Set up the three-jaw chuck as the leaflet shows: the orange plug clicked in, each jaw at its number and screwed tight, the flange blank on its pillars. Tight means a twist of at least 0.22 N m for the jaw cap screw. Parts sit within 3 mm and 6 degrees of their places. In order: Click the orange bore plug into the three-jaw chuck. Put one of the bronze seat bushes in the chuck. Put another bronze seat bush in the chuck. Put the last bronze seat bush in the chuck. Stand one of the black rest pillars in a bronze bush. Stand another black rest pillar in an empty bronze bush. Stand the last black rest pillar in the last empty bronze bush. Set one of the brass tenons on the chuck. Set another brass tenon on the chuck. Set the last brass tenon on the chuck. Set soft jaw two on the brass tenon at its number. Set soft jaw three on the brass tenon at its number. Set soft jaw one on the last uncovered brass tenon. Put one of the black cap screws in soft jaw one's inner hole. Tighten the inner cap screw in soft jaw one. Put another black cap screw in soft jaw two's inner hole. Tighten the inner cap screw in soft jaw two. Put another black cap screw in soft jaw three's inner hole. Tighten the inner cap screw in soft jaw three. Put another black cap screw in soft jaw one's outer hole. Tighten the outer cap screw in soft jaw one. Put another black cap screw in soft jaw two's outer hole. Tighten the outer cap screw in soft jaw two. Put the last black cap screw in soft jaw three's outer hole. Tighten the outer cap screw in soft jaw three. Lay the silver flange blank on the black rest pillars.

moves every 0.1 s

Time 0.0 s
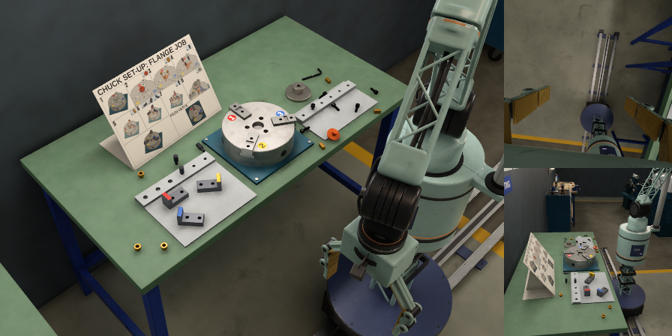C547 R561785424500600500431500573176e603628508

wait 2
R500499500
Re502504504
Re503508506
Re503510507
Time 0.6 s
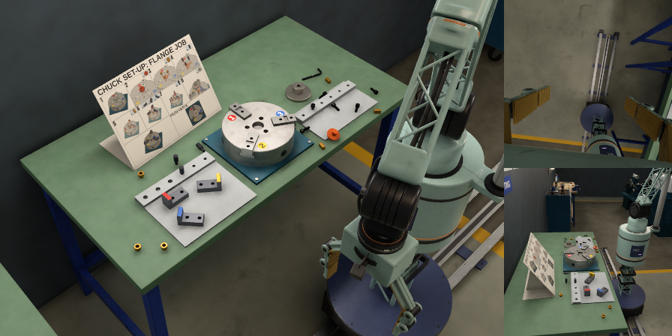C547 R561785425500600500431500573176e604630509

Re503510507
Re504512507
Re504514508
Re504516509
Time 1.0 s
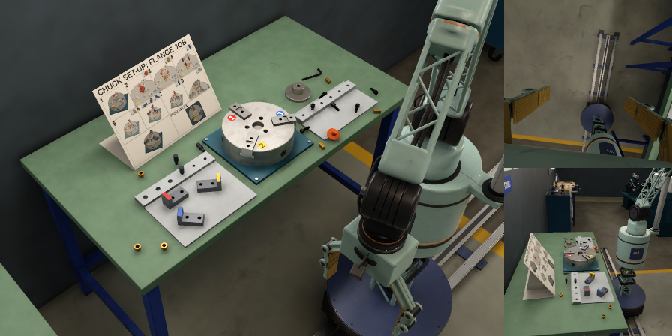C547 R561785424500600500431500573176e606635512

R500499500e505517509
Re504518509
Re504518508
Re504518508
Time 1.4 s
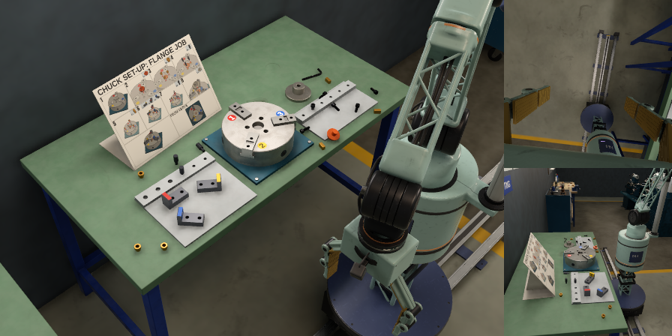C547 R561785424500600500431500573176e608642516

Re504518507
Re503518507
Re503518506
R500501500e503518506
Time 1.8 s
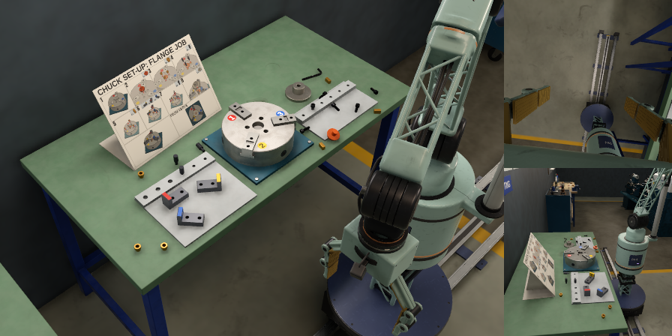C547 R561784424500600500431500573176e609649520

Re503516505
Re502514504
Re501511503
R500502500e501509502
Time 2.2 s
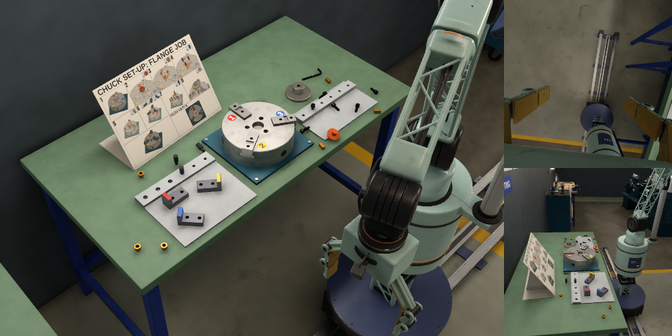C547 R561784425500600500431500573176e611655522

Re500507501
hold
hold
hold
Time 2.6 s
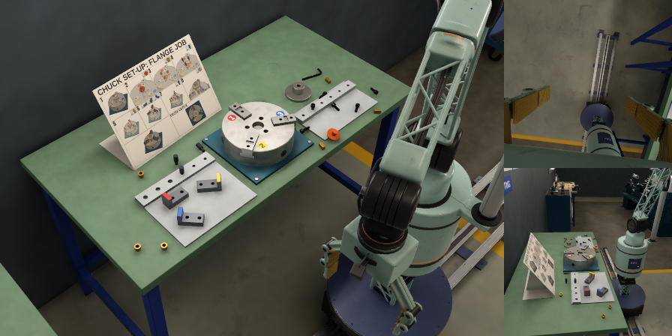C547 R561785424500600500431500573176e611657523

hold
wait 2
R493501506500501500460
R485502514500503500460
R476502522500504500460
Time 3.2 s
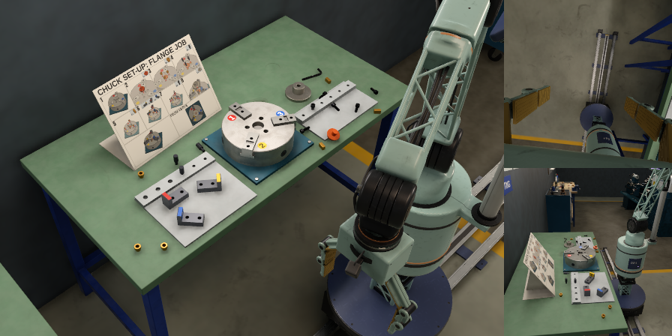C547 R558785427500600500433500574176e610656524

R470503528501506500500
R463505539501507500460
R459507547502508500460
R459508553502509500460
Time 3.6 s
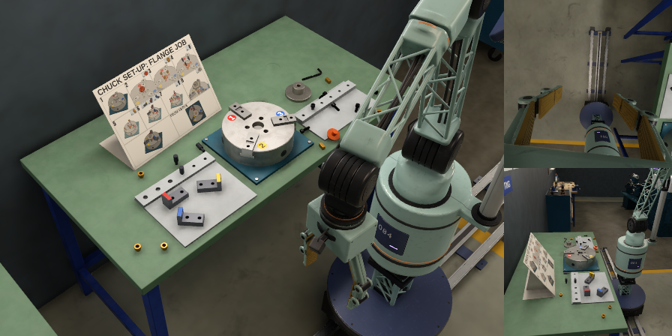C547 R544787443502600500440501580123e606655530

R461510553503509500460
R464510556503509501460
R467510557503509501460
R471511560504509500464
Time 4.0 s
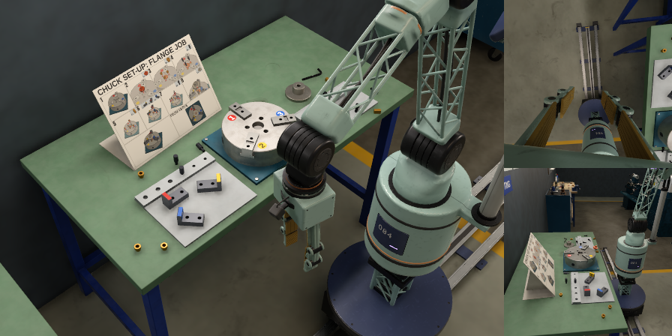C547 R529791466504600501451501587065e602654538

R473512561504509500500
R477512562504509500500
R480512563504510500500
R483513564504510499500
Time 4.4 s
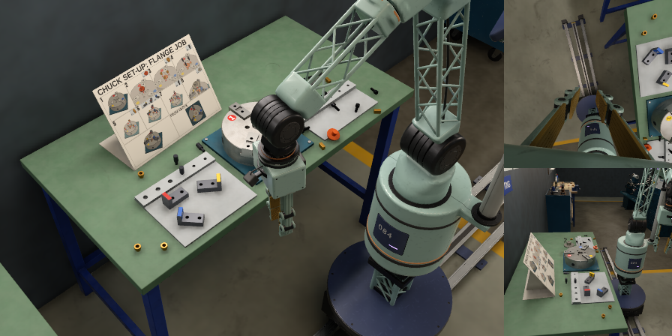C547 R519796492507600502464501593044e599653547

R486514564504510499500
R490514565504510499500
R493514565505510499500
R496514565505510499500
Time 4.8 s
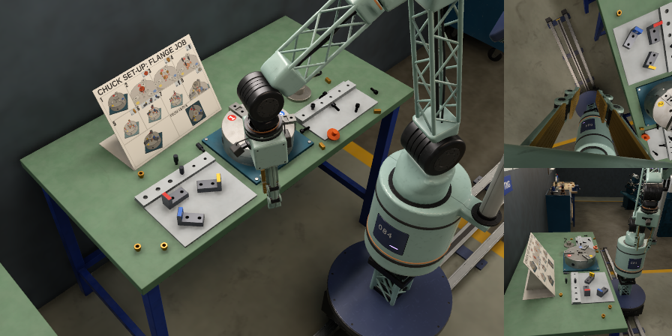C547 R514802519511599502478501598044e596653555

R500514565504510498500
R503514566504510498500
R505515565504511498500
R510515564504511497500
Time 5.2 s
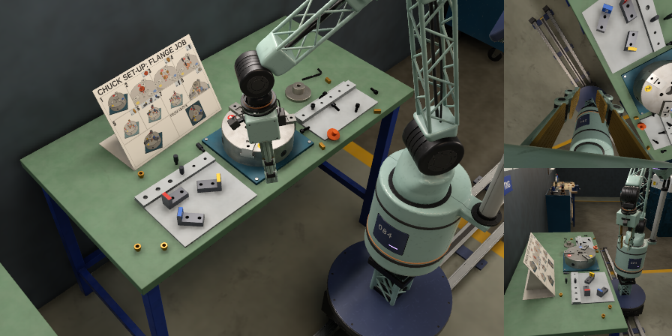C547 R515809546515599500494500600044e595653563

R513515564504511497500
R516515563504511497500
R518515560504511497500
R521514558503511497500
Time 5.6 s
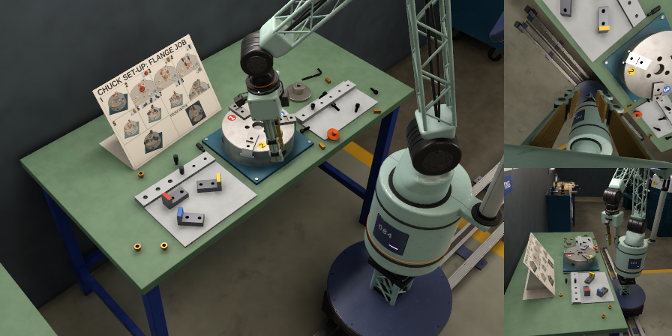C547 R521815572519598497511500599044e593653572

R523514556503511497500
R525514553503511497500
R527515550503511496500
R529514548503512496500
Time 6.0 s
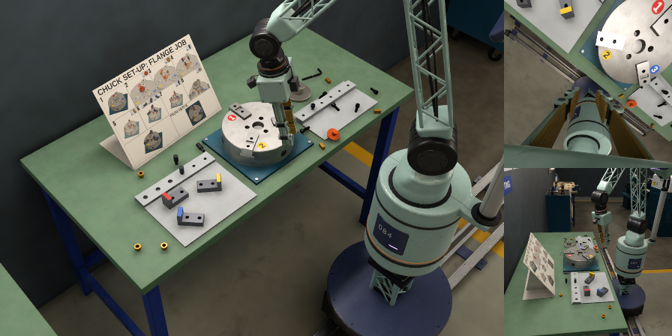C547 R530820592522597493526501597044e592654581

R531514547503512496500
R533514545502511496500
R535515543502511496500
R536516541502512496500
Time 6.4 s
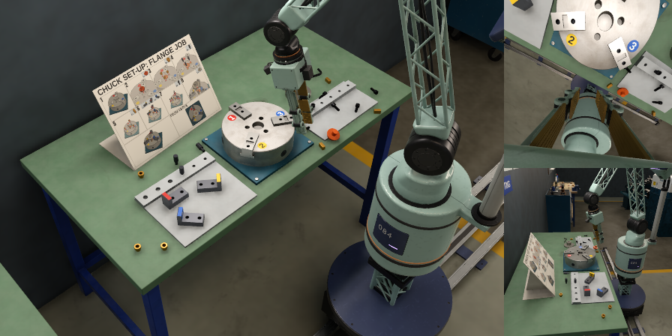C547 R546827613525596486545502589044e592655592

R537516538502512497500
R538516536501511497500
R538517533501511496500
R538520532502512496500
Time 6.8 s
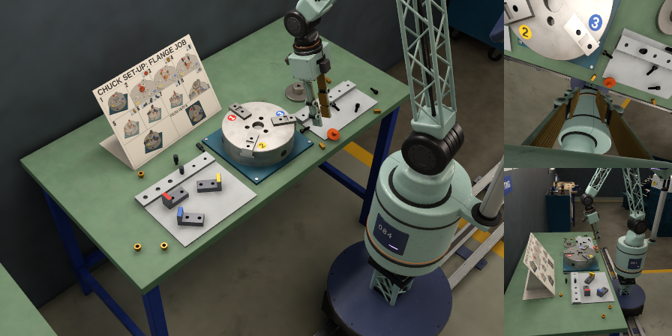C547 R562834629524595479561503579044e594657604

R538523529502512496500
R533526524501509497500
R525529517501506497500
R515524509502503497500
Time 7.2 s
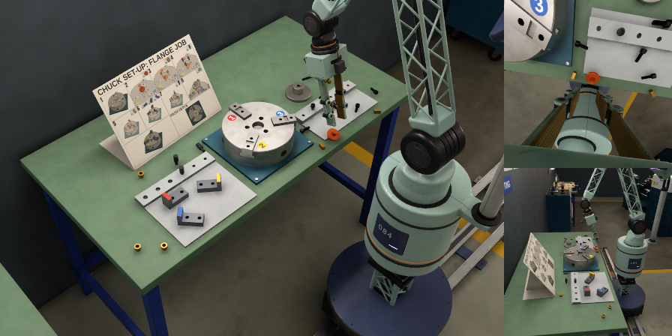C547 R575845638522594473572503569044e593661620

R506517503503501498500
R501508500
R500503500
hold
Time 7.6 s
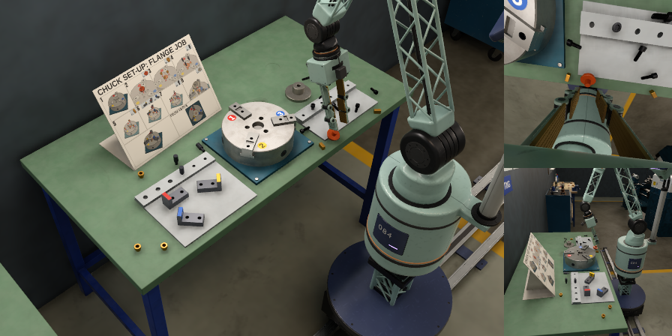C547 R577849639523594474573501568043e590663623

hold
R498506499501500500488
R496511498
R496516498
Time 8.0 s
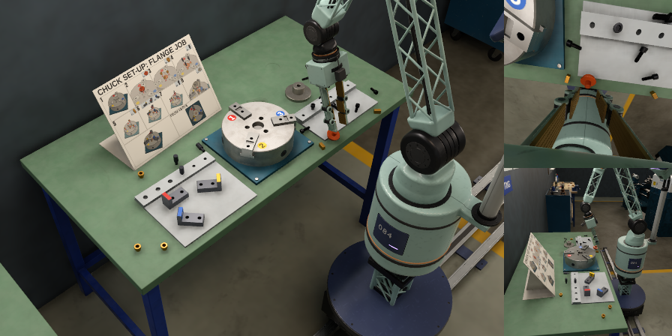C547 R576851639523594475573500568044e588664624

R499518499
R500517500
R500513501
R500507500
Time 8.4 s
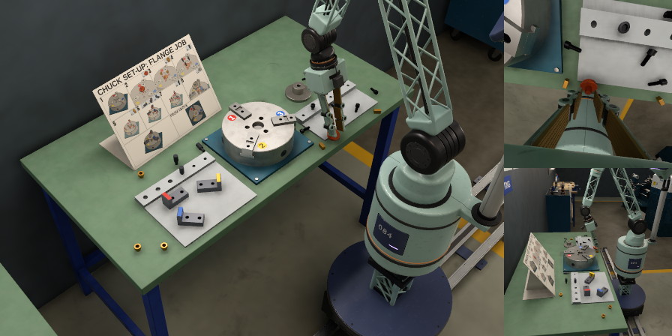C547 R576858639524594475573500568031e582668629

hold
hold
R500500500500499501468
hold
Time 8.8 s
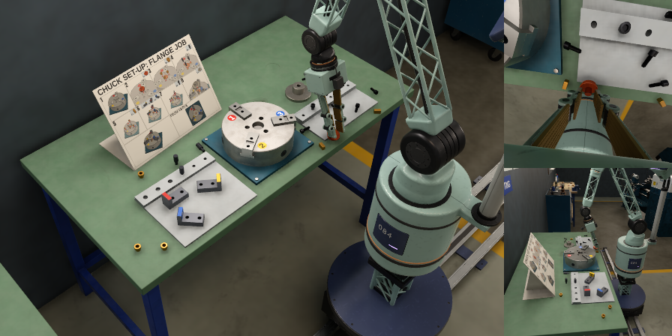C547 R576859639523594475573500569031e582668630

R500500500500500500500
hold
hold
hold
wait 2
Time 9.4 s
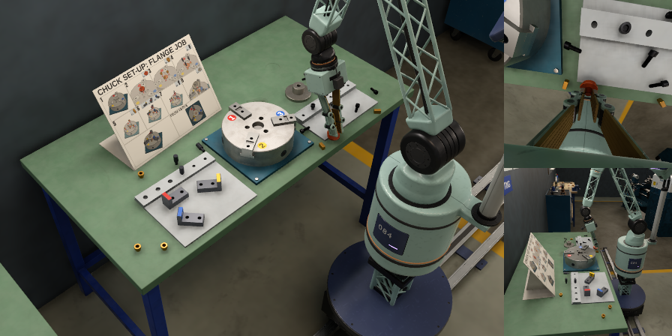C547 R576859639523594475573500569016e582668630

R500493500
R500485500
R496472499500502500500
R489463499499506501500
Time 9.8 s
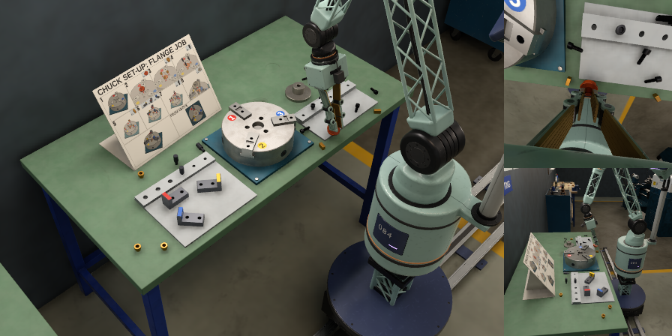C547 R574851639522594476574500567016e587664624

R474458498498514501500
R459461497495522502500
R447469496493528503500
R442475497491531504500
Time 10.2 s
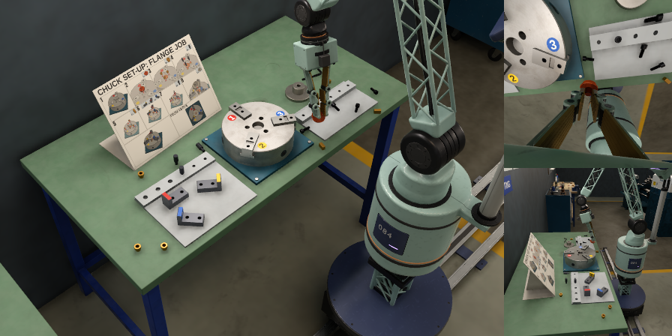C547 R560837637513594469589502545016e594659615

R439480496489532504500
R438484496488533504500
R438488495487533503500
R438492496486533502500
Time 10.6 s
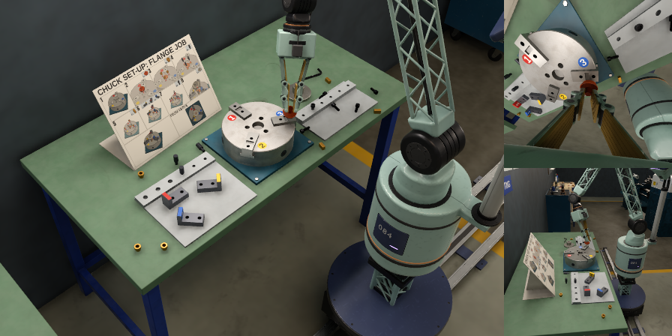C547 R532829635493588453600506495016e589662620

R439497496485532502500
R444503496485529502500
R457511497487523502500
R470518499491516502500
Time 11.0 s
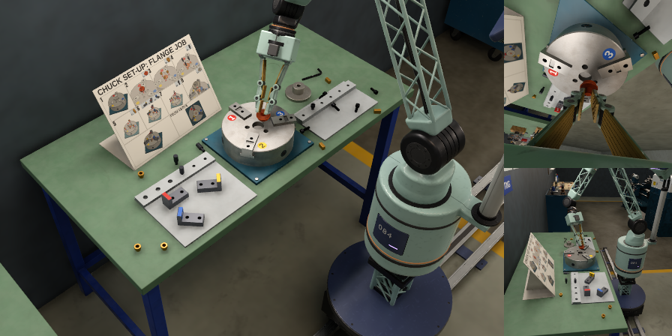C547 R511831634476579443592500460016e580669629

R485519500495509502500
R495515500
R500508501
hold
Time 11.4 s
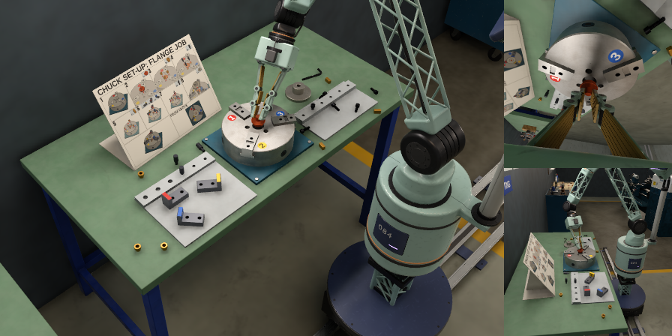C547 R509836634471577443590500455016e576673635

hold
hold
R499503500
R499506500499500500500
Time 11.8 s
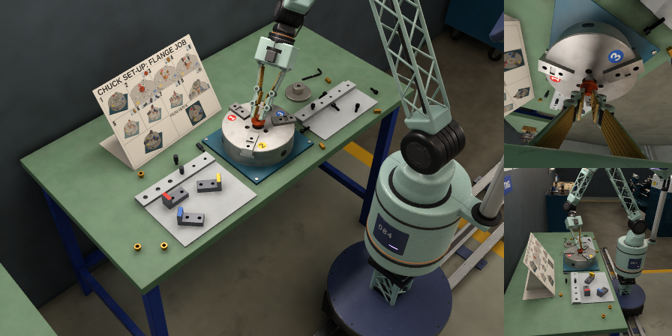C547 R508837634472577443590500456016e576673634

R499509500
R500510500
R500509500
R500508500
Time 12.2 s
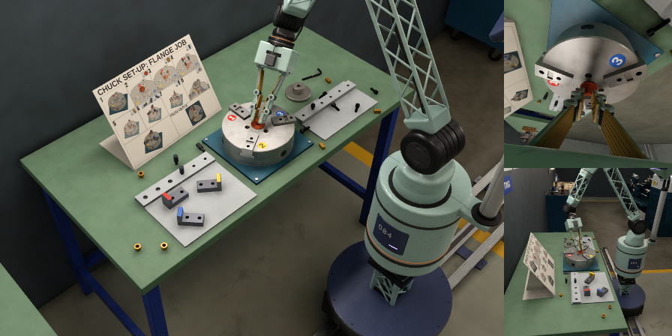C547 R508841634471576442590500455016e574675637

R500506500
R500506500
R500507500501501500500
R500508500
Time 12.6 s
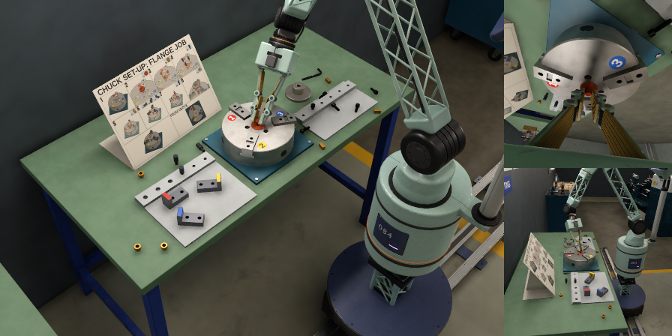C547 R509842634470576442589500455016e573676639

R499508499
hold
hold
R499504499
R499501499501500500511
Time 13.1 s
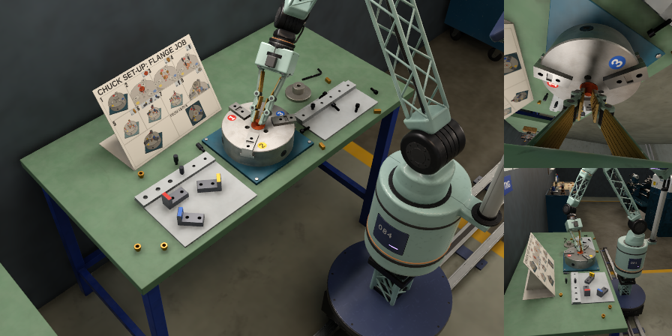C547 R509842634471576442589500455016e573676638

hold
hold
hold
R500498500
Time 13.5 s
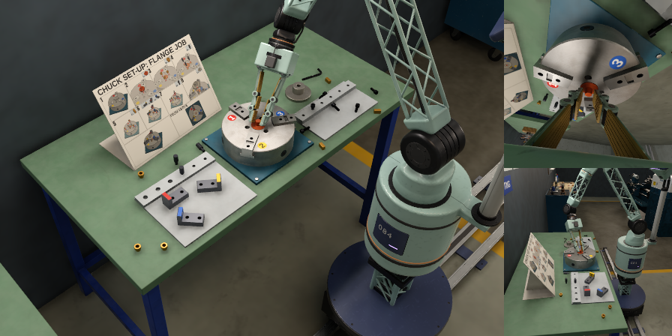C547 R508842634471576443589500455028e573676638

R500493500500500500500
R499488500500499500500
R492485496503496502500
R482486492506492504519
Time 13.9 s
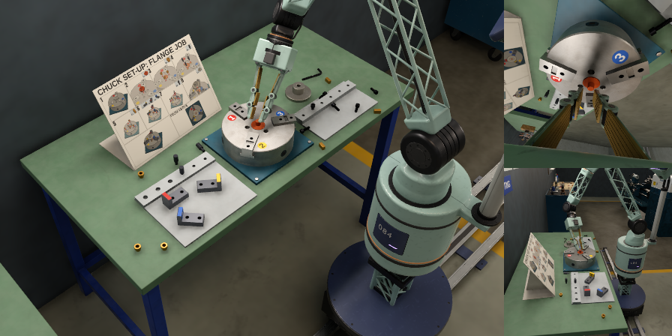C547 R506837633471578444591503458028e575673635

R468490486511485508500
R456496482515478510500
R449500478517474511500
R446502477517473512500
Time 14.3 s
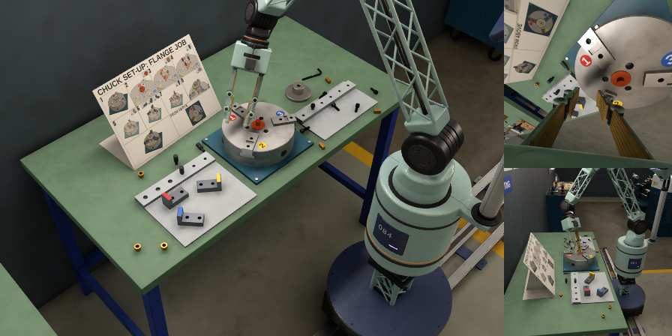C547 R488835626478585453598521493047e568672623

R444504476517472512500
R444505476517471511500
R444506476517471510500
R445506477516471510500
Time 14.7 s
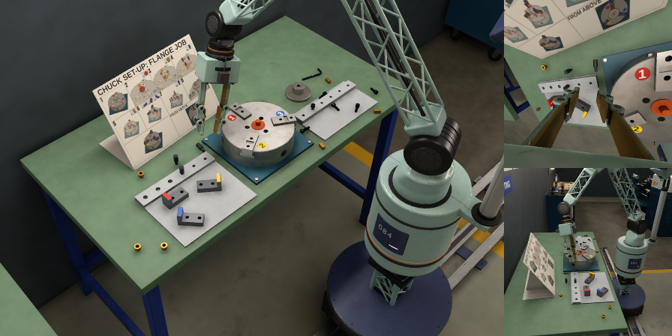C547 R464837616485593466587529540047e554675610

R444508476515470509500
R445509476514469507500
R444510476514469505500
R445511476513469505500
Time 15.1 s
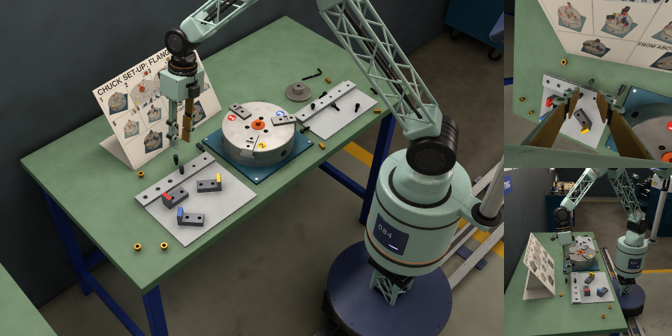C547 R441841606492598479557521579047e538683600

R445513476513469504500
R446515477512468503500
R447519477512469501500
R452521480510472500500
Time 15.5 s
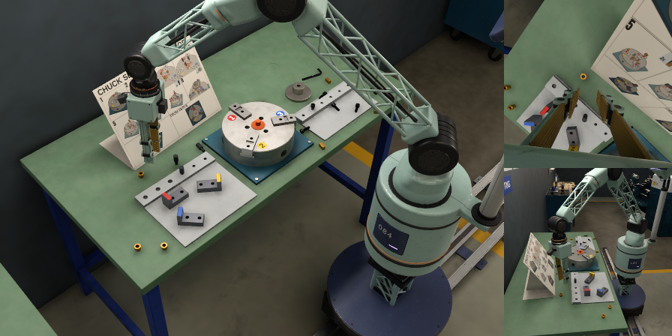C547 R419847597499600493515507599047e520696589

R462524484508478500500
R473525490506484501500
R486522494503492502500
R495516499
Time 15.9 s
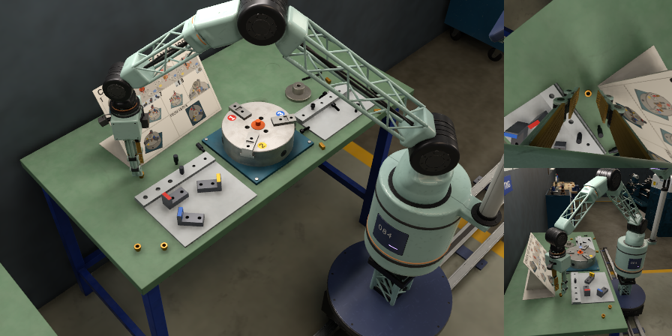C547 R409856592501600500495500600047e508709583

R500507501
R500503500500500502500
hold
hold
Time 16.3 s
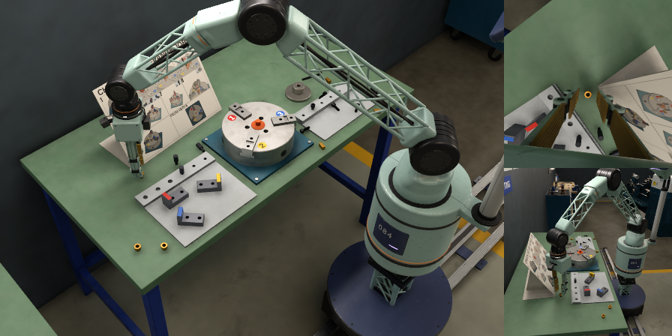C547 R409857593499600500495500600047e508709583

R501506501500500500488
R502511501
R502514501
R501512500
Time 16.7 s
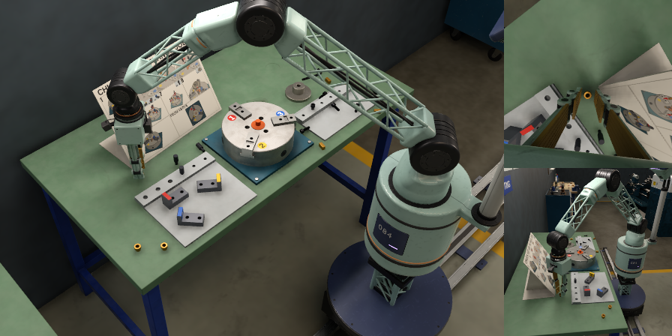C547 R410862593499600500495500600035e507710583

R500507500
hold
hold
R500499500500499500465
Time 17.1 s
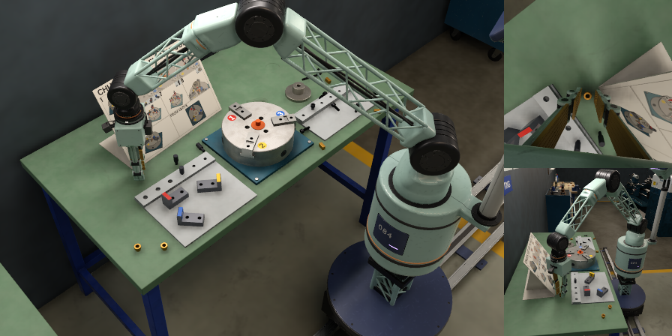C547 R410863593499600500495500600035e507711583

R500500500
hold
hold
hold
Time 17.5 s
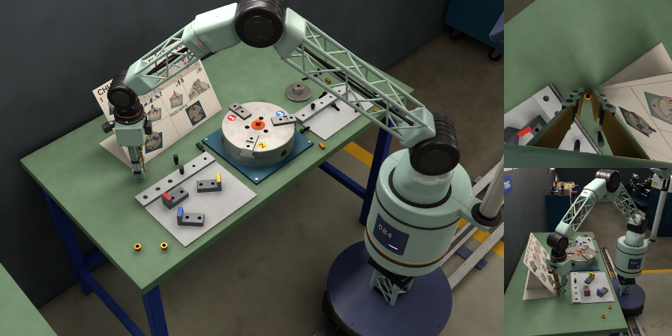C547 R410863593500600500494500600020e507711583

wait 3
R500493500
R502486501
R511479505
R523478510500499500500
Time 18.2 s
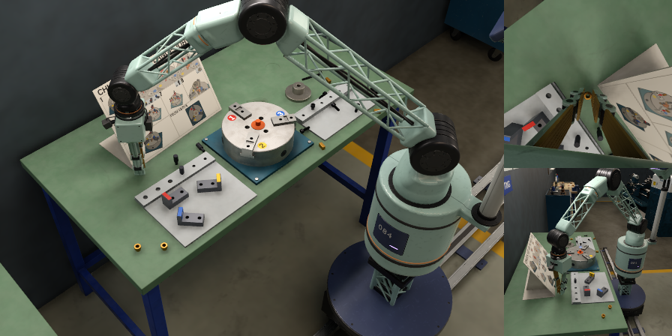C547 R411858594499600500494500600020e510707583

R539476517499498500500
R550477522499497499500
R557480526500497498500
R559481526500497497500
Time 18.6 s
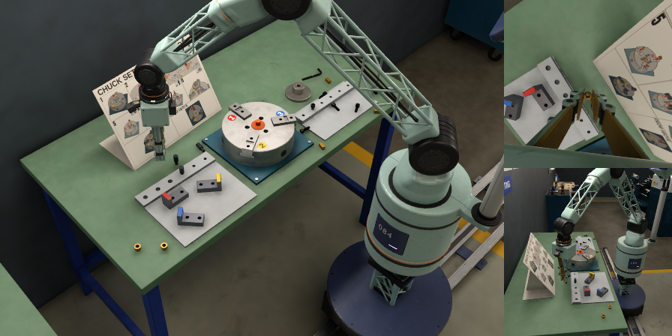C547 R431849602497600499490500600020e525691588

R560483526500497497500
R560484527500496497500
R560485527501496497500
R561486527501497496500
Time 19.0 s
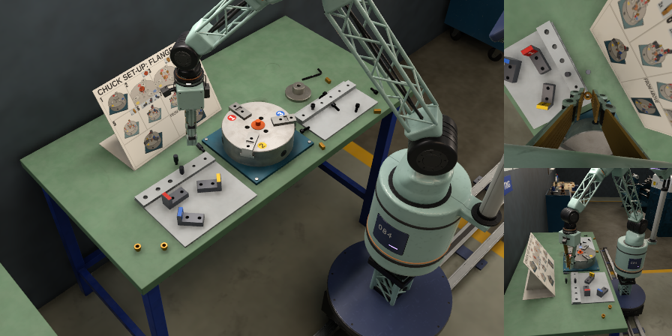C547 R456842613496600499485500599020e544677593

R560487526501497496500
R560489526500496496500
R558490526500496497500
R556493525501497497500
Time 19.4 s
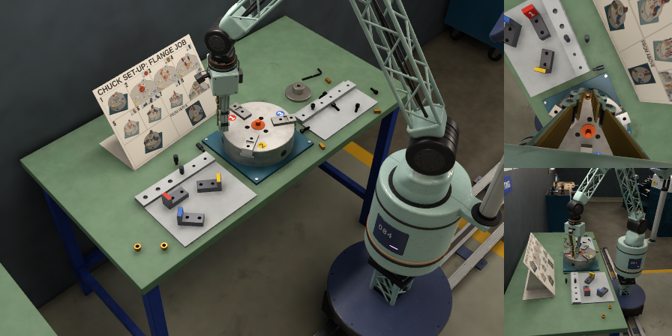C547 R481837624497600499480501598020e561668597

R548497521501498497500
R536503517501498497500
R521508510
R509510504
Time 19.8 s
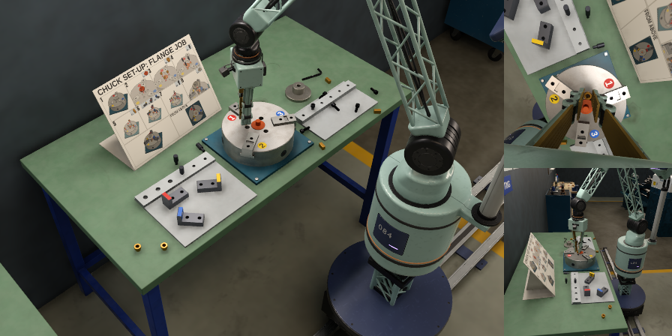C547 R497838630498600499477501597020e570664600

R502507501
hold
hold
hold
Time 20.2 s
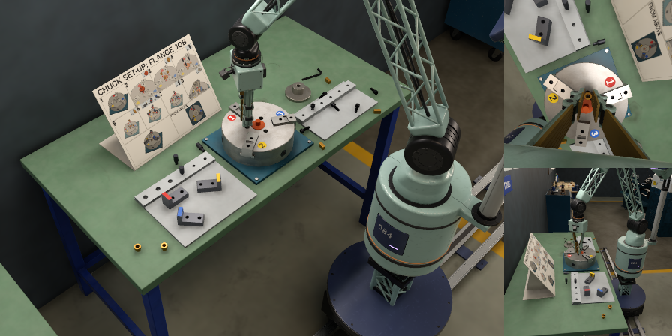C547 R498839631500600499477500597020e568665600

R499503500
R499506499
R499508499501500500500
R500508500
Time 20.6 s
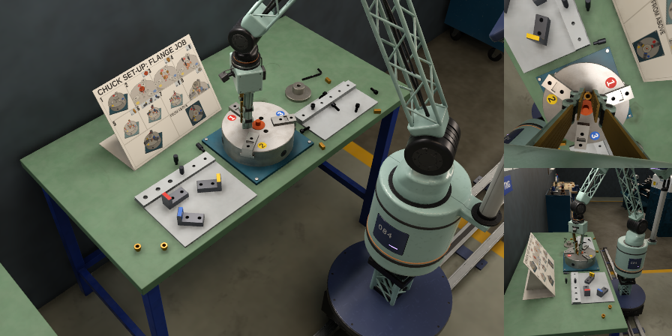C547 R498842630500600500477500597020e566666600

R500508500
R500507500
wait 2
R500500500
hold
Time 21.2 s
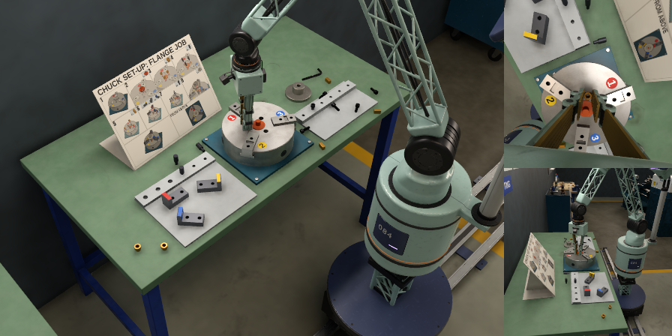C547 R498844630500600500477500597020e565666601

hold
hold
R500500500500500500511
hold
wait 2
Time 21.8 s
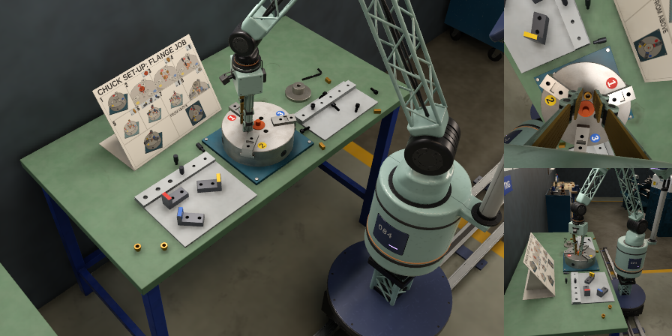C547 R498844630500600500477500597031e565666601

hold
hold
R500498500
R499493500
R498488497
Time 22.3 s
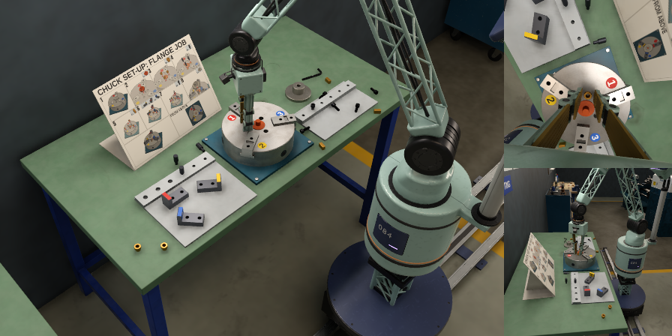C547 R498842630500600500477500597031e566666600

R495486490500499500500
R489487479500499500516
R481492465500498500500
R475496454
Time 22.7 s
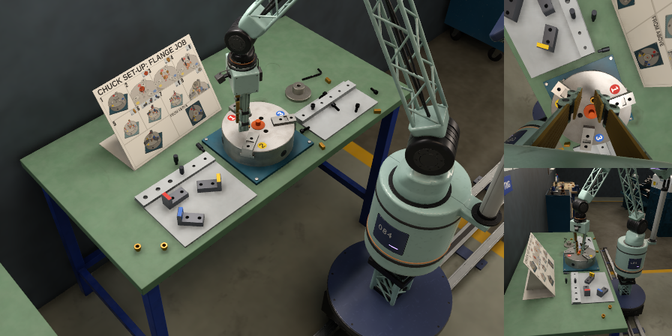C547 R493837622499600501476499597037e567664595

R472500448499497500500
R471502445499497500500
R470503444498497500500
R470503444
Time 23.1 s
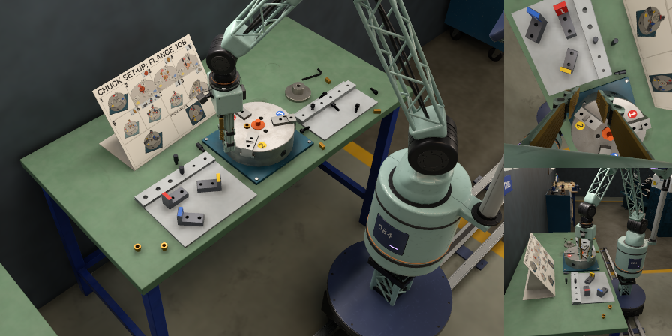C547 R481838599501600502472498596047e560667584

R471505445498497501500
R471506444
R470506444498497501500
R471507445497497501500
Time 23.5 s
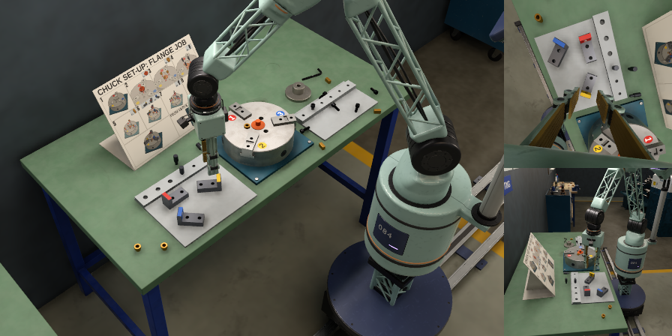C547 R468839576501600503469498595047e551671572

R470508445497497502500
R471508445497498502500
R471509444498498501500
R470511445498497501500
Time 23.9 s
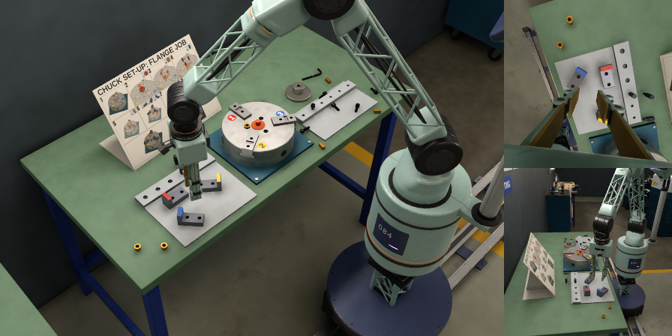C547 R456843553501600502465499594047e541678560

R470512445
R471513446498497502500
R472516448
R475519454498498502500
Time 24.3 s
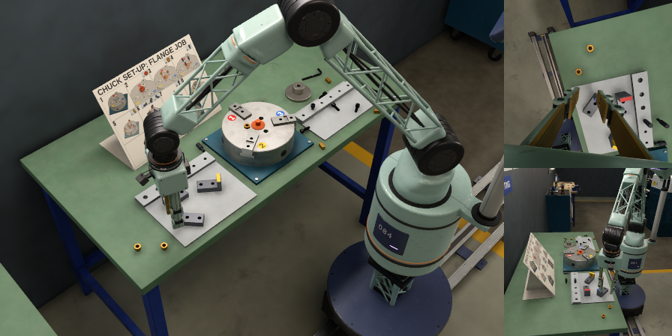C547 R444848531501600502462498592047e531687548

R481522466497498501500
R488521478
R493518491
R498512497
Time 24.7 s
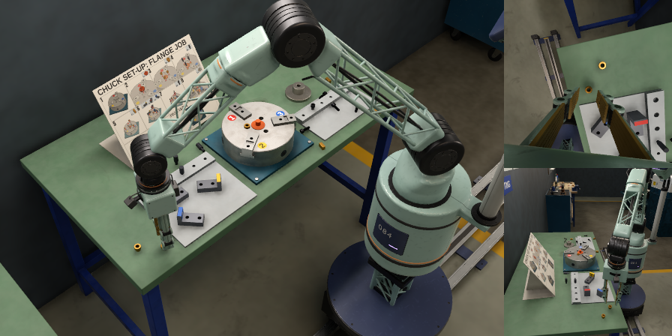C547 R438856520501600501460500592047e524695542

R500506501499500502500
R500501501
hold
hold
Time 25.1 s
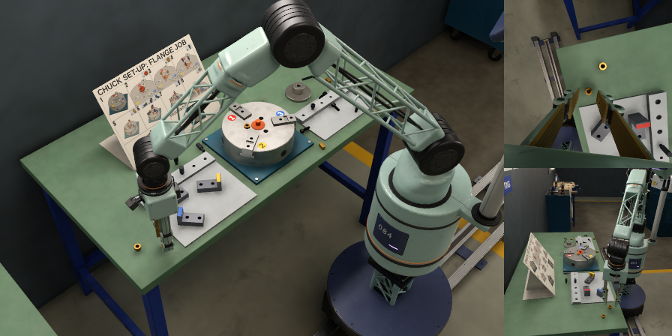C547 R438858520500600500460499592047e524695542

hold
R500505500499500500488
R500510501
R500513501
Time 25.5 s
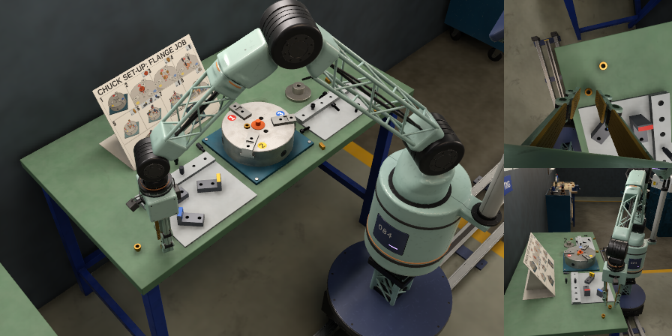C547 R438861521500600500460500592035e523696542

R500511500
R500507500
hold
hold
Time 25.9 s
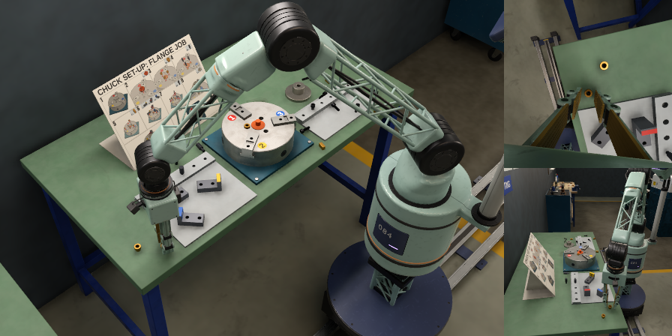C547 R438863521500600499460500592035e521697542

R500500500500500500465
hold
hold
hold
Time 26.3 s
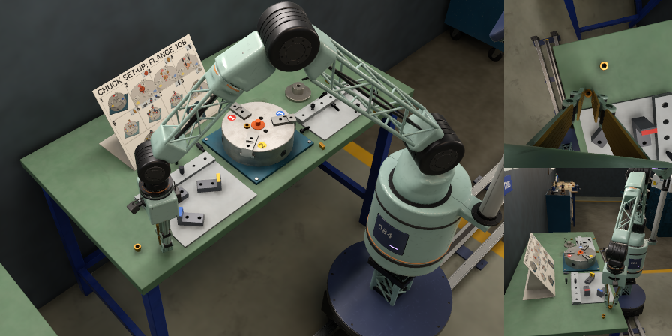C547 R438863521500600499460500592020e521697542

hold
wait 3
R500493500
R500485501
R504473505500502500500
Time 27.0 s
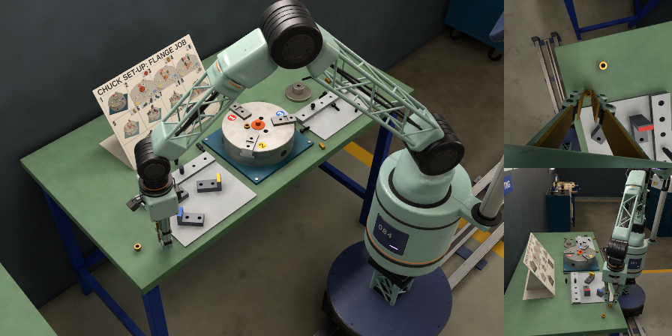C547 R438860521500600499460500592019e523696542

R508466512500504500500
R519466527500509499500
R528471540500513499500
R534478548500515499500
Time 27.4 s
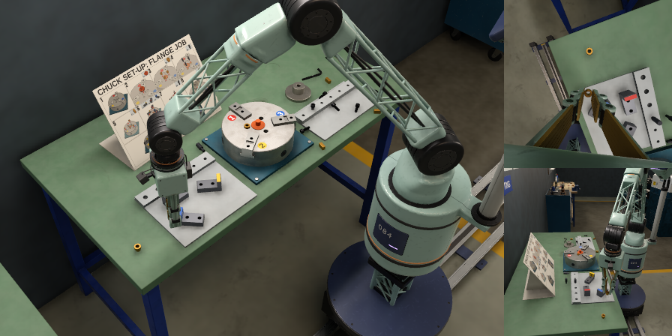C547 R447846533498600499474501597019e534685549

R537481550500516498500
R537486551501517497500
R537488551502517497500
R537491552502517498500
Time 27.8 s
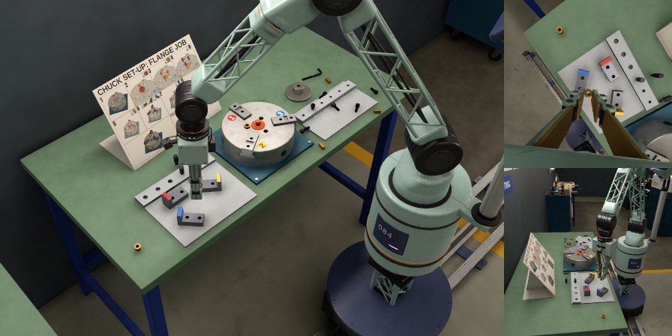C547 R463840554498600498499502600019e547674562

R538492552502517498500
R538492553501518498500
R538493552502518497500
R538495553502517497500
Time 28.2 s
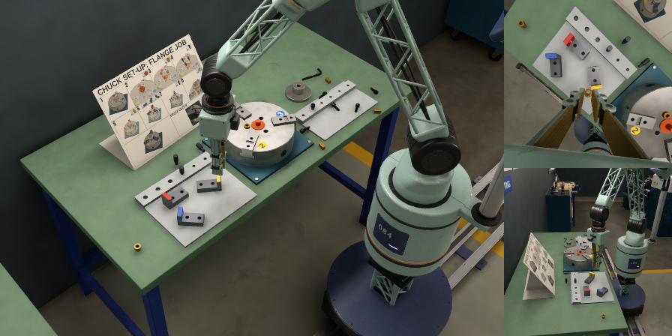C547 R479837576498600498524502597019e559666573

R538496552502517498500
R538496553502518498500
R538496552502517498500
R538498553502517497500
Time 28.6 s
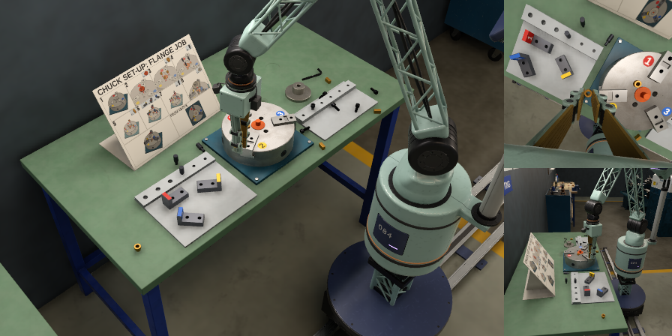C547 R493835595498600498545503589019e571661582

R538499553502517497500
R537501552502517498500
R535503548503516498500
R530505540503514498500
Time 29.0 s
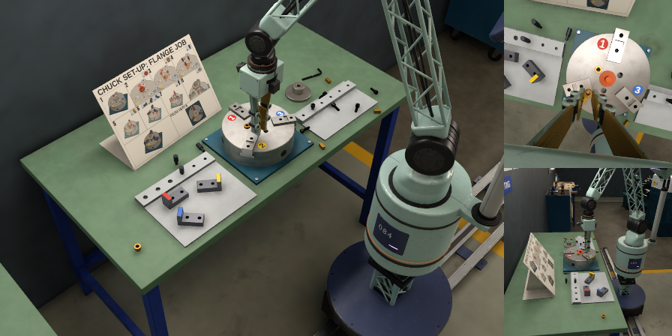C547 R510835618498600497567503574019e579659592

R523508531503511498500
R514511519
R506511509502502498500
R500507503
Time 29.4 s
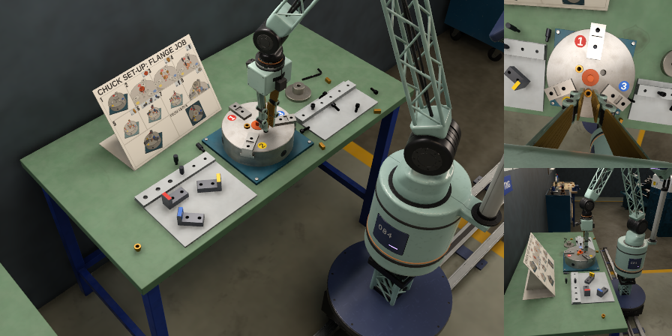C547 R515839625500600499573501569019e580659596

hold
hold
R500500500
R501501500
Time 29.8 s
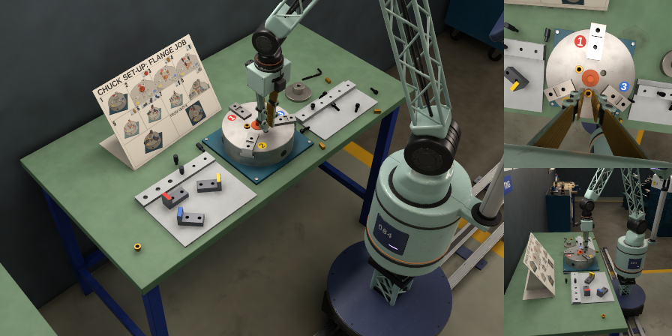C547 R515839625500600500572500569019e579660596

R501503500500501500500
R501505500
R501507500
R500509500
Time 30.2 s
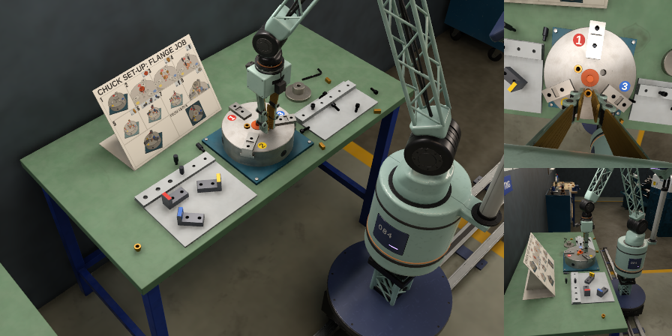C547 R515842625500600500573500568019e577660597

R500509500
R500507500
hold
hold
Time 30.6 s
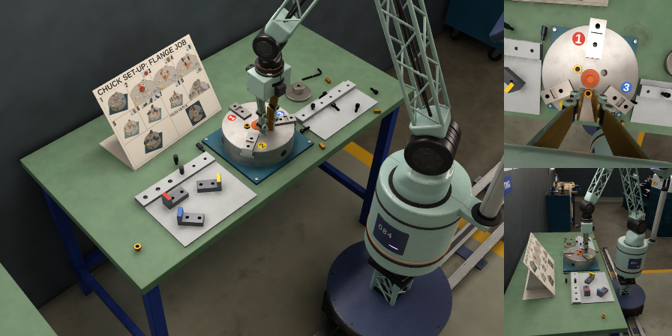C547 R515844625500600500573500568019e575661598

R500501500500500500511
hold
hold
hold
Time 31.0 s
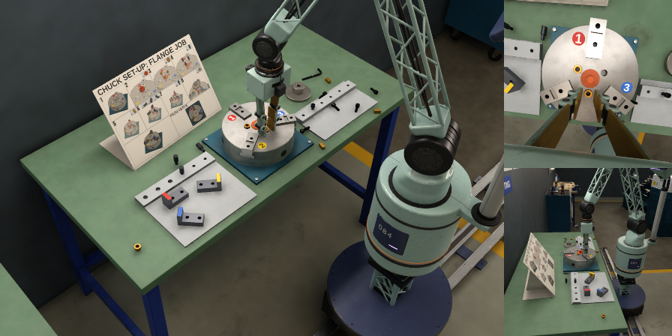C547 R515844625500600500573500568031e575661598

R500497499
R500491499
R495485494500500500516
R486483486500499500500
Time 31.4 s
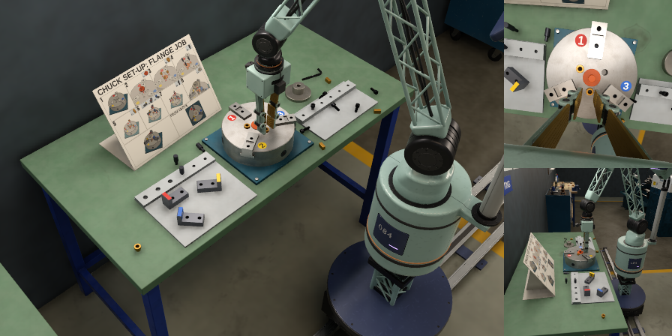C547 R514840623499600500573501568034e578660596

R475486474
R465492463500498500500
R460497456
R457501454499498500500
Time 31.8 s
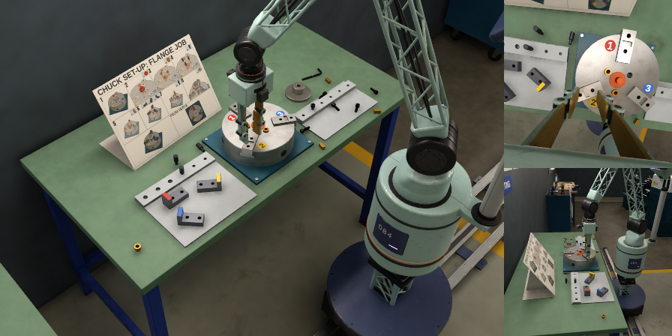C547 R499836608501600501571499570047e573661588

R457503454498497501500
R456505453498497502500
R457506453498498502500
R456506453498498502500
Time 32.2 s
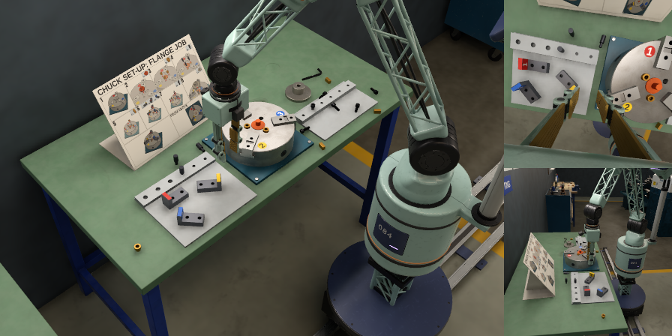C547 R481838589501600502569498572047e561666580

R457507454498497501500
R457508453
R456509453497498502500
R457509454497498502500
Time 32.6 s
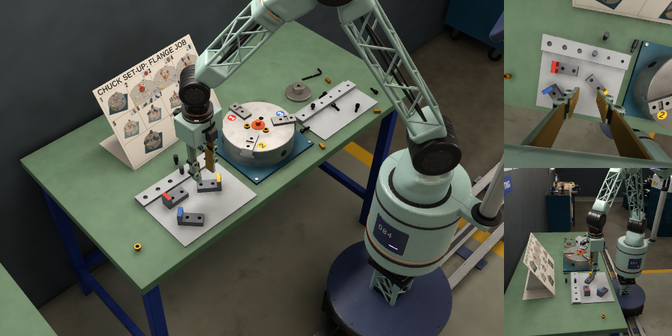C547 R463841569501600502567498575047e548673570

R457509454498497502500
R457510454
R457510454498498502500
R457511454498498503500
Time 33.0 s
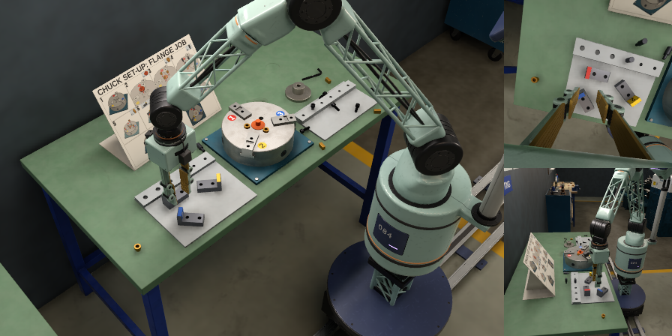C547 R445845550502600501564498577047e535682560

R457512454498497503500
R457513454
R458513456498498502500
R459515457498498502500
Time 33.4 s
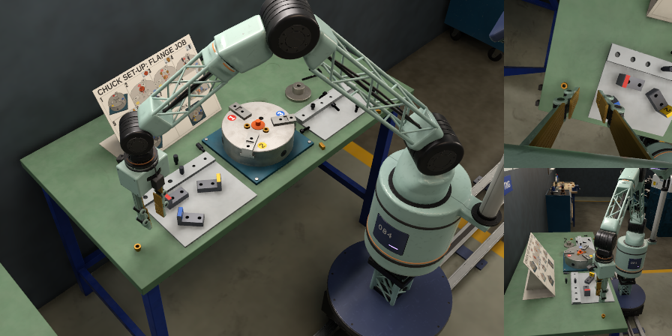C547 R427849532501600501562498579047e522695550

R464516463498498502500
R471516469
R480515479499499503500
R489514489
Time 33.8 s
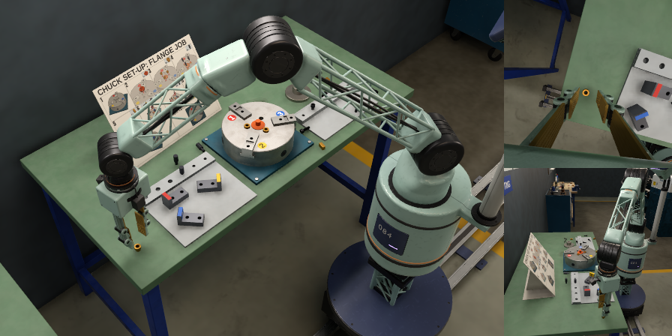C547 R417855521501600501561498580047e513706542

R496510497
R499505501
hold
hold
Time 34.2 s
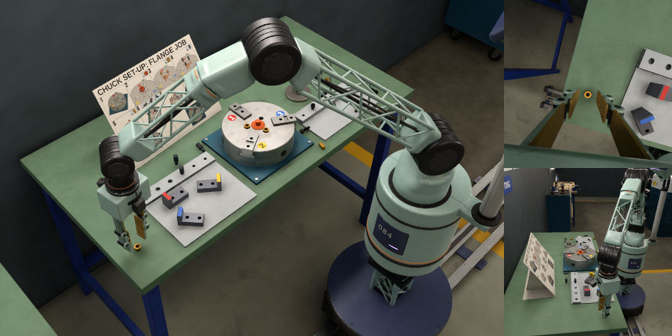C547 R416858520499600500560500580047e512707542

hold
R501505500499499500488
R501510499
R501513500
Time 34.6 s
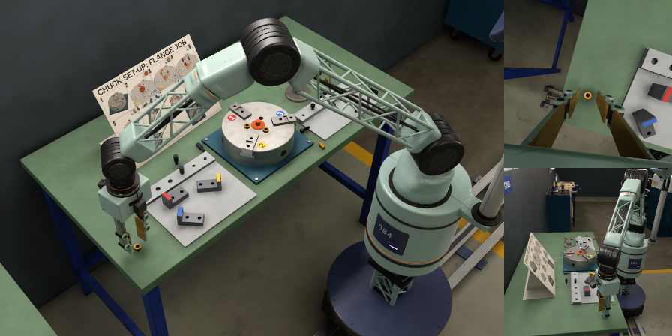C547 R416860520499600500560501580047e512708542

R500512500
R500508500
hold
hold
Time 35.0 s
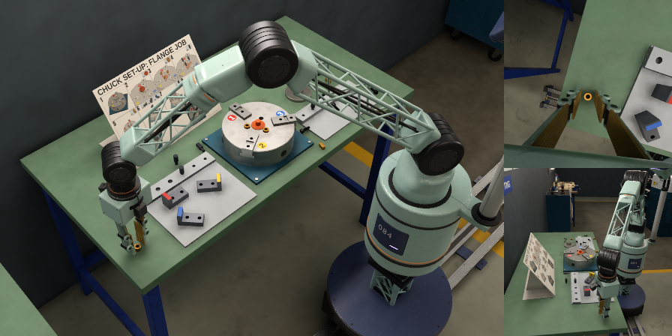C547 R416863520499600499560501580035e510709542

R500500500500500501465
R500500500
R500499500500500500500
hold
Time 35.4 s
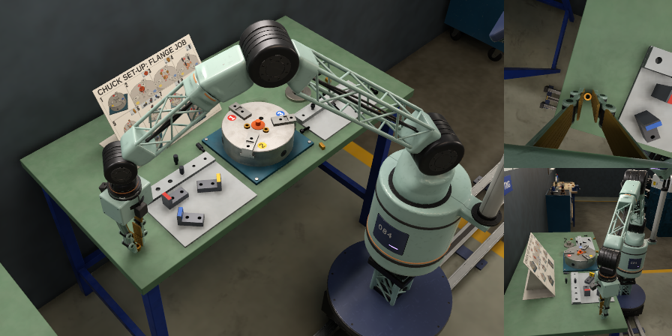C547 R416863520499600499560501580019e511709542

hold
hold
R501495501
R503488504500501500500
R511482515500504500500
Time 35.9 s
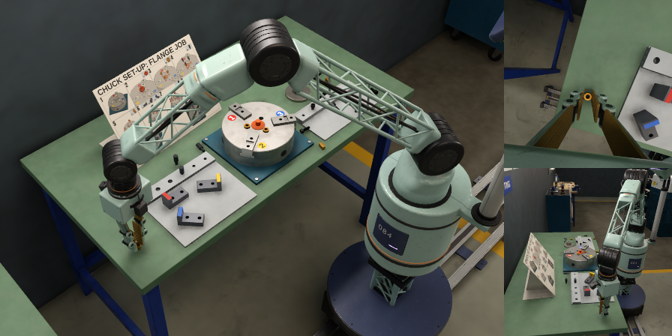C547 R417861520499600500560501580019e512708542

R520480527500508500500
R529479538499511499500
R533480544500512498500
R536482549500513498500
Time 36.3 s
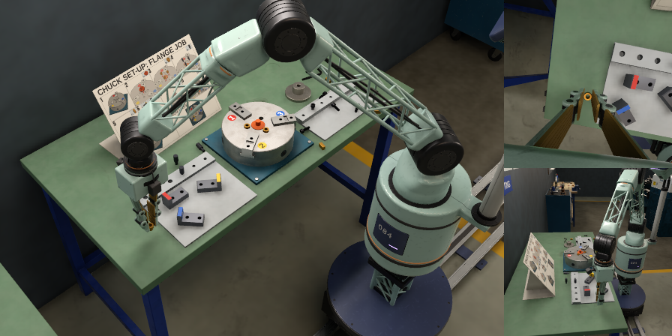C547 R428852535497600498571503571019e522695551

R537483550501514498500
R537483550501514498500
R537484549501513497500
R537485549501513497500
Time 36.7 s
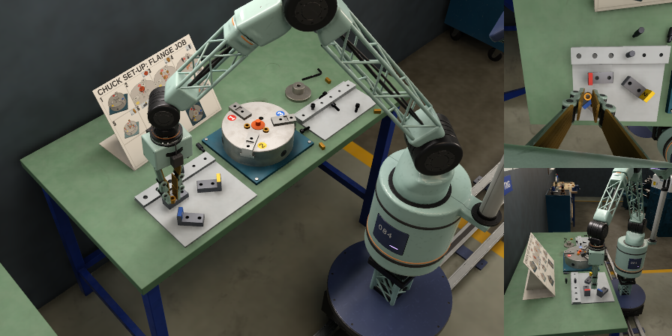C547 R443845555497600498583504555019e534683563

R537486550501514497500
R537486550501514497500
R536487550501514497500
R536487549501514497500
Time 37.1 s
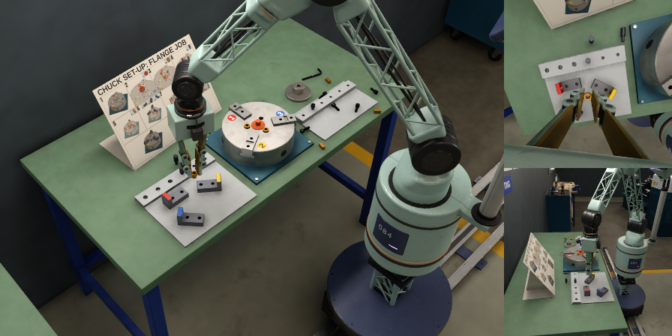C547 R459840576498600497593503537019e547674574

R537488550502514497500
R538488550502514498500
R537489551502514498500
R537490551501514498500
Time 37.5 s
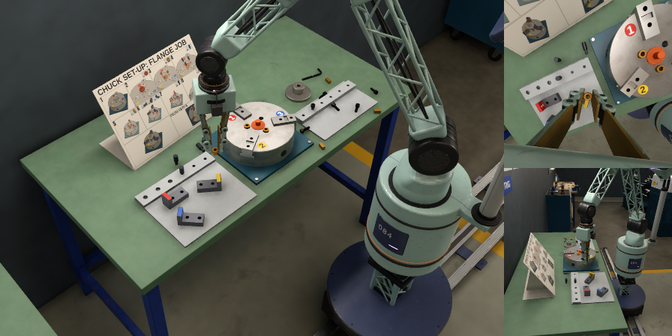C547 R475835597497600498598503517019e559667584

R537491551501514497500
R538491551502514497500
R537493551502514497500
R538495551502514498500
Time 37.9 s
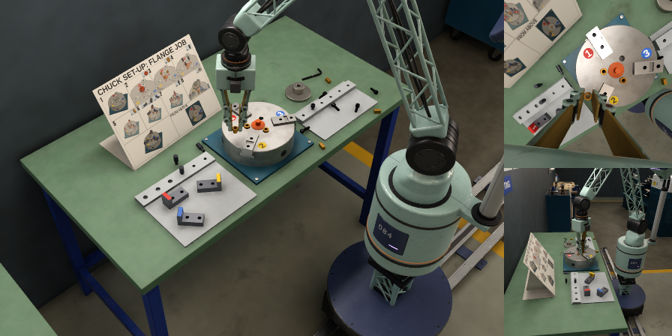C547 R491831618498600497600502496019e571662593

R537497551502514498500
R536501549502514498500
R532507545502513497500
R525516534502509497500
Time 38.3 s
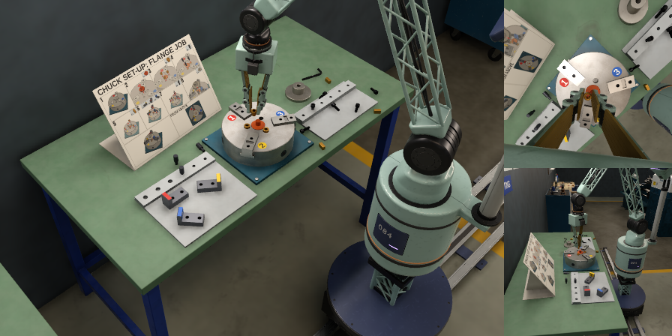C547 R506831638498600497597501477019e579661601

R516522521502506498500
R507521510
R502515503
R499508500
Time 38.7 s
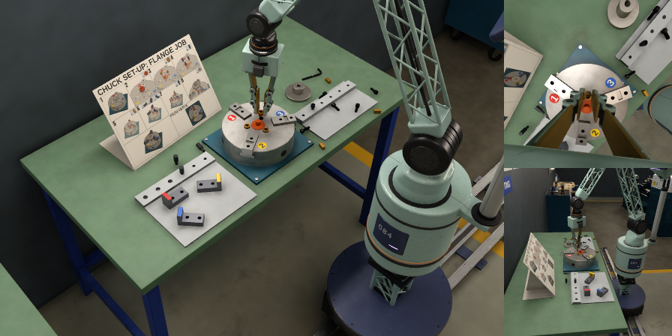C547 R511839643499600498596500471019e575663606

hold
hold
hold
R502503499501500500500
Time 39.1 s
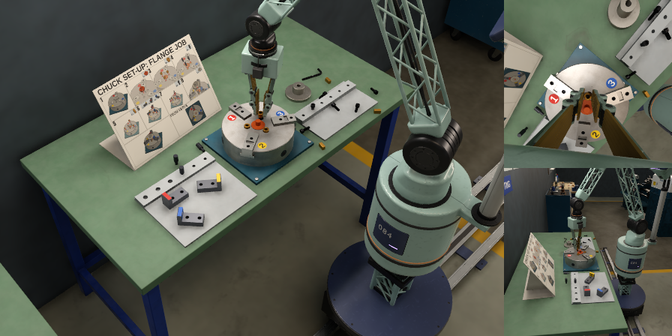C547 R510840643500600499596500472019e574664606

R502507498
R501509499
R500509500
hold
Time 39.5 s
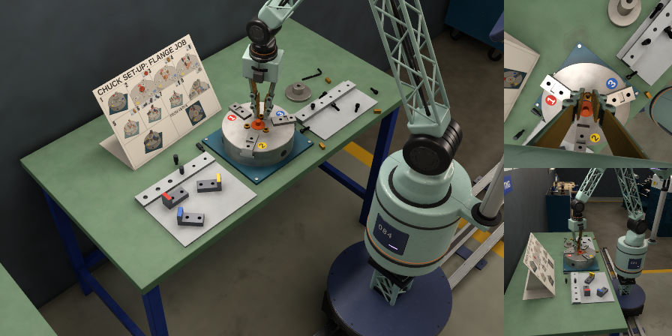C547 R511844643500600499596500472019e573665607

hold
hold
R500501500500501500511
hold
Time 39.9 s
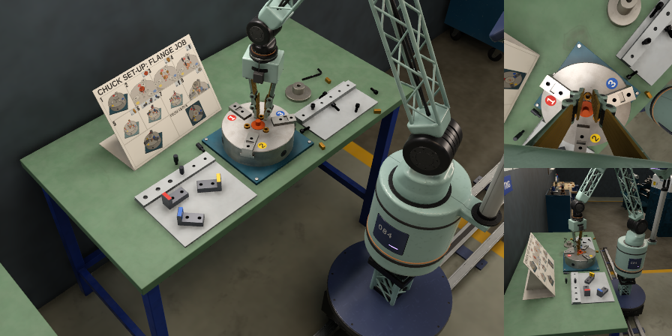C547 R511844643500600500596500471026e572665607

hold
hold
R500496500
R500491500
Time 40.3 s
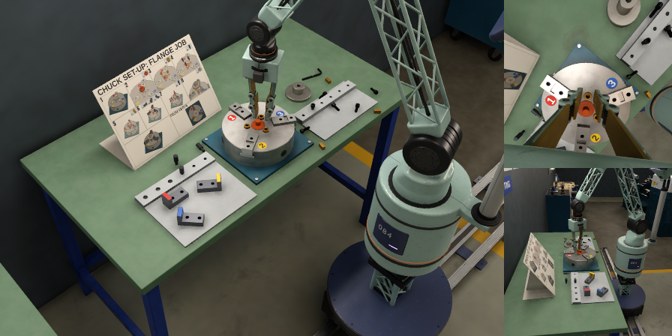C547 R511843643500600500596500471031e573664607

R498484498500499500500
R493478495500498500500
R482478487500496500511
R470485477500493500500
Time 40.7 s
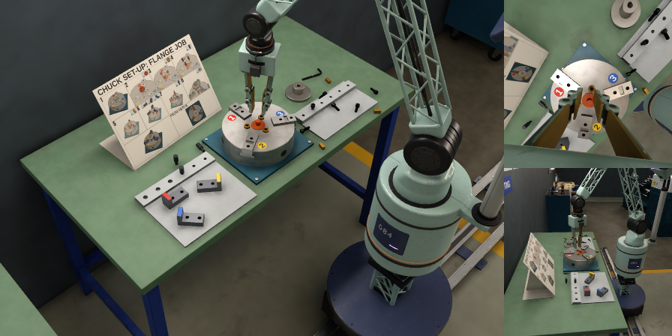C547 R506834639499600500597501475031e576662603

R458495468500490500500
R453500464500489500500
R451504463499489501500
R451507462499489501500
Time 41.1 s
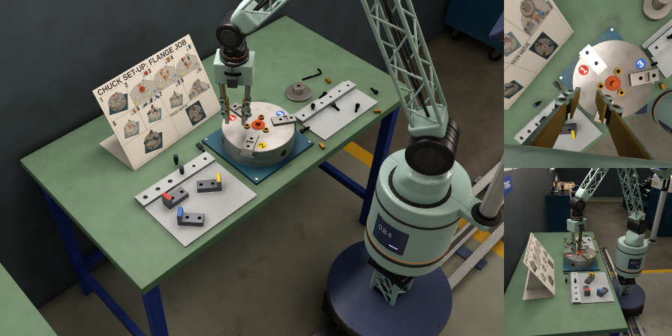C547 R486834625500600501600500490042e566665596

R452509462499489502500
R451511462499489502500
R452512463498489502500
R452514463498489502500
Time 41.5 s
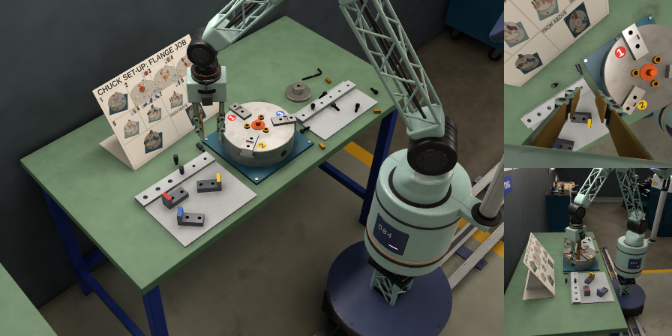C547 R466839609501600501600499506042e551672590

R453515464499490503500
R455517465499490503500
R461518470499491503500
R469519477498493503500
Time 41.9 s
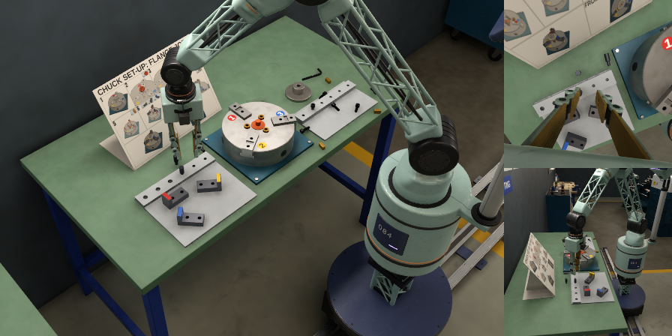C547 R449845596500600501598500520042e537681584

R480517485498495502500
R490515493
R497510498
R500504500
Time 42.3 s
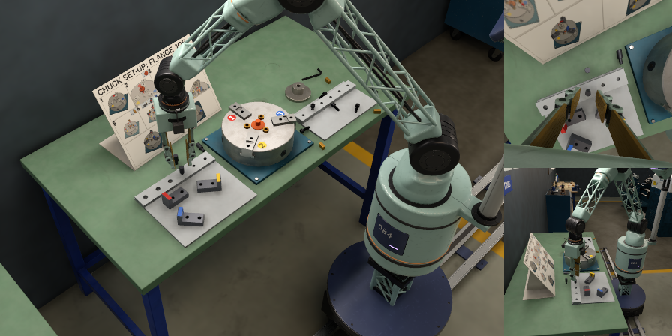C547 R445851593499600500597501523042e531686582

hold
hold
R500500500500500501500
hold
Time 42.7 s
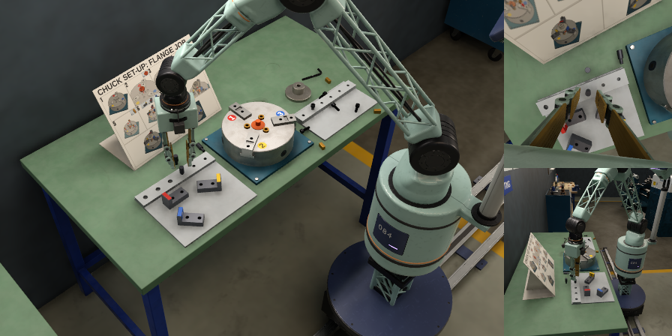C547 R445851593498600500597502523042e532685583

hold
R500504500500500500488
R501508499499500499500
R500512499
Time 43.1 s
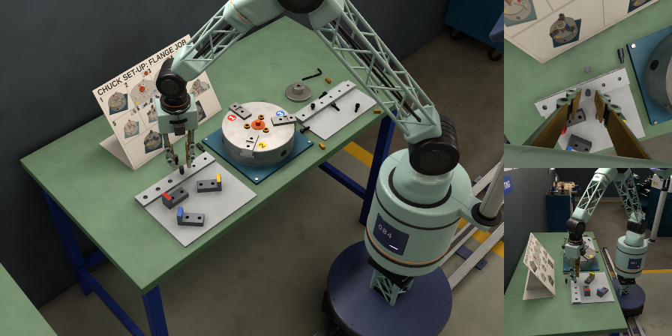C547 R445853593499600499597501523031e531686583

R500513500
R500513500
R500511500
hold
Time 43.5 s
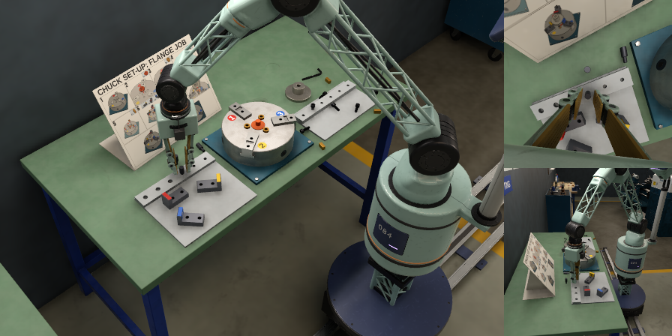C547 R445858593499600499597501523030e528689583

R500501500
R500499500500500501470
hold
R500500500
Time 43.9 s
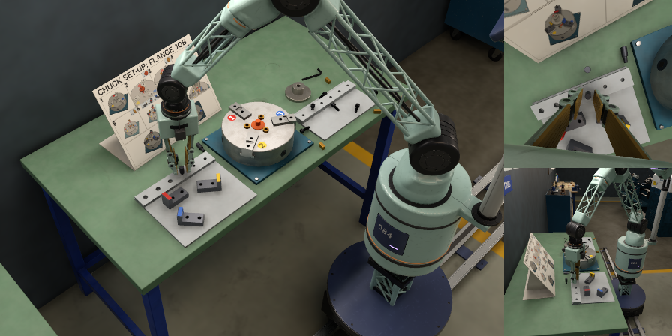C547 R445858593498600499597502523024e528688583

hold
hold
hold
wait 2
R500493500
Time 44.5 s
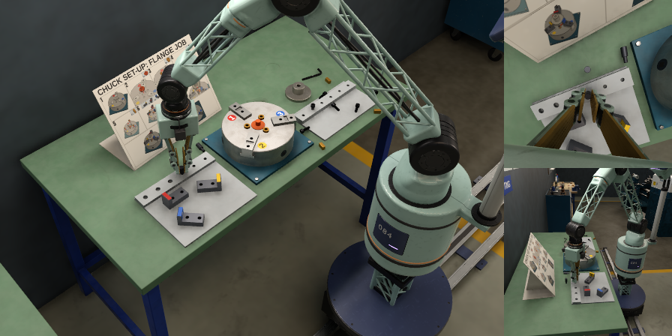C547 R445858593498600499597502523014e528688583

R500486500
R501475501
R503470503
R514467510500501499500
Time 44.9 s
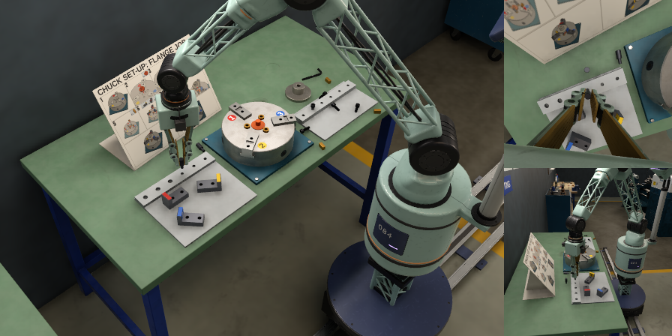C547 R446847593498600499597502523014e533684583

R526471518500502499500
R538474527500504499500
R545476533500505498500
R549478535500505498500
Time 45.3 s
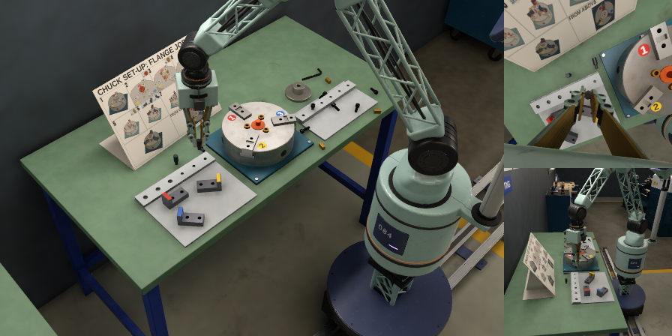C547 R462836605497600499598503517014e548673587

R550480536501505497500
R551481536501505497500
R550484536501505497500
R549487535501504497500
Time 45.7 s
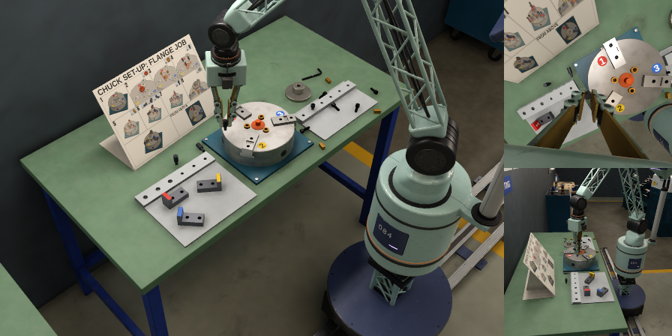C547 R483828620497600499599503511014e566664592

R546490533501504497500
R538496528502504497500
R528502521502503497500
R516508511
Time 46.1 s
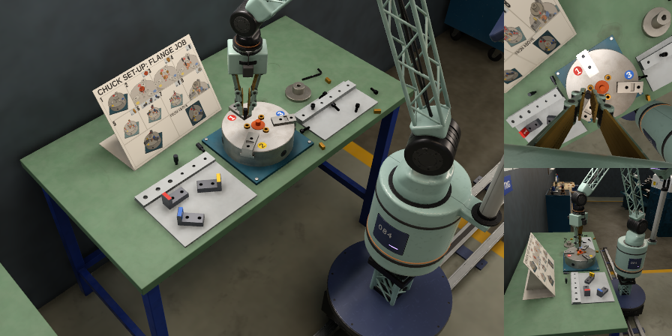C547 R498827630498600499600502506014e577660596

R506510504
R501508501
hold
hold
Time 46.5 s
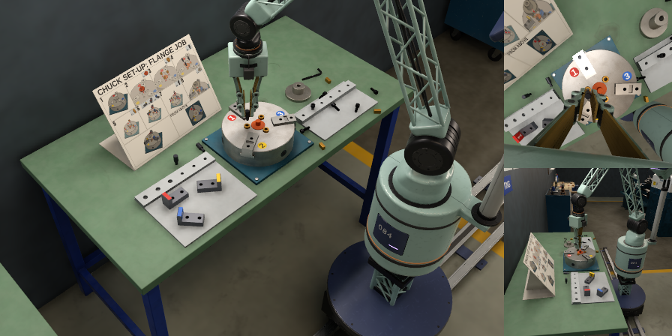C547 R499830631500600500600500506014e575661597

hold
R500504499
R499508499499501500500
R499512499
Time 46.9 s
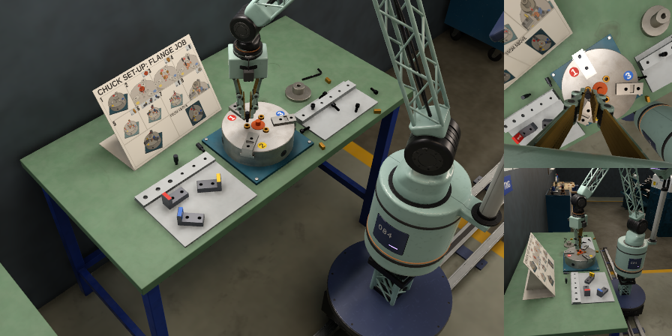C547 R498832630500600500600500505014e574662597

R500514500
R500515500
R500515500
R500512500
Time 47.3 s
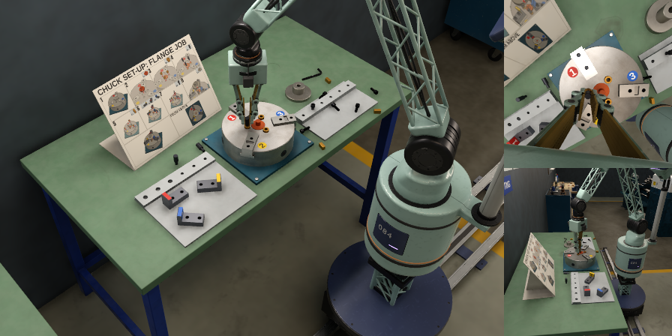C547 R498838630500600499600500505014e570664599

R500509500
R500505500
hold
hold
R500500500
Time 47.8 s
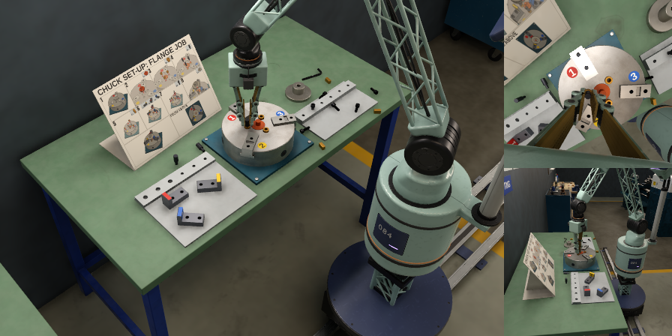C547 R498839630500600499600500505014e568665600

hold
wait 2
R500500500500500500510
R500500500500500500507
hold
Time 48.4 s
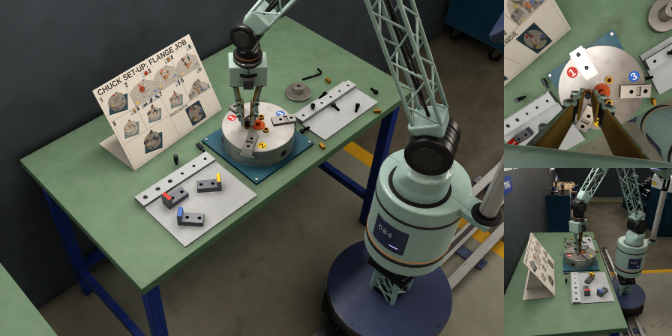C547 R498839630500600499600501505019e569665600

hold
R500498500
R500492500
R497485499
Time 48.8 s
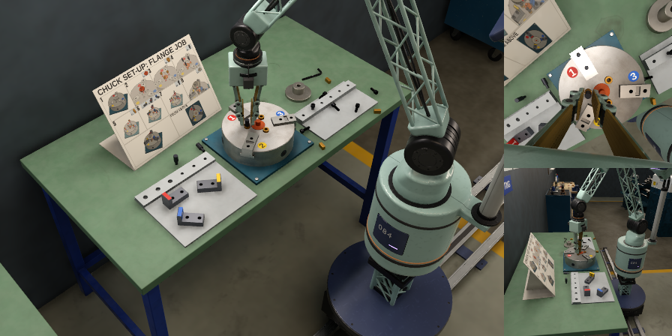C547 R498838630500600499600501505022e570664599

R490479496500499500500
R478481492500498500520
R461490485500497500500
R447502480500496500500
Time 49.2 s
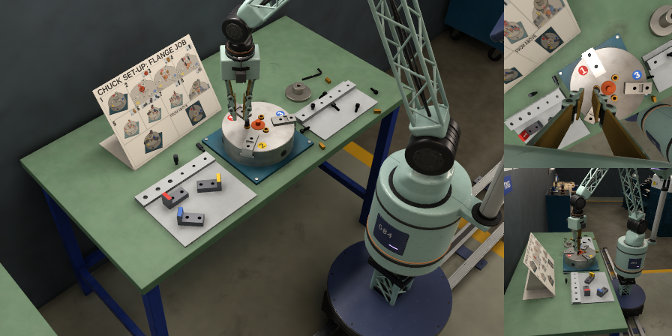C547 R490831627499600500600501508025e569664596

R440511477500495500500
R439516476499494500500
R438520476499494501500
R439523476499495502500
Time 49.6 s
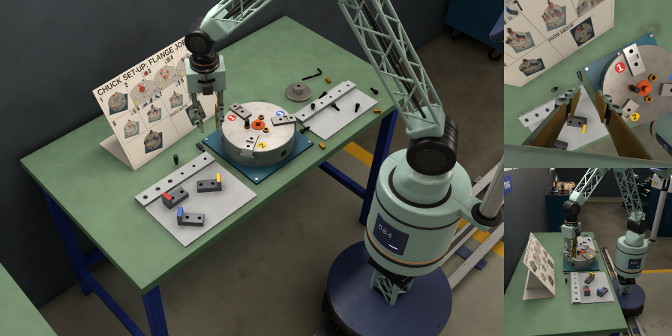C547 R464837618502600500599498516042e549674594

R442525477499496503500
R447526479499496503500
R457527483499496503500
R470524488
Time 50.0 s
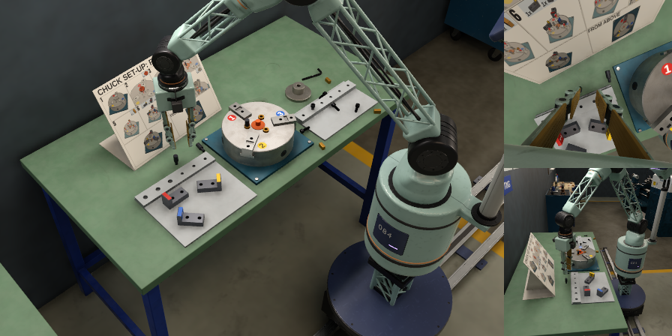C547 R444845610502600500598498521042e530687591

R484520494
R494513497
R498507499
hold
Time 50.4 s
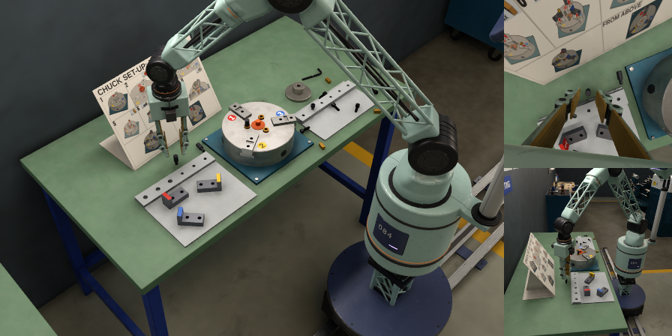C547 R438853608500600499598500522042e526691591

hold
R501500500500499501500
hold
R500500500
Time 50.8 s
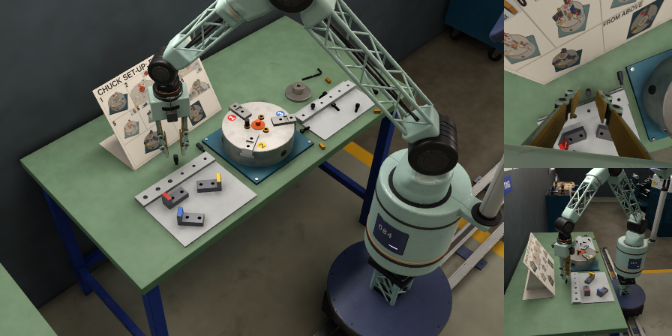C547 R438853608499600499597501523042e527691591

R500501500500500500488
R501505500499500500500
R501509500
R500513501
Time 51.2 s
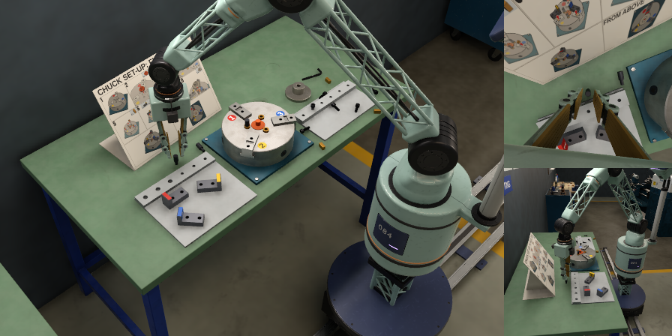C547 R439855608499600498597501523030e526692592

R500513500
R500511500500500500500
R500507500
R499504500
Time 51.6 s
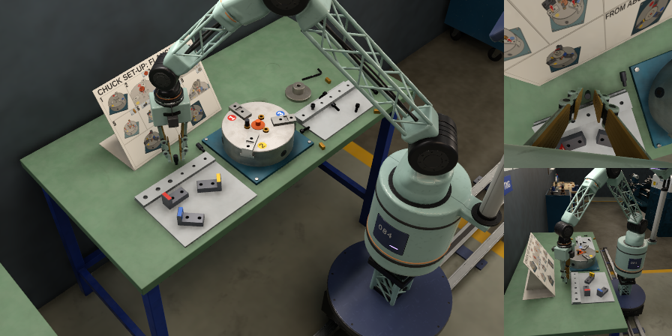C547 R439859608500600498597501523030e523694592

hold
hold
R501500500500500500470
hold
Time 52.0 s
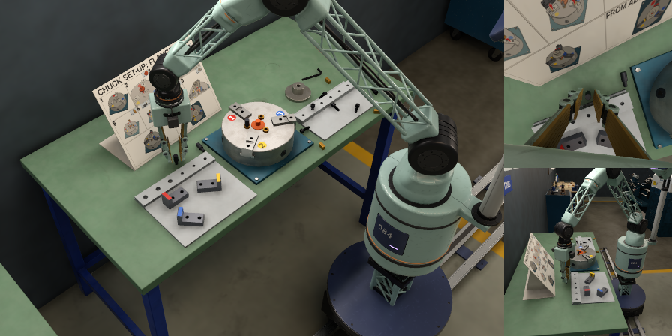C547 R439860608500600498597501523024e523694592

R500500500
hold
hold
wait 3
R501493500
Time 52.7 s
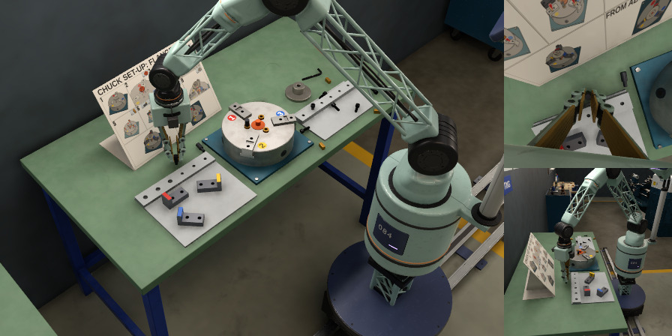C547 R439860608500600498597501523014e523694592

R505485502
R518475509500502500500
R531470516500505500500
R544467522500506499500
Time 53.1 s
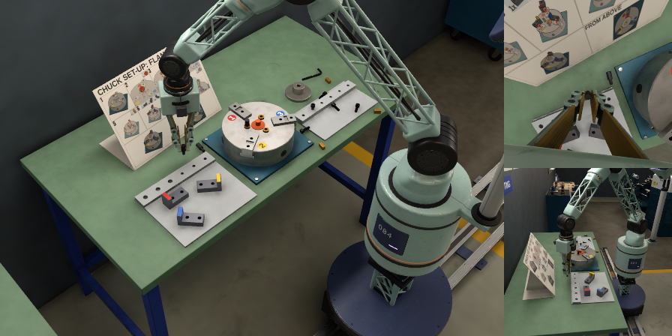C547 R445851611498600499598502520014e532686593

R551468525500507498500
R555470526500508498500
R555471526500508497500
R556472527501507497500
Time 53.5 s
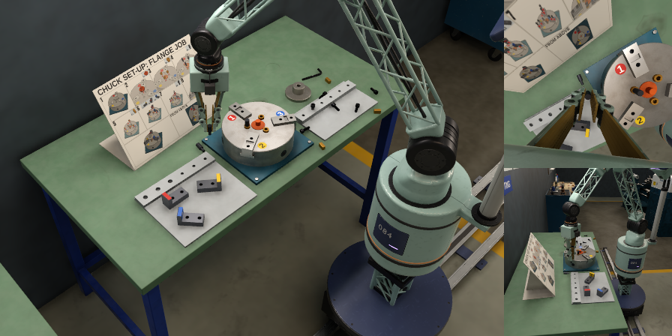C547 R470837623497600498600503507014e552673597

R556474528501507496500
R558476528501508497500
R557478528500508497500
R556482527501508497500
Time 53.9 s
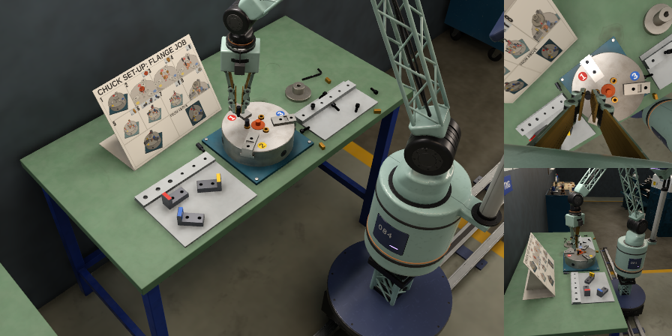C547 R494827634497600498600503496014e573663599

R551488526501507497500
R541499520501506496500
R529508515501504496500
R515514508
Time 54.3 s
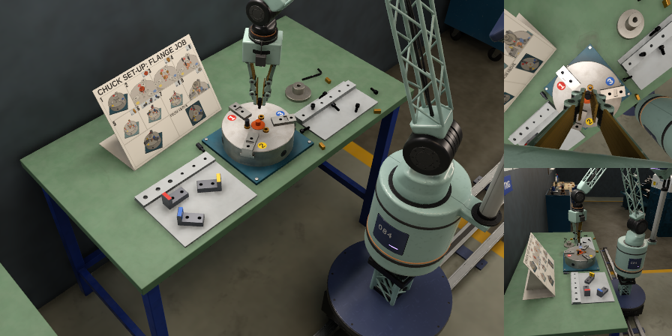C547 R510827642498600499599501489014e584659600

R506513503
R500509500501500499500
hold
R500500500
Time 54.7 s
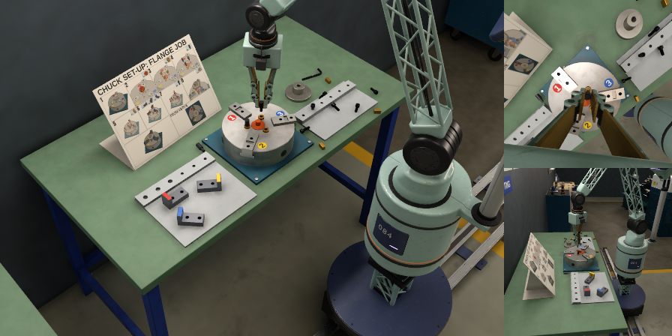C547 R511830642500600500599500489014e581660601

hold
hold
R500503500
R500508500
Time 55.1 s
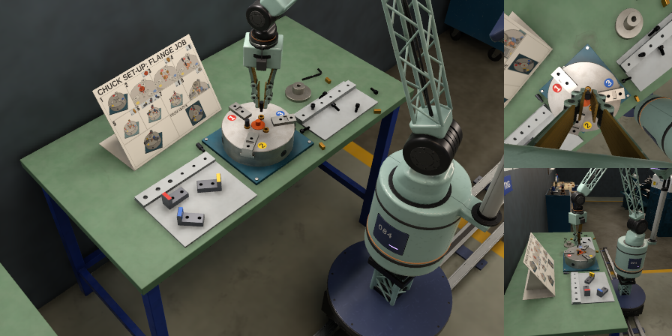C547 R511830642500600499599500488014e581660602

R500512500
R500514500501501500500
R500514500
R500514499
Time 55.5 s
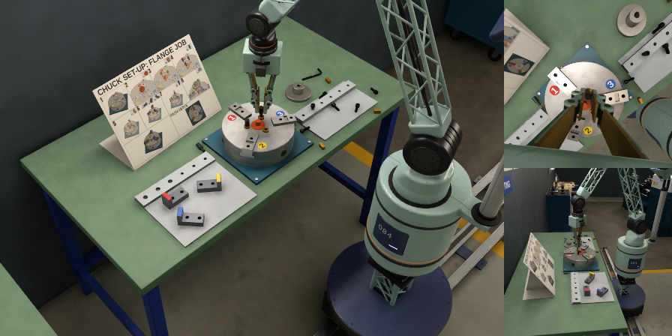C547 R511836642500600500599500488014e577662603

R500512499
R500510500
hold
hold
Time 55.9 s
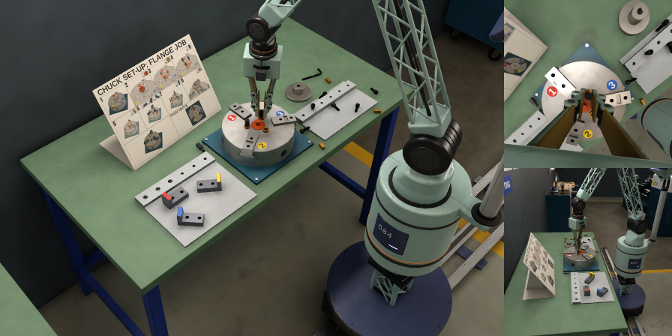C547 R511840642500600500599500488014e575663605

hold
hold
R500501500500500500511
hold
hold
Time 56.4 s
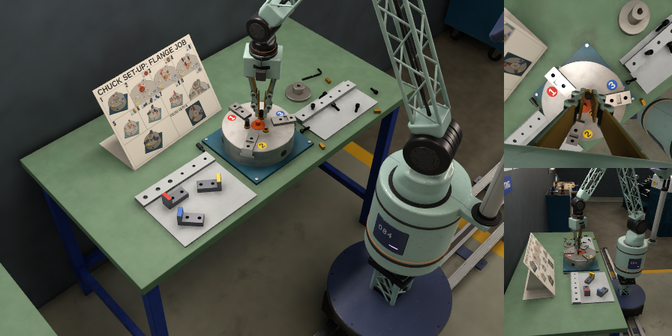C547 R511840642500600500599500488019e575663605

hold
hold
hold
R500498500
R500492500
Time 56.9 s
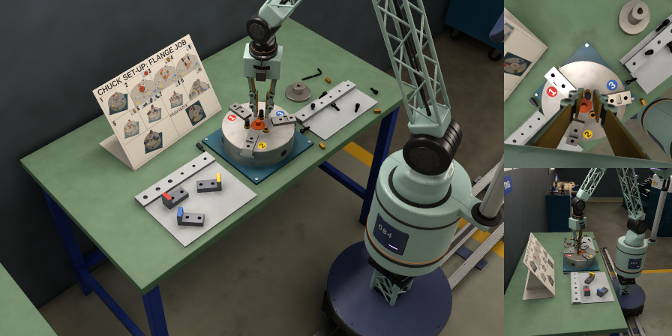C547 R511840642500600500599500488026e575663605

R498485500500500500526
R492478498500503500500
R483476495499508500500
R467483490499515500500
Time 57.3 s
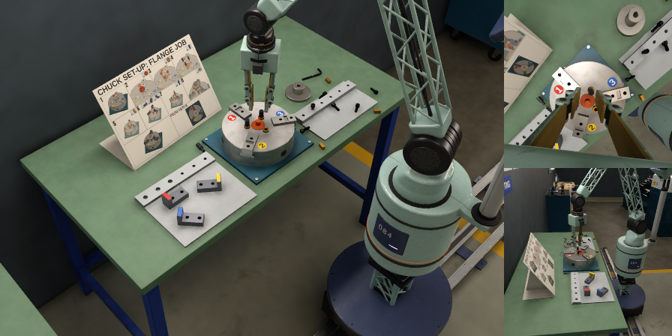C547 R507832641499600500598501482047e579661602

R450494487499522500500
R440506484499526499500
R438513482499528500500
R438520482499528501500
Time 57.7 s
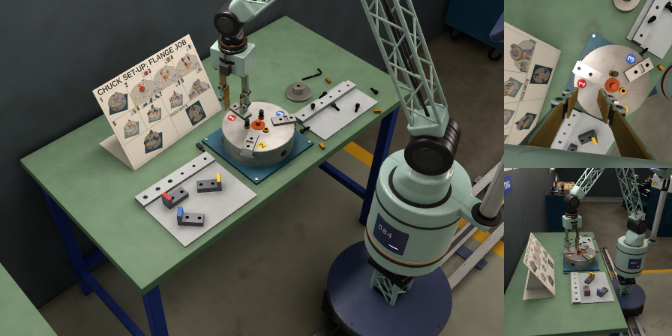C547 R485832635501600500586499449052e564667601

R440525483499527501500
R446533485500524502500
R452539486500521503500
R467541489500514503500
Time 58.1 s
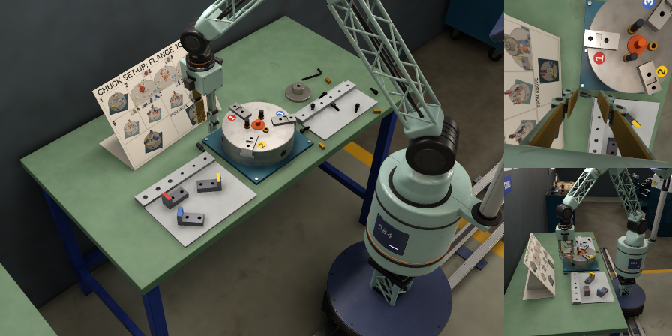C547 R462844629503600500562498422052e542680601

R482538495499508503500
R493529497
R497519499500501503500
R500509499
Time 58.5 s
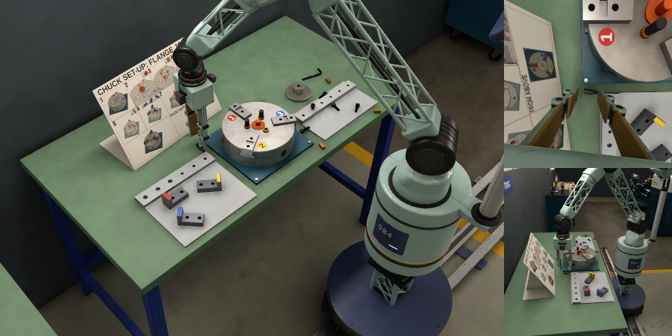C547 R457857627501600499557498418052e534687603

R501503500
hold
hold
R500505499500499501488
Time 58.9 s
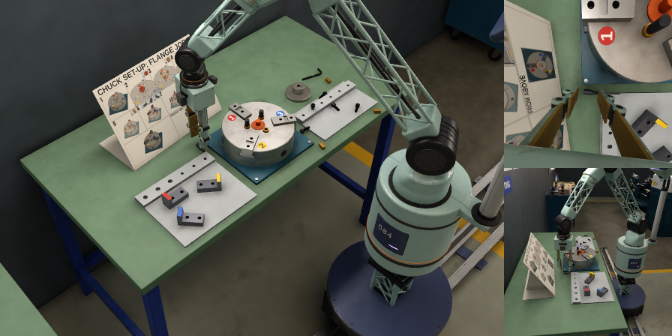C547 R457857627500600499557499418052e534687603

R500511499
R500514499
R500513499
R500507500
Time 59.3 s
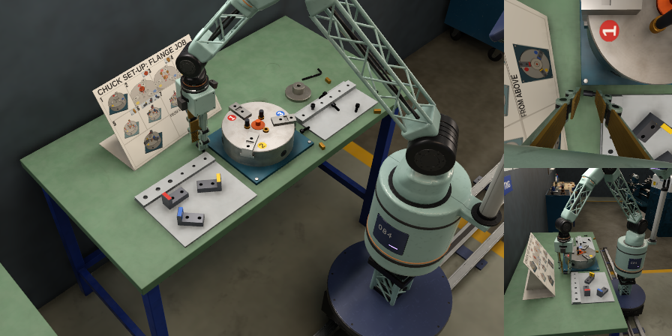C547 R457862627500600499557500418040e532689604

R500502500
hold
R500500500500500500460
hold
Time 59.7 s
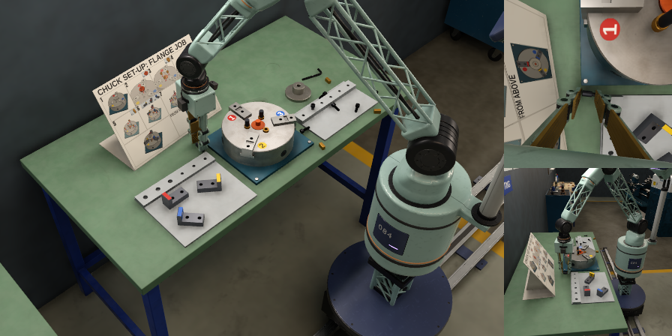C547 R457863627499600499557500418031e531689604

hold
hold
hold
hold
R500495500501498500500
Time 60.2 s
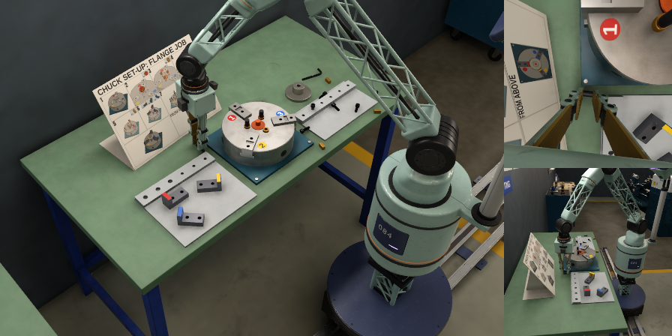C547 R457863627499600499557500418024e531689604

R500490499501496500500
R498488498500488500500
R495490497500480500500
R493494496500470500500
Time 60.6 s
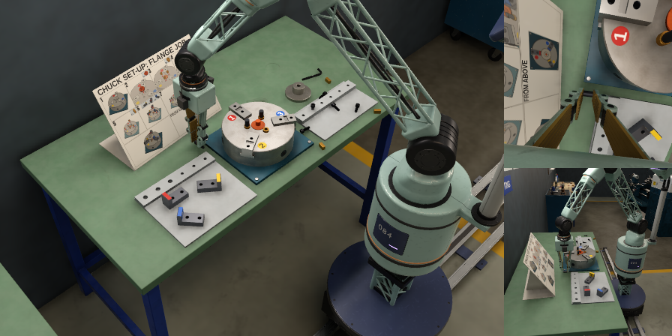C547 R456858626499600500574500433024e533687602

R492495496500463500500
R491498496500460500500
R491499495500460500500
R490500494500460500500
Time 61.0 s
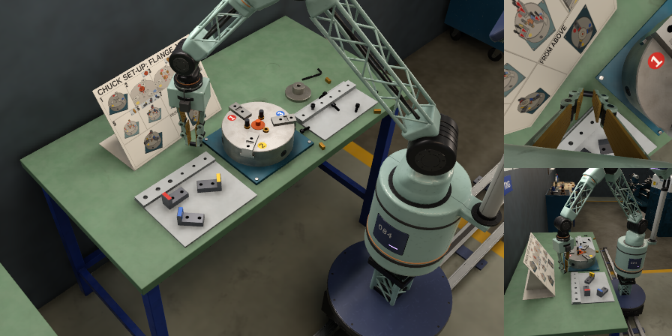C547 R452858624500600500599500486024e532688601

R491501494500460501500
R491503494500461501500
R492504495500464501500
R493505496500470501500
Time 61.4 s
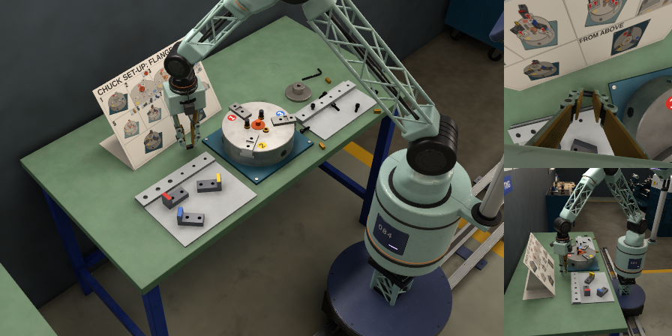C547 R448859622500600500592501540024e529690600

R495507497500477501500
R497509499500486501500
R499510500500493500500
R500506500
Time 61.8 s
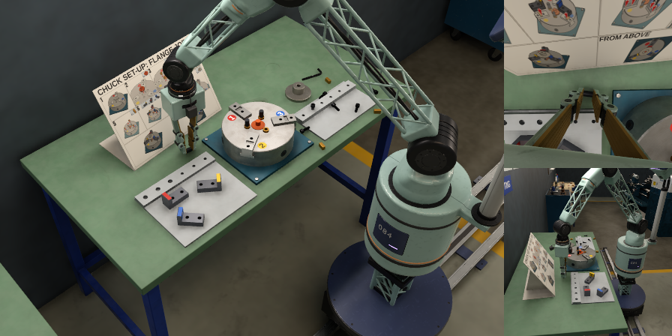C547 R447863621499600499583501556024e527692600

hold
hold
hold
R500500500500499500515
hold
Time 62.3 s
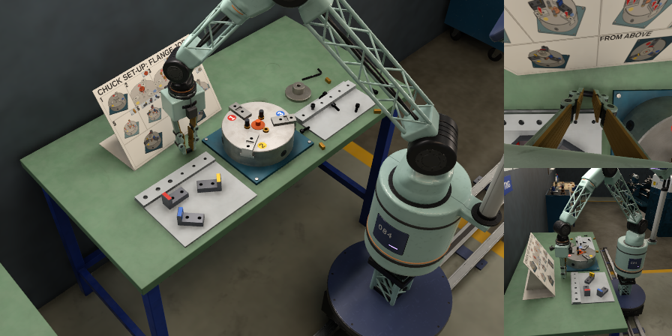C547 R447863621499600499582501557024e527692600

hold
hold
R500499500
R500495500500502500500
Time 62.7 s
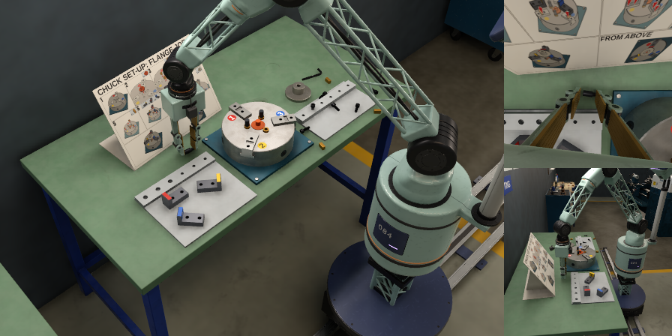C547 R447863621499600499582501557039e527692600

R500492500501505499500
R499491500501513499500
R498493499501521498500
R498494499502529497500
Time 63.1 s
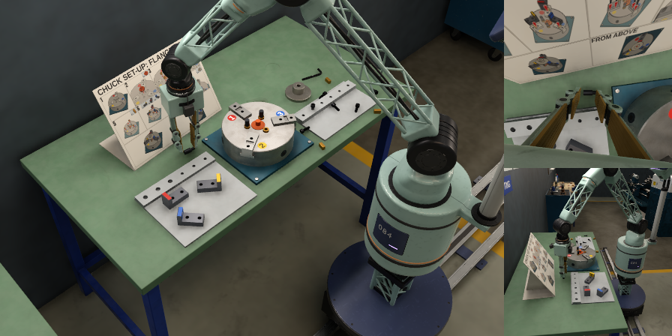C547 R447860621500600500589500545040e528691599

R498496498503533497500
R498497498504536497500
R498497498504536498500
R498497499505537498500
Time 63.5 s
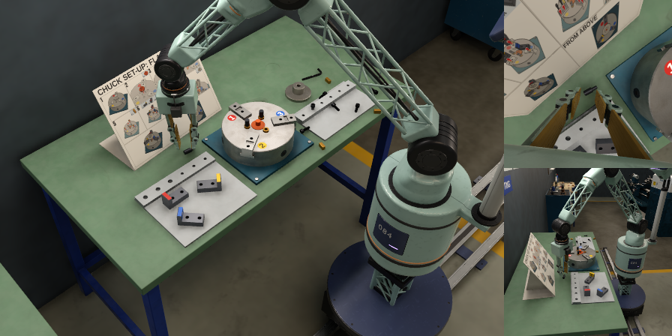C547 R446858620506600504599495491039e526693597

R498497499505537498500
R497499499506537499503
R498500498506536499500
R498501498506533499500
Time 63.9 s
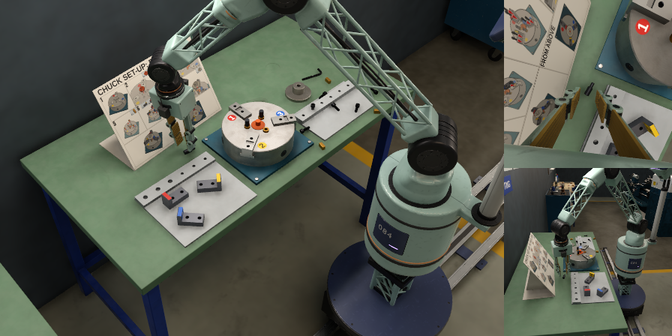C547 R445857620510599507580496440043e523695595

R498502499505528499500
R499504499504520500500
R499505500503511500500
R500506500502505500500
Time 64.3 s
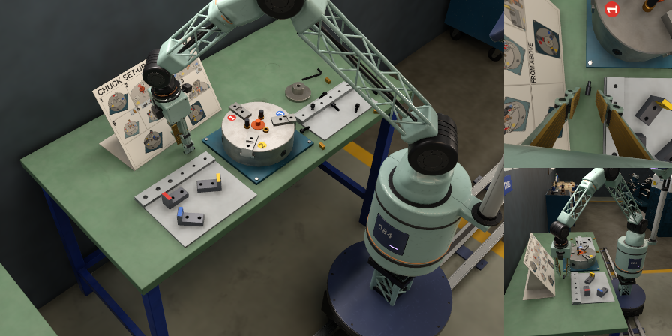C547 R445858620514599509558500418043e520697594

hold
hold
hold
hold
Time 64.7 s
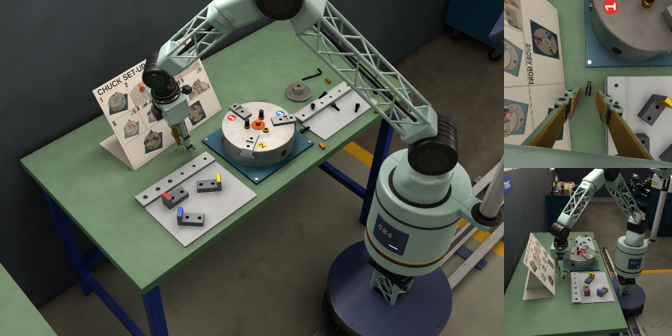C547 R445859620514599510557500418043e520698594

R499501499500499500482
R499503499
R499505499
R500506500
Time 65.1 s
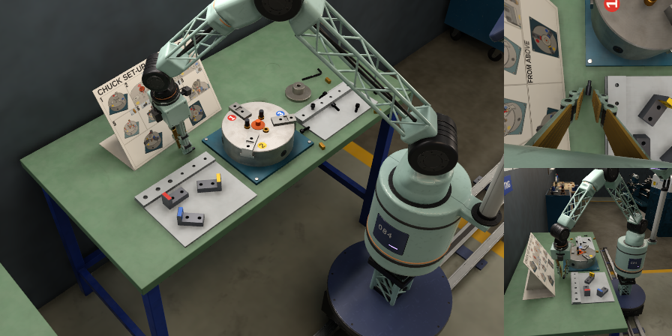C547 R444860619514599510557500418025e519698593

R500508500
R500511500
R500511500
R500509500
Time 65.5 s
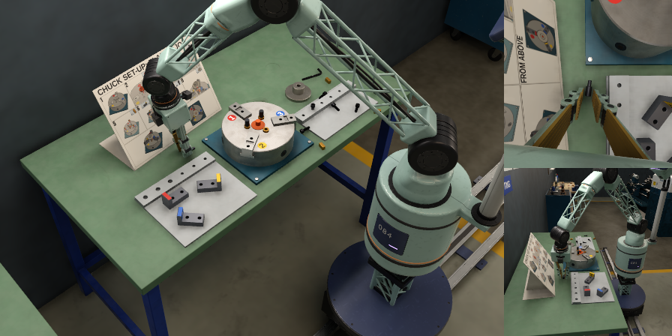C547 R444865619514598510557500418025e517700594

hold
R500502500
hold
R500500500500499500475
hold
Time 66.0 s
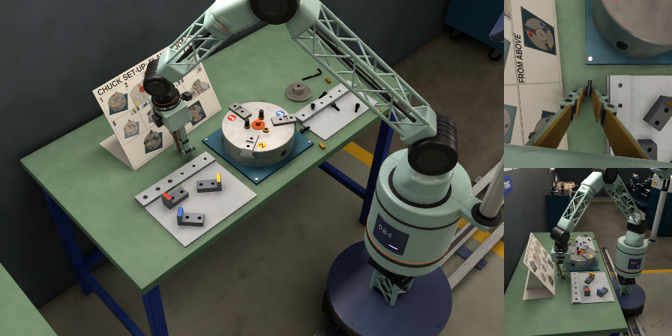C547 R444866619514599510558500418025e517701594

hold
hold
hold
hold
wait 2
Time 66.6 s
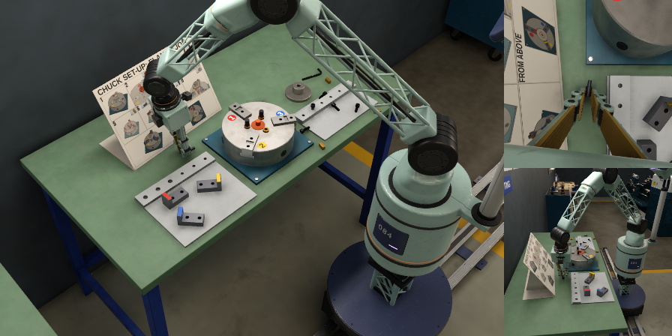C547 R444865619514599510558500419014e517701594

R501494500500499499500
R503487500501496498500
R510479500503485496500
R517476500504473492500
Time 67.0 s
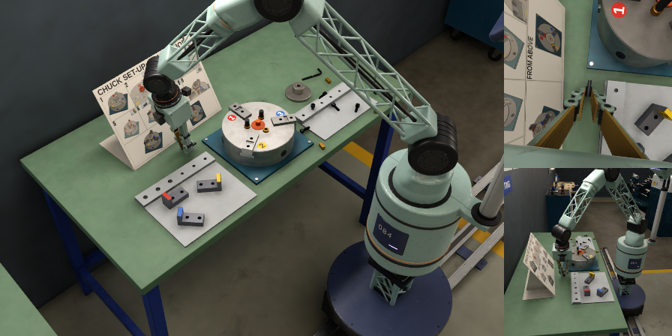C547 R446861619515598513565500424014e519698592

R524475500505464487500
R527477501506460484500
R529478501506459480500
R529479501505459478500
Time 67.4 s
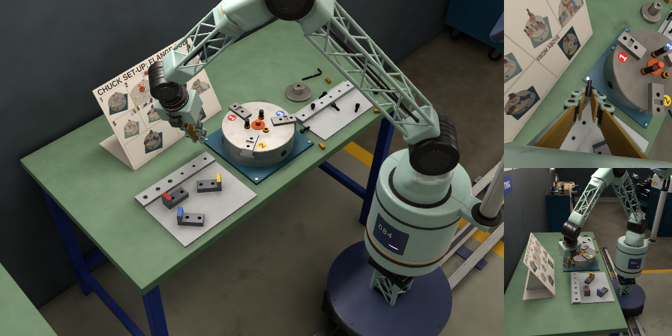C547 R458850620523592531596484478014e525692584

R528481500504460476500
R529482500504461474500
R529483501503462472500
R529483501502464470500
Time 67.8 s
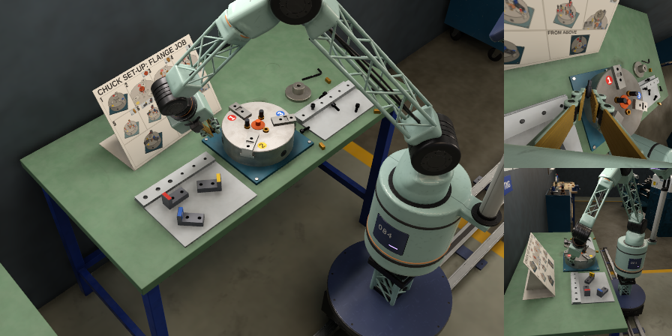C547 R470842620530581550582451530014e527689576

R529483501501466468500
R528484501500467467500
R528485501500469466500
R529485501499470464500
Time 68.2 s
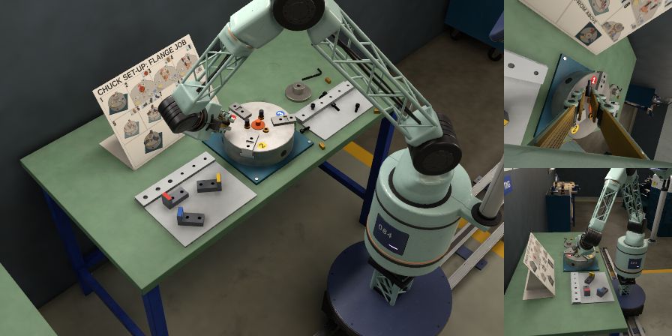C547 R482835620536567565530426560014e527688568

R529486501499472462500
R529487501498474461500
R529488501498477460500
R529488501498479459500
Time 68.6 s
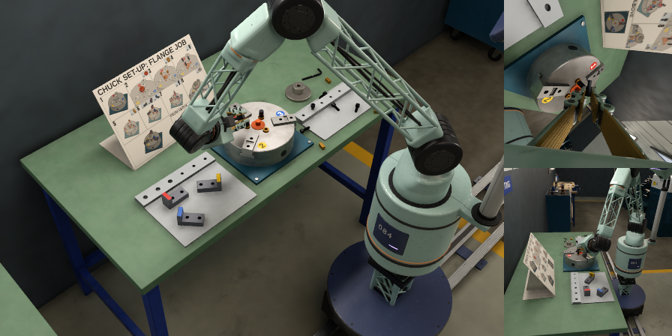C547 R495830621541549577464431563014e526690562

R529490502497480458500
R529491502497483457500
R529493502497486458500
R526497502497488460500
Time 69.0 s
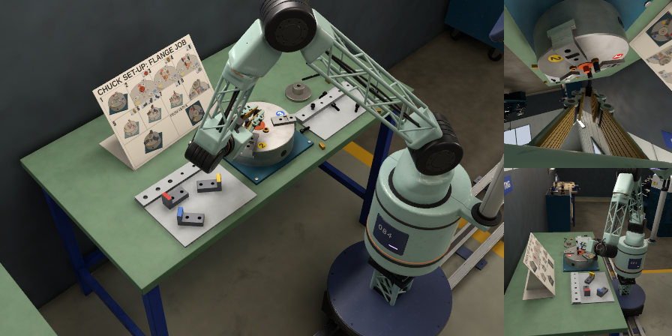C547 R507826622543529586419471551014e522694556

R522504501498492466500
R516511501499495474500
R509514500499498485500
R504513500
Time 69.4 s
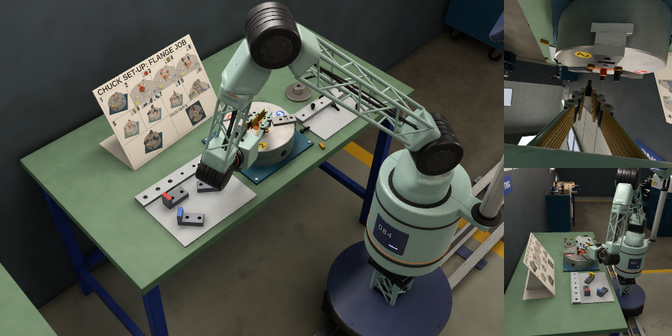C547 R512831622544516589410499544014e513704553

R501507500
hold
hold
hold
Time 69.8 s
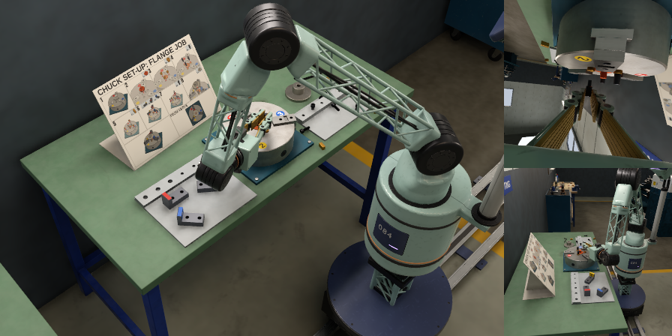C547 R512832622544517588411499545014e512705553

R500504499500500499500
R499508498
R499512499
R500514500
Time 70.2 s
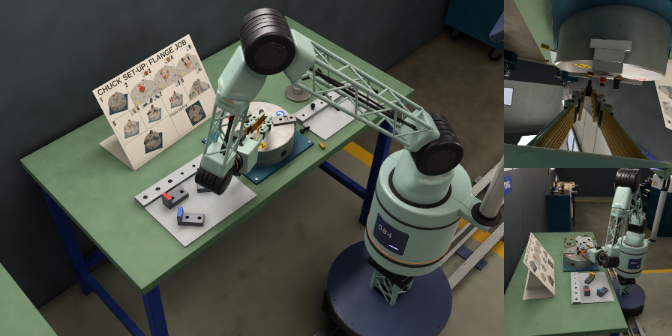C547 R512835622544517588411500545014e510708552

R500515500
R500515499
R500512500
R500509500
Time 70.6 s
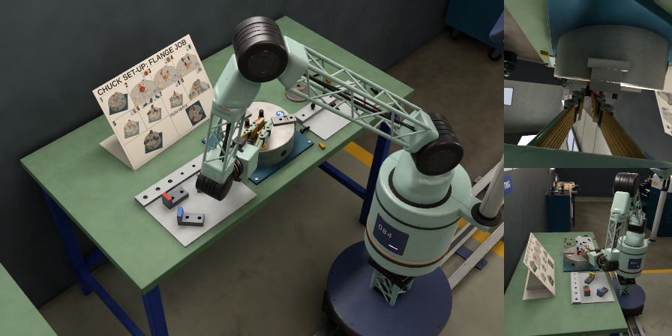C547 R512841622544516588411500545014e506713551

R501505500
hold
hold
R500500500500500500500
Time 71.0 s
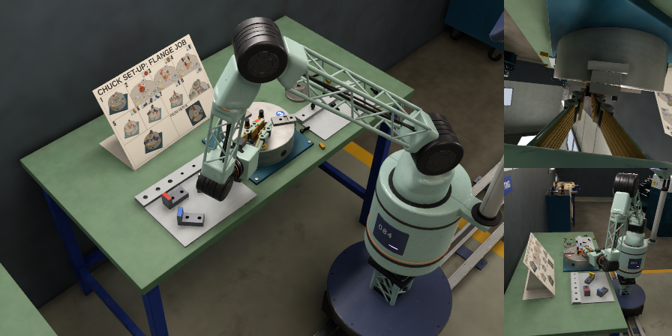C547 R512842622544517588410500544014e506713551

hold
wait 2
R500500500500500500511
hold
hold
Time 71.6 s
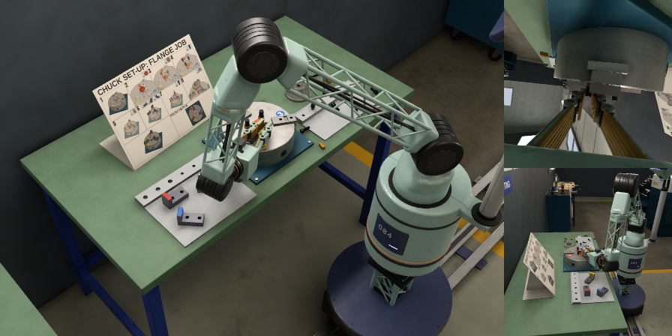C547 R512842621544516588410500544022e506713551

hold
hold
hold
R500498500
R500493500499501501500
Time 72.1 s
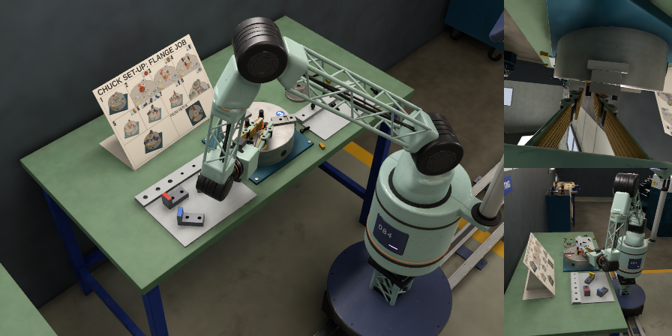C547 R512841621544516588410500545026e506713551

R503488502498502504500
R510486505496505507500
R520488510493510510526
R531493517490517514500
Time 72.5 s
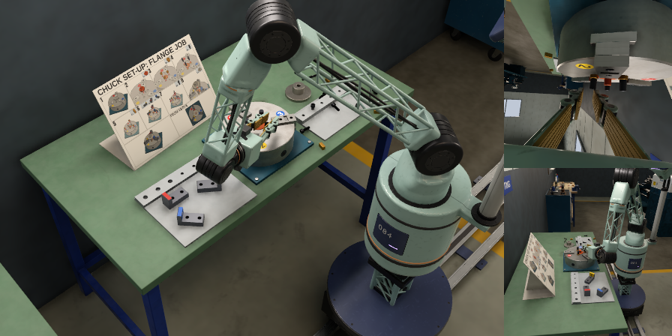C547 R518836624550528582416493554026e513703557

R539498521488522517500
R541501522488524518500
R540502521489524517500
R538504520491524516500
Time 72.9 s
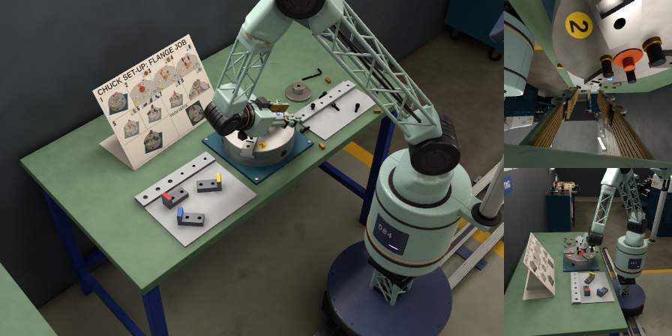C547 R533836632562550560437485577052e530686578

R536504520492523515500
R534504519494523515500
R533504517495523514500
R533504516496522513500
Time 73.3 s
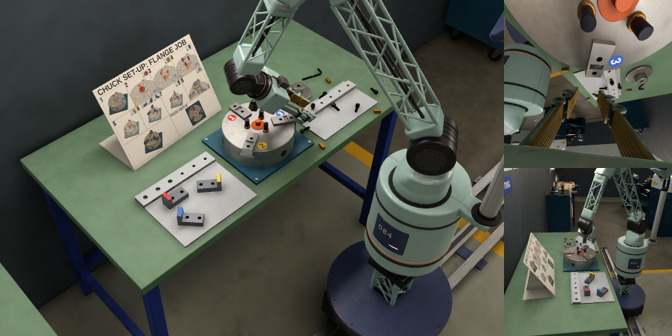C547 R550839641565570530474483595052e546676596

R531504516497521513500
R530504515498521512500
R530505515498521511500
R529505515499521511500
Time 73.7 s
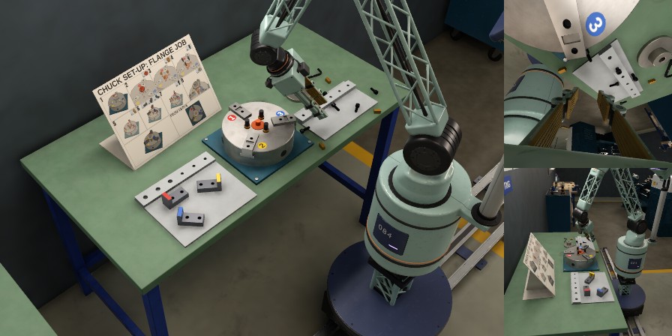C547 R563841647558581508508485598052e563670609

R529505514500521510500
R529505513501521509500
R529505514501521509500
R529505513502521509500
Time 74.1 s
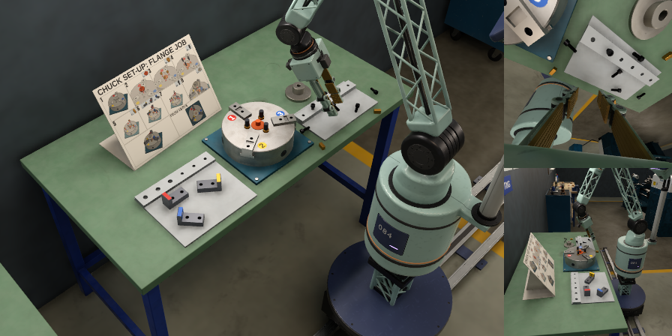C547 R575843653545589492541488591052e578666619

R529506513503521508500
R529506513503521507500
R530507513503522507500
R530507513504522507500
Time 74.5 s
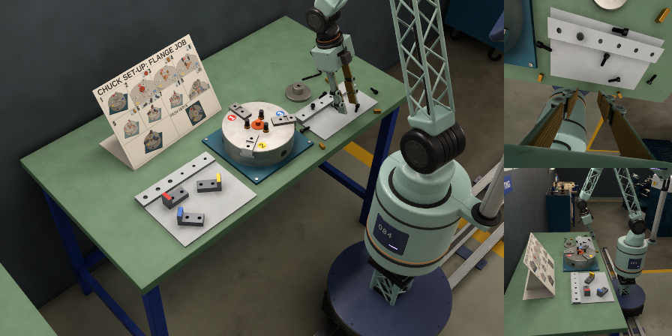C547 R588846658530594482569492572052e593664627

R530507513504522506500
R531507513505522506500
R532508514505523505500
R533509512505524504500
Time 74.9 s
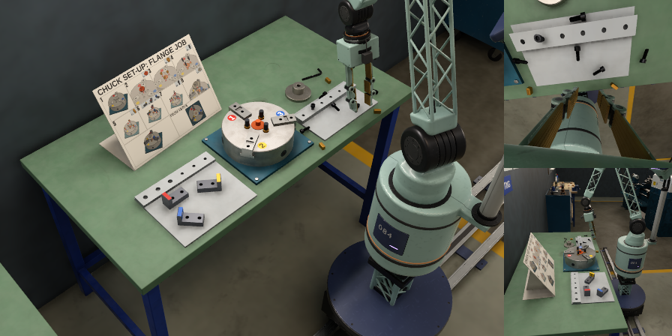C547 R601849664514597479590496544052e607662632

R533511514505524504500
R534511513506524503500
R533513513505523502500
R529515512504521501500
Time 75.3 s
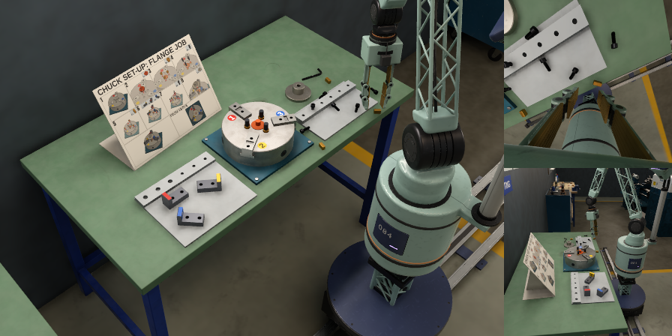C547 R615855669501598482600501509052e621663638

R522516509503515500500
R511513504501507498500
R503509501
R499505500500499498500
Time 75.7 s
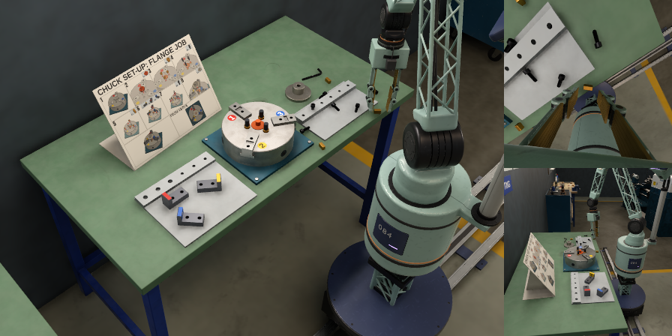C547 R619860671499598482600501499052e626666644

hold
hold
hold
R499501502501501499483
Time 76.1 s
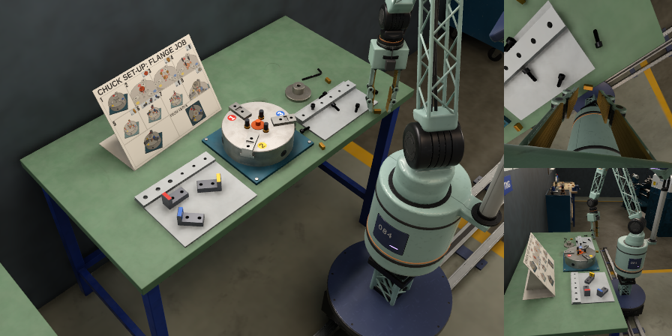C547 R619860671500599483600500499052e625666645

R498503504
R498504503
R500505502
R500507500
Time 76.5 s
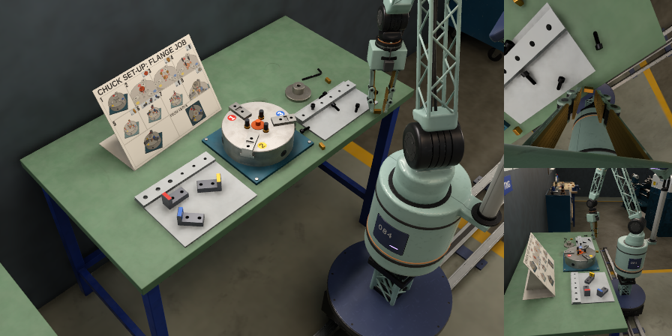C547 R619862672500599483600499499035e624667646

R500508500
R500505500
hold
hold
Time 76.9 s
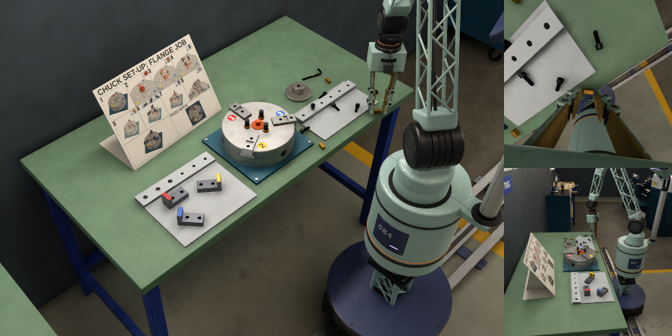C547 R619863672500599483600499499035e624668649

R500500500500500500465
hold
hold
hold
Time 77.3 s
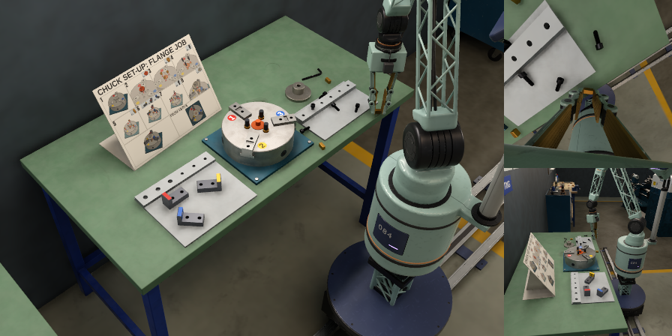C547 R619863672500599483600499499025e624668649

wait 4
R499494499500499500500
R495486498501497500500
R483479493501490501500
R469478488502482501500
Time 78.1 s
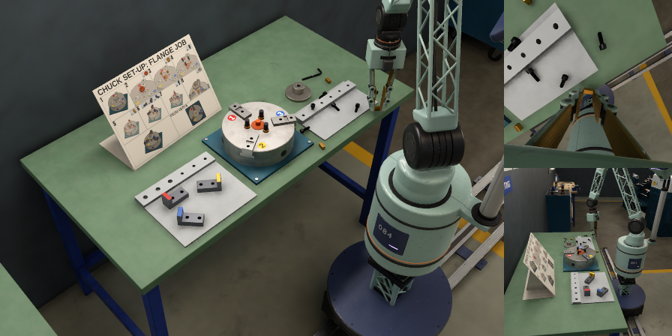C547 R616858671501599485600500505025e622665642

R459478484502476501500
R455480482501473502500
R455482482500473503500
R456484482499474503500
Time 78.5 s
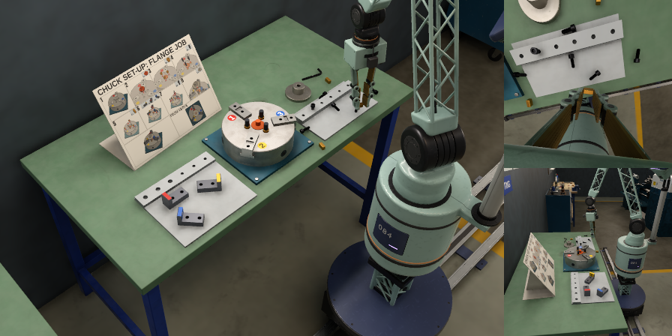C547 R598850664507599490591498542025e612659626

R457485482499474503500
R457486482499474503500
R457486482499474502500
R456487482499474502500
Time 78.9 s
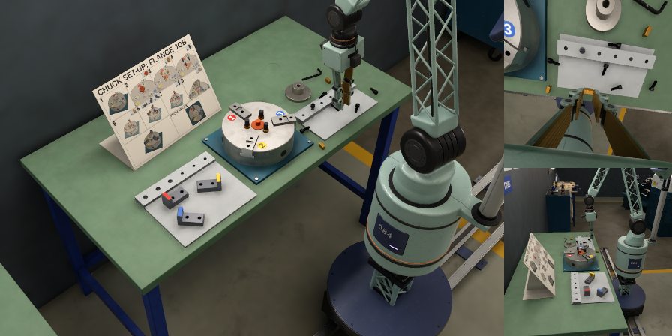C547 R582844658510599494572497569025e605656614

R455488482498474501500
R455488482498473501500
R453487481497472500500
R451488480497471500500
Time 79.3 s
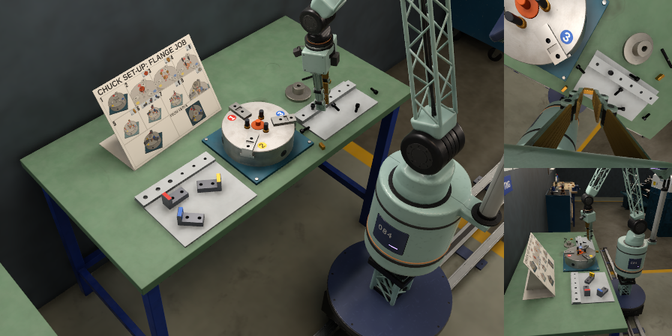C547 R561838650514599499534496594025e597656605

R449489480497470500500
R448491480497469499500
R452495481497472499500
R461500484497478499500
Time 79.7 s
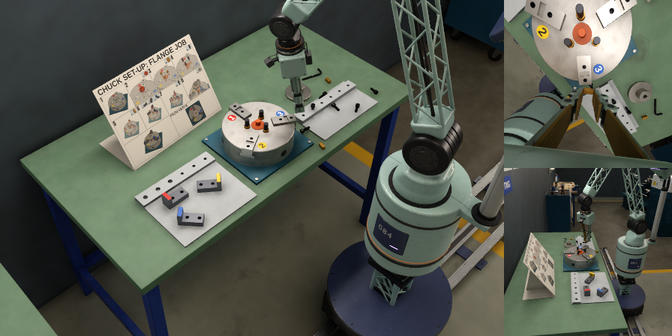C547 R540833641518598504491497600025e587658600

R475505490497485500500
R488510496497493501500
R496510499498498502500
hold
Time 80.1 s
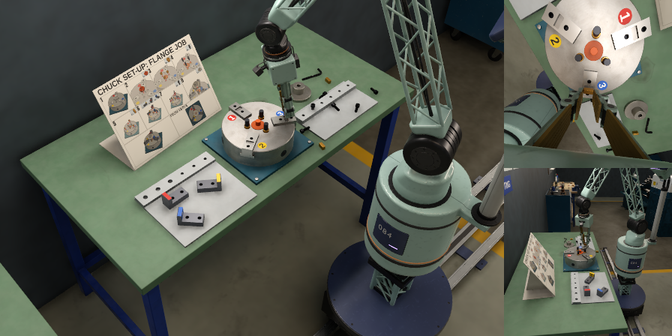C547 R533836639518598504477500597025e581660600

hold
hold
hold
R500502500500499499500
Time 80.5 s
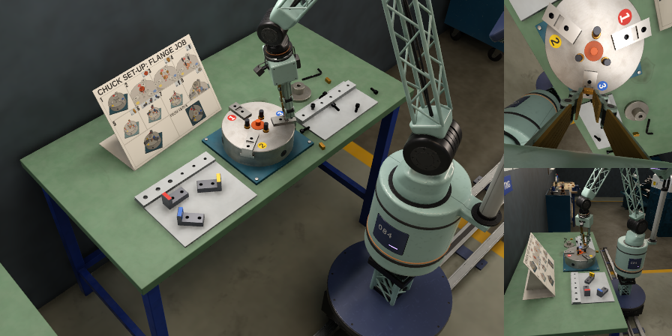C547 R533836639517598504477500597025e581660600

R500505500
R500507500
R500508500
R500507500
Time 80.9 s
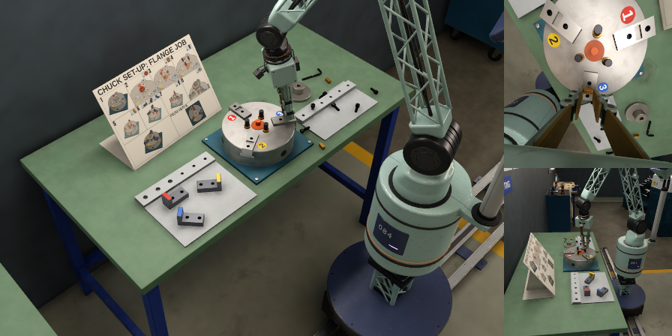C547 R533839639518598504477500597025e579661601

R500505500
R500502500
R500501500
hold
hold
R500500500
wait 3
R500500500500500500511
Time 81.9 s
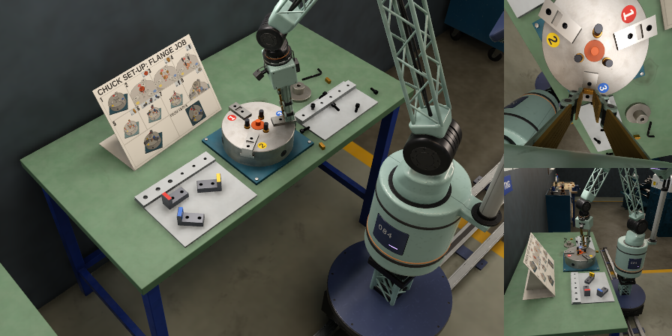C547 R533840639518598504477500597025e578661602

hold
hold
hold
hold
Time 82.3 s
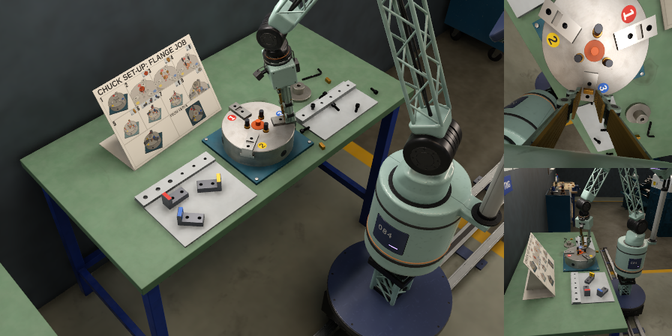C547 R533840639518598504477500597036e578661602

hold
R500498500
R501492500500501500500
R505488499499506500500
R513490496498516500500
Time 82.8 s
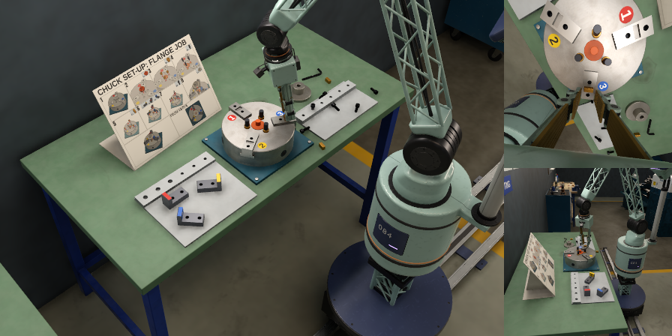C547 R534837638518598503480501598036e581660601

R521496493498527500503
R530503490497538499503
R535509488496544497500
R536516488495546495500
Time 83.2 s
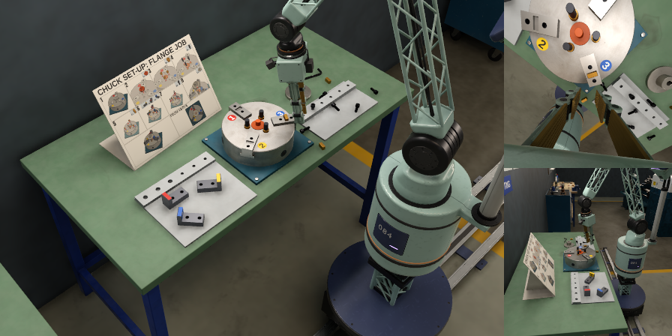C547 R545838635517598491530504595039e587658604

R536520488495546493500
R536525488495545491500
R532528489496539490500
R524532492497528491500
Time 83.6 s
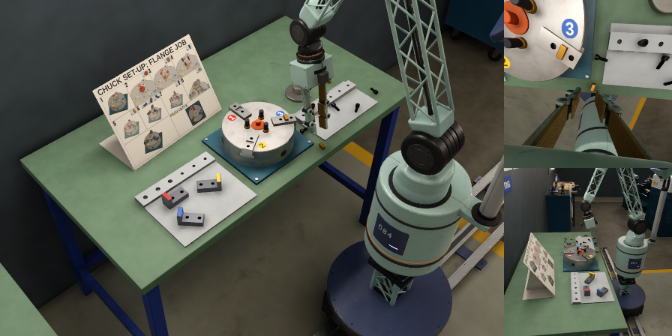C547 R560848629515595473582503557039e586662616

R515530496498517494500
R507523498499508496500
R502513499
R500506499
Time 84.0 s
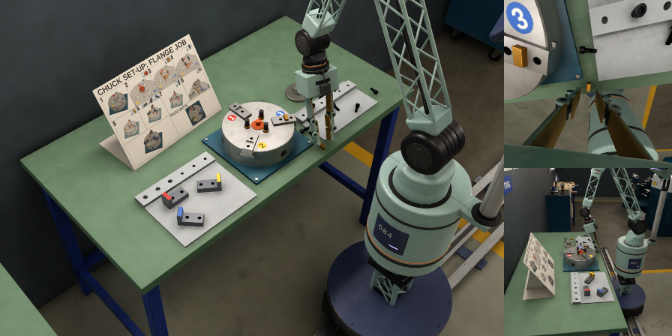C547 R564858628516593468590499543039e579668626

hold
hold
hold
R500505501500497501487
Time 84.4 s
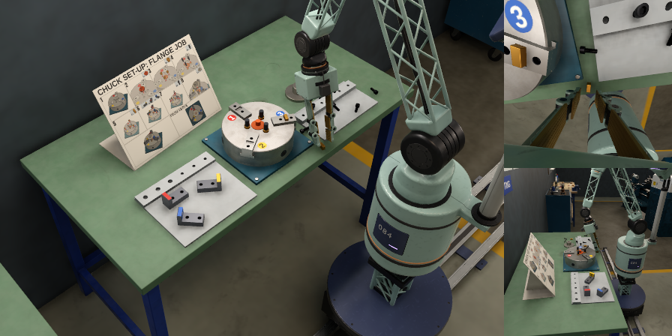C547 R564858628517594469590499544039e578668626

R499510501501495502500
R499513500
R500511499
R501507501
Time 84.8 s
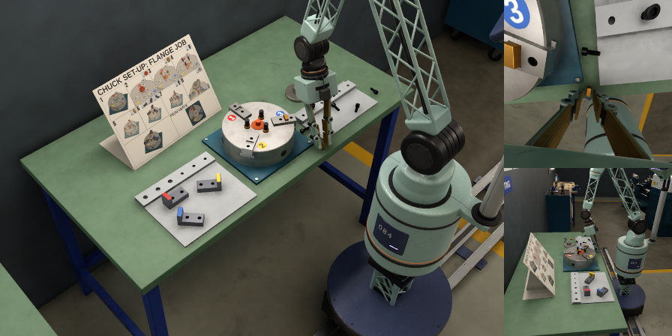C547 R563863628517594470588500548026e575671629

hold
R500500500
R499500500500500500474
hold
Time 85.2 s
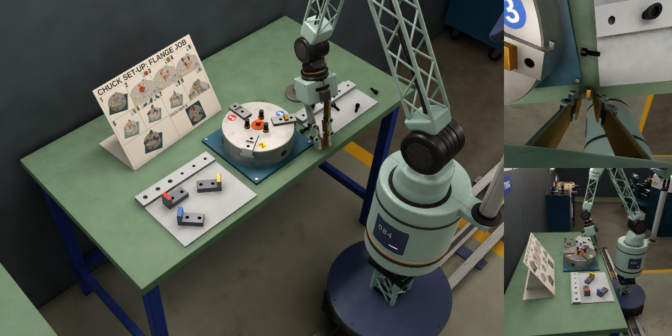C547 R564864628516594470588500547026e574671629

hold
hold
hold
hold
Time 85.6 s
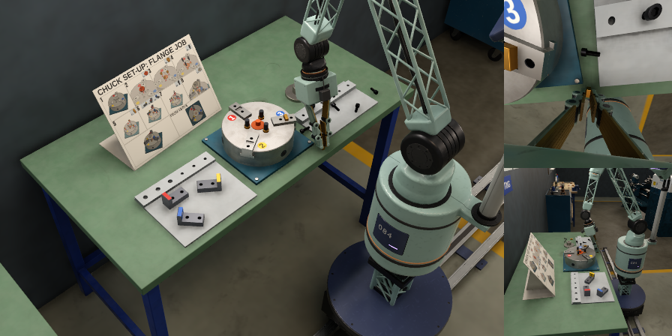C547 R563864628516594470588500548011e574671629

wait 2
R500494500
R500486500
R497473498500499500500
R491464496500496500500
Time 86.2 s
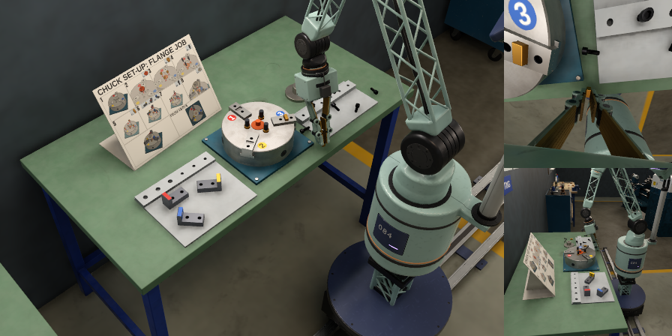C547 R563860628516594470588500548011e579667624

R477460492500491500500
R463462489500487500500
R452469485499484500500
R447475484499482501500
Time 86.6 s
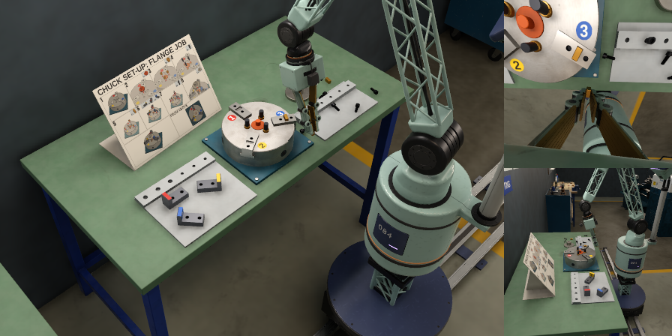C547 R549842624521595476578498562011e582661608

R444480483499481502500
R444483482498480502500
R443487482498480501500
R442490482498480501500
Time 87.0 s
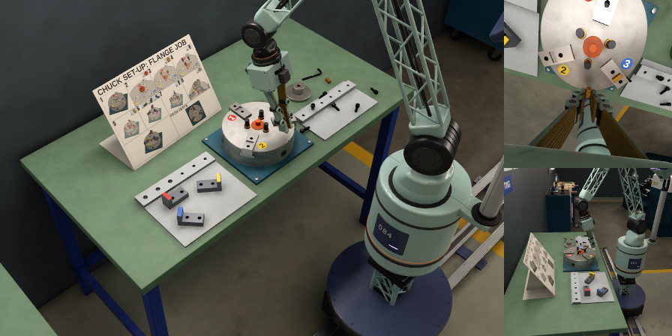C547 R529835618526595483560498580011e572663599

R444494483498481500500
R449497484498483500500
R457503487498486501500
R468508490498489501500
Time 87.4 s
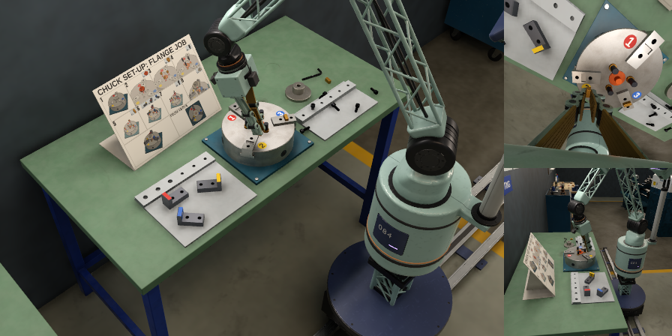C547 R505832611532594490534499594011e558669594

R481511494499494502500
R492511498
R499507500499499502500
R500503500
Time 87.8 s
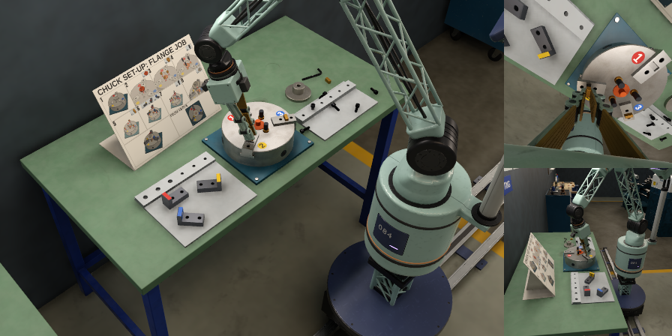C547 R500836610532594491529500596011e553672594

R500501499500500500500
hold
hold
R499502500
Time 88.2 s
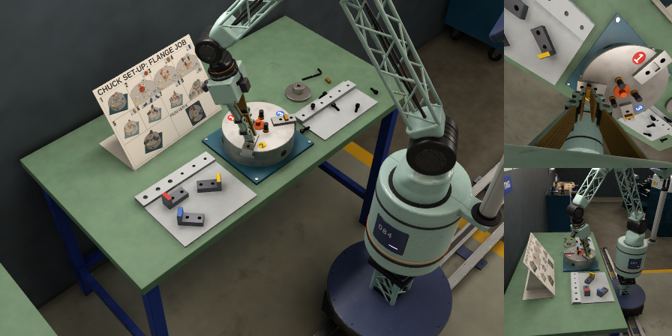C547 R500836609532594491529500596011e553672594

R499504501499500499500
R500506501
R500507500
R500506500
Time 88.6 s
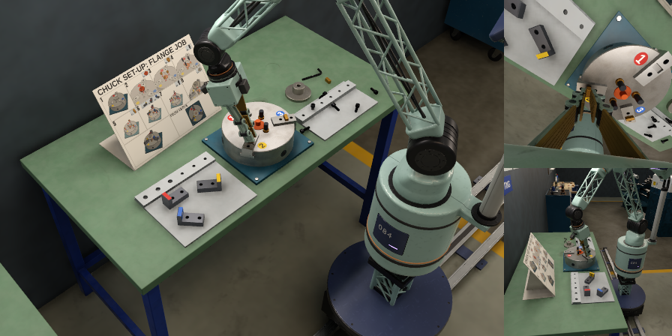C547 R500839609533594490529501596011e550673595

R500505500
R500503500
hold
hold
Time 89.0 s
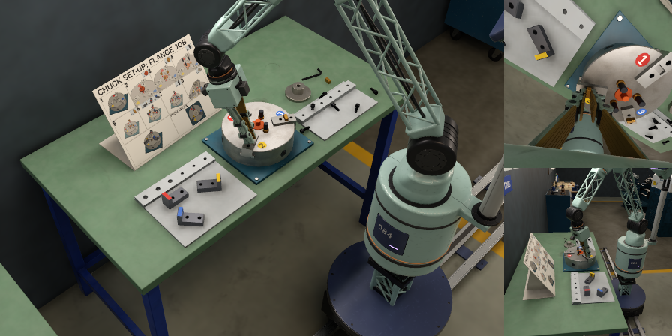C547 R500840610533594490529501596011e550674595

R500500500500500500510
R500500500500500500509
hold
hold
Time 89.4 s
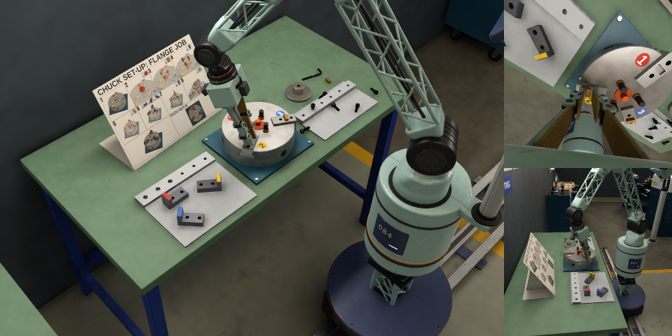C547 R500840610533594490529501596020e550674595

R500498500
R500492500
R501485502501501500532
R507478510502506500500
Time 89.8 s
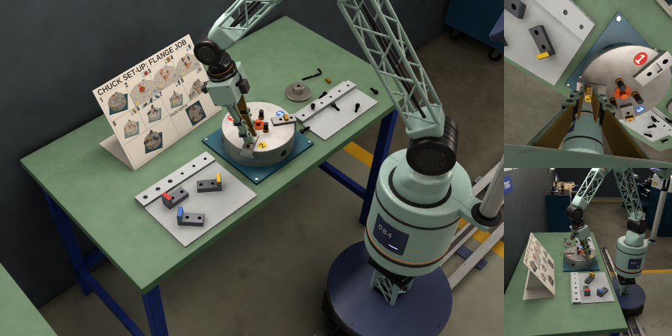C547 R500837610532594490529500596020e552673595

R514475520504511501500
R524481535507519501500
R532489546509526501500
R536498553510530501500
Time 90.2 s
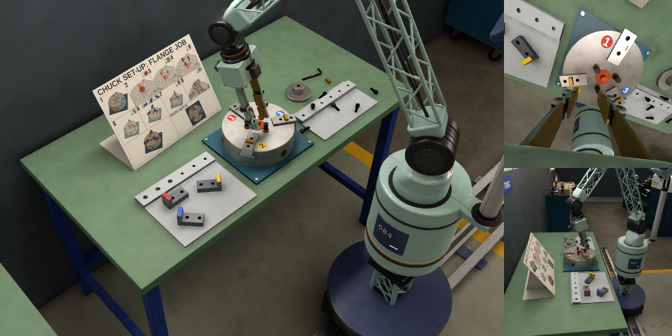C547 R507829620529595491548494587052e565666599

R537502553510530501500
R536506553511530501500
R537508554511530501500
R537509554510530501500
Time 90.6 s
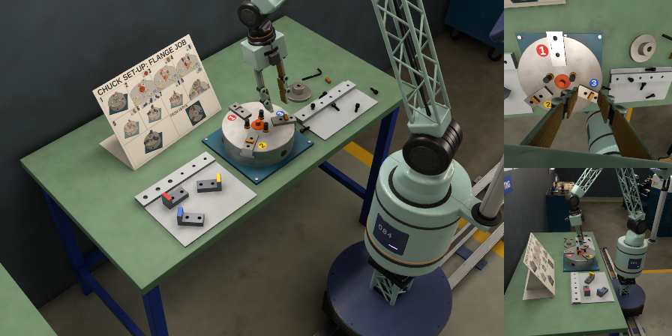C547 R525831645521597491585487551052e576663608

R537510554510530501500
R537512553510531501500
R537512553509530501500
R536514553509530501500
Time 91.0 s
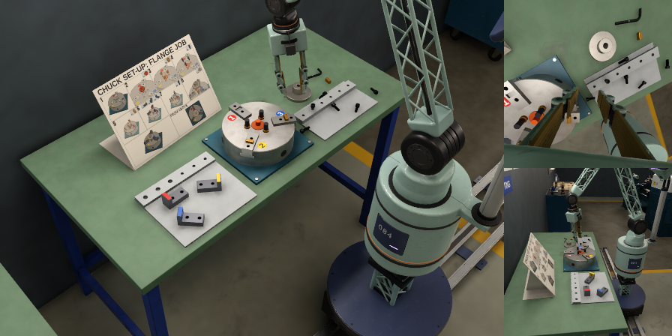C547 R540836667514599492599487507052e585663619

R536515553508530501500
R536516552508531502500
R536517553507531502500
R537518552507530502500
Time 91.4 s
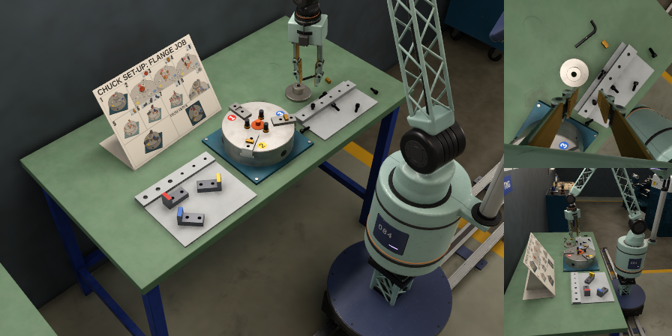C547 R556842689507600494592491462052e592666633

R536520552506530502500
R535522550505529502500
R532525548505527502500
R526527538504522501500
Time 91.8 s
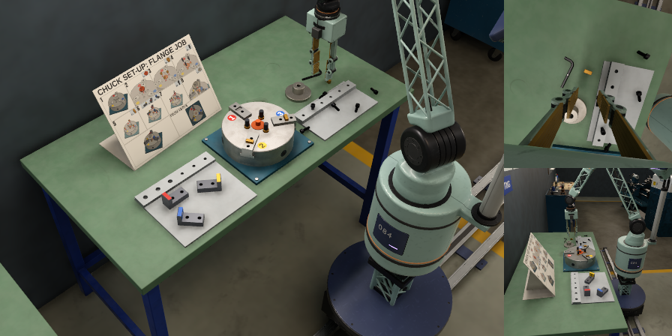C547 R570851710501600496568497427052e599672648

R519527527504516500500
R510522515504509500500
R504516506
R500508501
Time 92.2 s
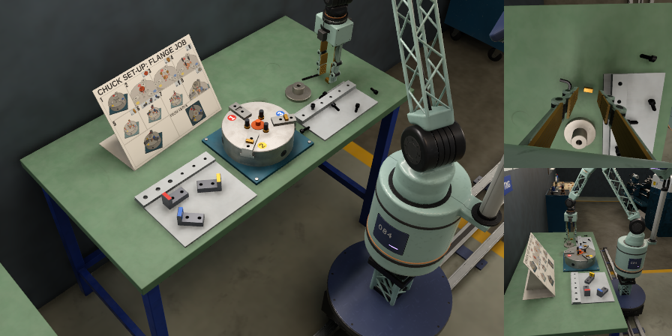C547 R576860717499600498556499417052e600677658

hold
hold
hold
R500503500500502500483
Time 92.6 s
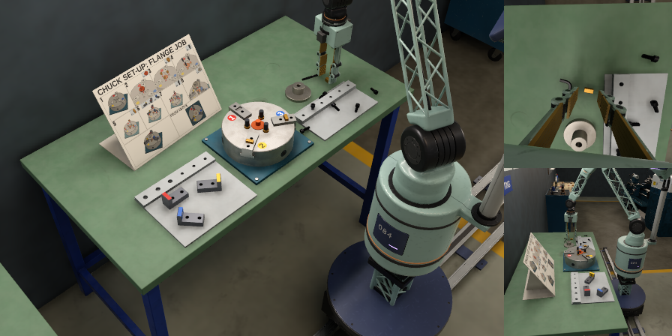C547 R575861717500600500556500417052e600677657

R500505500500503500500
R500507500
R500507500
R500509500
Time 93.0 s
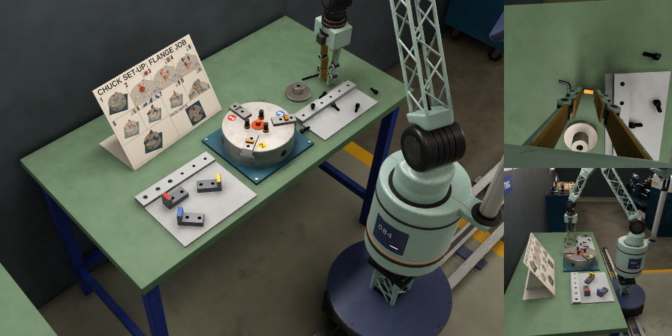C547 R576863717500600500554500416035e599679659

R500510500
R500506500
R500502500
hold
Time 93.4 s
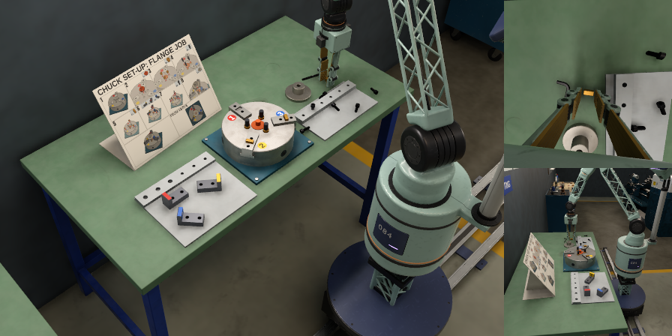C547 R576866717500600500554500416035e598680661

R500500500500500500465
R500500500
hold
hold
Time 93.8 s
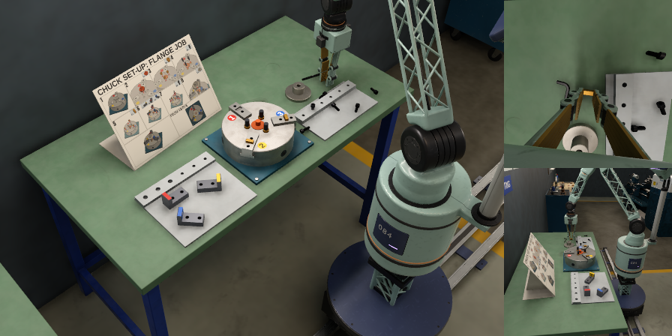C547 R576866717500600500554500416025e598680661

hold
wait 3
R500494500500499500500
R501489501499496498500
R502487502496487494500
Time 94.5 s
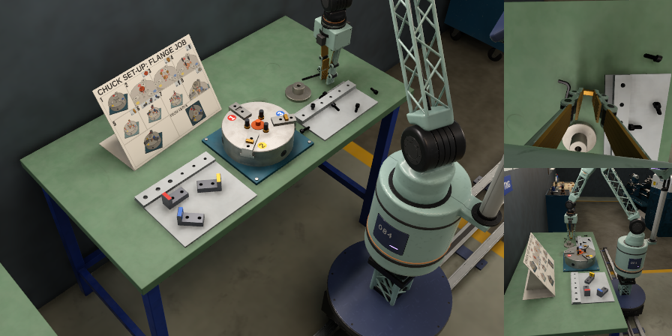C547 R576863717501600499558498419025e599679659

R502490503493478490500
R503493505489470486500
R504495506486464483500
R504497506482462483500
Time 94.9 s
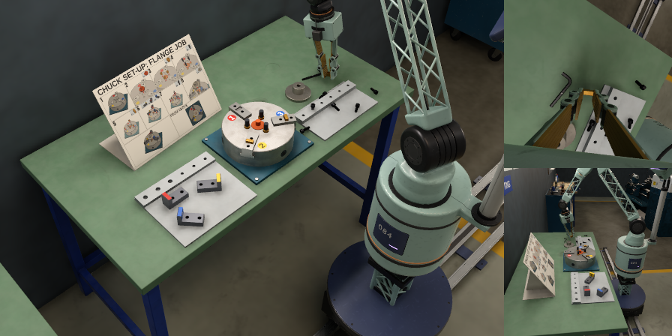C547 R577860719519598489583478448025e591684663

R505498506479462484500
R505499506477463486500
R505501506474464487500
R505501505472466488500
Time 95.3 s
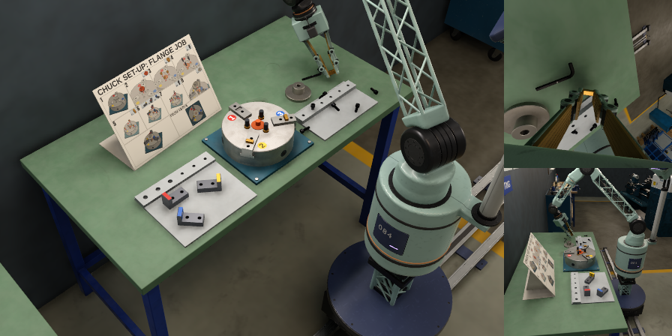C547 R579859722548584475588455516025e578697673

R505503505470468488500
R506503505468470489500
R506504505465471491500
R506506505464474492500
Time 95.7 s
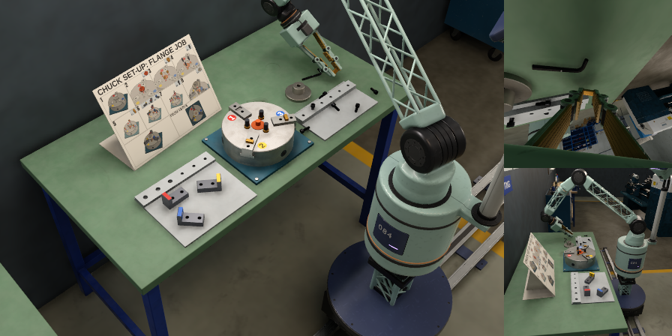C547 R581860724569563465565468569025e566716684

R506507504465478493500
R505508504469483493500
R504509502475487495500
R503511501484492496500
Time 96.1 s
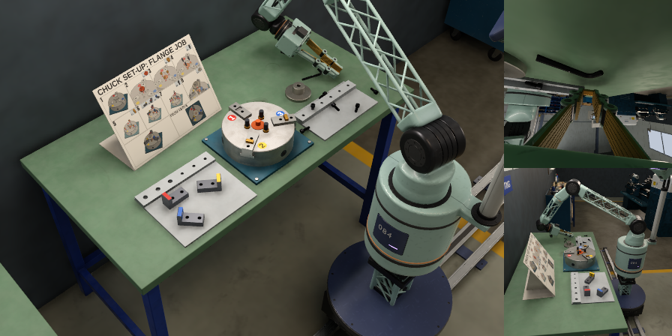C547 R583863725581543460546497589025e558736693

R502511500492495498500
R501507500
R500503500
hold
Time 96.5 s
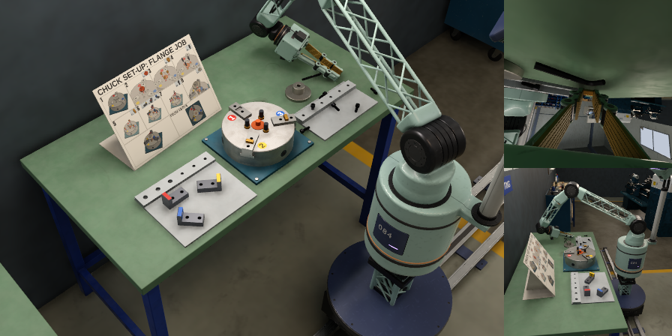C547 R584866725582540460543500590025e555741694

hold
R500499500500500500515
hold
R500500500
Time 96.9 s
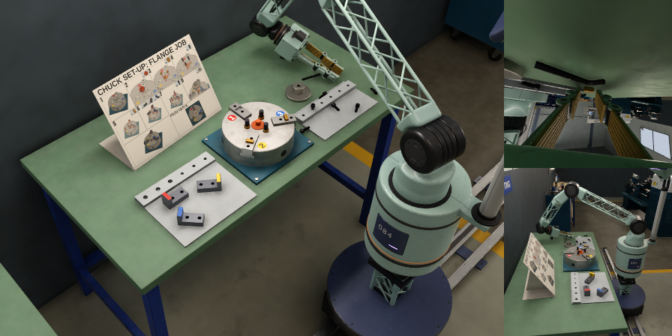C547 R584866725582541460543500590040e555741694

hold
R500499500
R500494500
R500489500501501500500
R500487500507503502500
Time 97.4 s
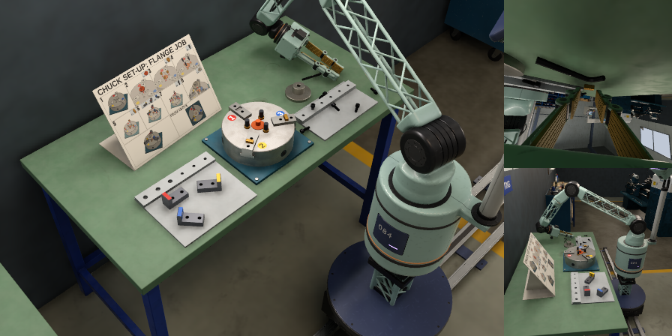C547 R584863725582541460544499590040e556739694

R500489500515506504500
R501490499524512507500
R500492500531517509500
R501492500535521512500
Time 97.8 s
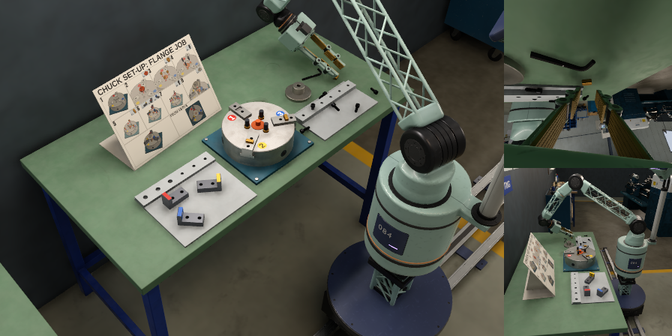C547 R584859725573558464558476578040e563723687

R501493500535524514500
R502494499533527516500
R501495499531530517500
R502496499528532518500
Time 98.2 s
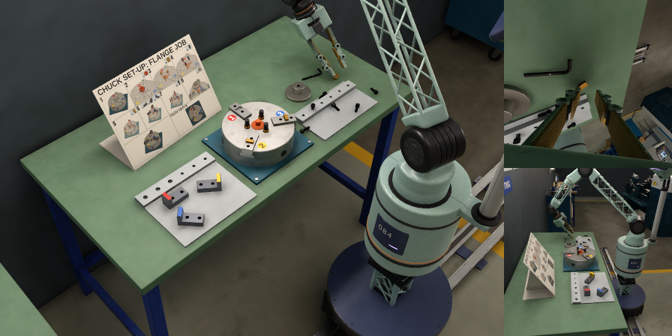C547 R584858725548584477585460533040e580698675

R502497500526533519497
R502498500522533520500
R502499499518532521500
R502501500513527519500
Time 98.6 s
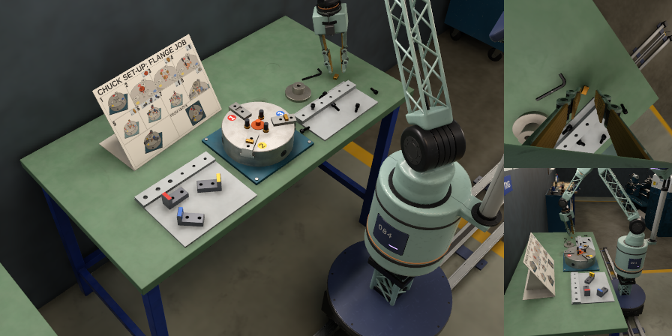C547 R585857725517598492596482478037e598682663

R502502499509521515500
R501505500505513510500
R501506500503507506500
R501505500
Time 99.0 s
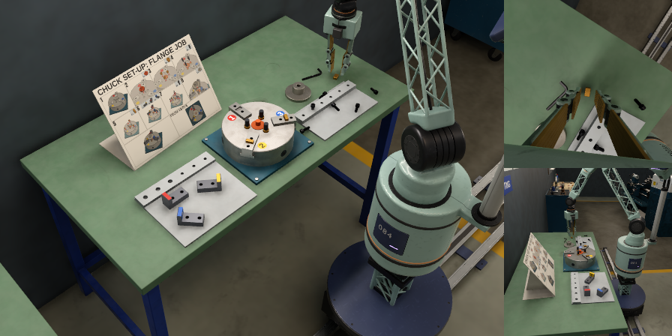C547 R586859725501600500590499456037e606678660

hold
hold
hold
R498505500499503500489
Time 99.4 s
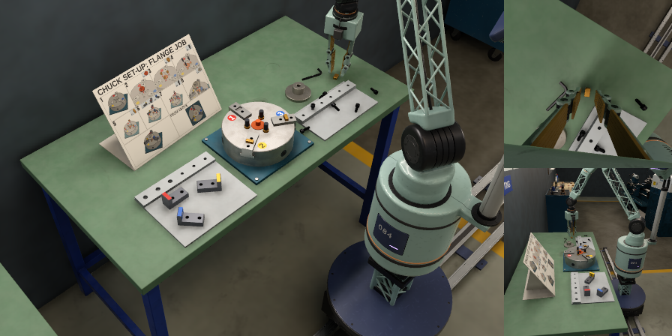C547 R586859724500600500590500456037e606678660

R497510500499505499500
R498513500499504499500
R499511500
R500507500
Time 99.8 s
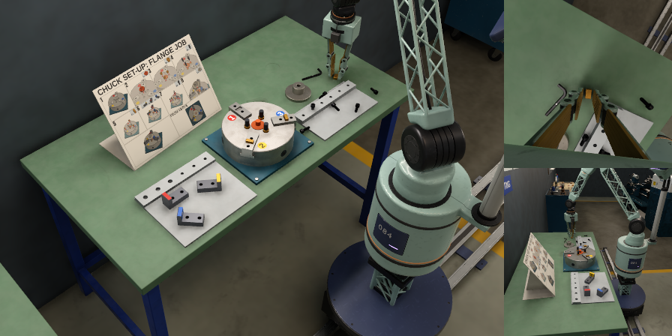C547 R585864724501600499587498451026e604681664

hold
hold
R500500500500500500474
R500500500
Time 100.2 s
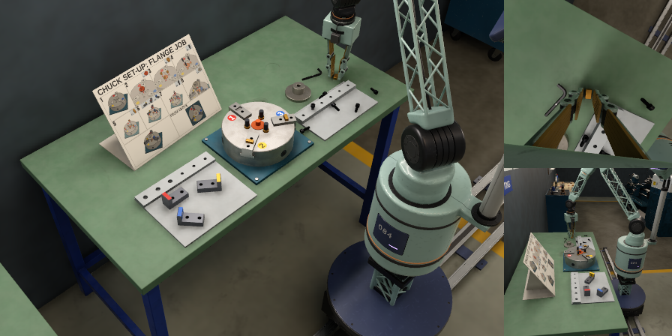C547 R585865724501600499587498451026e604681664

hold
hold
hold
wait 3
R500500500500500500511
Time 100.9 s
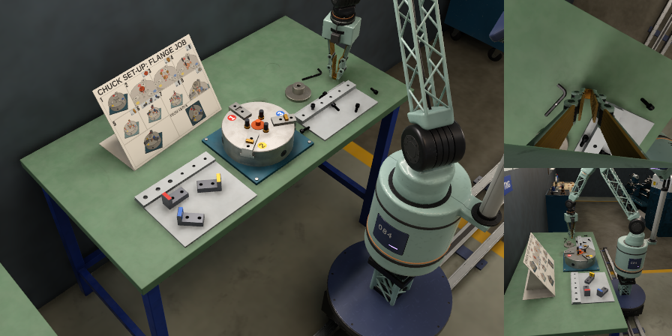C547 R585864724501600499587498451015e604681664

hold
hold
hold
R500498500500499500500
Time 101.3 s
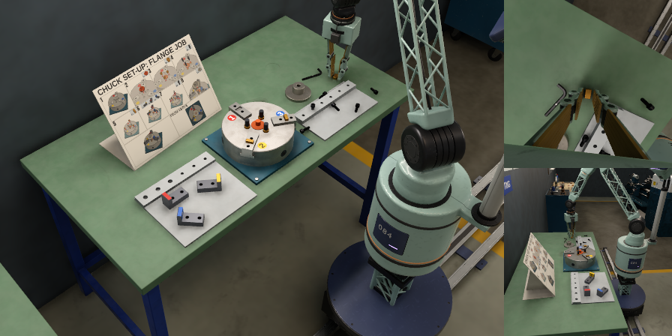C547 R585864724501600499587498451026e604681664

R500493500500498500500
R501491500500492501500
R501491500500483501500
R501494500500474500500
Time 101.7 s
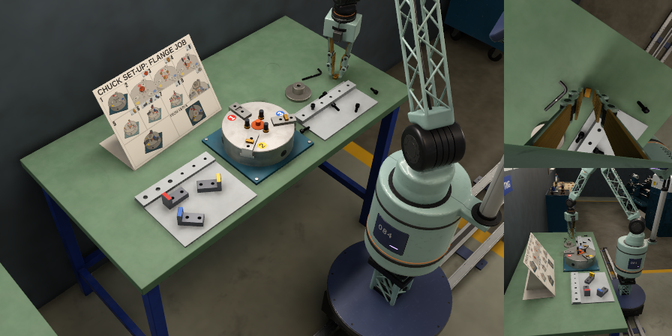C547 R585862724501600499591499459026e605679662

R501494499500466500500
R502495499500461501500
R503496499500459501500
R502497499500459500500
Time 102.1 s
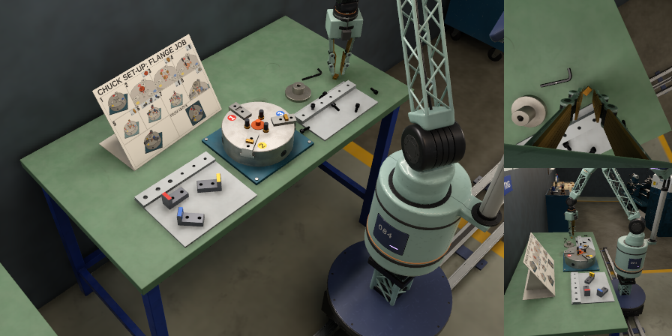C547 R586859724500600499600500509026e606678660

R502498499500459500500
R502498499500460500526
R502500499500462500500
R501501499500467500500
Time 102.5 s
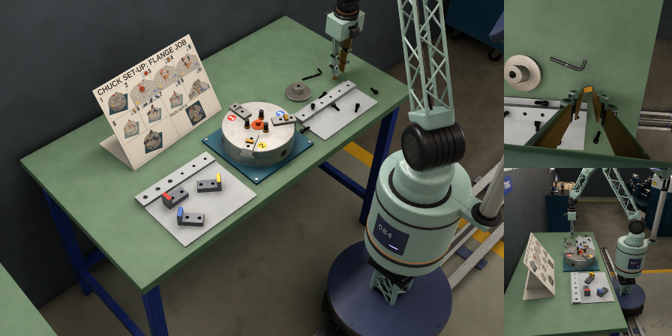C547 R587859723500600500573500569030e607677659

R502502499500474500500
R501503500500482500500
R501506500500490500500
R500506500500496500500
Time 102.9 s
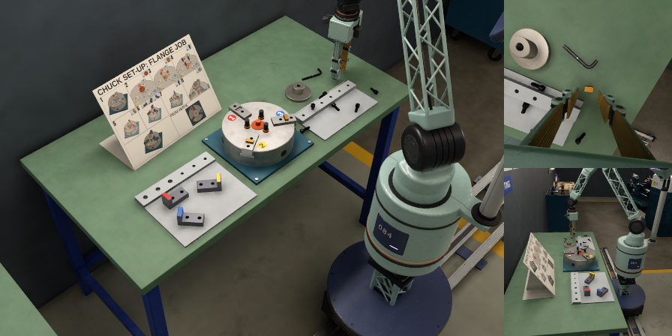C547 R587860723500600500550500587052e607678660

hold
R500500500500500500500
hold
hold
R500502500500500501483
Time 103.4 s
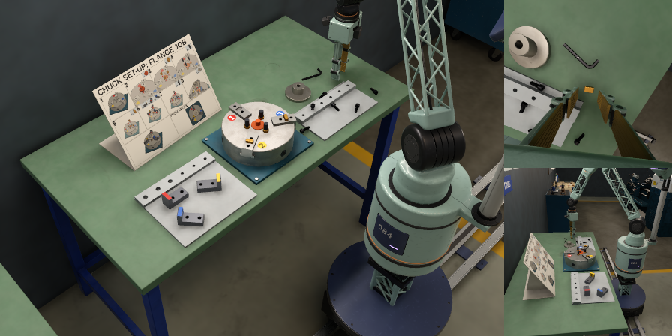C547 R587861723500600500549500587052e607678661

R501504501
R501506501
R500507500
R500508500
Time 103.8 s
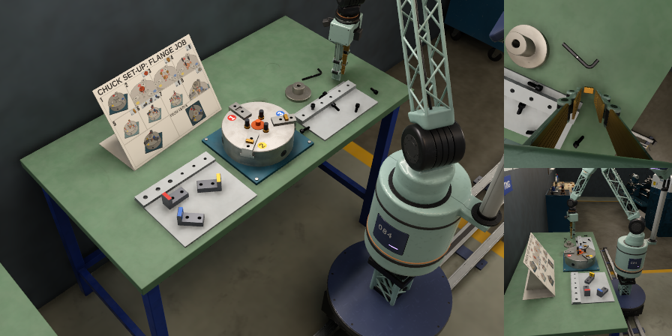C547 R588863723499600499549501587035e607679663

R500509500
R500507500
hold
hold
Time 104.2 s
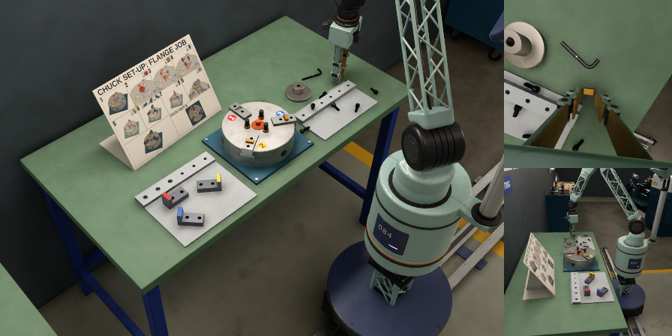C547 R588866723499600500549501587035e606681664

R500499500500500500465
hold
hold
hold
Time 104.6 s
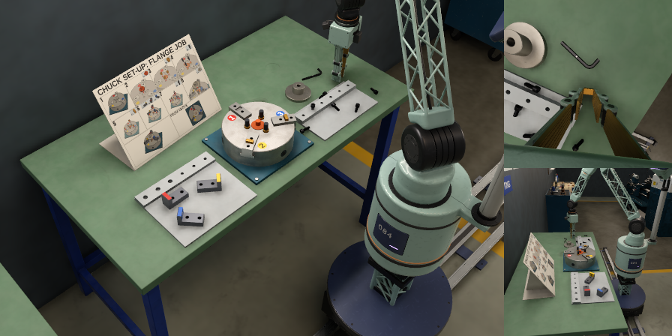C547 R588866723499600500549501587025e606680664

hold
hold
R501496500500499499500
R500491500500498496500
R499489501499496490500
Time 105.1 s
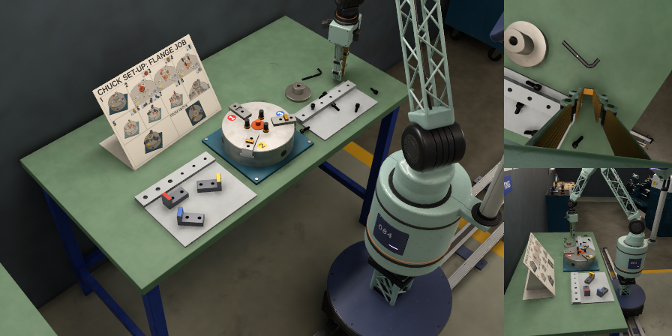C547 R588863723502600499547499588025e606680663

R498491503499493482500
R497494504498489475500
R497496505498487469500
R497498506497486466500
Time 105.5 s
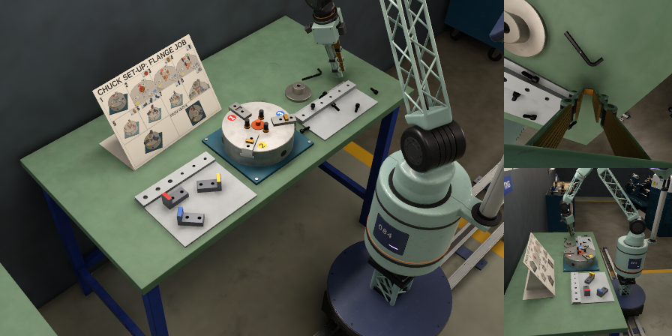C547 R587861725535593498530490595025e591684664

R497499507495486463500
R497501507494487464500
R497503506493488465500
R499504505493489468500
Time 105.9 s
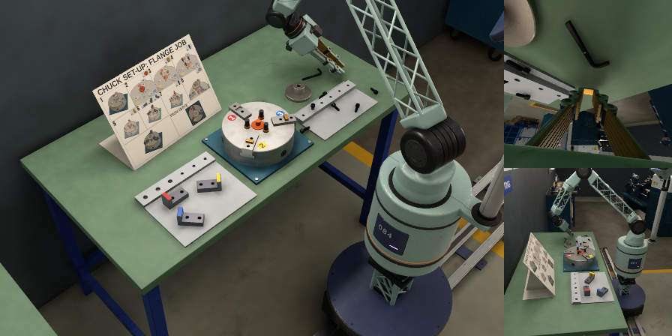C547 R587861727570571498511491599025e566704672

R499506504493491471500
R500508503493493474500
R499510502495495482500
R500510502498497490500
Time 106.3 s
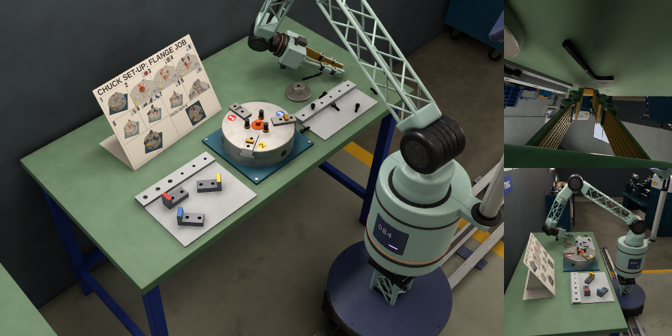C547 R586864728590543500500500600025e549726679

R500506500
R500503500500499499500
hold
hold
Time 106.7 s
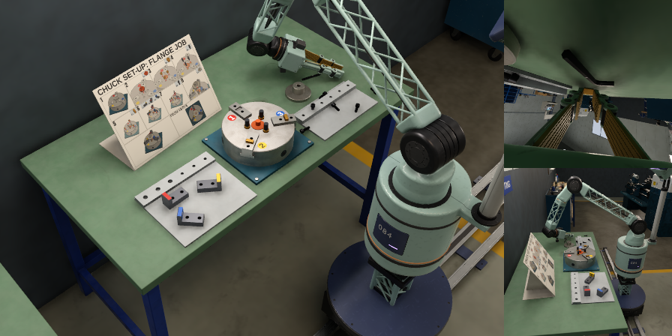C547 R586865728591541501498500600025e546729680

R500500500500501500515
hold
R500500500500500500500
hold
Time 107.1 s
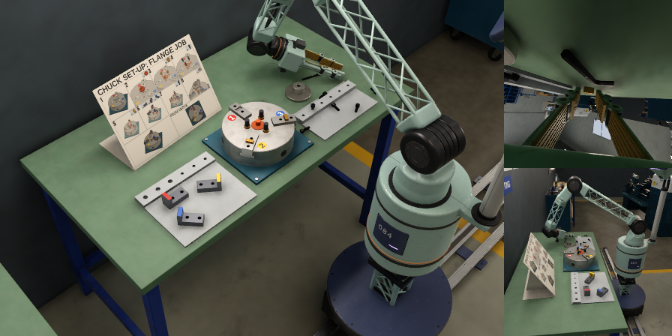C547 R586865728591541501499500600040e547729681

R500499500
R500494500
R500489500500500501500
R500487500505503505500
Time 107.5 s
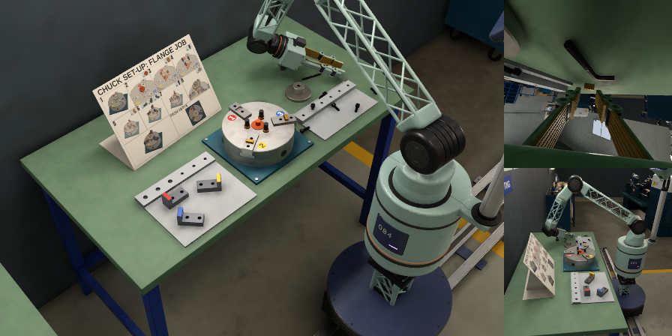C547 R586862728591542501499500600040e547727679

R501489500511506509500
R502491500518511516500
R501492500523516522500
R501492500526521526500
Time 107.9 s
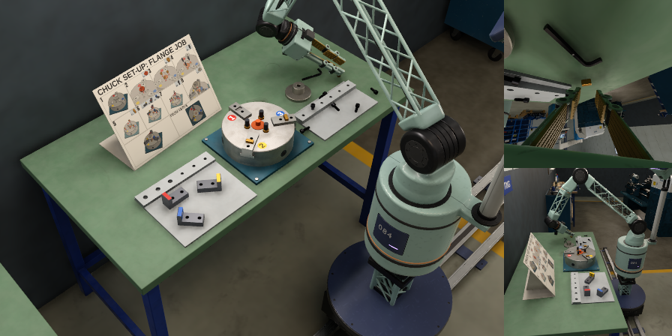C547 R587859728579562501520473594040e557712674

R501494501525525528500
R502495500523528529500
R502495500521530529500
R502496500517532529500
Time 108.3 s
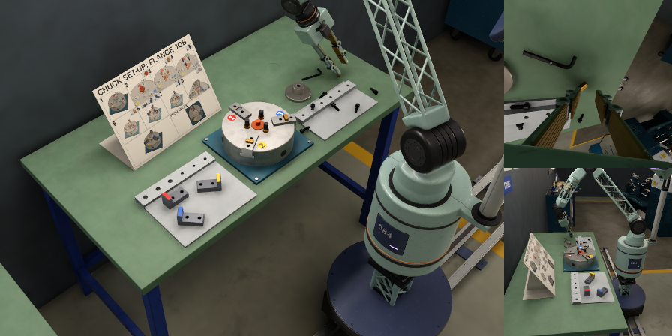C547 R587857728550586500566461564040e578692667

R502497500514533529497
R503499501511533528497
R503500501508532526500
R503502501504528523500
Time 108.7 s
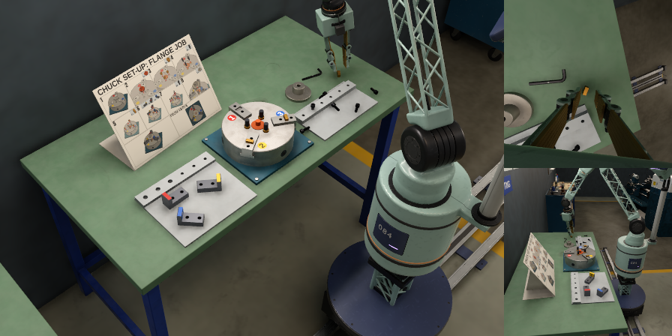C547 R588857729516599500597484519037e598680661

R502503500502522518500
R502505500501514512500
R501506500500507507500
R500505500
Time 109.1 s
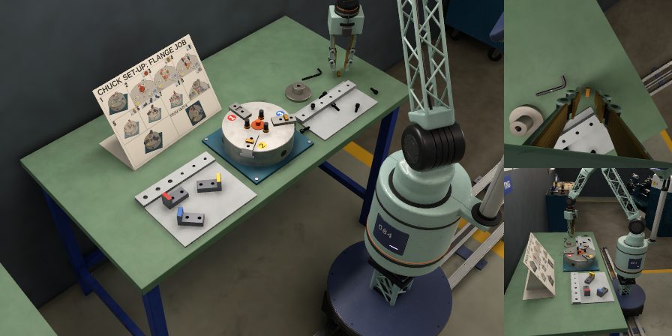C547 R589859729501600500600499501037e607679662

hold
hold
R501505499500500501489
R501510499
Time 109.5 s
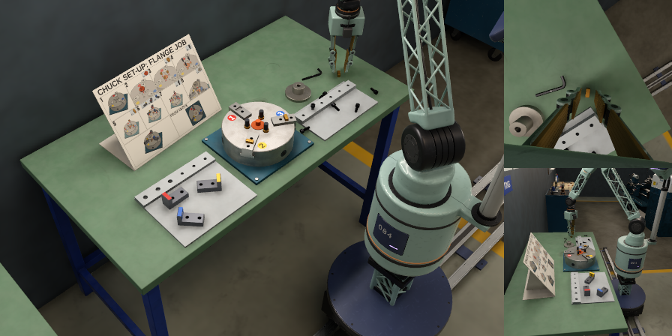C547 R589860728500600500600500501032e608679663

R500513499
R499511500
hold
R500502500
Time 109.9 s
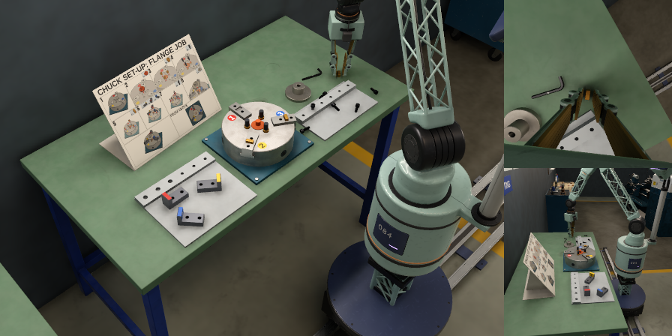C547 R589864728500600499600500501026e607681666

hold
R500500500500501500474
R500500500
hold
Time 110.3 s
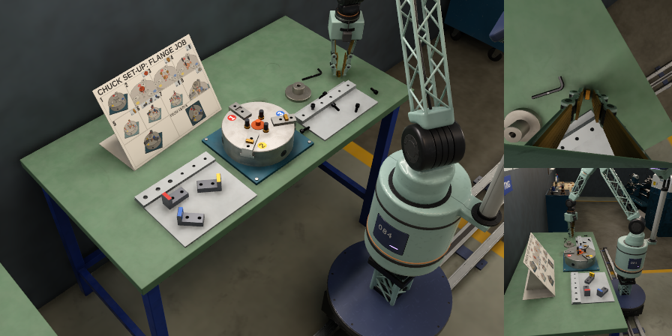C547 R589864728500600500600500500018e607681666

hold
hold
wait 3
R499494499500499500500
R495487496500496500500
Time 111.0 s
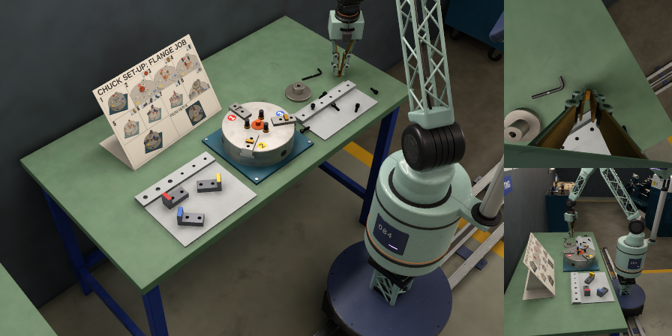C547 R589863728500600500600500501011e607681665

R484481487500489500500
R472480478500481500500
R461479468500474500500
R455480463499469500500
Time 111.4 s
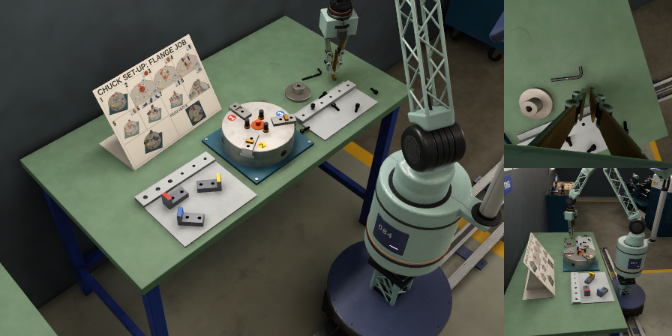C547 R578855720501600501597499526006e602675654

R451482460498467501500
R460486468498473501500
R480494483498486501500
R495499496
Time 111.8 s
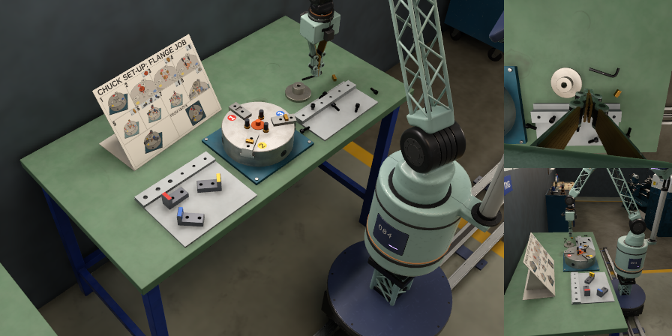C547 R562849707502600501581498559000e595670643

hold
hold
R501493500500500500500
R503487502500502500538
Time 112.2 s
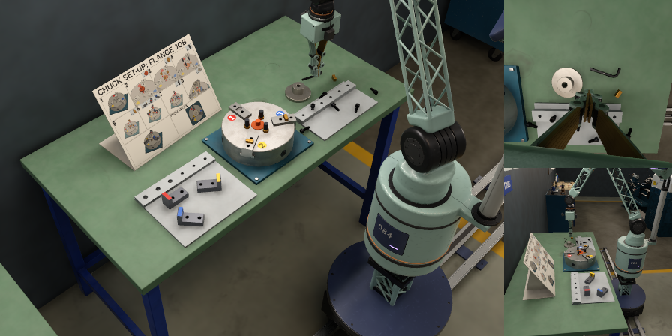C547 R563849708501600500581499559000e596670644

R512487508500507500500
R523496517500513500500
R535508525500520501500
R541518529500524501500
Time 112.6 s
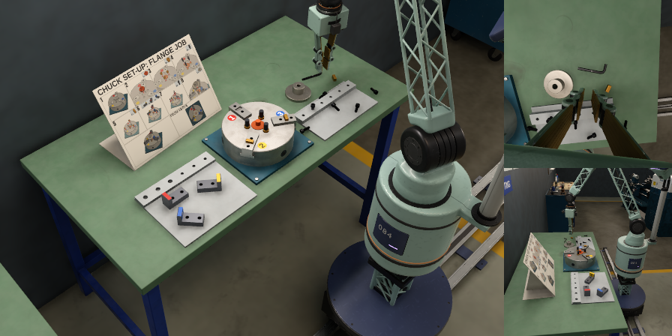C547 R571846713500600500590500544028e602670645

R537527527501521500500
R527528519501516500500
R515523510501509499500
R506516504
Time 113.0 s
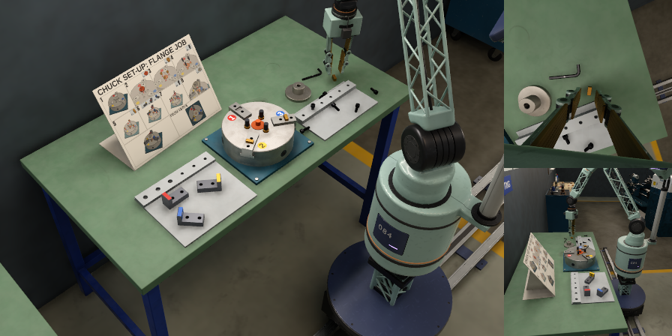C547 R584857722498600499598502521038e606676658

R500508500
hold
hold
R500504500501499499488
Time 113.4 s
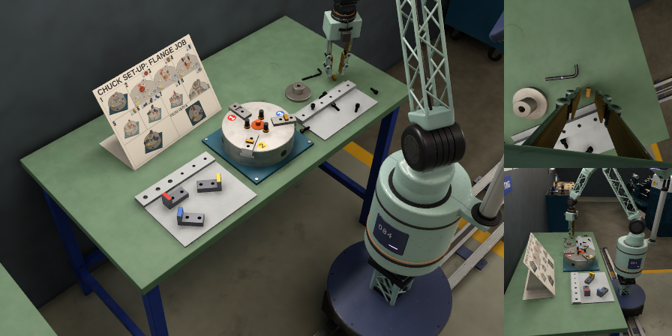C547 R584859722499600500598501521038e605677659

R500510500
R499513500
R500511500
R500506500
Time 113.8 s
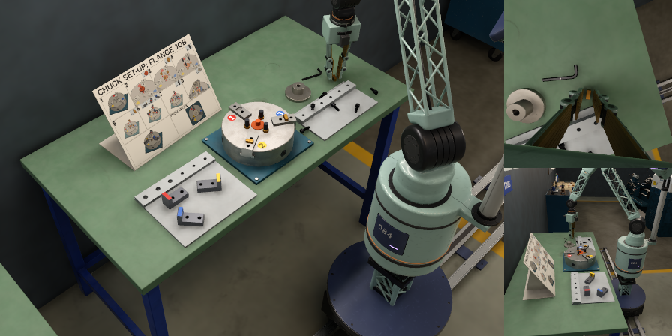C547 R584864722500600501598500521026e604679662

hold
R500500500
R500500500500499500474
hold
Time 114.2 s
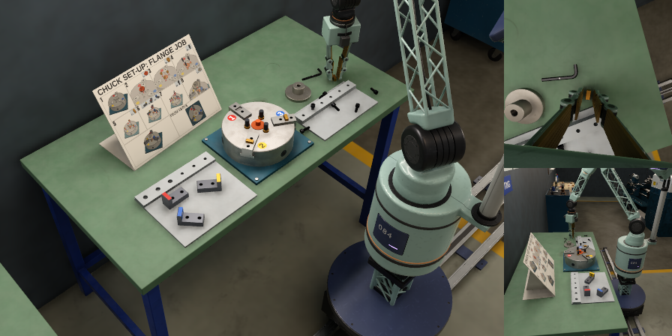C547 R584864722500600501598500522026e604679662

hold
hold
hold
hold
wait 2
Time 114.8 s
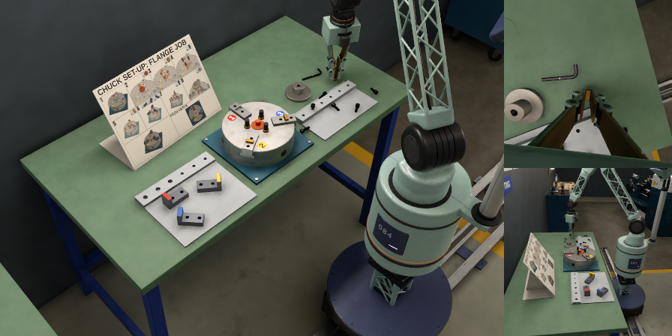C547 R584864722500600501597500522011e604679662

R499494499
R496487497500498500500
R487482489500491500500
R475481480500483500500
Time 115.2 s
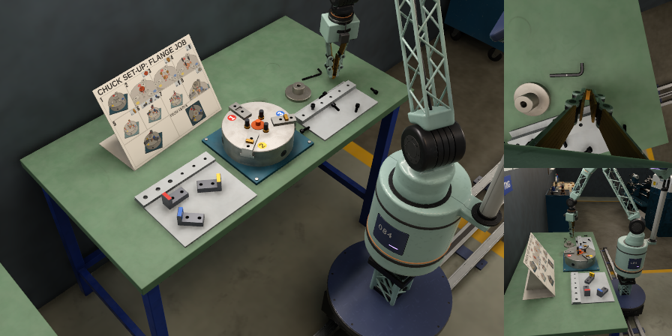C547 R581860720500600501596500527011e603677658

R463480471500476499500
R456480466499472500500
R453482464498470500500
R453484462498469501500
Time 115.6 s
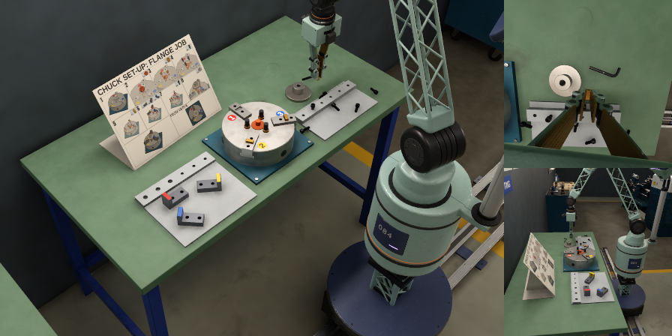C547 R562850705502600502575497566011e595671644

R453485462498469501500
R453485462498469502500
R452486462497469502500
R452486462497469501500
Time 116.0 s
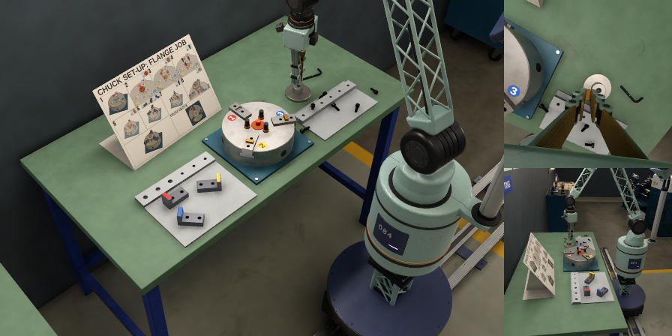C547 R544845691501600502543497590011e587667632

R452487462498469501500
R452488462498469502500
R452488462498468502500
R451488463497468502500
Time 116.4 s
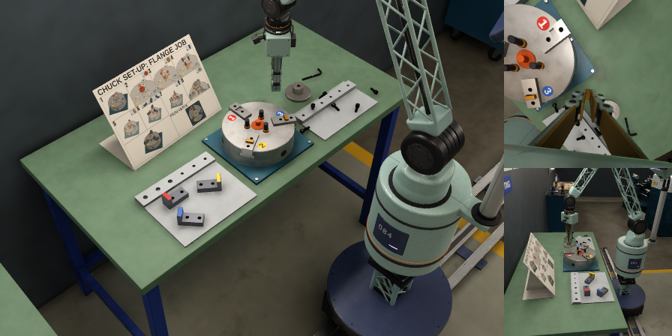C547 R521839673501600502492498600011e580666621

R451489462497468501500
R452490463498469501500
R453492463498470502500
R456494466498472502500
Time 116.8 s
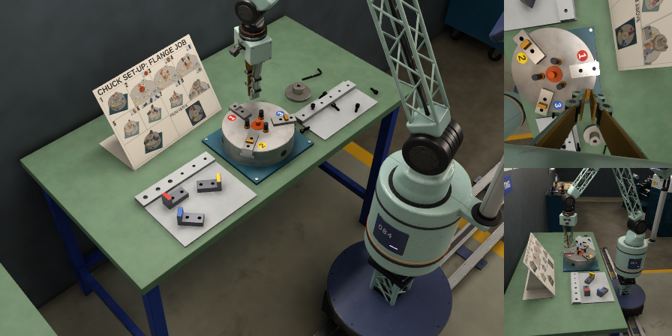C547 R501835658501600502450499586011e572666612

R463499472498477502500
R472504478498482502500
R483508487498489502500
R492509495498495502500
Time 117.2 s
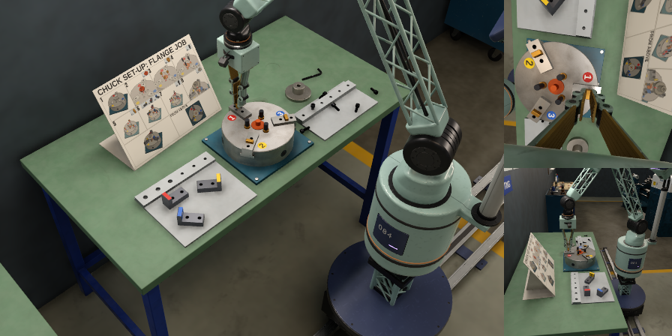C547 R491836650501600501431500573011e565668609

R498506500
hold
hold
hold
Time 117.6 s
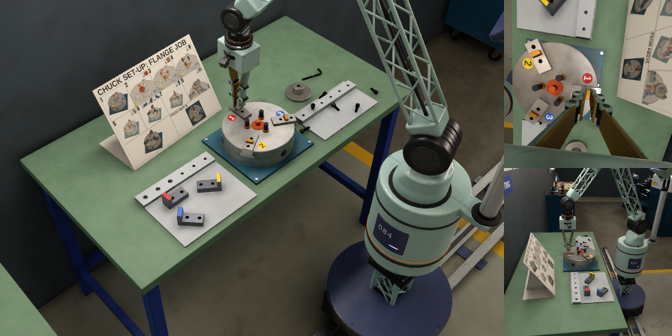C547 R491837650499600500431500573011e565669610

R500502501
R499504501
R499507501
R500507501
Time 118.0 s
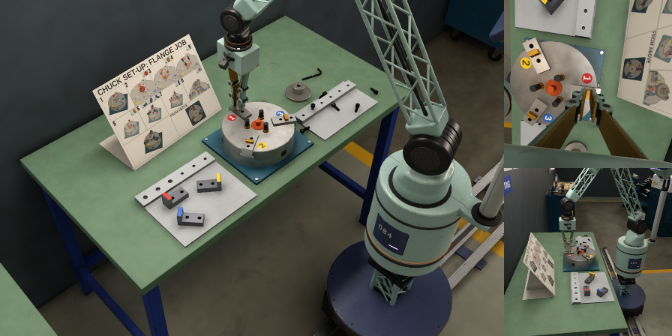C547 R491839651500600500431500572011e563670610

R500506500500501500500
R500505500
R500503500500500500500
hold
hold
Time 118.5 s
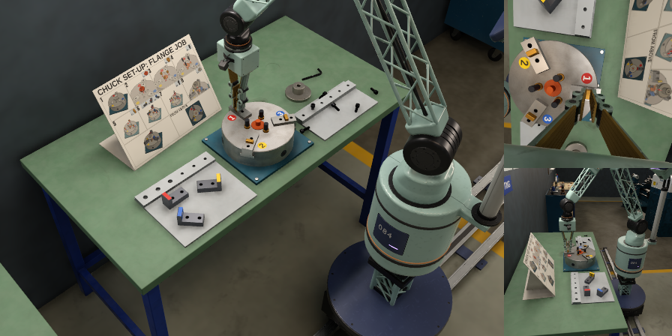C547 R491840651500600500431500573011e562670611

R500500500
hold
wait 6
R500500500500500500510
R500500500500500500509
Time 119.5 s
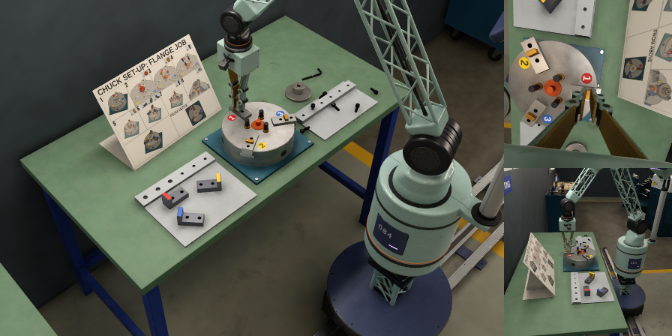C547 R491840651500600500432500573014e563670611

hold
hold
R500499500
R500495500
R499489497500501500540
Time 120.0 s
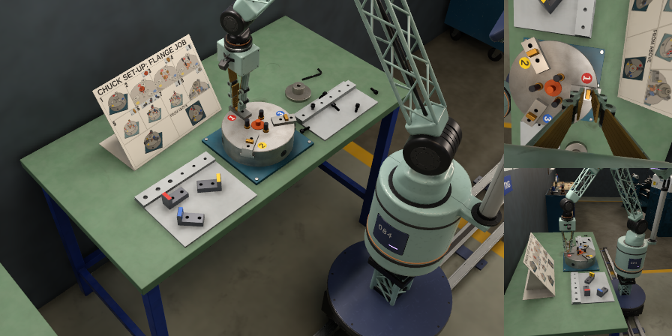C547 R491839651500600500432500573020e563670611

R496483487500503500540
R493481474500507500540
R488485458500511500538
R484492447500513500500
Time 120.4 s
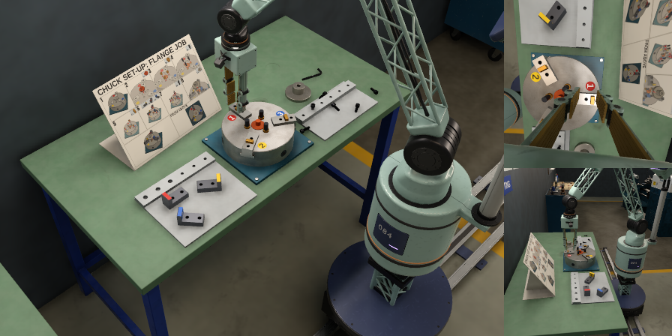C547 R488832640499600500439499579052e566666603

R482500441499515500500
R482504439499515500500
R483506440498515500500
R482509439498515501500
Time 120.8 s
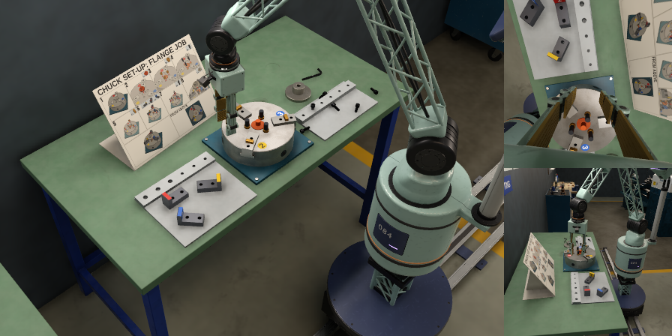C547 R480833615500600502458498591062e562666591

R482512440498515501500
R483515441498515501500
R483519444497515501500
R485521449497513501500
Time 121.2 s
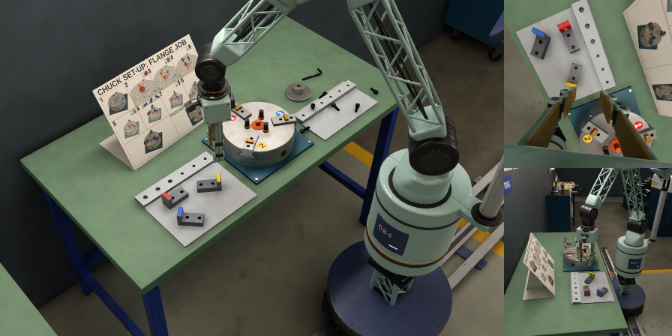C547 R474838594500600503477497597062e554669580

R489525462497509501500
R493527475497506501500
R497522489
R499515496498501501500
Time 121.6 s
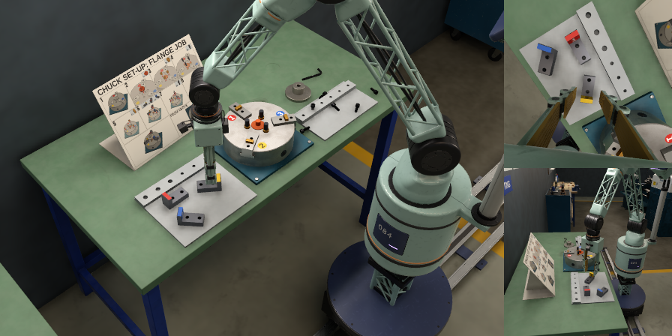C547 R469848579500600502489498599062e546674574

hold
R500503501
hold
hold
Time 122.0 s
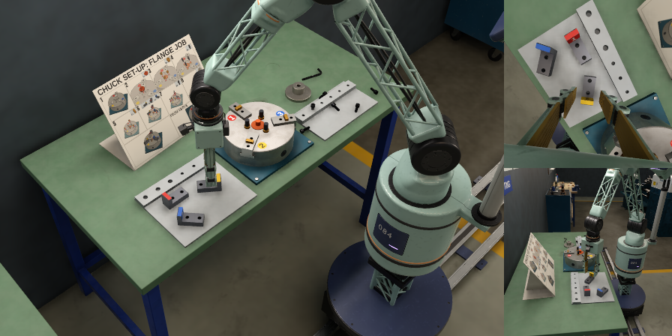C547 R469851579499600500490499599062e545675575

R499504500500500499488
R499509501501500498500
R499514501501500498500
R500516500
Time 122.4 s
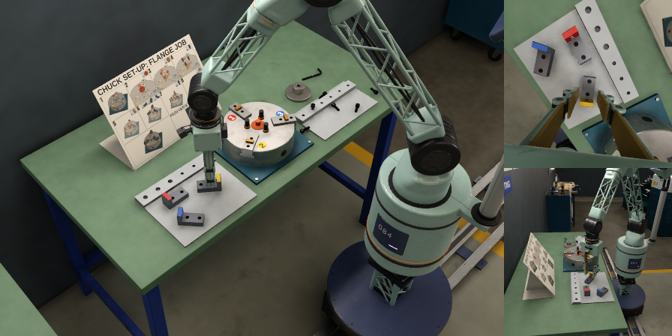C547 R469854579501600501489499599050e542677575

R500517500
R500517500
R500514500
R500510500
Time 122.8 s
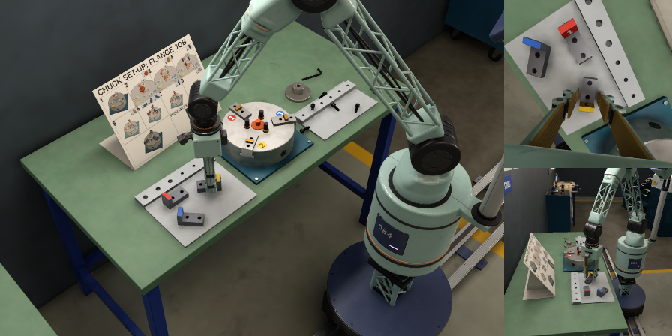C547 R469861579501600501489499599050e537680575

R500506500
hold
hold
R500500500500500500460
R500500500500500500460
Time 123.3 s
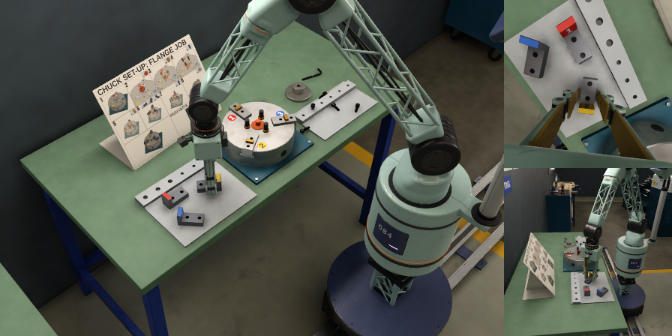C547 R469862579501600501489499599050e536681575

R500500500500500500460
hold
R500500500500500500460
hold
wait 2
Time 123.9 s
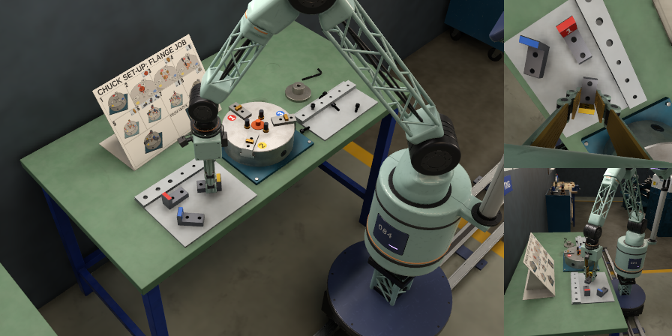C547 R469862579501600501489499599035e536681575

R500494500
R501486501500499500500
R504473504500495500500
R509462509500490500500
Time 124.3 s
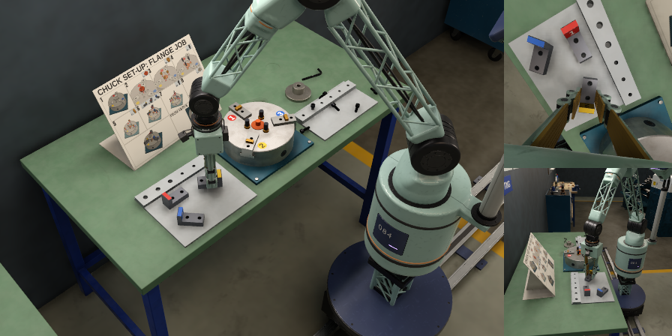C547 R470855580501600501485499599037e540678575

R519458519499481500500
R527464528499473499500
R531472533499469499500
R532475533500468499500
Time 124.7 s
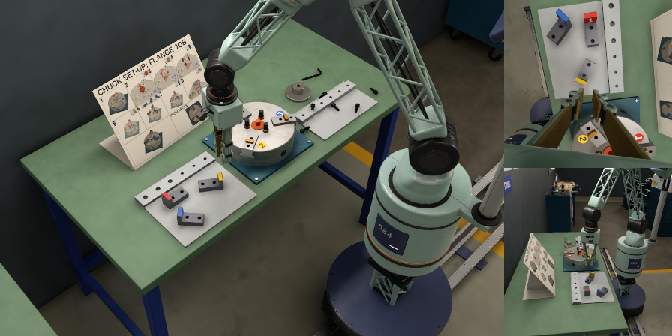C547 R481840592499600499448500585016e557668580

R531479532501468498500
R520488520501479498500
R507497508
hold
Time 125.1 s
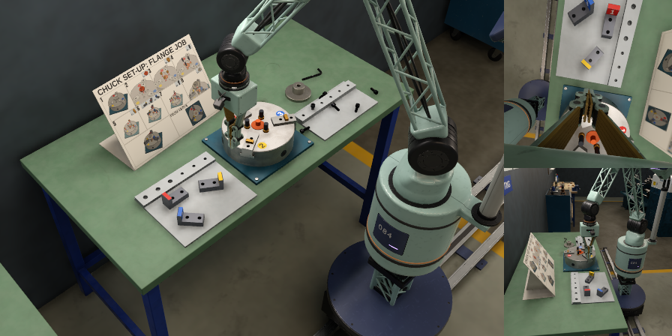C547 R488836599499600499429500570000e567663584

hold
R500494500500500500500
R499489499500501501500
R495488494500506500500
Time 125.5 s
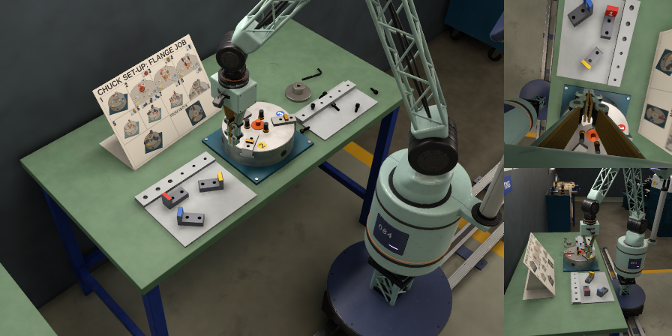C547 R488833599499600499430499571000e568663584

R488494487500512499540
R480506479500520499540
R474515473500526500540
R471524469500528500540
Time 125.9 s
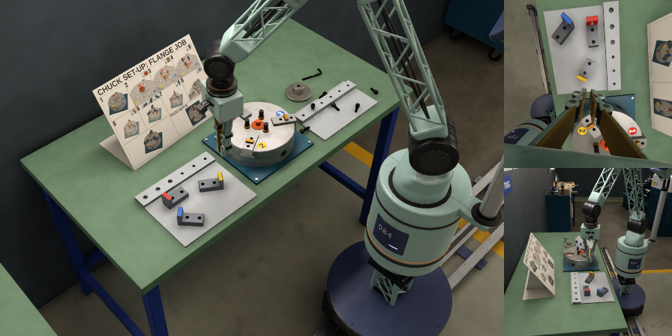C547 R479836589500600500455500589018e562665580

R473528471499527500540
R479530477499521501537
R485528485499514501500
R493520492499507502500
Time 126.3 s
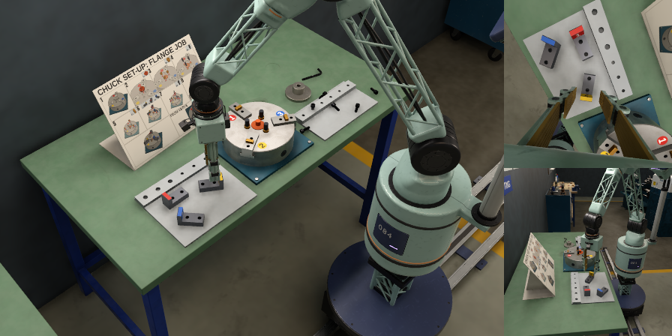C547 R471847581502600501480500598062e548673576

R498514498
R501506500
hold
hold
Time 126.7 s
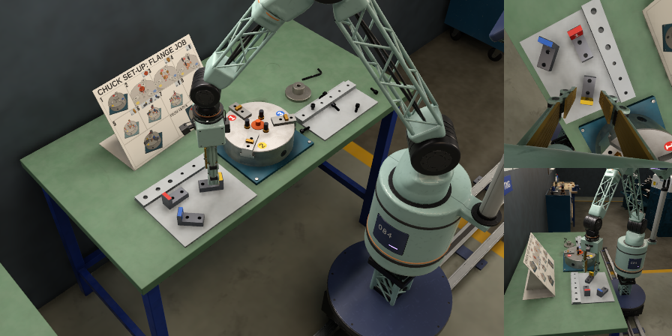C547 R470850580500600500482500598062e545674576

hold
R500504500500500498488
R500509500501500497500
R499515500
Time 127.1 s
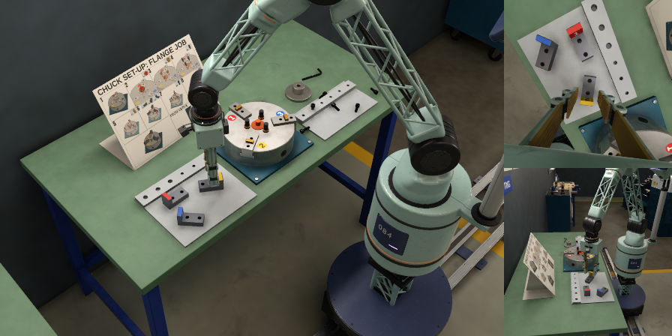C547 R470853580502600500482500598050e543676576

R500517500
R500518501
R501518500
R500514500
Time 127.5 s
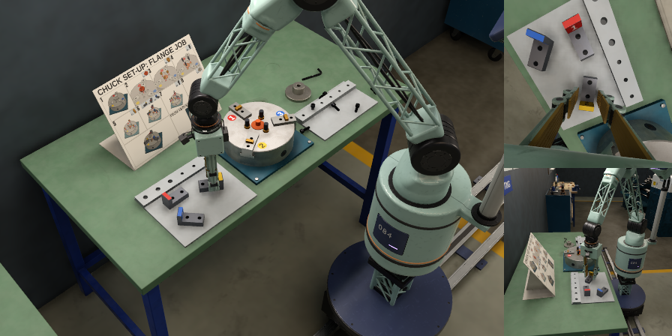C547 R471860580503600501482500598050e538680576

R500510500
R500506500
hold
hold
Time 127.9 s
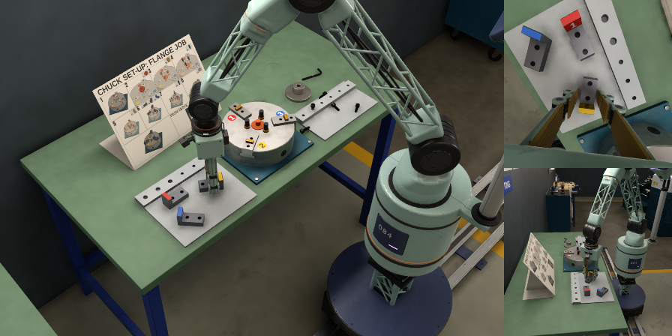C547 R470862580502600501482500598050e536681576

R500500500500501500460
R500500500500501500460
R500500500500500500460
R500500500500499500460
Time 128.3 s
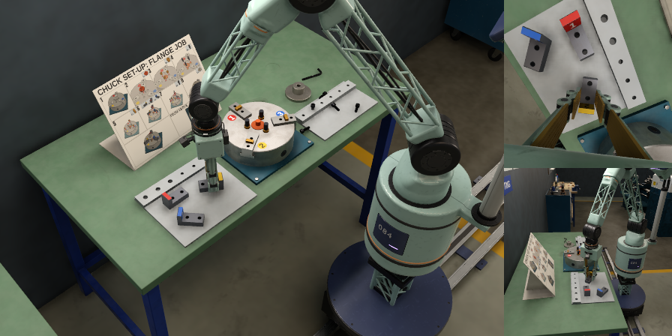C547 R470862580502600501482500598035e536681576

R500500500500500500490
R500500500500500500490
R500500500500500500490
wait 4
R500494500
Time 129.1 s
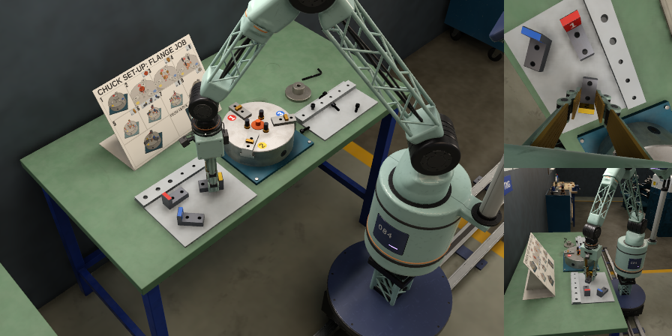C547 R470862580503600501482500598035e536681576

R501486501500499500500
R506474506500494500500
R512464513500488500500
R521459522499479500500
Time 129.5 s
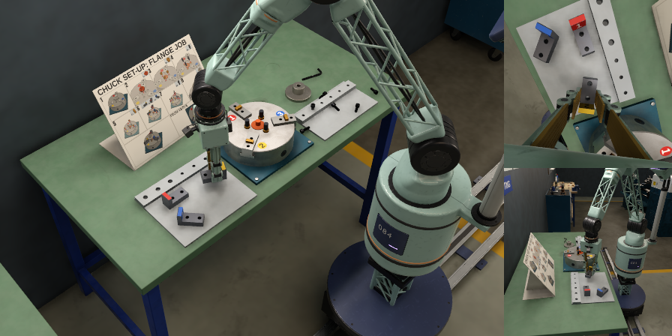C547 R474851584502600501470500595035e544676577

R528460529499472500500
R531464533499469500500
R532466534500468499500
R532469535501467499500
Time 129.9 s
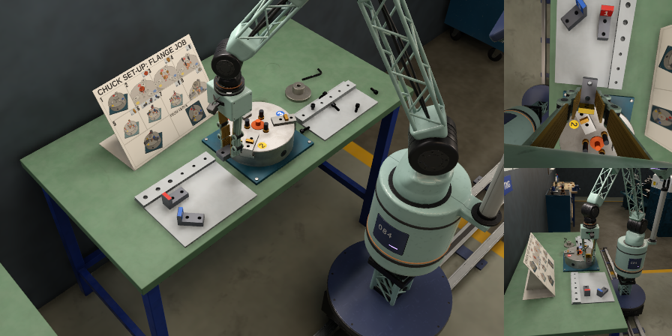C547 R485838596500600499435501576035e563665583

R533473534501467499500
R530479531501470499500
R527487527501474499500
R520500521501480499500
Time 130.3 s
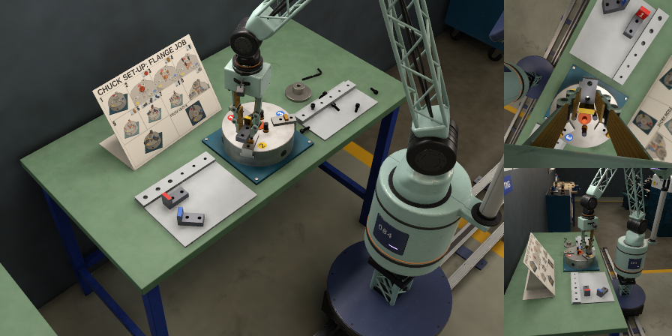C547 R499829610499600499407499537035e577659587

R513510514502487499500
R506514507502494498500
R502511502
R500506500
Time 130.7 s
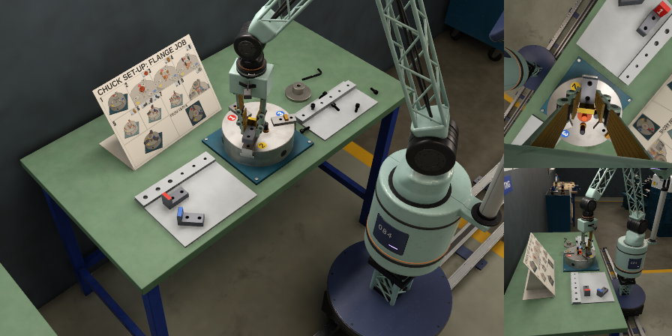C547 R502835613501600500404501529035e575660589

R500502499500500500500
hold
hold
R500501500
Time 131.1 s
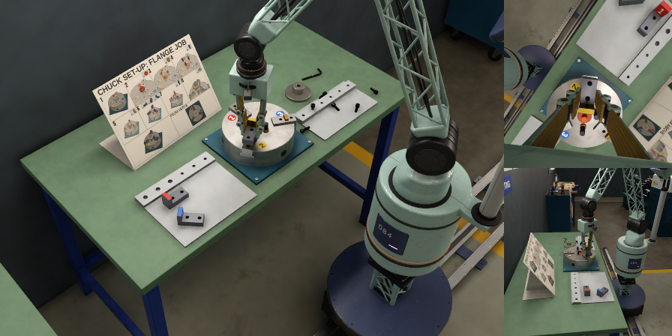C547 R502835613500600500404500529035e575660589

R500504500500500501500
R499507500
R500508500
R500507500
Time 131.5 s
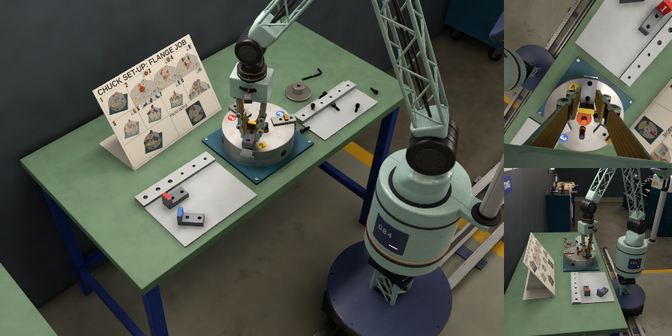C547 R502839612500600500404500529035e573661590

R500505500
hold
R500500500
hold
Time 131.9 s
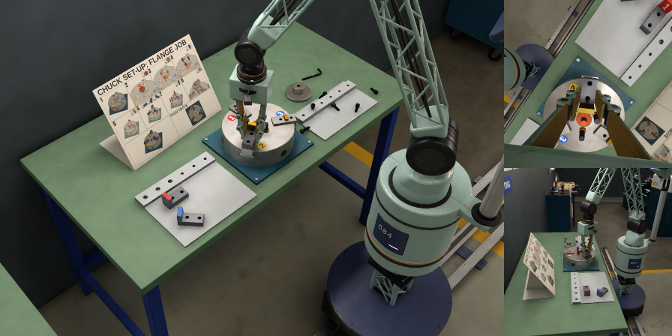C547 R502840612500600500404500529035e571662590

hold
R500499500500500500500
hold
hold
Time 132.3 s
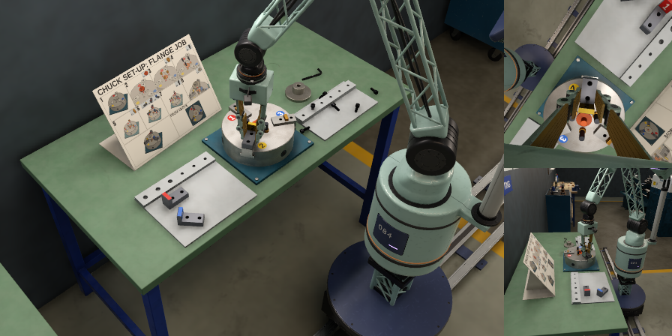C547 R502840612500600500404500529035e571662590

hold
R500500500500500500510
hold
hold
hold
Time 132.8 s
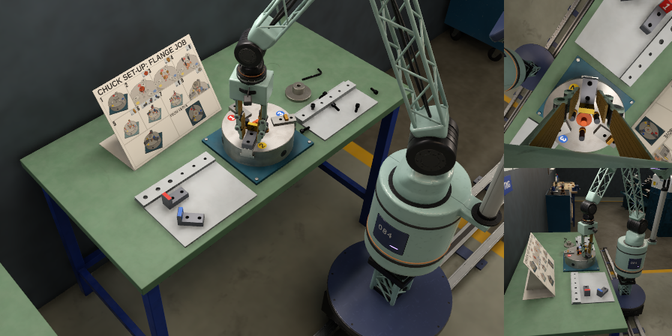C547 R502839612500600501404500529046e571662590

hold
hold
R500498500
R500493500499500500500
R498487497499501500500
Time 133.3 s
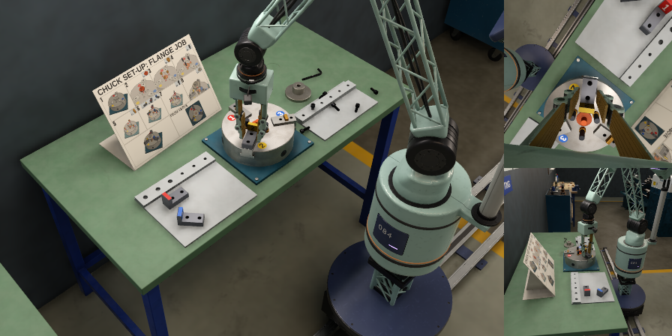C547 R502838612500600500404500529046e572661590

R494484491500505500500
R487486480500511500516
R478491468500518500500
R471496458499523500500
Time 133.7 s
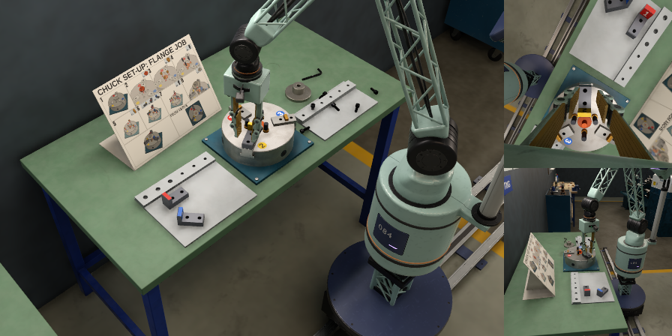C547 R496833605500600500410499543049e574660585

R467499452499526500500
R465502451499527501500
R466504450498527501500
R466506450498528501500
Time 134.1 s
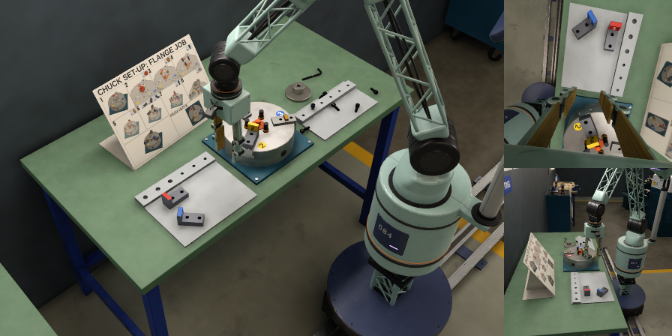C547 R482833585500600502433499575062e564664576

R465506450498528502500
R465508449498528502500
R465510450497528502500
R466513451497527502500
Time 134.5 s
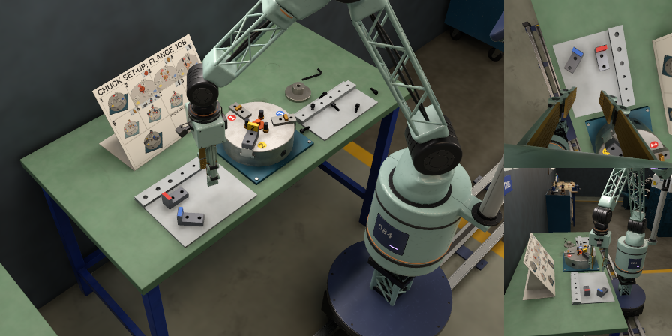C547 R467836564500600502470498595062e553670566

R468516453497525502500
R471520458497522502500
R478524469498517502500
R487524481498511502500
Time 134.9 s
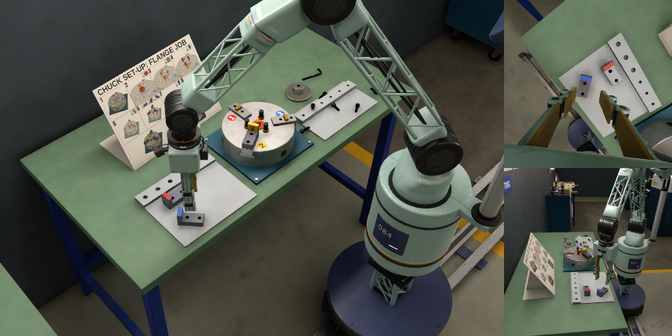C547 R456844547500600501502499600062e541678557

R494519492
R498513499498501502500
hold
hold
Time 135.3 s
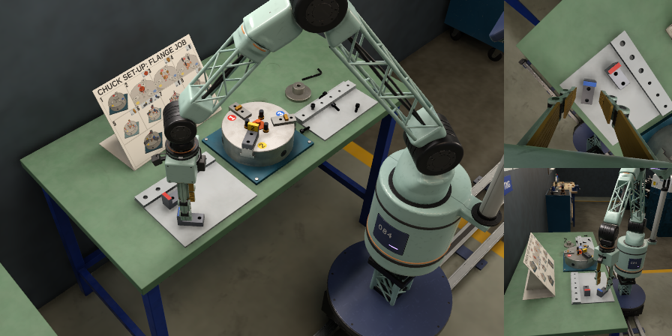C547 R454850544499600500506500600062e537681556

hold
R500505501500500500488
R499511501
R499516501
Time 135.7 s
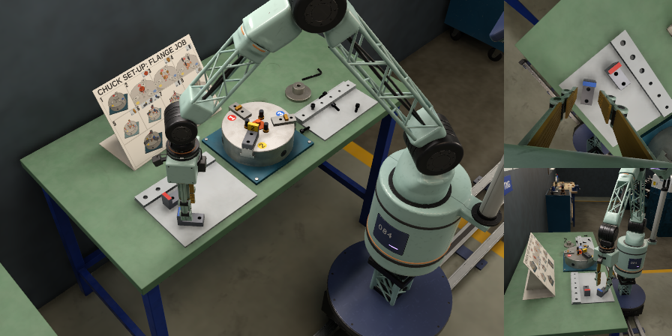C547 R454852545499600500506500600051e536682556

R500517500
R500518500
R500518500
R500516500
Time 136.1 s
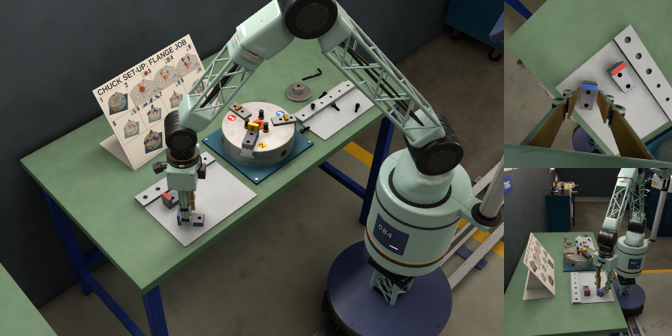C547 R454859545499600500506500600050e532686556

R500512500
R500506500
hold
hold
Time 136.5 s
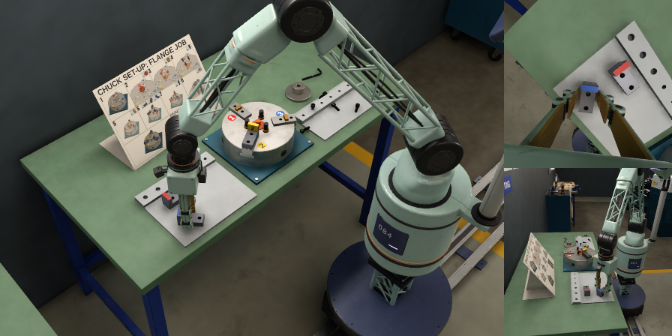C547 R454862545499600500506500600050e530687555

R500500500500500500460
R500500500500500500460
R500500500500500500460
R500500500500500500460
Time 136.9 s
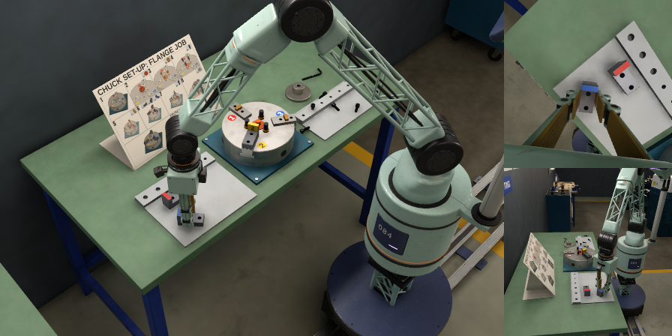C547 R454862545499600500506500600035e530687555

hold
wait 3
R501494501
R503487504
R510478513500499500500
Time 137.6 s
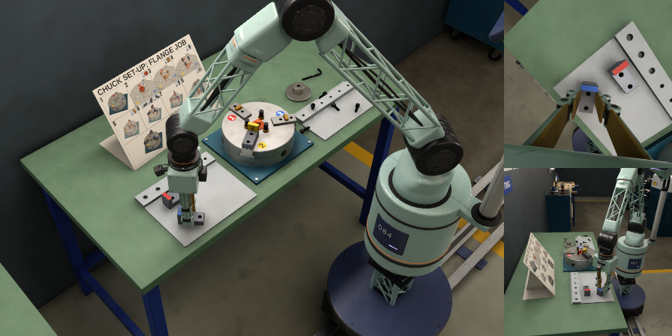C547 R454860545499600500506500600035e531686556

R519472524500498500500
R528469535499497500500
R533469542500497500500
R535471545501496499500
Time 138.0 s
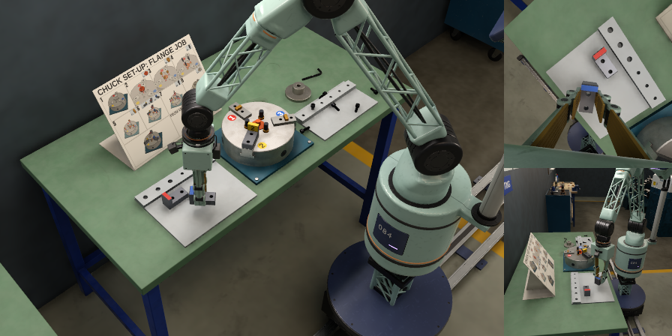C547 R465849559497600499502501600035e545675565

R536473545501496498500
R536475546501496498500
R536476546501496498500
R536476547502496498500
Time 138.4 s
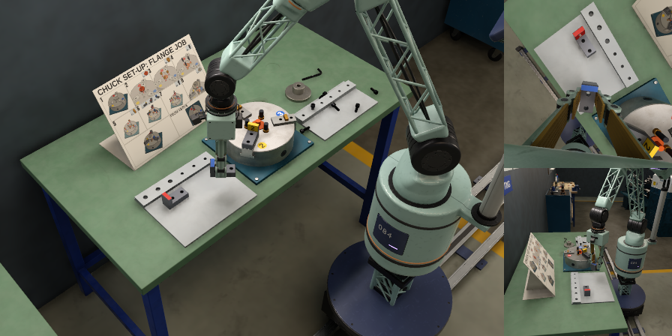C547 R480838578497600498496502600035e561665575

R536477547502496497500
R537478547502496498500
R537479547502496498500
R538480548502495498500
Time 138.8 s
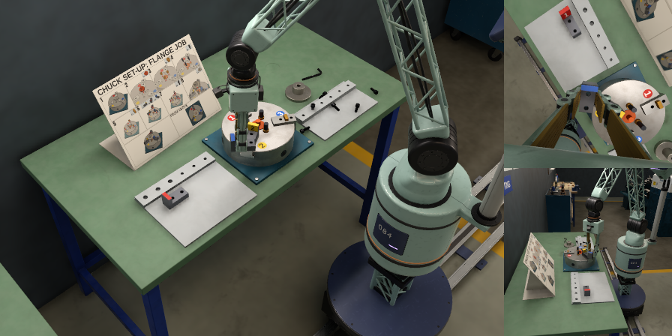C547 R494831595497600497491502600035e577659583

R537482548502495498500
R537484548502496498500
R538486548503496498500
R538490549503496498500
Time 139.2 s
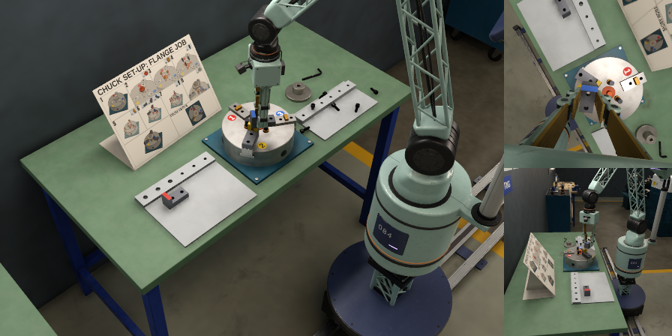C547 R512823617497600497483502599035e591655588

R538495549502496498500
R534505544502496498500
R527515535503497497500
R517526523503498497500
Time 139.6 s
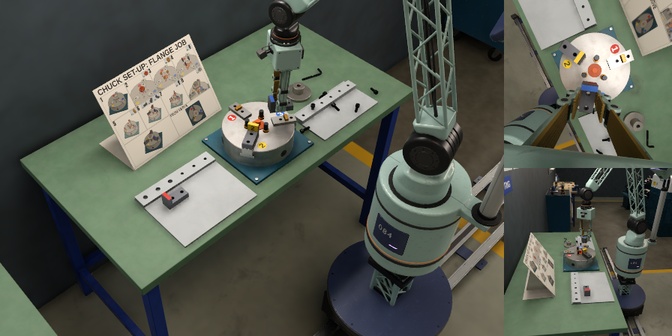C547 R526825635497600497478502598035e596654595

R509530511
R503524504
R500514501
R500505500
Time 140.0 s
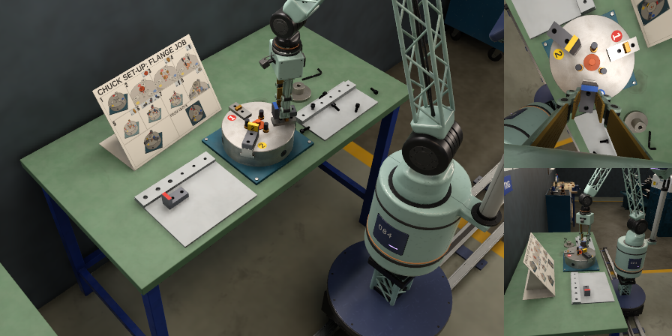C547 R528835638500600499477501597035e589657600

hold
R500499500
hold
hold
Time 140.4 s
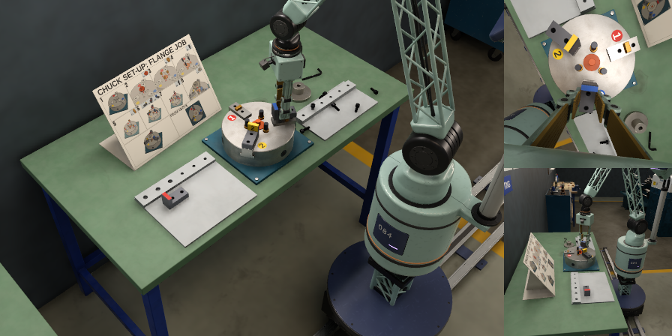C547 R528836638500600499477501597035e589657600

R500502499
R500506498501500500500
R500509499
R500507499
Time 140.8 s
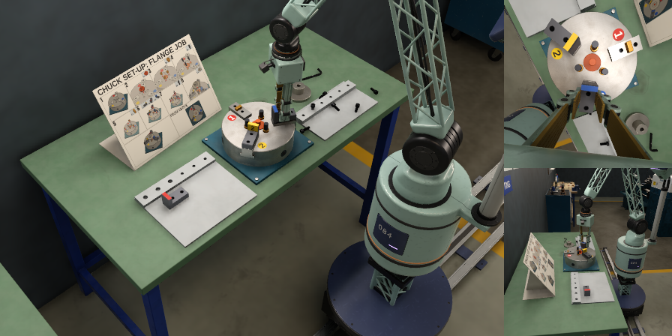C547 R528838638500600500477500597035e587658601

R500504500
hold
hold
hold
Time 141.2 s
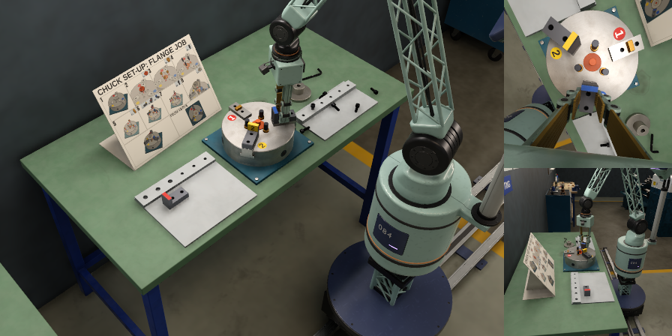C547 R528839638500600500477500597035e586658601

hold
hold
R500499500
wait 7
R500500500500500500510
hold
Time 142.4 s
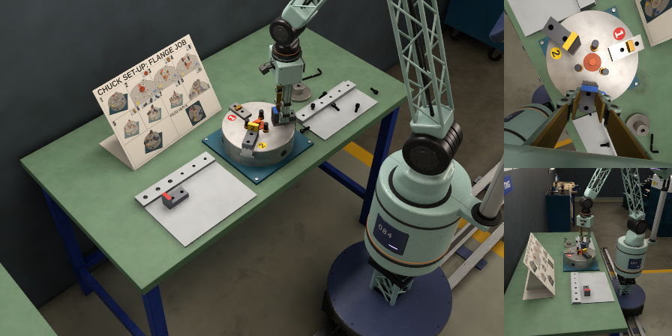C547 R528840638500600500477500597035e586658601

hold
hold
R500499500
R500494500
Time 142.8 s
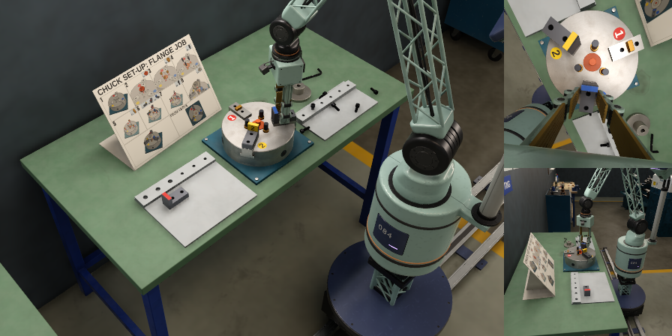C547 R528839638500600500477500597046e586658601

R500486500
R500474499
R498467498500499500500
R491469492500498500500
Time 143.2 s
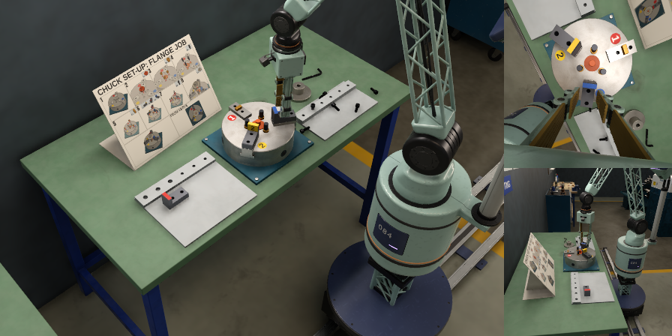C547 R528830637499600500477500597046e593655596

R481478484500497499516
R467488473499494499500
R458496465499492500500
R452501460499492500500
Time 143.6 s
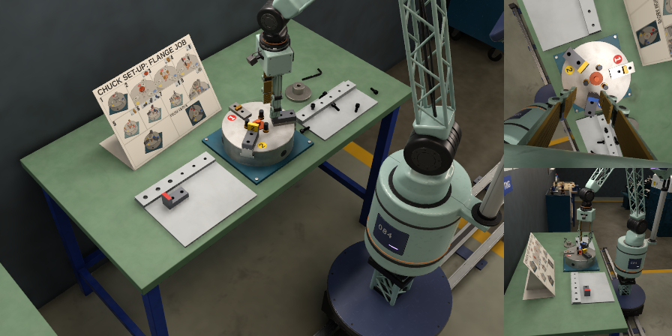C547 R516823627500600501469499595062e591655591

R451504458499491501500
R451507459498491501500
R452509459498491502500
R451510459497491502500
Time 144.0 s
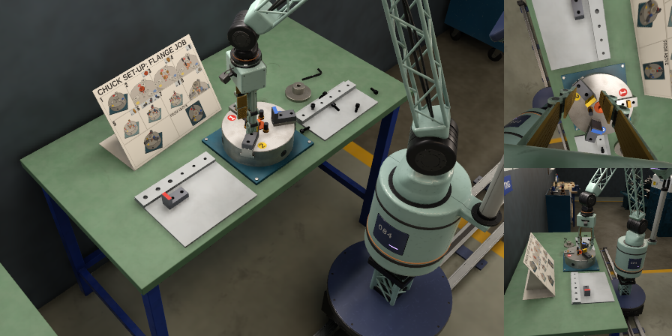C547 R495825611501600502458499591062e577659586

R451511458497492502500
R451512459498492502500
R451513458498491502500
R452514459498491503500
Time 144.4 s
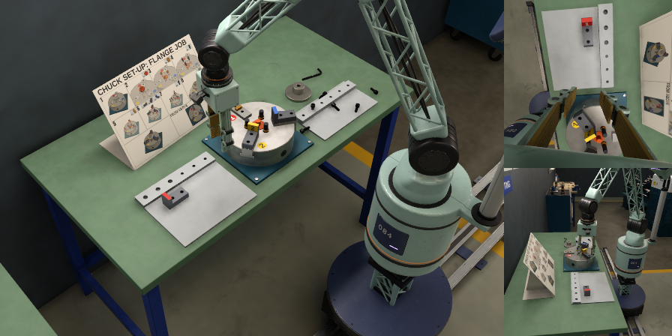C547 R475830593501600501447500585062e561666581

R452515460498491503500
R453516460498492503500
R452519460498492502500
R454522461498492502500
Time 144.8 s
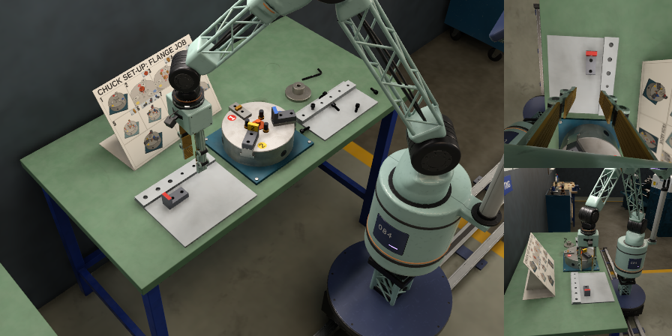C547 R455836577501600501437500578062e545675573

R459524465498492503500
R468525473498494503500
R478525482498496503500
R489521491
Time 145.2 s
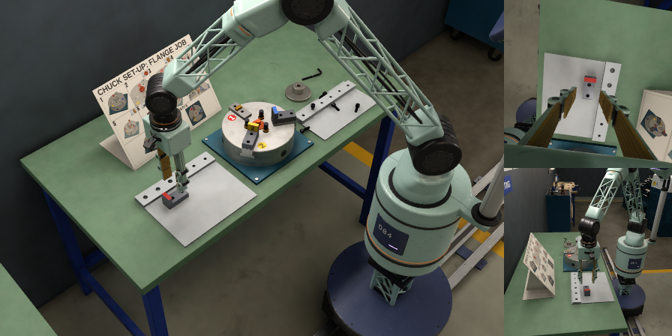C547 R441846566501600500431500572062e531685568

R496515496
R499507499
R500503500
hold
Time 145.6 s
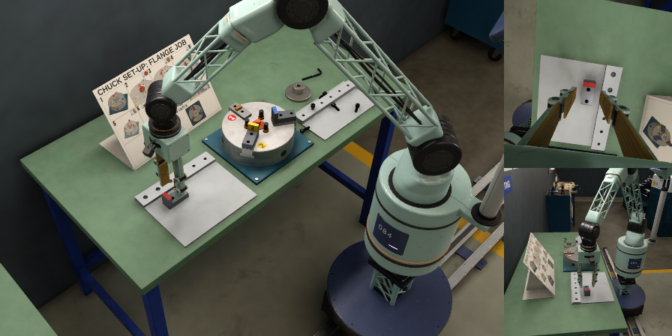C547 R440850565499600499430500572062e529686568

hold
R500505501501501500488
R500510501501502499500
R500515501501501499500
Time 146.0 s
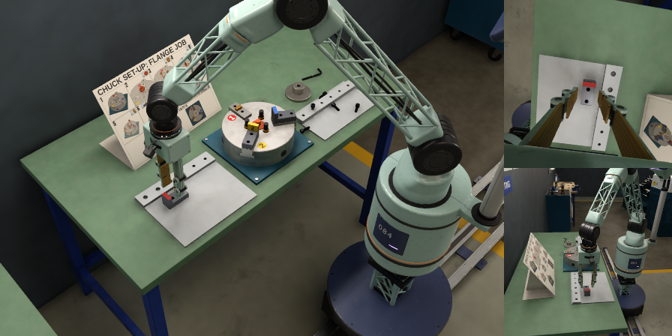C547 R441852565499600500431500573050e528687568

R500518500
R501519500
R500518500
R500515500
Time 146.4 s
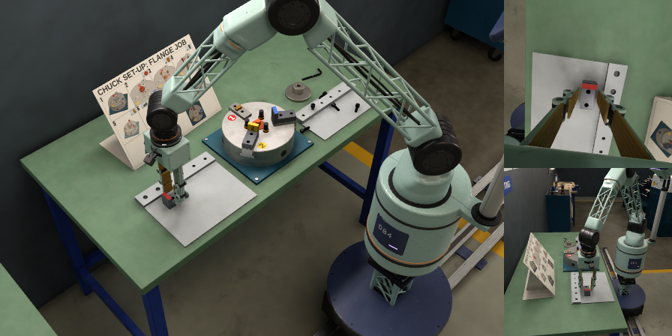C547 R441859565500600500431500573050e524691567

R500512500
R500506500
hold
hold
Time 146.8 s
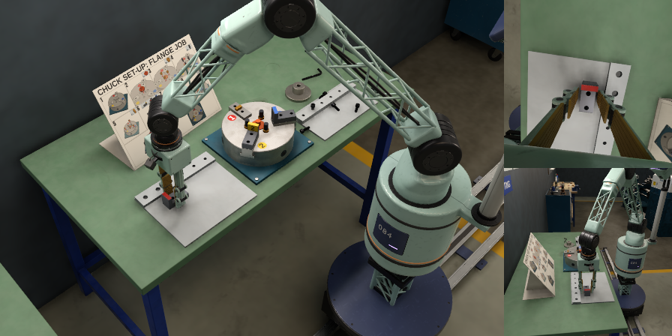C547 R441863565500600500431500573050e523692567

R500500500500500500460
R500500500500500500460
R500500500500500500460
R500500500500500500462
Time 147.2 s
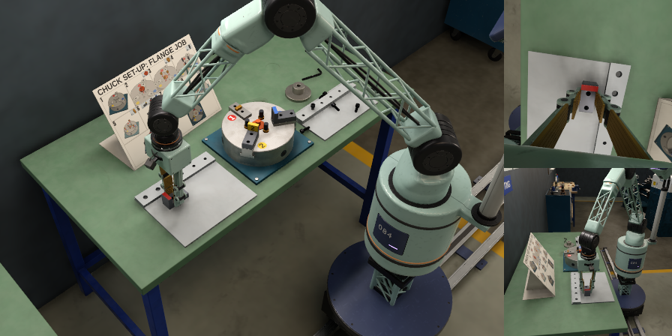C547 R441863565500600500431500573036e523692567

hold
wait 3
R500494501
R502487504500498500500
R509478514500492500500
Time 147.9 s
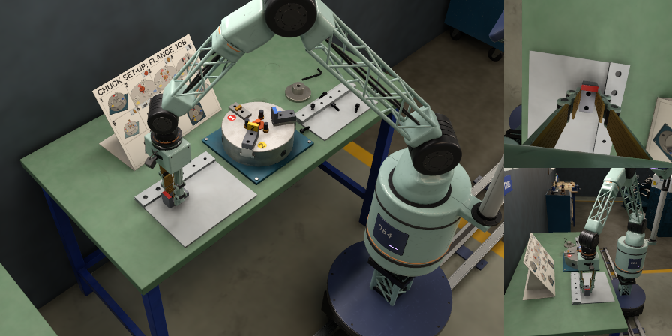C547 R441862566500600500431500573035e524691568

R516473526500486500500
R524472538500480500500
R528473545500477499500
R530475549500475499500
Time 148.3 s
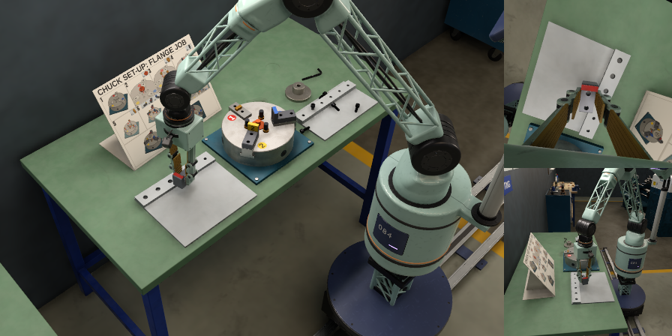C547 R450850580498600499414499551035e535682576

R531477550501474498500
R531478550502474498500
R531479549502474498500
R531479550502473499500
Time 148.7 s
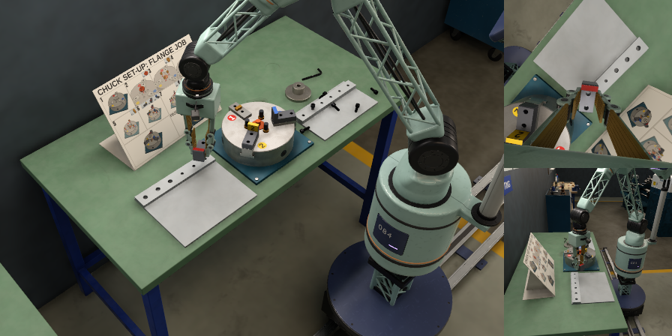C547 R463841601499600499401499514035e548674586

R531480550502473499500
R531481550502474498500
R531483550502474498500
R531484551502473498500
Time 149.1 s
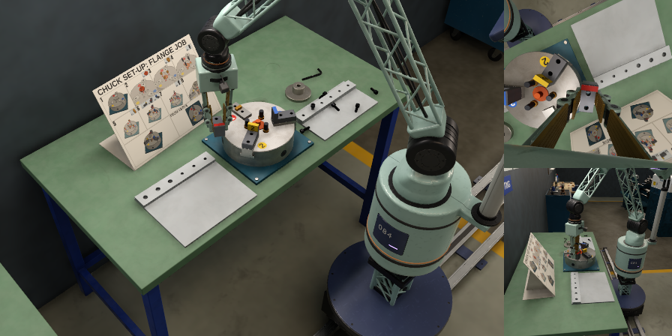C547 R476833621499600499403498475035e560668595

R531486551501473499500
R530490549501474499500
R528495545502477499500
R522503535503482498500
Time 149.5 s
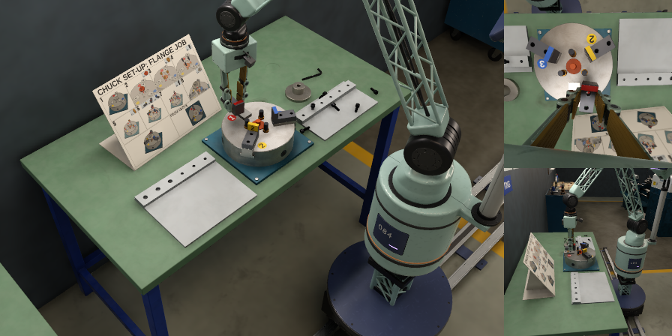C547 R489830641498600498419497441035e569665604

R515510525502487498500
R507513513502493498500
R503511505
R500506500
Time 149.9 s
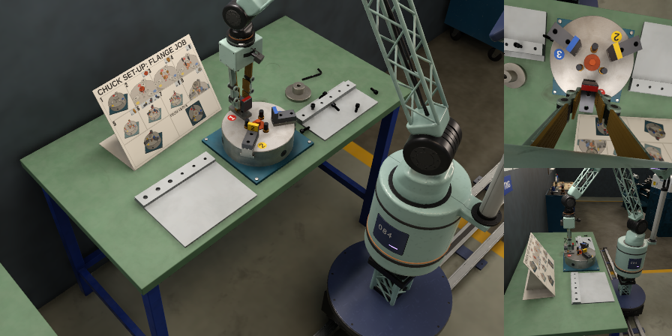C547 R493834648500600500427500431035e567667608

hold
hold
hold
R500501500
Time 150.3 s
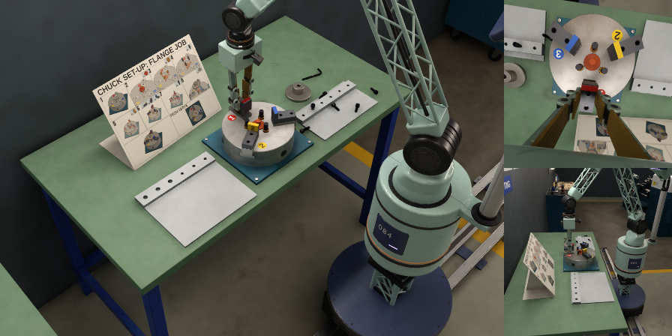C547 R493835648500600500427500432035e567667608

R500504500499500500500
R500507500
R500508500
R500507500
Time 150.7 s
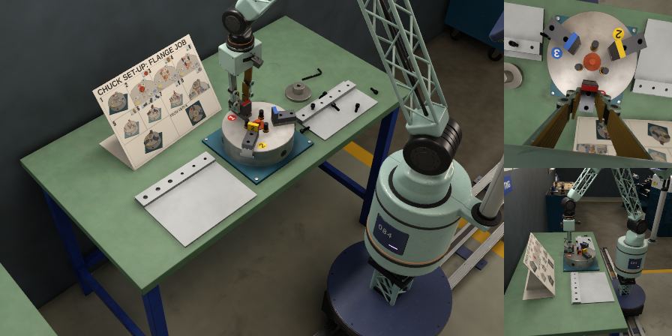C547 R493839648500600499427500432035e565669609

R500505500
R500502500
hold
hold
R500498500
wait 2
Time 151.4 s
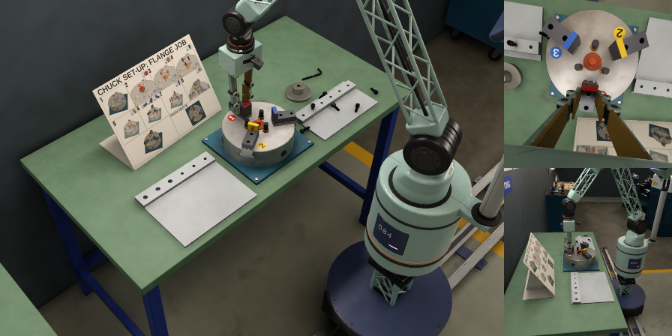C547 R493840648500600499427500432035e564669609

R500499500
R500500500500500500510
hold
R500500500
hold
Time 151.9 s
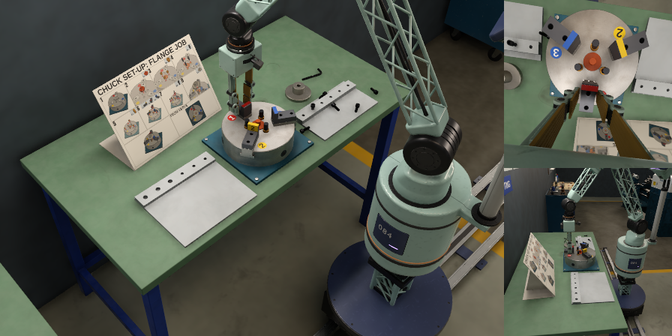C547 R493840648500600499427500432046e564669609

R500498500
R500492500
R500482500
R501471500
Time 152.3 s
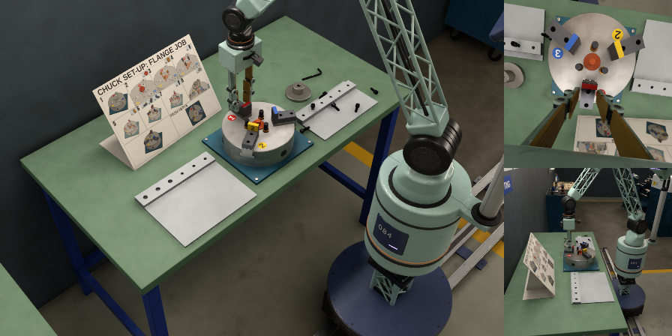C547 R493835648500600500427500432046e566668608

R504466501500504500500
R511472504500512500500
R519483508500522500496
R528494511499533499500
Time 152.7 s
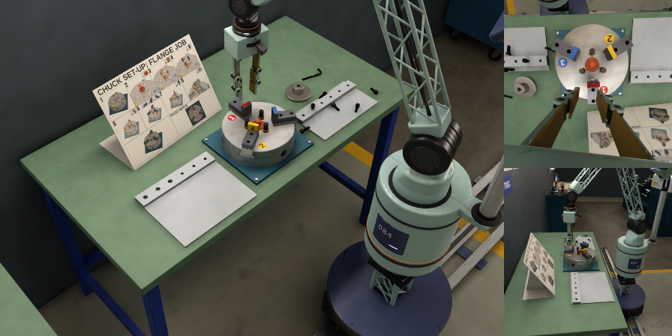C547 R499824650499600500413499450045e575663605

R534502514499540499500
R537508515500543499500
R538509514500544499500
R538511515501544499500
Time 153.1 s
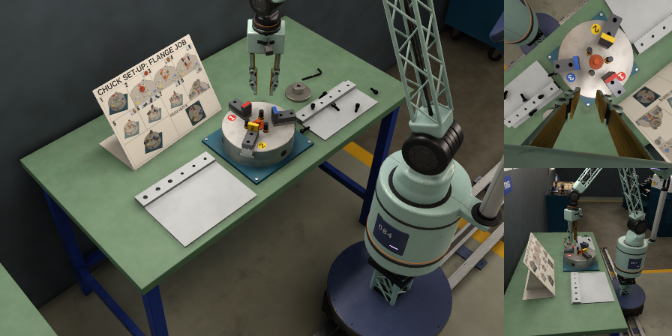C547 R514827656498600499401499512042e583660607

R538513515501544498500
R538514514500544498500
R538515515500544498500
R538516515501544499500
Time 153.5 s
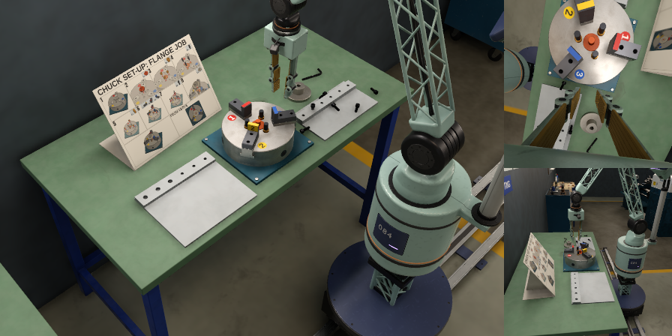C547 R530834663499600499428500570042e589660611

R537517515501544498500
R538518514501544498500
R537520515501543498500
R537520514501542499500
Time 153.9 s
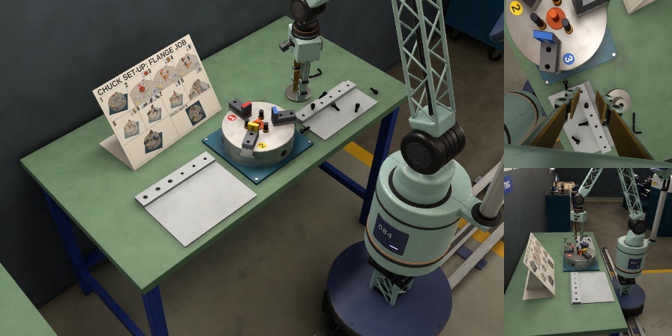C547 R546841668498600499485500599042e592660617

R534521513501539499500
R528521510501532498500
R519520508501523498500
R510517504501512498500
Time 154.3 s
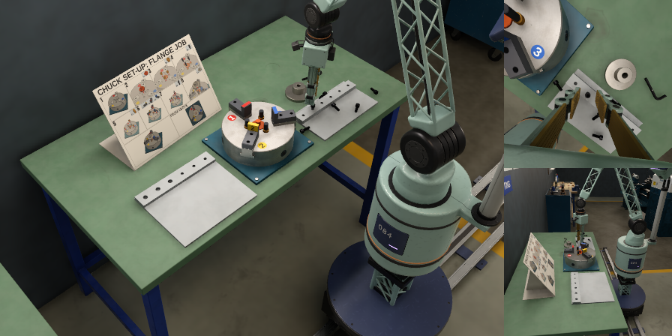C547 R557850672499600500527501596042e594663625

R504512501501504498500
hold
hold
R500500500500500500500
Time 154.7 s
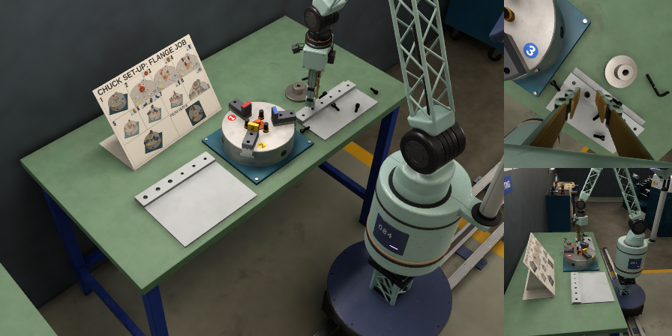C547 R557852672500600500529500596042e592664627

hold
hold
R500504499500500500488
R500509499
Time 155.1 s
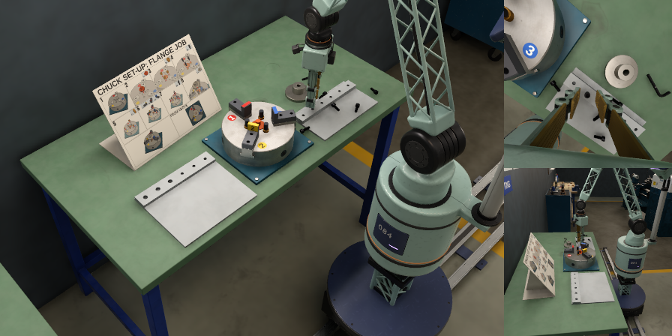C547 R557853672500600500529500596042e591664627

R500512500
R500511500
hold
hold
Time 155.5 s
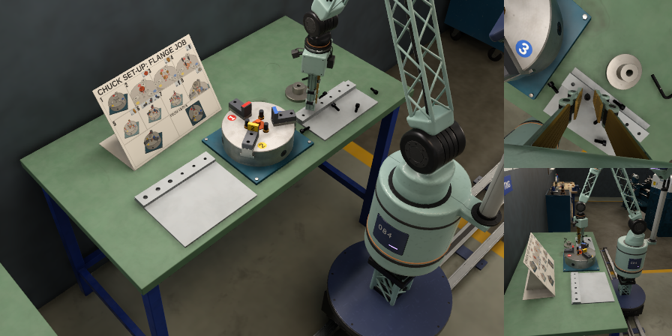C547 R557857672500600500529500596030e589666631

hold
R500501500500500500470
hold
R500500500
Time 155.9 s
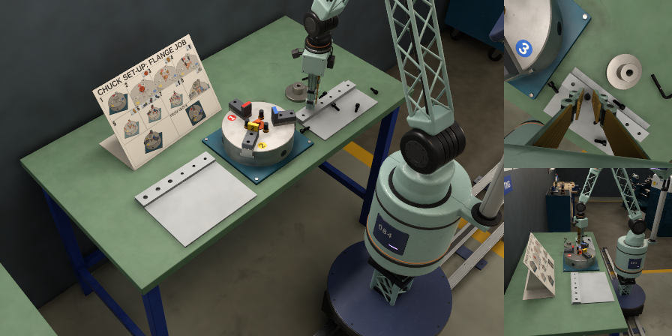C547 R557857672500600500529500596017e589666631

hold
hold
hold
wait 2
R500494500
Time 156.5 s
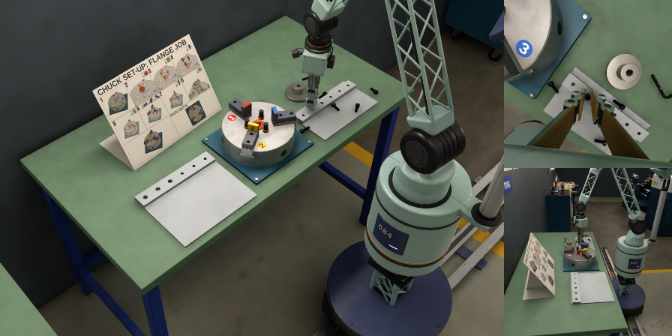C547 R557857672500600500529500596015e589666631

R500486500
R499475499
R496468499
R486465494500503500500
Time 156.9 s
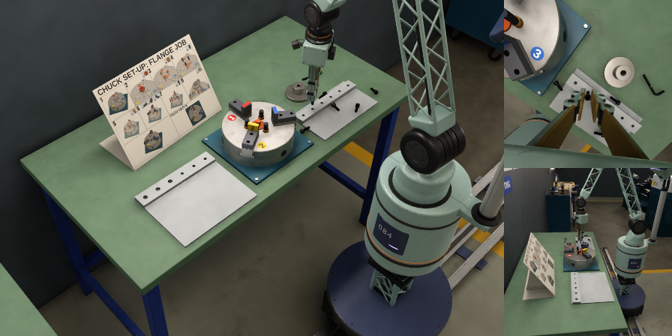C547 R556845672499600501529500596015e594662623

R473467490499507499500
R460469484499509499500
R452469482499511500500
R448469480499512501500
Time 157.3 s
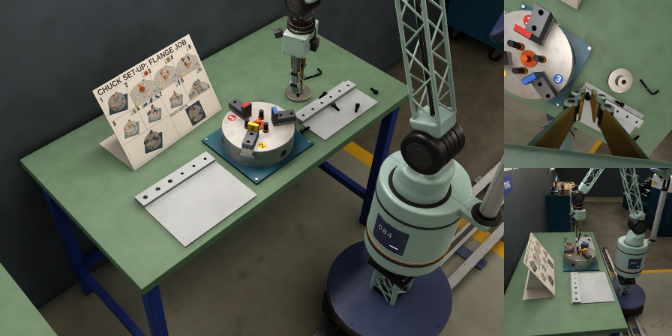C547 R539832665501600502543498590015e594658611

R446472479498512502500
R445474478498512502500
R444476479498512502500
R444480479498513502500
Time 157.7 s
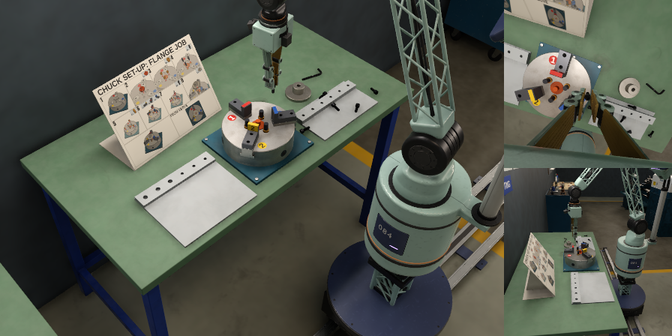C547 R516820657502600502558498581015e589658604

R444485479498513502500
R448493479498512502500
R455502482499510502500
R469515488499507503500
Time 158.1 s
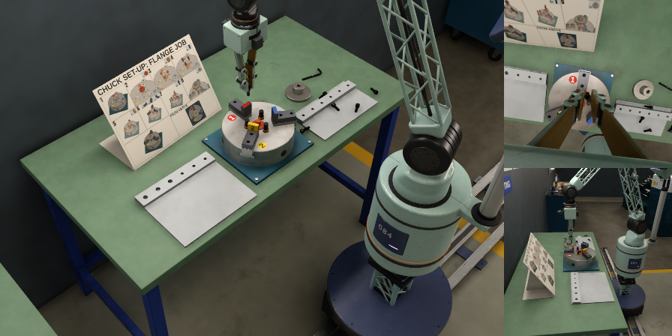C547 R496819649502600501571498571015e578661603

R482524493499504503500
R492523497
R497516499
R500507500
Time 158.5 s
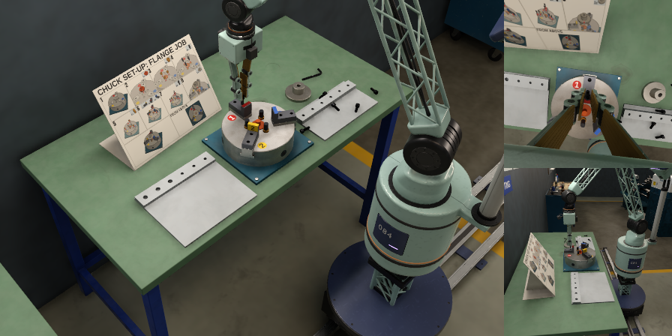C547 R493826648500600500572500569015e572664605

hold
hold
R500503500500501499500
R500506500
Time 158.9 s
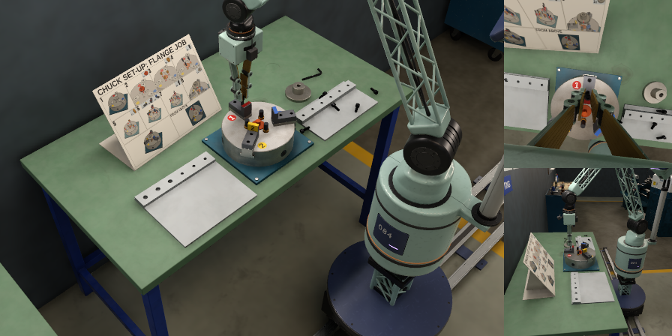C547 R493827648500600500573500568015e571665605

R500509501
R501510500
R500511500
R500511500
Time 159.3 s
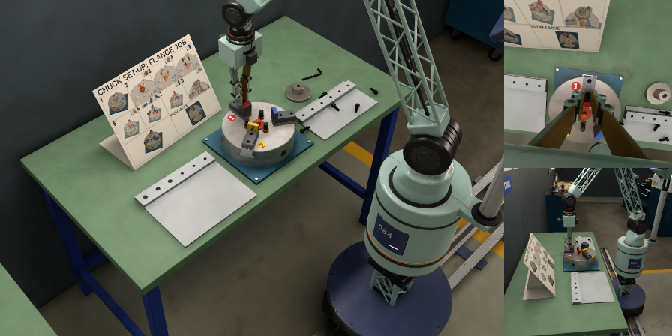C547 R493832648500600500573500568015e569666607

R500509500
R500507500
R500504500
hold
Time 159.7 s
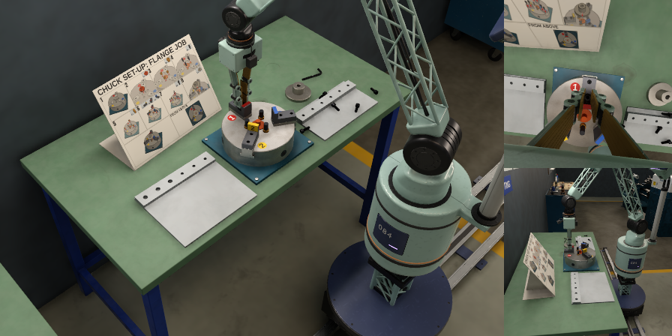C547 R493835648500600500573500568015e567667608

hold
hold
R500499500500500500511
hold
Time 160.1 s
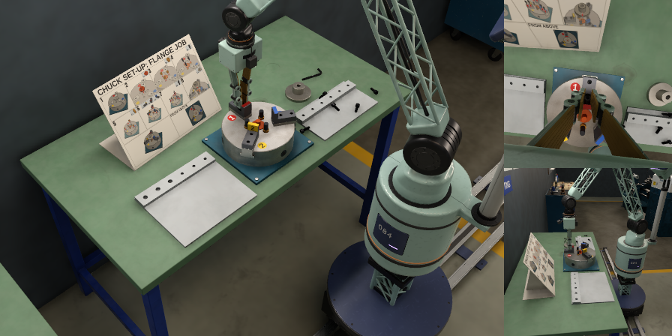C547 R493835648500600500573500568015e567667608

hold
hold
hold
hold
R500498500
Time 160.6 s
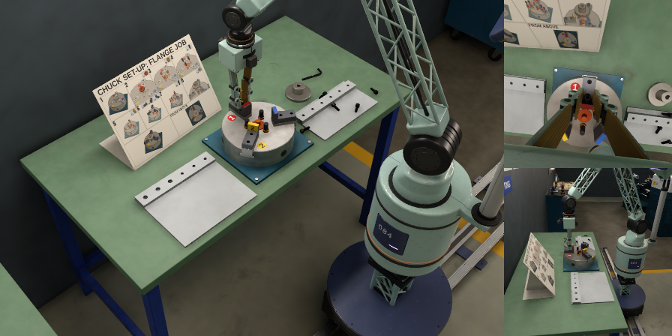C547 R493834648500600500573500568026e567667607

R500493500
R499494501
R497500503
R497508503
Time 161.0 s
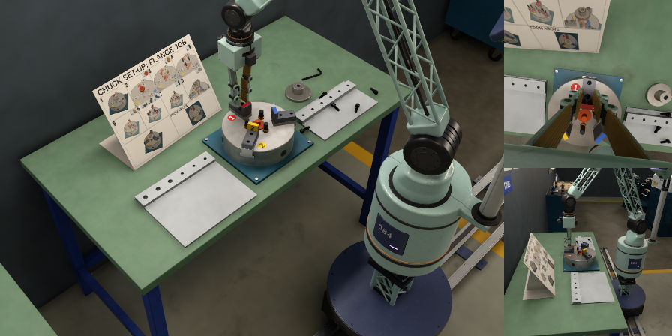C547 R493833649500600500573500568026e568667607

R500510501
R501508499
hold
hold
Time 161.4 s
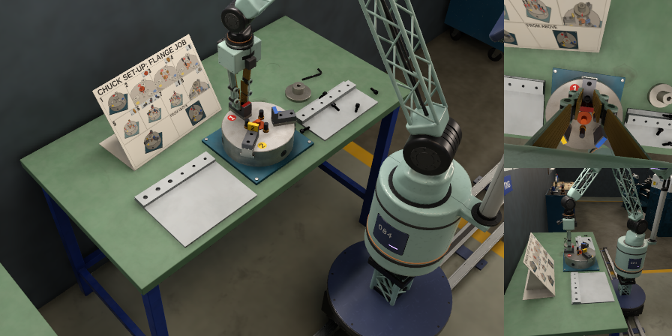C547 R493836649500600500573500568026e566668608

hold
hold
R505500500499500500492
R507500502
R500500508
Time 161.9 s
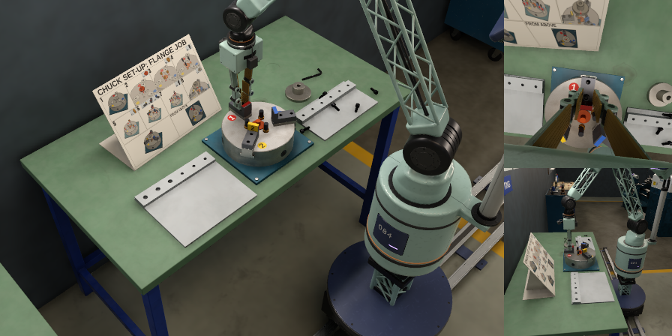C547 R494836649500600499573500568026e567668609

R490500512
R487500509
R490500498501499500500
R500500488
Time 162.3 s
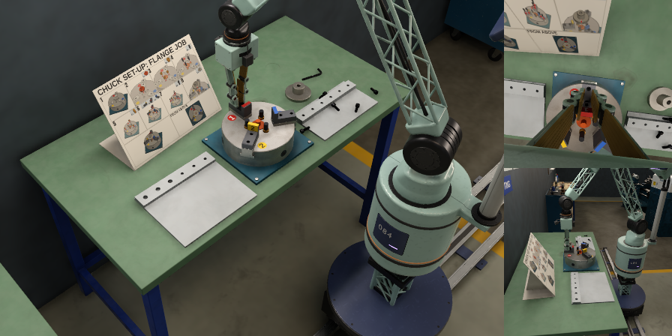C547 R490836651500600499573501568018e564669610

R510500486
R515500491
R511500501
R501500512
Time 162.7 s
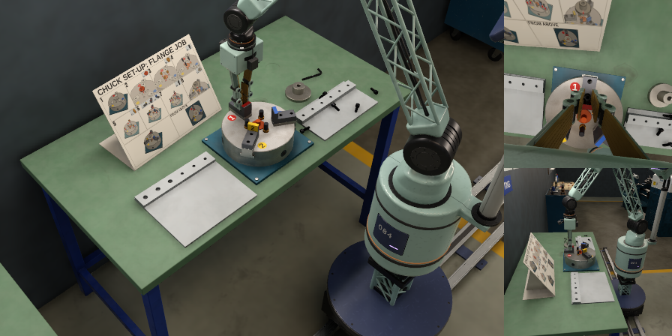C547 R494836648499600500572500569020e567667608

R491500515
R486500510
R490500498
R500500488
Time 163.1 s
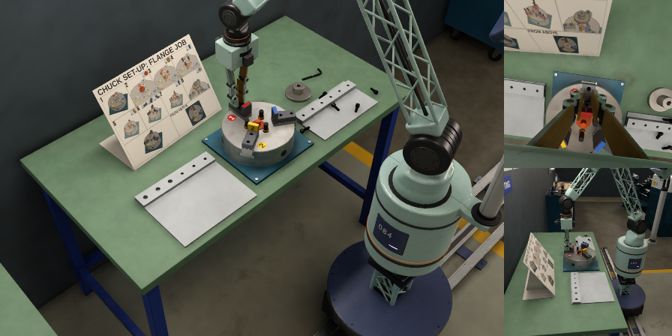C547 R490836651500600499573501569018e564669610

R510500486
R516500491
R511500501
R500500512
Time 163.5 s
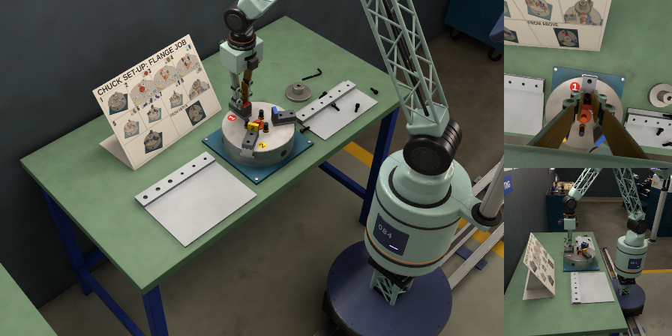C547 R494836648499600500572501569020e567667608

R490500515
R487500510
R490500498
R500500488
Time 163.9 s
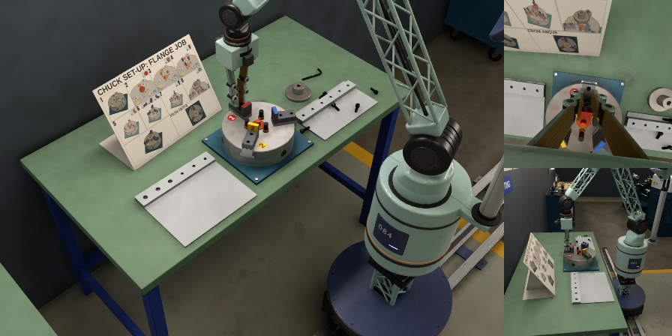C547 R490836651500600499573501569018e564669610

R510501486
R516501491
R510500501
R500500512
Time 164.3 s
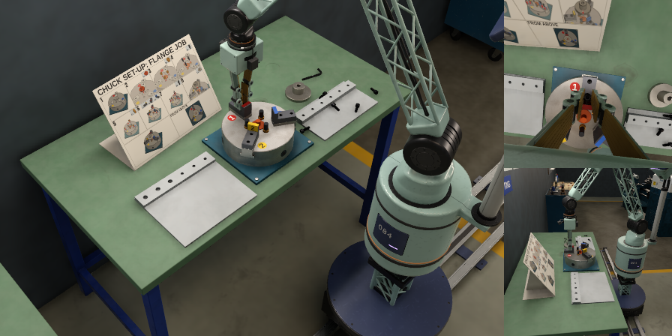C547 R494836648499600500572500569020e567667608

R491500515
R487500510
R490500498
R499499488
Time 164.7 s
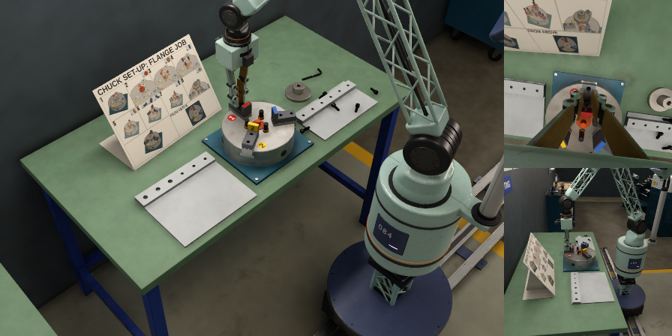C547 R490836651500600499573501569018e564669610

R510500486
R516500491
R511500501
R500500512
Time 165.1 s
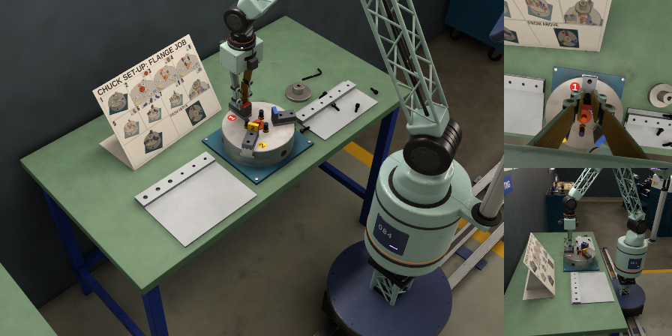C547 R494836648499600500572500569020e567667608

R491500515
R487500510
R490500498
R500500487
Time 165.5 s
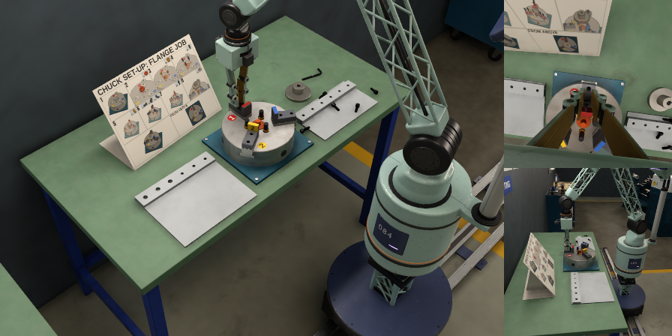C547 R490836651500600498573501569018e564669610

R510501486
R516501491
R510500502
R500500512
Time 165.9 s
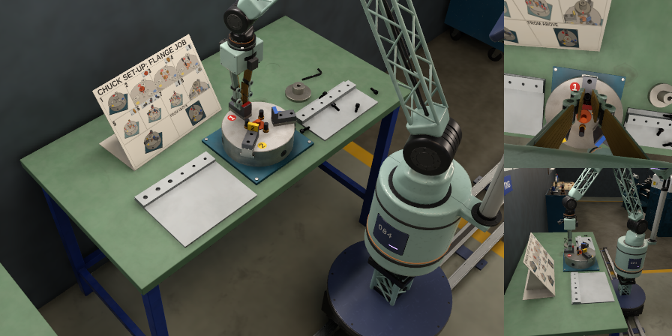C547 R494836648500600500572500569018e567667608

R491500515
R487500509
R490500498
R499499488
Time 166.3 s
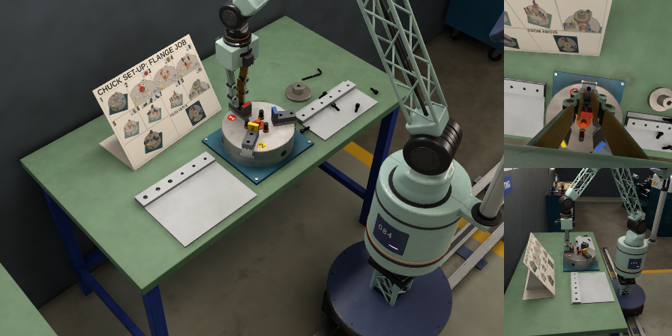C547 R490836651500600499573501569018e564669610

R510500486
R516500491
R511500501
R500500512
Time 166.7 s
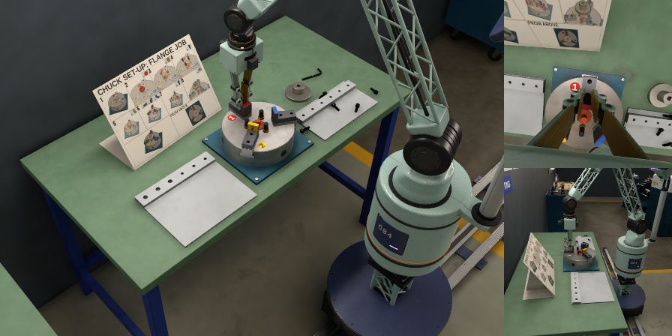C547 R494836648499600500572500569020e567667608

R490500515
R487500510
R490500498
R500500488
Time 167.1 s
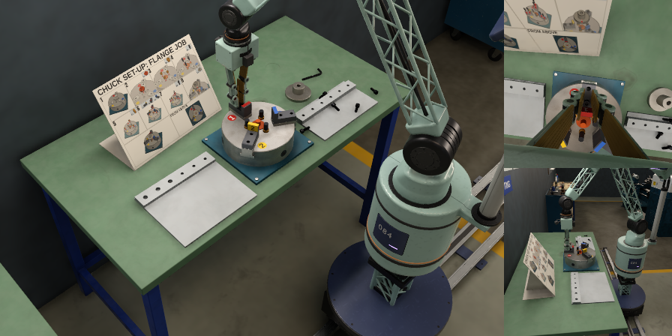C547 R490836651500600499573501569018e564669610

R510500486
R516501491
R511502502
R500501512
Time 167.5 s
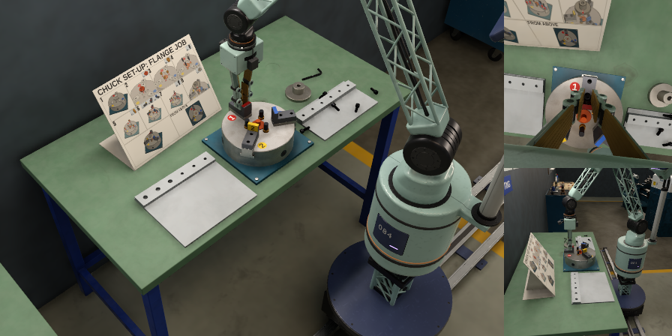C547 R494836648499600500572500569020e567667608

R490500515
R486500510
R490499498
R500499488
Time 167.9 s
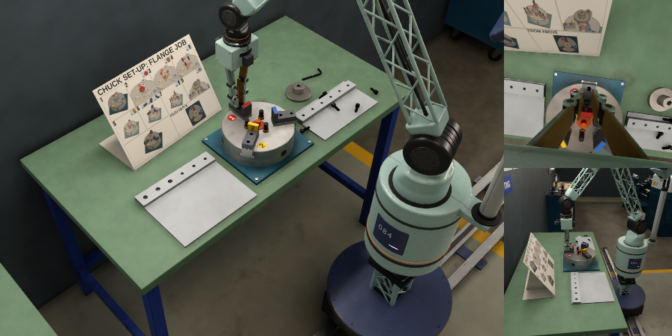C547 R490836651500600499573501569018e564669610

R510500486
R516501491
R514501499
R501501512
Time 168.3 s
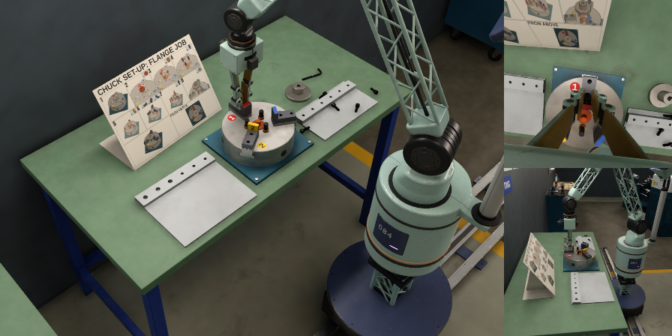C547 R494836648499600500572501569020e567667608

R491500515
R486500510
R488500500
R499500490
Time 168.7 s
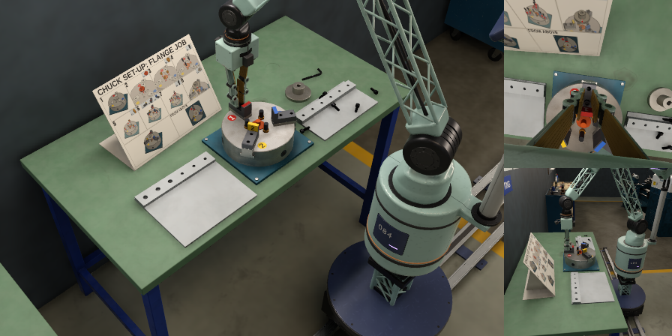C547 R490836651500600499573501569018e564669610

R509500485501499500500
R510500491500493500500
R504499499500486501500
R499498502500482501500
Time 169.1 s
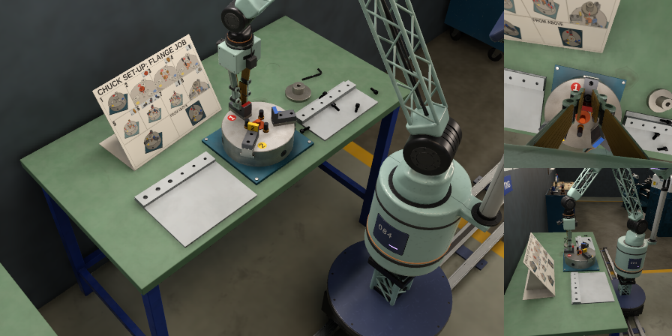C547 R493836648500600499565500576018e566668608

R498499501500481500500
R498500499500481500500
R499500499500482500500
R500499499500489500500
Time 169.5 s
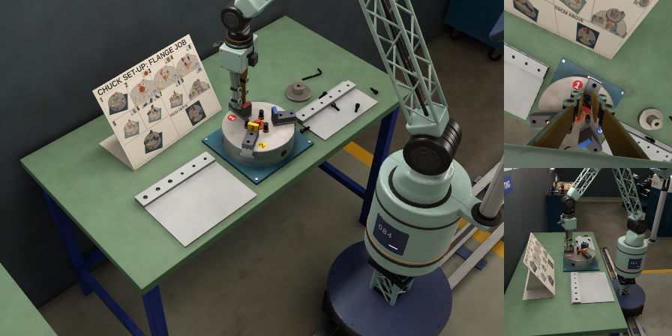C547 R492835648500600499542501591018e566668608

hold
R500500500
R500500500500500500482
hold
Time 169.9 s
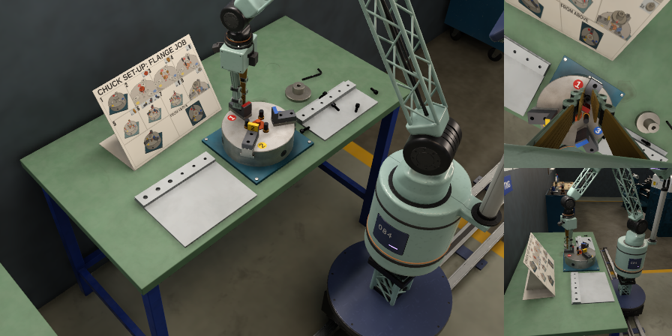C547 R492835648500600499538501592016e566668608

hold
hold
hold
hold
R501500501500516500500
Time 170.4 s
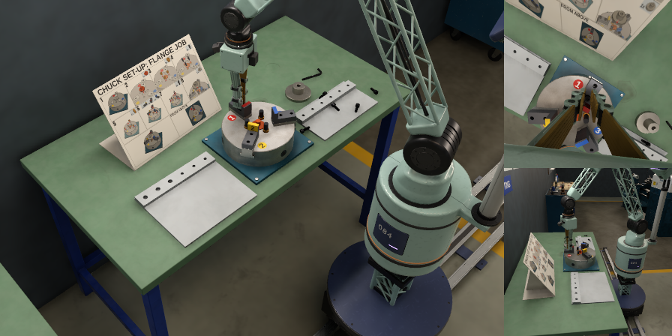C547 R492836648500600499540501592014e566668608

R501500502500529500500
R501500502500523500500
hold
hold
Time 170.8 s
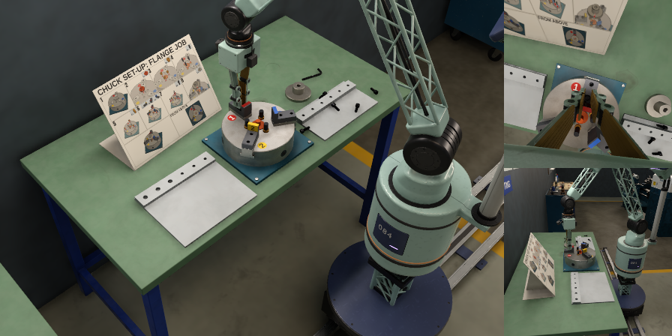C547 R492835649500600499562501578015e566668609

hold
R501500501500516500500
R502500502500529500500
R502500501500522500500
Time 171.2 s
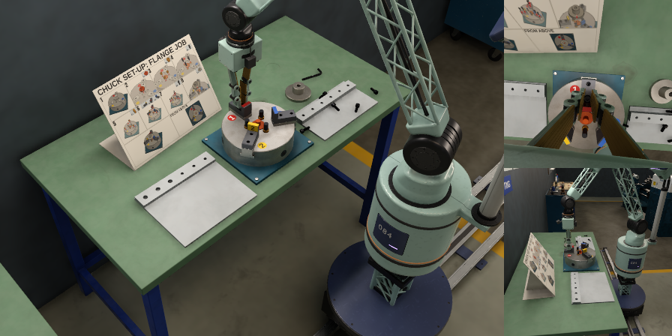C547 R493835649499600499580501560015e566668609

R501500500501508500500
R500500500
R500500500500500499500
hold
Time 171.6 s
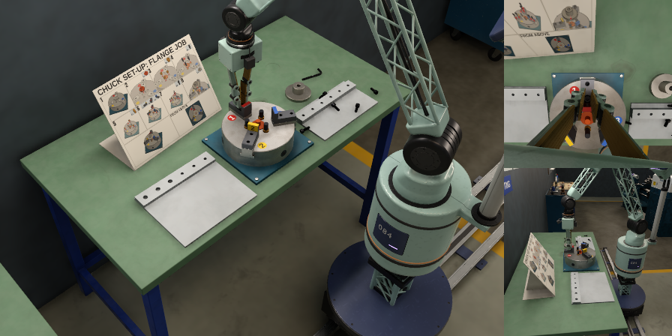C547 R493836649500600499582500558015e566668609

hold
R502500501500515501500
R502500501500528500500
R502500501500522500500
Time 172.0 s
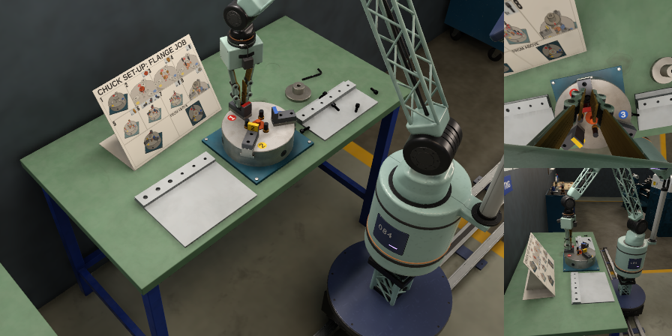C547 R493836650499600499592501540014e567668609

R501500500501508499500
hold
R500500500
R500500500499501500500
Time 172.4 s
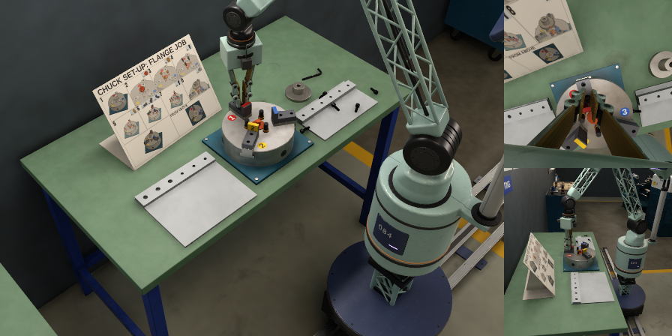C547 R493836650500600500595500533014e567668609

R501500500499508500500
R502500500500515500500
R501500501500512500500
hold
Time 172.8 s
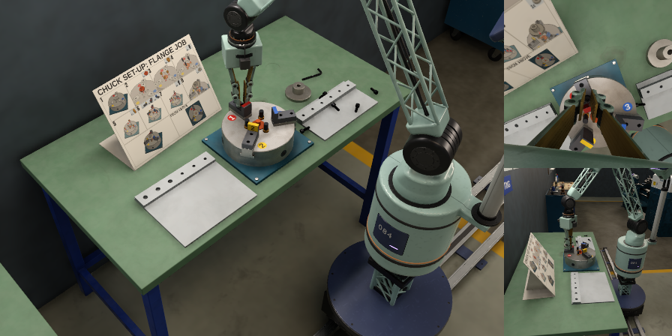C547 R494836650500600499598501519013e567668609

R500500500
hold
R500500500501501500510
R500500500501501500505
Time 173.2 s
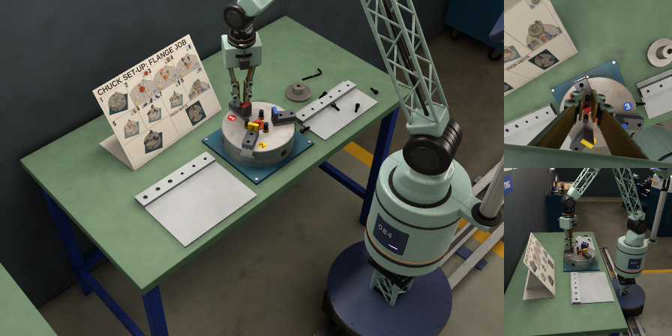C547 R494836650500600499598501518013e567668609

hold
hold
R501499499
R501494499
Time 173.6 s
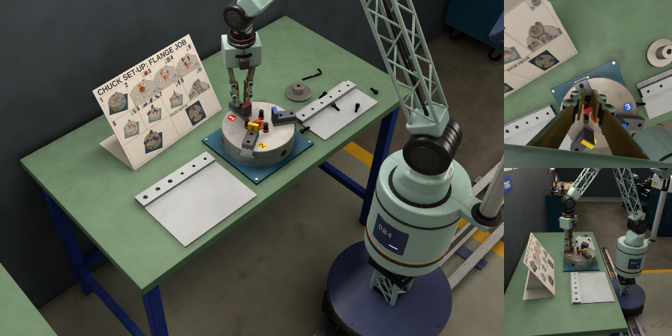C547 R494835650500600500598501518018e567668609

R502487499
R504480500499500500500
R508478501498501500500
R519484505494503501500
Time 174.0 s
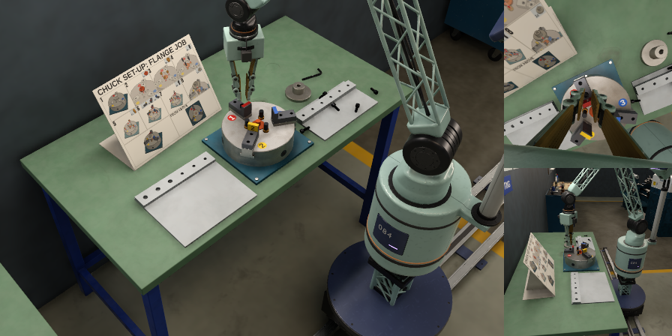C547 R495829650499600499598501517018e572665607

R531493510490504502523
R541502514487505503500
R545505515486506503500
R547507516485506503500
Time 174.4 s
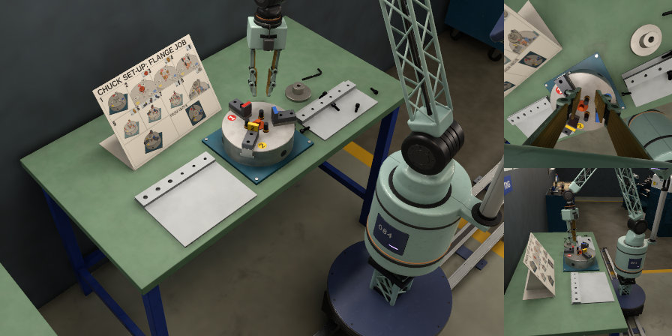C547 R513828656493598481599509508041e582663615

R547509516485506502500
R547509515485506501500
R547510515485506501500
R549512516485505500500
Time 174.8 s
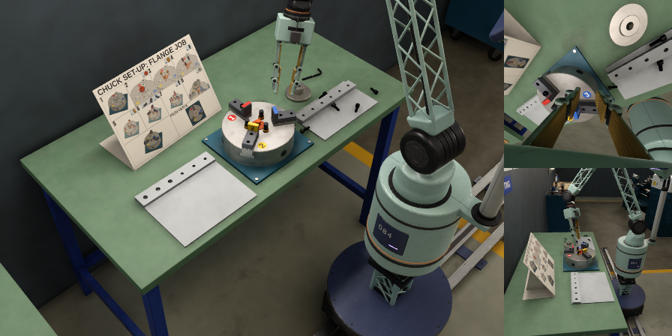C547 R533832662485591461599515497041e590665629

R550513516484505500500
R550513515484505500500
R552515516483505499500
R555516516482504499500
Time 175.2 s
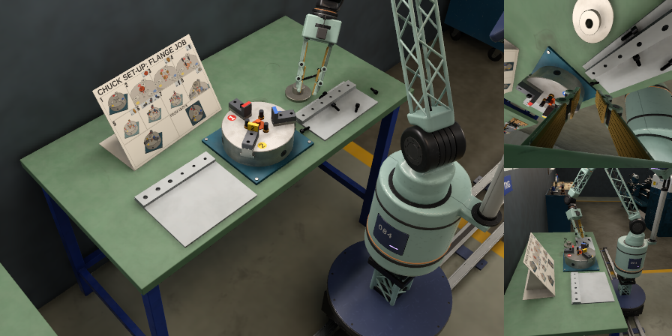C547 R554837668479579442598515485041e598673650

R556517518481504498500
R557518518481504498500
R556519517481504498500
R556520516481503498500
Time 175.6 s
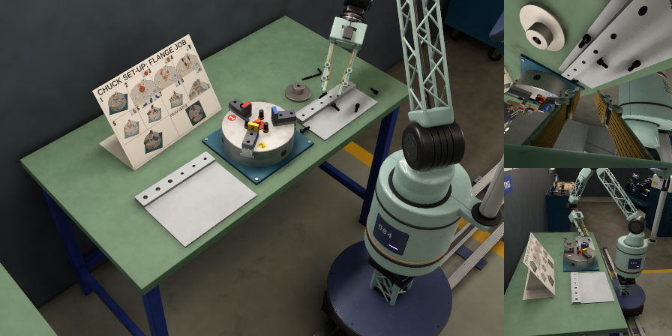C547 R578844676473561425596511474041e611689676

R554521515482502498500
R552522515483501497500
R545522512485501497500
R534521509488500498500
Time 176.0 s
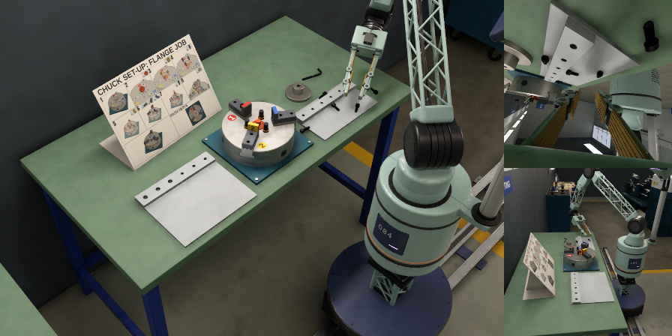C547 R598853681469543415595503468041e625709697

R521518505492499498500
R510515503
R503510500
hold
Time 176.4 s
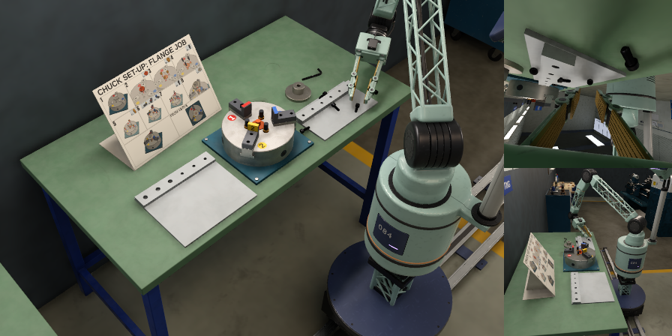C547 R602858682470538412595500468041e629719705

hold
hold
R501505500501500499488
R501509501502499499500
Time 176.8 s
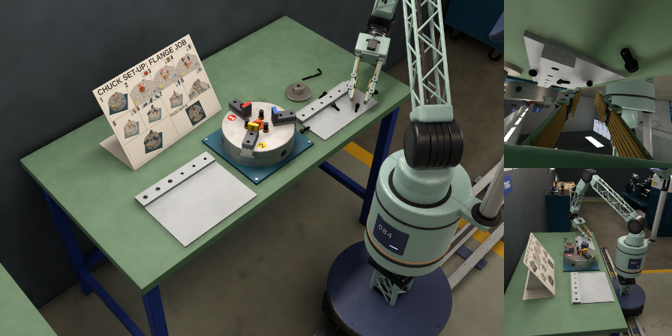C547 R602859682471540413595500469035e629719705

R501512501
R500511500
R501507500
R500502500
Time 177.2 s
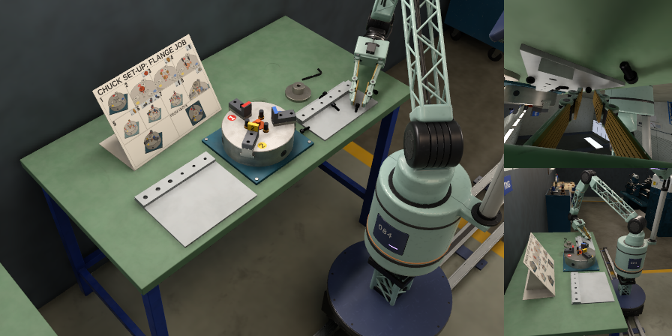C547 R602863682472540413595500469029e628722707

hold
R500500500501500500470
hold
hold
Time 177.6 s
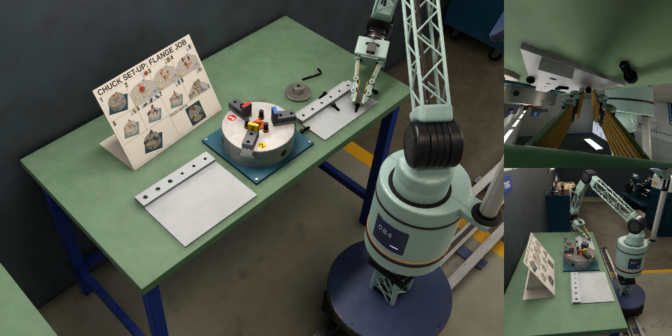C547 R602863682472541413595500469015e628721706

hold
hold
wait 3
R499494499
R496486497501500500500
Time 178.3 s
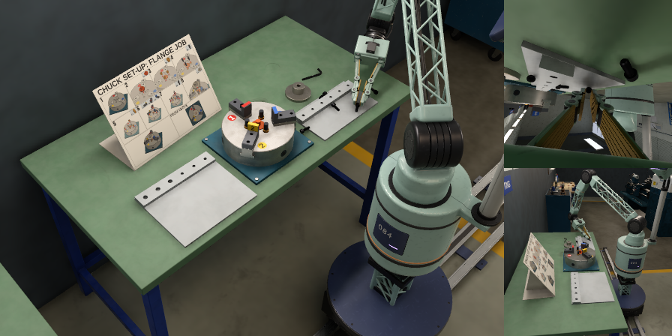C547 R602861682472541413595500469013e628720706

R486478490506500500500
R476473482511500500500
R468472477514499500500
R466473476515499500500
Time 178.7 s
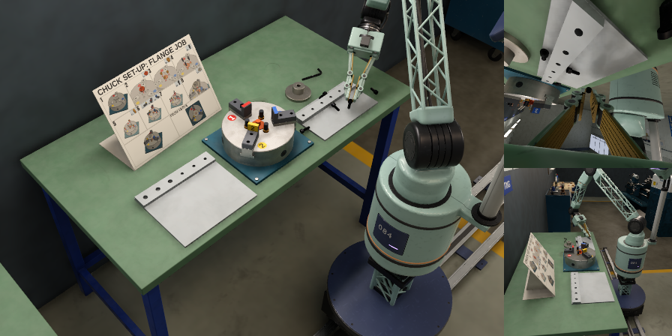C547 R593852676473552419595504470013e622702691

R465474475515499500500
R465475474515499500500
R464475474515499500500
R463476473515499500500
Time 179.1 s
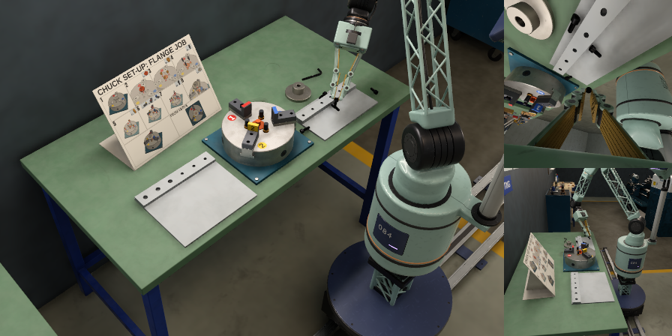C547 R576840664476571434596509475013e612680666

R462476472515499500500
R462478472516498500500
R462478472516498501500
R463479473515498501500
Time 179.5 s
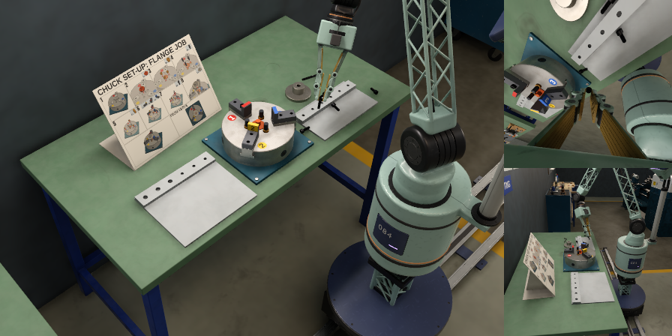C547 R560831652480585452598512482013e606664635

R466481475514498500500
R467483476512498500500
R469484477511498501500
R471486478511499501500
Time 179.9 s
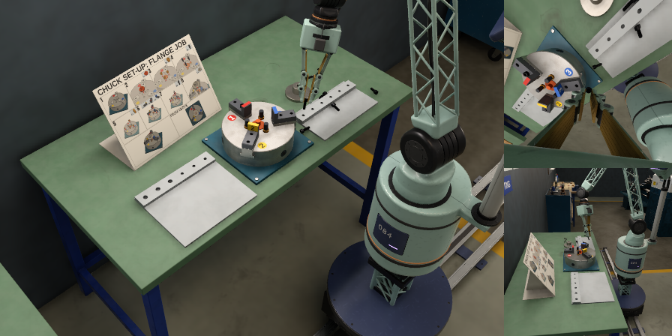C547 R547824642484593468598512488013e606655611

R472487479511499500500
R472487480511498500500
R472488480510497500500
R473489480509498500500
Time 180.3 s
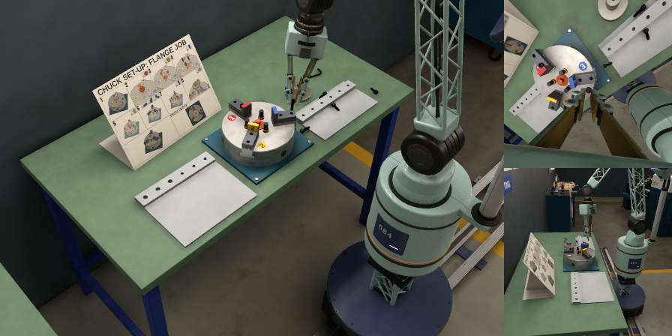C547 R535819633487598484599511493013e608652595

R473490480509498499500
R473491480510497499500
R473492480510497499500
R473493480509498499500
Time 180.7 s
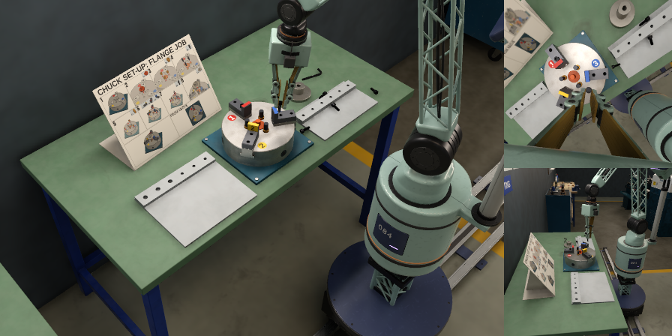C547 R524816625492600499600508498013e608651586

R473494480509498499500
R473496480509497498500
R472497480510497498500
R472502479510497498500
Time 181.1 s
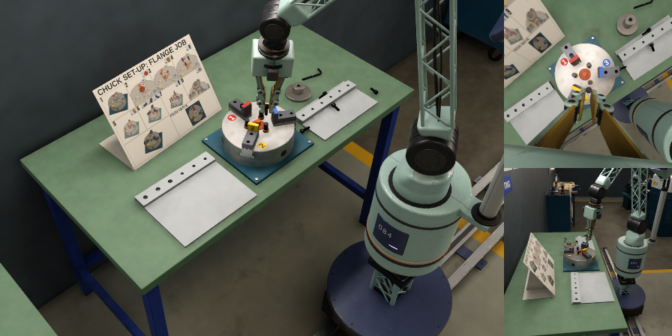C547 R513814617496599514600504502013e602651581

R471509478510497498500
R473516480509497498500
R481526486506498498500
R490529492503499500500
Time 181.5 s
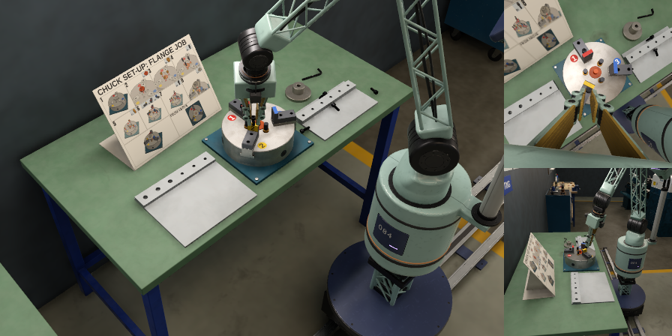C547 R503822610500596527600499505013e586655577

R496524497
R500514499
R502506501
hold
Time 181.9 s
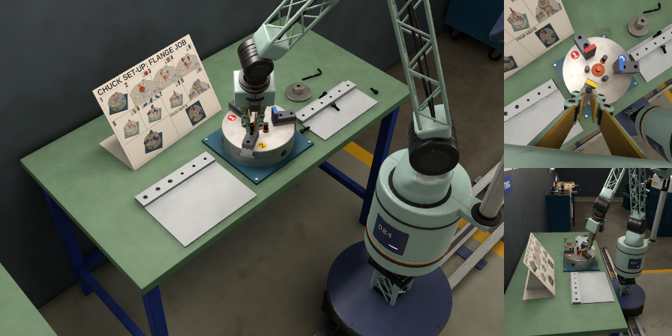C547 R503828609498596526600500506013e581657577

R500499500500500500500
hold
R500501500
R500503500
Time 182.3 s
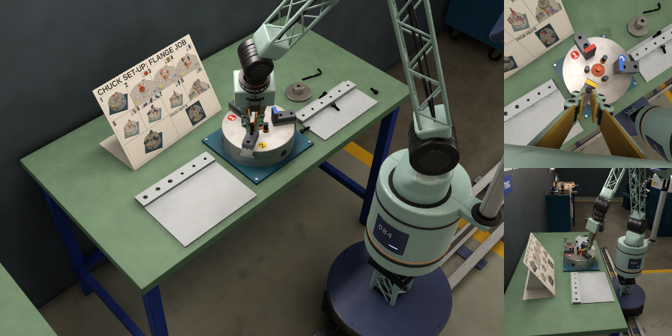C547 R503828609498596526600500506013e581657577

R499506501
R498508501
R499509500
R500510500
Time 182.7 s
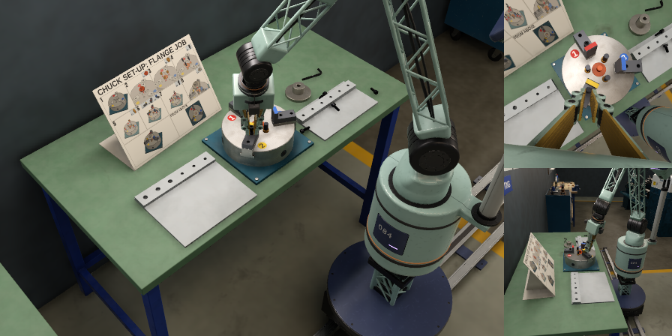C547 R502831609499596526600500506013e578658578

R500510500
R500508500
R501505500
hold
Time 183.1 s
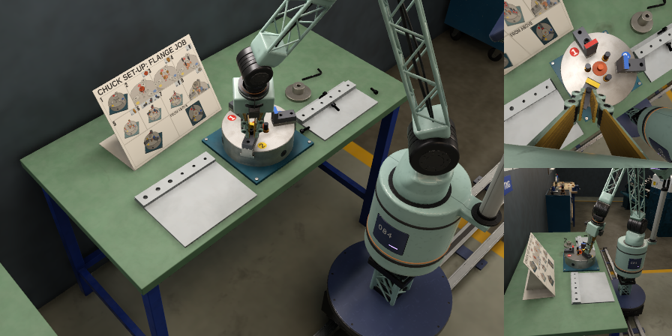C547 R502834610499596527600500506013e575659578

R500501500
hold
hold
hold
hold
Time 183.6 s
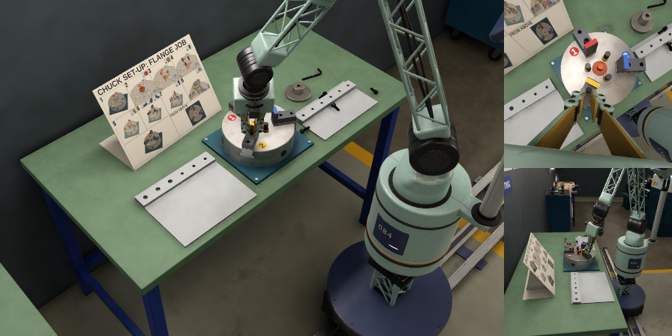C547 R502835609499596526600500506013e575659578

hold
hold
R500500500500500500512
hold
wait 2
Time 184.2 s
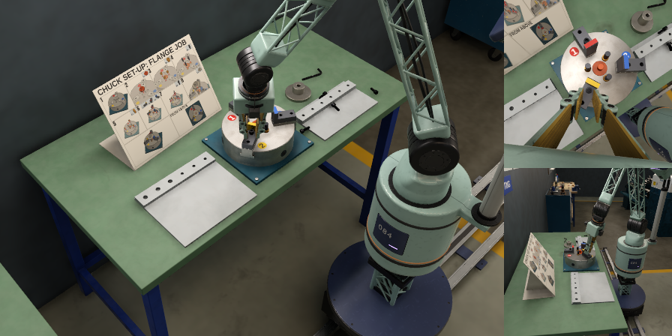C547 R502835610499596526600500506025e575659578

R500499500
R500495500499501500500
R500491500498503500500
R499493501492510501500
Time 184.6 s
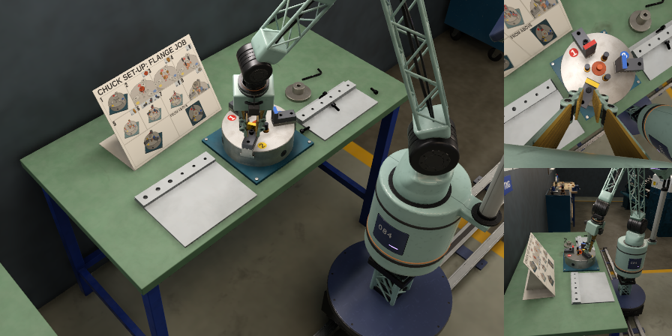C547 R502832609499597524600500502025e577659578

R498498502487516502500
R497504505484520502500
R498508504484520501500
R498510505489514501500
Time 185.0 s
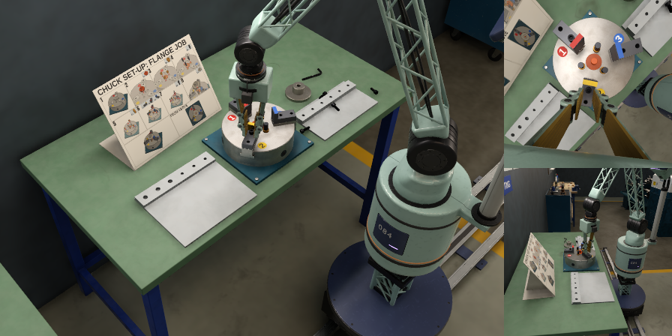C547 R501834611501600504597500475025e576660586

R499510504494507501500
R501506502
R500503502499500500500
hold
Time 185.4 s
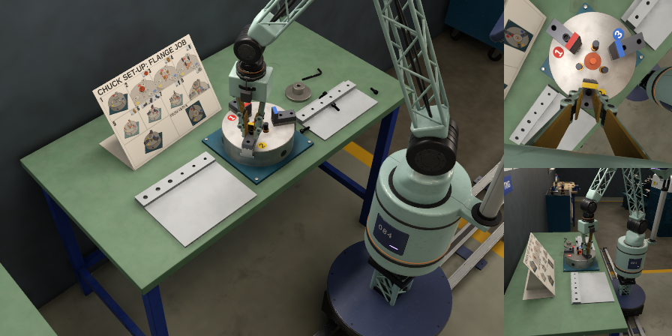C547 R501836612500600500596500472025e573661589

hold
R498500503500501500492
R496500505
R494500496
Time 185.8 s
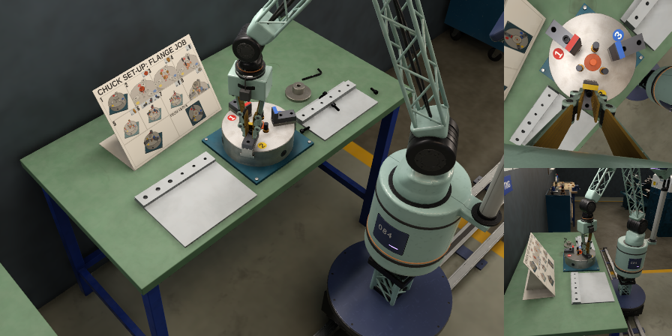C547 R501836613501600499596499471020e573661590

R492500486
R498500486
R506499493
R511499506
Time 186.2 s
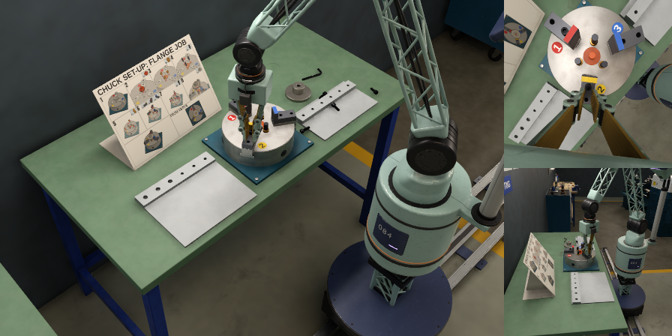C547 R502836608500600500596500471019e573661588

R508500515
R501500517
R494500508
R490500494
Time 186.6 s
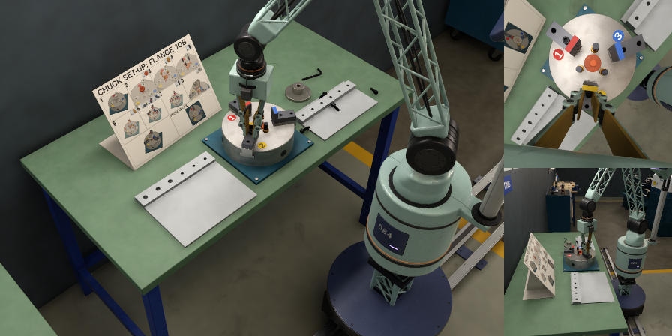C547 R501836613501600499596499471020e574661590

R491500484
R498500484
R506500493
R511500506
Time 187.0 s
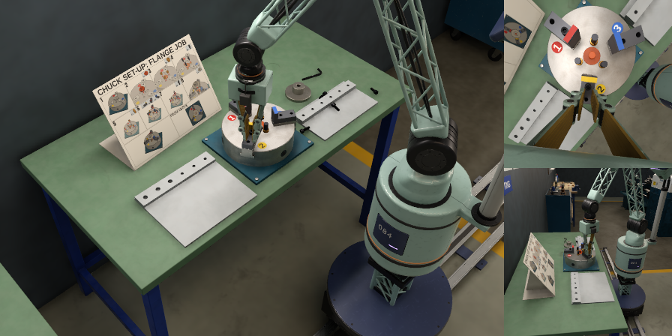C547 R502836608500600500596500471018e573661588

R507500516
R501500517
R494499509
R490500494
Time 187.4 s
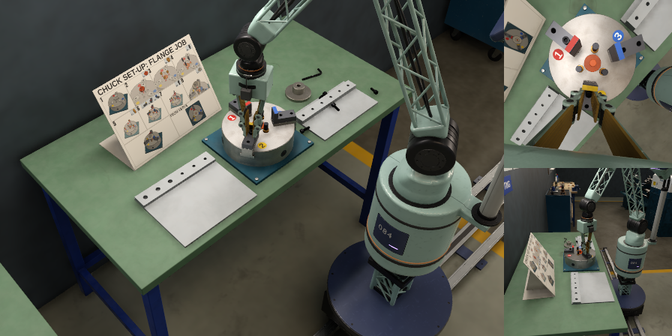C547 R501836613501600499596499471020e573661590

R491500484
R497500484
R506499493
R511499506
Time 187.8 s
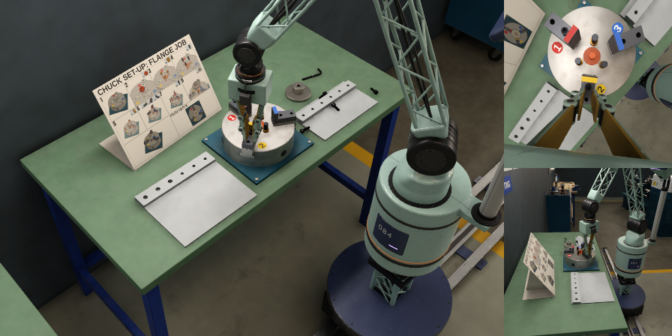C547 R502836608500600500596500471019e573661588

R508500515
R501500517
R494500508
R490500494
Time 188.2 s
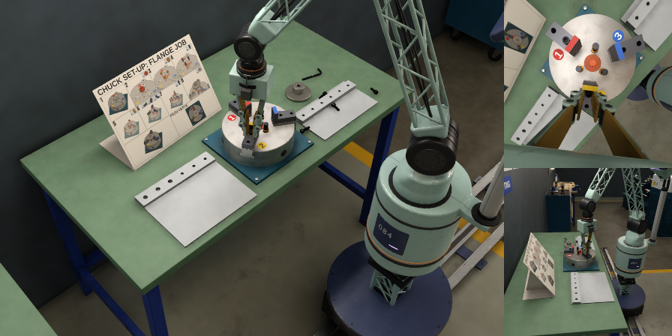C547 R501836613501600499596499471019e574661590

R491501484
R497500485
R506500493
R511500506
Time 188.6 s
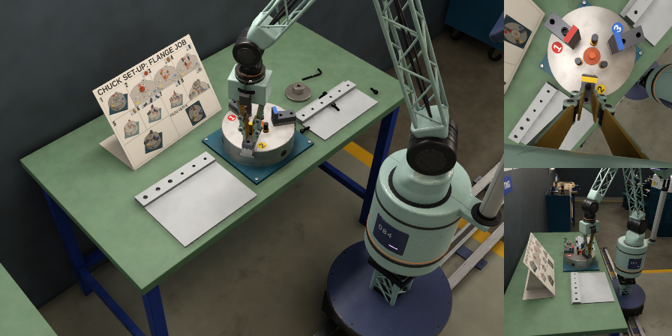C547 R502836608500600500596500471019e573661588

R508500515
R501500517
R494500508
R490500494
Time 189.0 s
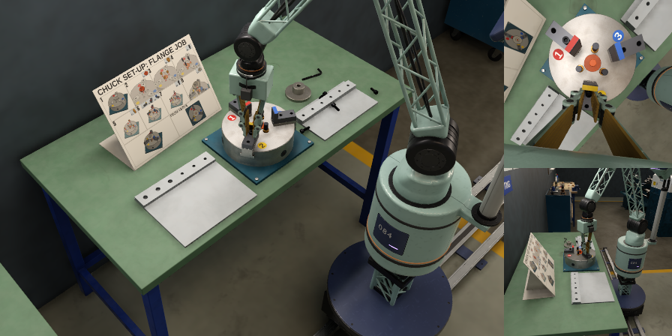C547 R501836613501600499596499471019e574661590

R491500484
R498500485
R506500493
R511500506
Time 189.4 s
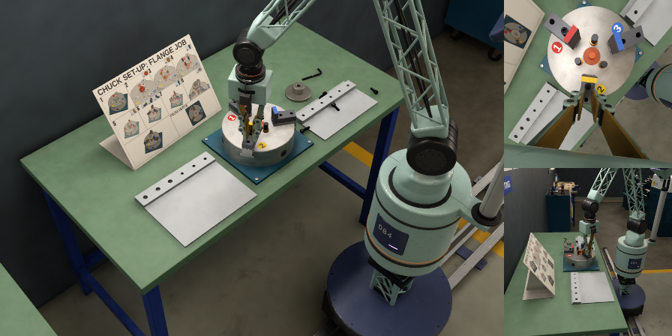C547 R502836608500600500596500471019e573661588

R507500515
R501500517
R494500508
R490500494
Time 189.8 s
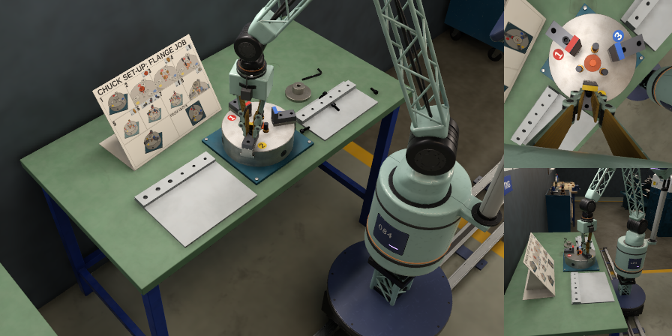C547 R501836613500600499596499471019e574661590

R491500485
R498500485
R506500493
R511499505500500501500
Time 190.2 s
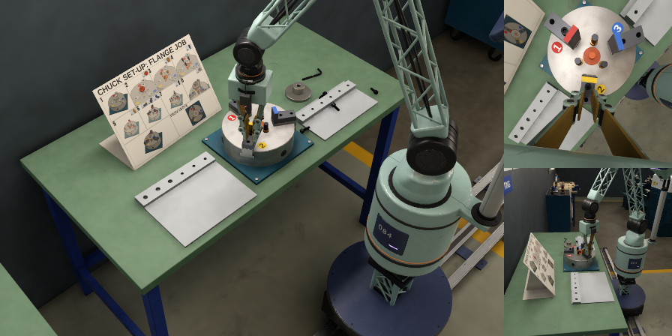C547 R502836608500600500596500471019e573661588

R507499515
R501500517
R494500509
R490500494
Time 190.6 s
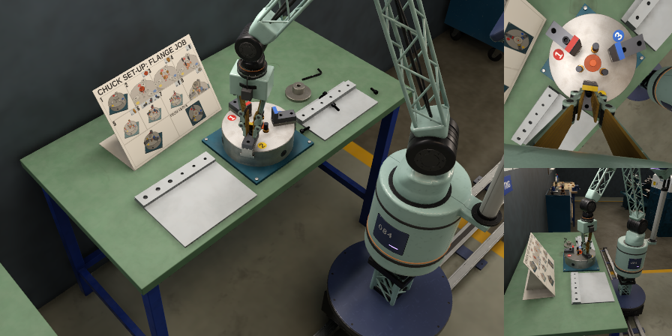C547 R501836613500600499596500471020e574661590

R491500484
R497500484
R506500493
R511499506
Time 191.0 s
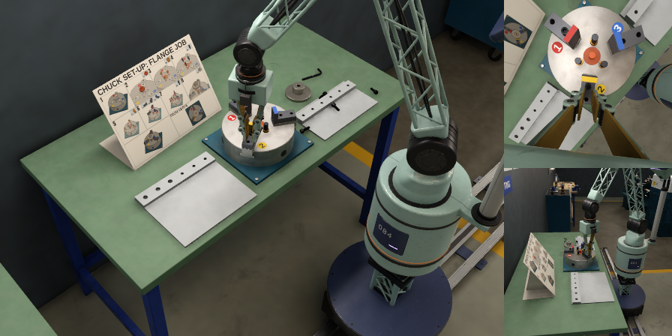C547 R502836608500600501596500471019e573661587

R508500516
R501500518
R495500513
R490500496
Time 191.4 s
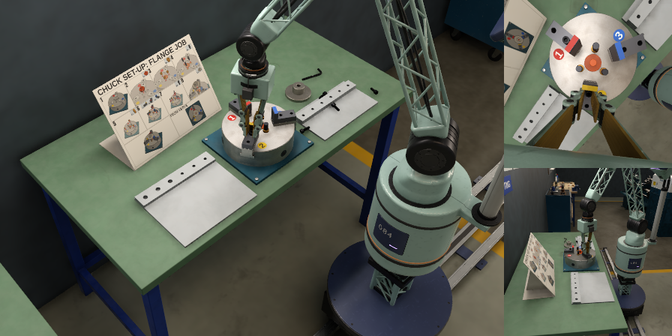C547 R501836613499600499596501471020e575660591

R491501485
R497501484
R505502492
R510500505
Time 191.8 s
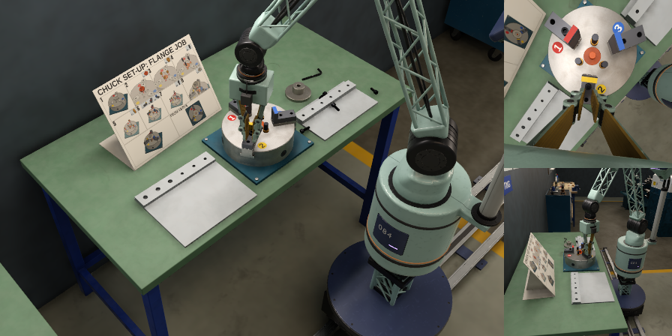C547 R502836608499600500596501471018e574660588

R508500515
R501500518
R494500516
R491500507
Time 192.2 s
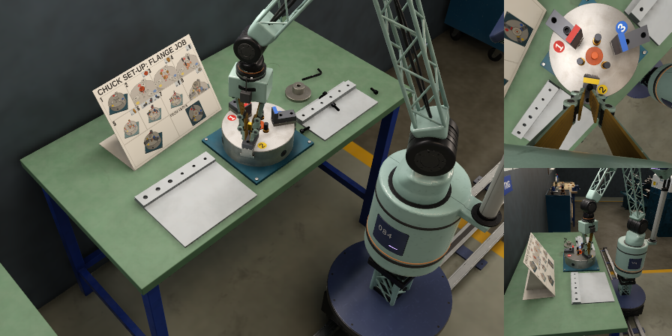C547 R500836609499600496596500472017e573661590

R494499498
R501500494
R507499496
R511499506
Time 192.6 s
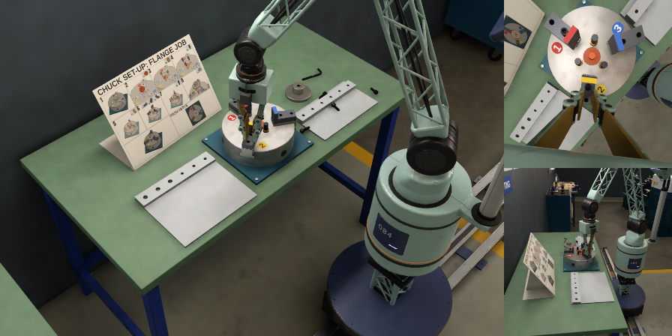C547 R501836609499600500596501471019e574661588

R509500515501499500500
R505499513500493499500
R501499505501486498500
R499500498501482498500
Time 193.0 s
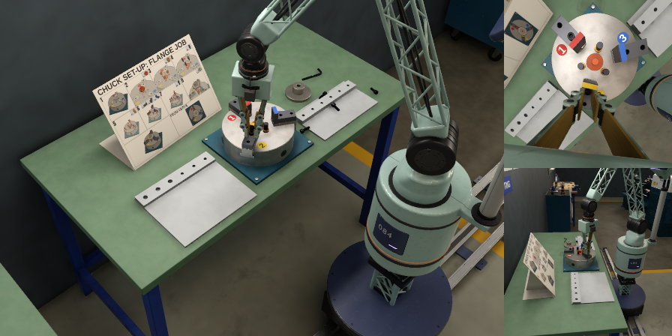C547 R502836612499600500599501485017e575660589

R500500498501481499500
R502500500500481500500
R502500500500483500500
R501500500500489499500
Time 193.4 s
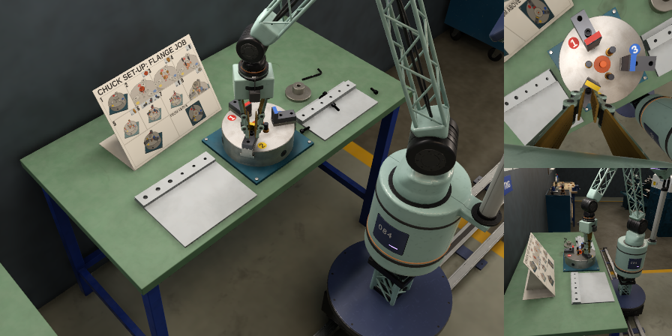C547 R503836611499600500599501511017e575660589

hold
R499501500500500500500
R500500500500501500482
R500500500500500500500
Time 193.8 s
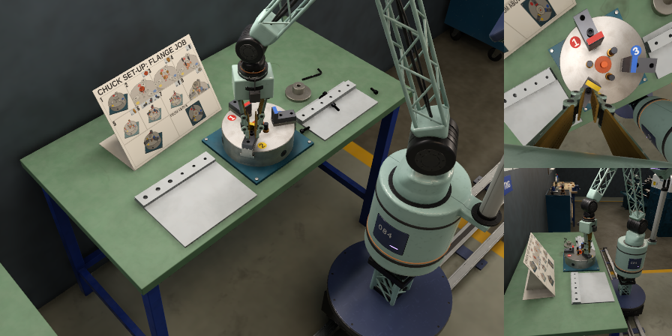C547 R502836611500600500599500512017e575660589

hold
hold
hold
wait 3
R499500500500516500500
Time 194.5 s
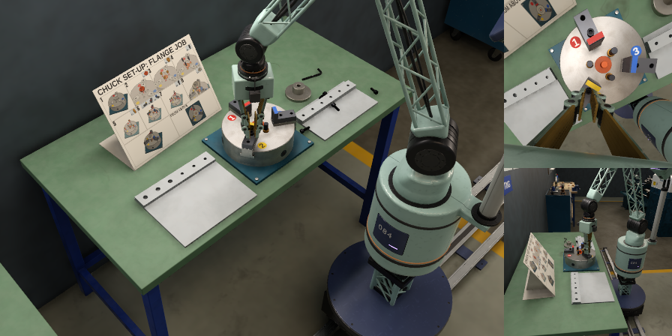C547 R502836611500600500599500513015e575660589

R497500500500529500500
R498500500500522500500
hold
hold
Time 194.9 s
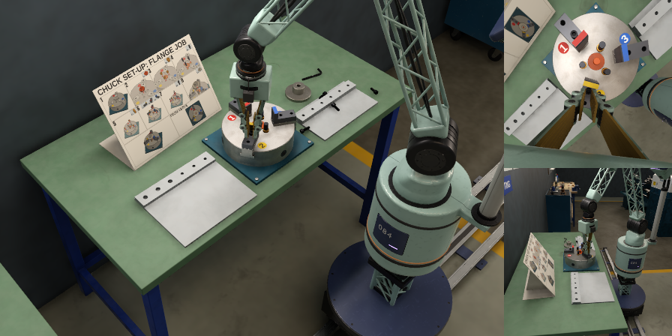C547 R502836611500600500599500485013e574661589

hold
R499500501500516500500
R497500501500529500500
R498500501500523500500
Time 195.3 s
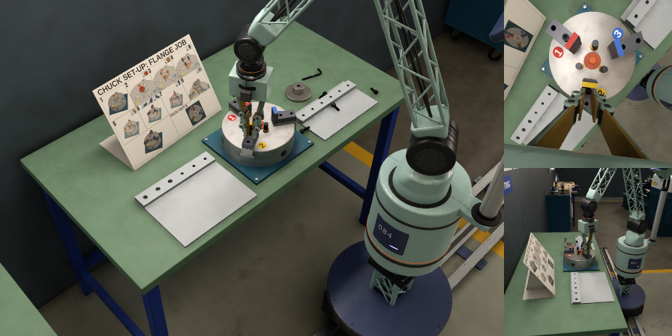C547 R501836612500600500594500465015e574661589

R499500500
hold
hold
R500500500500501500510
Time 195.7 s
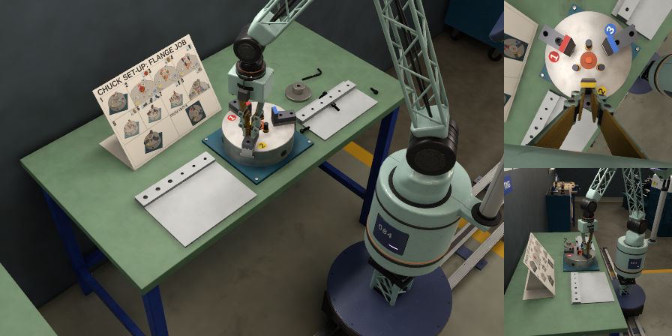C547 R501836612500600500591500458015e574661589

R500500500500501500504
R500496500
R500490500
R503482502500499500523
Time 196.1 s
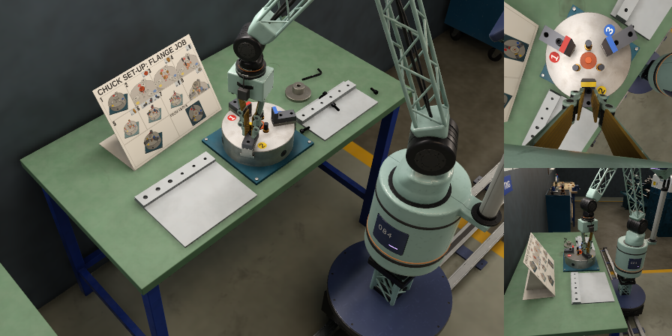C547 R501834612500600500591500458019e575660589

R507474505500498500500
R518474514500496500500
R533481524500494500500
R543491532500491500500
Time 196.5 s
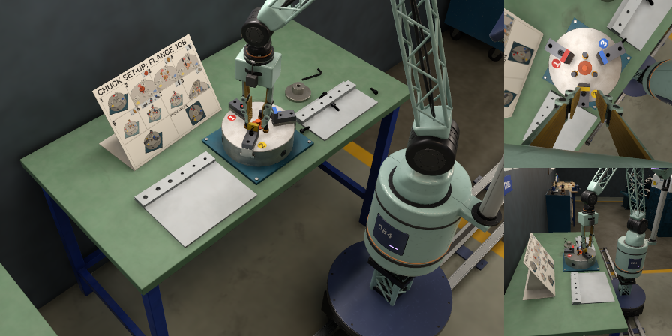C547 R508824617499600500593501463042e587656588

R550497536501490499500
R551503538501490499500
R551506538502490498500
R552508537502489498500
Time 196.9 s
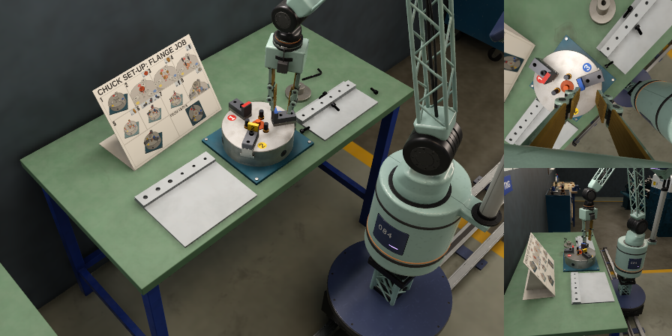C547 R530824632497600499597502477042e600653592

R552509537502489498500
R552510537503490497500
R549511536503490497500
R548512534503490497500
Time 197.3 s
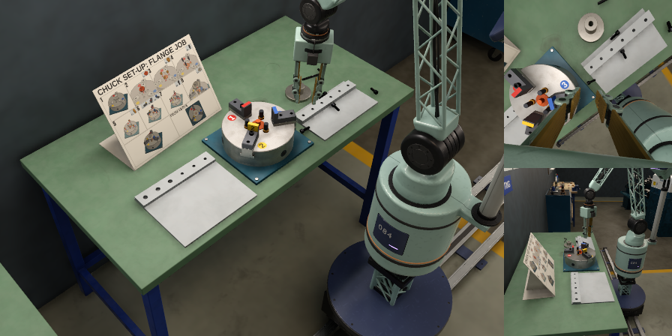C547 R551828647496600499600503493042e607652597

R548513535503490497500
R548513533503491497500
R547513534503491497500
R547513533503491496500
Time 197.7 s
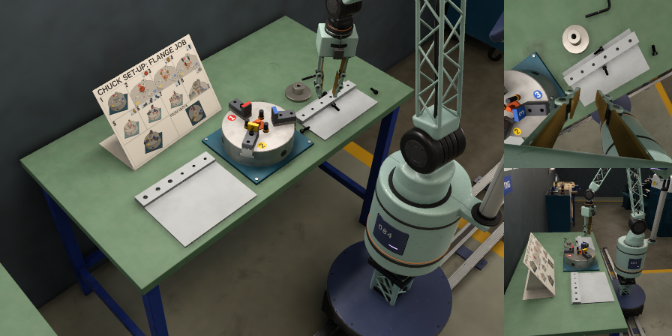C547 R570833662496600499600505507042e612653605

R547515534503490496500
R548516535503490496500
R549517536503490497500
R550517536502490497500
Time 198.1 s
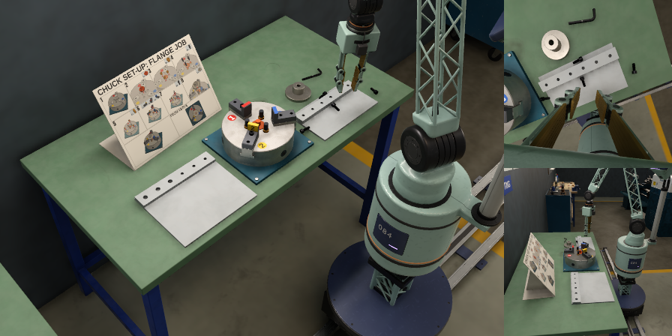C547 R590840676496600500598504521042e617655617

R551519535502490496500
R550521536503490496500
R548522534503491496500
R545524532502491497500
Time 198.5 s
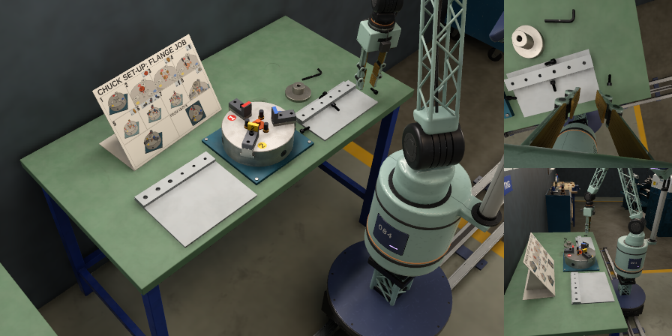C547 R611848691496600500594504535042e624660633

R536526526502493497500
R526526519502495496500
R514521510502497496500
R506516503
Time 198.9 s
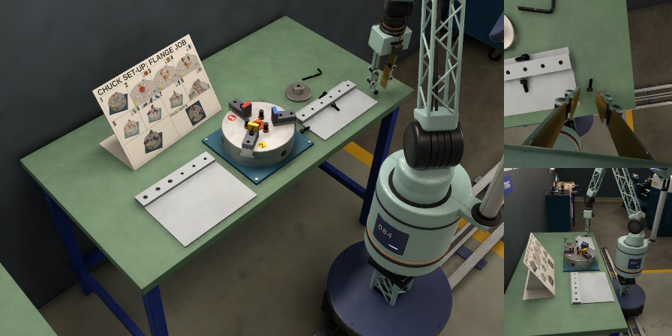C547 R622858699497600500590503543042e629667647

R502509500502500498500
hold
hold
hold
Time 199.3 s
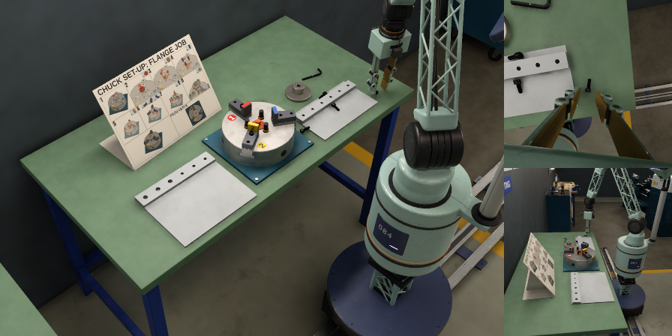C547 R623860699498600501590501543042e628668649

R499504501500500499488
R498508502
R498511502
R499510500
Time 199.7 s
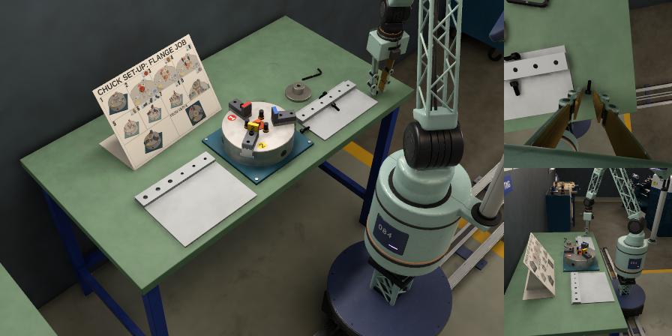C547 R622863699499600501590500543030e627670652

R500506500
R500502500
hold
R500500500500500500470
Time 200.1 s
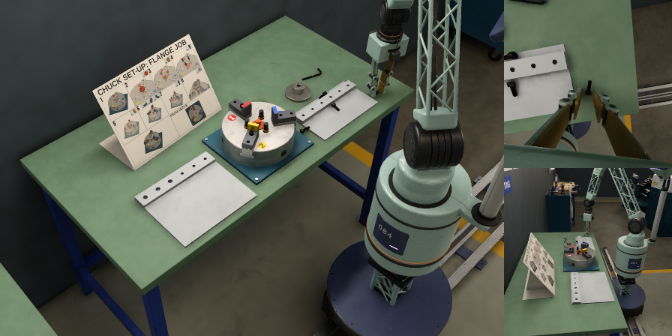C547 R622864699499600501590500543030e627671653

hold
hold
hold
hold
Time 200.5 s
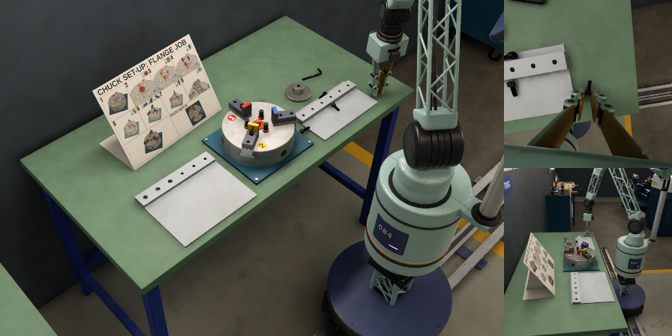C547 R622864699499600501590500543015e627671653

hold
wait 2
R498493499500501500500
R495486497499502501500
R485479489496507505500
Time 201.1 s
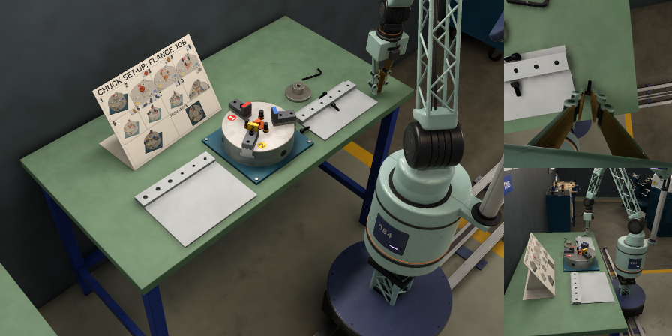C547 R621861699499600501591501542015e627669650

R473476481492513510500
R460473473487518515500
R452473469483521518500
R448475468480522520500
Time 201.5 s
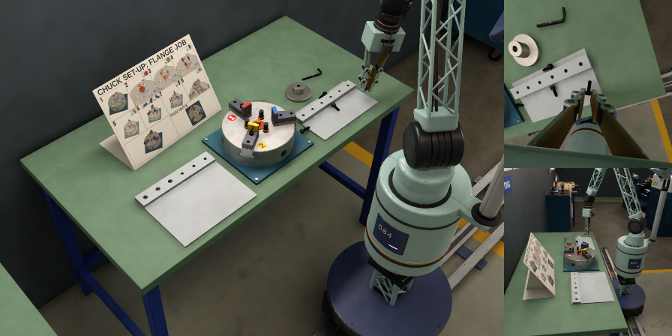C547 R606851689483598489597519517015e627664642

R448476467478522520500
R448477467477522519500
R448478466475521518500
R448480465473520517500
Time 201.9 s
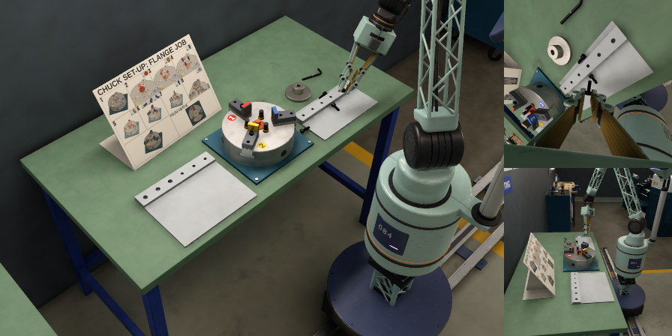C547 R584841675457586472590538478015e627665643

R448481466472519516500
R447481466471518515500
R447482465470516514500
R447483465469515513500
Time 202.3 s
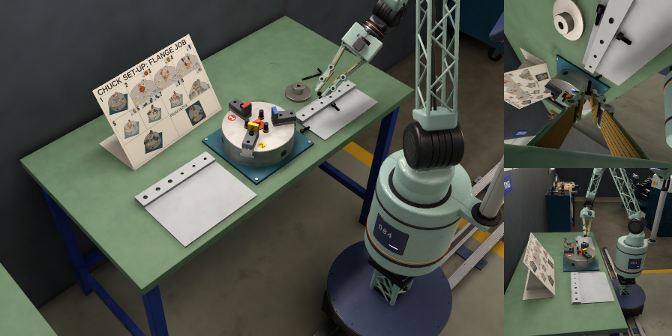C547 R562833660435563457573536442015e623670653

R448484465468513512500
R449487466468511511500
R452490469469509510500
R460495473473507508500
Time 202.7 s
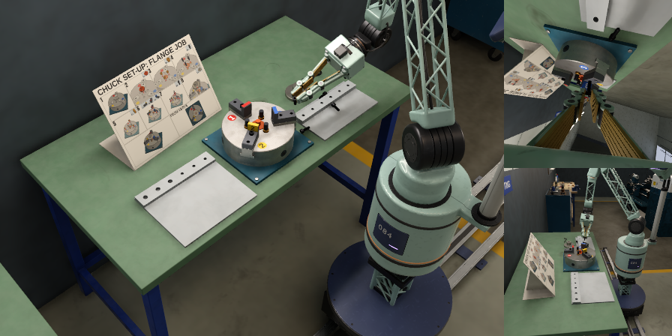C547 R540828646422534447560513421015e611683669

R469500480479505507500
R482506488487504504500
R492509495494502502500
R499506498498501501500
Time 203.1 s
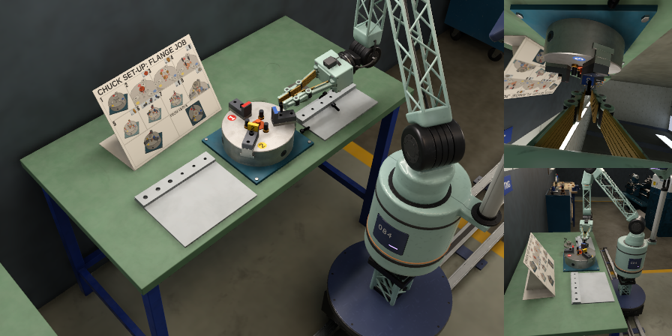C547 R531829640418518446555500417015e602696681

R500503500
hold
hold
R500504500
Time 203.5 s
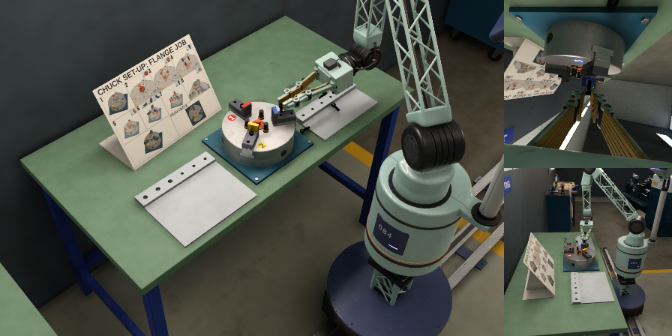C547 R531830640418518446555500416015e602697682

R500508500
R500511501
R500512500
R500512500
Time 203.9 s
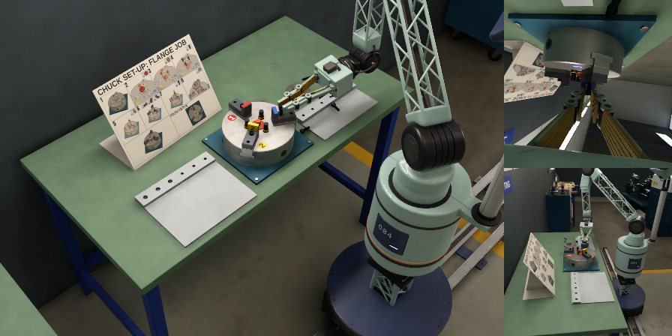C547 R531834640418517446555500416015e601701686

R500510500
hold
hold
R500500500
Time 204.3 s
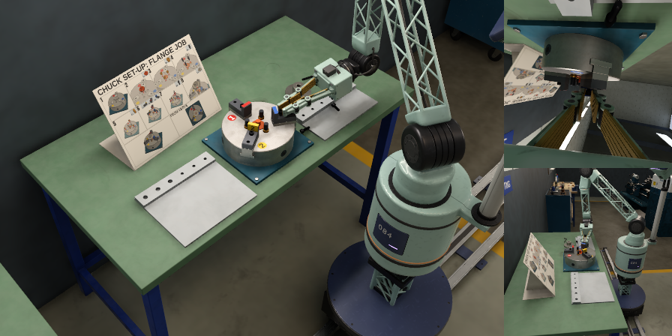C547 R531836640418517446555500416015e600704688

hold
R500500500500500500511
hold
hold
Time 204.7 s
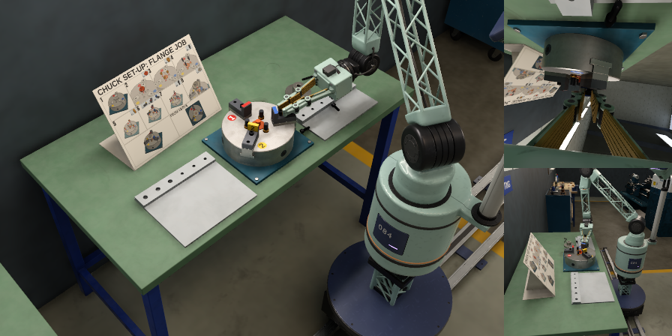C547 R531837640418518446555500416019e600703688

hold
R500499500
R500494500
R500489500501499501500
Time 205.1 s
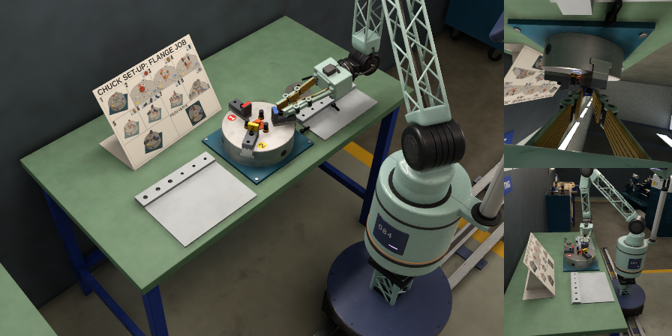C547 R531836640418518446555500416026e600702687

R500488500508498501500
R500491500517497502500
R501493499528493503500
R501496500536490504500
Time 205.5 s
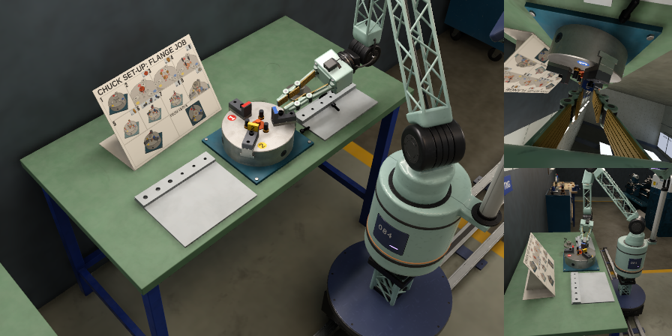C547 R531832640420527447559521422026e602691676

R501496499540486504500
R501497499542484503500
R500497500542480502500
R500497499541477501500
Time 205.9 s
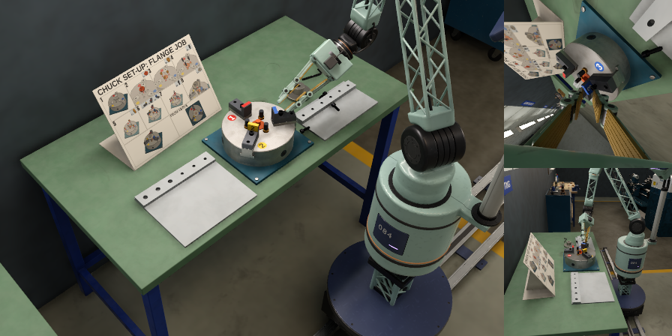C547 R532830640430553453570561463026e603672650

R499499500540475500500
R500499498538473499500
R500499498537470498500
R500500498535467496500
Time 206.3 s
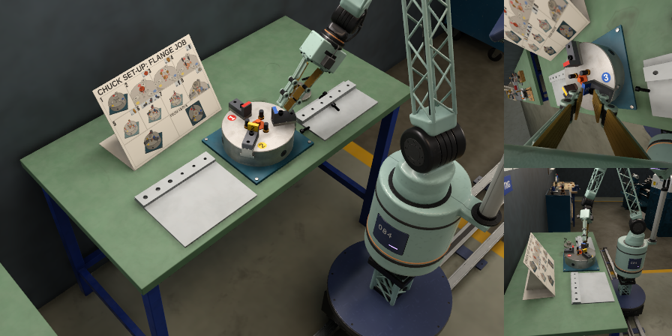C547 R532830640444574462573566521026e604660624

R499501499532465495500
R498501499530464494500
R499502499526465492500
R498502498523465491500
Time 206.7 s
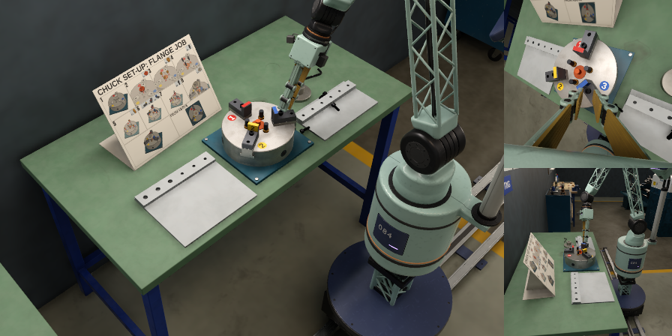C547 R532830639469593478544534583026e602655607

R498504499520465490500
R498505498518465490500
R498506498515468490500
R497507498511472489500
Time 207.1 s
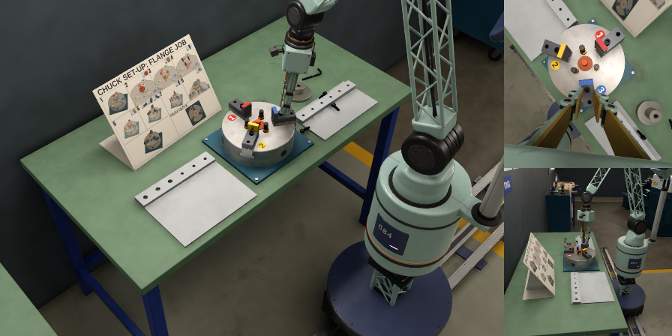C547 R530832638490599493499507600026e597655600

R497508499508479491500
R497510499505487494500
R499508498502494498500
R499505499
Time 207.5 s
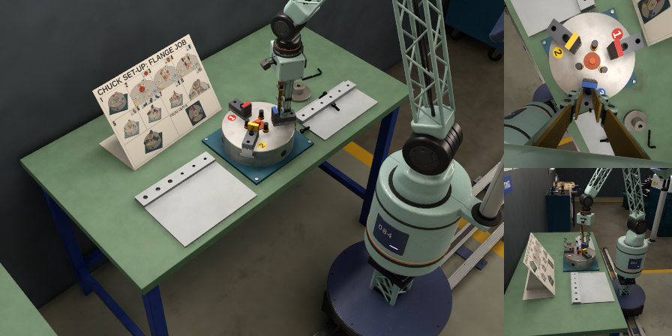C547 R529836638500600500477500597026e589657599

hold
R500500500
hold
R499500498500500500492
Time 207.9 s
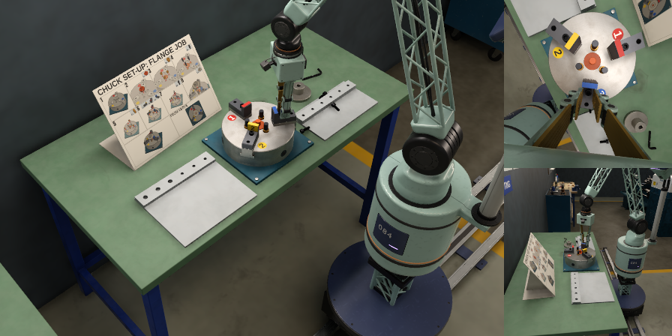C547 R529836638500600500477500597026e589657600

R498500495
R502499494500501499500
R512499499
R517500503
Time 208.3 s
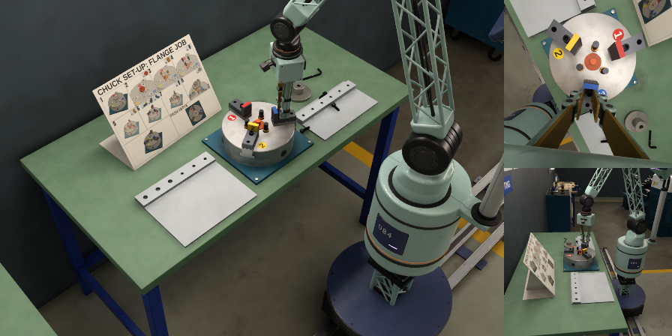C547 R530836637500600501478499597020e590657599

R512500508
R497500509
R485499504
R483500496
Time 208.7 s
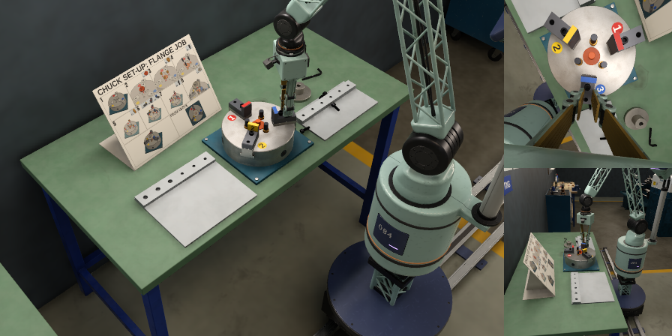C547 R531836639501600499477501597021e589657601

R487500491501500501500
R502500492
R515499496
R518500503
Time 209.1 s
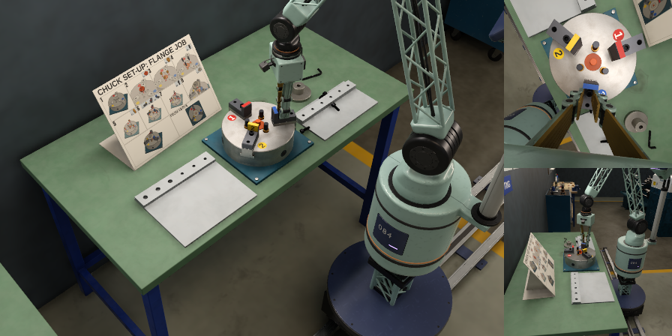C547 R530836637500600501477499597020e590657599

R512500508
R498500509
R486500504
R483500496
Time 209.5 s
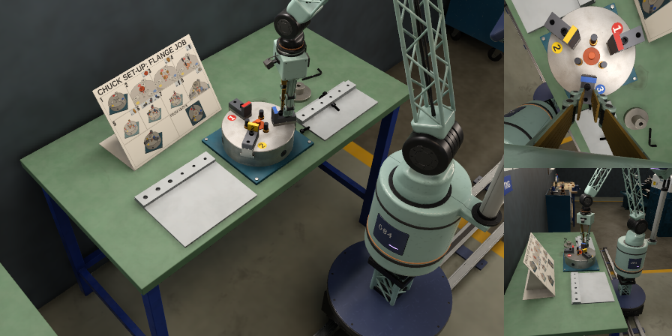C547 R531836639501600499477501597020e590657601

R487500491
R501500492
R515500496
R518500503
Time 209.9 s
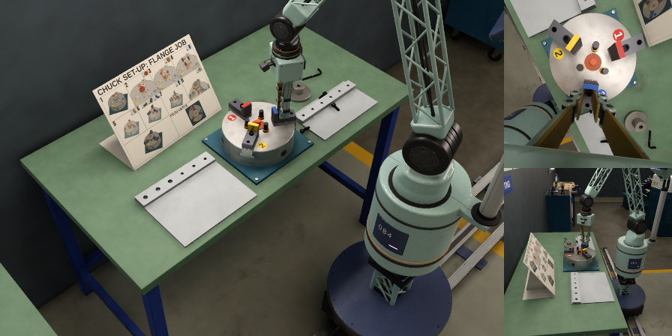C547 R530836637500600501477500597021e590657599

R512500508
R498500509
R485500504
R483500495
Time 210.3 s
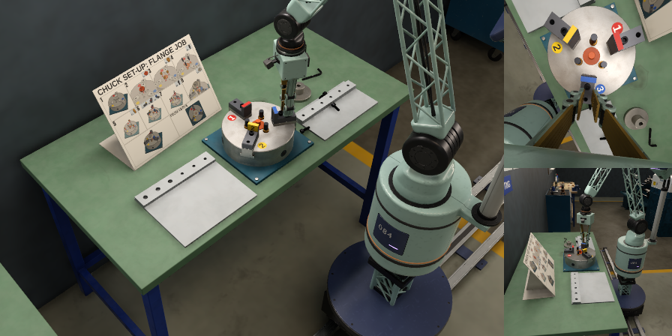C547 R531836639501600499477501597020e590657601

R487501491
R502500492
R514500496
R518500503
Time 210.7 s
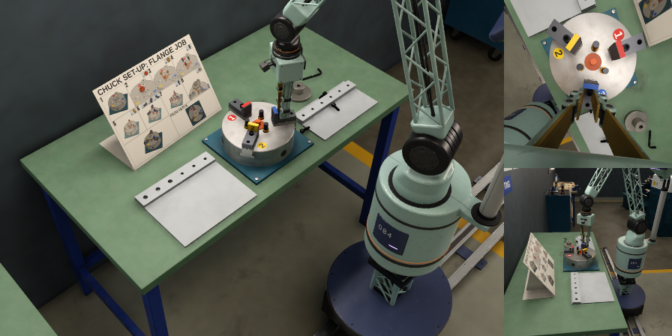C547 R530836637500600501477499597020e590657599

R512500508
R498500509
R485500504
R483500495
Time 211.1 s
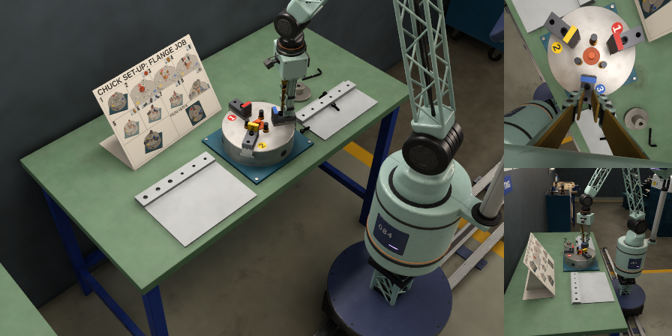C547 R532836639501600499477501597020e590657601

R487500491
R501500492
R514500496
R518500503
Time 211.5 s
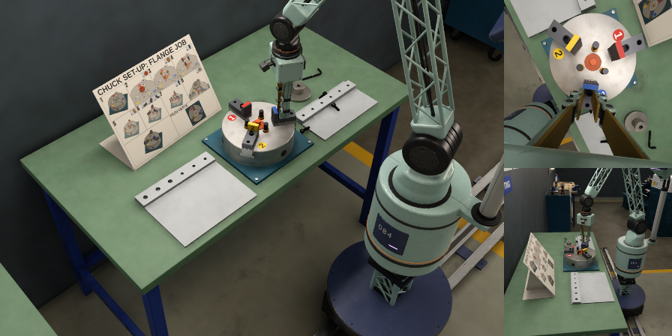C547 R530836637500600501477499597020e590657599

R512500508
R498500509
R485500504
R483500496
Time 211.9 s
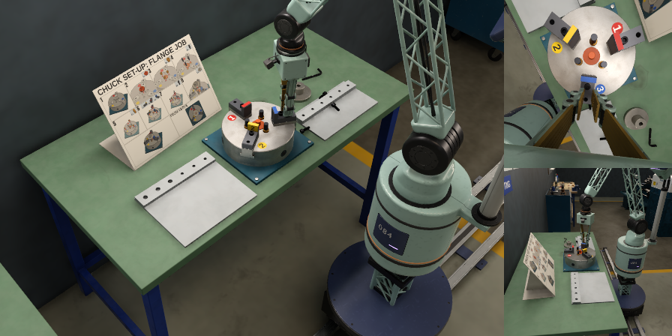C547 R532836639501600499477501597021e590657601

R486500491
R502500492
R515500496
R518500503
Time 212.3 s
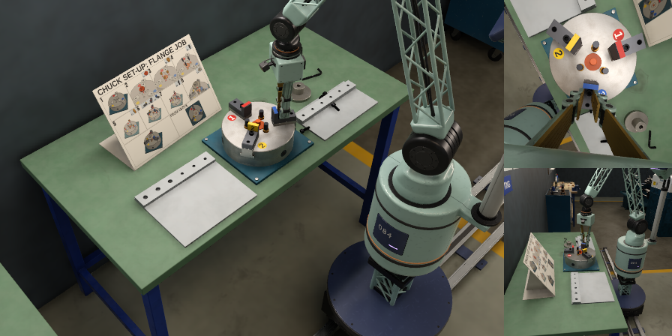C547 R530836637500600501477499597020e590657599

R511500508
R498500509
R486500504
R483500495
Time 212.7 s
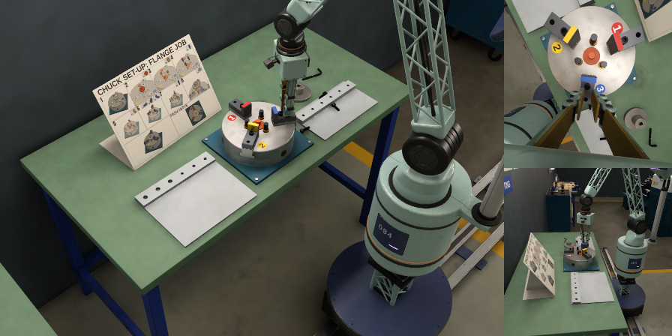C547 R532836639501600499477501597020e590657601

R486500491
R501500492
R515500496
R519500503
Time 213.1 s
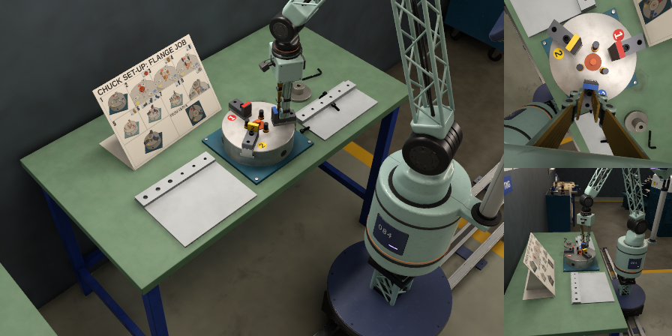C547 R530836637500600500477500597020e589657599

R512499508
R497500509
R485500504
R483501495
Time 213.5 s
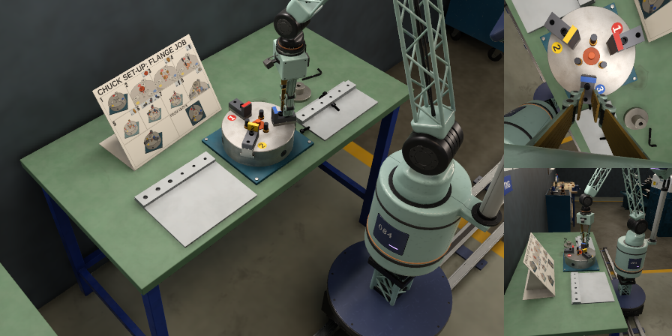C547 R531836639501600499477501597020e590657601

R487501490
R501501492
R515500496
R518500503
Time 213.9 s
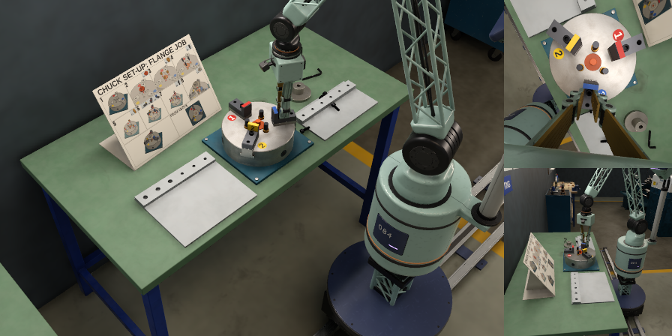C547 R530836637500600501477499597020e590656599

R512501508
R499501509
R486501504
R484500495
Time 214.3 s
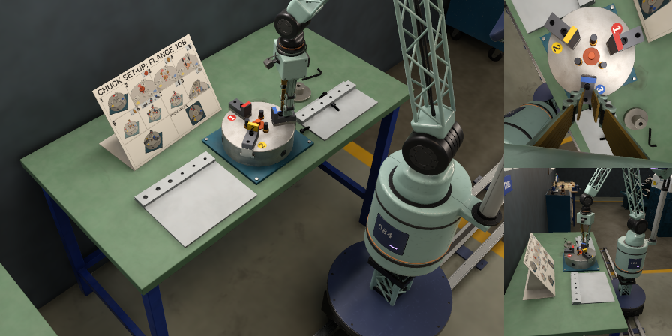C547 R532836639500600499477501597019e590657600

R486501490
R498501491
R515500496
R518500503
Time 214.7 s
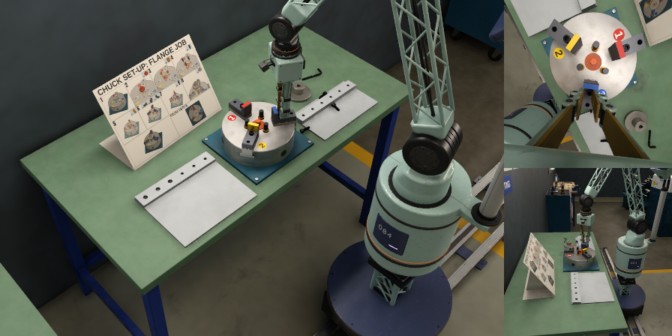C547 R530836637501600501477500597020e589657599

R511501508
R499501509
R485501504
R484500497500496499500
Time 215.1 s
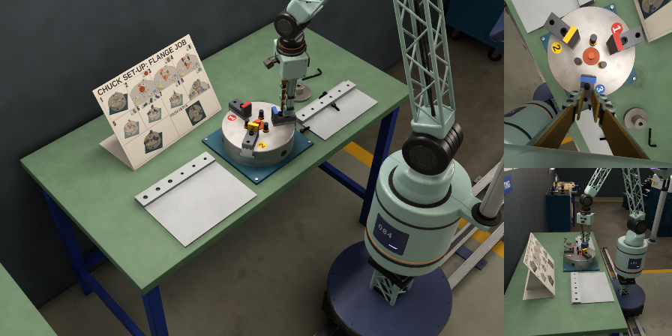C547 R532836639501600499477501597019e590657601

R489500497501490500500
R495499499500484502500
R501499500500482501500
R500500501500481501500
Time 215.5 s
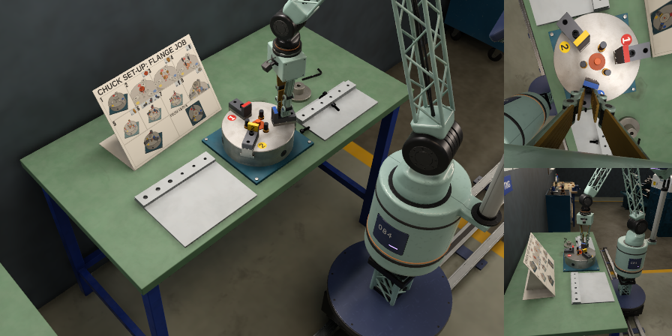C547 R529836638500600500458500591018e589657600

R499500501500481500500
R499500502500485500500
R500500501500492500500
hold
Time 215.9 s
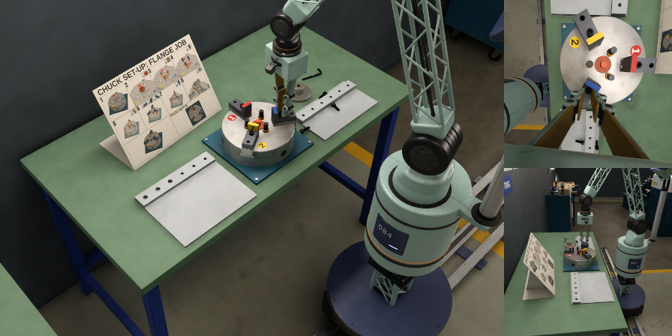C547 R529836639500600500439500580018e589657600

hold
R500500499500501500482
hold
hold
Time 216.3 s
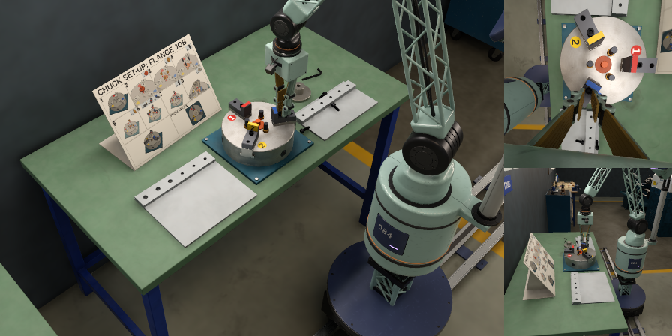C547 R529836639500600500440500580018e589657600

hold
hold
hold
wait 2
R501500499500515500500
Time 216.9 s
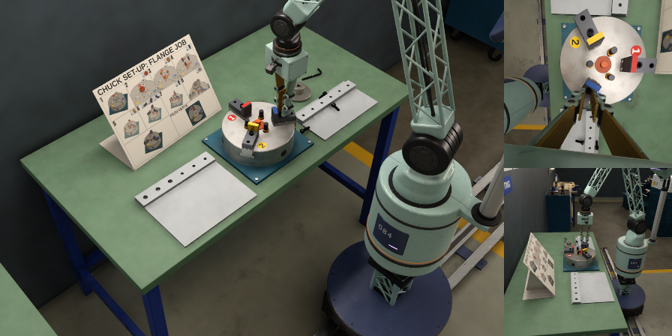C547 R529836639500600500441500581014e589657600

R501500498500528500500
R501500498500523500500
hold
hold
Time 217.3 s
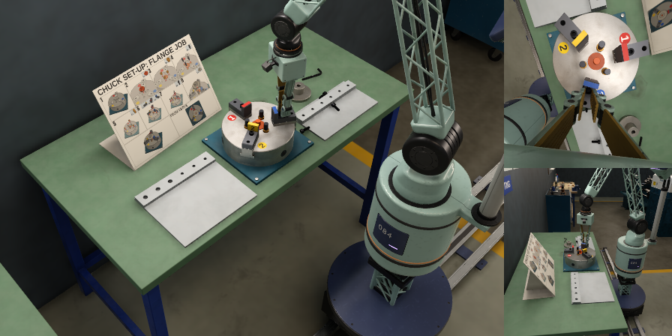C547 R530836638500600500464500593015e590657599

hold
R500500499500516500500
R501500498500529500500
R500500498500522500500
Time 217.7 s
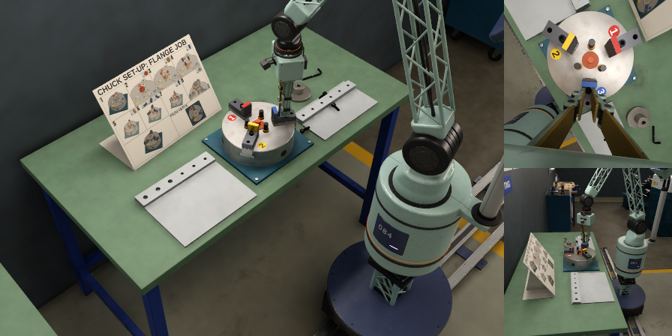C547 R530836638500600501488499599015e590657599

R500500499499508500500
hold
hold
R500500499500516500500
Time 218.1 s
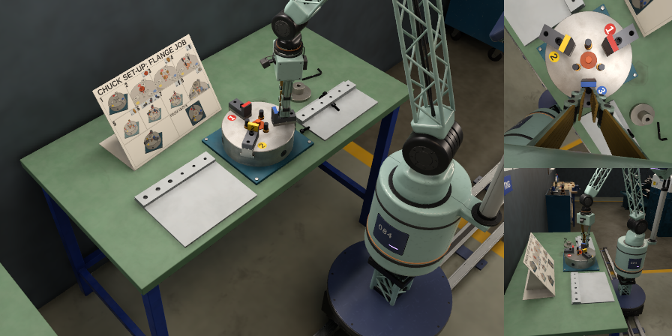C547 R530836637500600499493501600014e590657600

R500500498500529499500
R500499498500522500500
hold
R499499500500501500500
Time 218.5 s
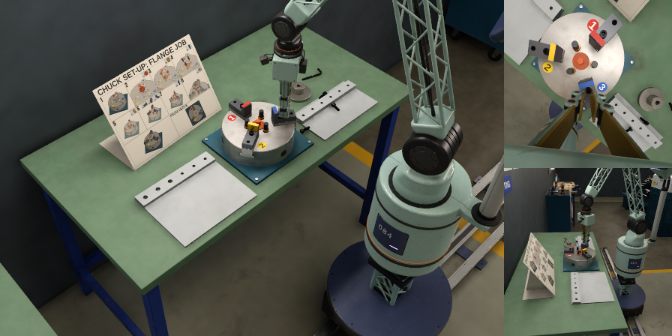C547 R530836637500600499519501598013e590657599

hold
hold
R499500500500509501500
R499500499500516500500
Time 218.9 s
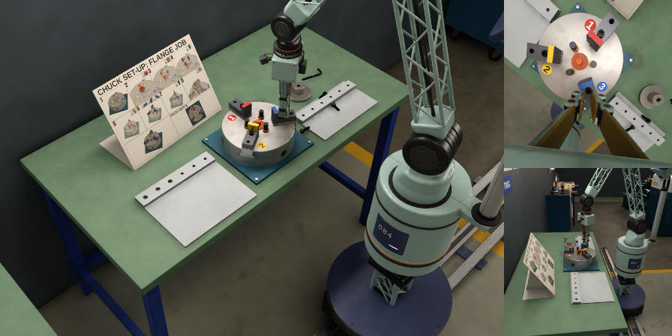C547 R530836637500600500526500597014e590657599

R500500499500513500500
hold
R500500500
hold
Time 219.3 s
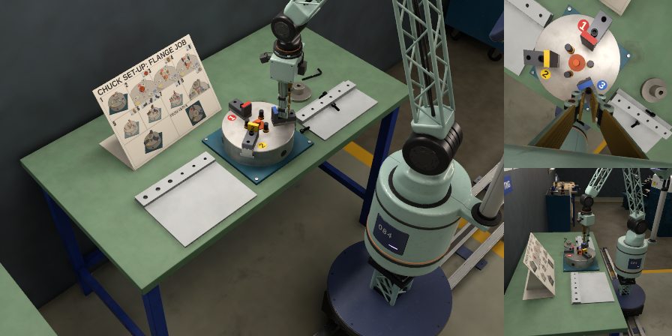C547 R530836636500600500533500594014e590657599

R500500500500501500510
R500500500500501500505
hold
hold
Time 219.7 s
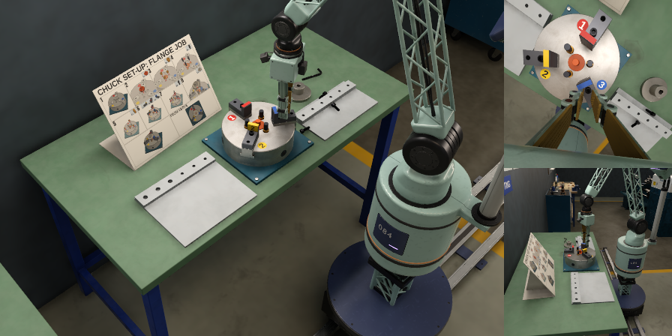C547 R530836636500600499534501594020e590657599

hold
hold
R499498500
R499492500
R499485500
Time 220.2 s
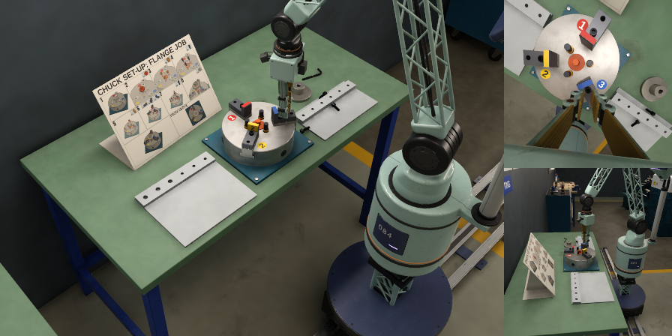C547 R530835636501600499534500594019e590656598

R500480503
R503479508500502501500
R512488519500505501500
R521501532500508500540
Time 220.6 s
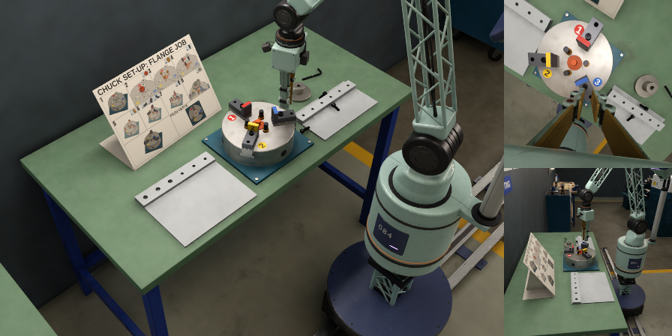C547 R532827640500600499537500593019e597654596

R529512545500510500540
R534517551501511499540
R536521553501512499540
R535524553502512499536
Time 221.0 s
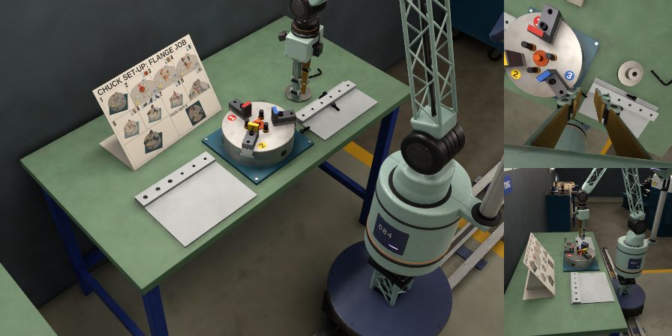C547 R545834660499600497551503586042e597657609

R536526553502512498500
R534526552503512498500
R533528551503511497500
R532529547503511498500
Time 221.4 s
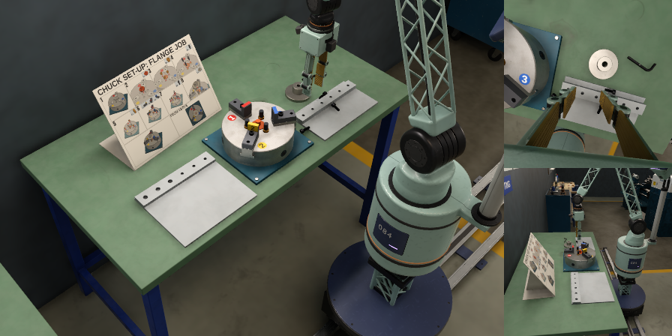C547 R559844681498600497565503576064e597663628

R527529539503509498500
R521526530503507498500
R511520517
R505515507
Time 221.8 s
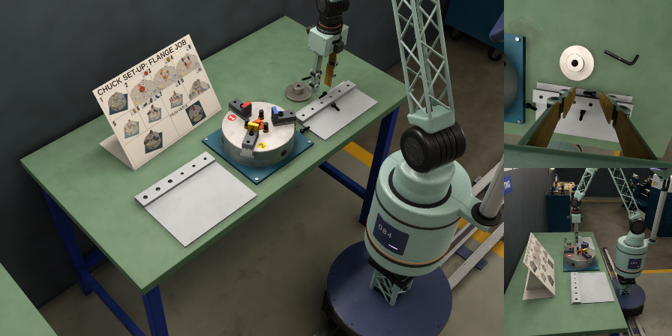C547 R568855694499600497572503569064e597669643

R501508500
R500503500
hold
hold
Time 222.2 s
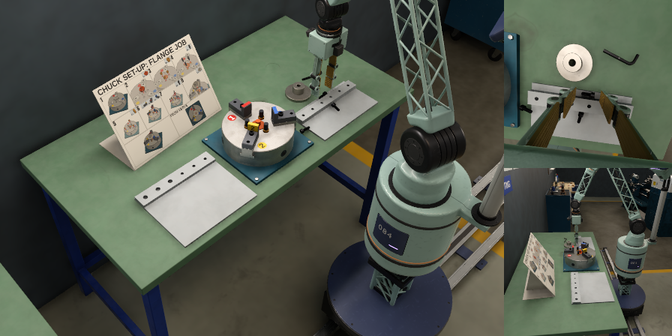C547 R569857694500600499572501569064e596670643

R499506502501498500488
R499512502501497500500
R499515502501497500500
R500513500
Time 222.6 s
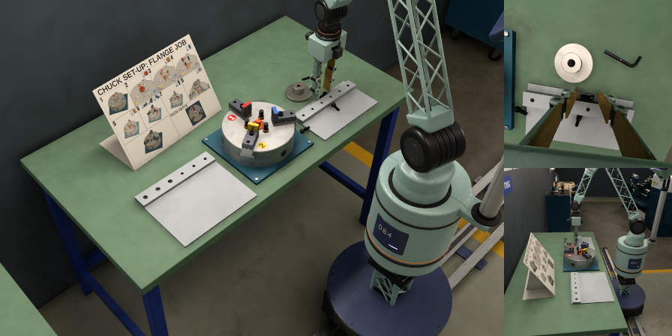C547 R568861695500600500570500572052e594672646

R500508500
hold
hold
R500500500500500500460
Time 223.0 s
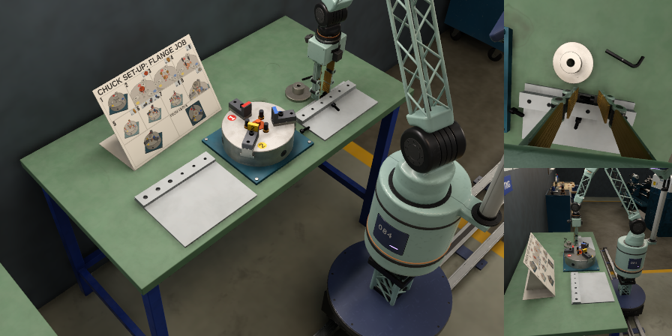C547 R568863695500600500569500572052e593673648

R500501500500500500460
R500500500500500500460
R500500500500500500460
R500500500500500500462
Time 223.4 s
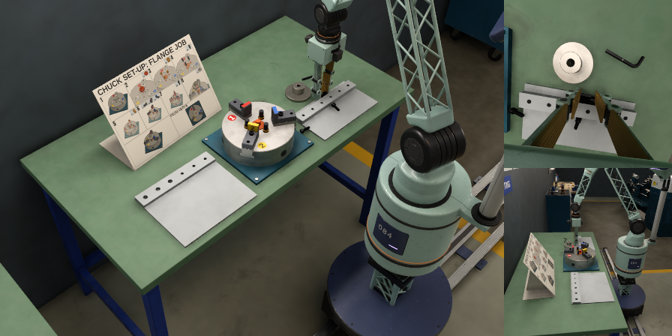C547 R568863695500600500569500572037e593673648

hold
hold
hold
R500494500
R500487502
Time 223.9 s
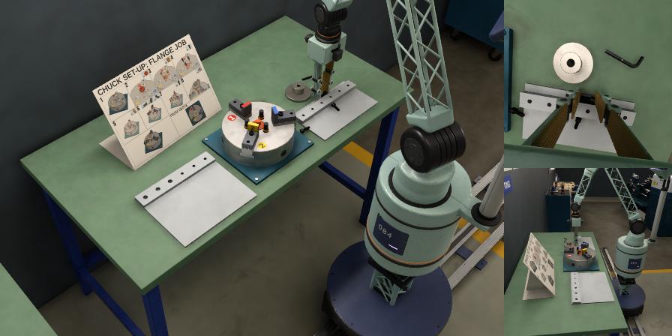C547 R568862695500600500569500572037e594673647

R502483512
R503486524
R505494538
R506503546
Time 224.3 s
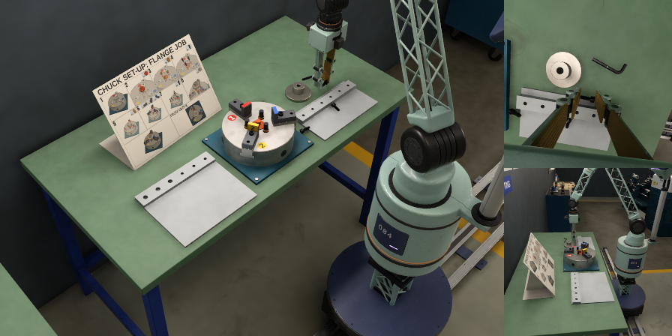C547 R570857707500600499569501572037e597672648

R505514542
R504519530
R502518516
R501513505
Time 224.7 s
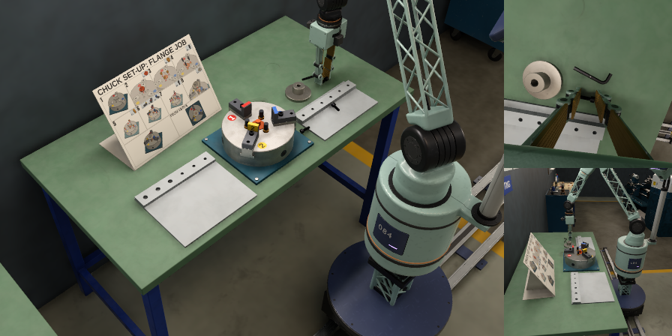C547 R571864718500600499570501572037e597680660

R500506499
hold
hold
R499500500
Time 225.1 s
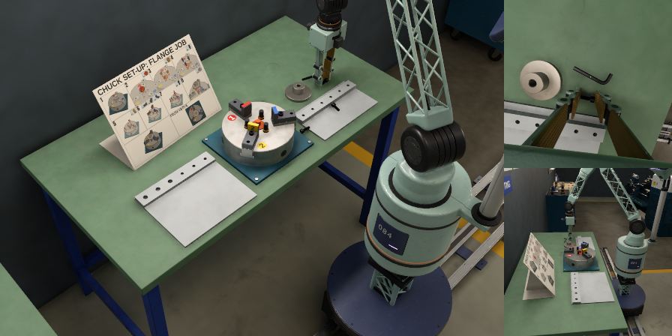C547 R571865717500600500569500572037e596680660

hold
hold
R500500500500500500514
hold
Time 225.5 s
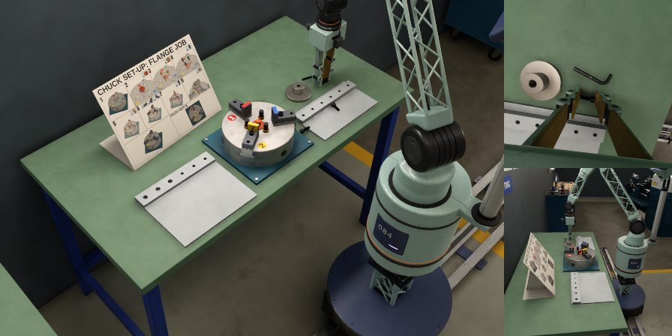C547 R571865718500600500569500572038e596680660

hold
hold
hold
hold
R500497500
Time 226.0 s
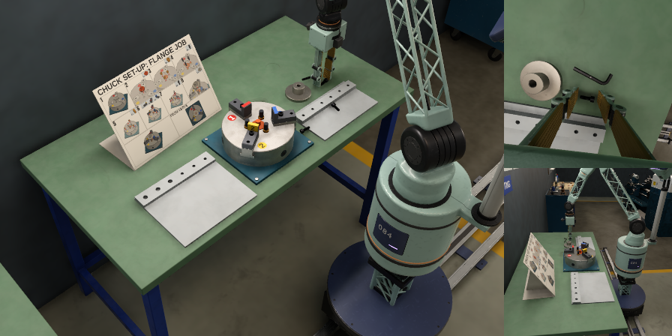C547 R571865718500600500569500572052e596680660

R500491500
R501487500498504501500
R502488501495509504500
R503491502490517508500
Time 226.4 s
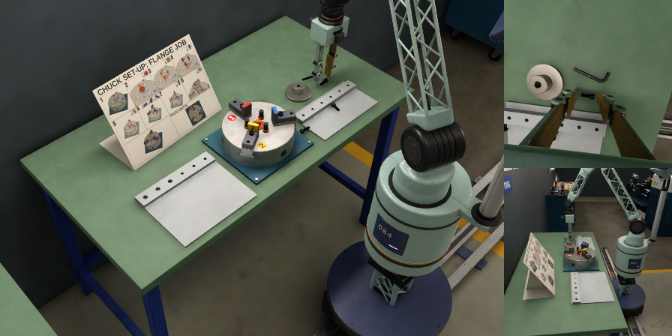C547 R572860718497600496576505565052e598678658

R505492503484525511500
R505493504478530512500
R505494504474533512500
R505496504471534511500
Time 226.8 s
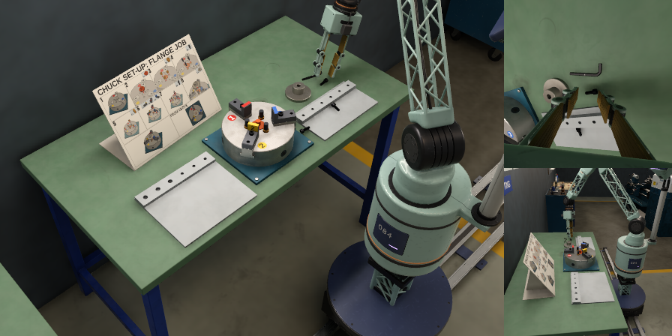C547 R574857719475593473593531521052e609684669

R506497504468533509500
R506498504465531507490
R505499503463529505500
R505501502462527503500
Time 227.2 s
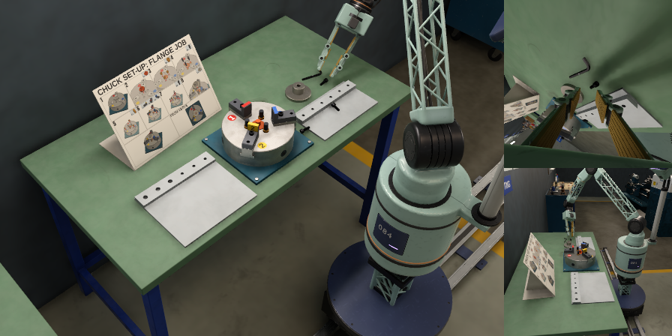C547 R576856720452572449587532463042e622699689

R505502502462524501500
R505503502464519500500
R503504501469514500500
R502506501477510500500
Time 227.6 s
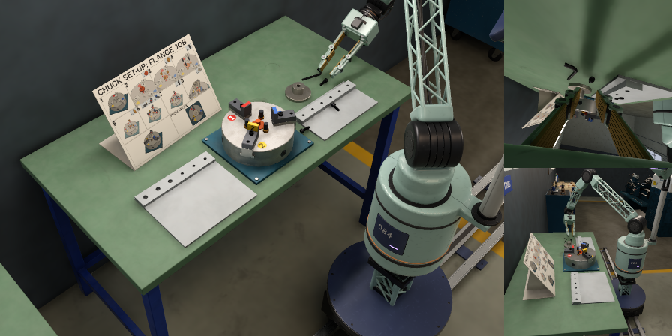C547 R577857721439546436574506433042e630720706

R502508500487505501500
R501507499494502501500
R500504500497501500500
R500501500499501500500
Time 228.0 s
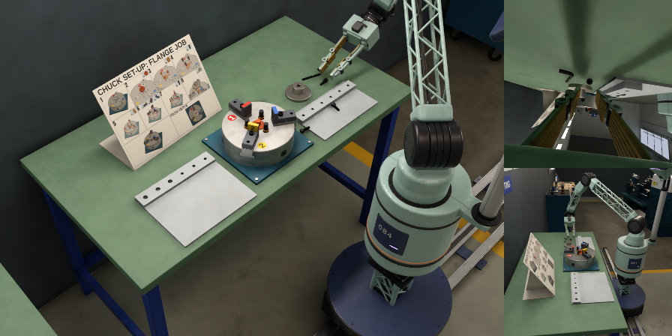C547 R578859721436540434572500430042e632728711

hold
hold
R500506500500500500488
R500511499500501501500
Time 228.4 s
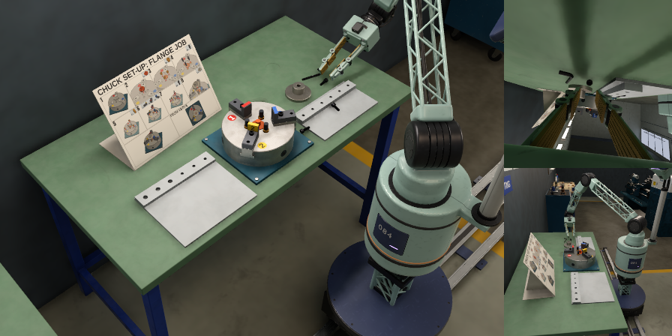C547 R578861721436540434572500430035e633728711

R500514500
R500512500
R500509500
hold
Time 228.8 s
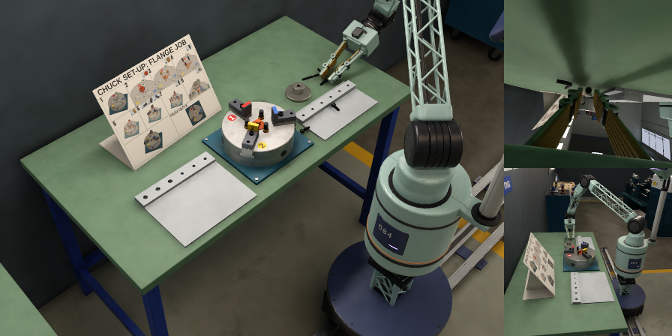C547 R578865720435539435571501430030e633732713

R500500500
R500499501501500499470
hold
R500500500500500500500
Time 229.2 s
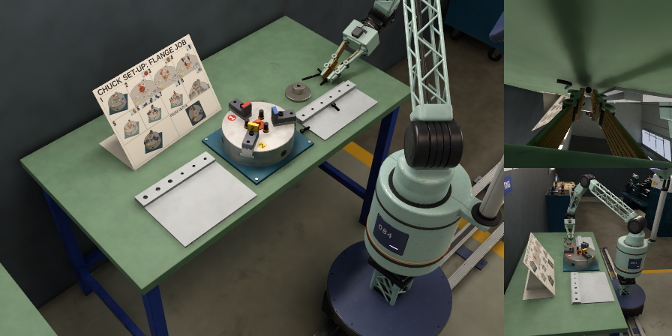C547 R578865721435540435571501430015e633731713

hold
hold
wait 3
R499494499
R498486498502500500500
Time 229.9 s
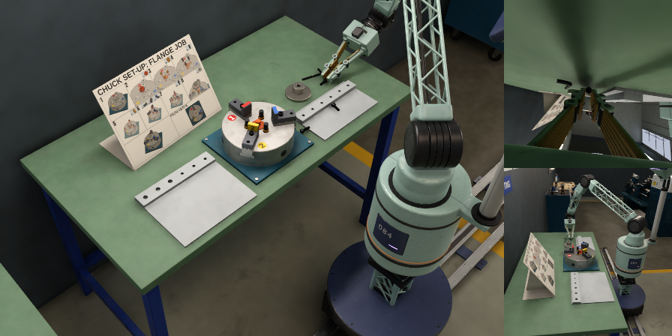C547 R578864721435539435571501430015e633731713

R491477492507499501500
R482471485513497502500
R472470477518495502500
R467473473522493502500
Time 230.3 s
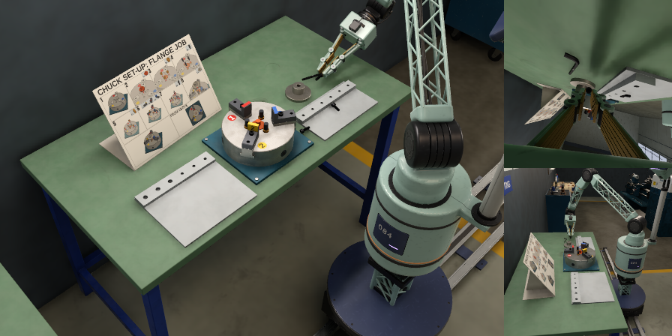C547 R571854715436548440573515433015e628714701

R464476470524492503500
R463477469525491502500
R461478468526490502500
R459479466527488501500
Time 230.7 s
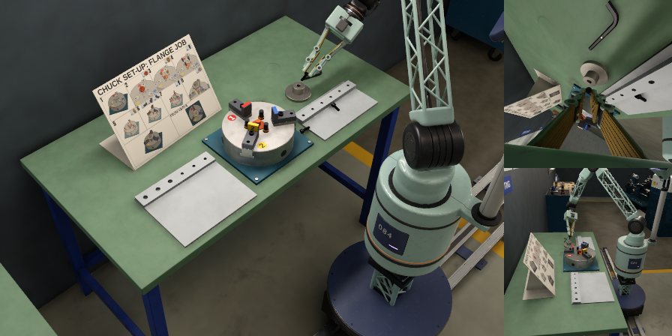C547 R555844702440565453579538453015e616690679

R458480466527487500500
R459480466526487499500
R460482467524487498500
R462484468522487498500
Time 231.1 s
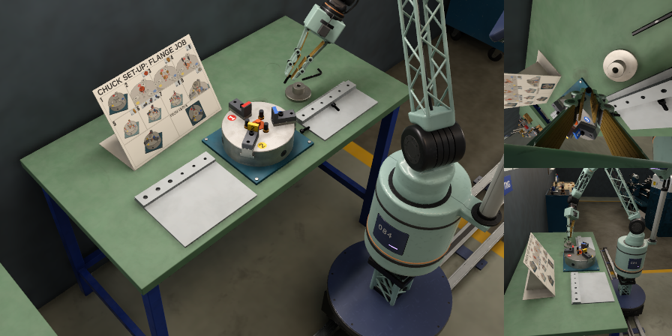C547 R537836688449581470586549486015e604672650

R464485471520487497500
R466486472519487497500
R467488473518487497500
R469489474517487496500
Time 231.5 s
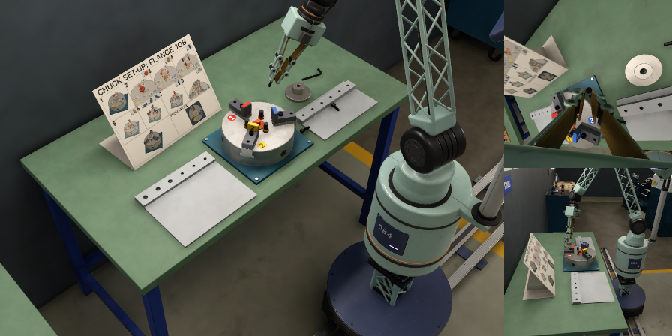C547 R522831676459590486588543517015e598662627

R470490475515487495500
R470490475515488495500
R470491476514488495500
R471491476513487495500
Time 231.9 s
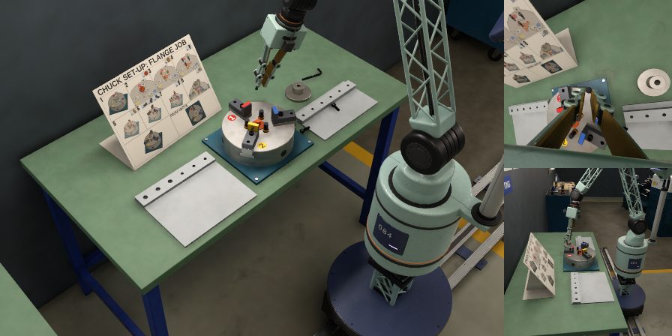C547 R510827665468595500586529541014e593658611

R470493476513487494500
R471495476512487494500
R472496478512488494500
R475499481510489494500
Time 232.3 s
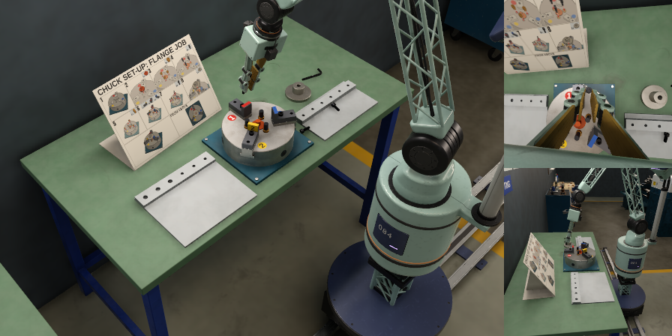C547 R497825656477597512579511561014e586658601

R479502483508491494500
R486506489505494497500
R493509494502497499500
hold
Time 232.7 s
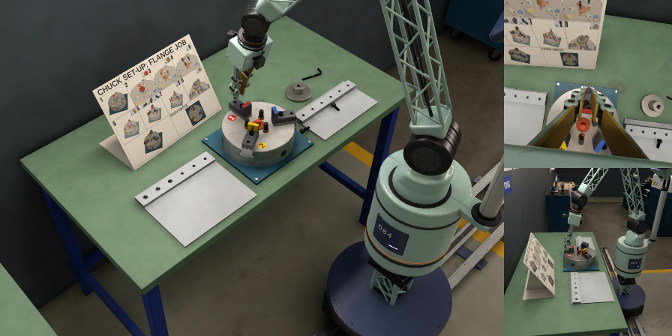C547 R491827651482597519573500568014e579660598

hold
hold
hold
R499503501500500499500
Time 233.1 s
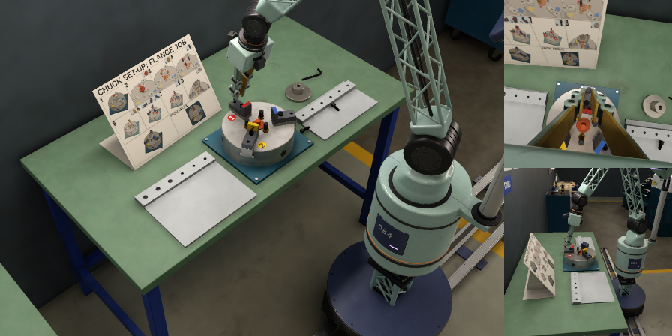C547 R491827651481597518573501568014e579660598

R499506501501500498500
R499510501
R500510500
R500511500
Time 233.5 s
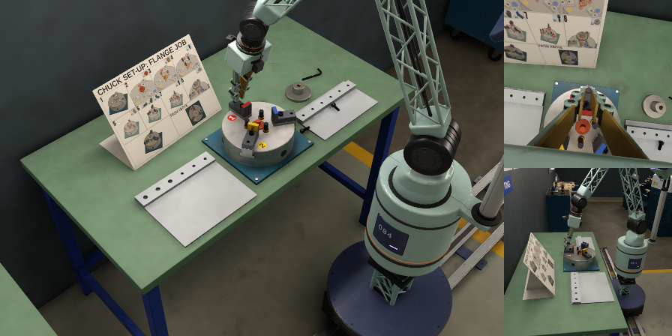C547 R491831651483597519573499568014e576661600

R500510500
R500509500
R501507500
hold
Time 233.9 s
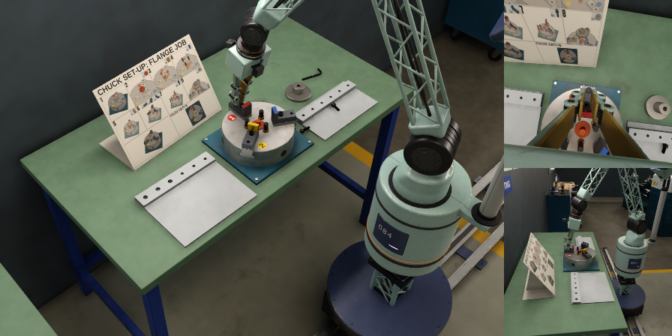C547 R491835651483597519573499568014e574663601

hold
hold
hold
R500500500500500500511
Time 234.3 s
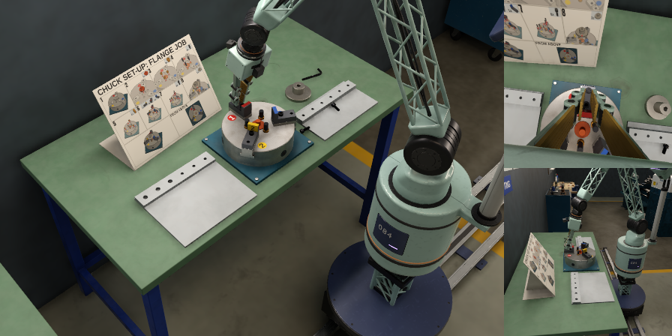C547 R491835651483597519573499568014e574663601

hold
hold
hold
hold
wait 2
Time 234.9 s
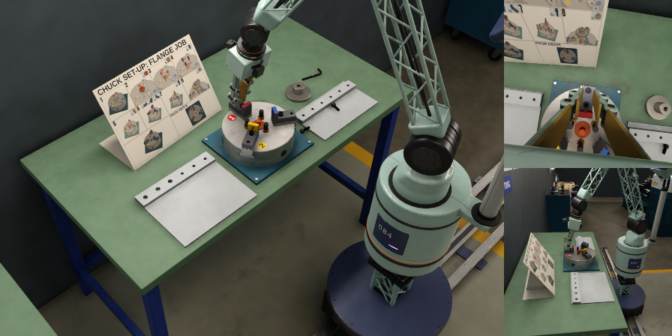C547 R491835651483597519573499568026e574663601

R500496500499500499500
R499491501498500498500
R496492505495500495500
R493497508491500491500
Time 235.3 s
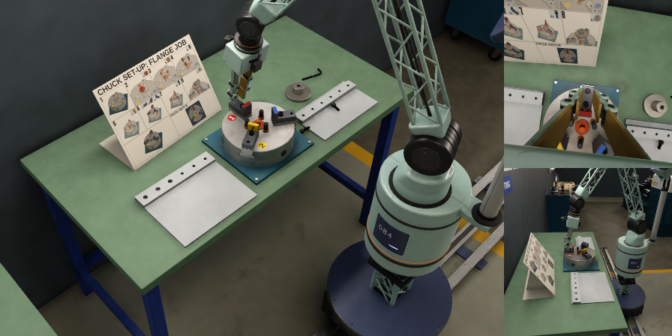C547 R490832652488598515573499568026e574663602

R491505508488500489500
R492508506488500489500
R496511504492500493500
R499511501496500497500
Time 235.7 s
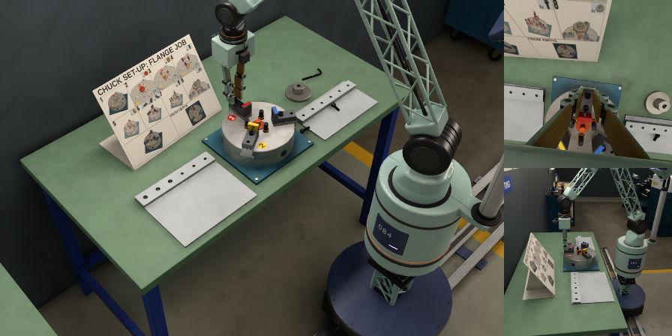C547 R488835654501600500573499568026e563670611

R502506498
R500502500500500500500
hold
hold
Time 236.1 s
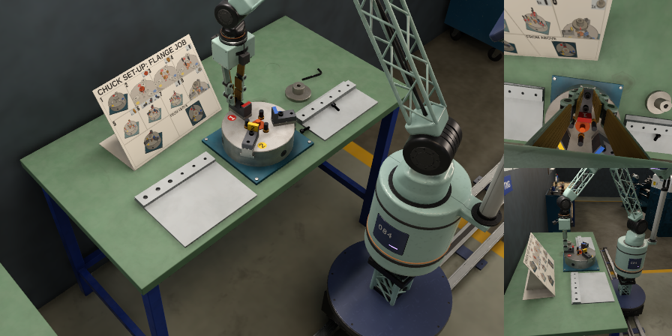C547 R488836654501600500573499569026e562671612

R507500498500500501492
R511500498
R500499508
R486500519
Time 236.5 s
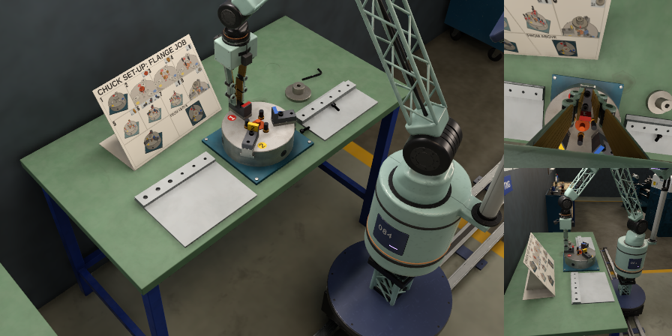C547 R488836655499600500573501569020e564670611

R481500515
R487500499
R503500483
R516500477
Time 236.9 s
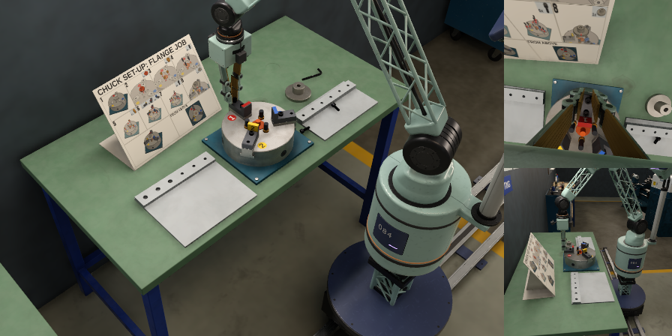C547 R485836656501600500573500569020e561672613

R520500484
R513500501
R497500517
R483500524
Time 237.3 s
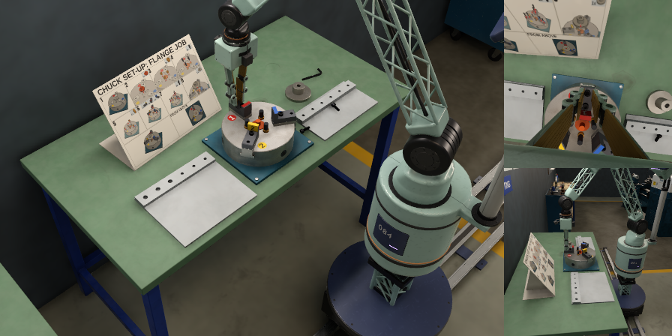C547 R488836655499600500572501569020e564670611

R480500516
R487499499
R503499483
R516500477
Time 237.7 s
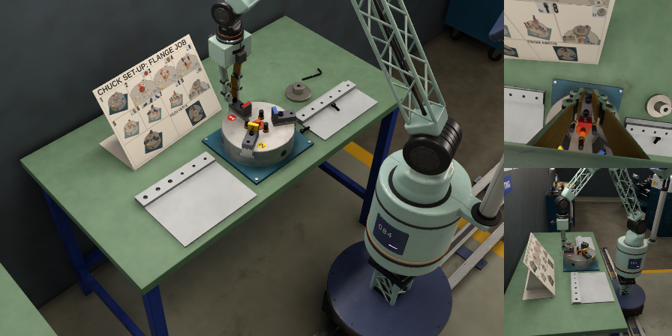C547 R486836655501600500573499569020e561672612

R520500484
R513500501
R496500517
R483500524
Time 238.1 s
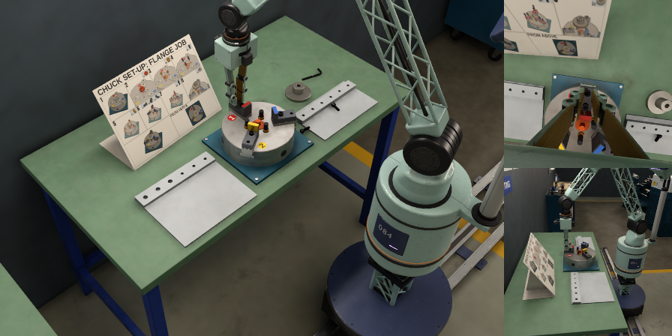C547 R488836655499600500572501569020e564670611

R480500516
R487500499
R503500483
R517501477
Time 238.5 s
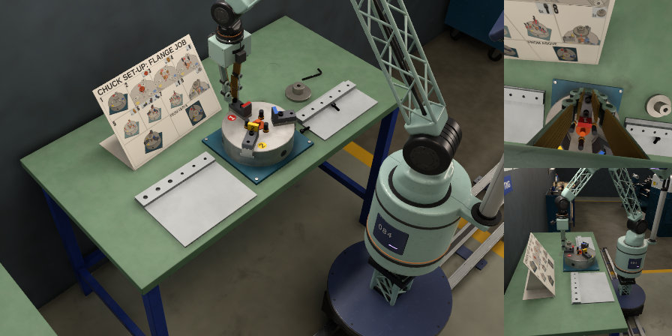C547 R486836655501600500573499569020e561672613

R521500484
R513500501
R496500517
R484500523
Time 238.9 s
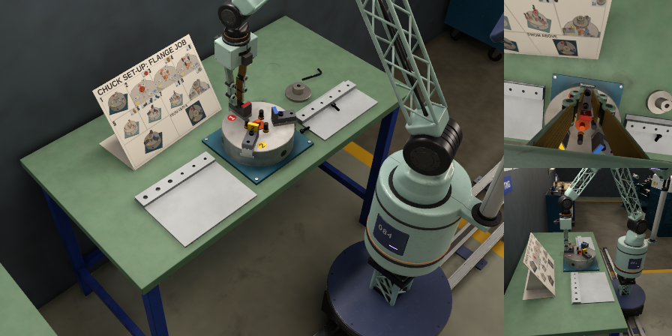C547 R488836655499600500572501569020e564670611

R480501516
R487500499
R503500483
R517500477
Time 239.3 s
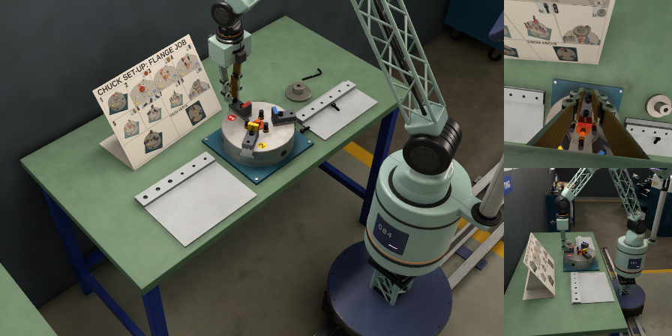C547 R486836655500600500573499569020e561672613

R520500484
R513500501
R497500517
R484500523
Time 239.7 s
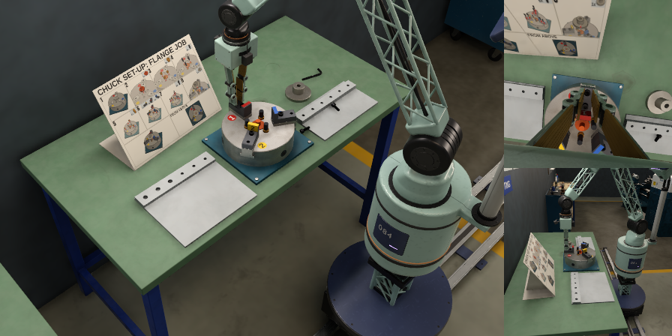C547 R488836655499600500572500569020e564670611

R480501515
R485502500
R502502484
R516500477
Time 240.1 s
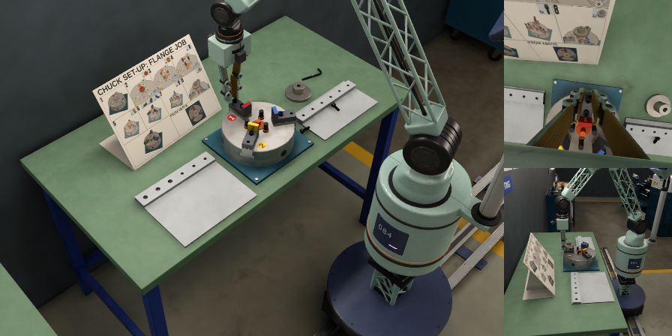C547 R486836655501600501573499569019e561672612

R514501486
R504500500
R497501508498501500481
hold
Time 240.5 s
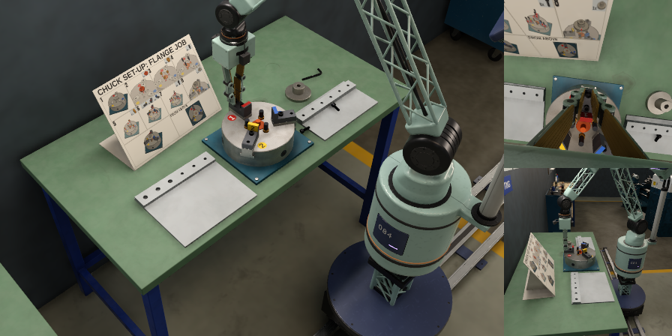C547 R488836654500600500573500568017e563670611

R501500501499500500500
hold
R500500500
hold
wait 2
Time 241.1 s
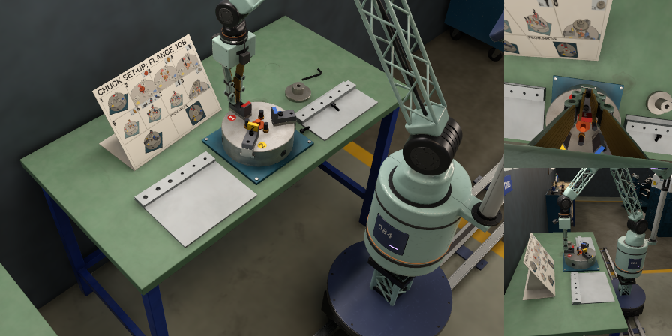C547 R488836654500600500573501569013e563670612

R500500500500517500500
R500500500500534500500
R500500500500531500500
R500500500500515500500
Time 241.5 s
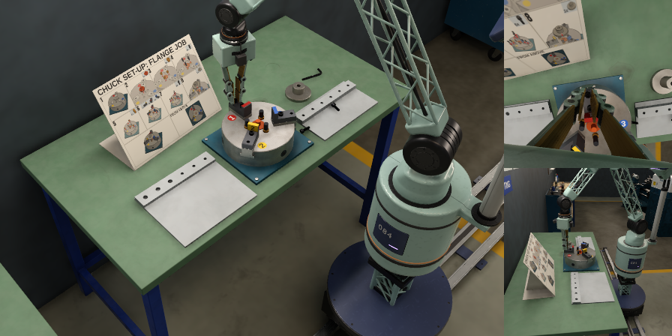C547 R488836654500600500591500541015e563670611

hold
hold
R500500500500500500510
R500500500500500500506
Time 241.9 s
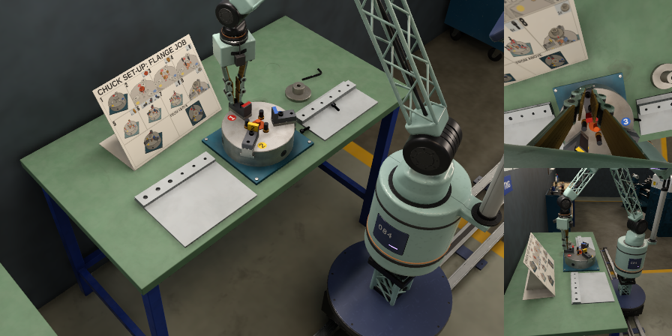C547 R488836654500600500592500538015e563670611

hold
hold
hold
R500496500
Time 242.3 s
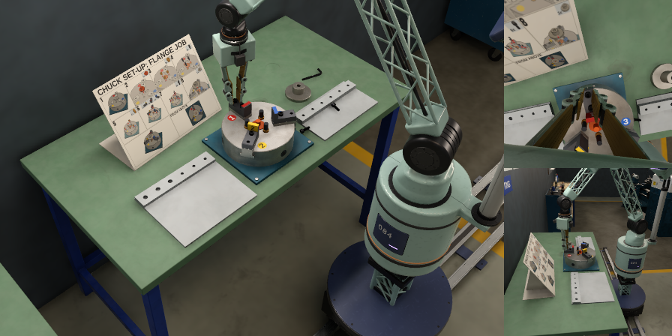C547 R488836654500600500592500538021e563670611

R500489500
R507485502498500499500
R516487505496499498521
R532494510493498495500
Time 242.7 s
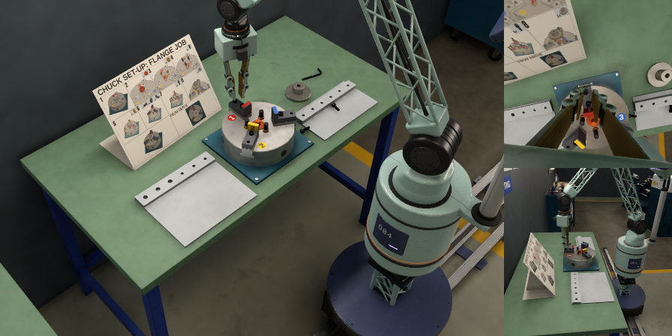C547 R491831655501600498592500539021e567668611

R547500514490497493500
R557507518487496491500
R563511520485495490500
R564514520485495489500
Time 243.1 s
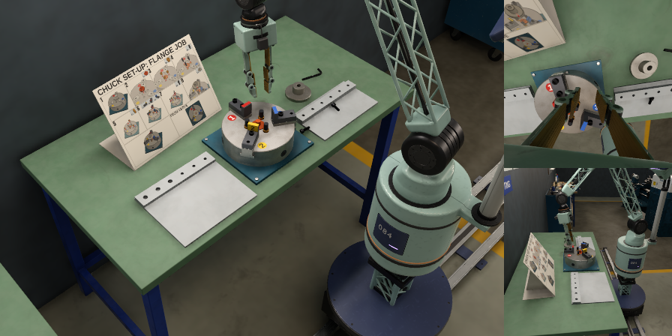C547 R513832662511598481590498544042e571670622

R564516519485496489500
R563517519486496489500
R564518519486495489500
R563519519486495489500
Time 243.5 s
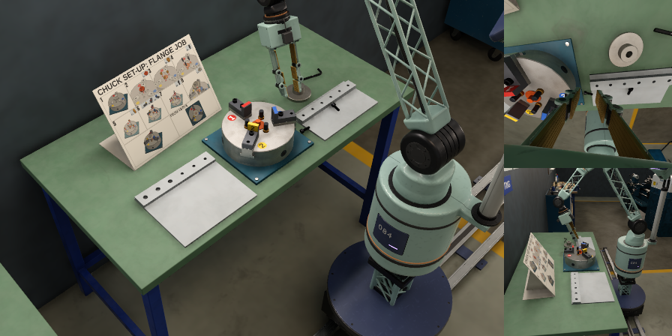C547 R540839669523590462587498550042e573677640

R562520519486495490500
R561521518486495490500
R560522518486496490500
R552523515488496491500
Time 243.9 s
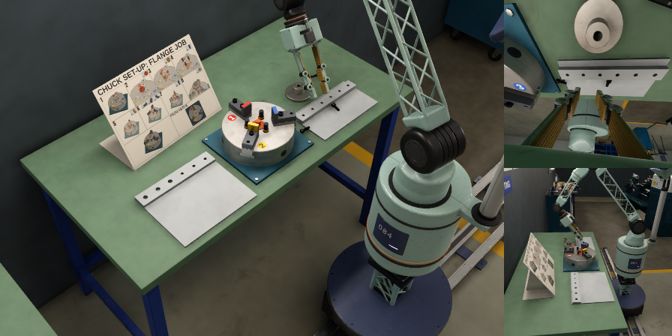C547 R565847677534577446584500554042e576689661

R543523512490496493500
R528520507494497495500
R514518505498497496500
R505511501
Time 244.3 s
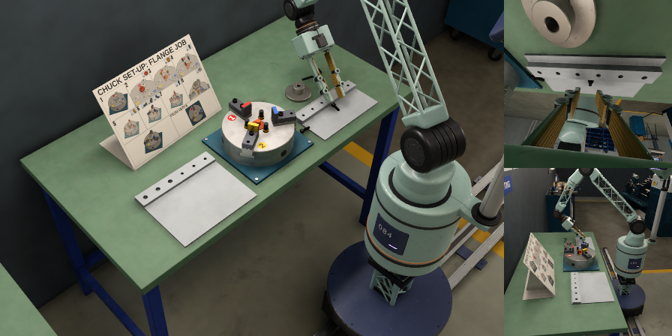C547 R578856680540569439583502556042e577699674

hold
R500501500
hold
R500501500500500500500
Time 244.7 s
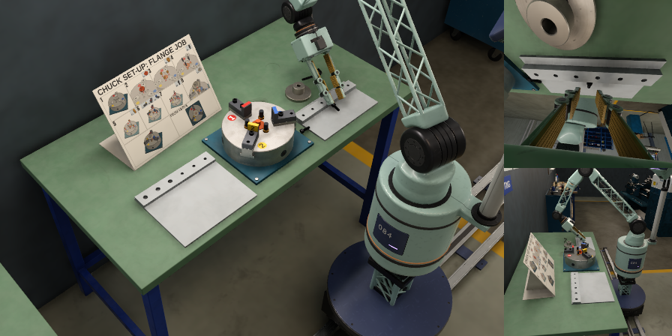C547 R578857680542568440582500557042e575700674

hold
R500501500500500500483
R500502499501499500500
R501504499
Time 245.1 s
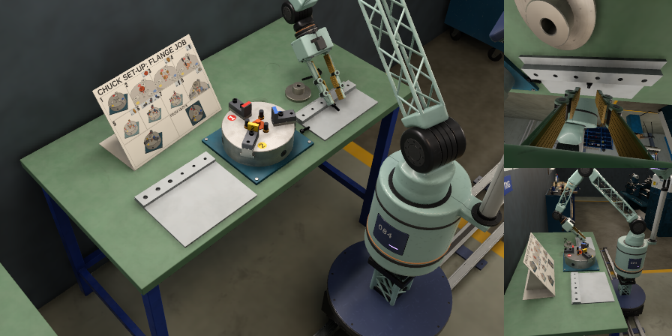C547 R578857680542568440582500557042e575700674

R501506499
R500508500500499500500
R500511500
R500512501
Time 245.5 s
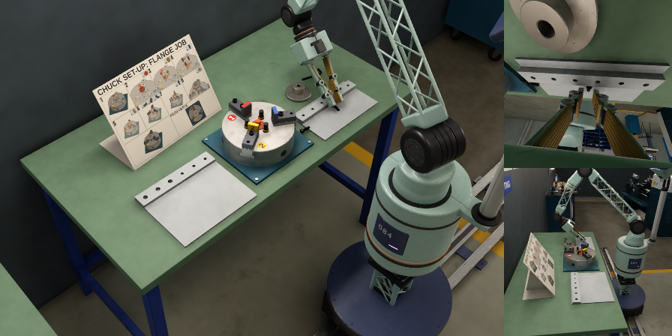C547 R578861680543569441581500559025e574702676

hold
R500502500
R500500500501500501475
hold
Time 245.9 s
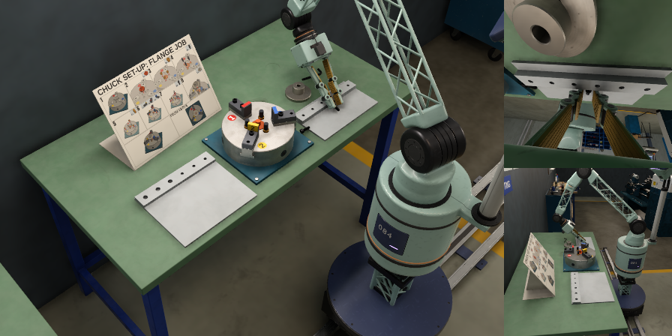C547 R579863680543569441581500559024e573703677

hold
hold
hold
hold
R499493499
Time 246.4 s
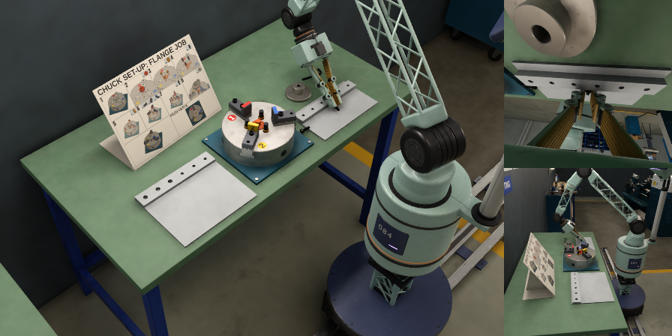C547 R579862680542569441581500559015e573703676

R496486496502501499500
R488478488507502498500
R478473479512503498500
R469469470517504497500
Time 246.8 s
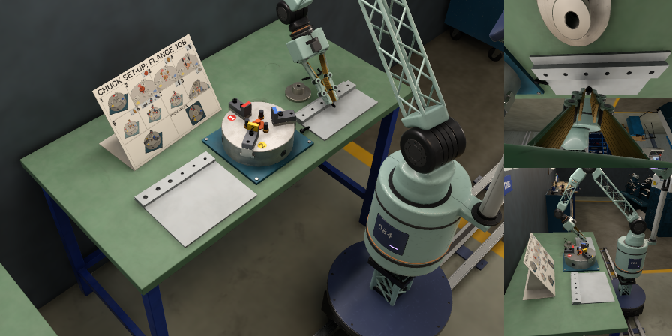C547 R572853674543575449583491555015e573694666

R465468465520505497500
R463470463521507498500
R462471462520508500500
R463473463519508501500
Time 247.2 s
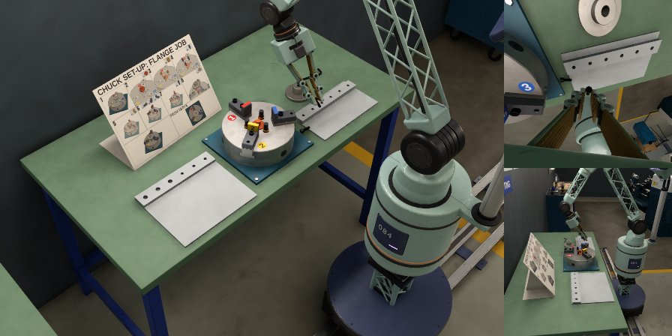C547 R556840658542586472586471542015e572675635

R464475464518508502500
R466477466518509503500
R467479467517509503500
R467480467516508503500
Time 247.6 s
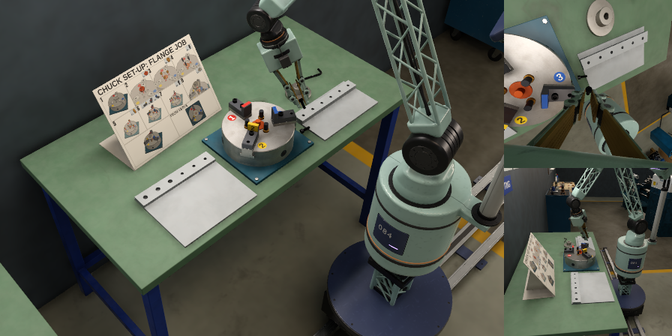C547 R542831644538592493591464522015e575664611

R467482468515508504500
R469483468515508505500
R469484469515507505500
R469485469515507505500
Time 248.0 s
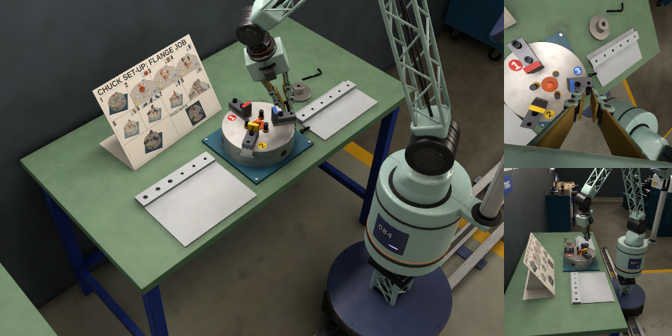C547 R528823631533594513594466504015e578660593

R469486469515508506500
R469487468515508507500
R468488468516507508500
R467491467516507508500
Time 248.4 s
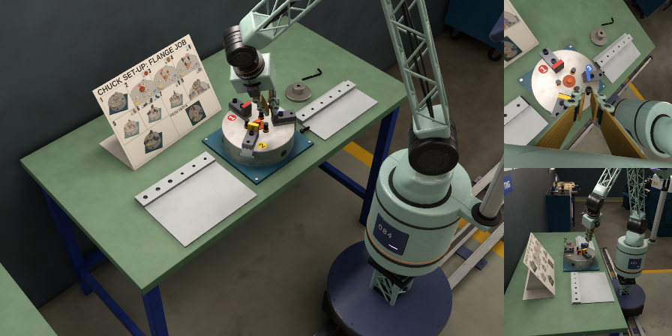C547 R515818617527591532596477486015e577659580

R467494467516507509500
R467499467515507510500
R468508468515506510500
R472519472513505509500
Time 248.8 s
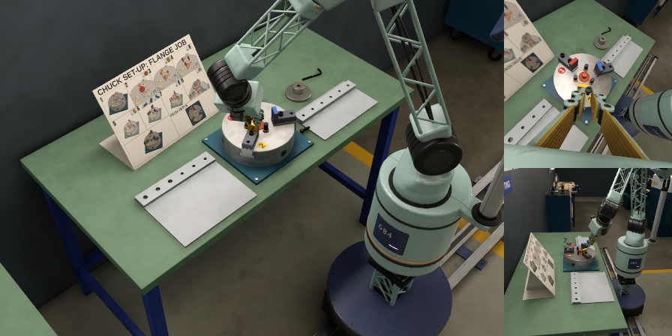C547 R501819604519584551596494473015e569662568

R482529482508503506500
R492530492503501504500
R498524499
R500514500
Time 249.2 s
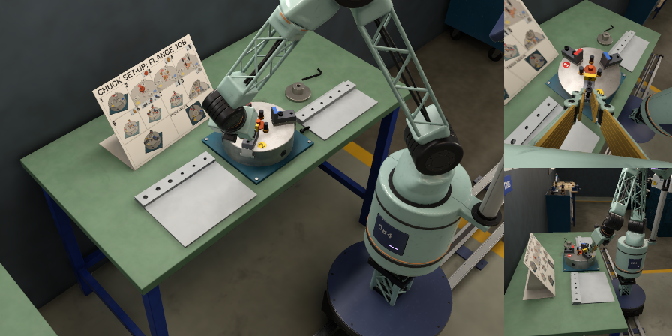C547 R498829600517581556596500471015e556668561

R501506500
hold
hold
R500503501
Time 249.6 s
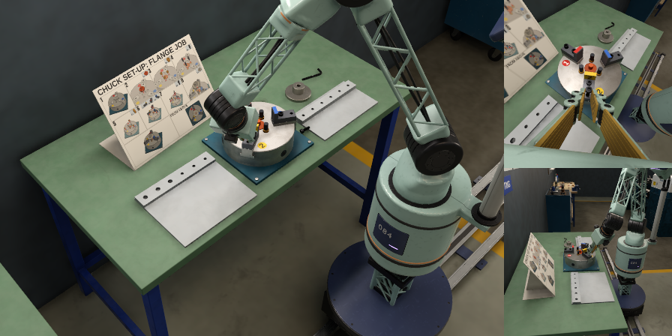C547 R498831600516582555596500471015e556668562

R500506500
R500509500
R500510500
R500510500500499500500
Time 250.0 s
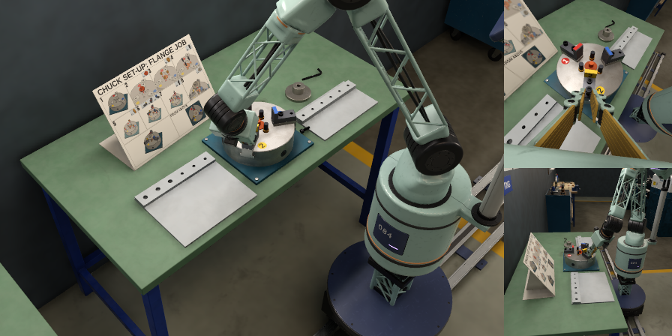C547 R498834600517582555596500471015e554670561

R500508500
R501504500
hold
hold
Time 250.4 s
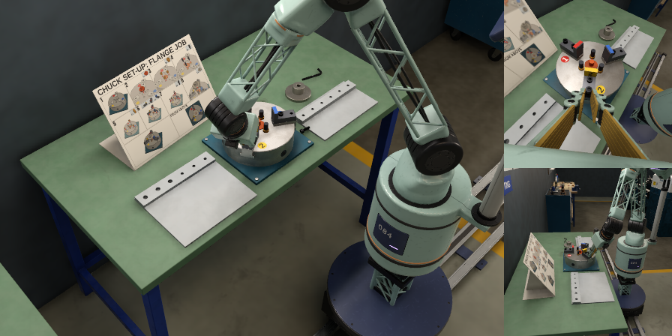C547 R498836600516582555596500472015e552670561

hold
R499500500500500500511
hold
hold
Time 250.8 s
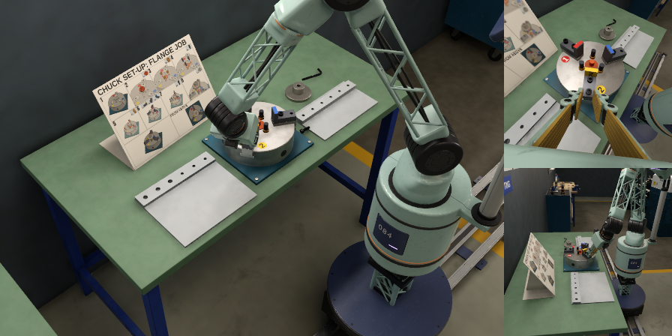C547 R498836600516582555596500472026e552670561

hold
R500499500
R500495500499500500500
R501491501495500501500
R502491503487500504500
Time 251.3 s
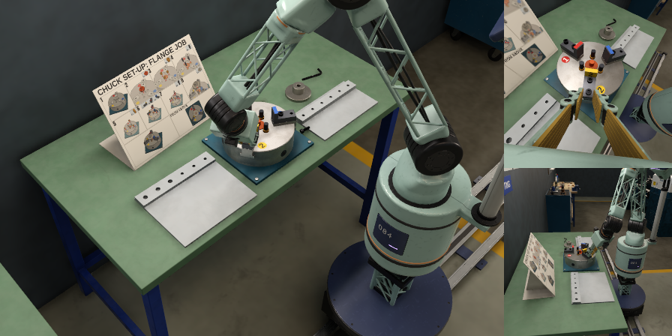C547 R498834600516583553596500472026e555669562

R503494505479501506500
R502497506475501507500
R501499507474500507500
R501501507476500507500
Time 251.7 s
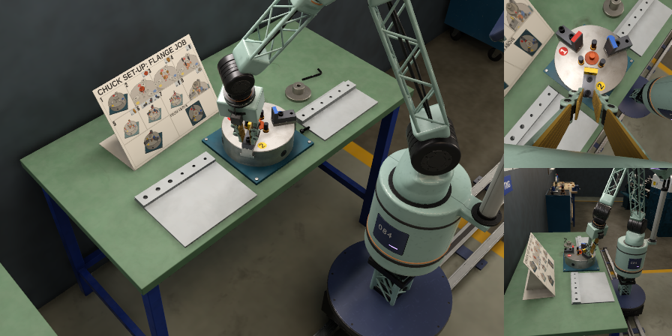C547 R499833602509595529596499471026e569662576

R501503506479500507500
R501505505484500506500
R501507505490500504500
R500507504495500502500
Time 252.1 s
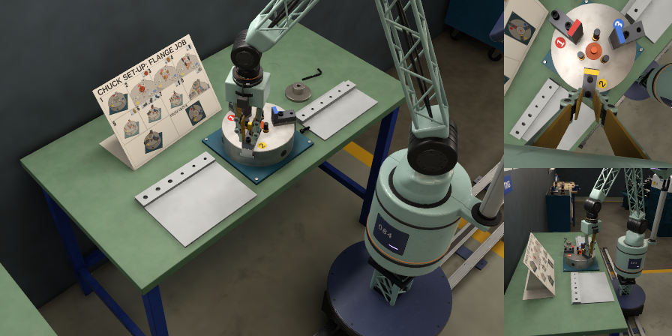C547 R499835605500600502596500471026e574660585

R500505502
hold
hold
hold
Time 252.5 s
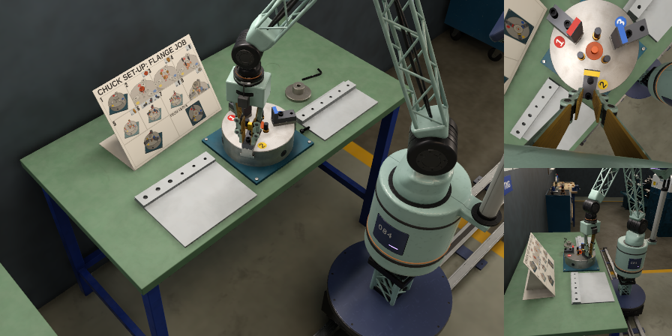C547 R499836605500600500596500471026e573661586

R499500506500500500492
R497501509
R493501495499500499500
R492500477
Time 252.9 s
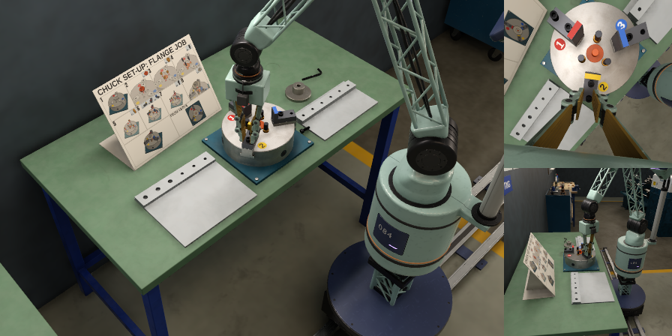C547 R499836606501600499596498472020e571661587

R496500476
R507499489
R513499511
R512499526
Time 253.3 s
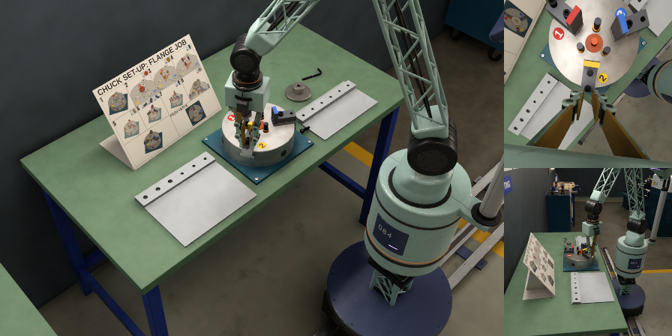C547 R499836601500600500596500472021e573660585

R505500525
R494500510500501499500
R488500489
R488500474
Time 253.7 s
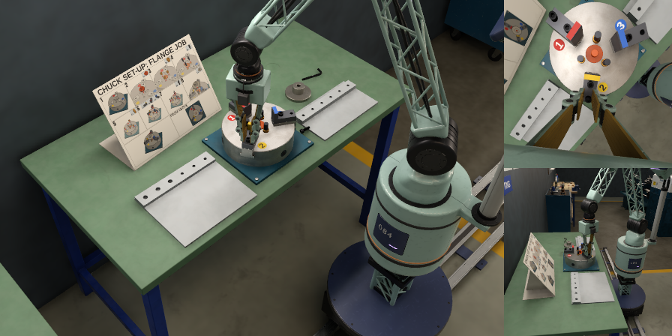C547 R499836606500600498596499471020e572661587

R496499476
R507499490
R513499511
R512500526
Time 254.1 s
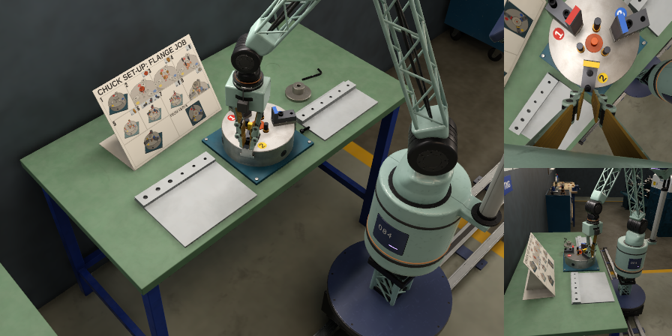C547 R499836600500600500596500472020e573660585

R505500525
R494500511
R487500489
R488500474
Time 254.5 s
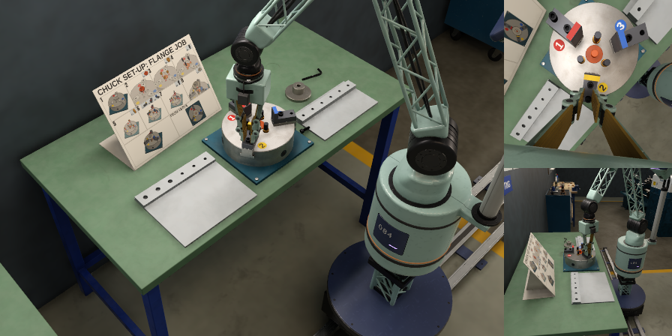C547 R499836606501600498596499471020e572661587

R496500476
R507499490
R513499511
R513499526
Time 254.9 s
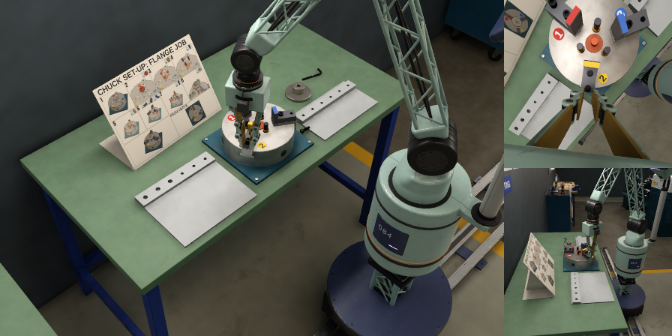C547 R499836600500600500596500472020e573660585

R505500525
R494500510
R487500488
R488500474
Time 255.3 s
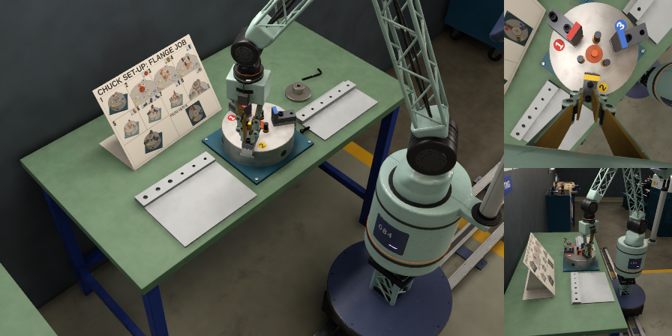C547 R499836606501600499596499471020e572661587

R496500476
R507499490
R513499511
R512500526
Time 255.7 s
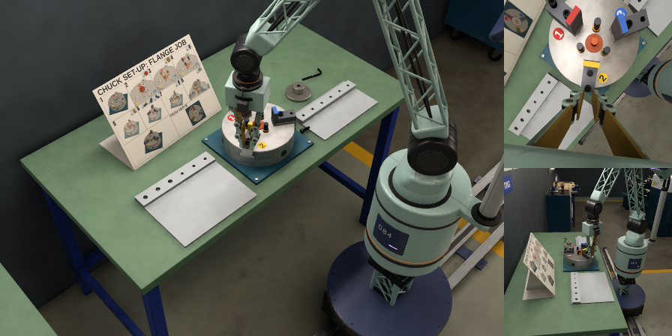C547 R499836601499600500596501472021e573660585

R505500525
R494499510
R488499490
R488500475
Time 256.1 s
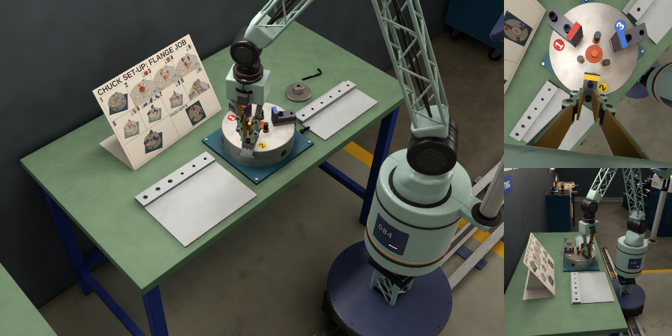C547 R499836606501600499596498471020e572661587

R496499475
R506499485
R512499509
R512501525
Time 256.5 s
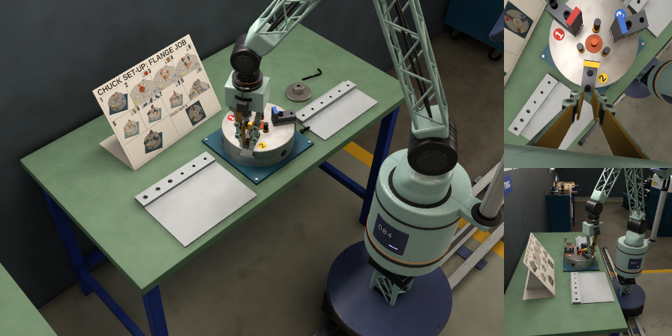C547 R499836601500600501596501472020e573660584

R508500520
R499499503500501498479
R497500494501501497500
hold
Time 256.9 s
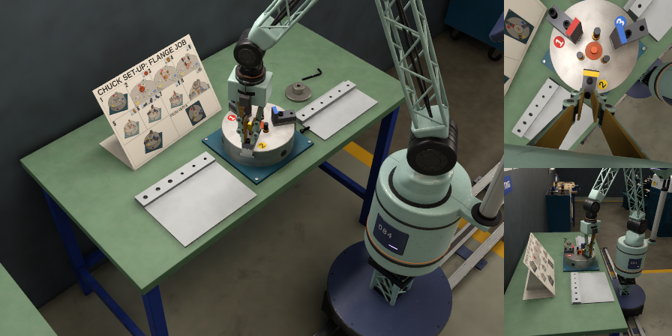C547 R500835605499600499596501471018e574660586

hold
hold
hold
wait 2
R500500500500517500500
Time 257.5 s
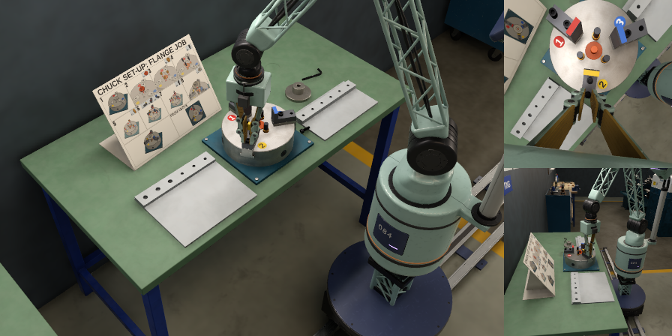C547 R499836605500600500596500471015e573660586

R500500499500534500500
R500500500500531500500
R500500500500514500500
hold
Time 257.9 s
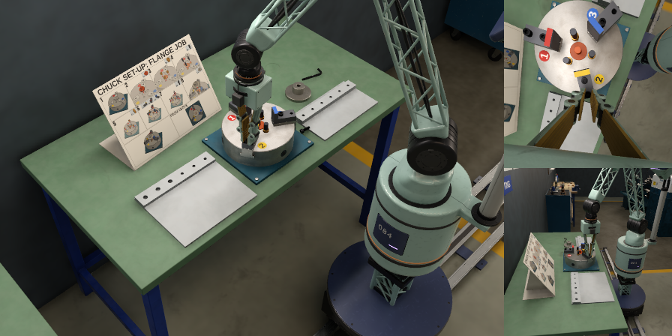C547 R499836605500600500579500439014e573661586

hold
R500500500500517500500
R500500500500533500500
R500500500500530500500
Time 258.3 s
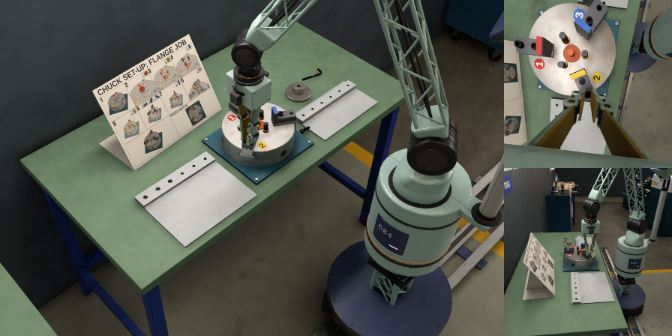C547 R499836605500600500563500422014e573661586

R500500500500515500500
hold
hold
R500500500499518500500
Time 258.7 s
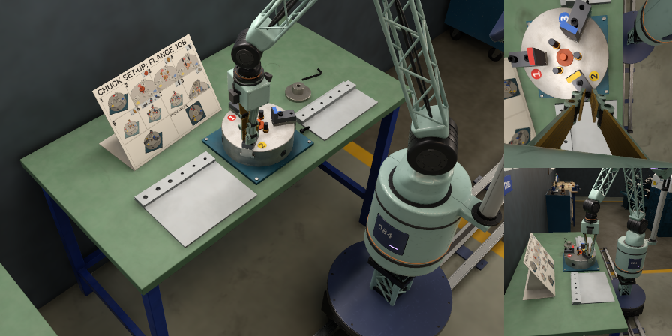C547 R499836605500600500552500415014e573661586

R500500500499534500500
R500500500500531500500
R500500500501515500500
hold
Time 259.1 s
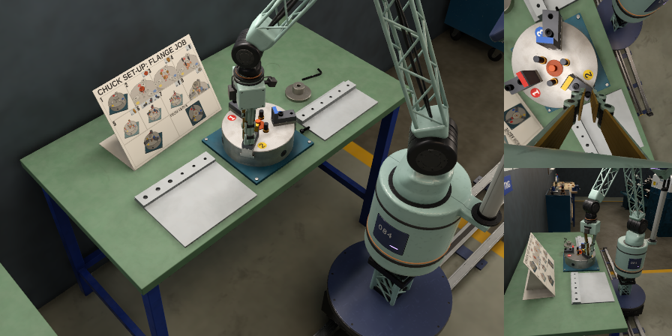C547 R499836605500600500518500402015e573660586

hold
R500500500499500500510
R500500500499500500506
hold
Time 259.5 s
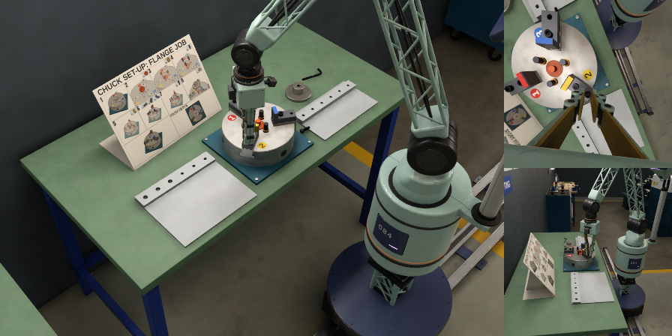C547 R499835605500600499517499401017e573661586

hold
hold
R500496500
R500489500500499500521
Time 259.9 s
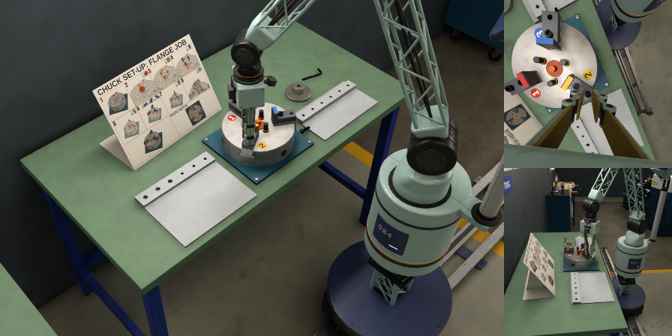C547 R499834605500600499517499402021e574660586

R502478502500496500500
R505469504501491499500
R510467509501480498500
R516474514501468497500
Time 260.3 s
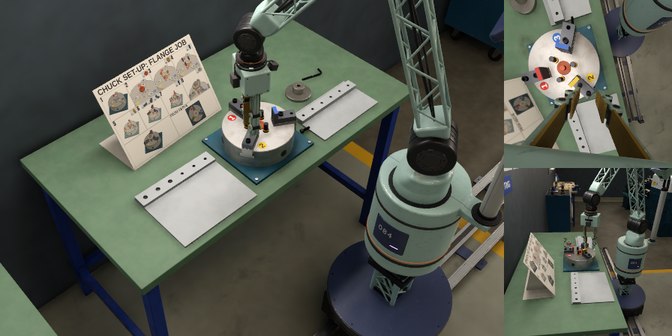C547 R502822607501600500538500408042e583657584

R519483518500462496500
R520489518500460495500
R520494518500459495500
R521497518500459495500
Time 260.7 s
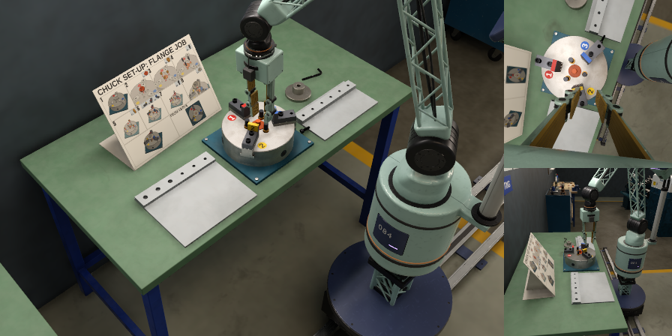C547 R511818615505600502583497444042e590655585

R521498518500459495500
R520500518500459494500
R520501518499460494500
R520502518499460494500
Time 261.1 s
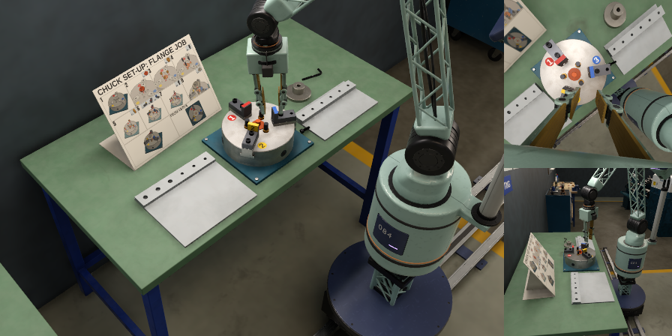C547 R518818621509600504599491494042e592654587

R521503519498460494500
R520505518498460493500
R520507518498460493500
R521508517497459493500
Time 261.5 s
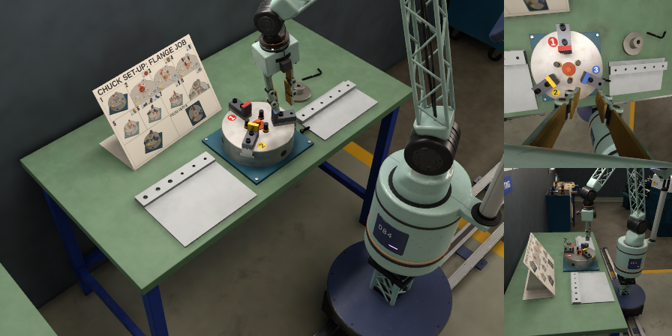C547 R527819629514599506585485551042e593654589

R521508518496460493500
R520511519496460493500
R521512518496460493500
R521516518495459492500
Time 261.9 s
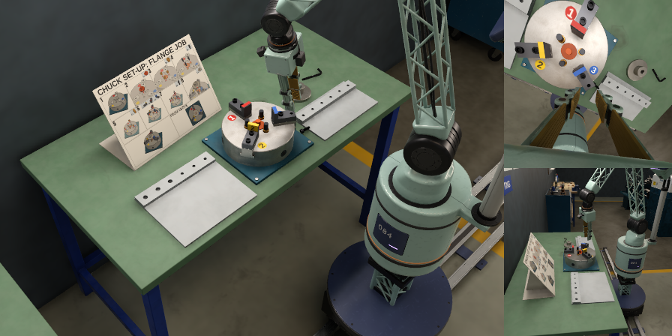C547 R537824637519598508533486593042e592655592

R521519518495459492500
R521527519494459491500
R522533518494459491500
R517544516495465493500
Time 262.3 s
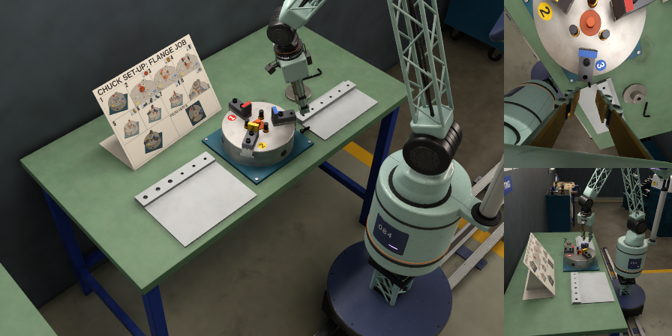C547 R546837645524596511473496596042e586658599

R514550511496474495500
R508548507498484496500
R503540503500493498500
R501528499501498500500
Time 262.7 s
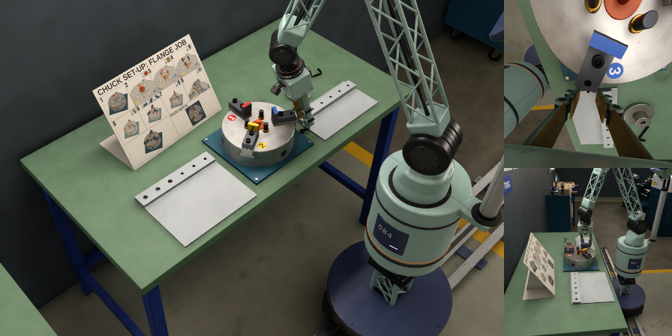C547 R549855647527596512454502589042e570666610

R500519499
R500509500
hold
hold
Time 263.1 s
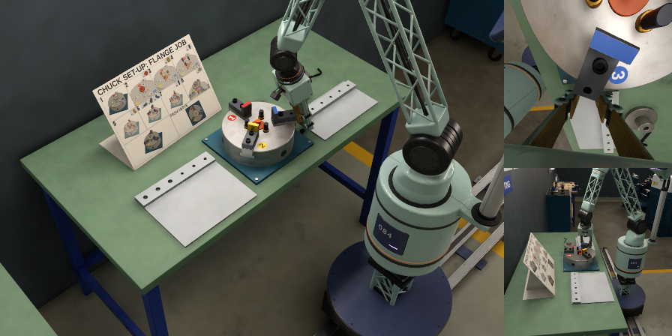C547 R549859647526596513454501589042e566669613

hold
R500494500
R500487500500501501500
R501481500500508503500
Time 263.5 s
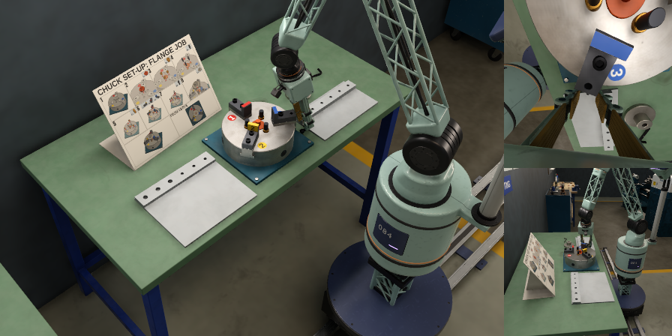C547 R549856647526596513454501589042e569667611

R501479501500516505494
R501482502499527507500
R501486502498535508500
R501490503496540508500
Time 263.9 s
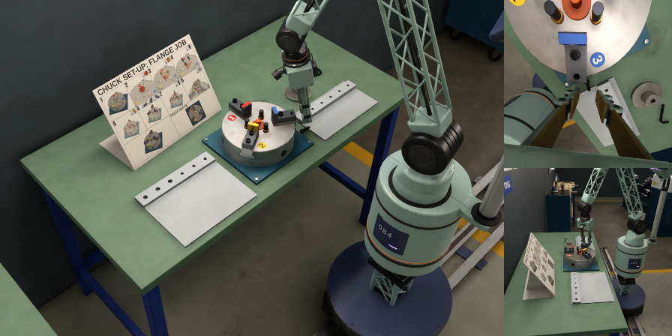C547 R549849648519598504489498599042e580663610

R502492502495543508500
R501494502494543506500
R501496502493543504500
R500498502492540503500
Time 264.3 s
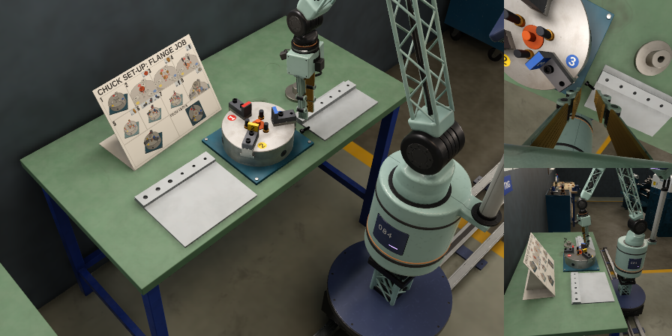C547 R550846649508599488550506587036e588661616

R501500502492537502500
R500502501493531501500
R500505500494523500500
R500508500495514499500
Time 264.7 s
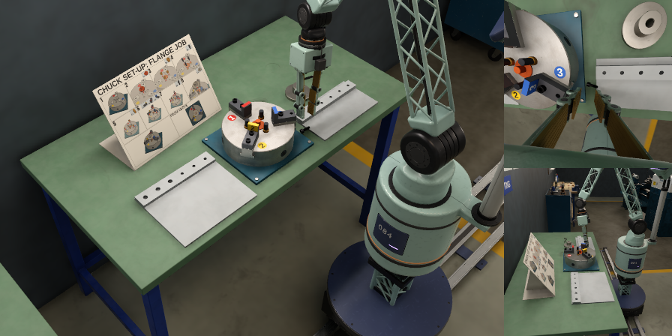C547 R550846649498597477583515554036e591663623

R499509500497506500500
R499506500499502500500
hold
hold
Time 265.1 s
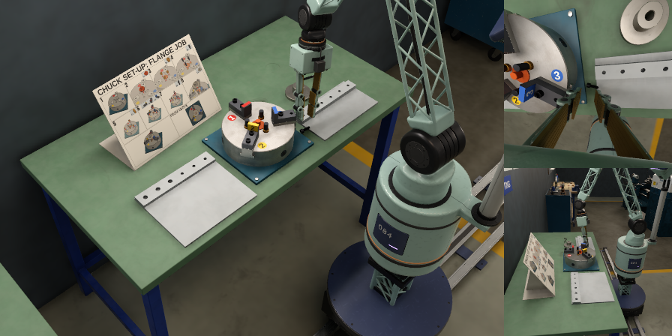C547 R550849649497597474586516548036e589664626

R501496500501498500500
R501493500502496500500
R501494499503489501500
R500499499505481501500
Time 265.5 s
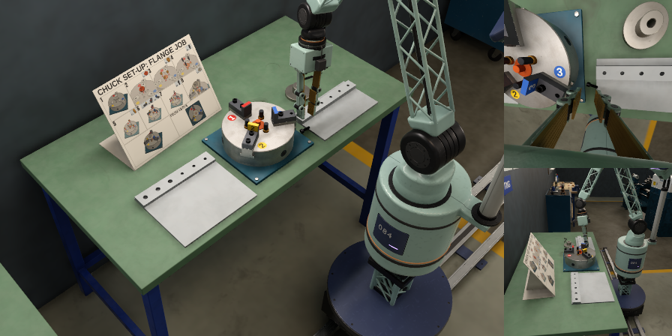C547 R550847649498597477582515555036e590663623

R499503499507472500500
R499505498508465499500
R499507498508460498500
R499508498508458497500
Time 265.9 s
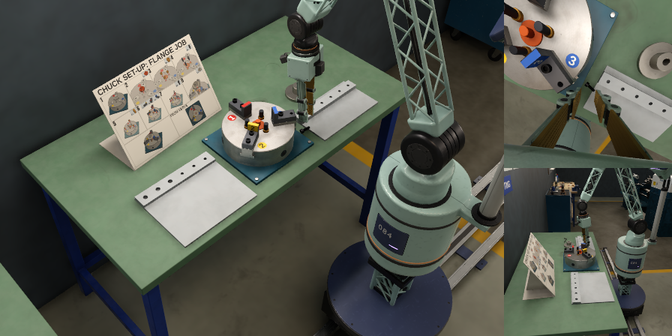C547 R550849648509599490539506592036e586663618

R498509498507458495500
R498510498506459494506
R499511498505460492500
R499510498504463492500
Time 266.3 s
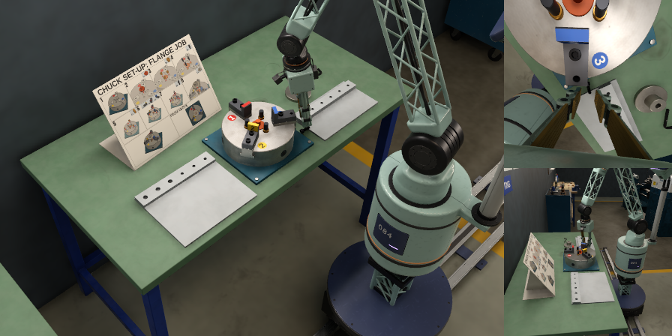C547 R549854648520598506480498598041e577664613

R498510499503469492500
R499509499502476493500
R499509499501485495500
R500508499500492498500
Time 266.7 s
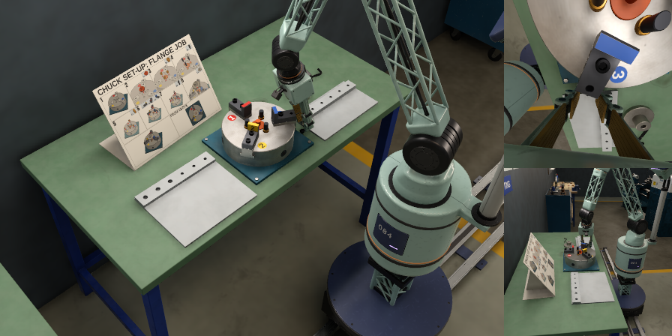C547 R549858647525596515451500587042e568668611

R501505500
R501501500500500500500
hold
hold
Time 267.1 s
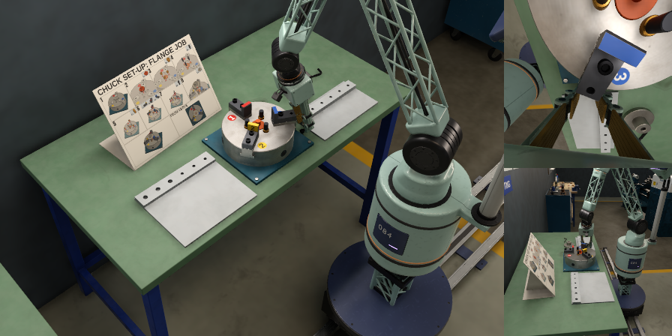C547 R549858647525596515450500587042e567668611

R500494500
R500487500500501501500
R500481500500508503500
R501479501500517505494
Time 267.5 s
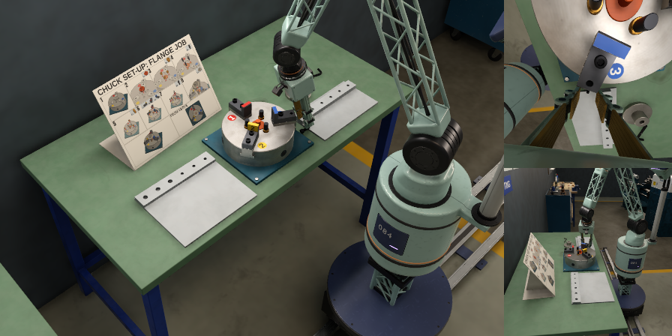C547 R549853647523596513457498590042e572665609

R501482502498528507500
R502486502497537509500
R501491503496542509500
R501493502495544507500
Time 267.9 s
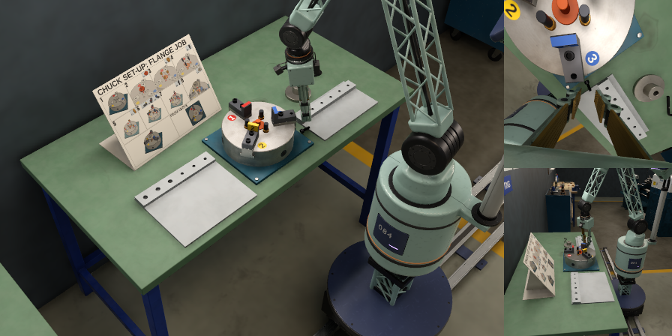C547 R549847648514599499510499600036e583661611

R501495503494544505500
R501496503493544504500
R501497503492542503500
R501500502491539502500
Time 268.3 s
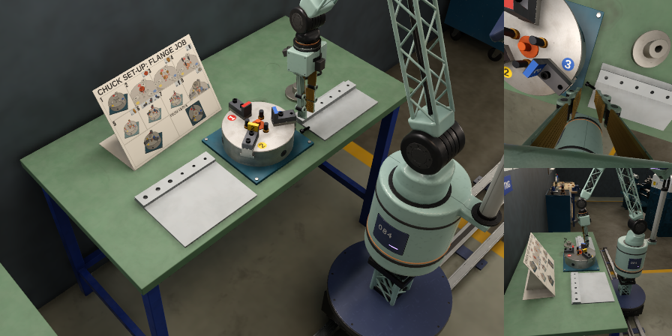C547 R550845649504599483567510574036e589661617

R500503501492532500500
R500505501493525499500
R499507500496515499500
R500509500498506500500
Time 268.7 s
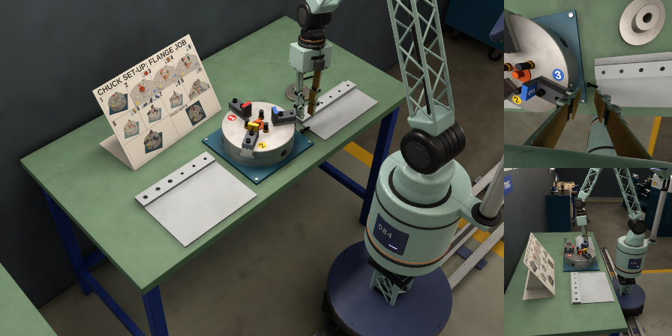C547 R550847649498597475586514549036e590663624

R499506499
R500503500500500500500
hold
hold
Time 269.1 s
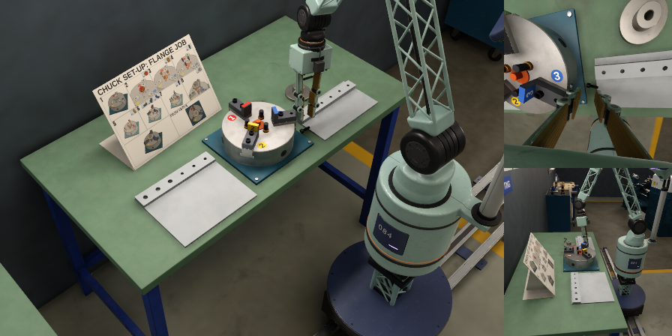C547 R549849649498597475587514548036e589664626

R500496500500499500500
R501493500501496501500
R501494500503489501500
R500498499505481501500
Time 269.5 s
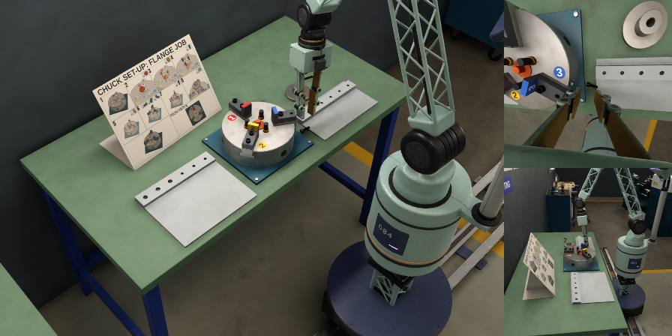C547 R550847649499597477581514557036e590663623

R499502499507471500500
R500504498508463499500
R499505498508459498500
R499506498508458497500
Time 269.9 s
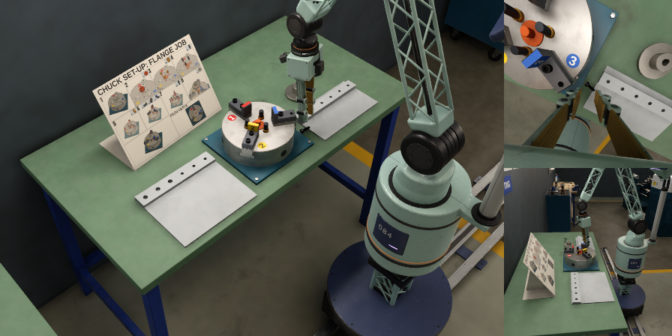C547 R550849648509599490539506592036e586662617

R498508499507457496500
R498509498506458494506
R499510498504460492500
R499510498503463491500
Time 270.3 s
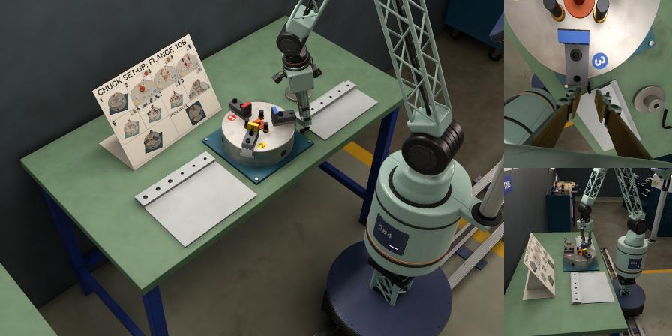C547 R549853648520598506479499598042e577664612

R499511499502468492500
R499512498502476493500
R500511499501486496500
R500510499501494498500
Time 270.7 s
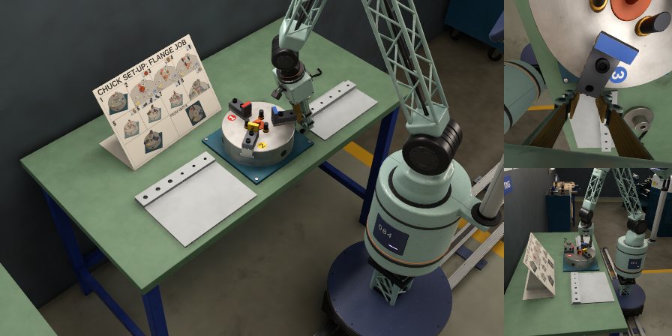C547 R549857647525596514450500587042e568668611

R501506500500498500500
hold
hold
R500494500
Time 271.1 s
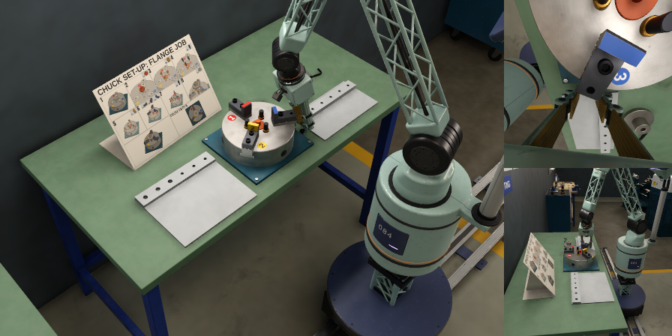C547 R549858647525596514449500586042e567668612

R500487500500502500500
R500481501500508502500
R500480501500516505500
R502482502499527508500
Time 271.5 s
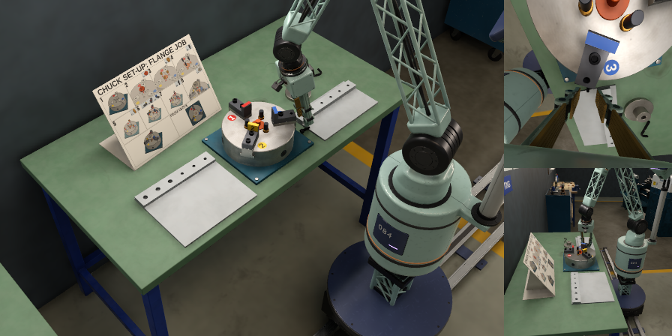C547 R549850647522597511464498593042e574664609

R502486502497536509494
R501491503496542508500
R501493503495544507500
R501494503494544506500
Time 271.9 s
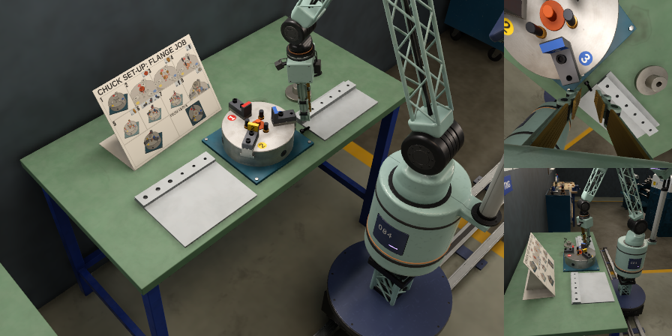C547 R549846648512599495525502597036e584661612

R502495503492544505500
R501497502492541503500
R500499502491538501500
R500500501492531500500
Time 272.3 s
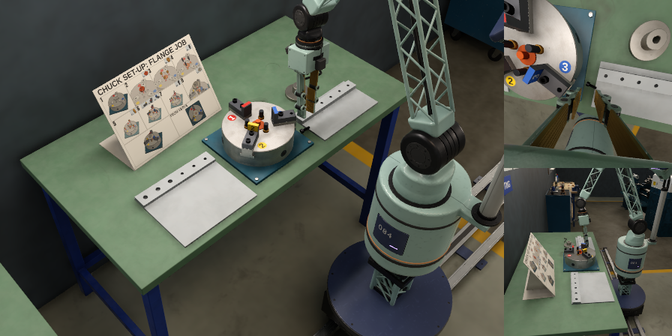C547 R550845649501598480574513566036e590662619

R501502502493524499500
R500504500496515499500
R499506500498508500500
R500504499
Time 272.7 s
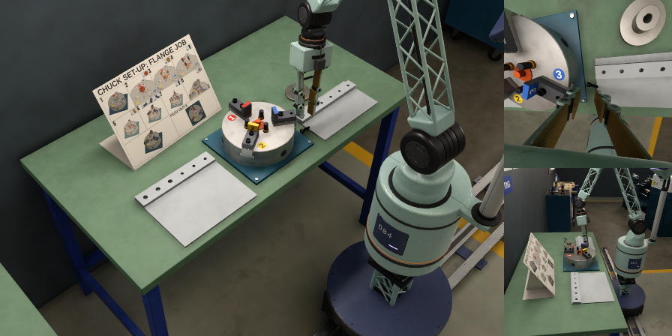C547 R550847649497597475586515549036e590663624

R501502500500500500500
hold
hold
R500496500500499500500
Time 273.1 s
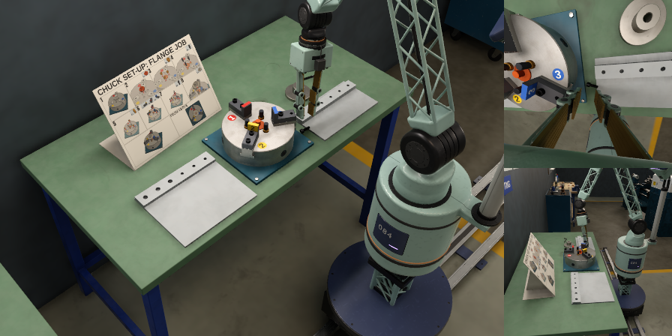C547 R550847649497597475586515549036e590664625

R500493500501496500500
R500495500503489501500
R500499499505481501500
R500503499507471500500
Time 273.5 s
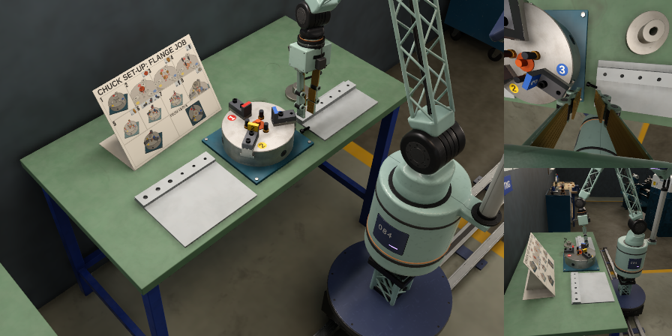C547 R550846649501598479574513566036e591662621

R499505498508464499500
R499507498508460498500
R499508498508458497500
R498509498507457495500
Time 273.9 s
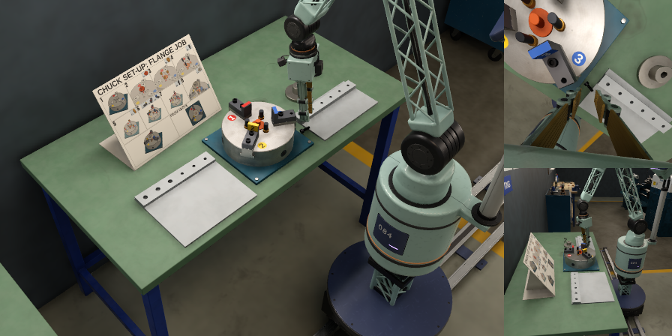C547 R550849649512599494523503597036e585662616

R498510497506458494506
R498512498504460492500
R499512498503463492500
R498513499503469492500
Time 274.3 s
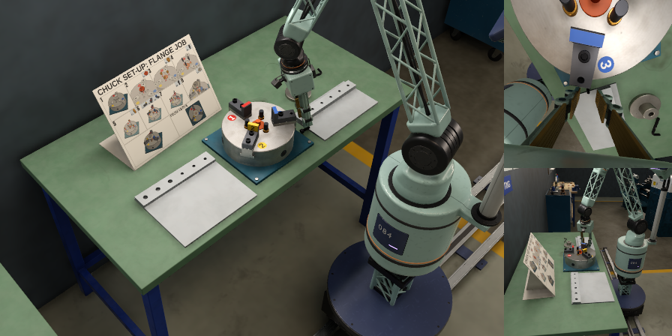C547 R549854648522597509467499594042e575665612

R500512498502476493500
R499512499501485496500
R500510499500493498500
R501506500
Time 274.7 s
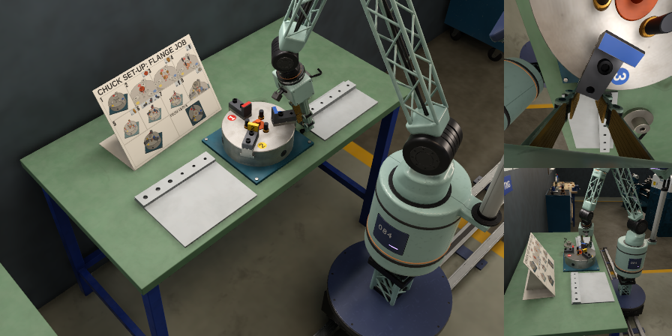C547 R549858647525596514449501586042e567668611

R500502500
hold
hold
R500502500501501500480
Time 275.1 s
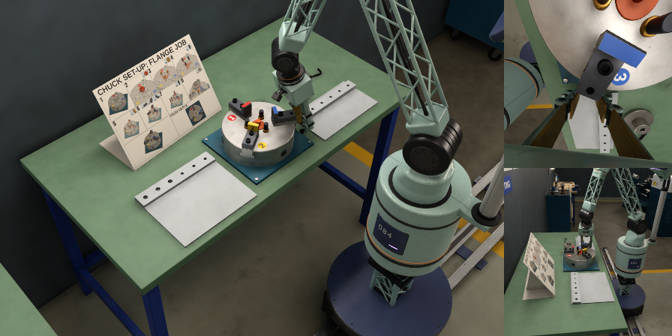C547 R549858647525596514449500586042e566669612

R500504500501502500500
R500506500
R501508500
R500510499
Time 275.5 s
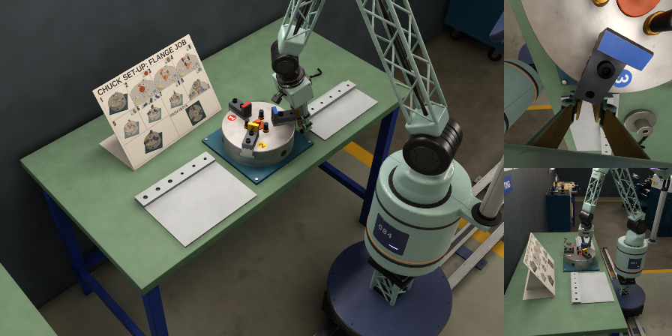C547 R549861647526596515451500587022e564670613

R500511500
R500507500
hold
hold
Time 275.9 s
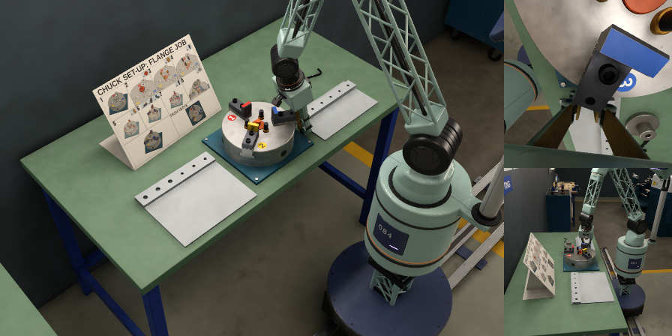C547 R549864647525596515451500587022e561672614

R500500500500500500478
hold
hold
hold
hold
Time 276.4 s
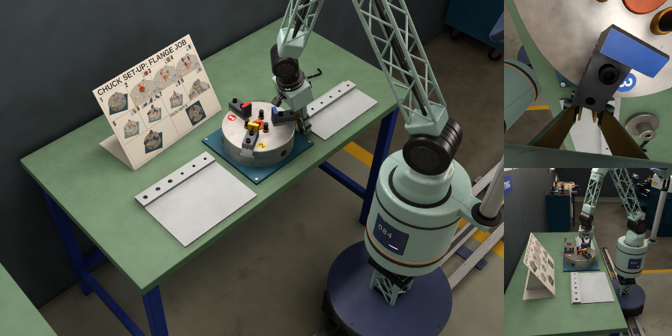C547 R549864647526596515451500587015e561672614

hold
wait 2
R500493500
R500484500
R500471500
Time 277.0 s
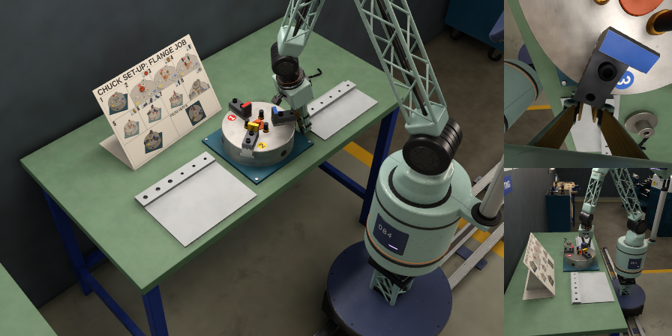C547 R549861647525596515451500587015e564670613

R499464501500501500500
R498464503500504501500
R496472507501509502500
R492485517502520505500
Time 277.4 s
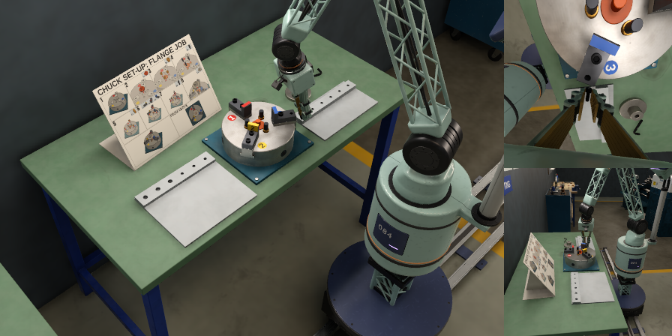C547 R548847648523596514456497590015e577662606

R487498526503531508500
R482507534503539510500
R481511536503544511500
R480513537503546511500
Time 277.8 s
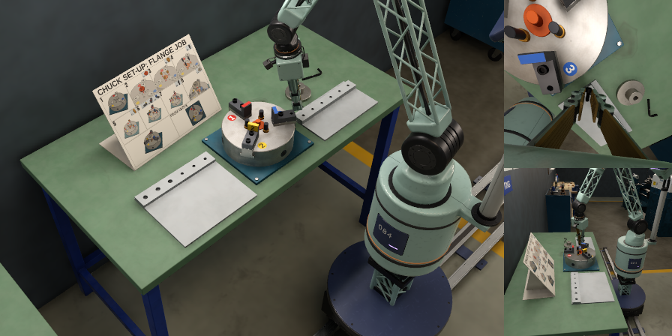C547 R541848661517598506509492599015e577665616

R481516537503545511500
R481518537502544509500
R481520536501543509500
R484523530500537507500
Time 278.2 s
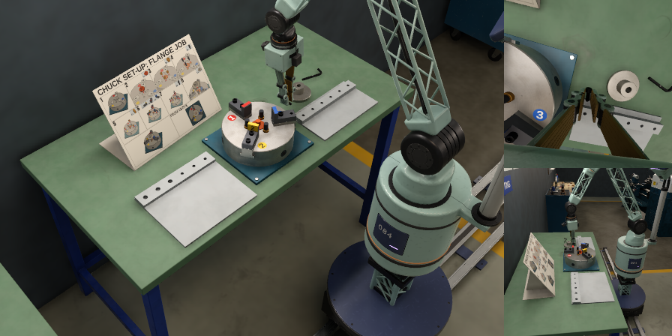C547 R533855676508600499569495572015e573672631

R488523523500529506500
R493520513500517504500
R498514505
R500508500
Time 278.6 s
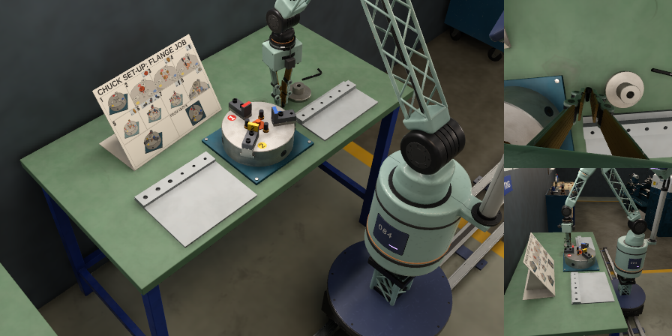C547 R530864683502600496586500551015e570679641

R500503500501500501500
hold
hold
R500500500500500500515
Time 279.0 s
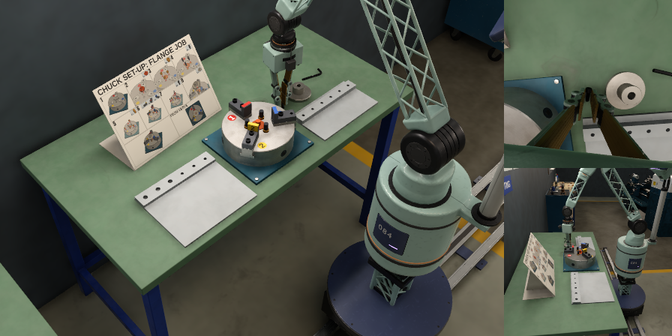C547 R530864683501600497586500551015e570679641

hold
hold
hold
R500499500500500499500
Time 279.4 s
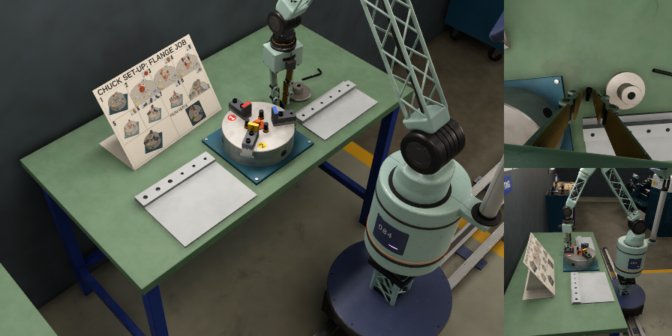C547 R530864683501600497586500550030e570678641

R500495500499500499500
R499491501496500497500
R499489503489500493500
R497490504482500489500
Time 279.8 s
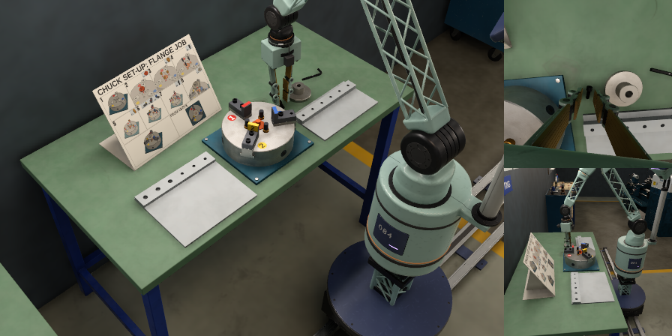C547 R530861683506599491586500551030e570679642

R497492505477500487500
R497494505475500486500
R497496505475500485512
R497497505475500486500
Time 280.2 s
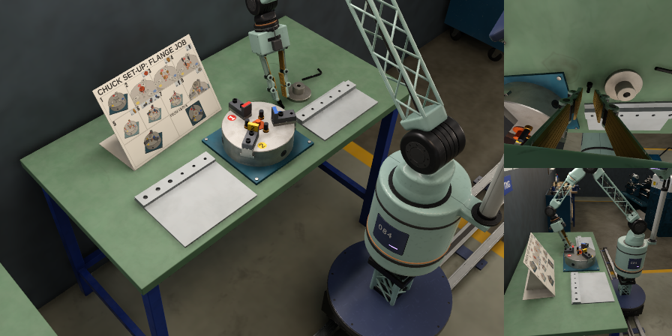C547 R528857685524589460586500551030e560695658

R498498504476500486500
R498500504476501486500
R498502502477501486500
R499504503480500489500
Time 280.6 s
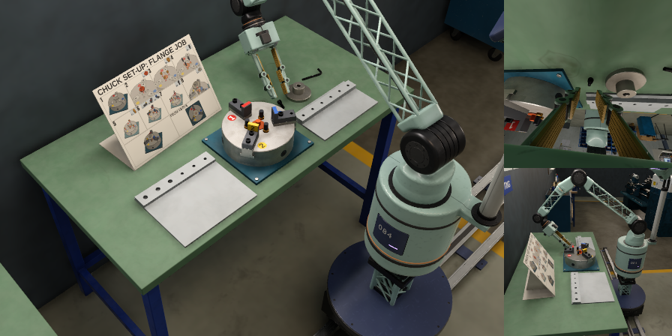C547 R527856687538566435586500550042e550719675

R500507501487500493500
R501507500493500496500
hold
R500502500498500499500
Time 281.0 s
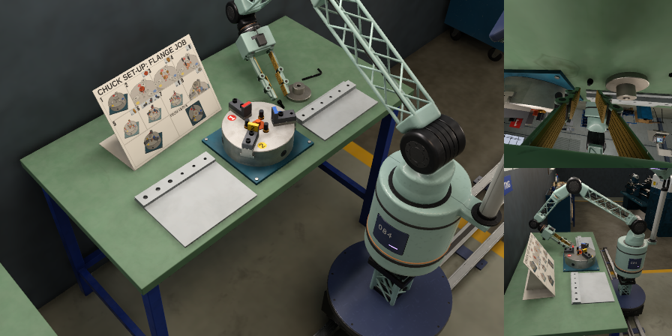C547 R527859688542555428586500551042e546731681

R500500499
hold
R500502500500501500488
R500508501500502501500
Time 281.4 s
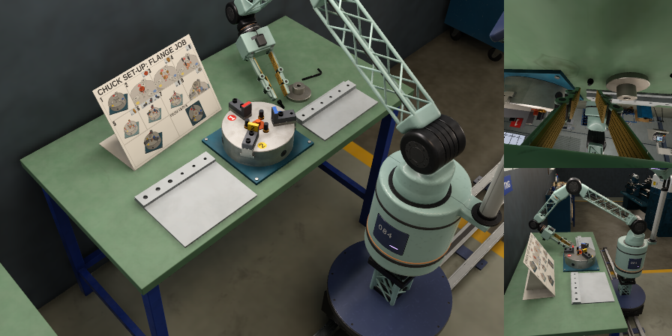C547 R527859688542555428586500550042e545732682

R501513501500503501500
R501514501
R501511501
hold
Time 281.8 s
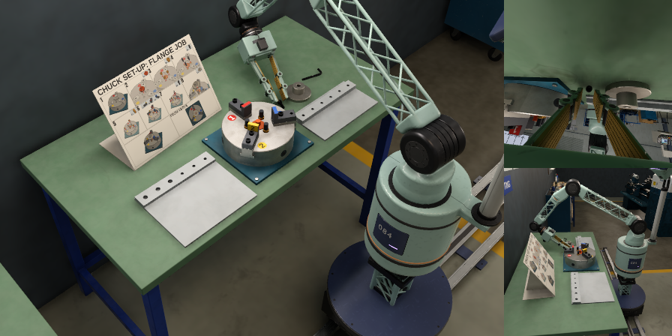C547 R527864688540555426588501548030e546735684

hold
R500500500500500500470
hold
hold
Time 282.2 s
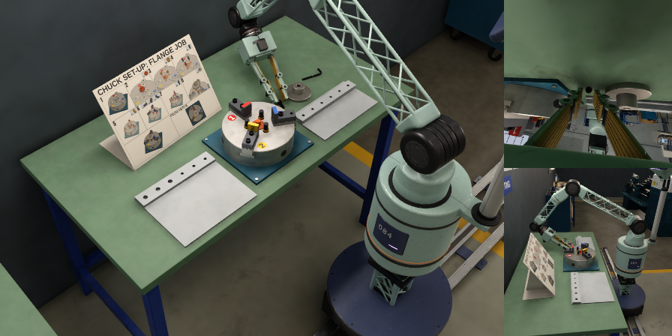C547 R528864688540555426588501548029e546735684

hold
hold
hold
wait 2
R500493499500500501500
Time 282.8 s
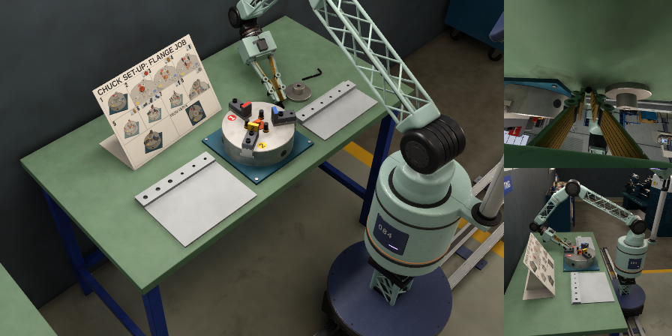C547 R528864688540555426588501548015e546735684

R500485497500498504500
R503476490499494514500
R505471483498489525500
R507470478497486532500
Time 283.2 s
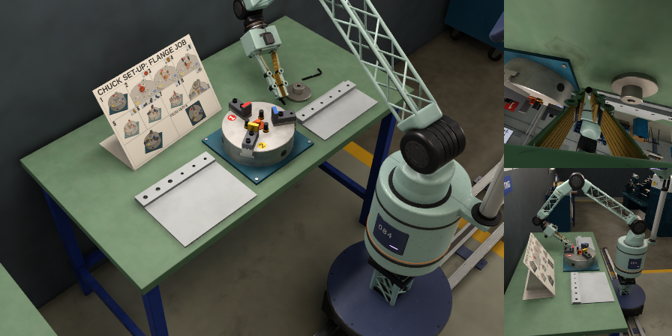C547 R529854683533562429579524557015e551722678

R506472477498484534500
R506474475499482534500
R506474474501480534500
R507475474502479534500
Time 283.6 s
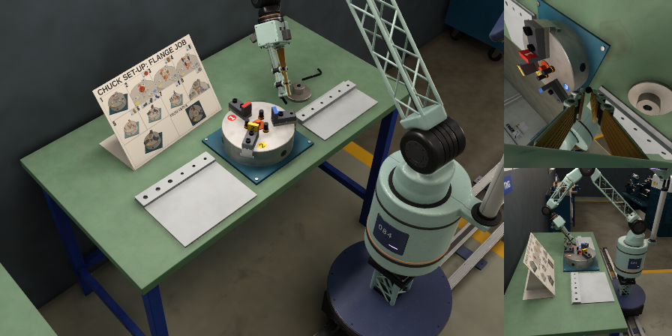C547 R532844672518575436540554574015e564698664

R507476475504478533500
R507478475505477532500
R507479475506476530500
R507480476507476529500
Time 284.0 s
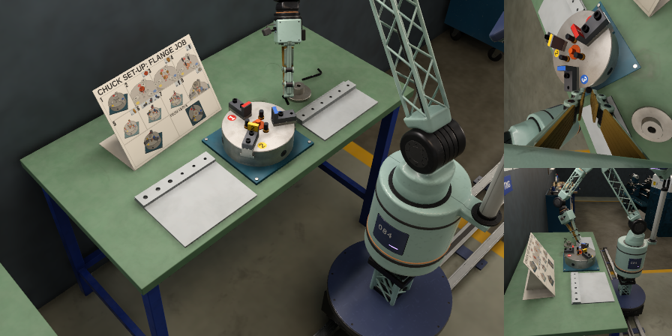C547 R534835661501584446486554583015e578678646

R507481476509476528500
R507482475510476526500
R507484475511476525500
R507486476512475524500
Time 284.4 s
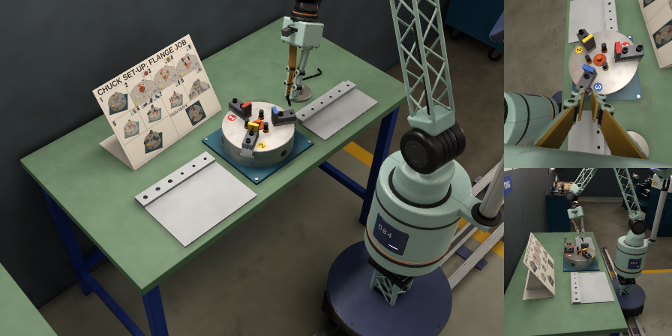C547 R537828651485589457441527576015e593664627

R507489478512477521500
R505495482511481516500
R503501487508487511500
R501507493504493505500
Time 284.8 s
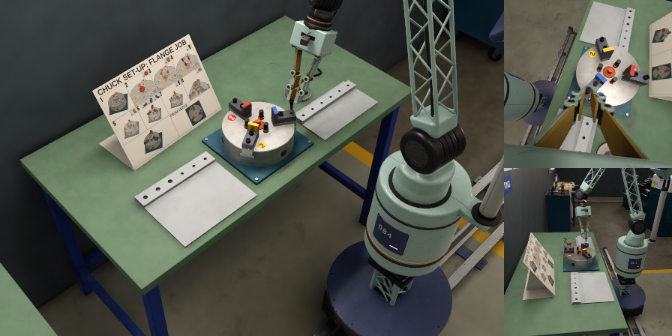C547 R539827644475591466421501561015e603657614

R501508498501497502500
hold
hold
hold
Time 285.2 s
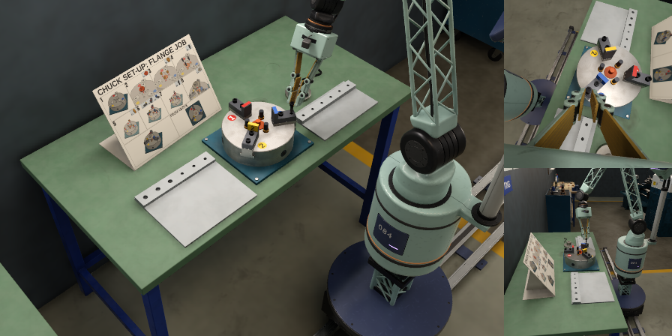C547 R539829644474590466420500560015e602657615

hold
R500503499
R500507499501500499500
R500510500
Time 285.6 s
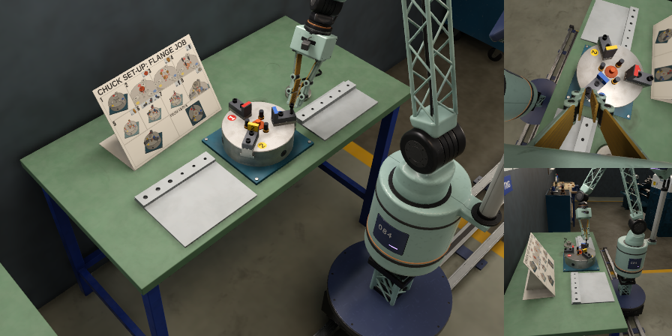C547 R539831643475591467420500560015e601658616

R501511500
R501510500
R500508500
R500504500
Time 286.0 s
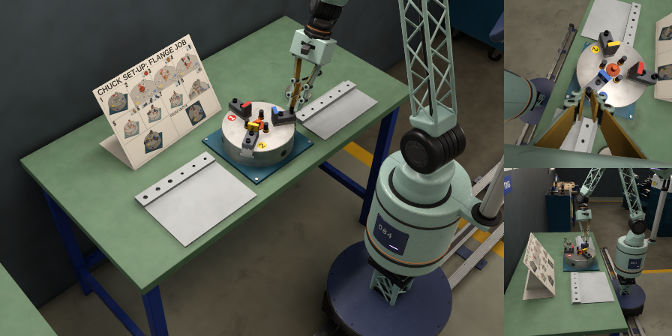C547 R539835643475591467420500560015e599659619

R500502500
R500500500
hold
R500500500500500500511
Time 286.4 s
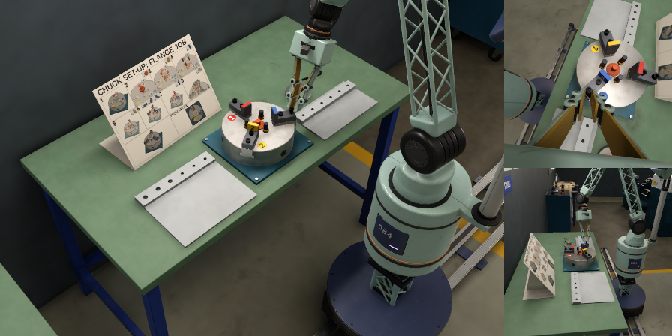C547 R539835643475591467420500560015e599659619

R500500500
hold
hold
R500499500
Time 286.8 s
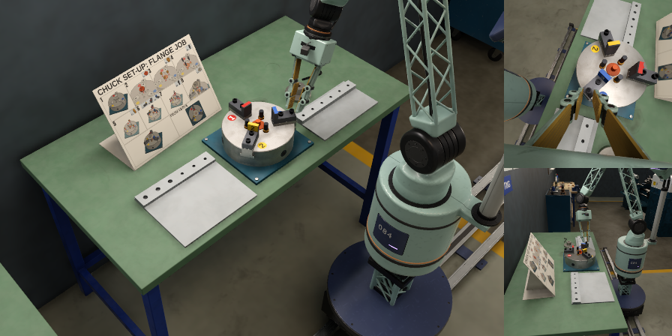C547 R539835643475591467420500560026e599659619

R500495500
R500492500500502499500
R499492499502507495500
R498495497504512491500
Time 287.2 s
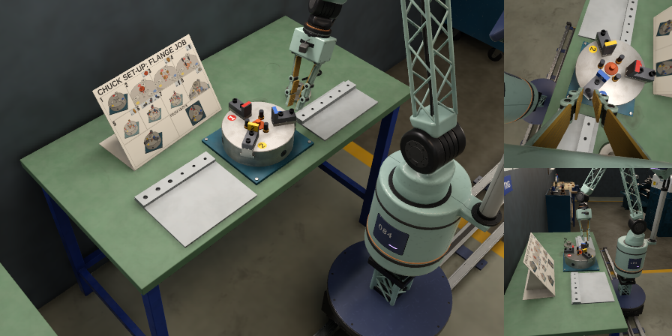C547 R539832643477593470424503565026e600658615

R498497496505515489500
R499499496506517488500
R498500496506518489500
R498501496507518490500
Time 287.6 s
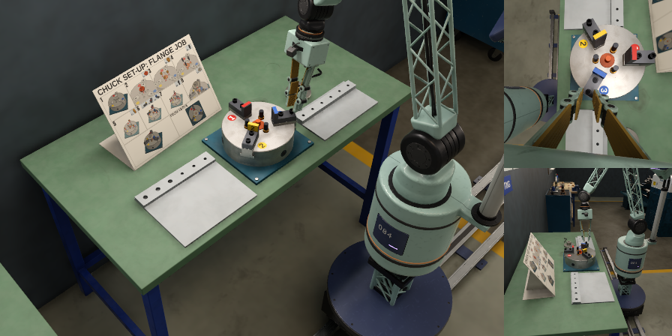C547 R538832641487598482444508583026e600656607

R498502497507518491500
R497503496508517492500
R497503497508516492500
R497504497507515493500
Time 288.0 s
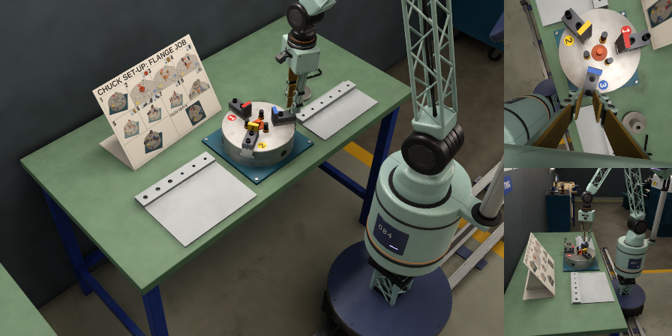C547 R537833640496600495467503594026e598655600

R497506498506512495500
R498507497504508497500
R498507498502504499500
R499505500
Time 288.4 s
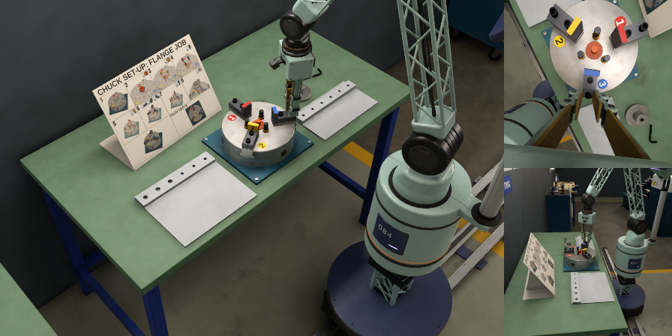C547 R536836639500600500477500597026e594656599

hold
R500500499500500500500
hold
R500500500
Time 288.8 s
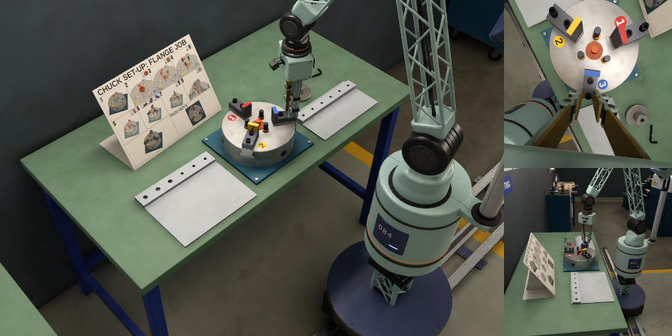C547 R536836639500600500477500597026e593656599

hold
hold
R495500495499500500492
R493500492
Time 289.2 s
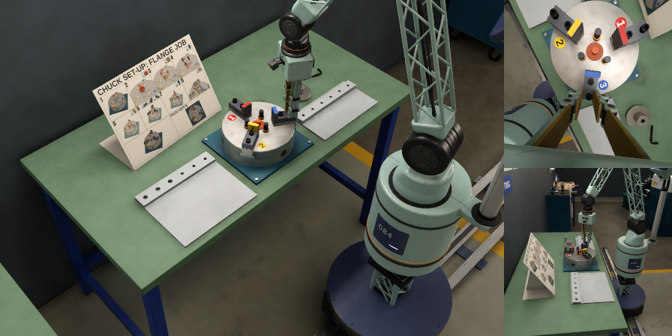C547 R535836638500600500477500597026e593656599

R508500496
R524500504
R524500509
R507500511
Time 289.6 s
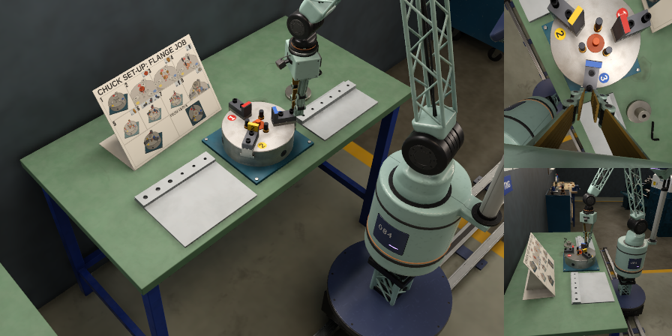C547 R541836641499600500477500597018e596655599

R484500506
R471500497
R475500491501501500500
R493500489
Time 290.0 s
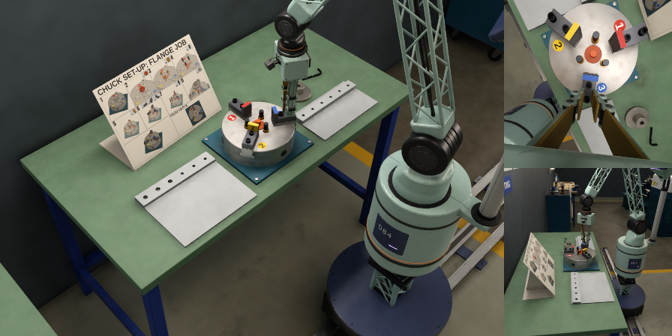C547 R533836638501600500477501597018e591657600

R516499494
R529500503
R525499509
R507499511
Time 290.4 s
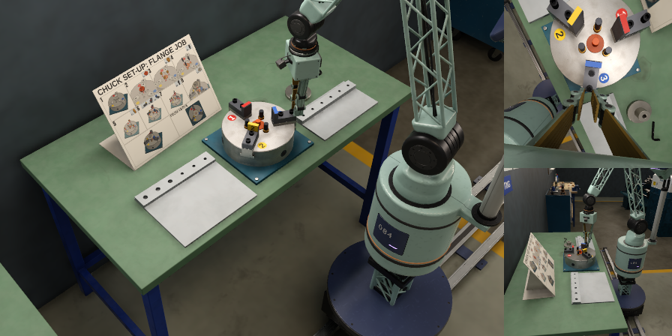C547 R541836641499600500477500597018e596655599

R484499506
R472501498
R476501492
R493500489
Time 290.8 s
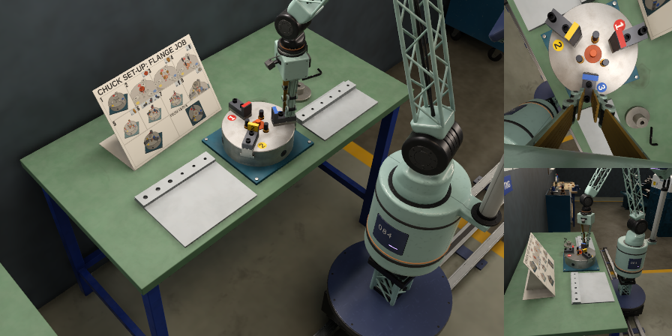C547 R533836639501600499477501597018e591657600

R516500494
R529500502
R525500509
R507500511
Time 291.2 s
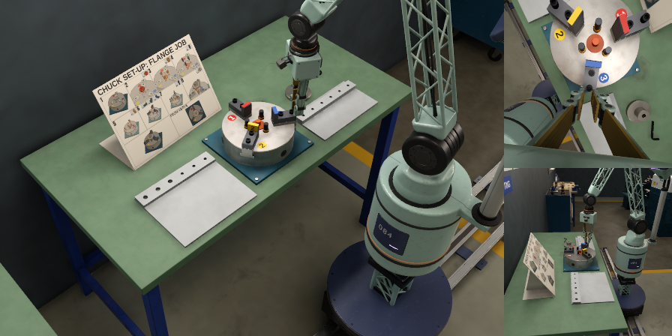C547 R541836641498600500477499597018e596655599

R484500506
R471500498
R475500491
R493500489
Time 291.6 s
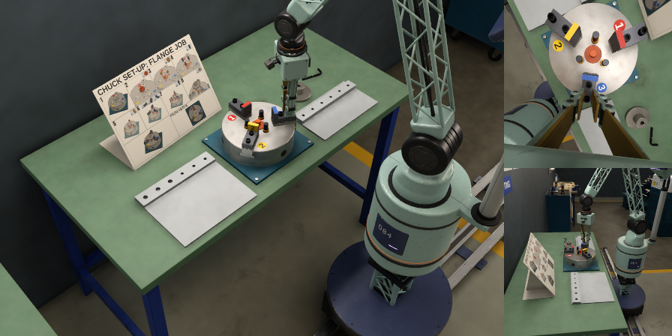C547 R533836638502600499477501597018e591657600

R517500494
R529500502
R525500509
R507500511
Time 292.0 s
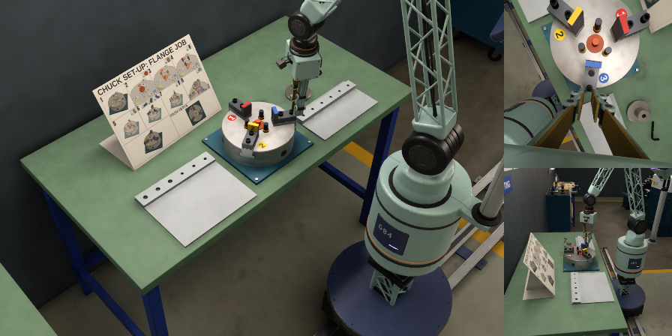C547 R541836641498600500477499597018e596655599

R484500506
R471500497
R475502491
R494502489
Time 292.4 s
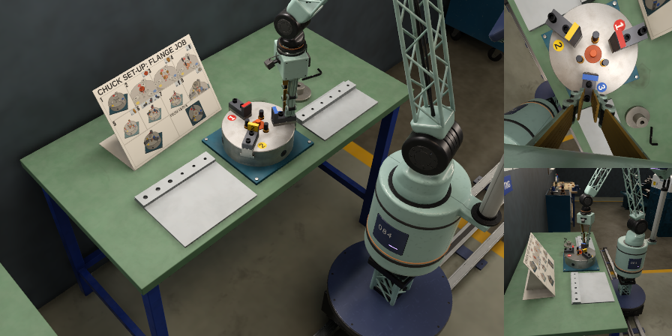C547 R533836639502600499477502597019e591657600

R516501494
R530500502
R525500509
R508501511
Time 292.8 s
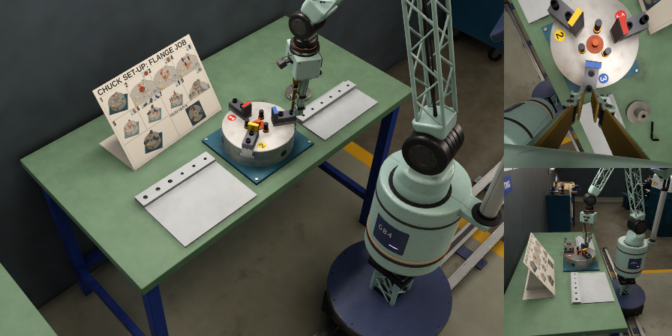C547 R541836641498600500477499597018e597655599

R485501506
R472501498
R480500496
R499499498500500499479
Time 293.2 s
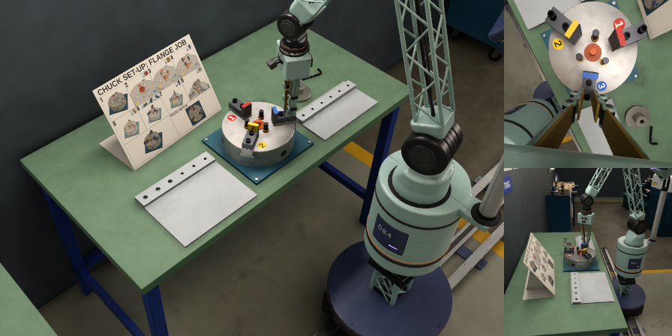C547 R535836639501600500477500597018e592656600

R507498499
hold
hold
hold
hold
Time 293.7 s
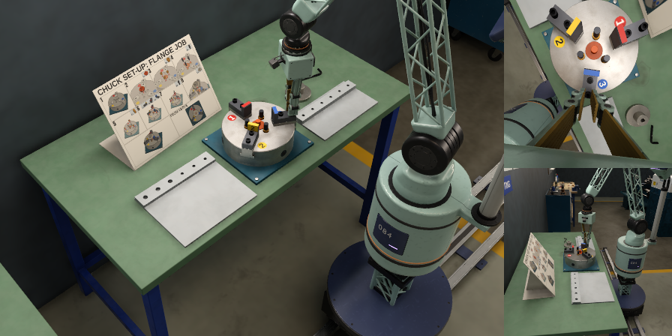C547 R536836639500600499477501597015e593656600

R501500500500517500500
R501500500500534500500
R500500500500532500500
hold
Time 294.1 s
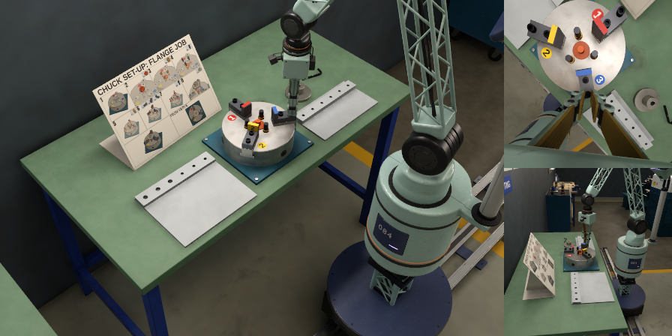C547 R536836639500600499511501599015e594656600

R500500500500503500500
hold
hold
R500500500500511499500
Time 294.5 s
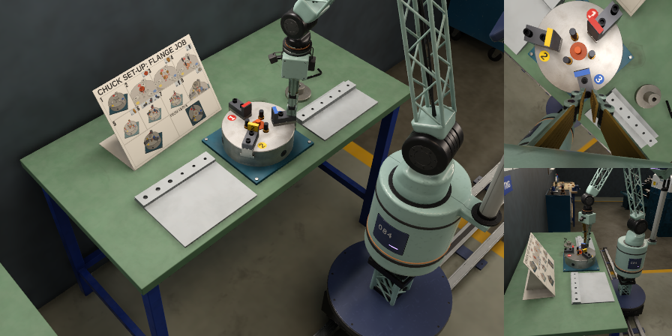C547 R536836639499600499514501599015e594656600

R500500500500527499500
R500500500500533500500
R500500500500521500500
hold
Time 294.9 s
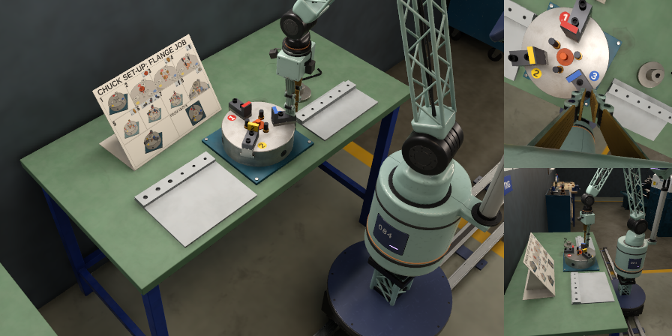C547 R536836639500600500548500588013e593656600

hold
R500500500500517500500
R500500500500533500500
R500500500500531500500
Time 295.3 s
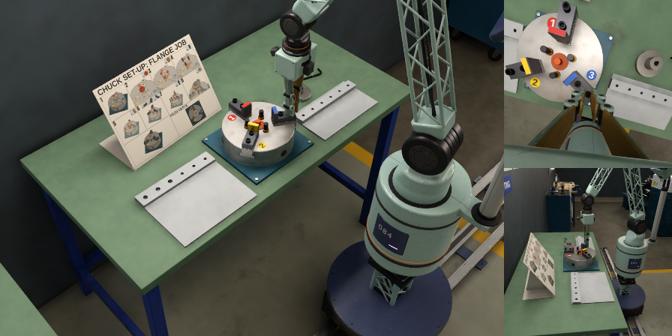C547 R536836639500600499567500574014e593656600

R500500501500515500500
R500500501500504500500
hold
R500500500501500500510
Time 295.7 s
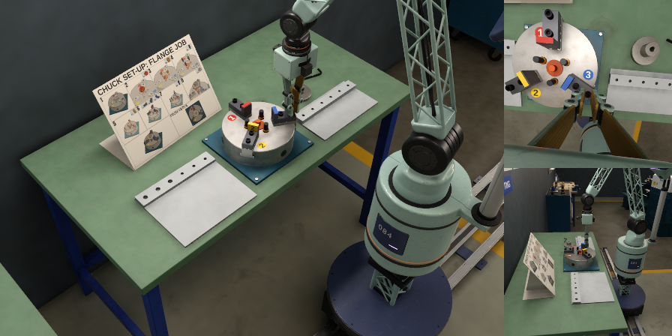C547 R536836639500600499576501565015e593656600

R500500500500500500506
hold
hold
hold
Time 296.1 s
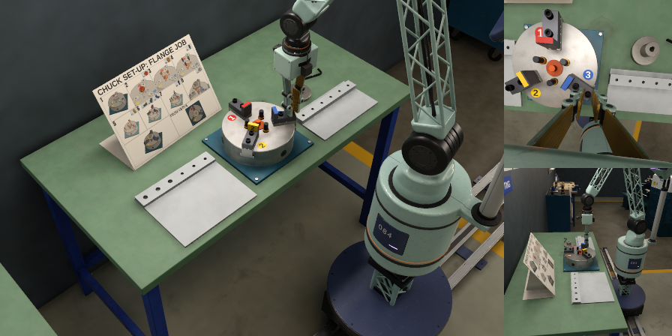C547 R536836639500600499576501565021e593656600

R500496501
R500489500
R501485505501501500500
R502486514501501500540
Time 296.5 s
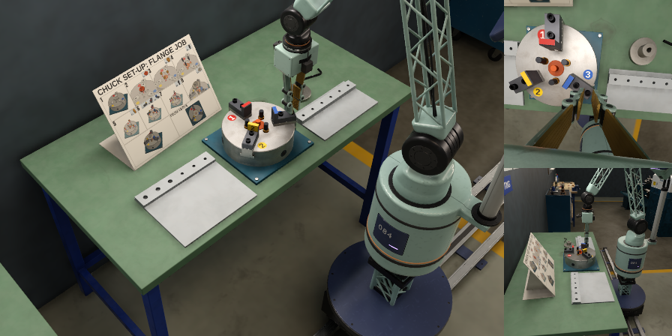C547 R537832640500600500577500564021e596655598

R504493529500502500540
R508502544500504499540
R509511555500505499540
R510516560501505499536
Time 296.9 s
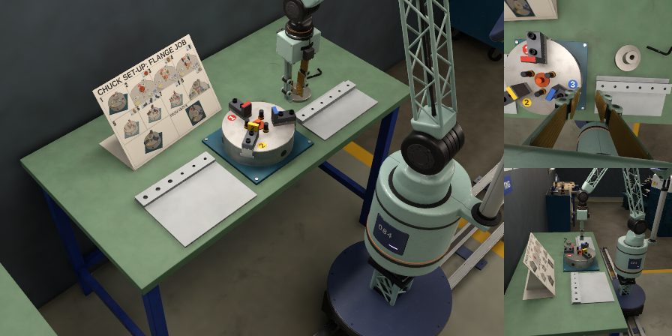C547 R539832657500600498580501561048e596657606

R511518562502505499500
R511520562503505499500
R510523560504505499500
R509525557504505499500
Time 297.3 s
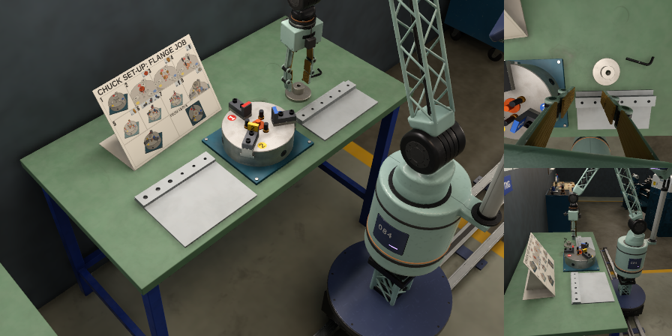C547 R544840682500600498584501555070e591664625

R508525550504504499500
R507525539504503499500
R505521524
R502517511503501499500
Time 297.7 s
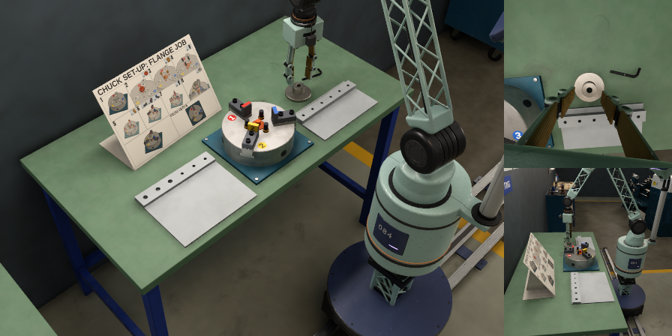C547 R547850699501600499586500551070e587671640

R500510503
hold
hold
hold
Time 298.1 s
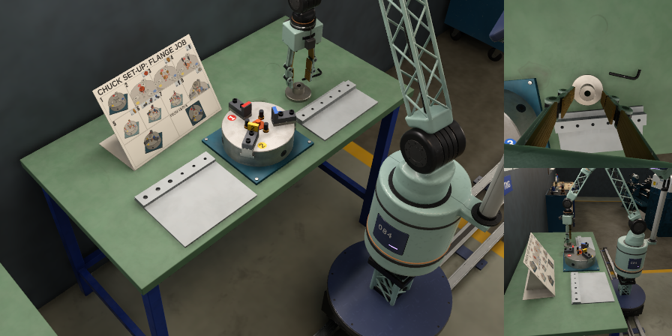C547 R547852700502600501586498550070e586672641

R500501500500500500488
R500506499500500501500
R500511499
R500516500
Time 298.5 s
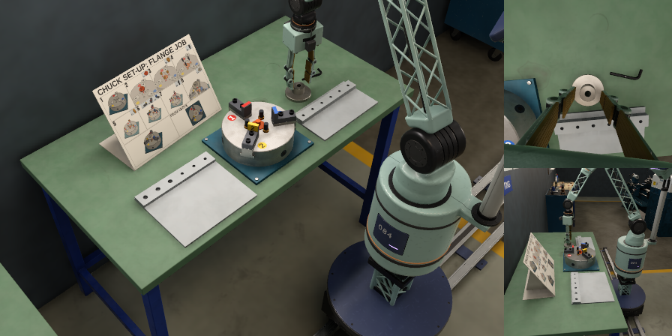C547 R547855699501600501586499550060e585673643

R500517501
R500516500
R500513500
R500507500
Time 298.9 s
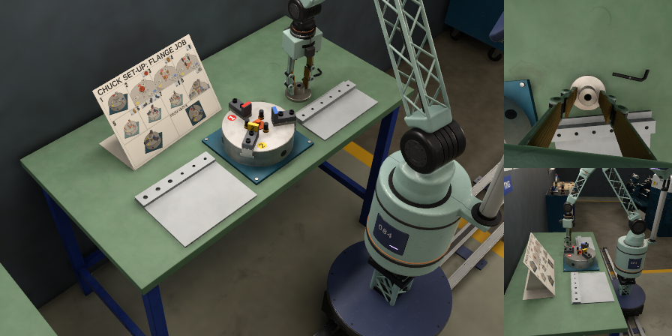C547 R547861700501600501586499550058e582677647

hold
R500500499
R500501500500500500460
R500500500500500500460
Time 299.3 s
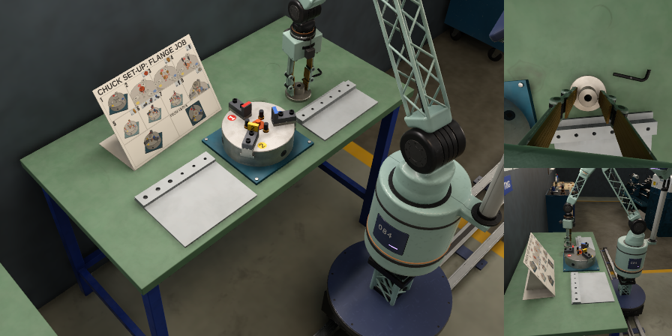C547 R547862699501600501586499550058e582677647

R500500500500500500460
R500500500500500500460
R500500500500500500490
R500500500500500500490
R500500500500500500490
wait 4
R500495500
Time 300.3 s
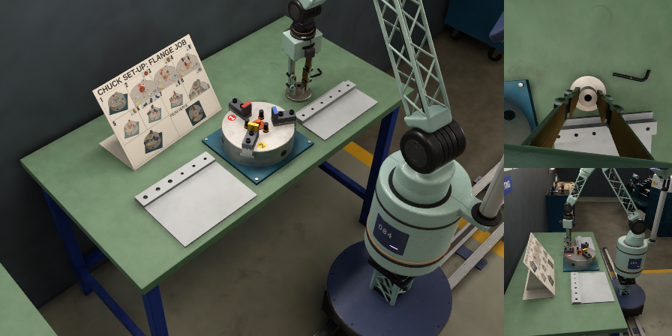C547 R547862700501600501586499550044e582677647

R498488498500499500500
R494476489500496500500
R488467480500494500500
R483459471500491500500
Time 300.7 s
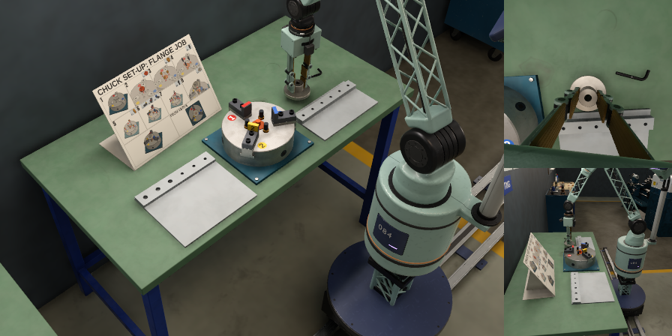C547 R545855695501600501584499555044e584673640

R479460464500489500500
R478462460499488501500
R477465460499487501500
R477465460498487501500
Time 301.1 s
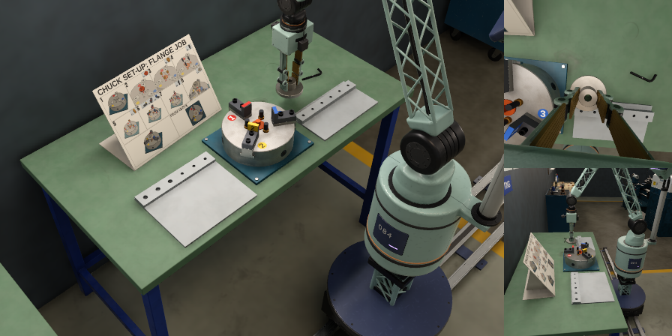C547 R536840680501600502573498568044e586664623

R476466459499487501500
R476467459499487501500
R475468457498486501500
R475470457498486501500
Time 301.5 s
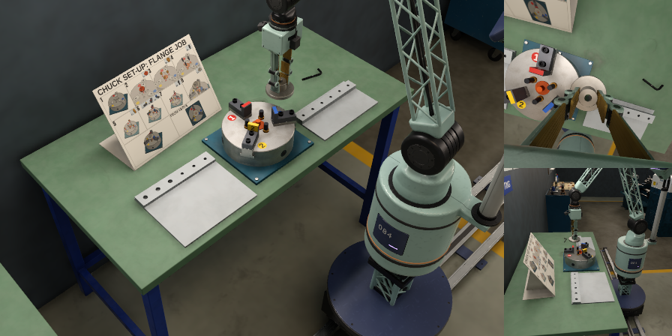C547 R525827662501600502558498581044e589659608

R474471457498486501500
R474473456499486502500
R474477456498486502500
R477485459498487501500
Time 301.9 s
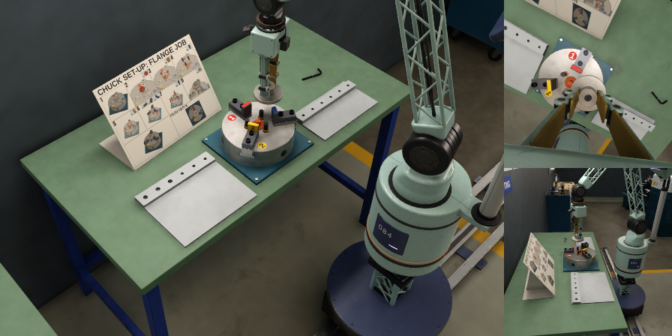C547 R515817644500600502541498591044e592655596

R479494465498489501500
R485507476498493501500
R492516486498496501500
R496516495498498501500
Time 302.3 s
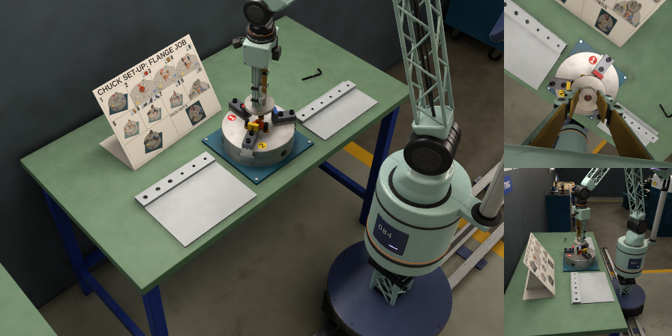C547 R508820633500600501529499596044e588656593

R499510499
R500503501
hold
R500496500
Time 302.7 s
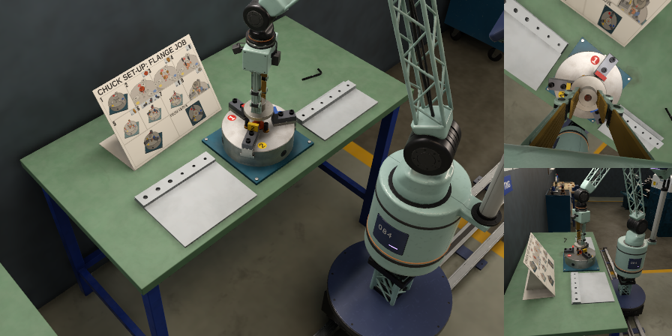C547 R508824633499600500529500596044e585657595

hold
hold
R500499500
R500501500
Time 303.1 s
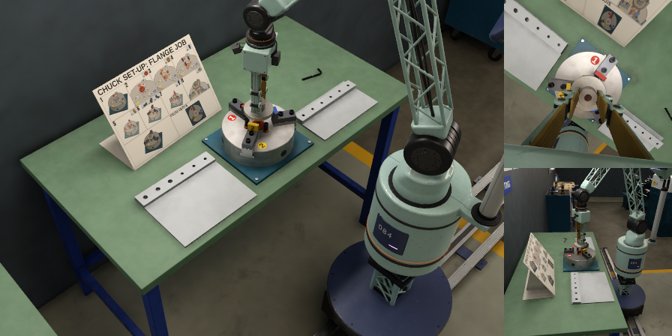C547 R508824633499600500529500596044e585657595

R500504500
R500505500
R500506500
R500506500
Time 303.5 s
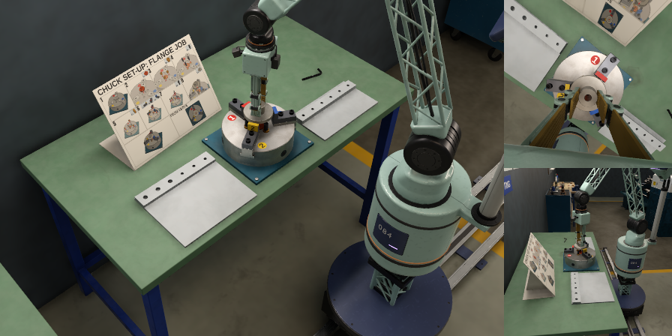C547 R508827633499600500529500596044e583658596

R500506500
R500506500
R501504500
R501502500
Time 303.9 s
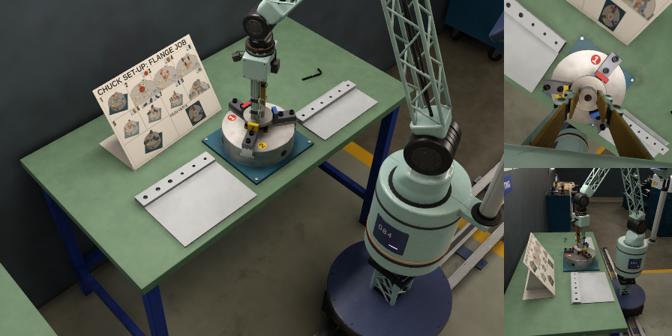C547 R508831633499600500529500596044e580659597

hold
hold
R500497500
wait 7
R500496500500500500510
R500500500
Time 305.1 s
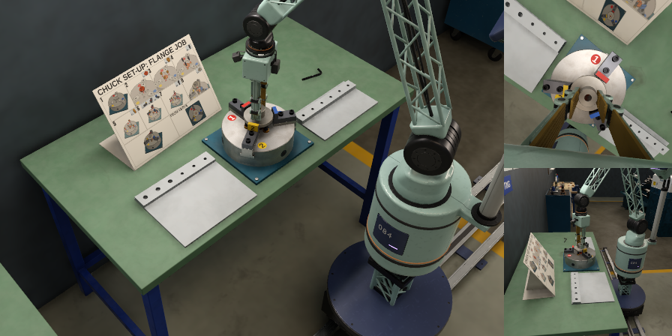C547 R508831633499600500529500596044e580659597

hold
hold
hold
R500496500
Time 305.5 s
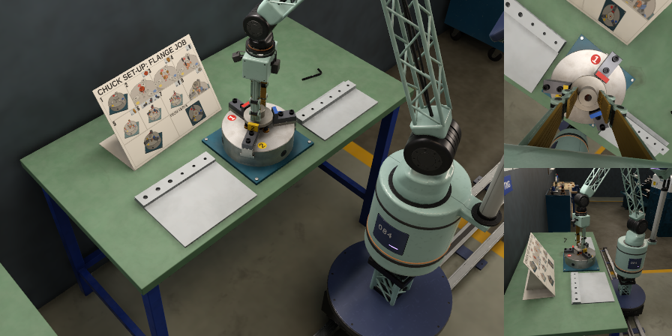C547 R508831633499600500529500596054e580659597

R500490500500500500536
R502475499
R506460497
R510451495
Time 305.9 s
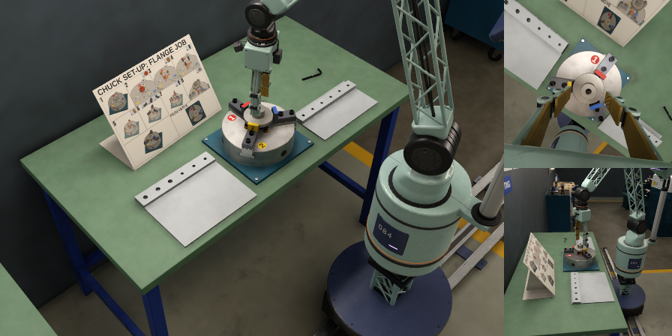C547 R509819632499600501529500596090e588656594

R513451495
R513460495
R511472495
R507487497
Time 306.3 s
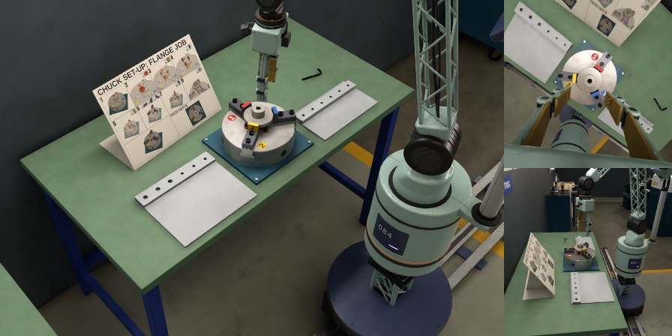C547 R514803630498600501529500596090e602652586

R503499499
R501505500
R500504500
hold
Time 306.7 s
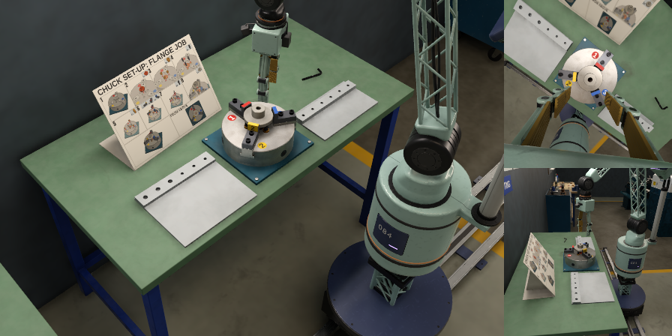C547 R515804630499600500529500596090e602652587

hold
hold
hold
hold
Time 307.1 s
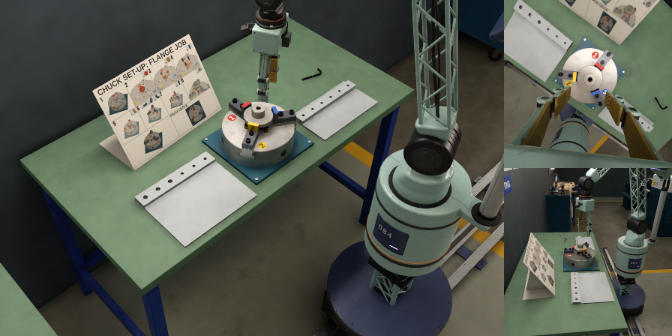C547 R515804630499600500529500596090e602652587

hold
hold
hold
hold
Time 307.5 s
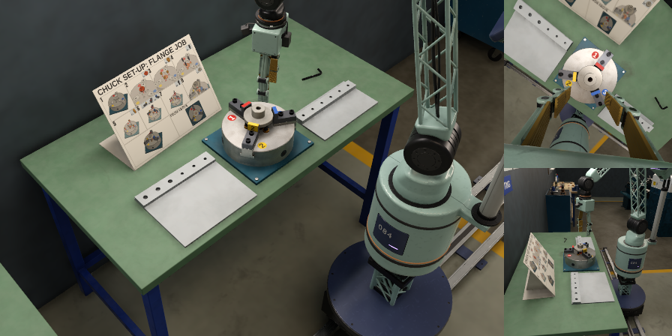C547 R515804630499600500529500596090e602652587

done
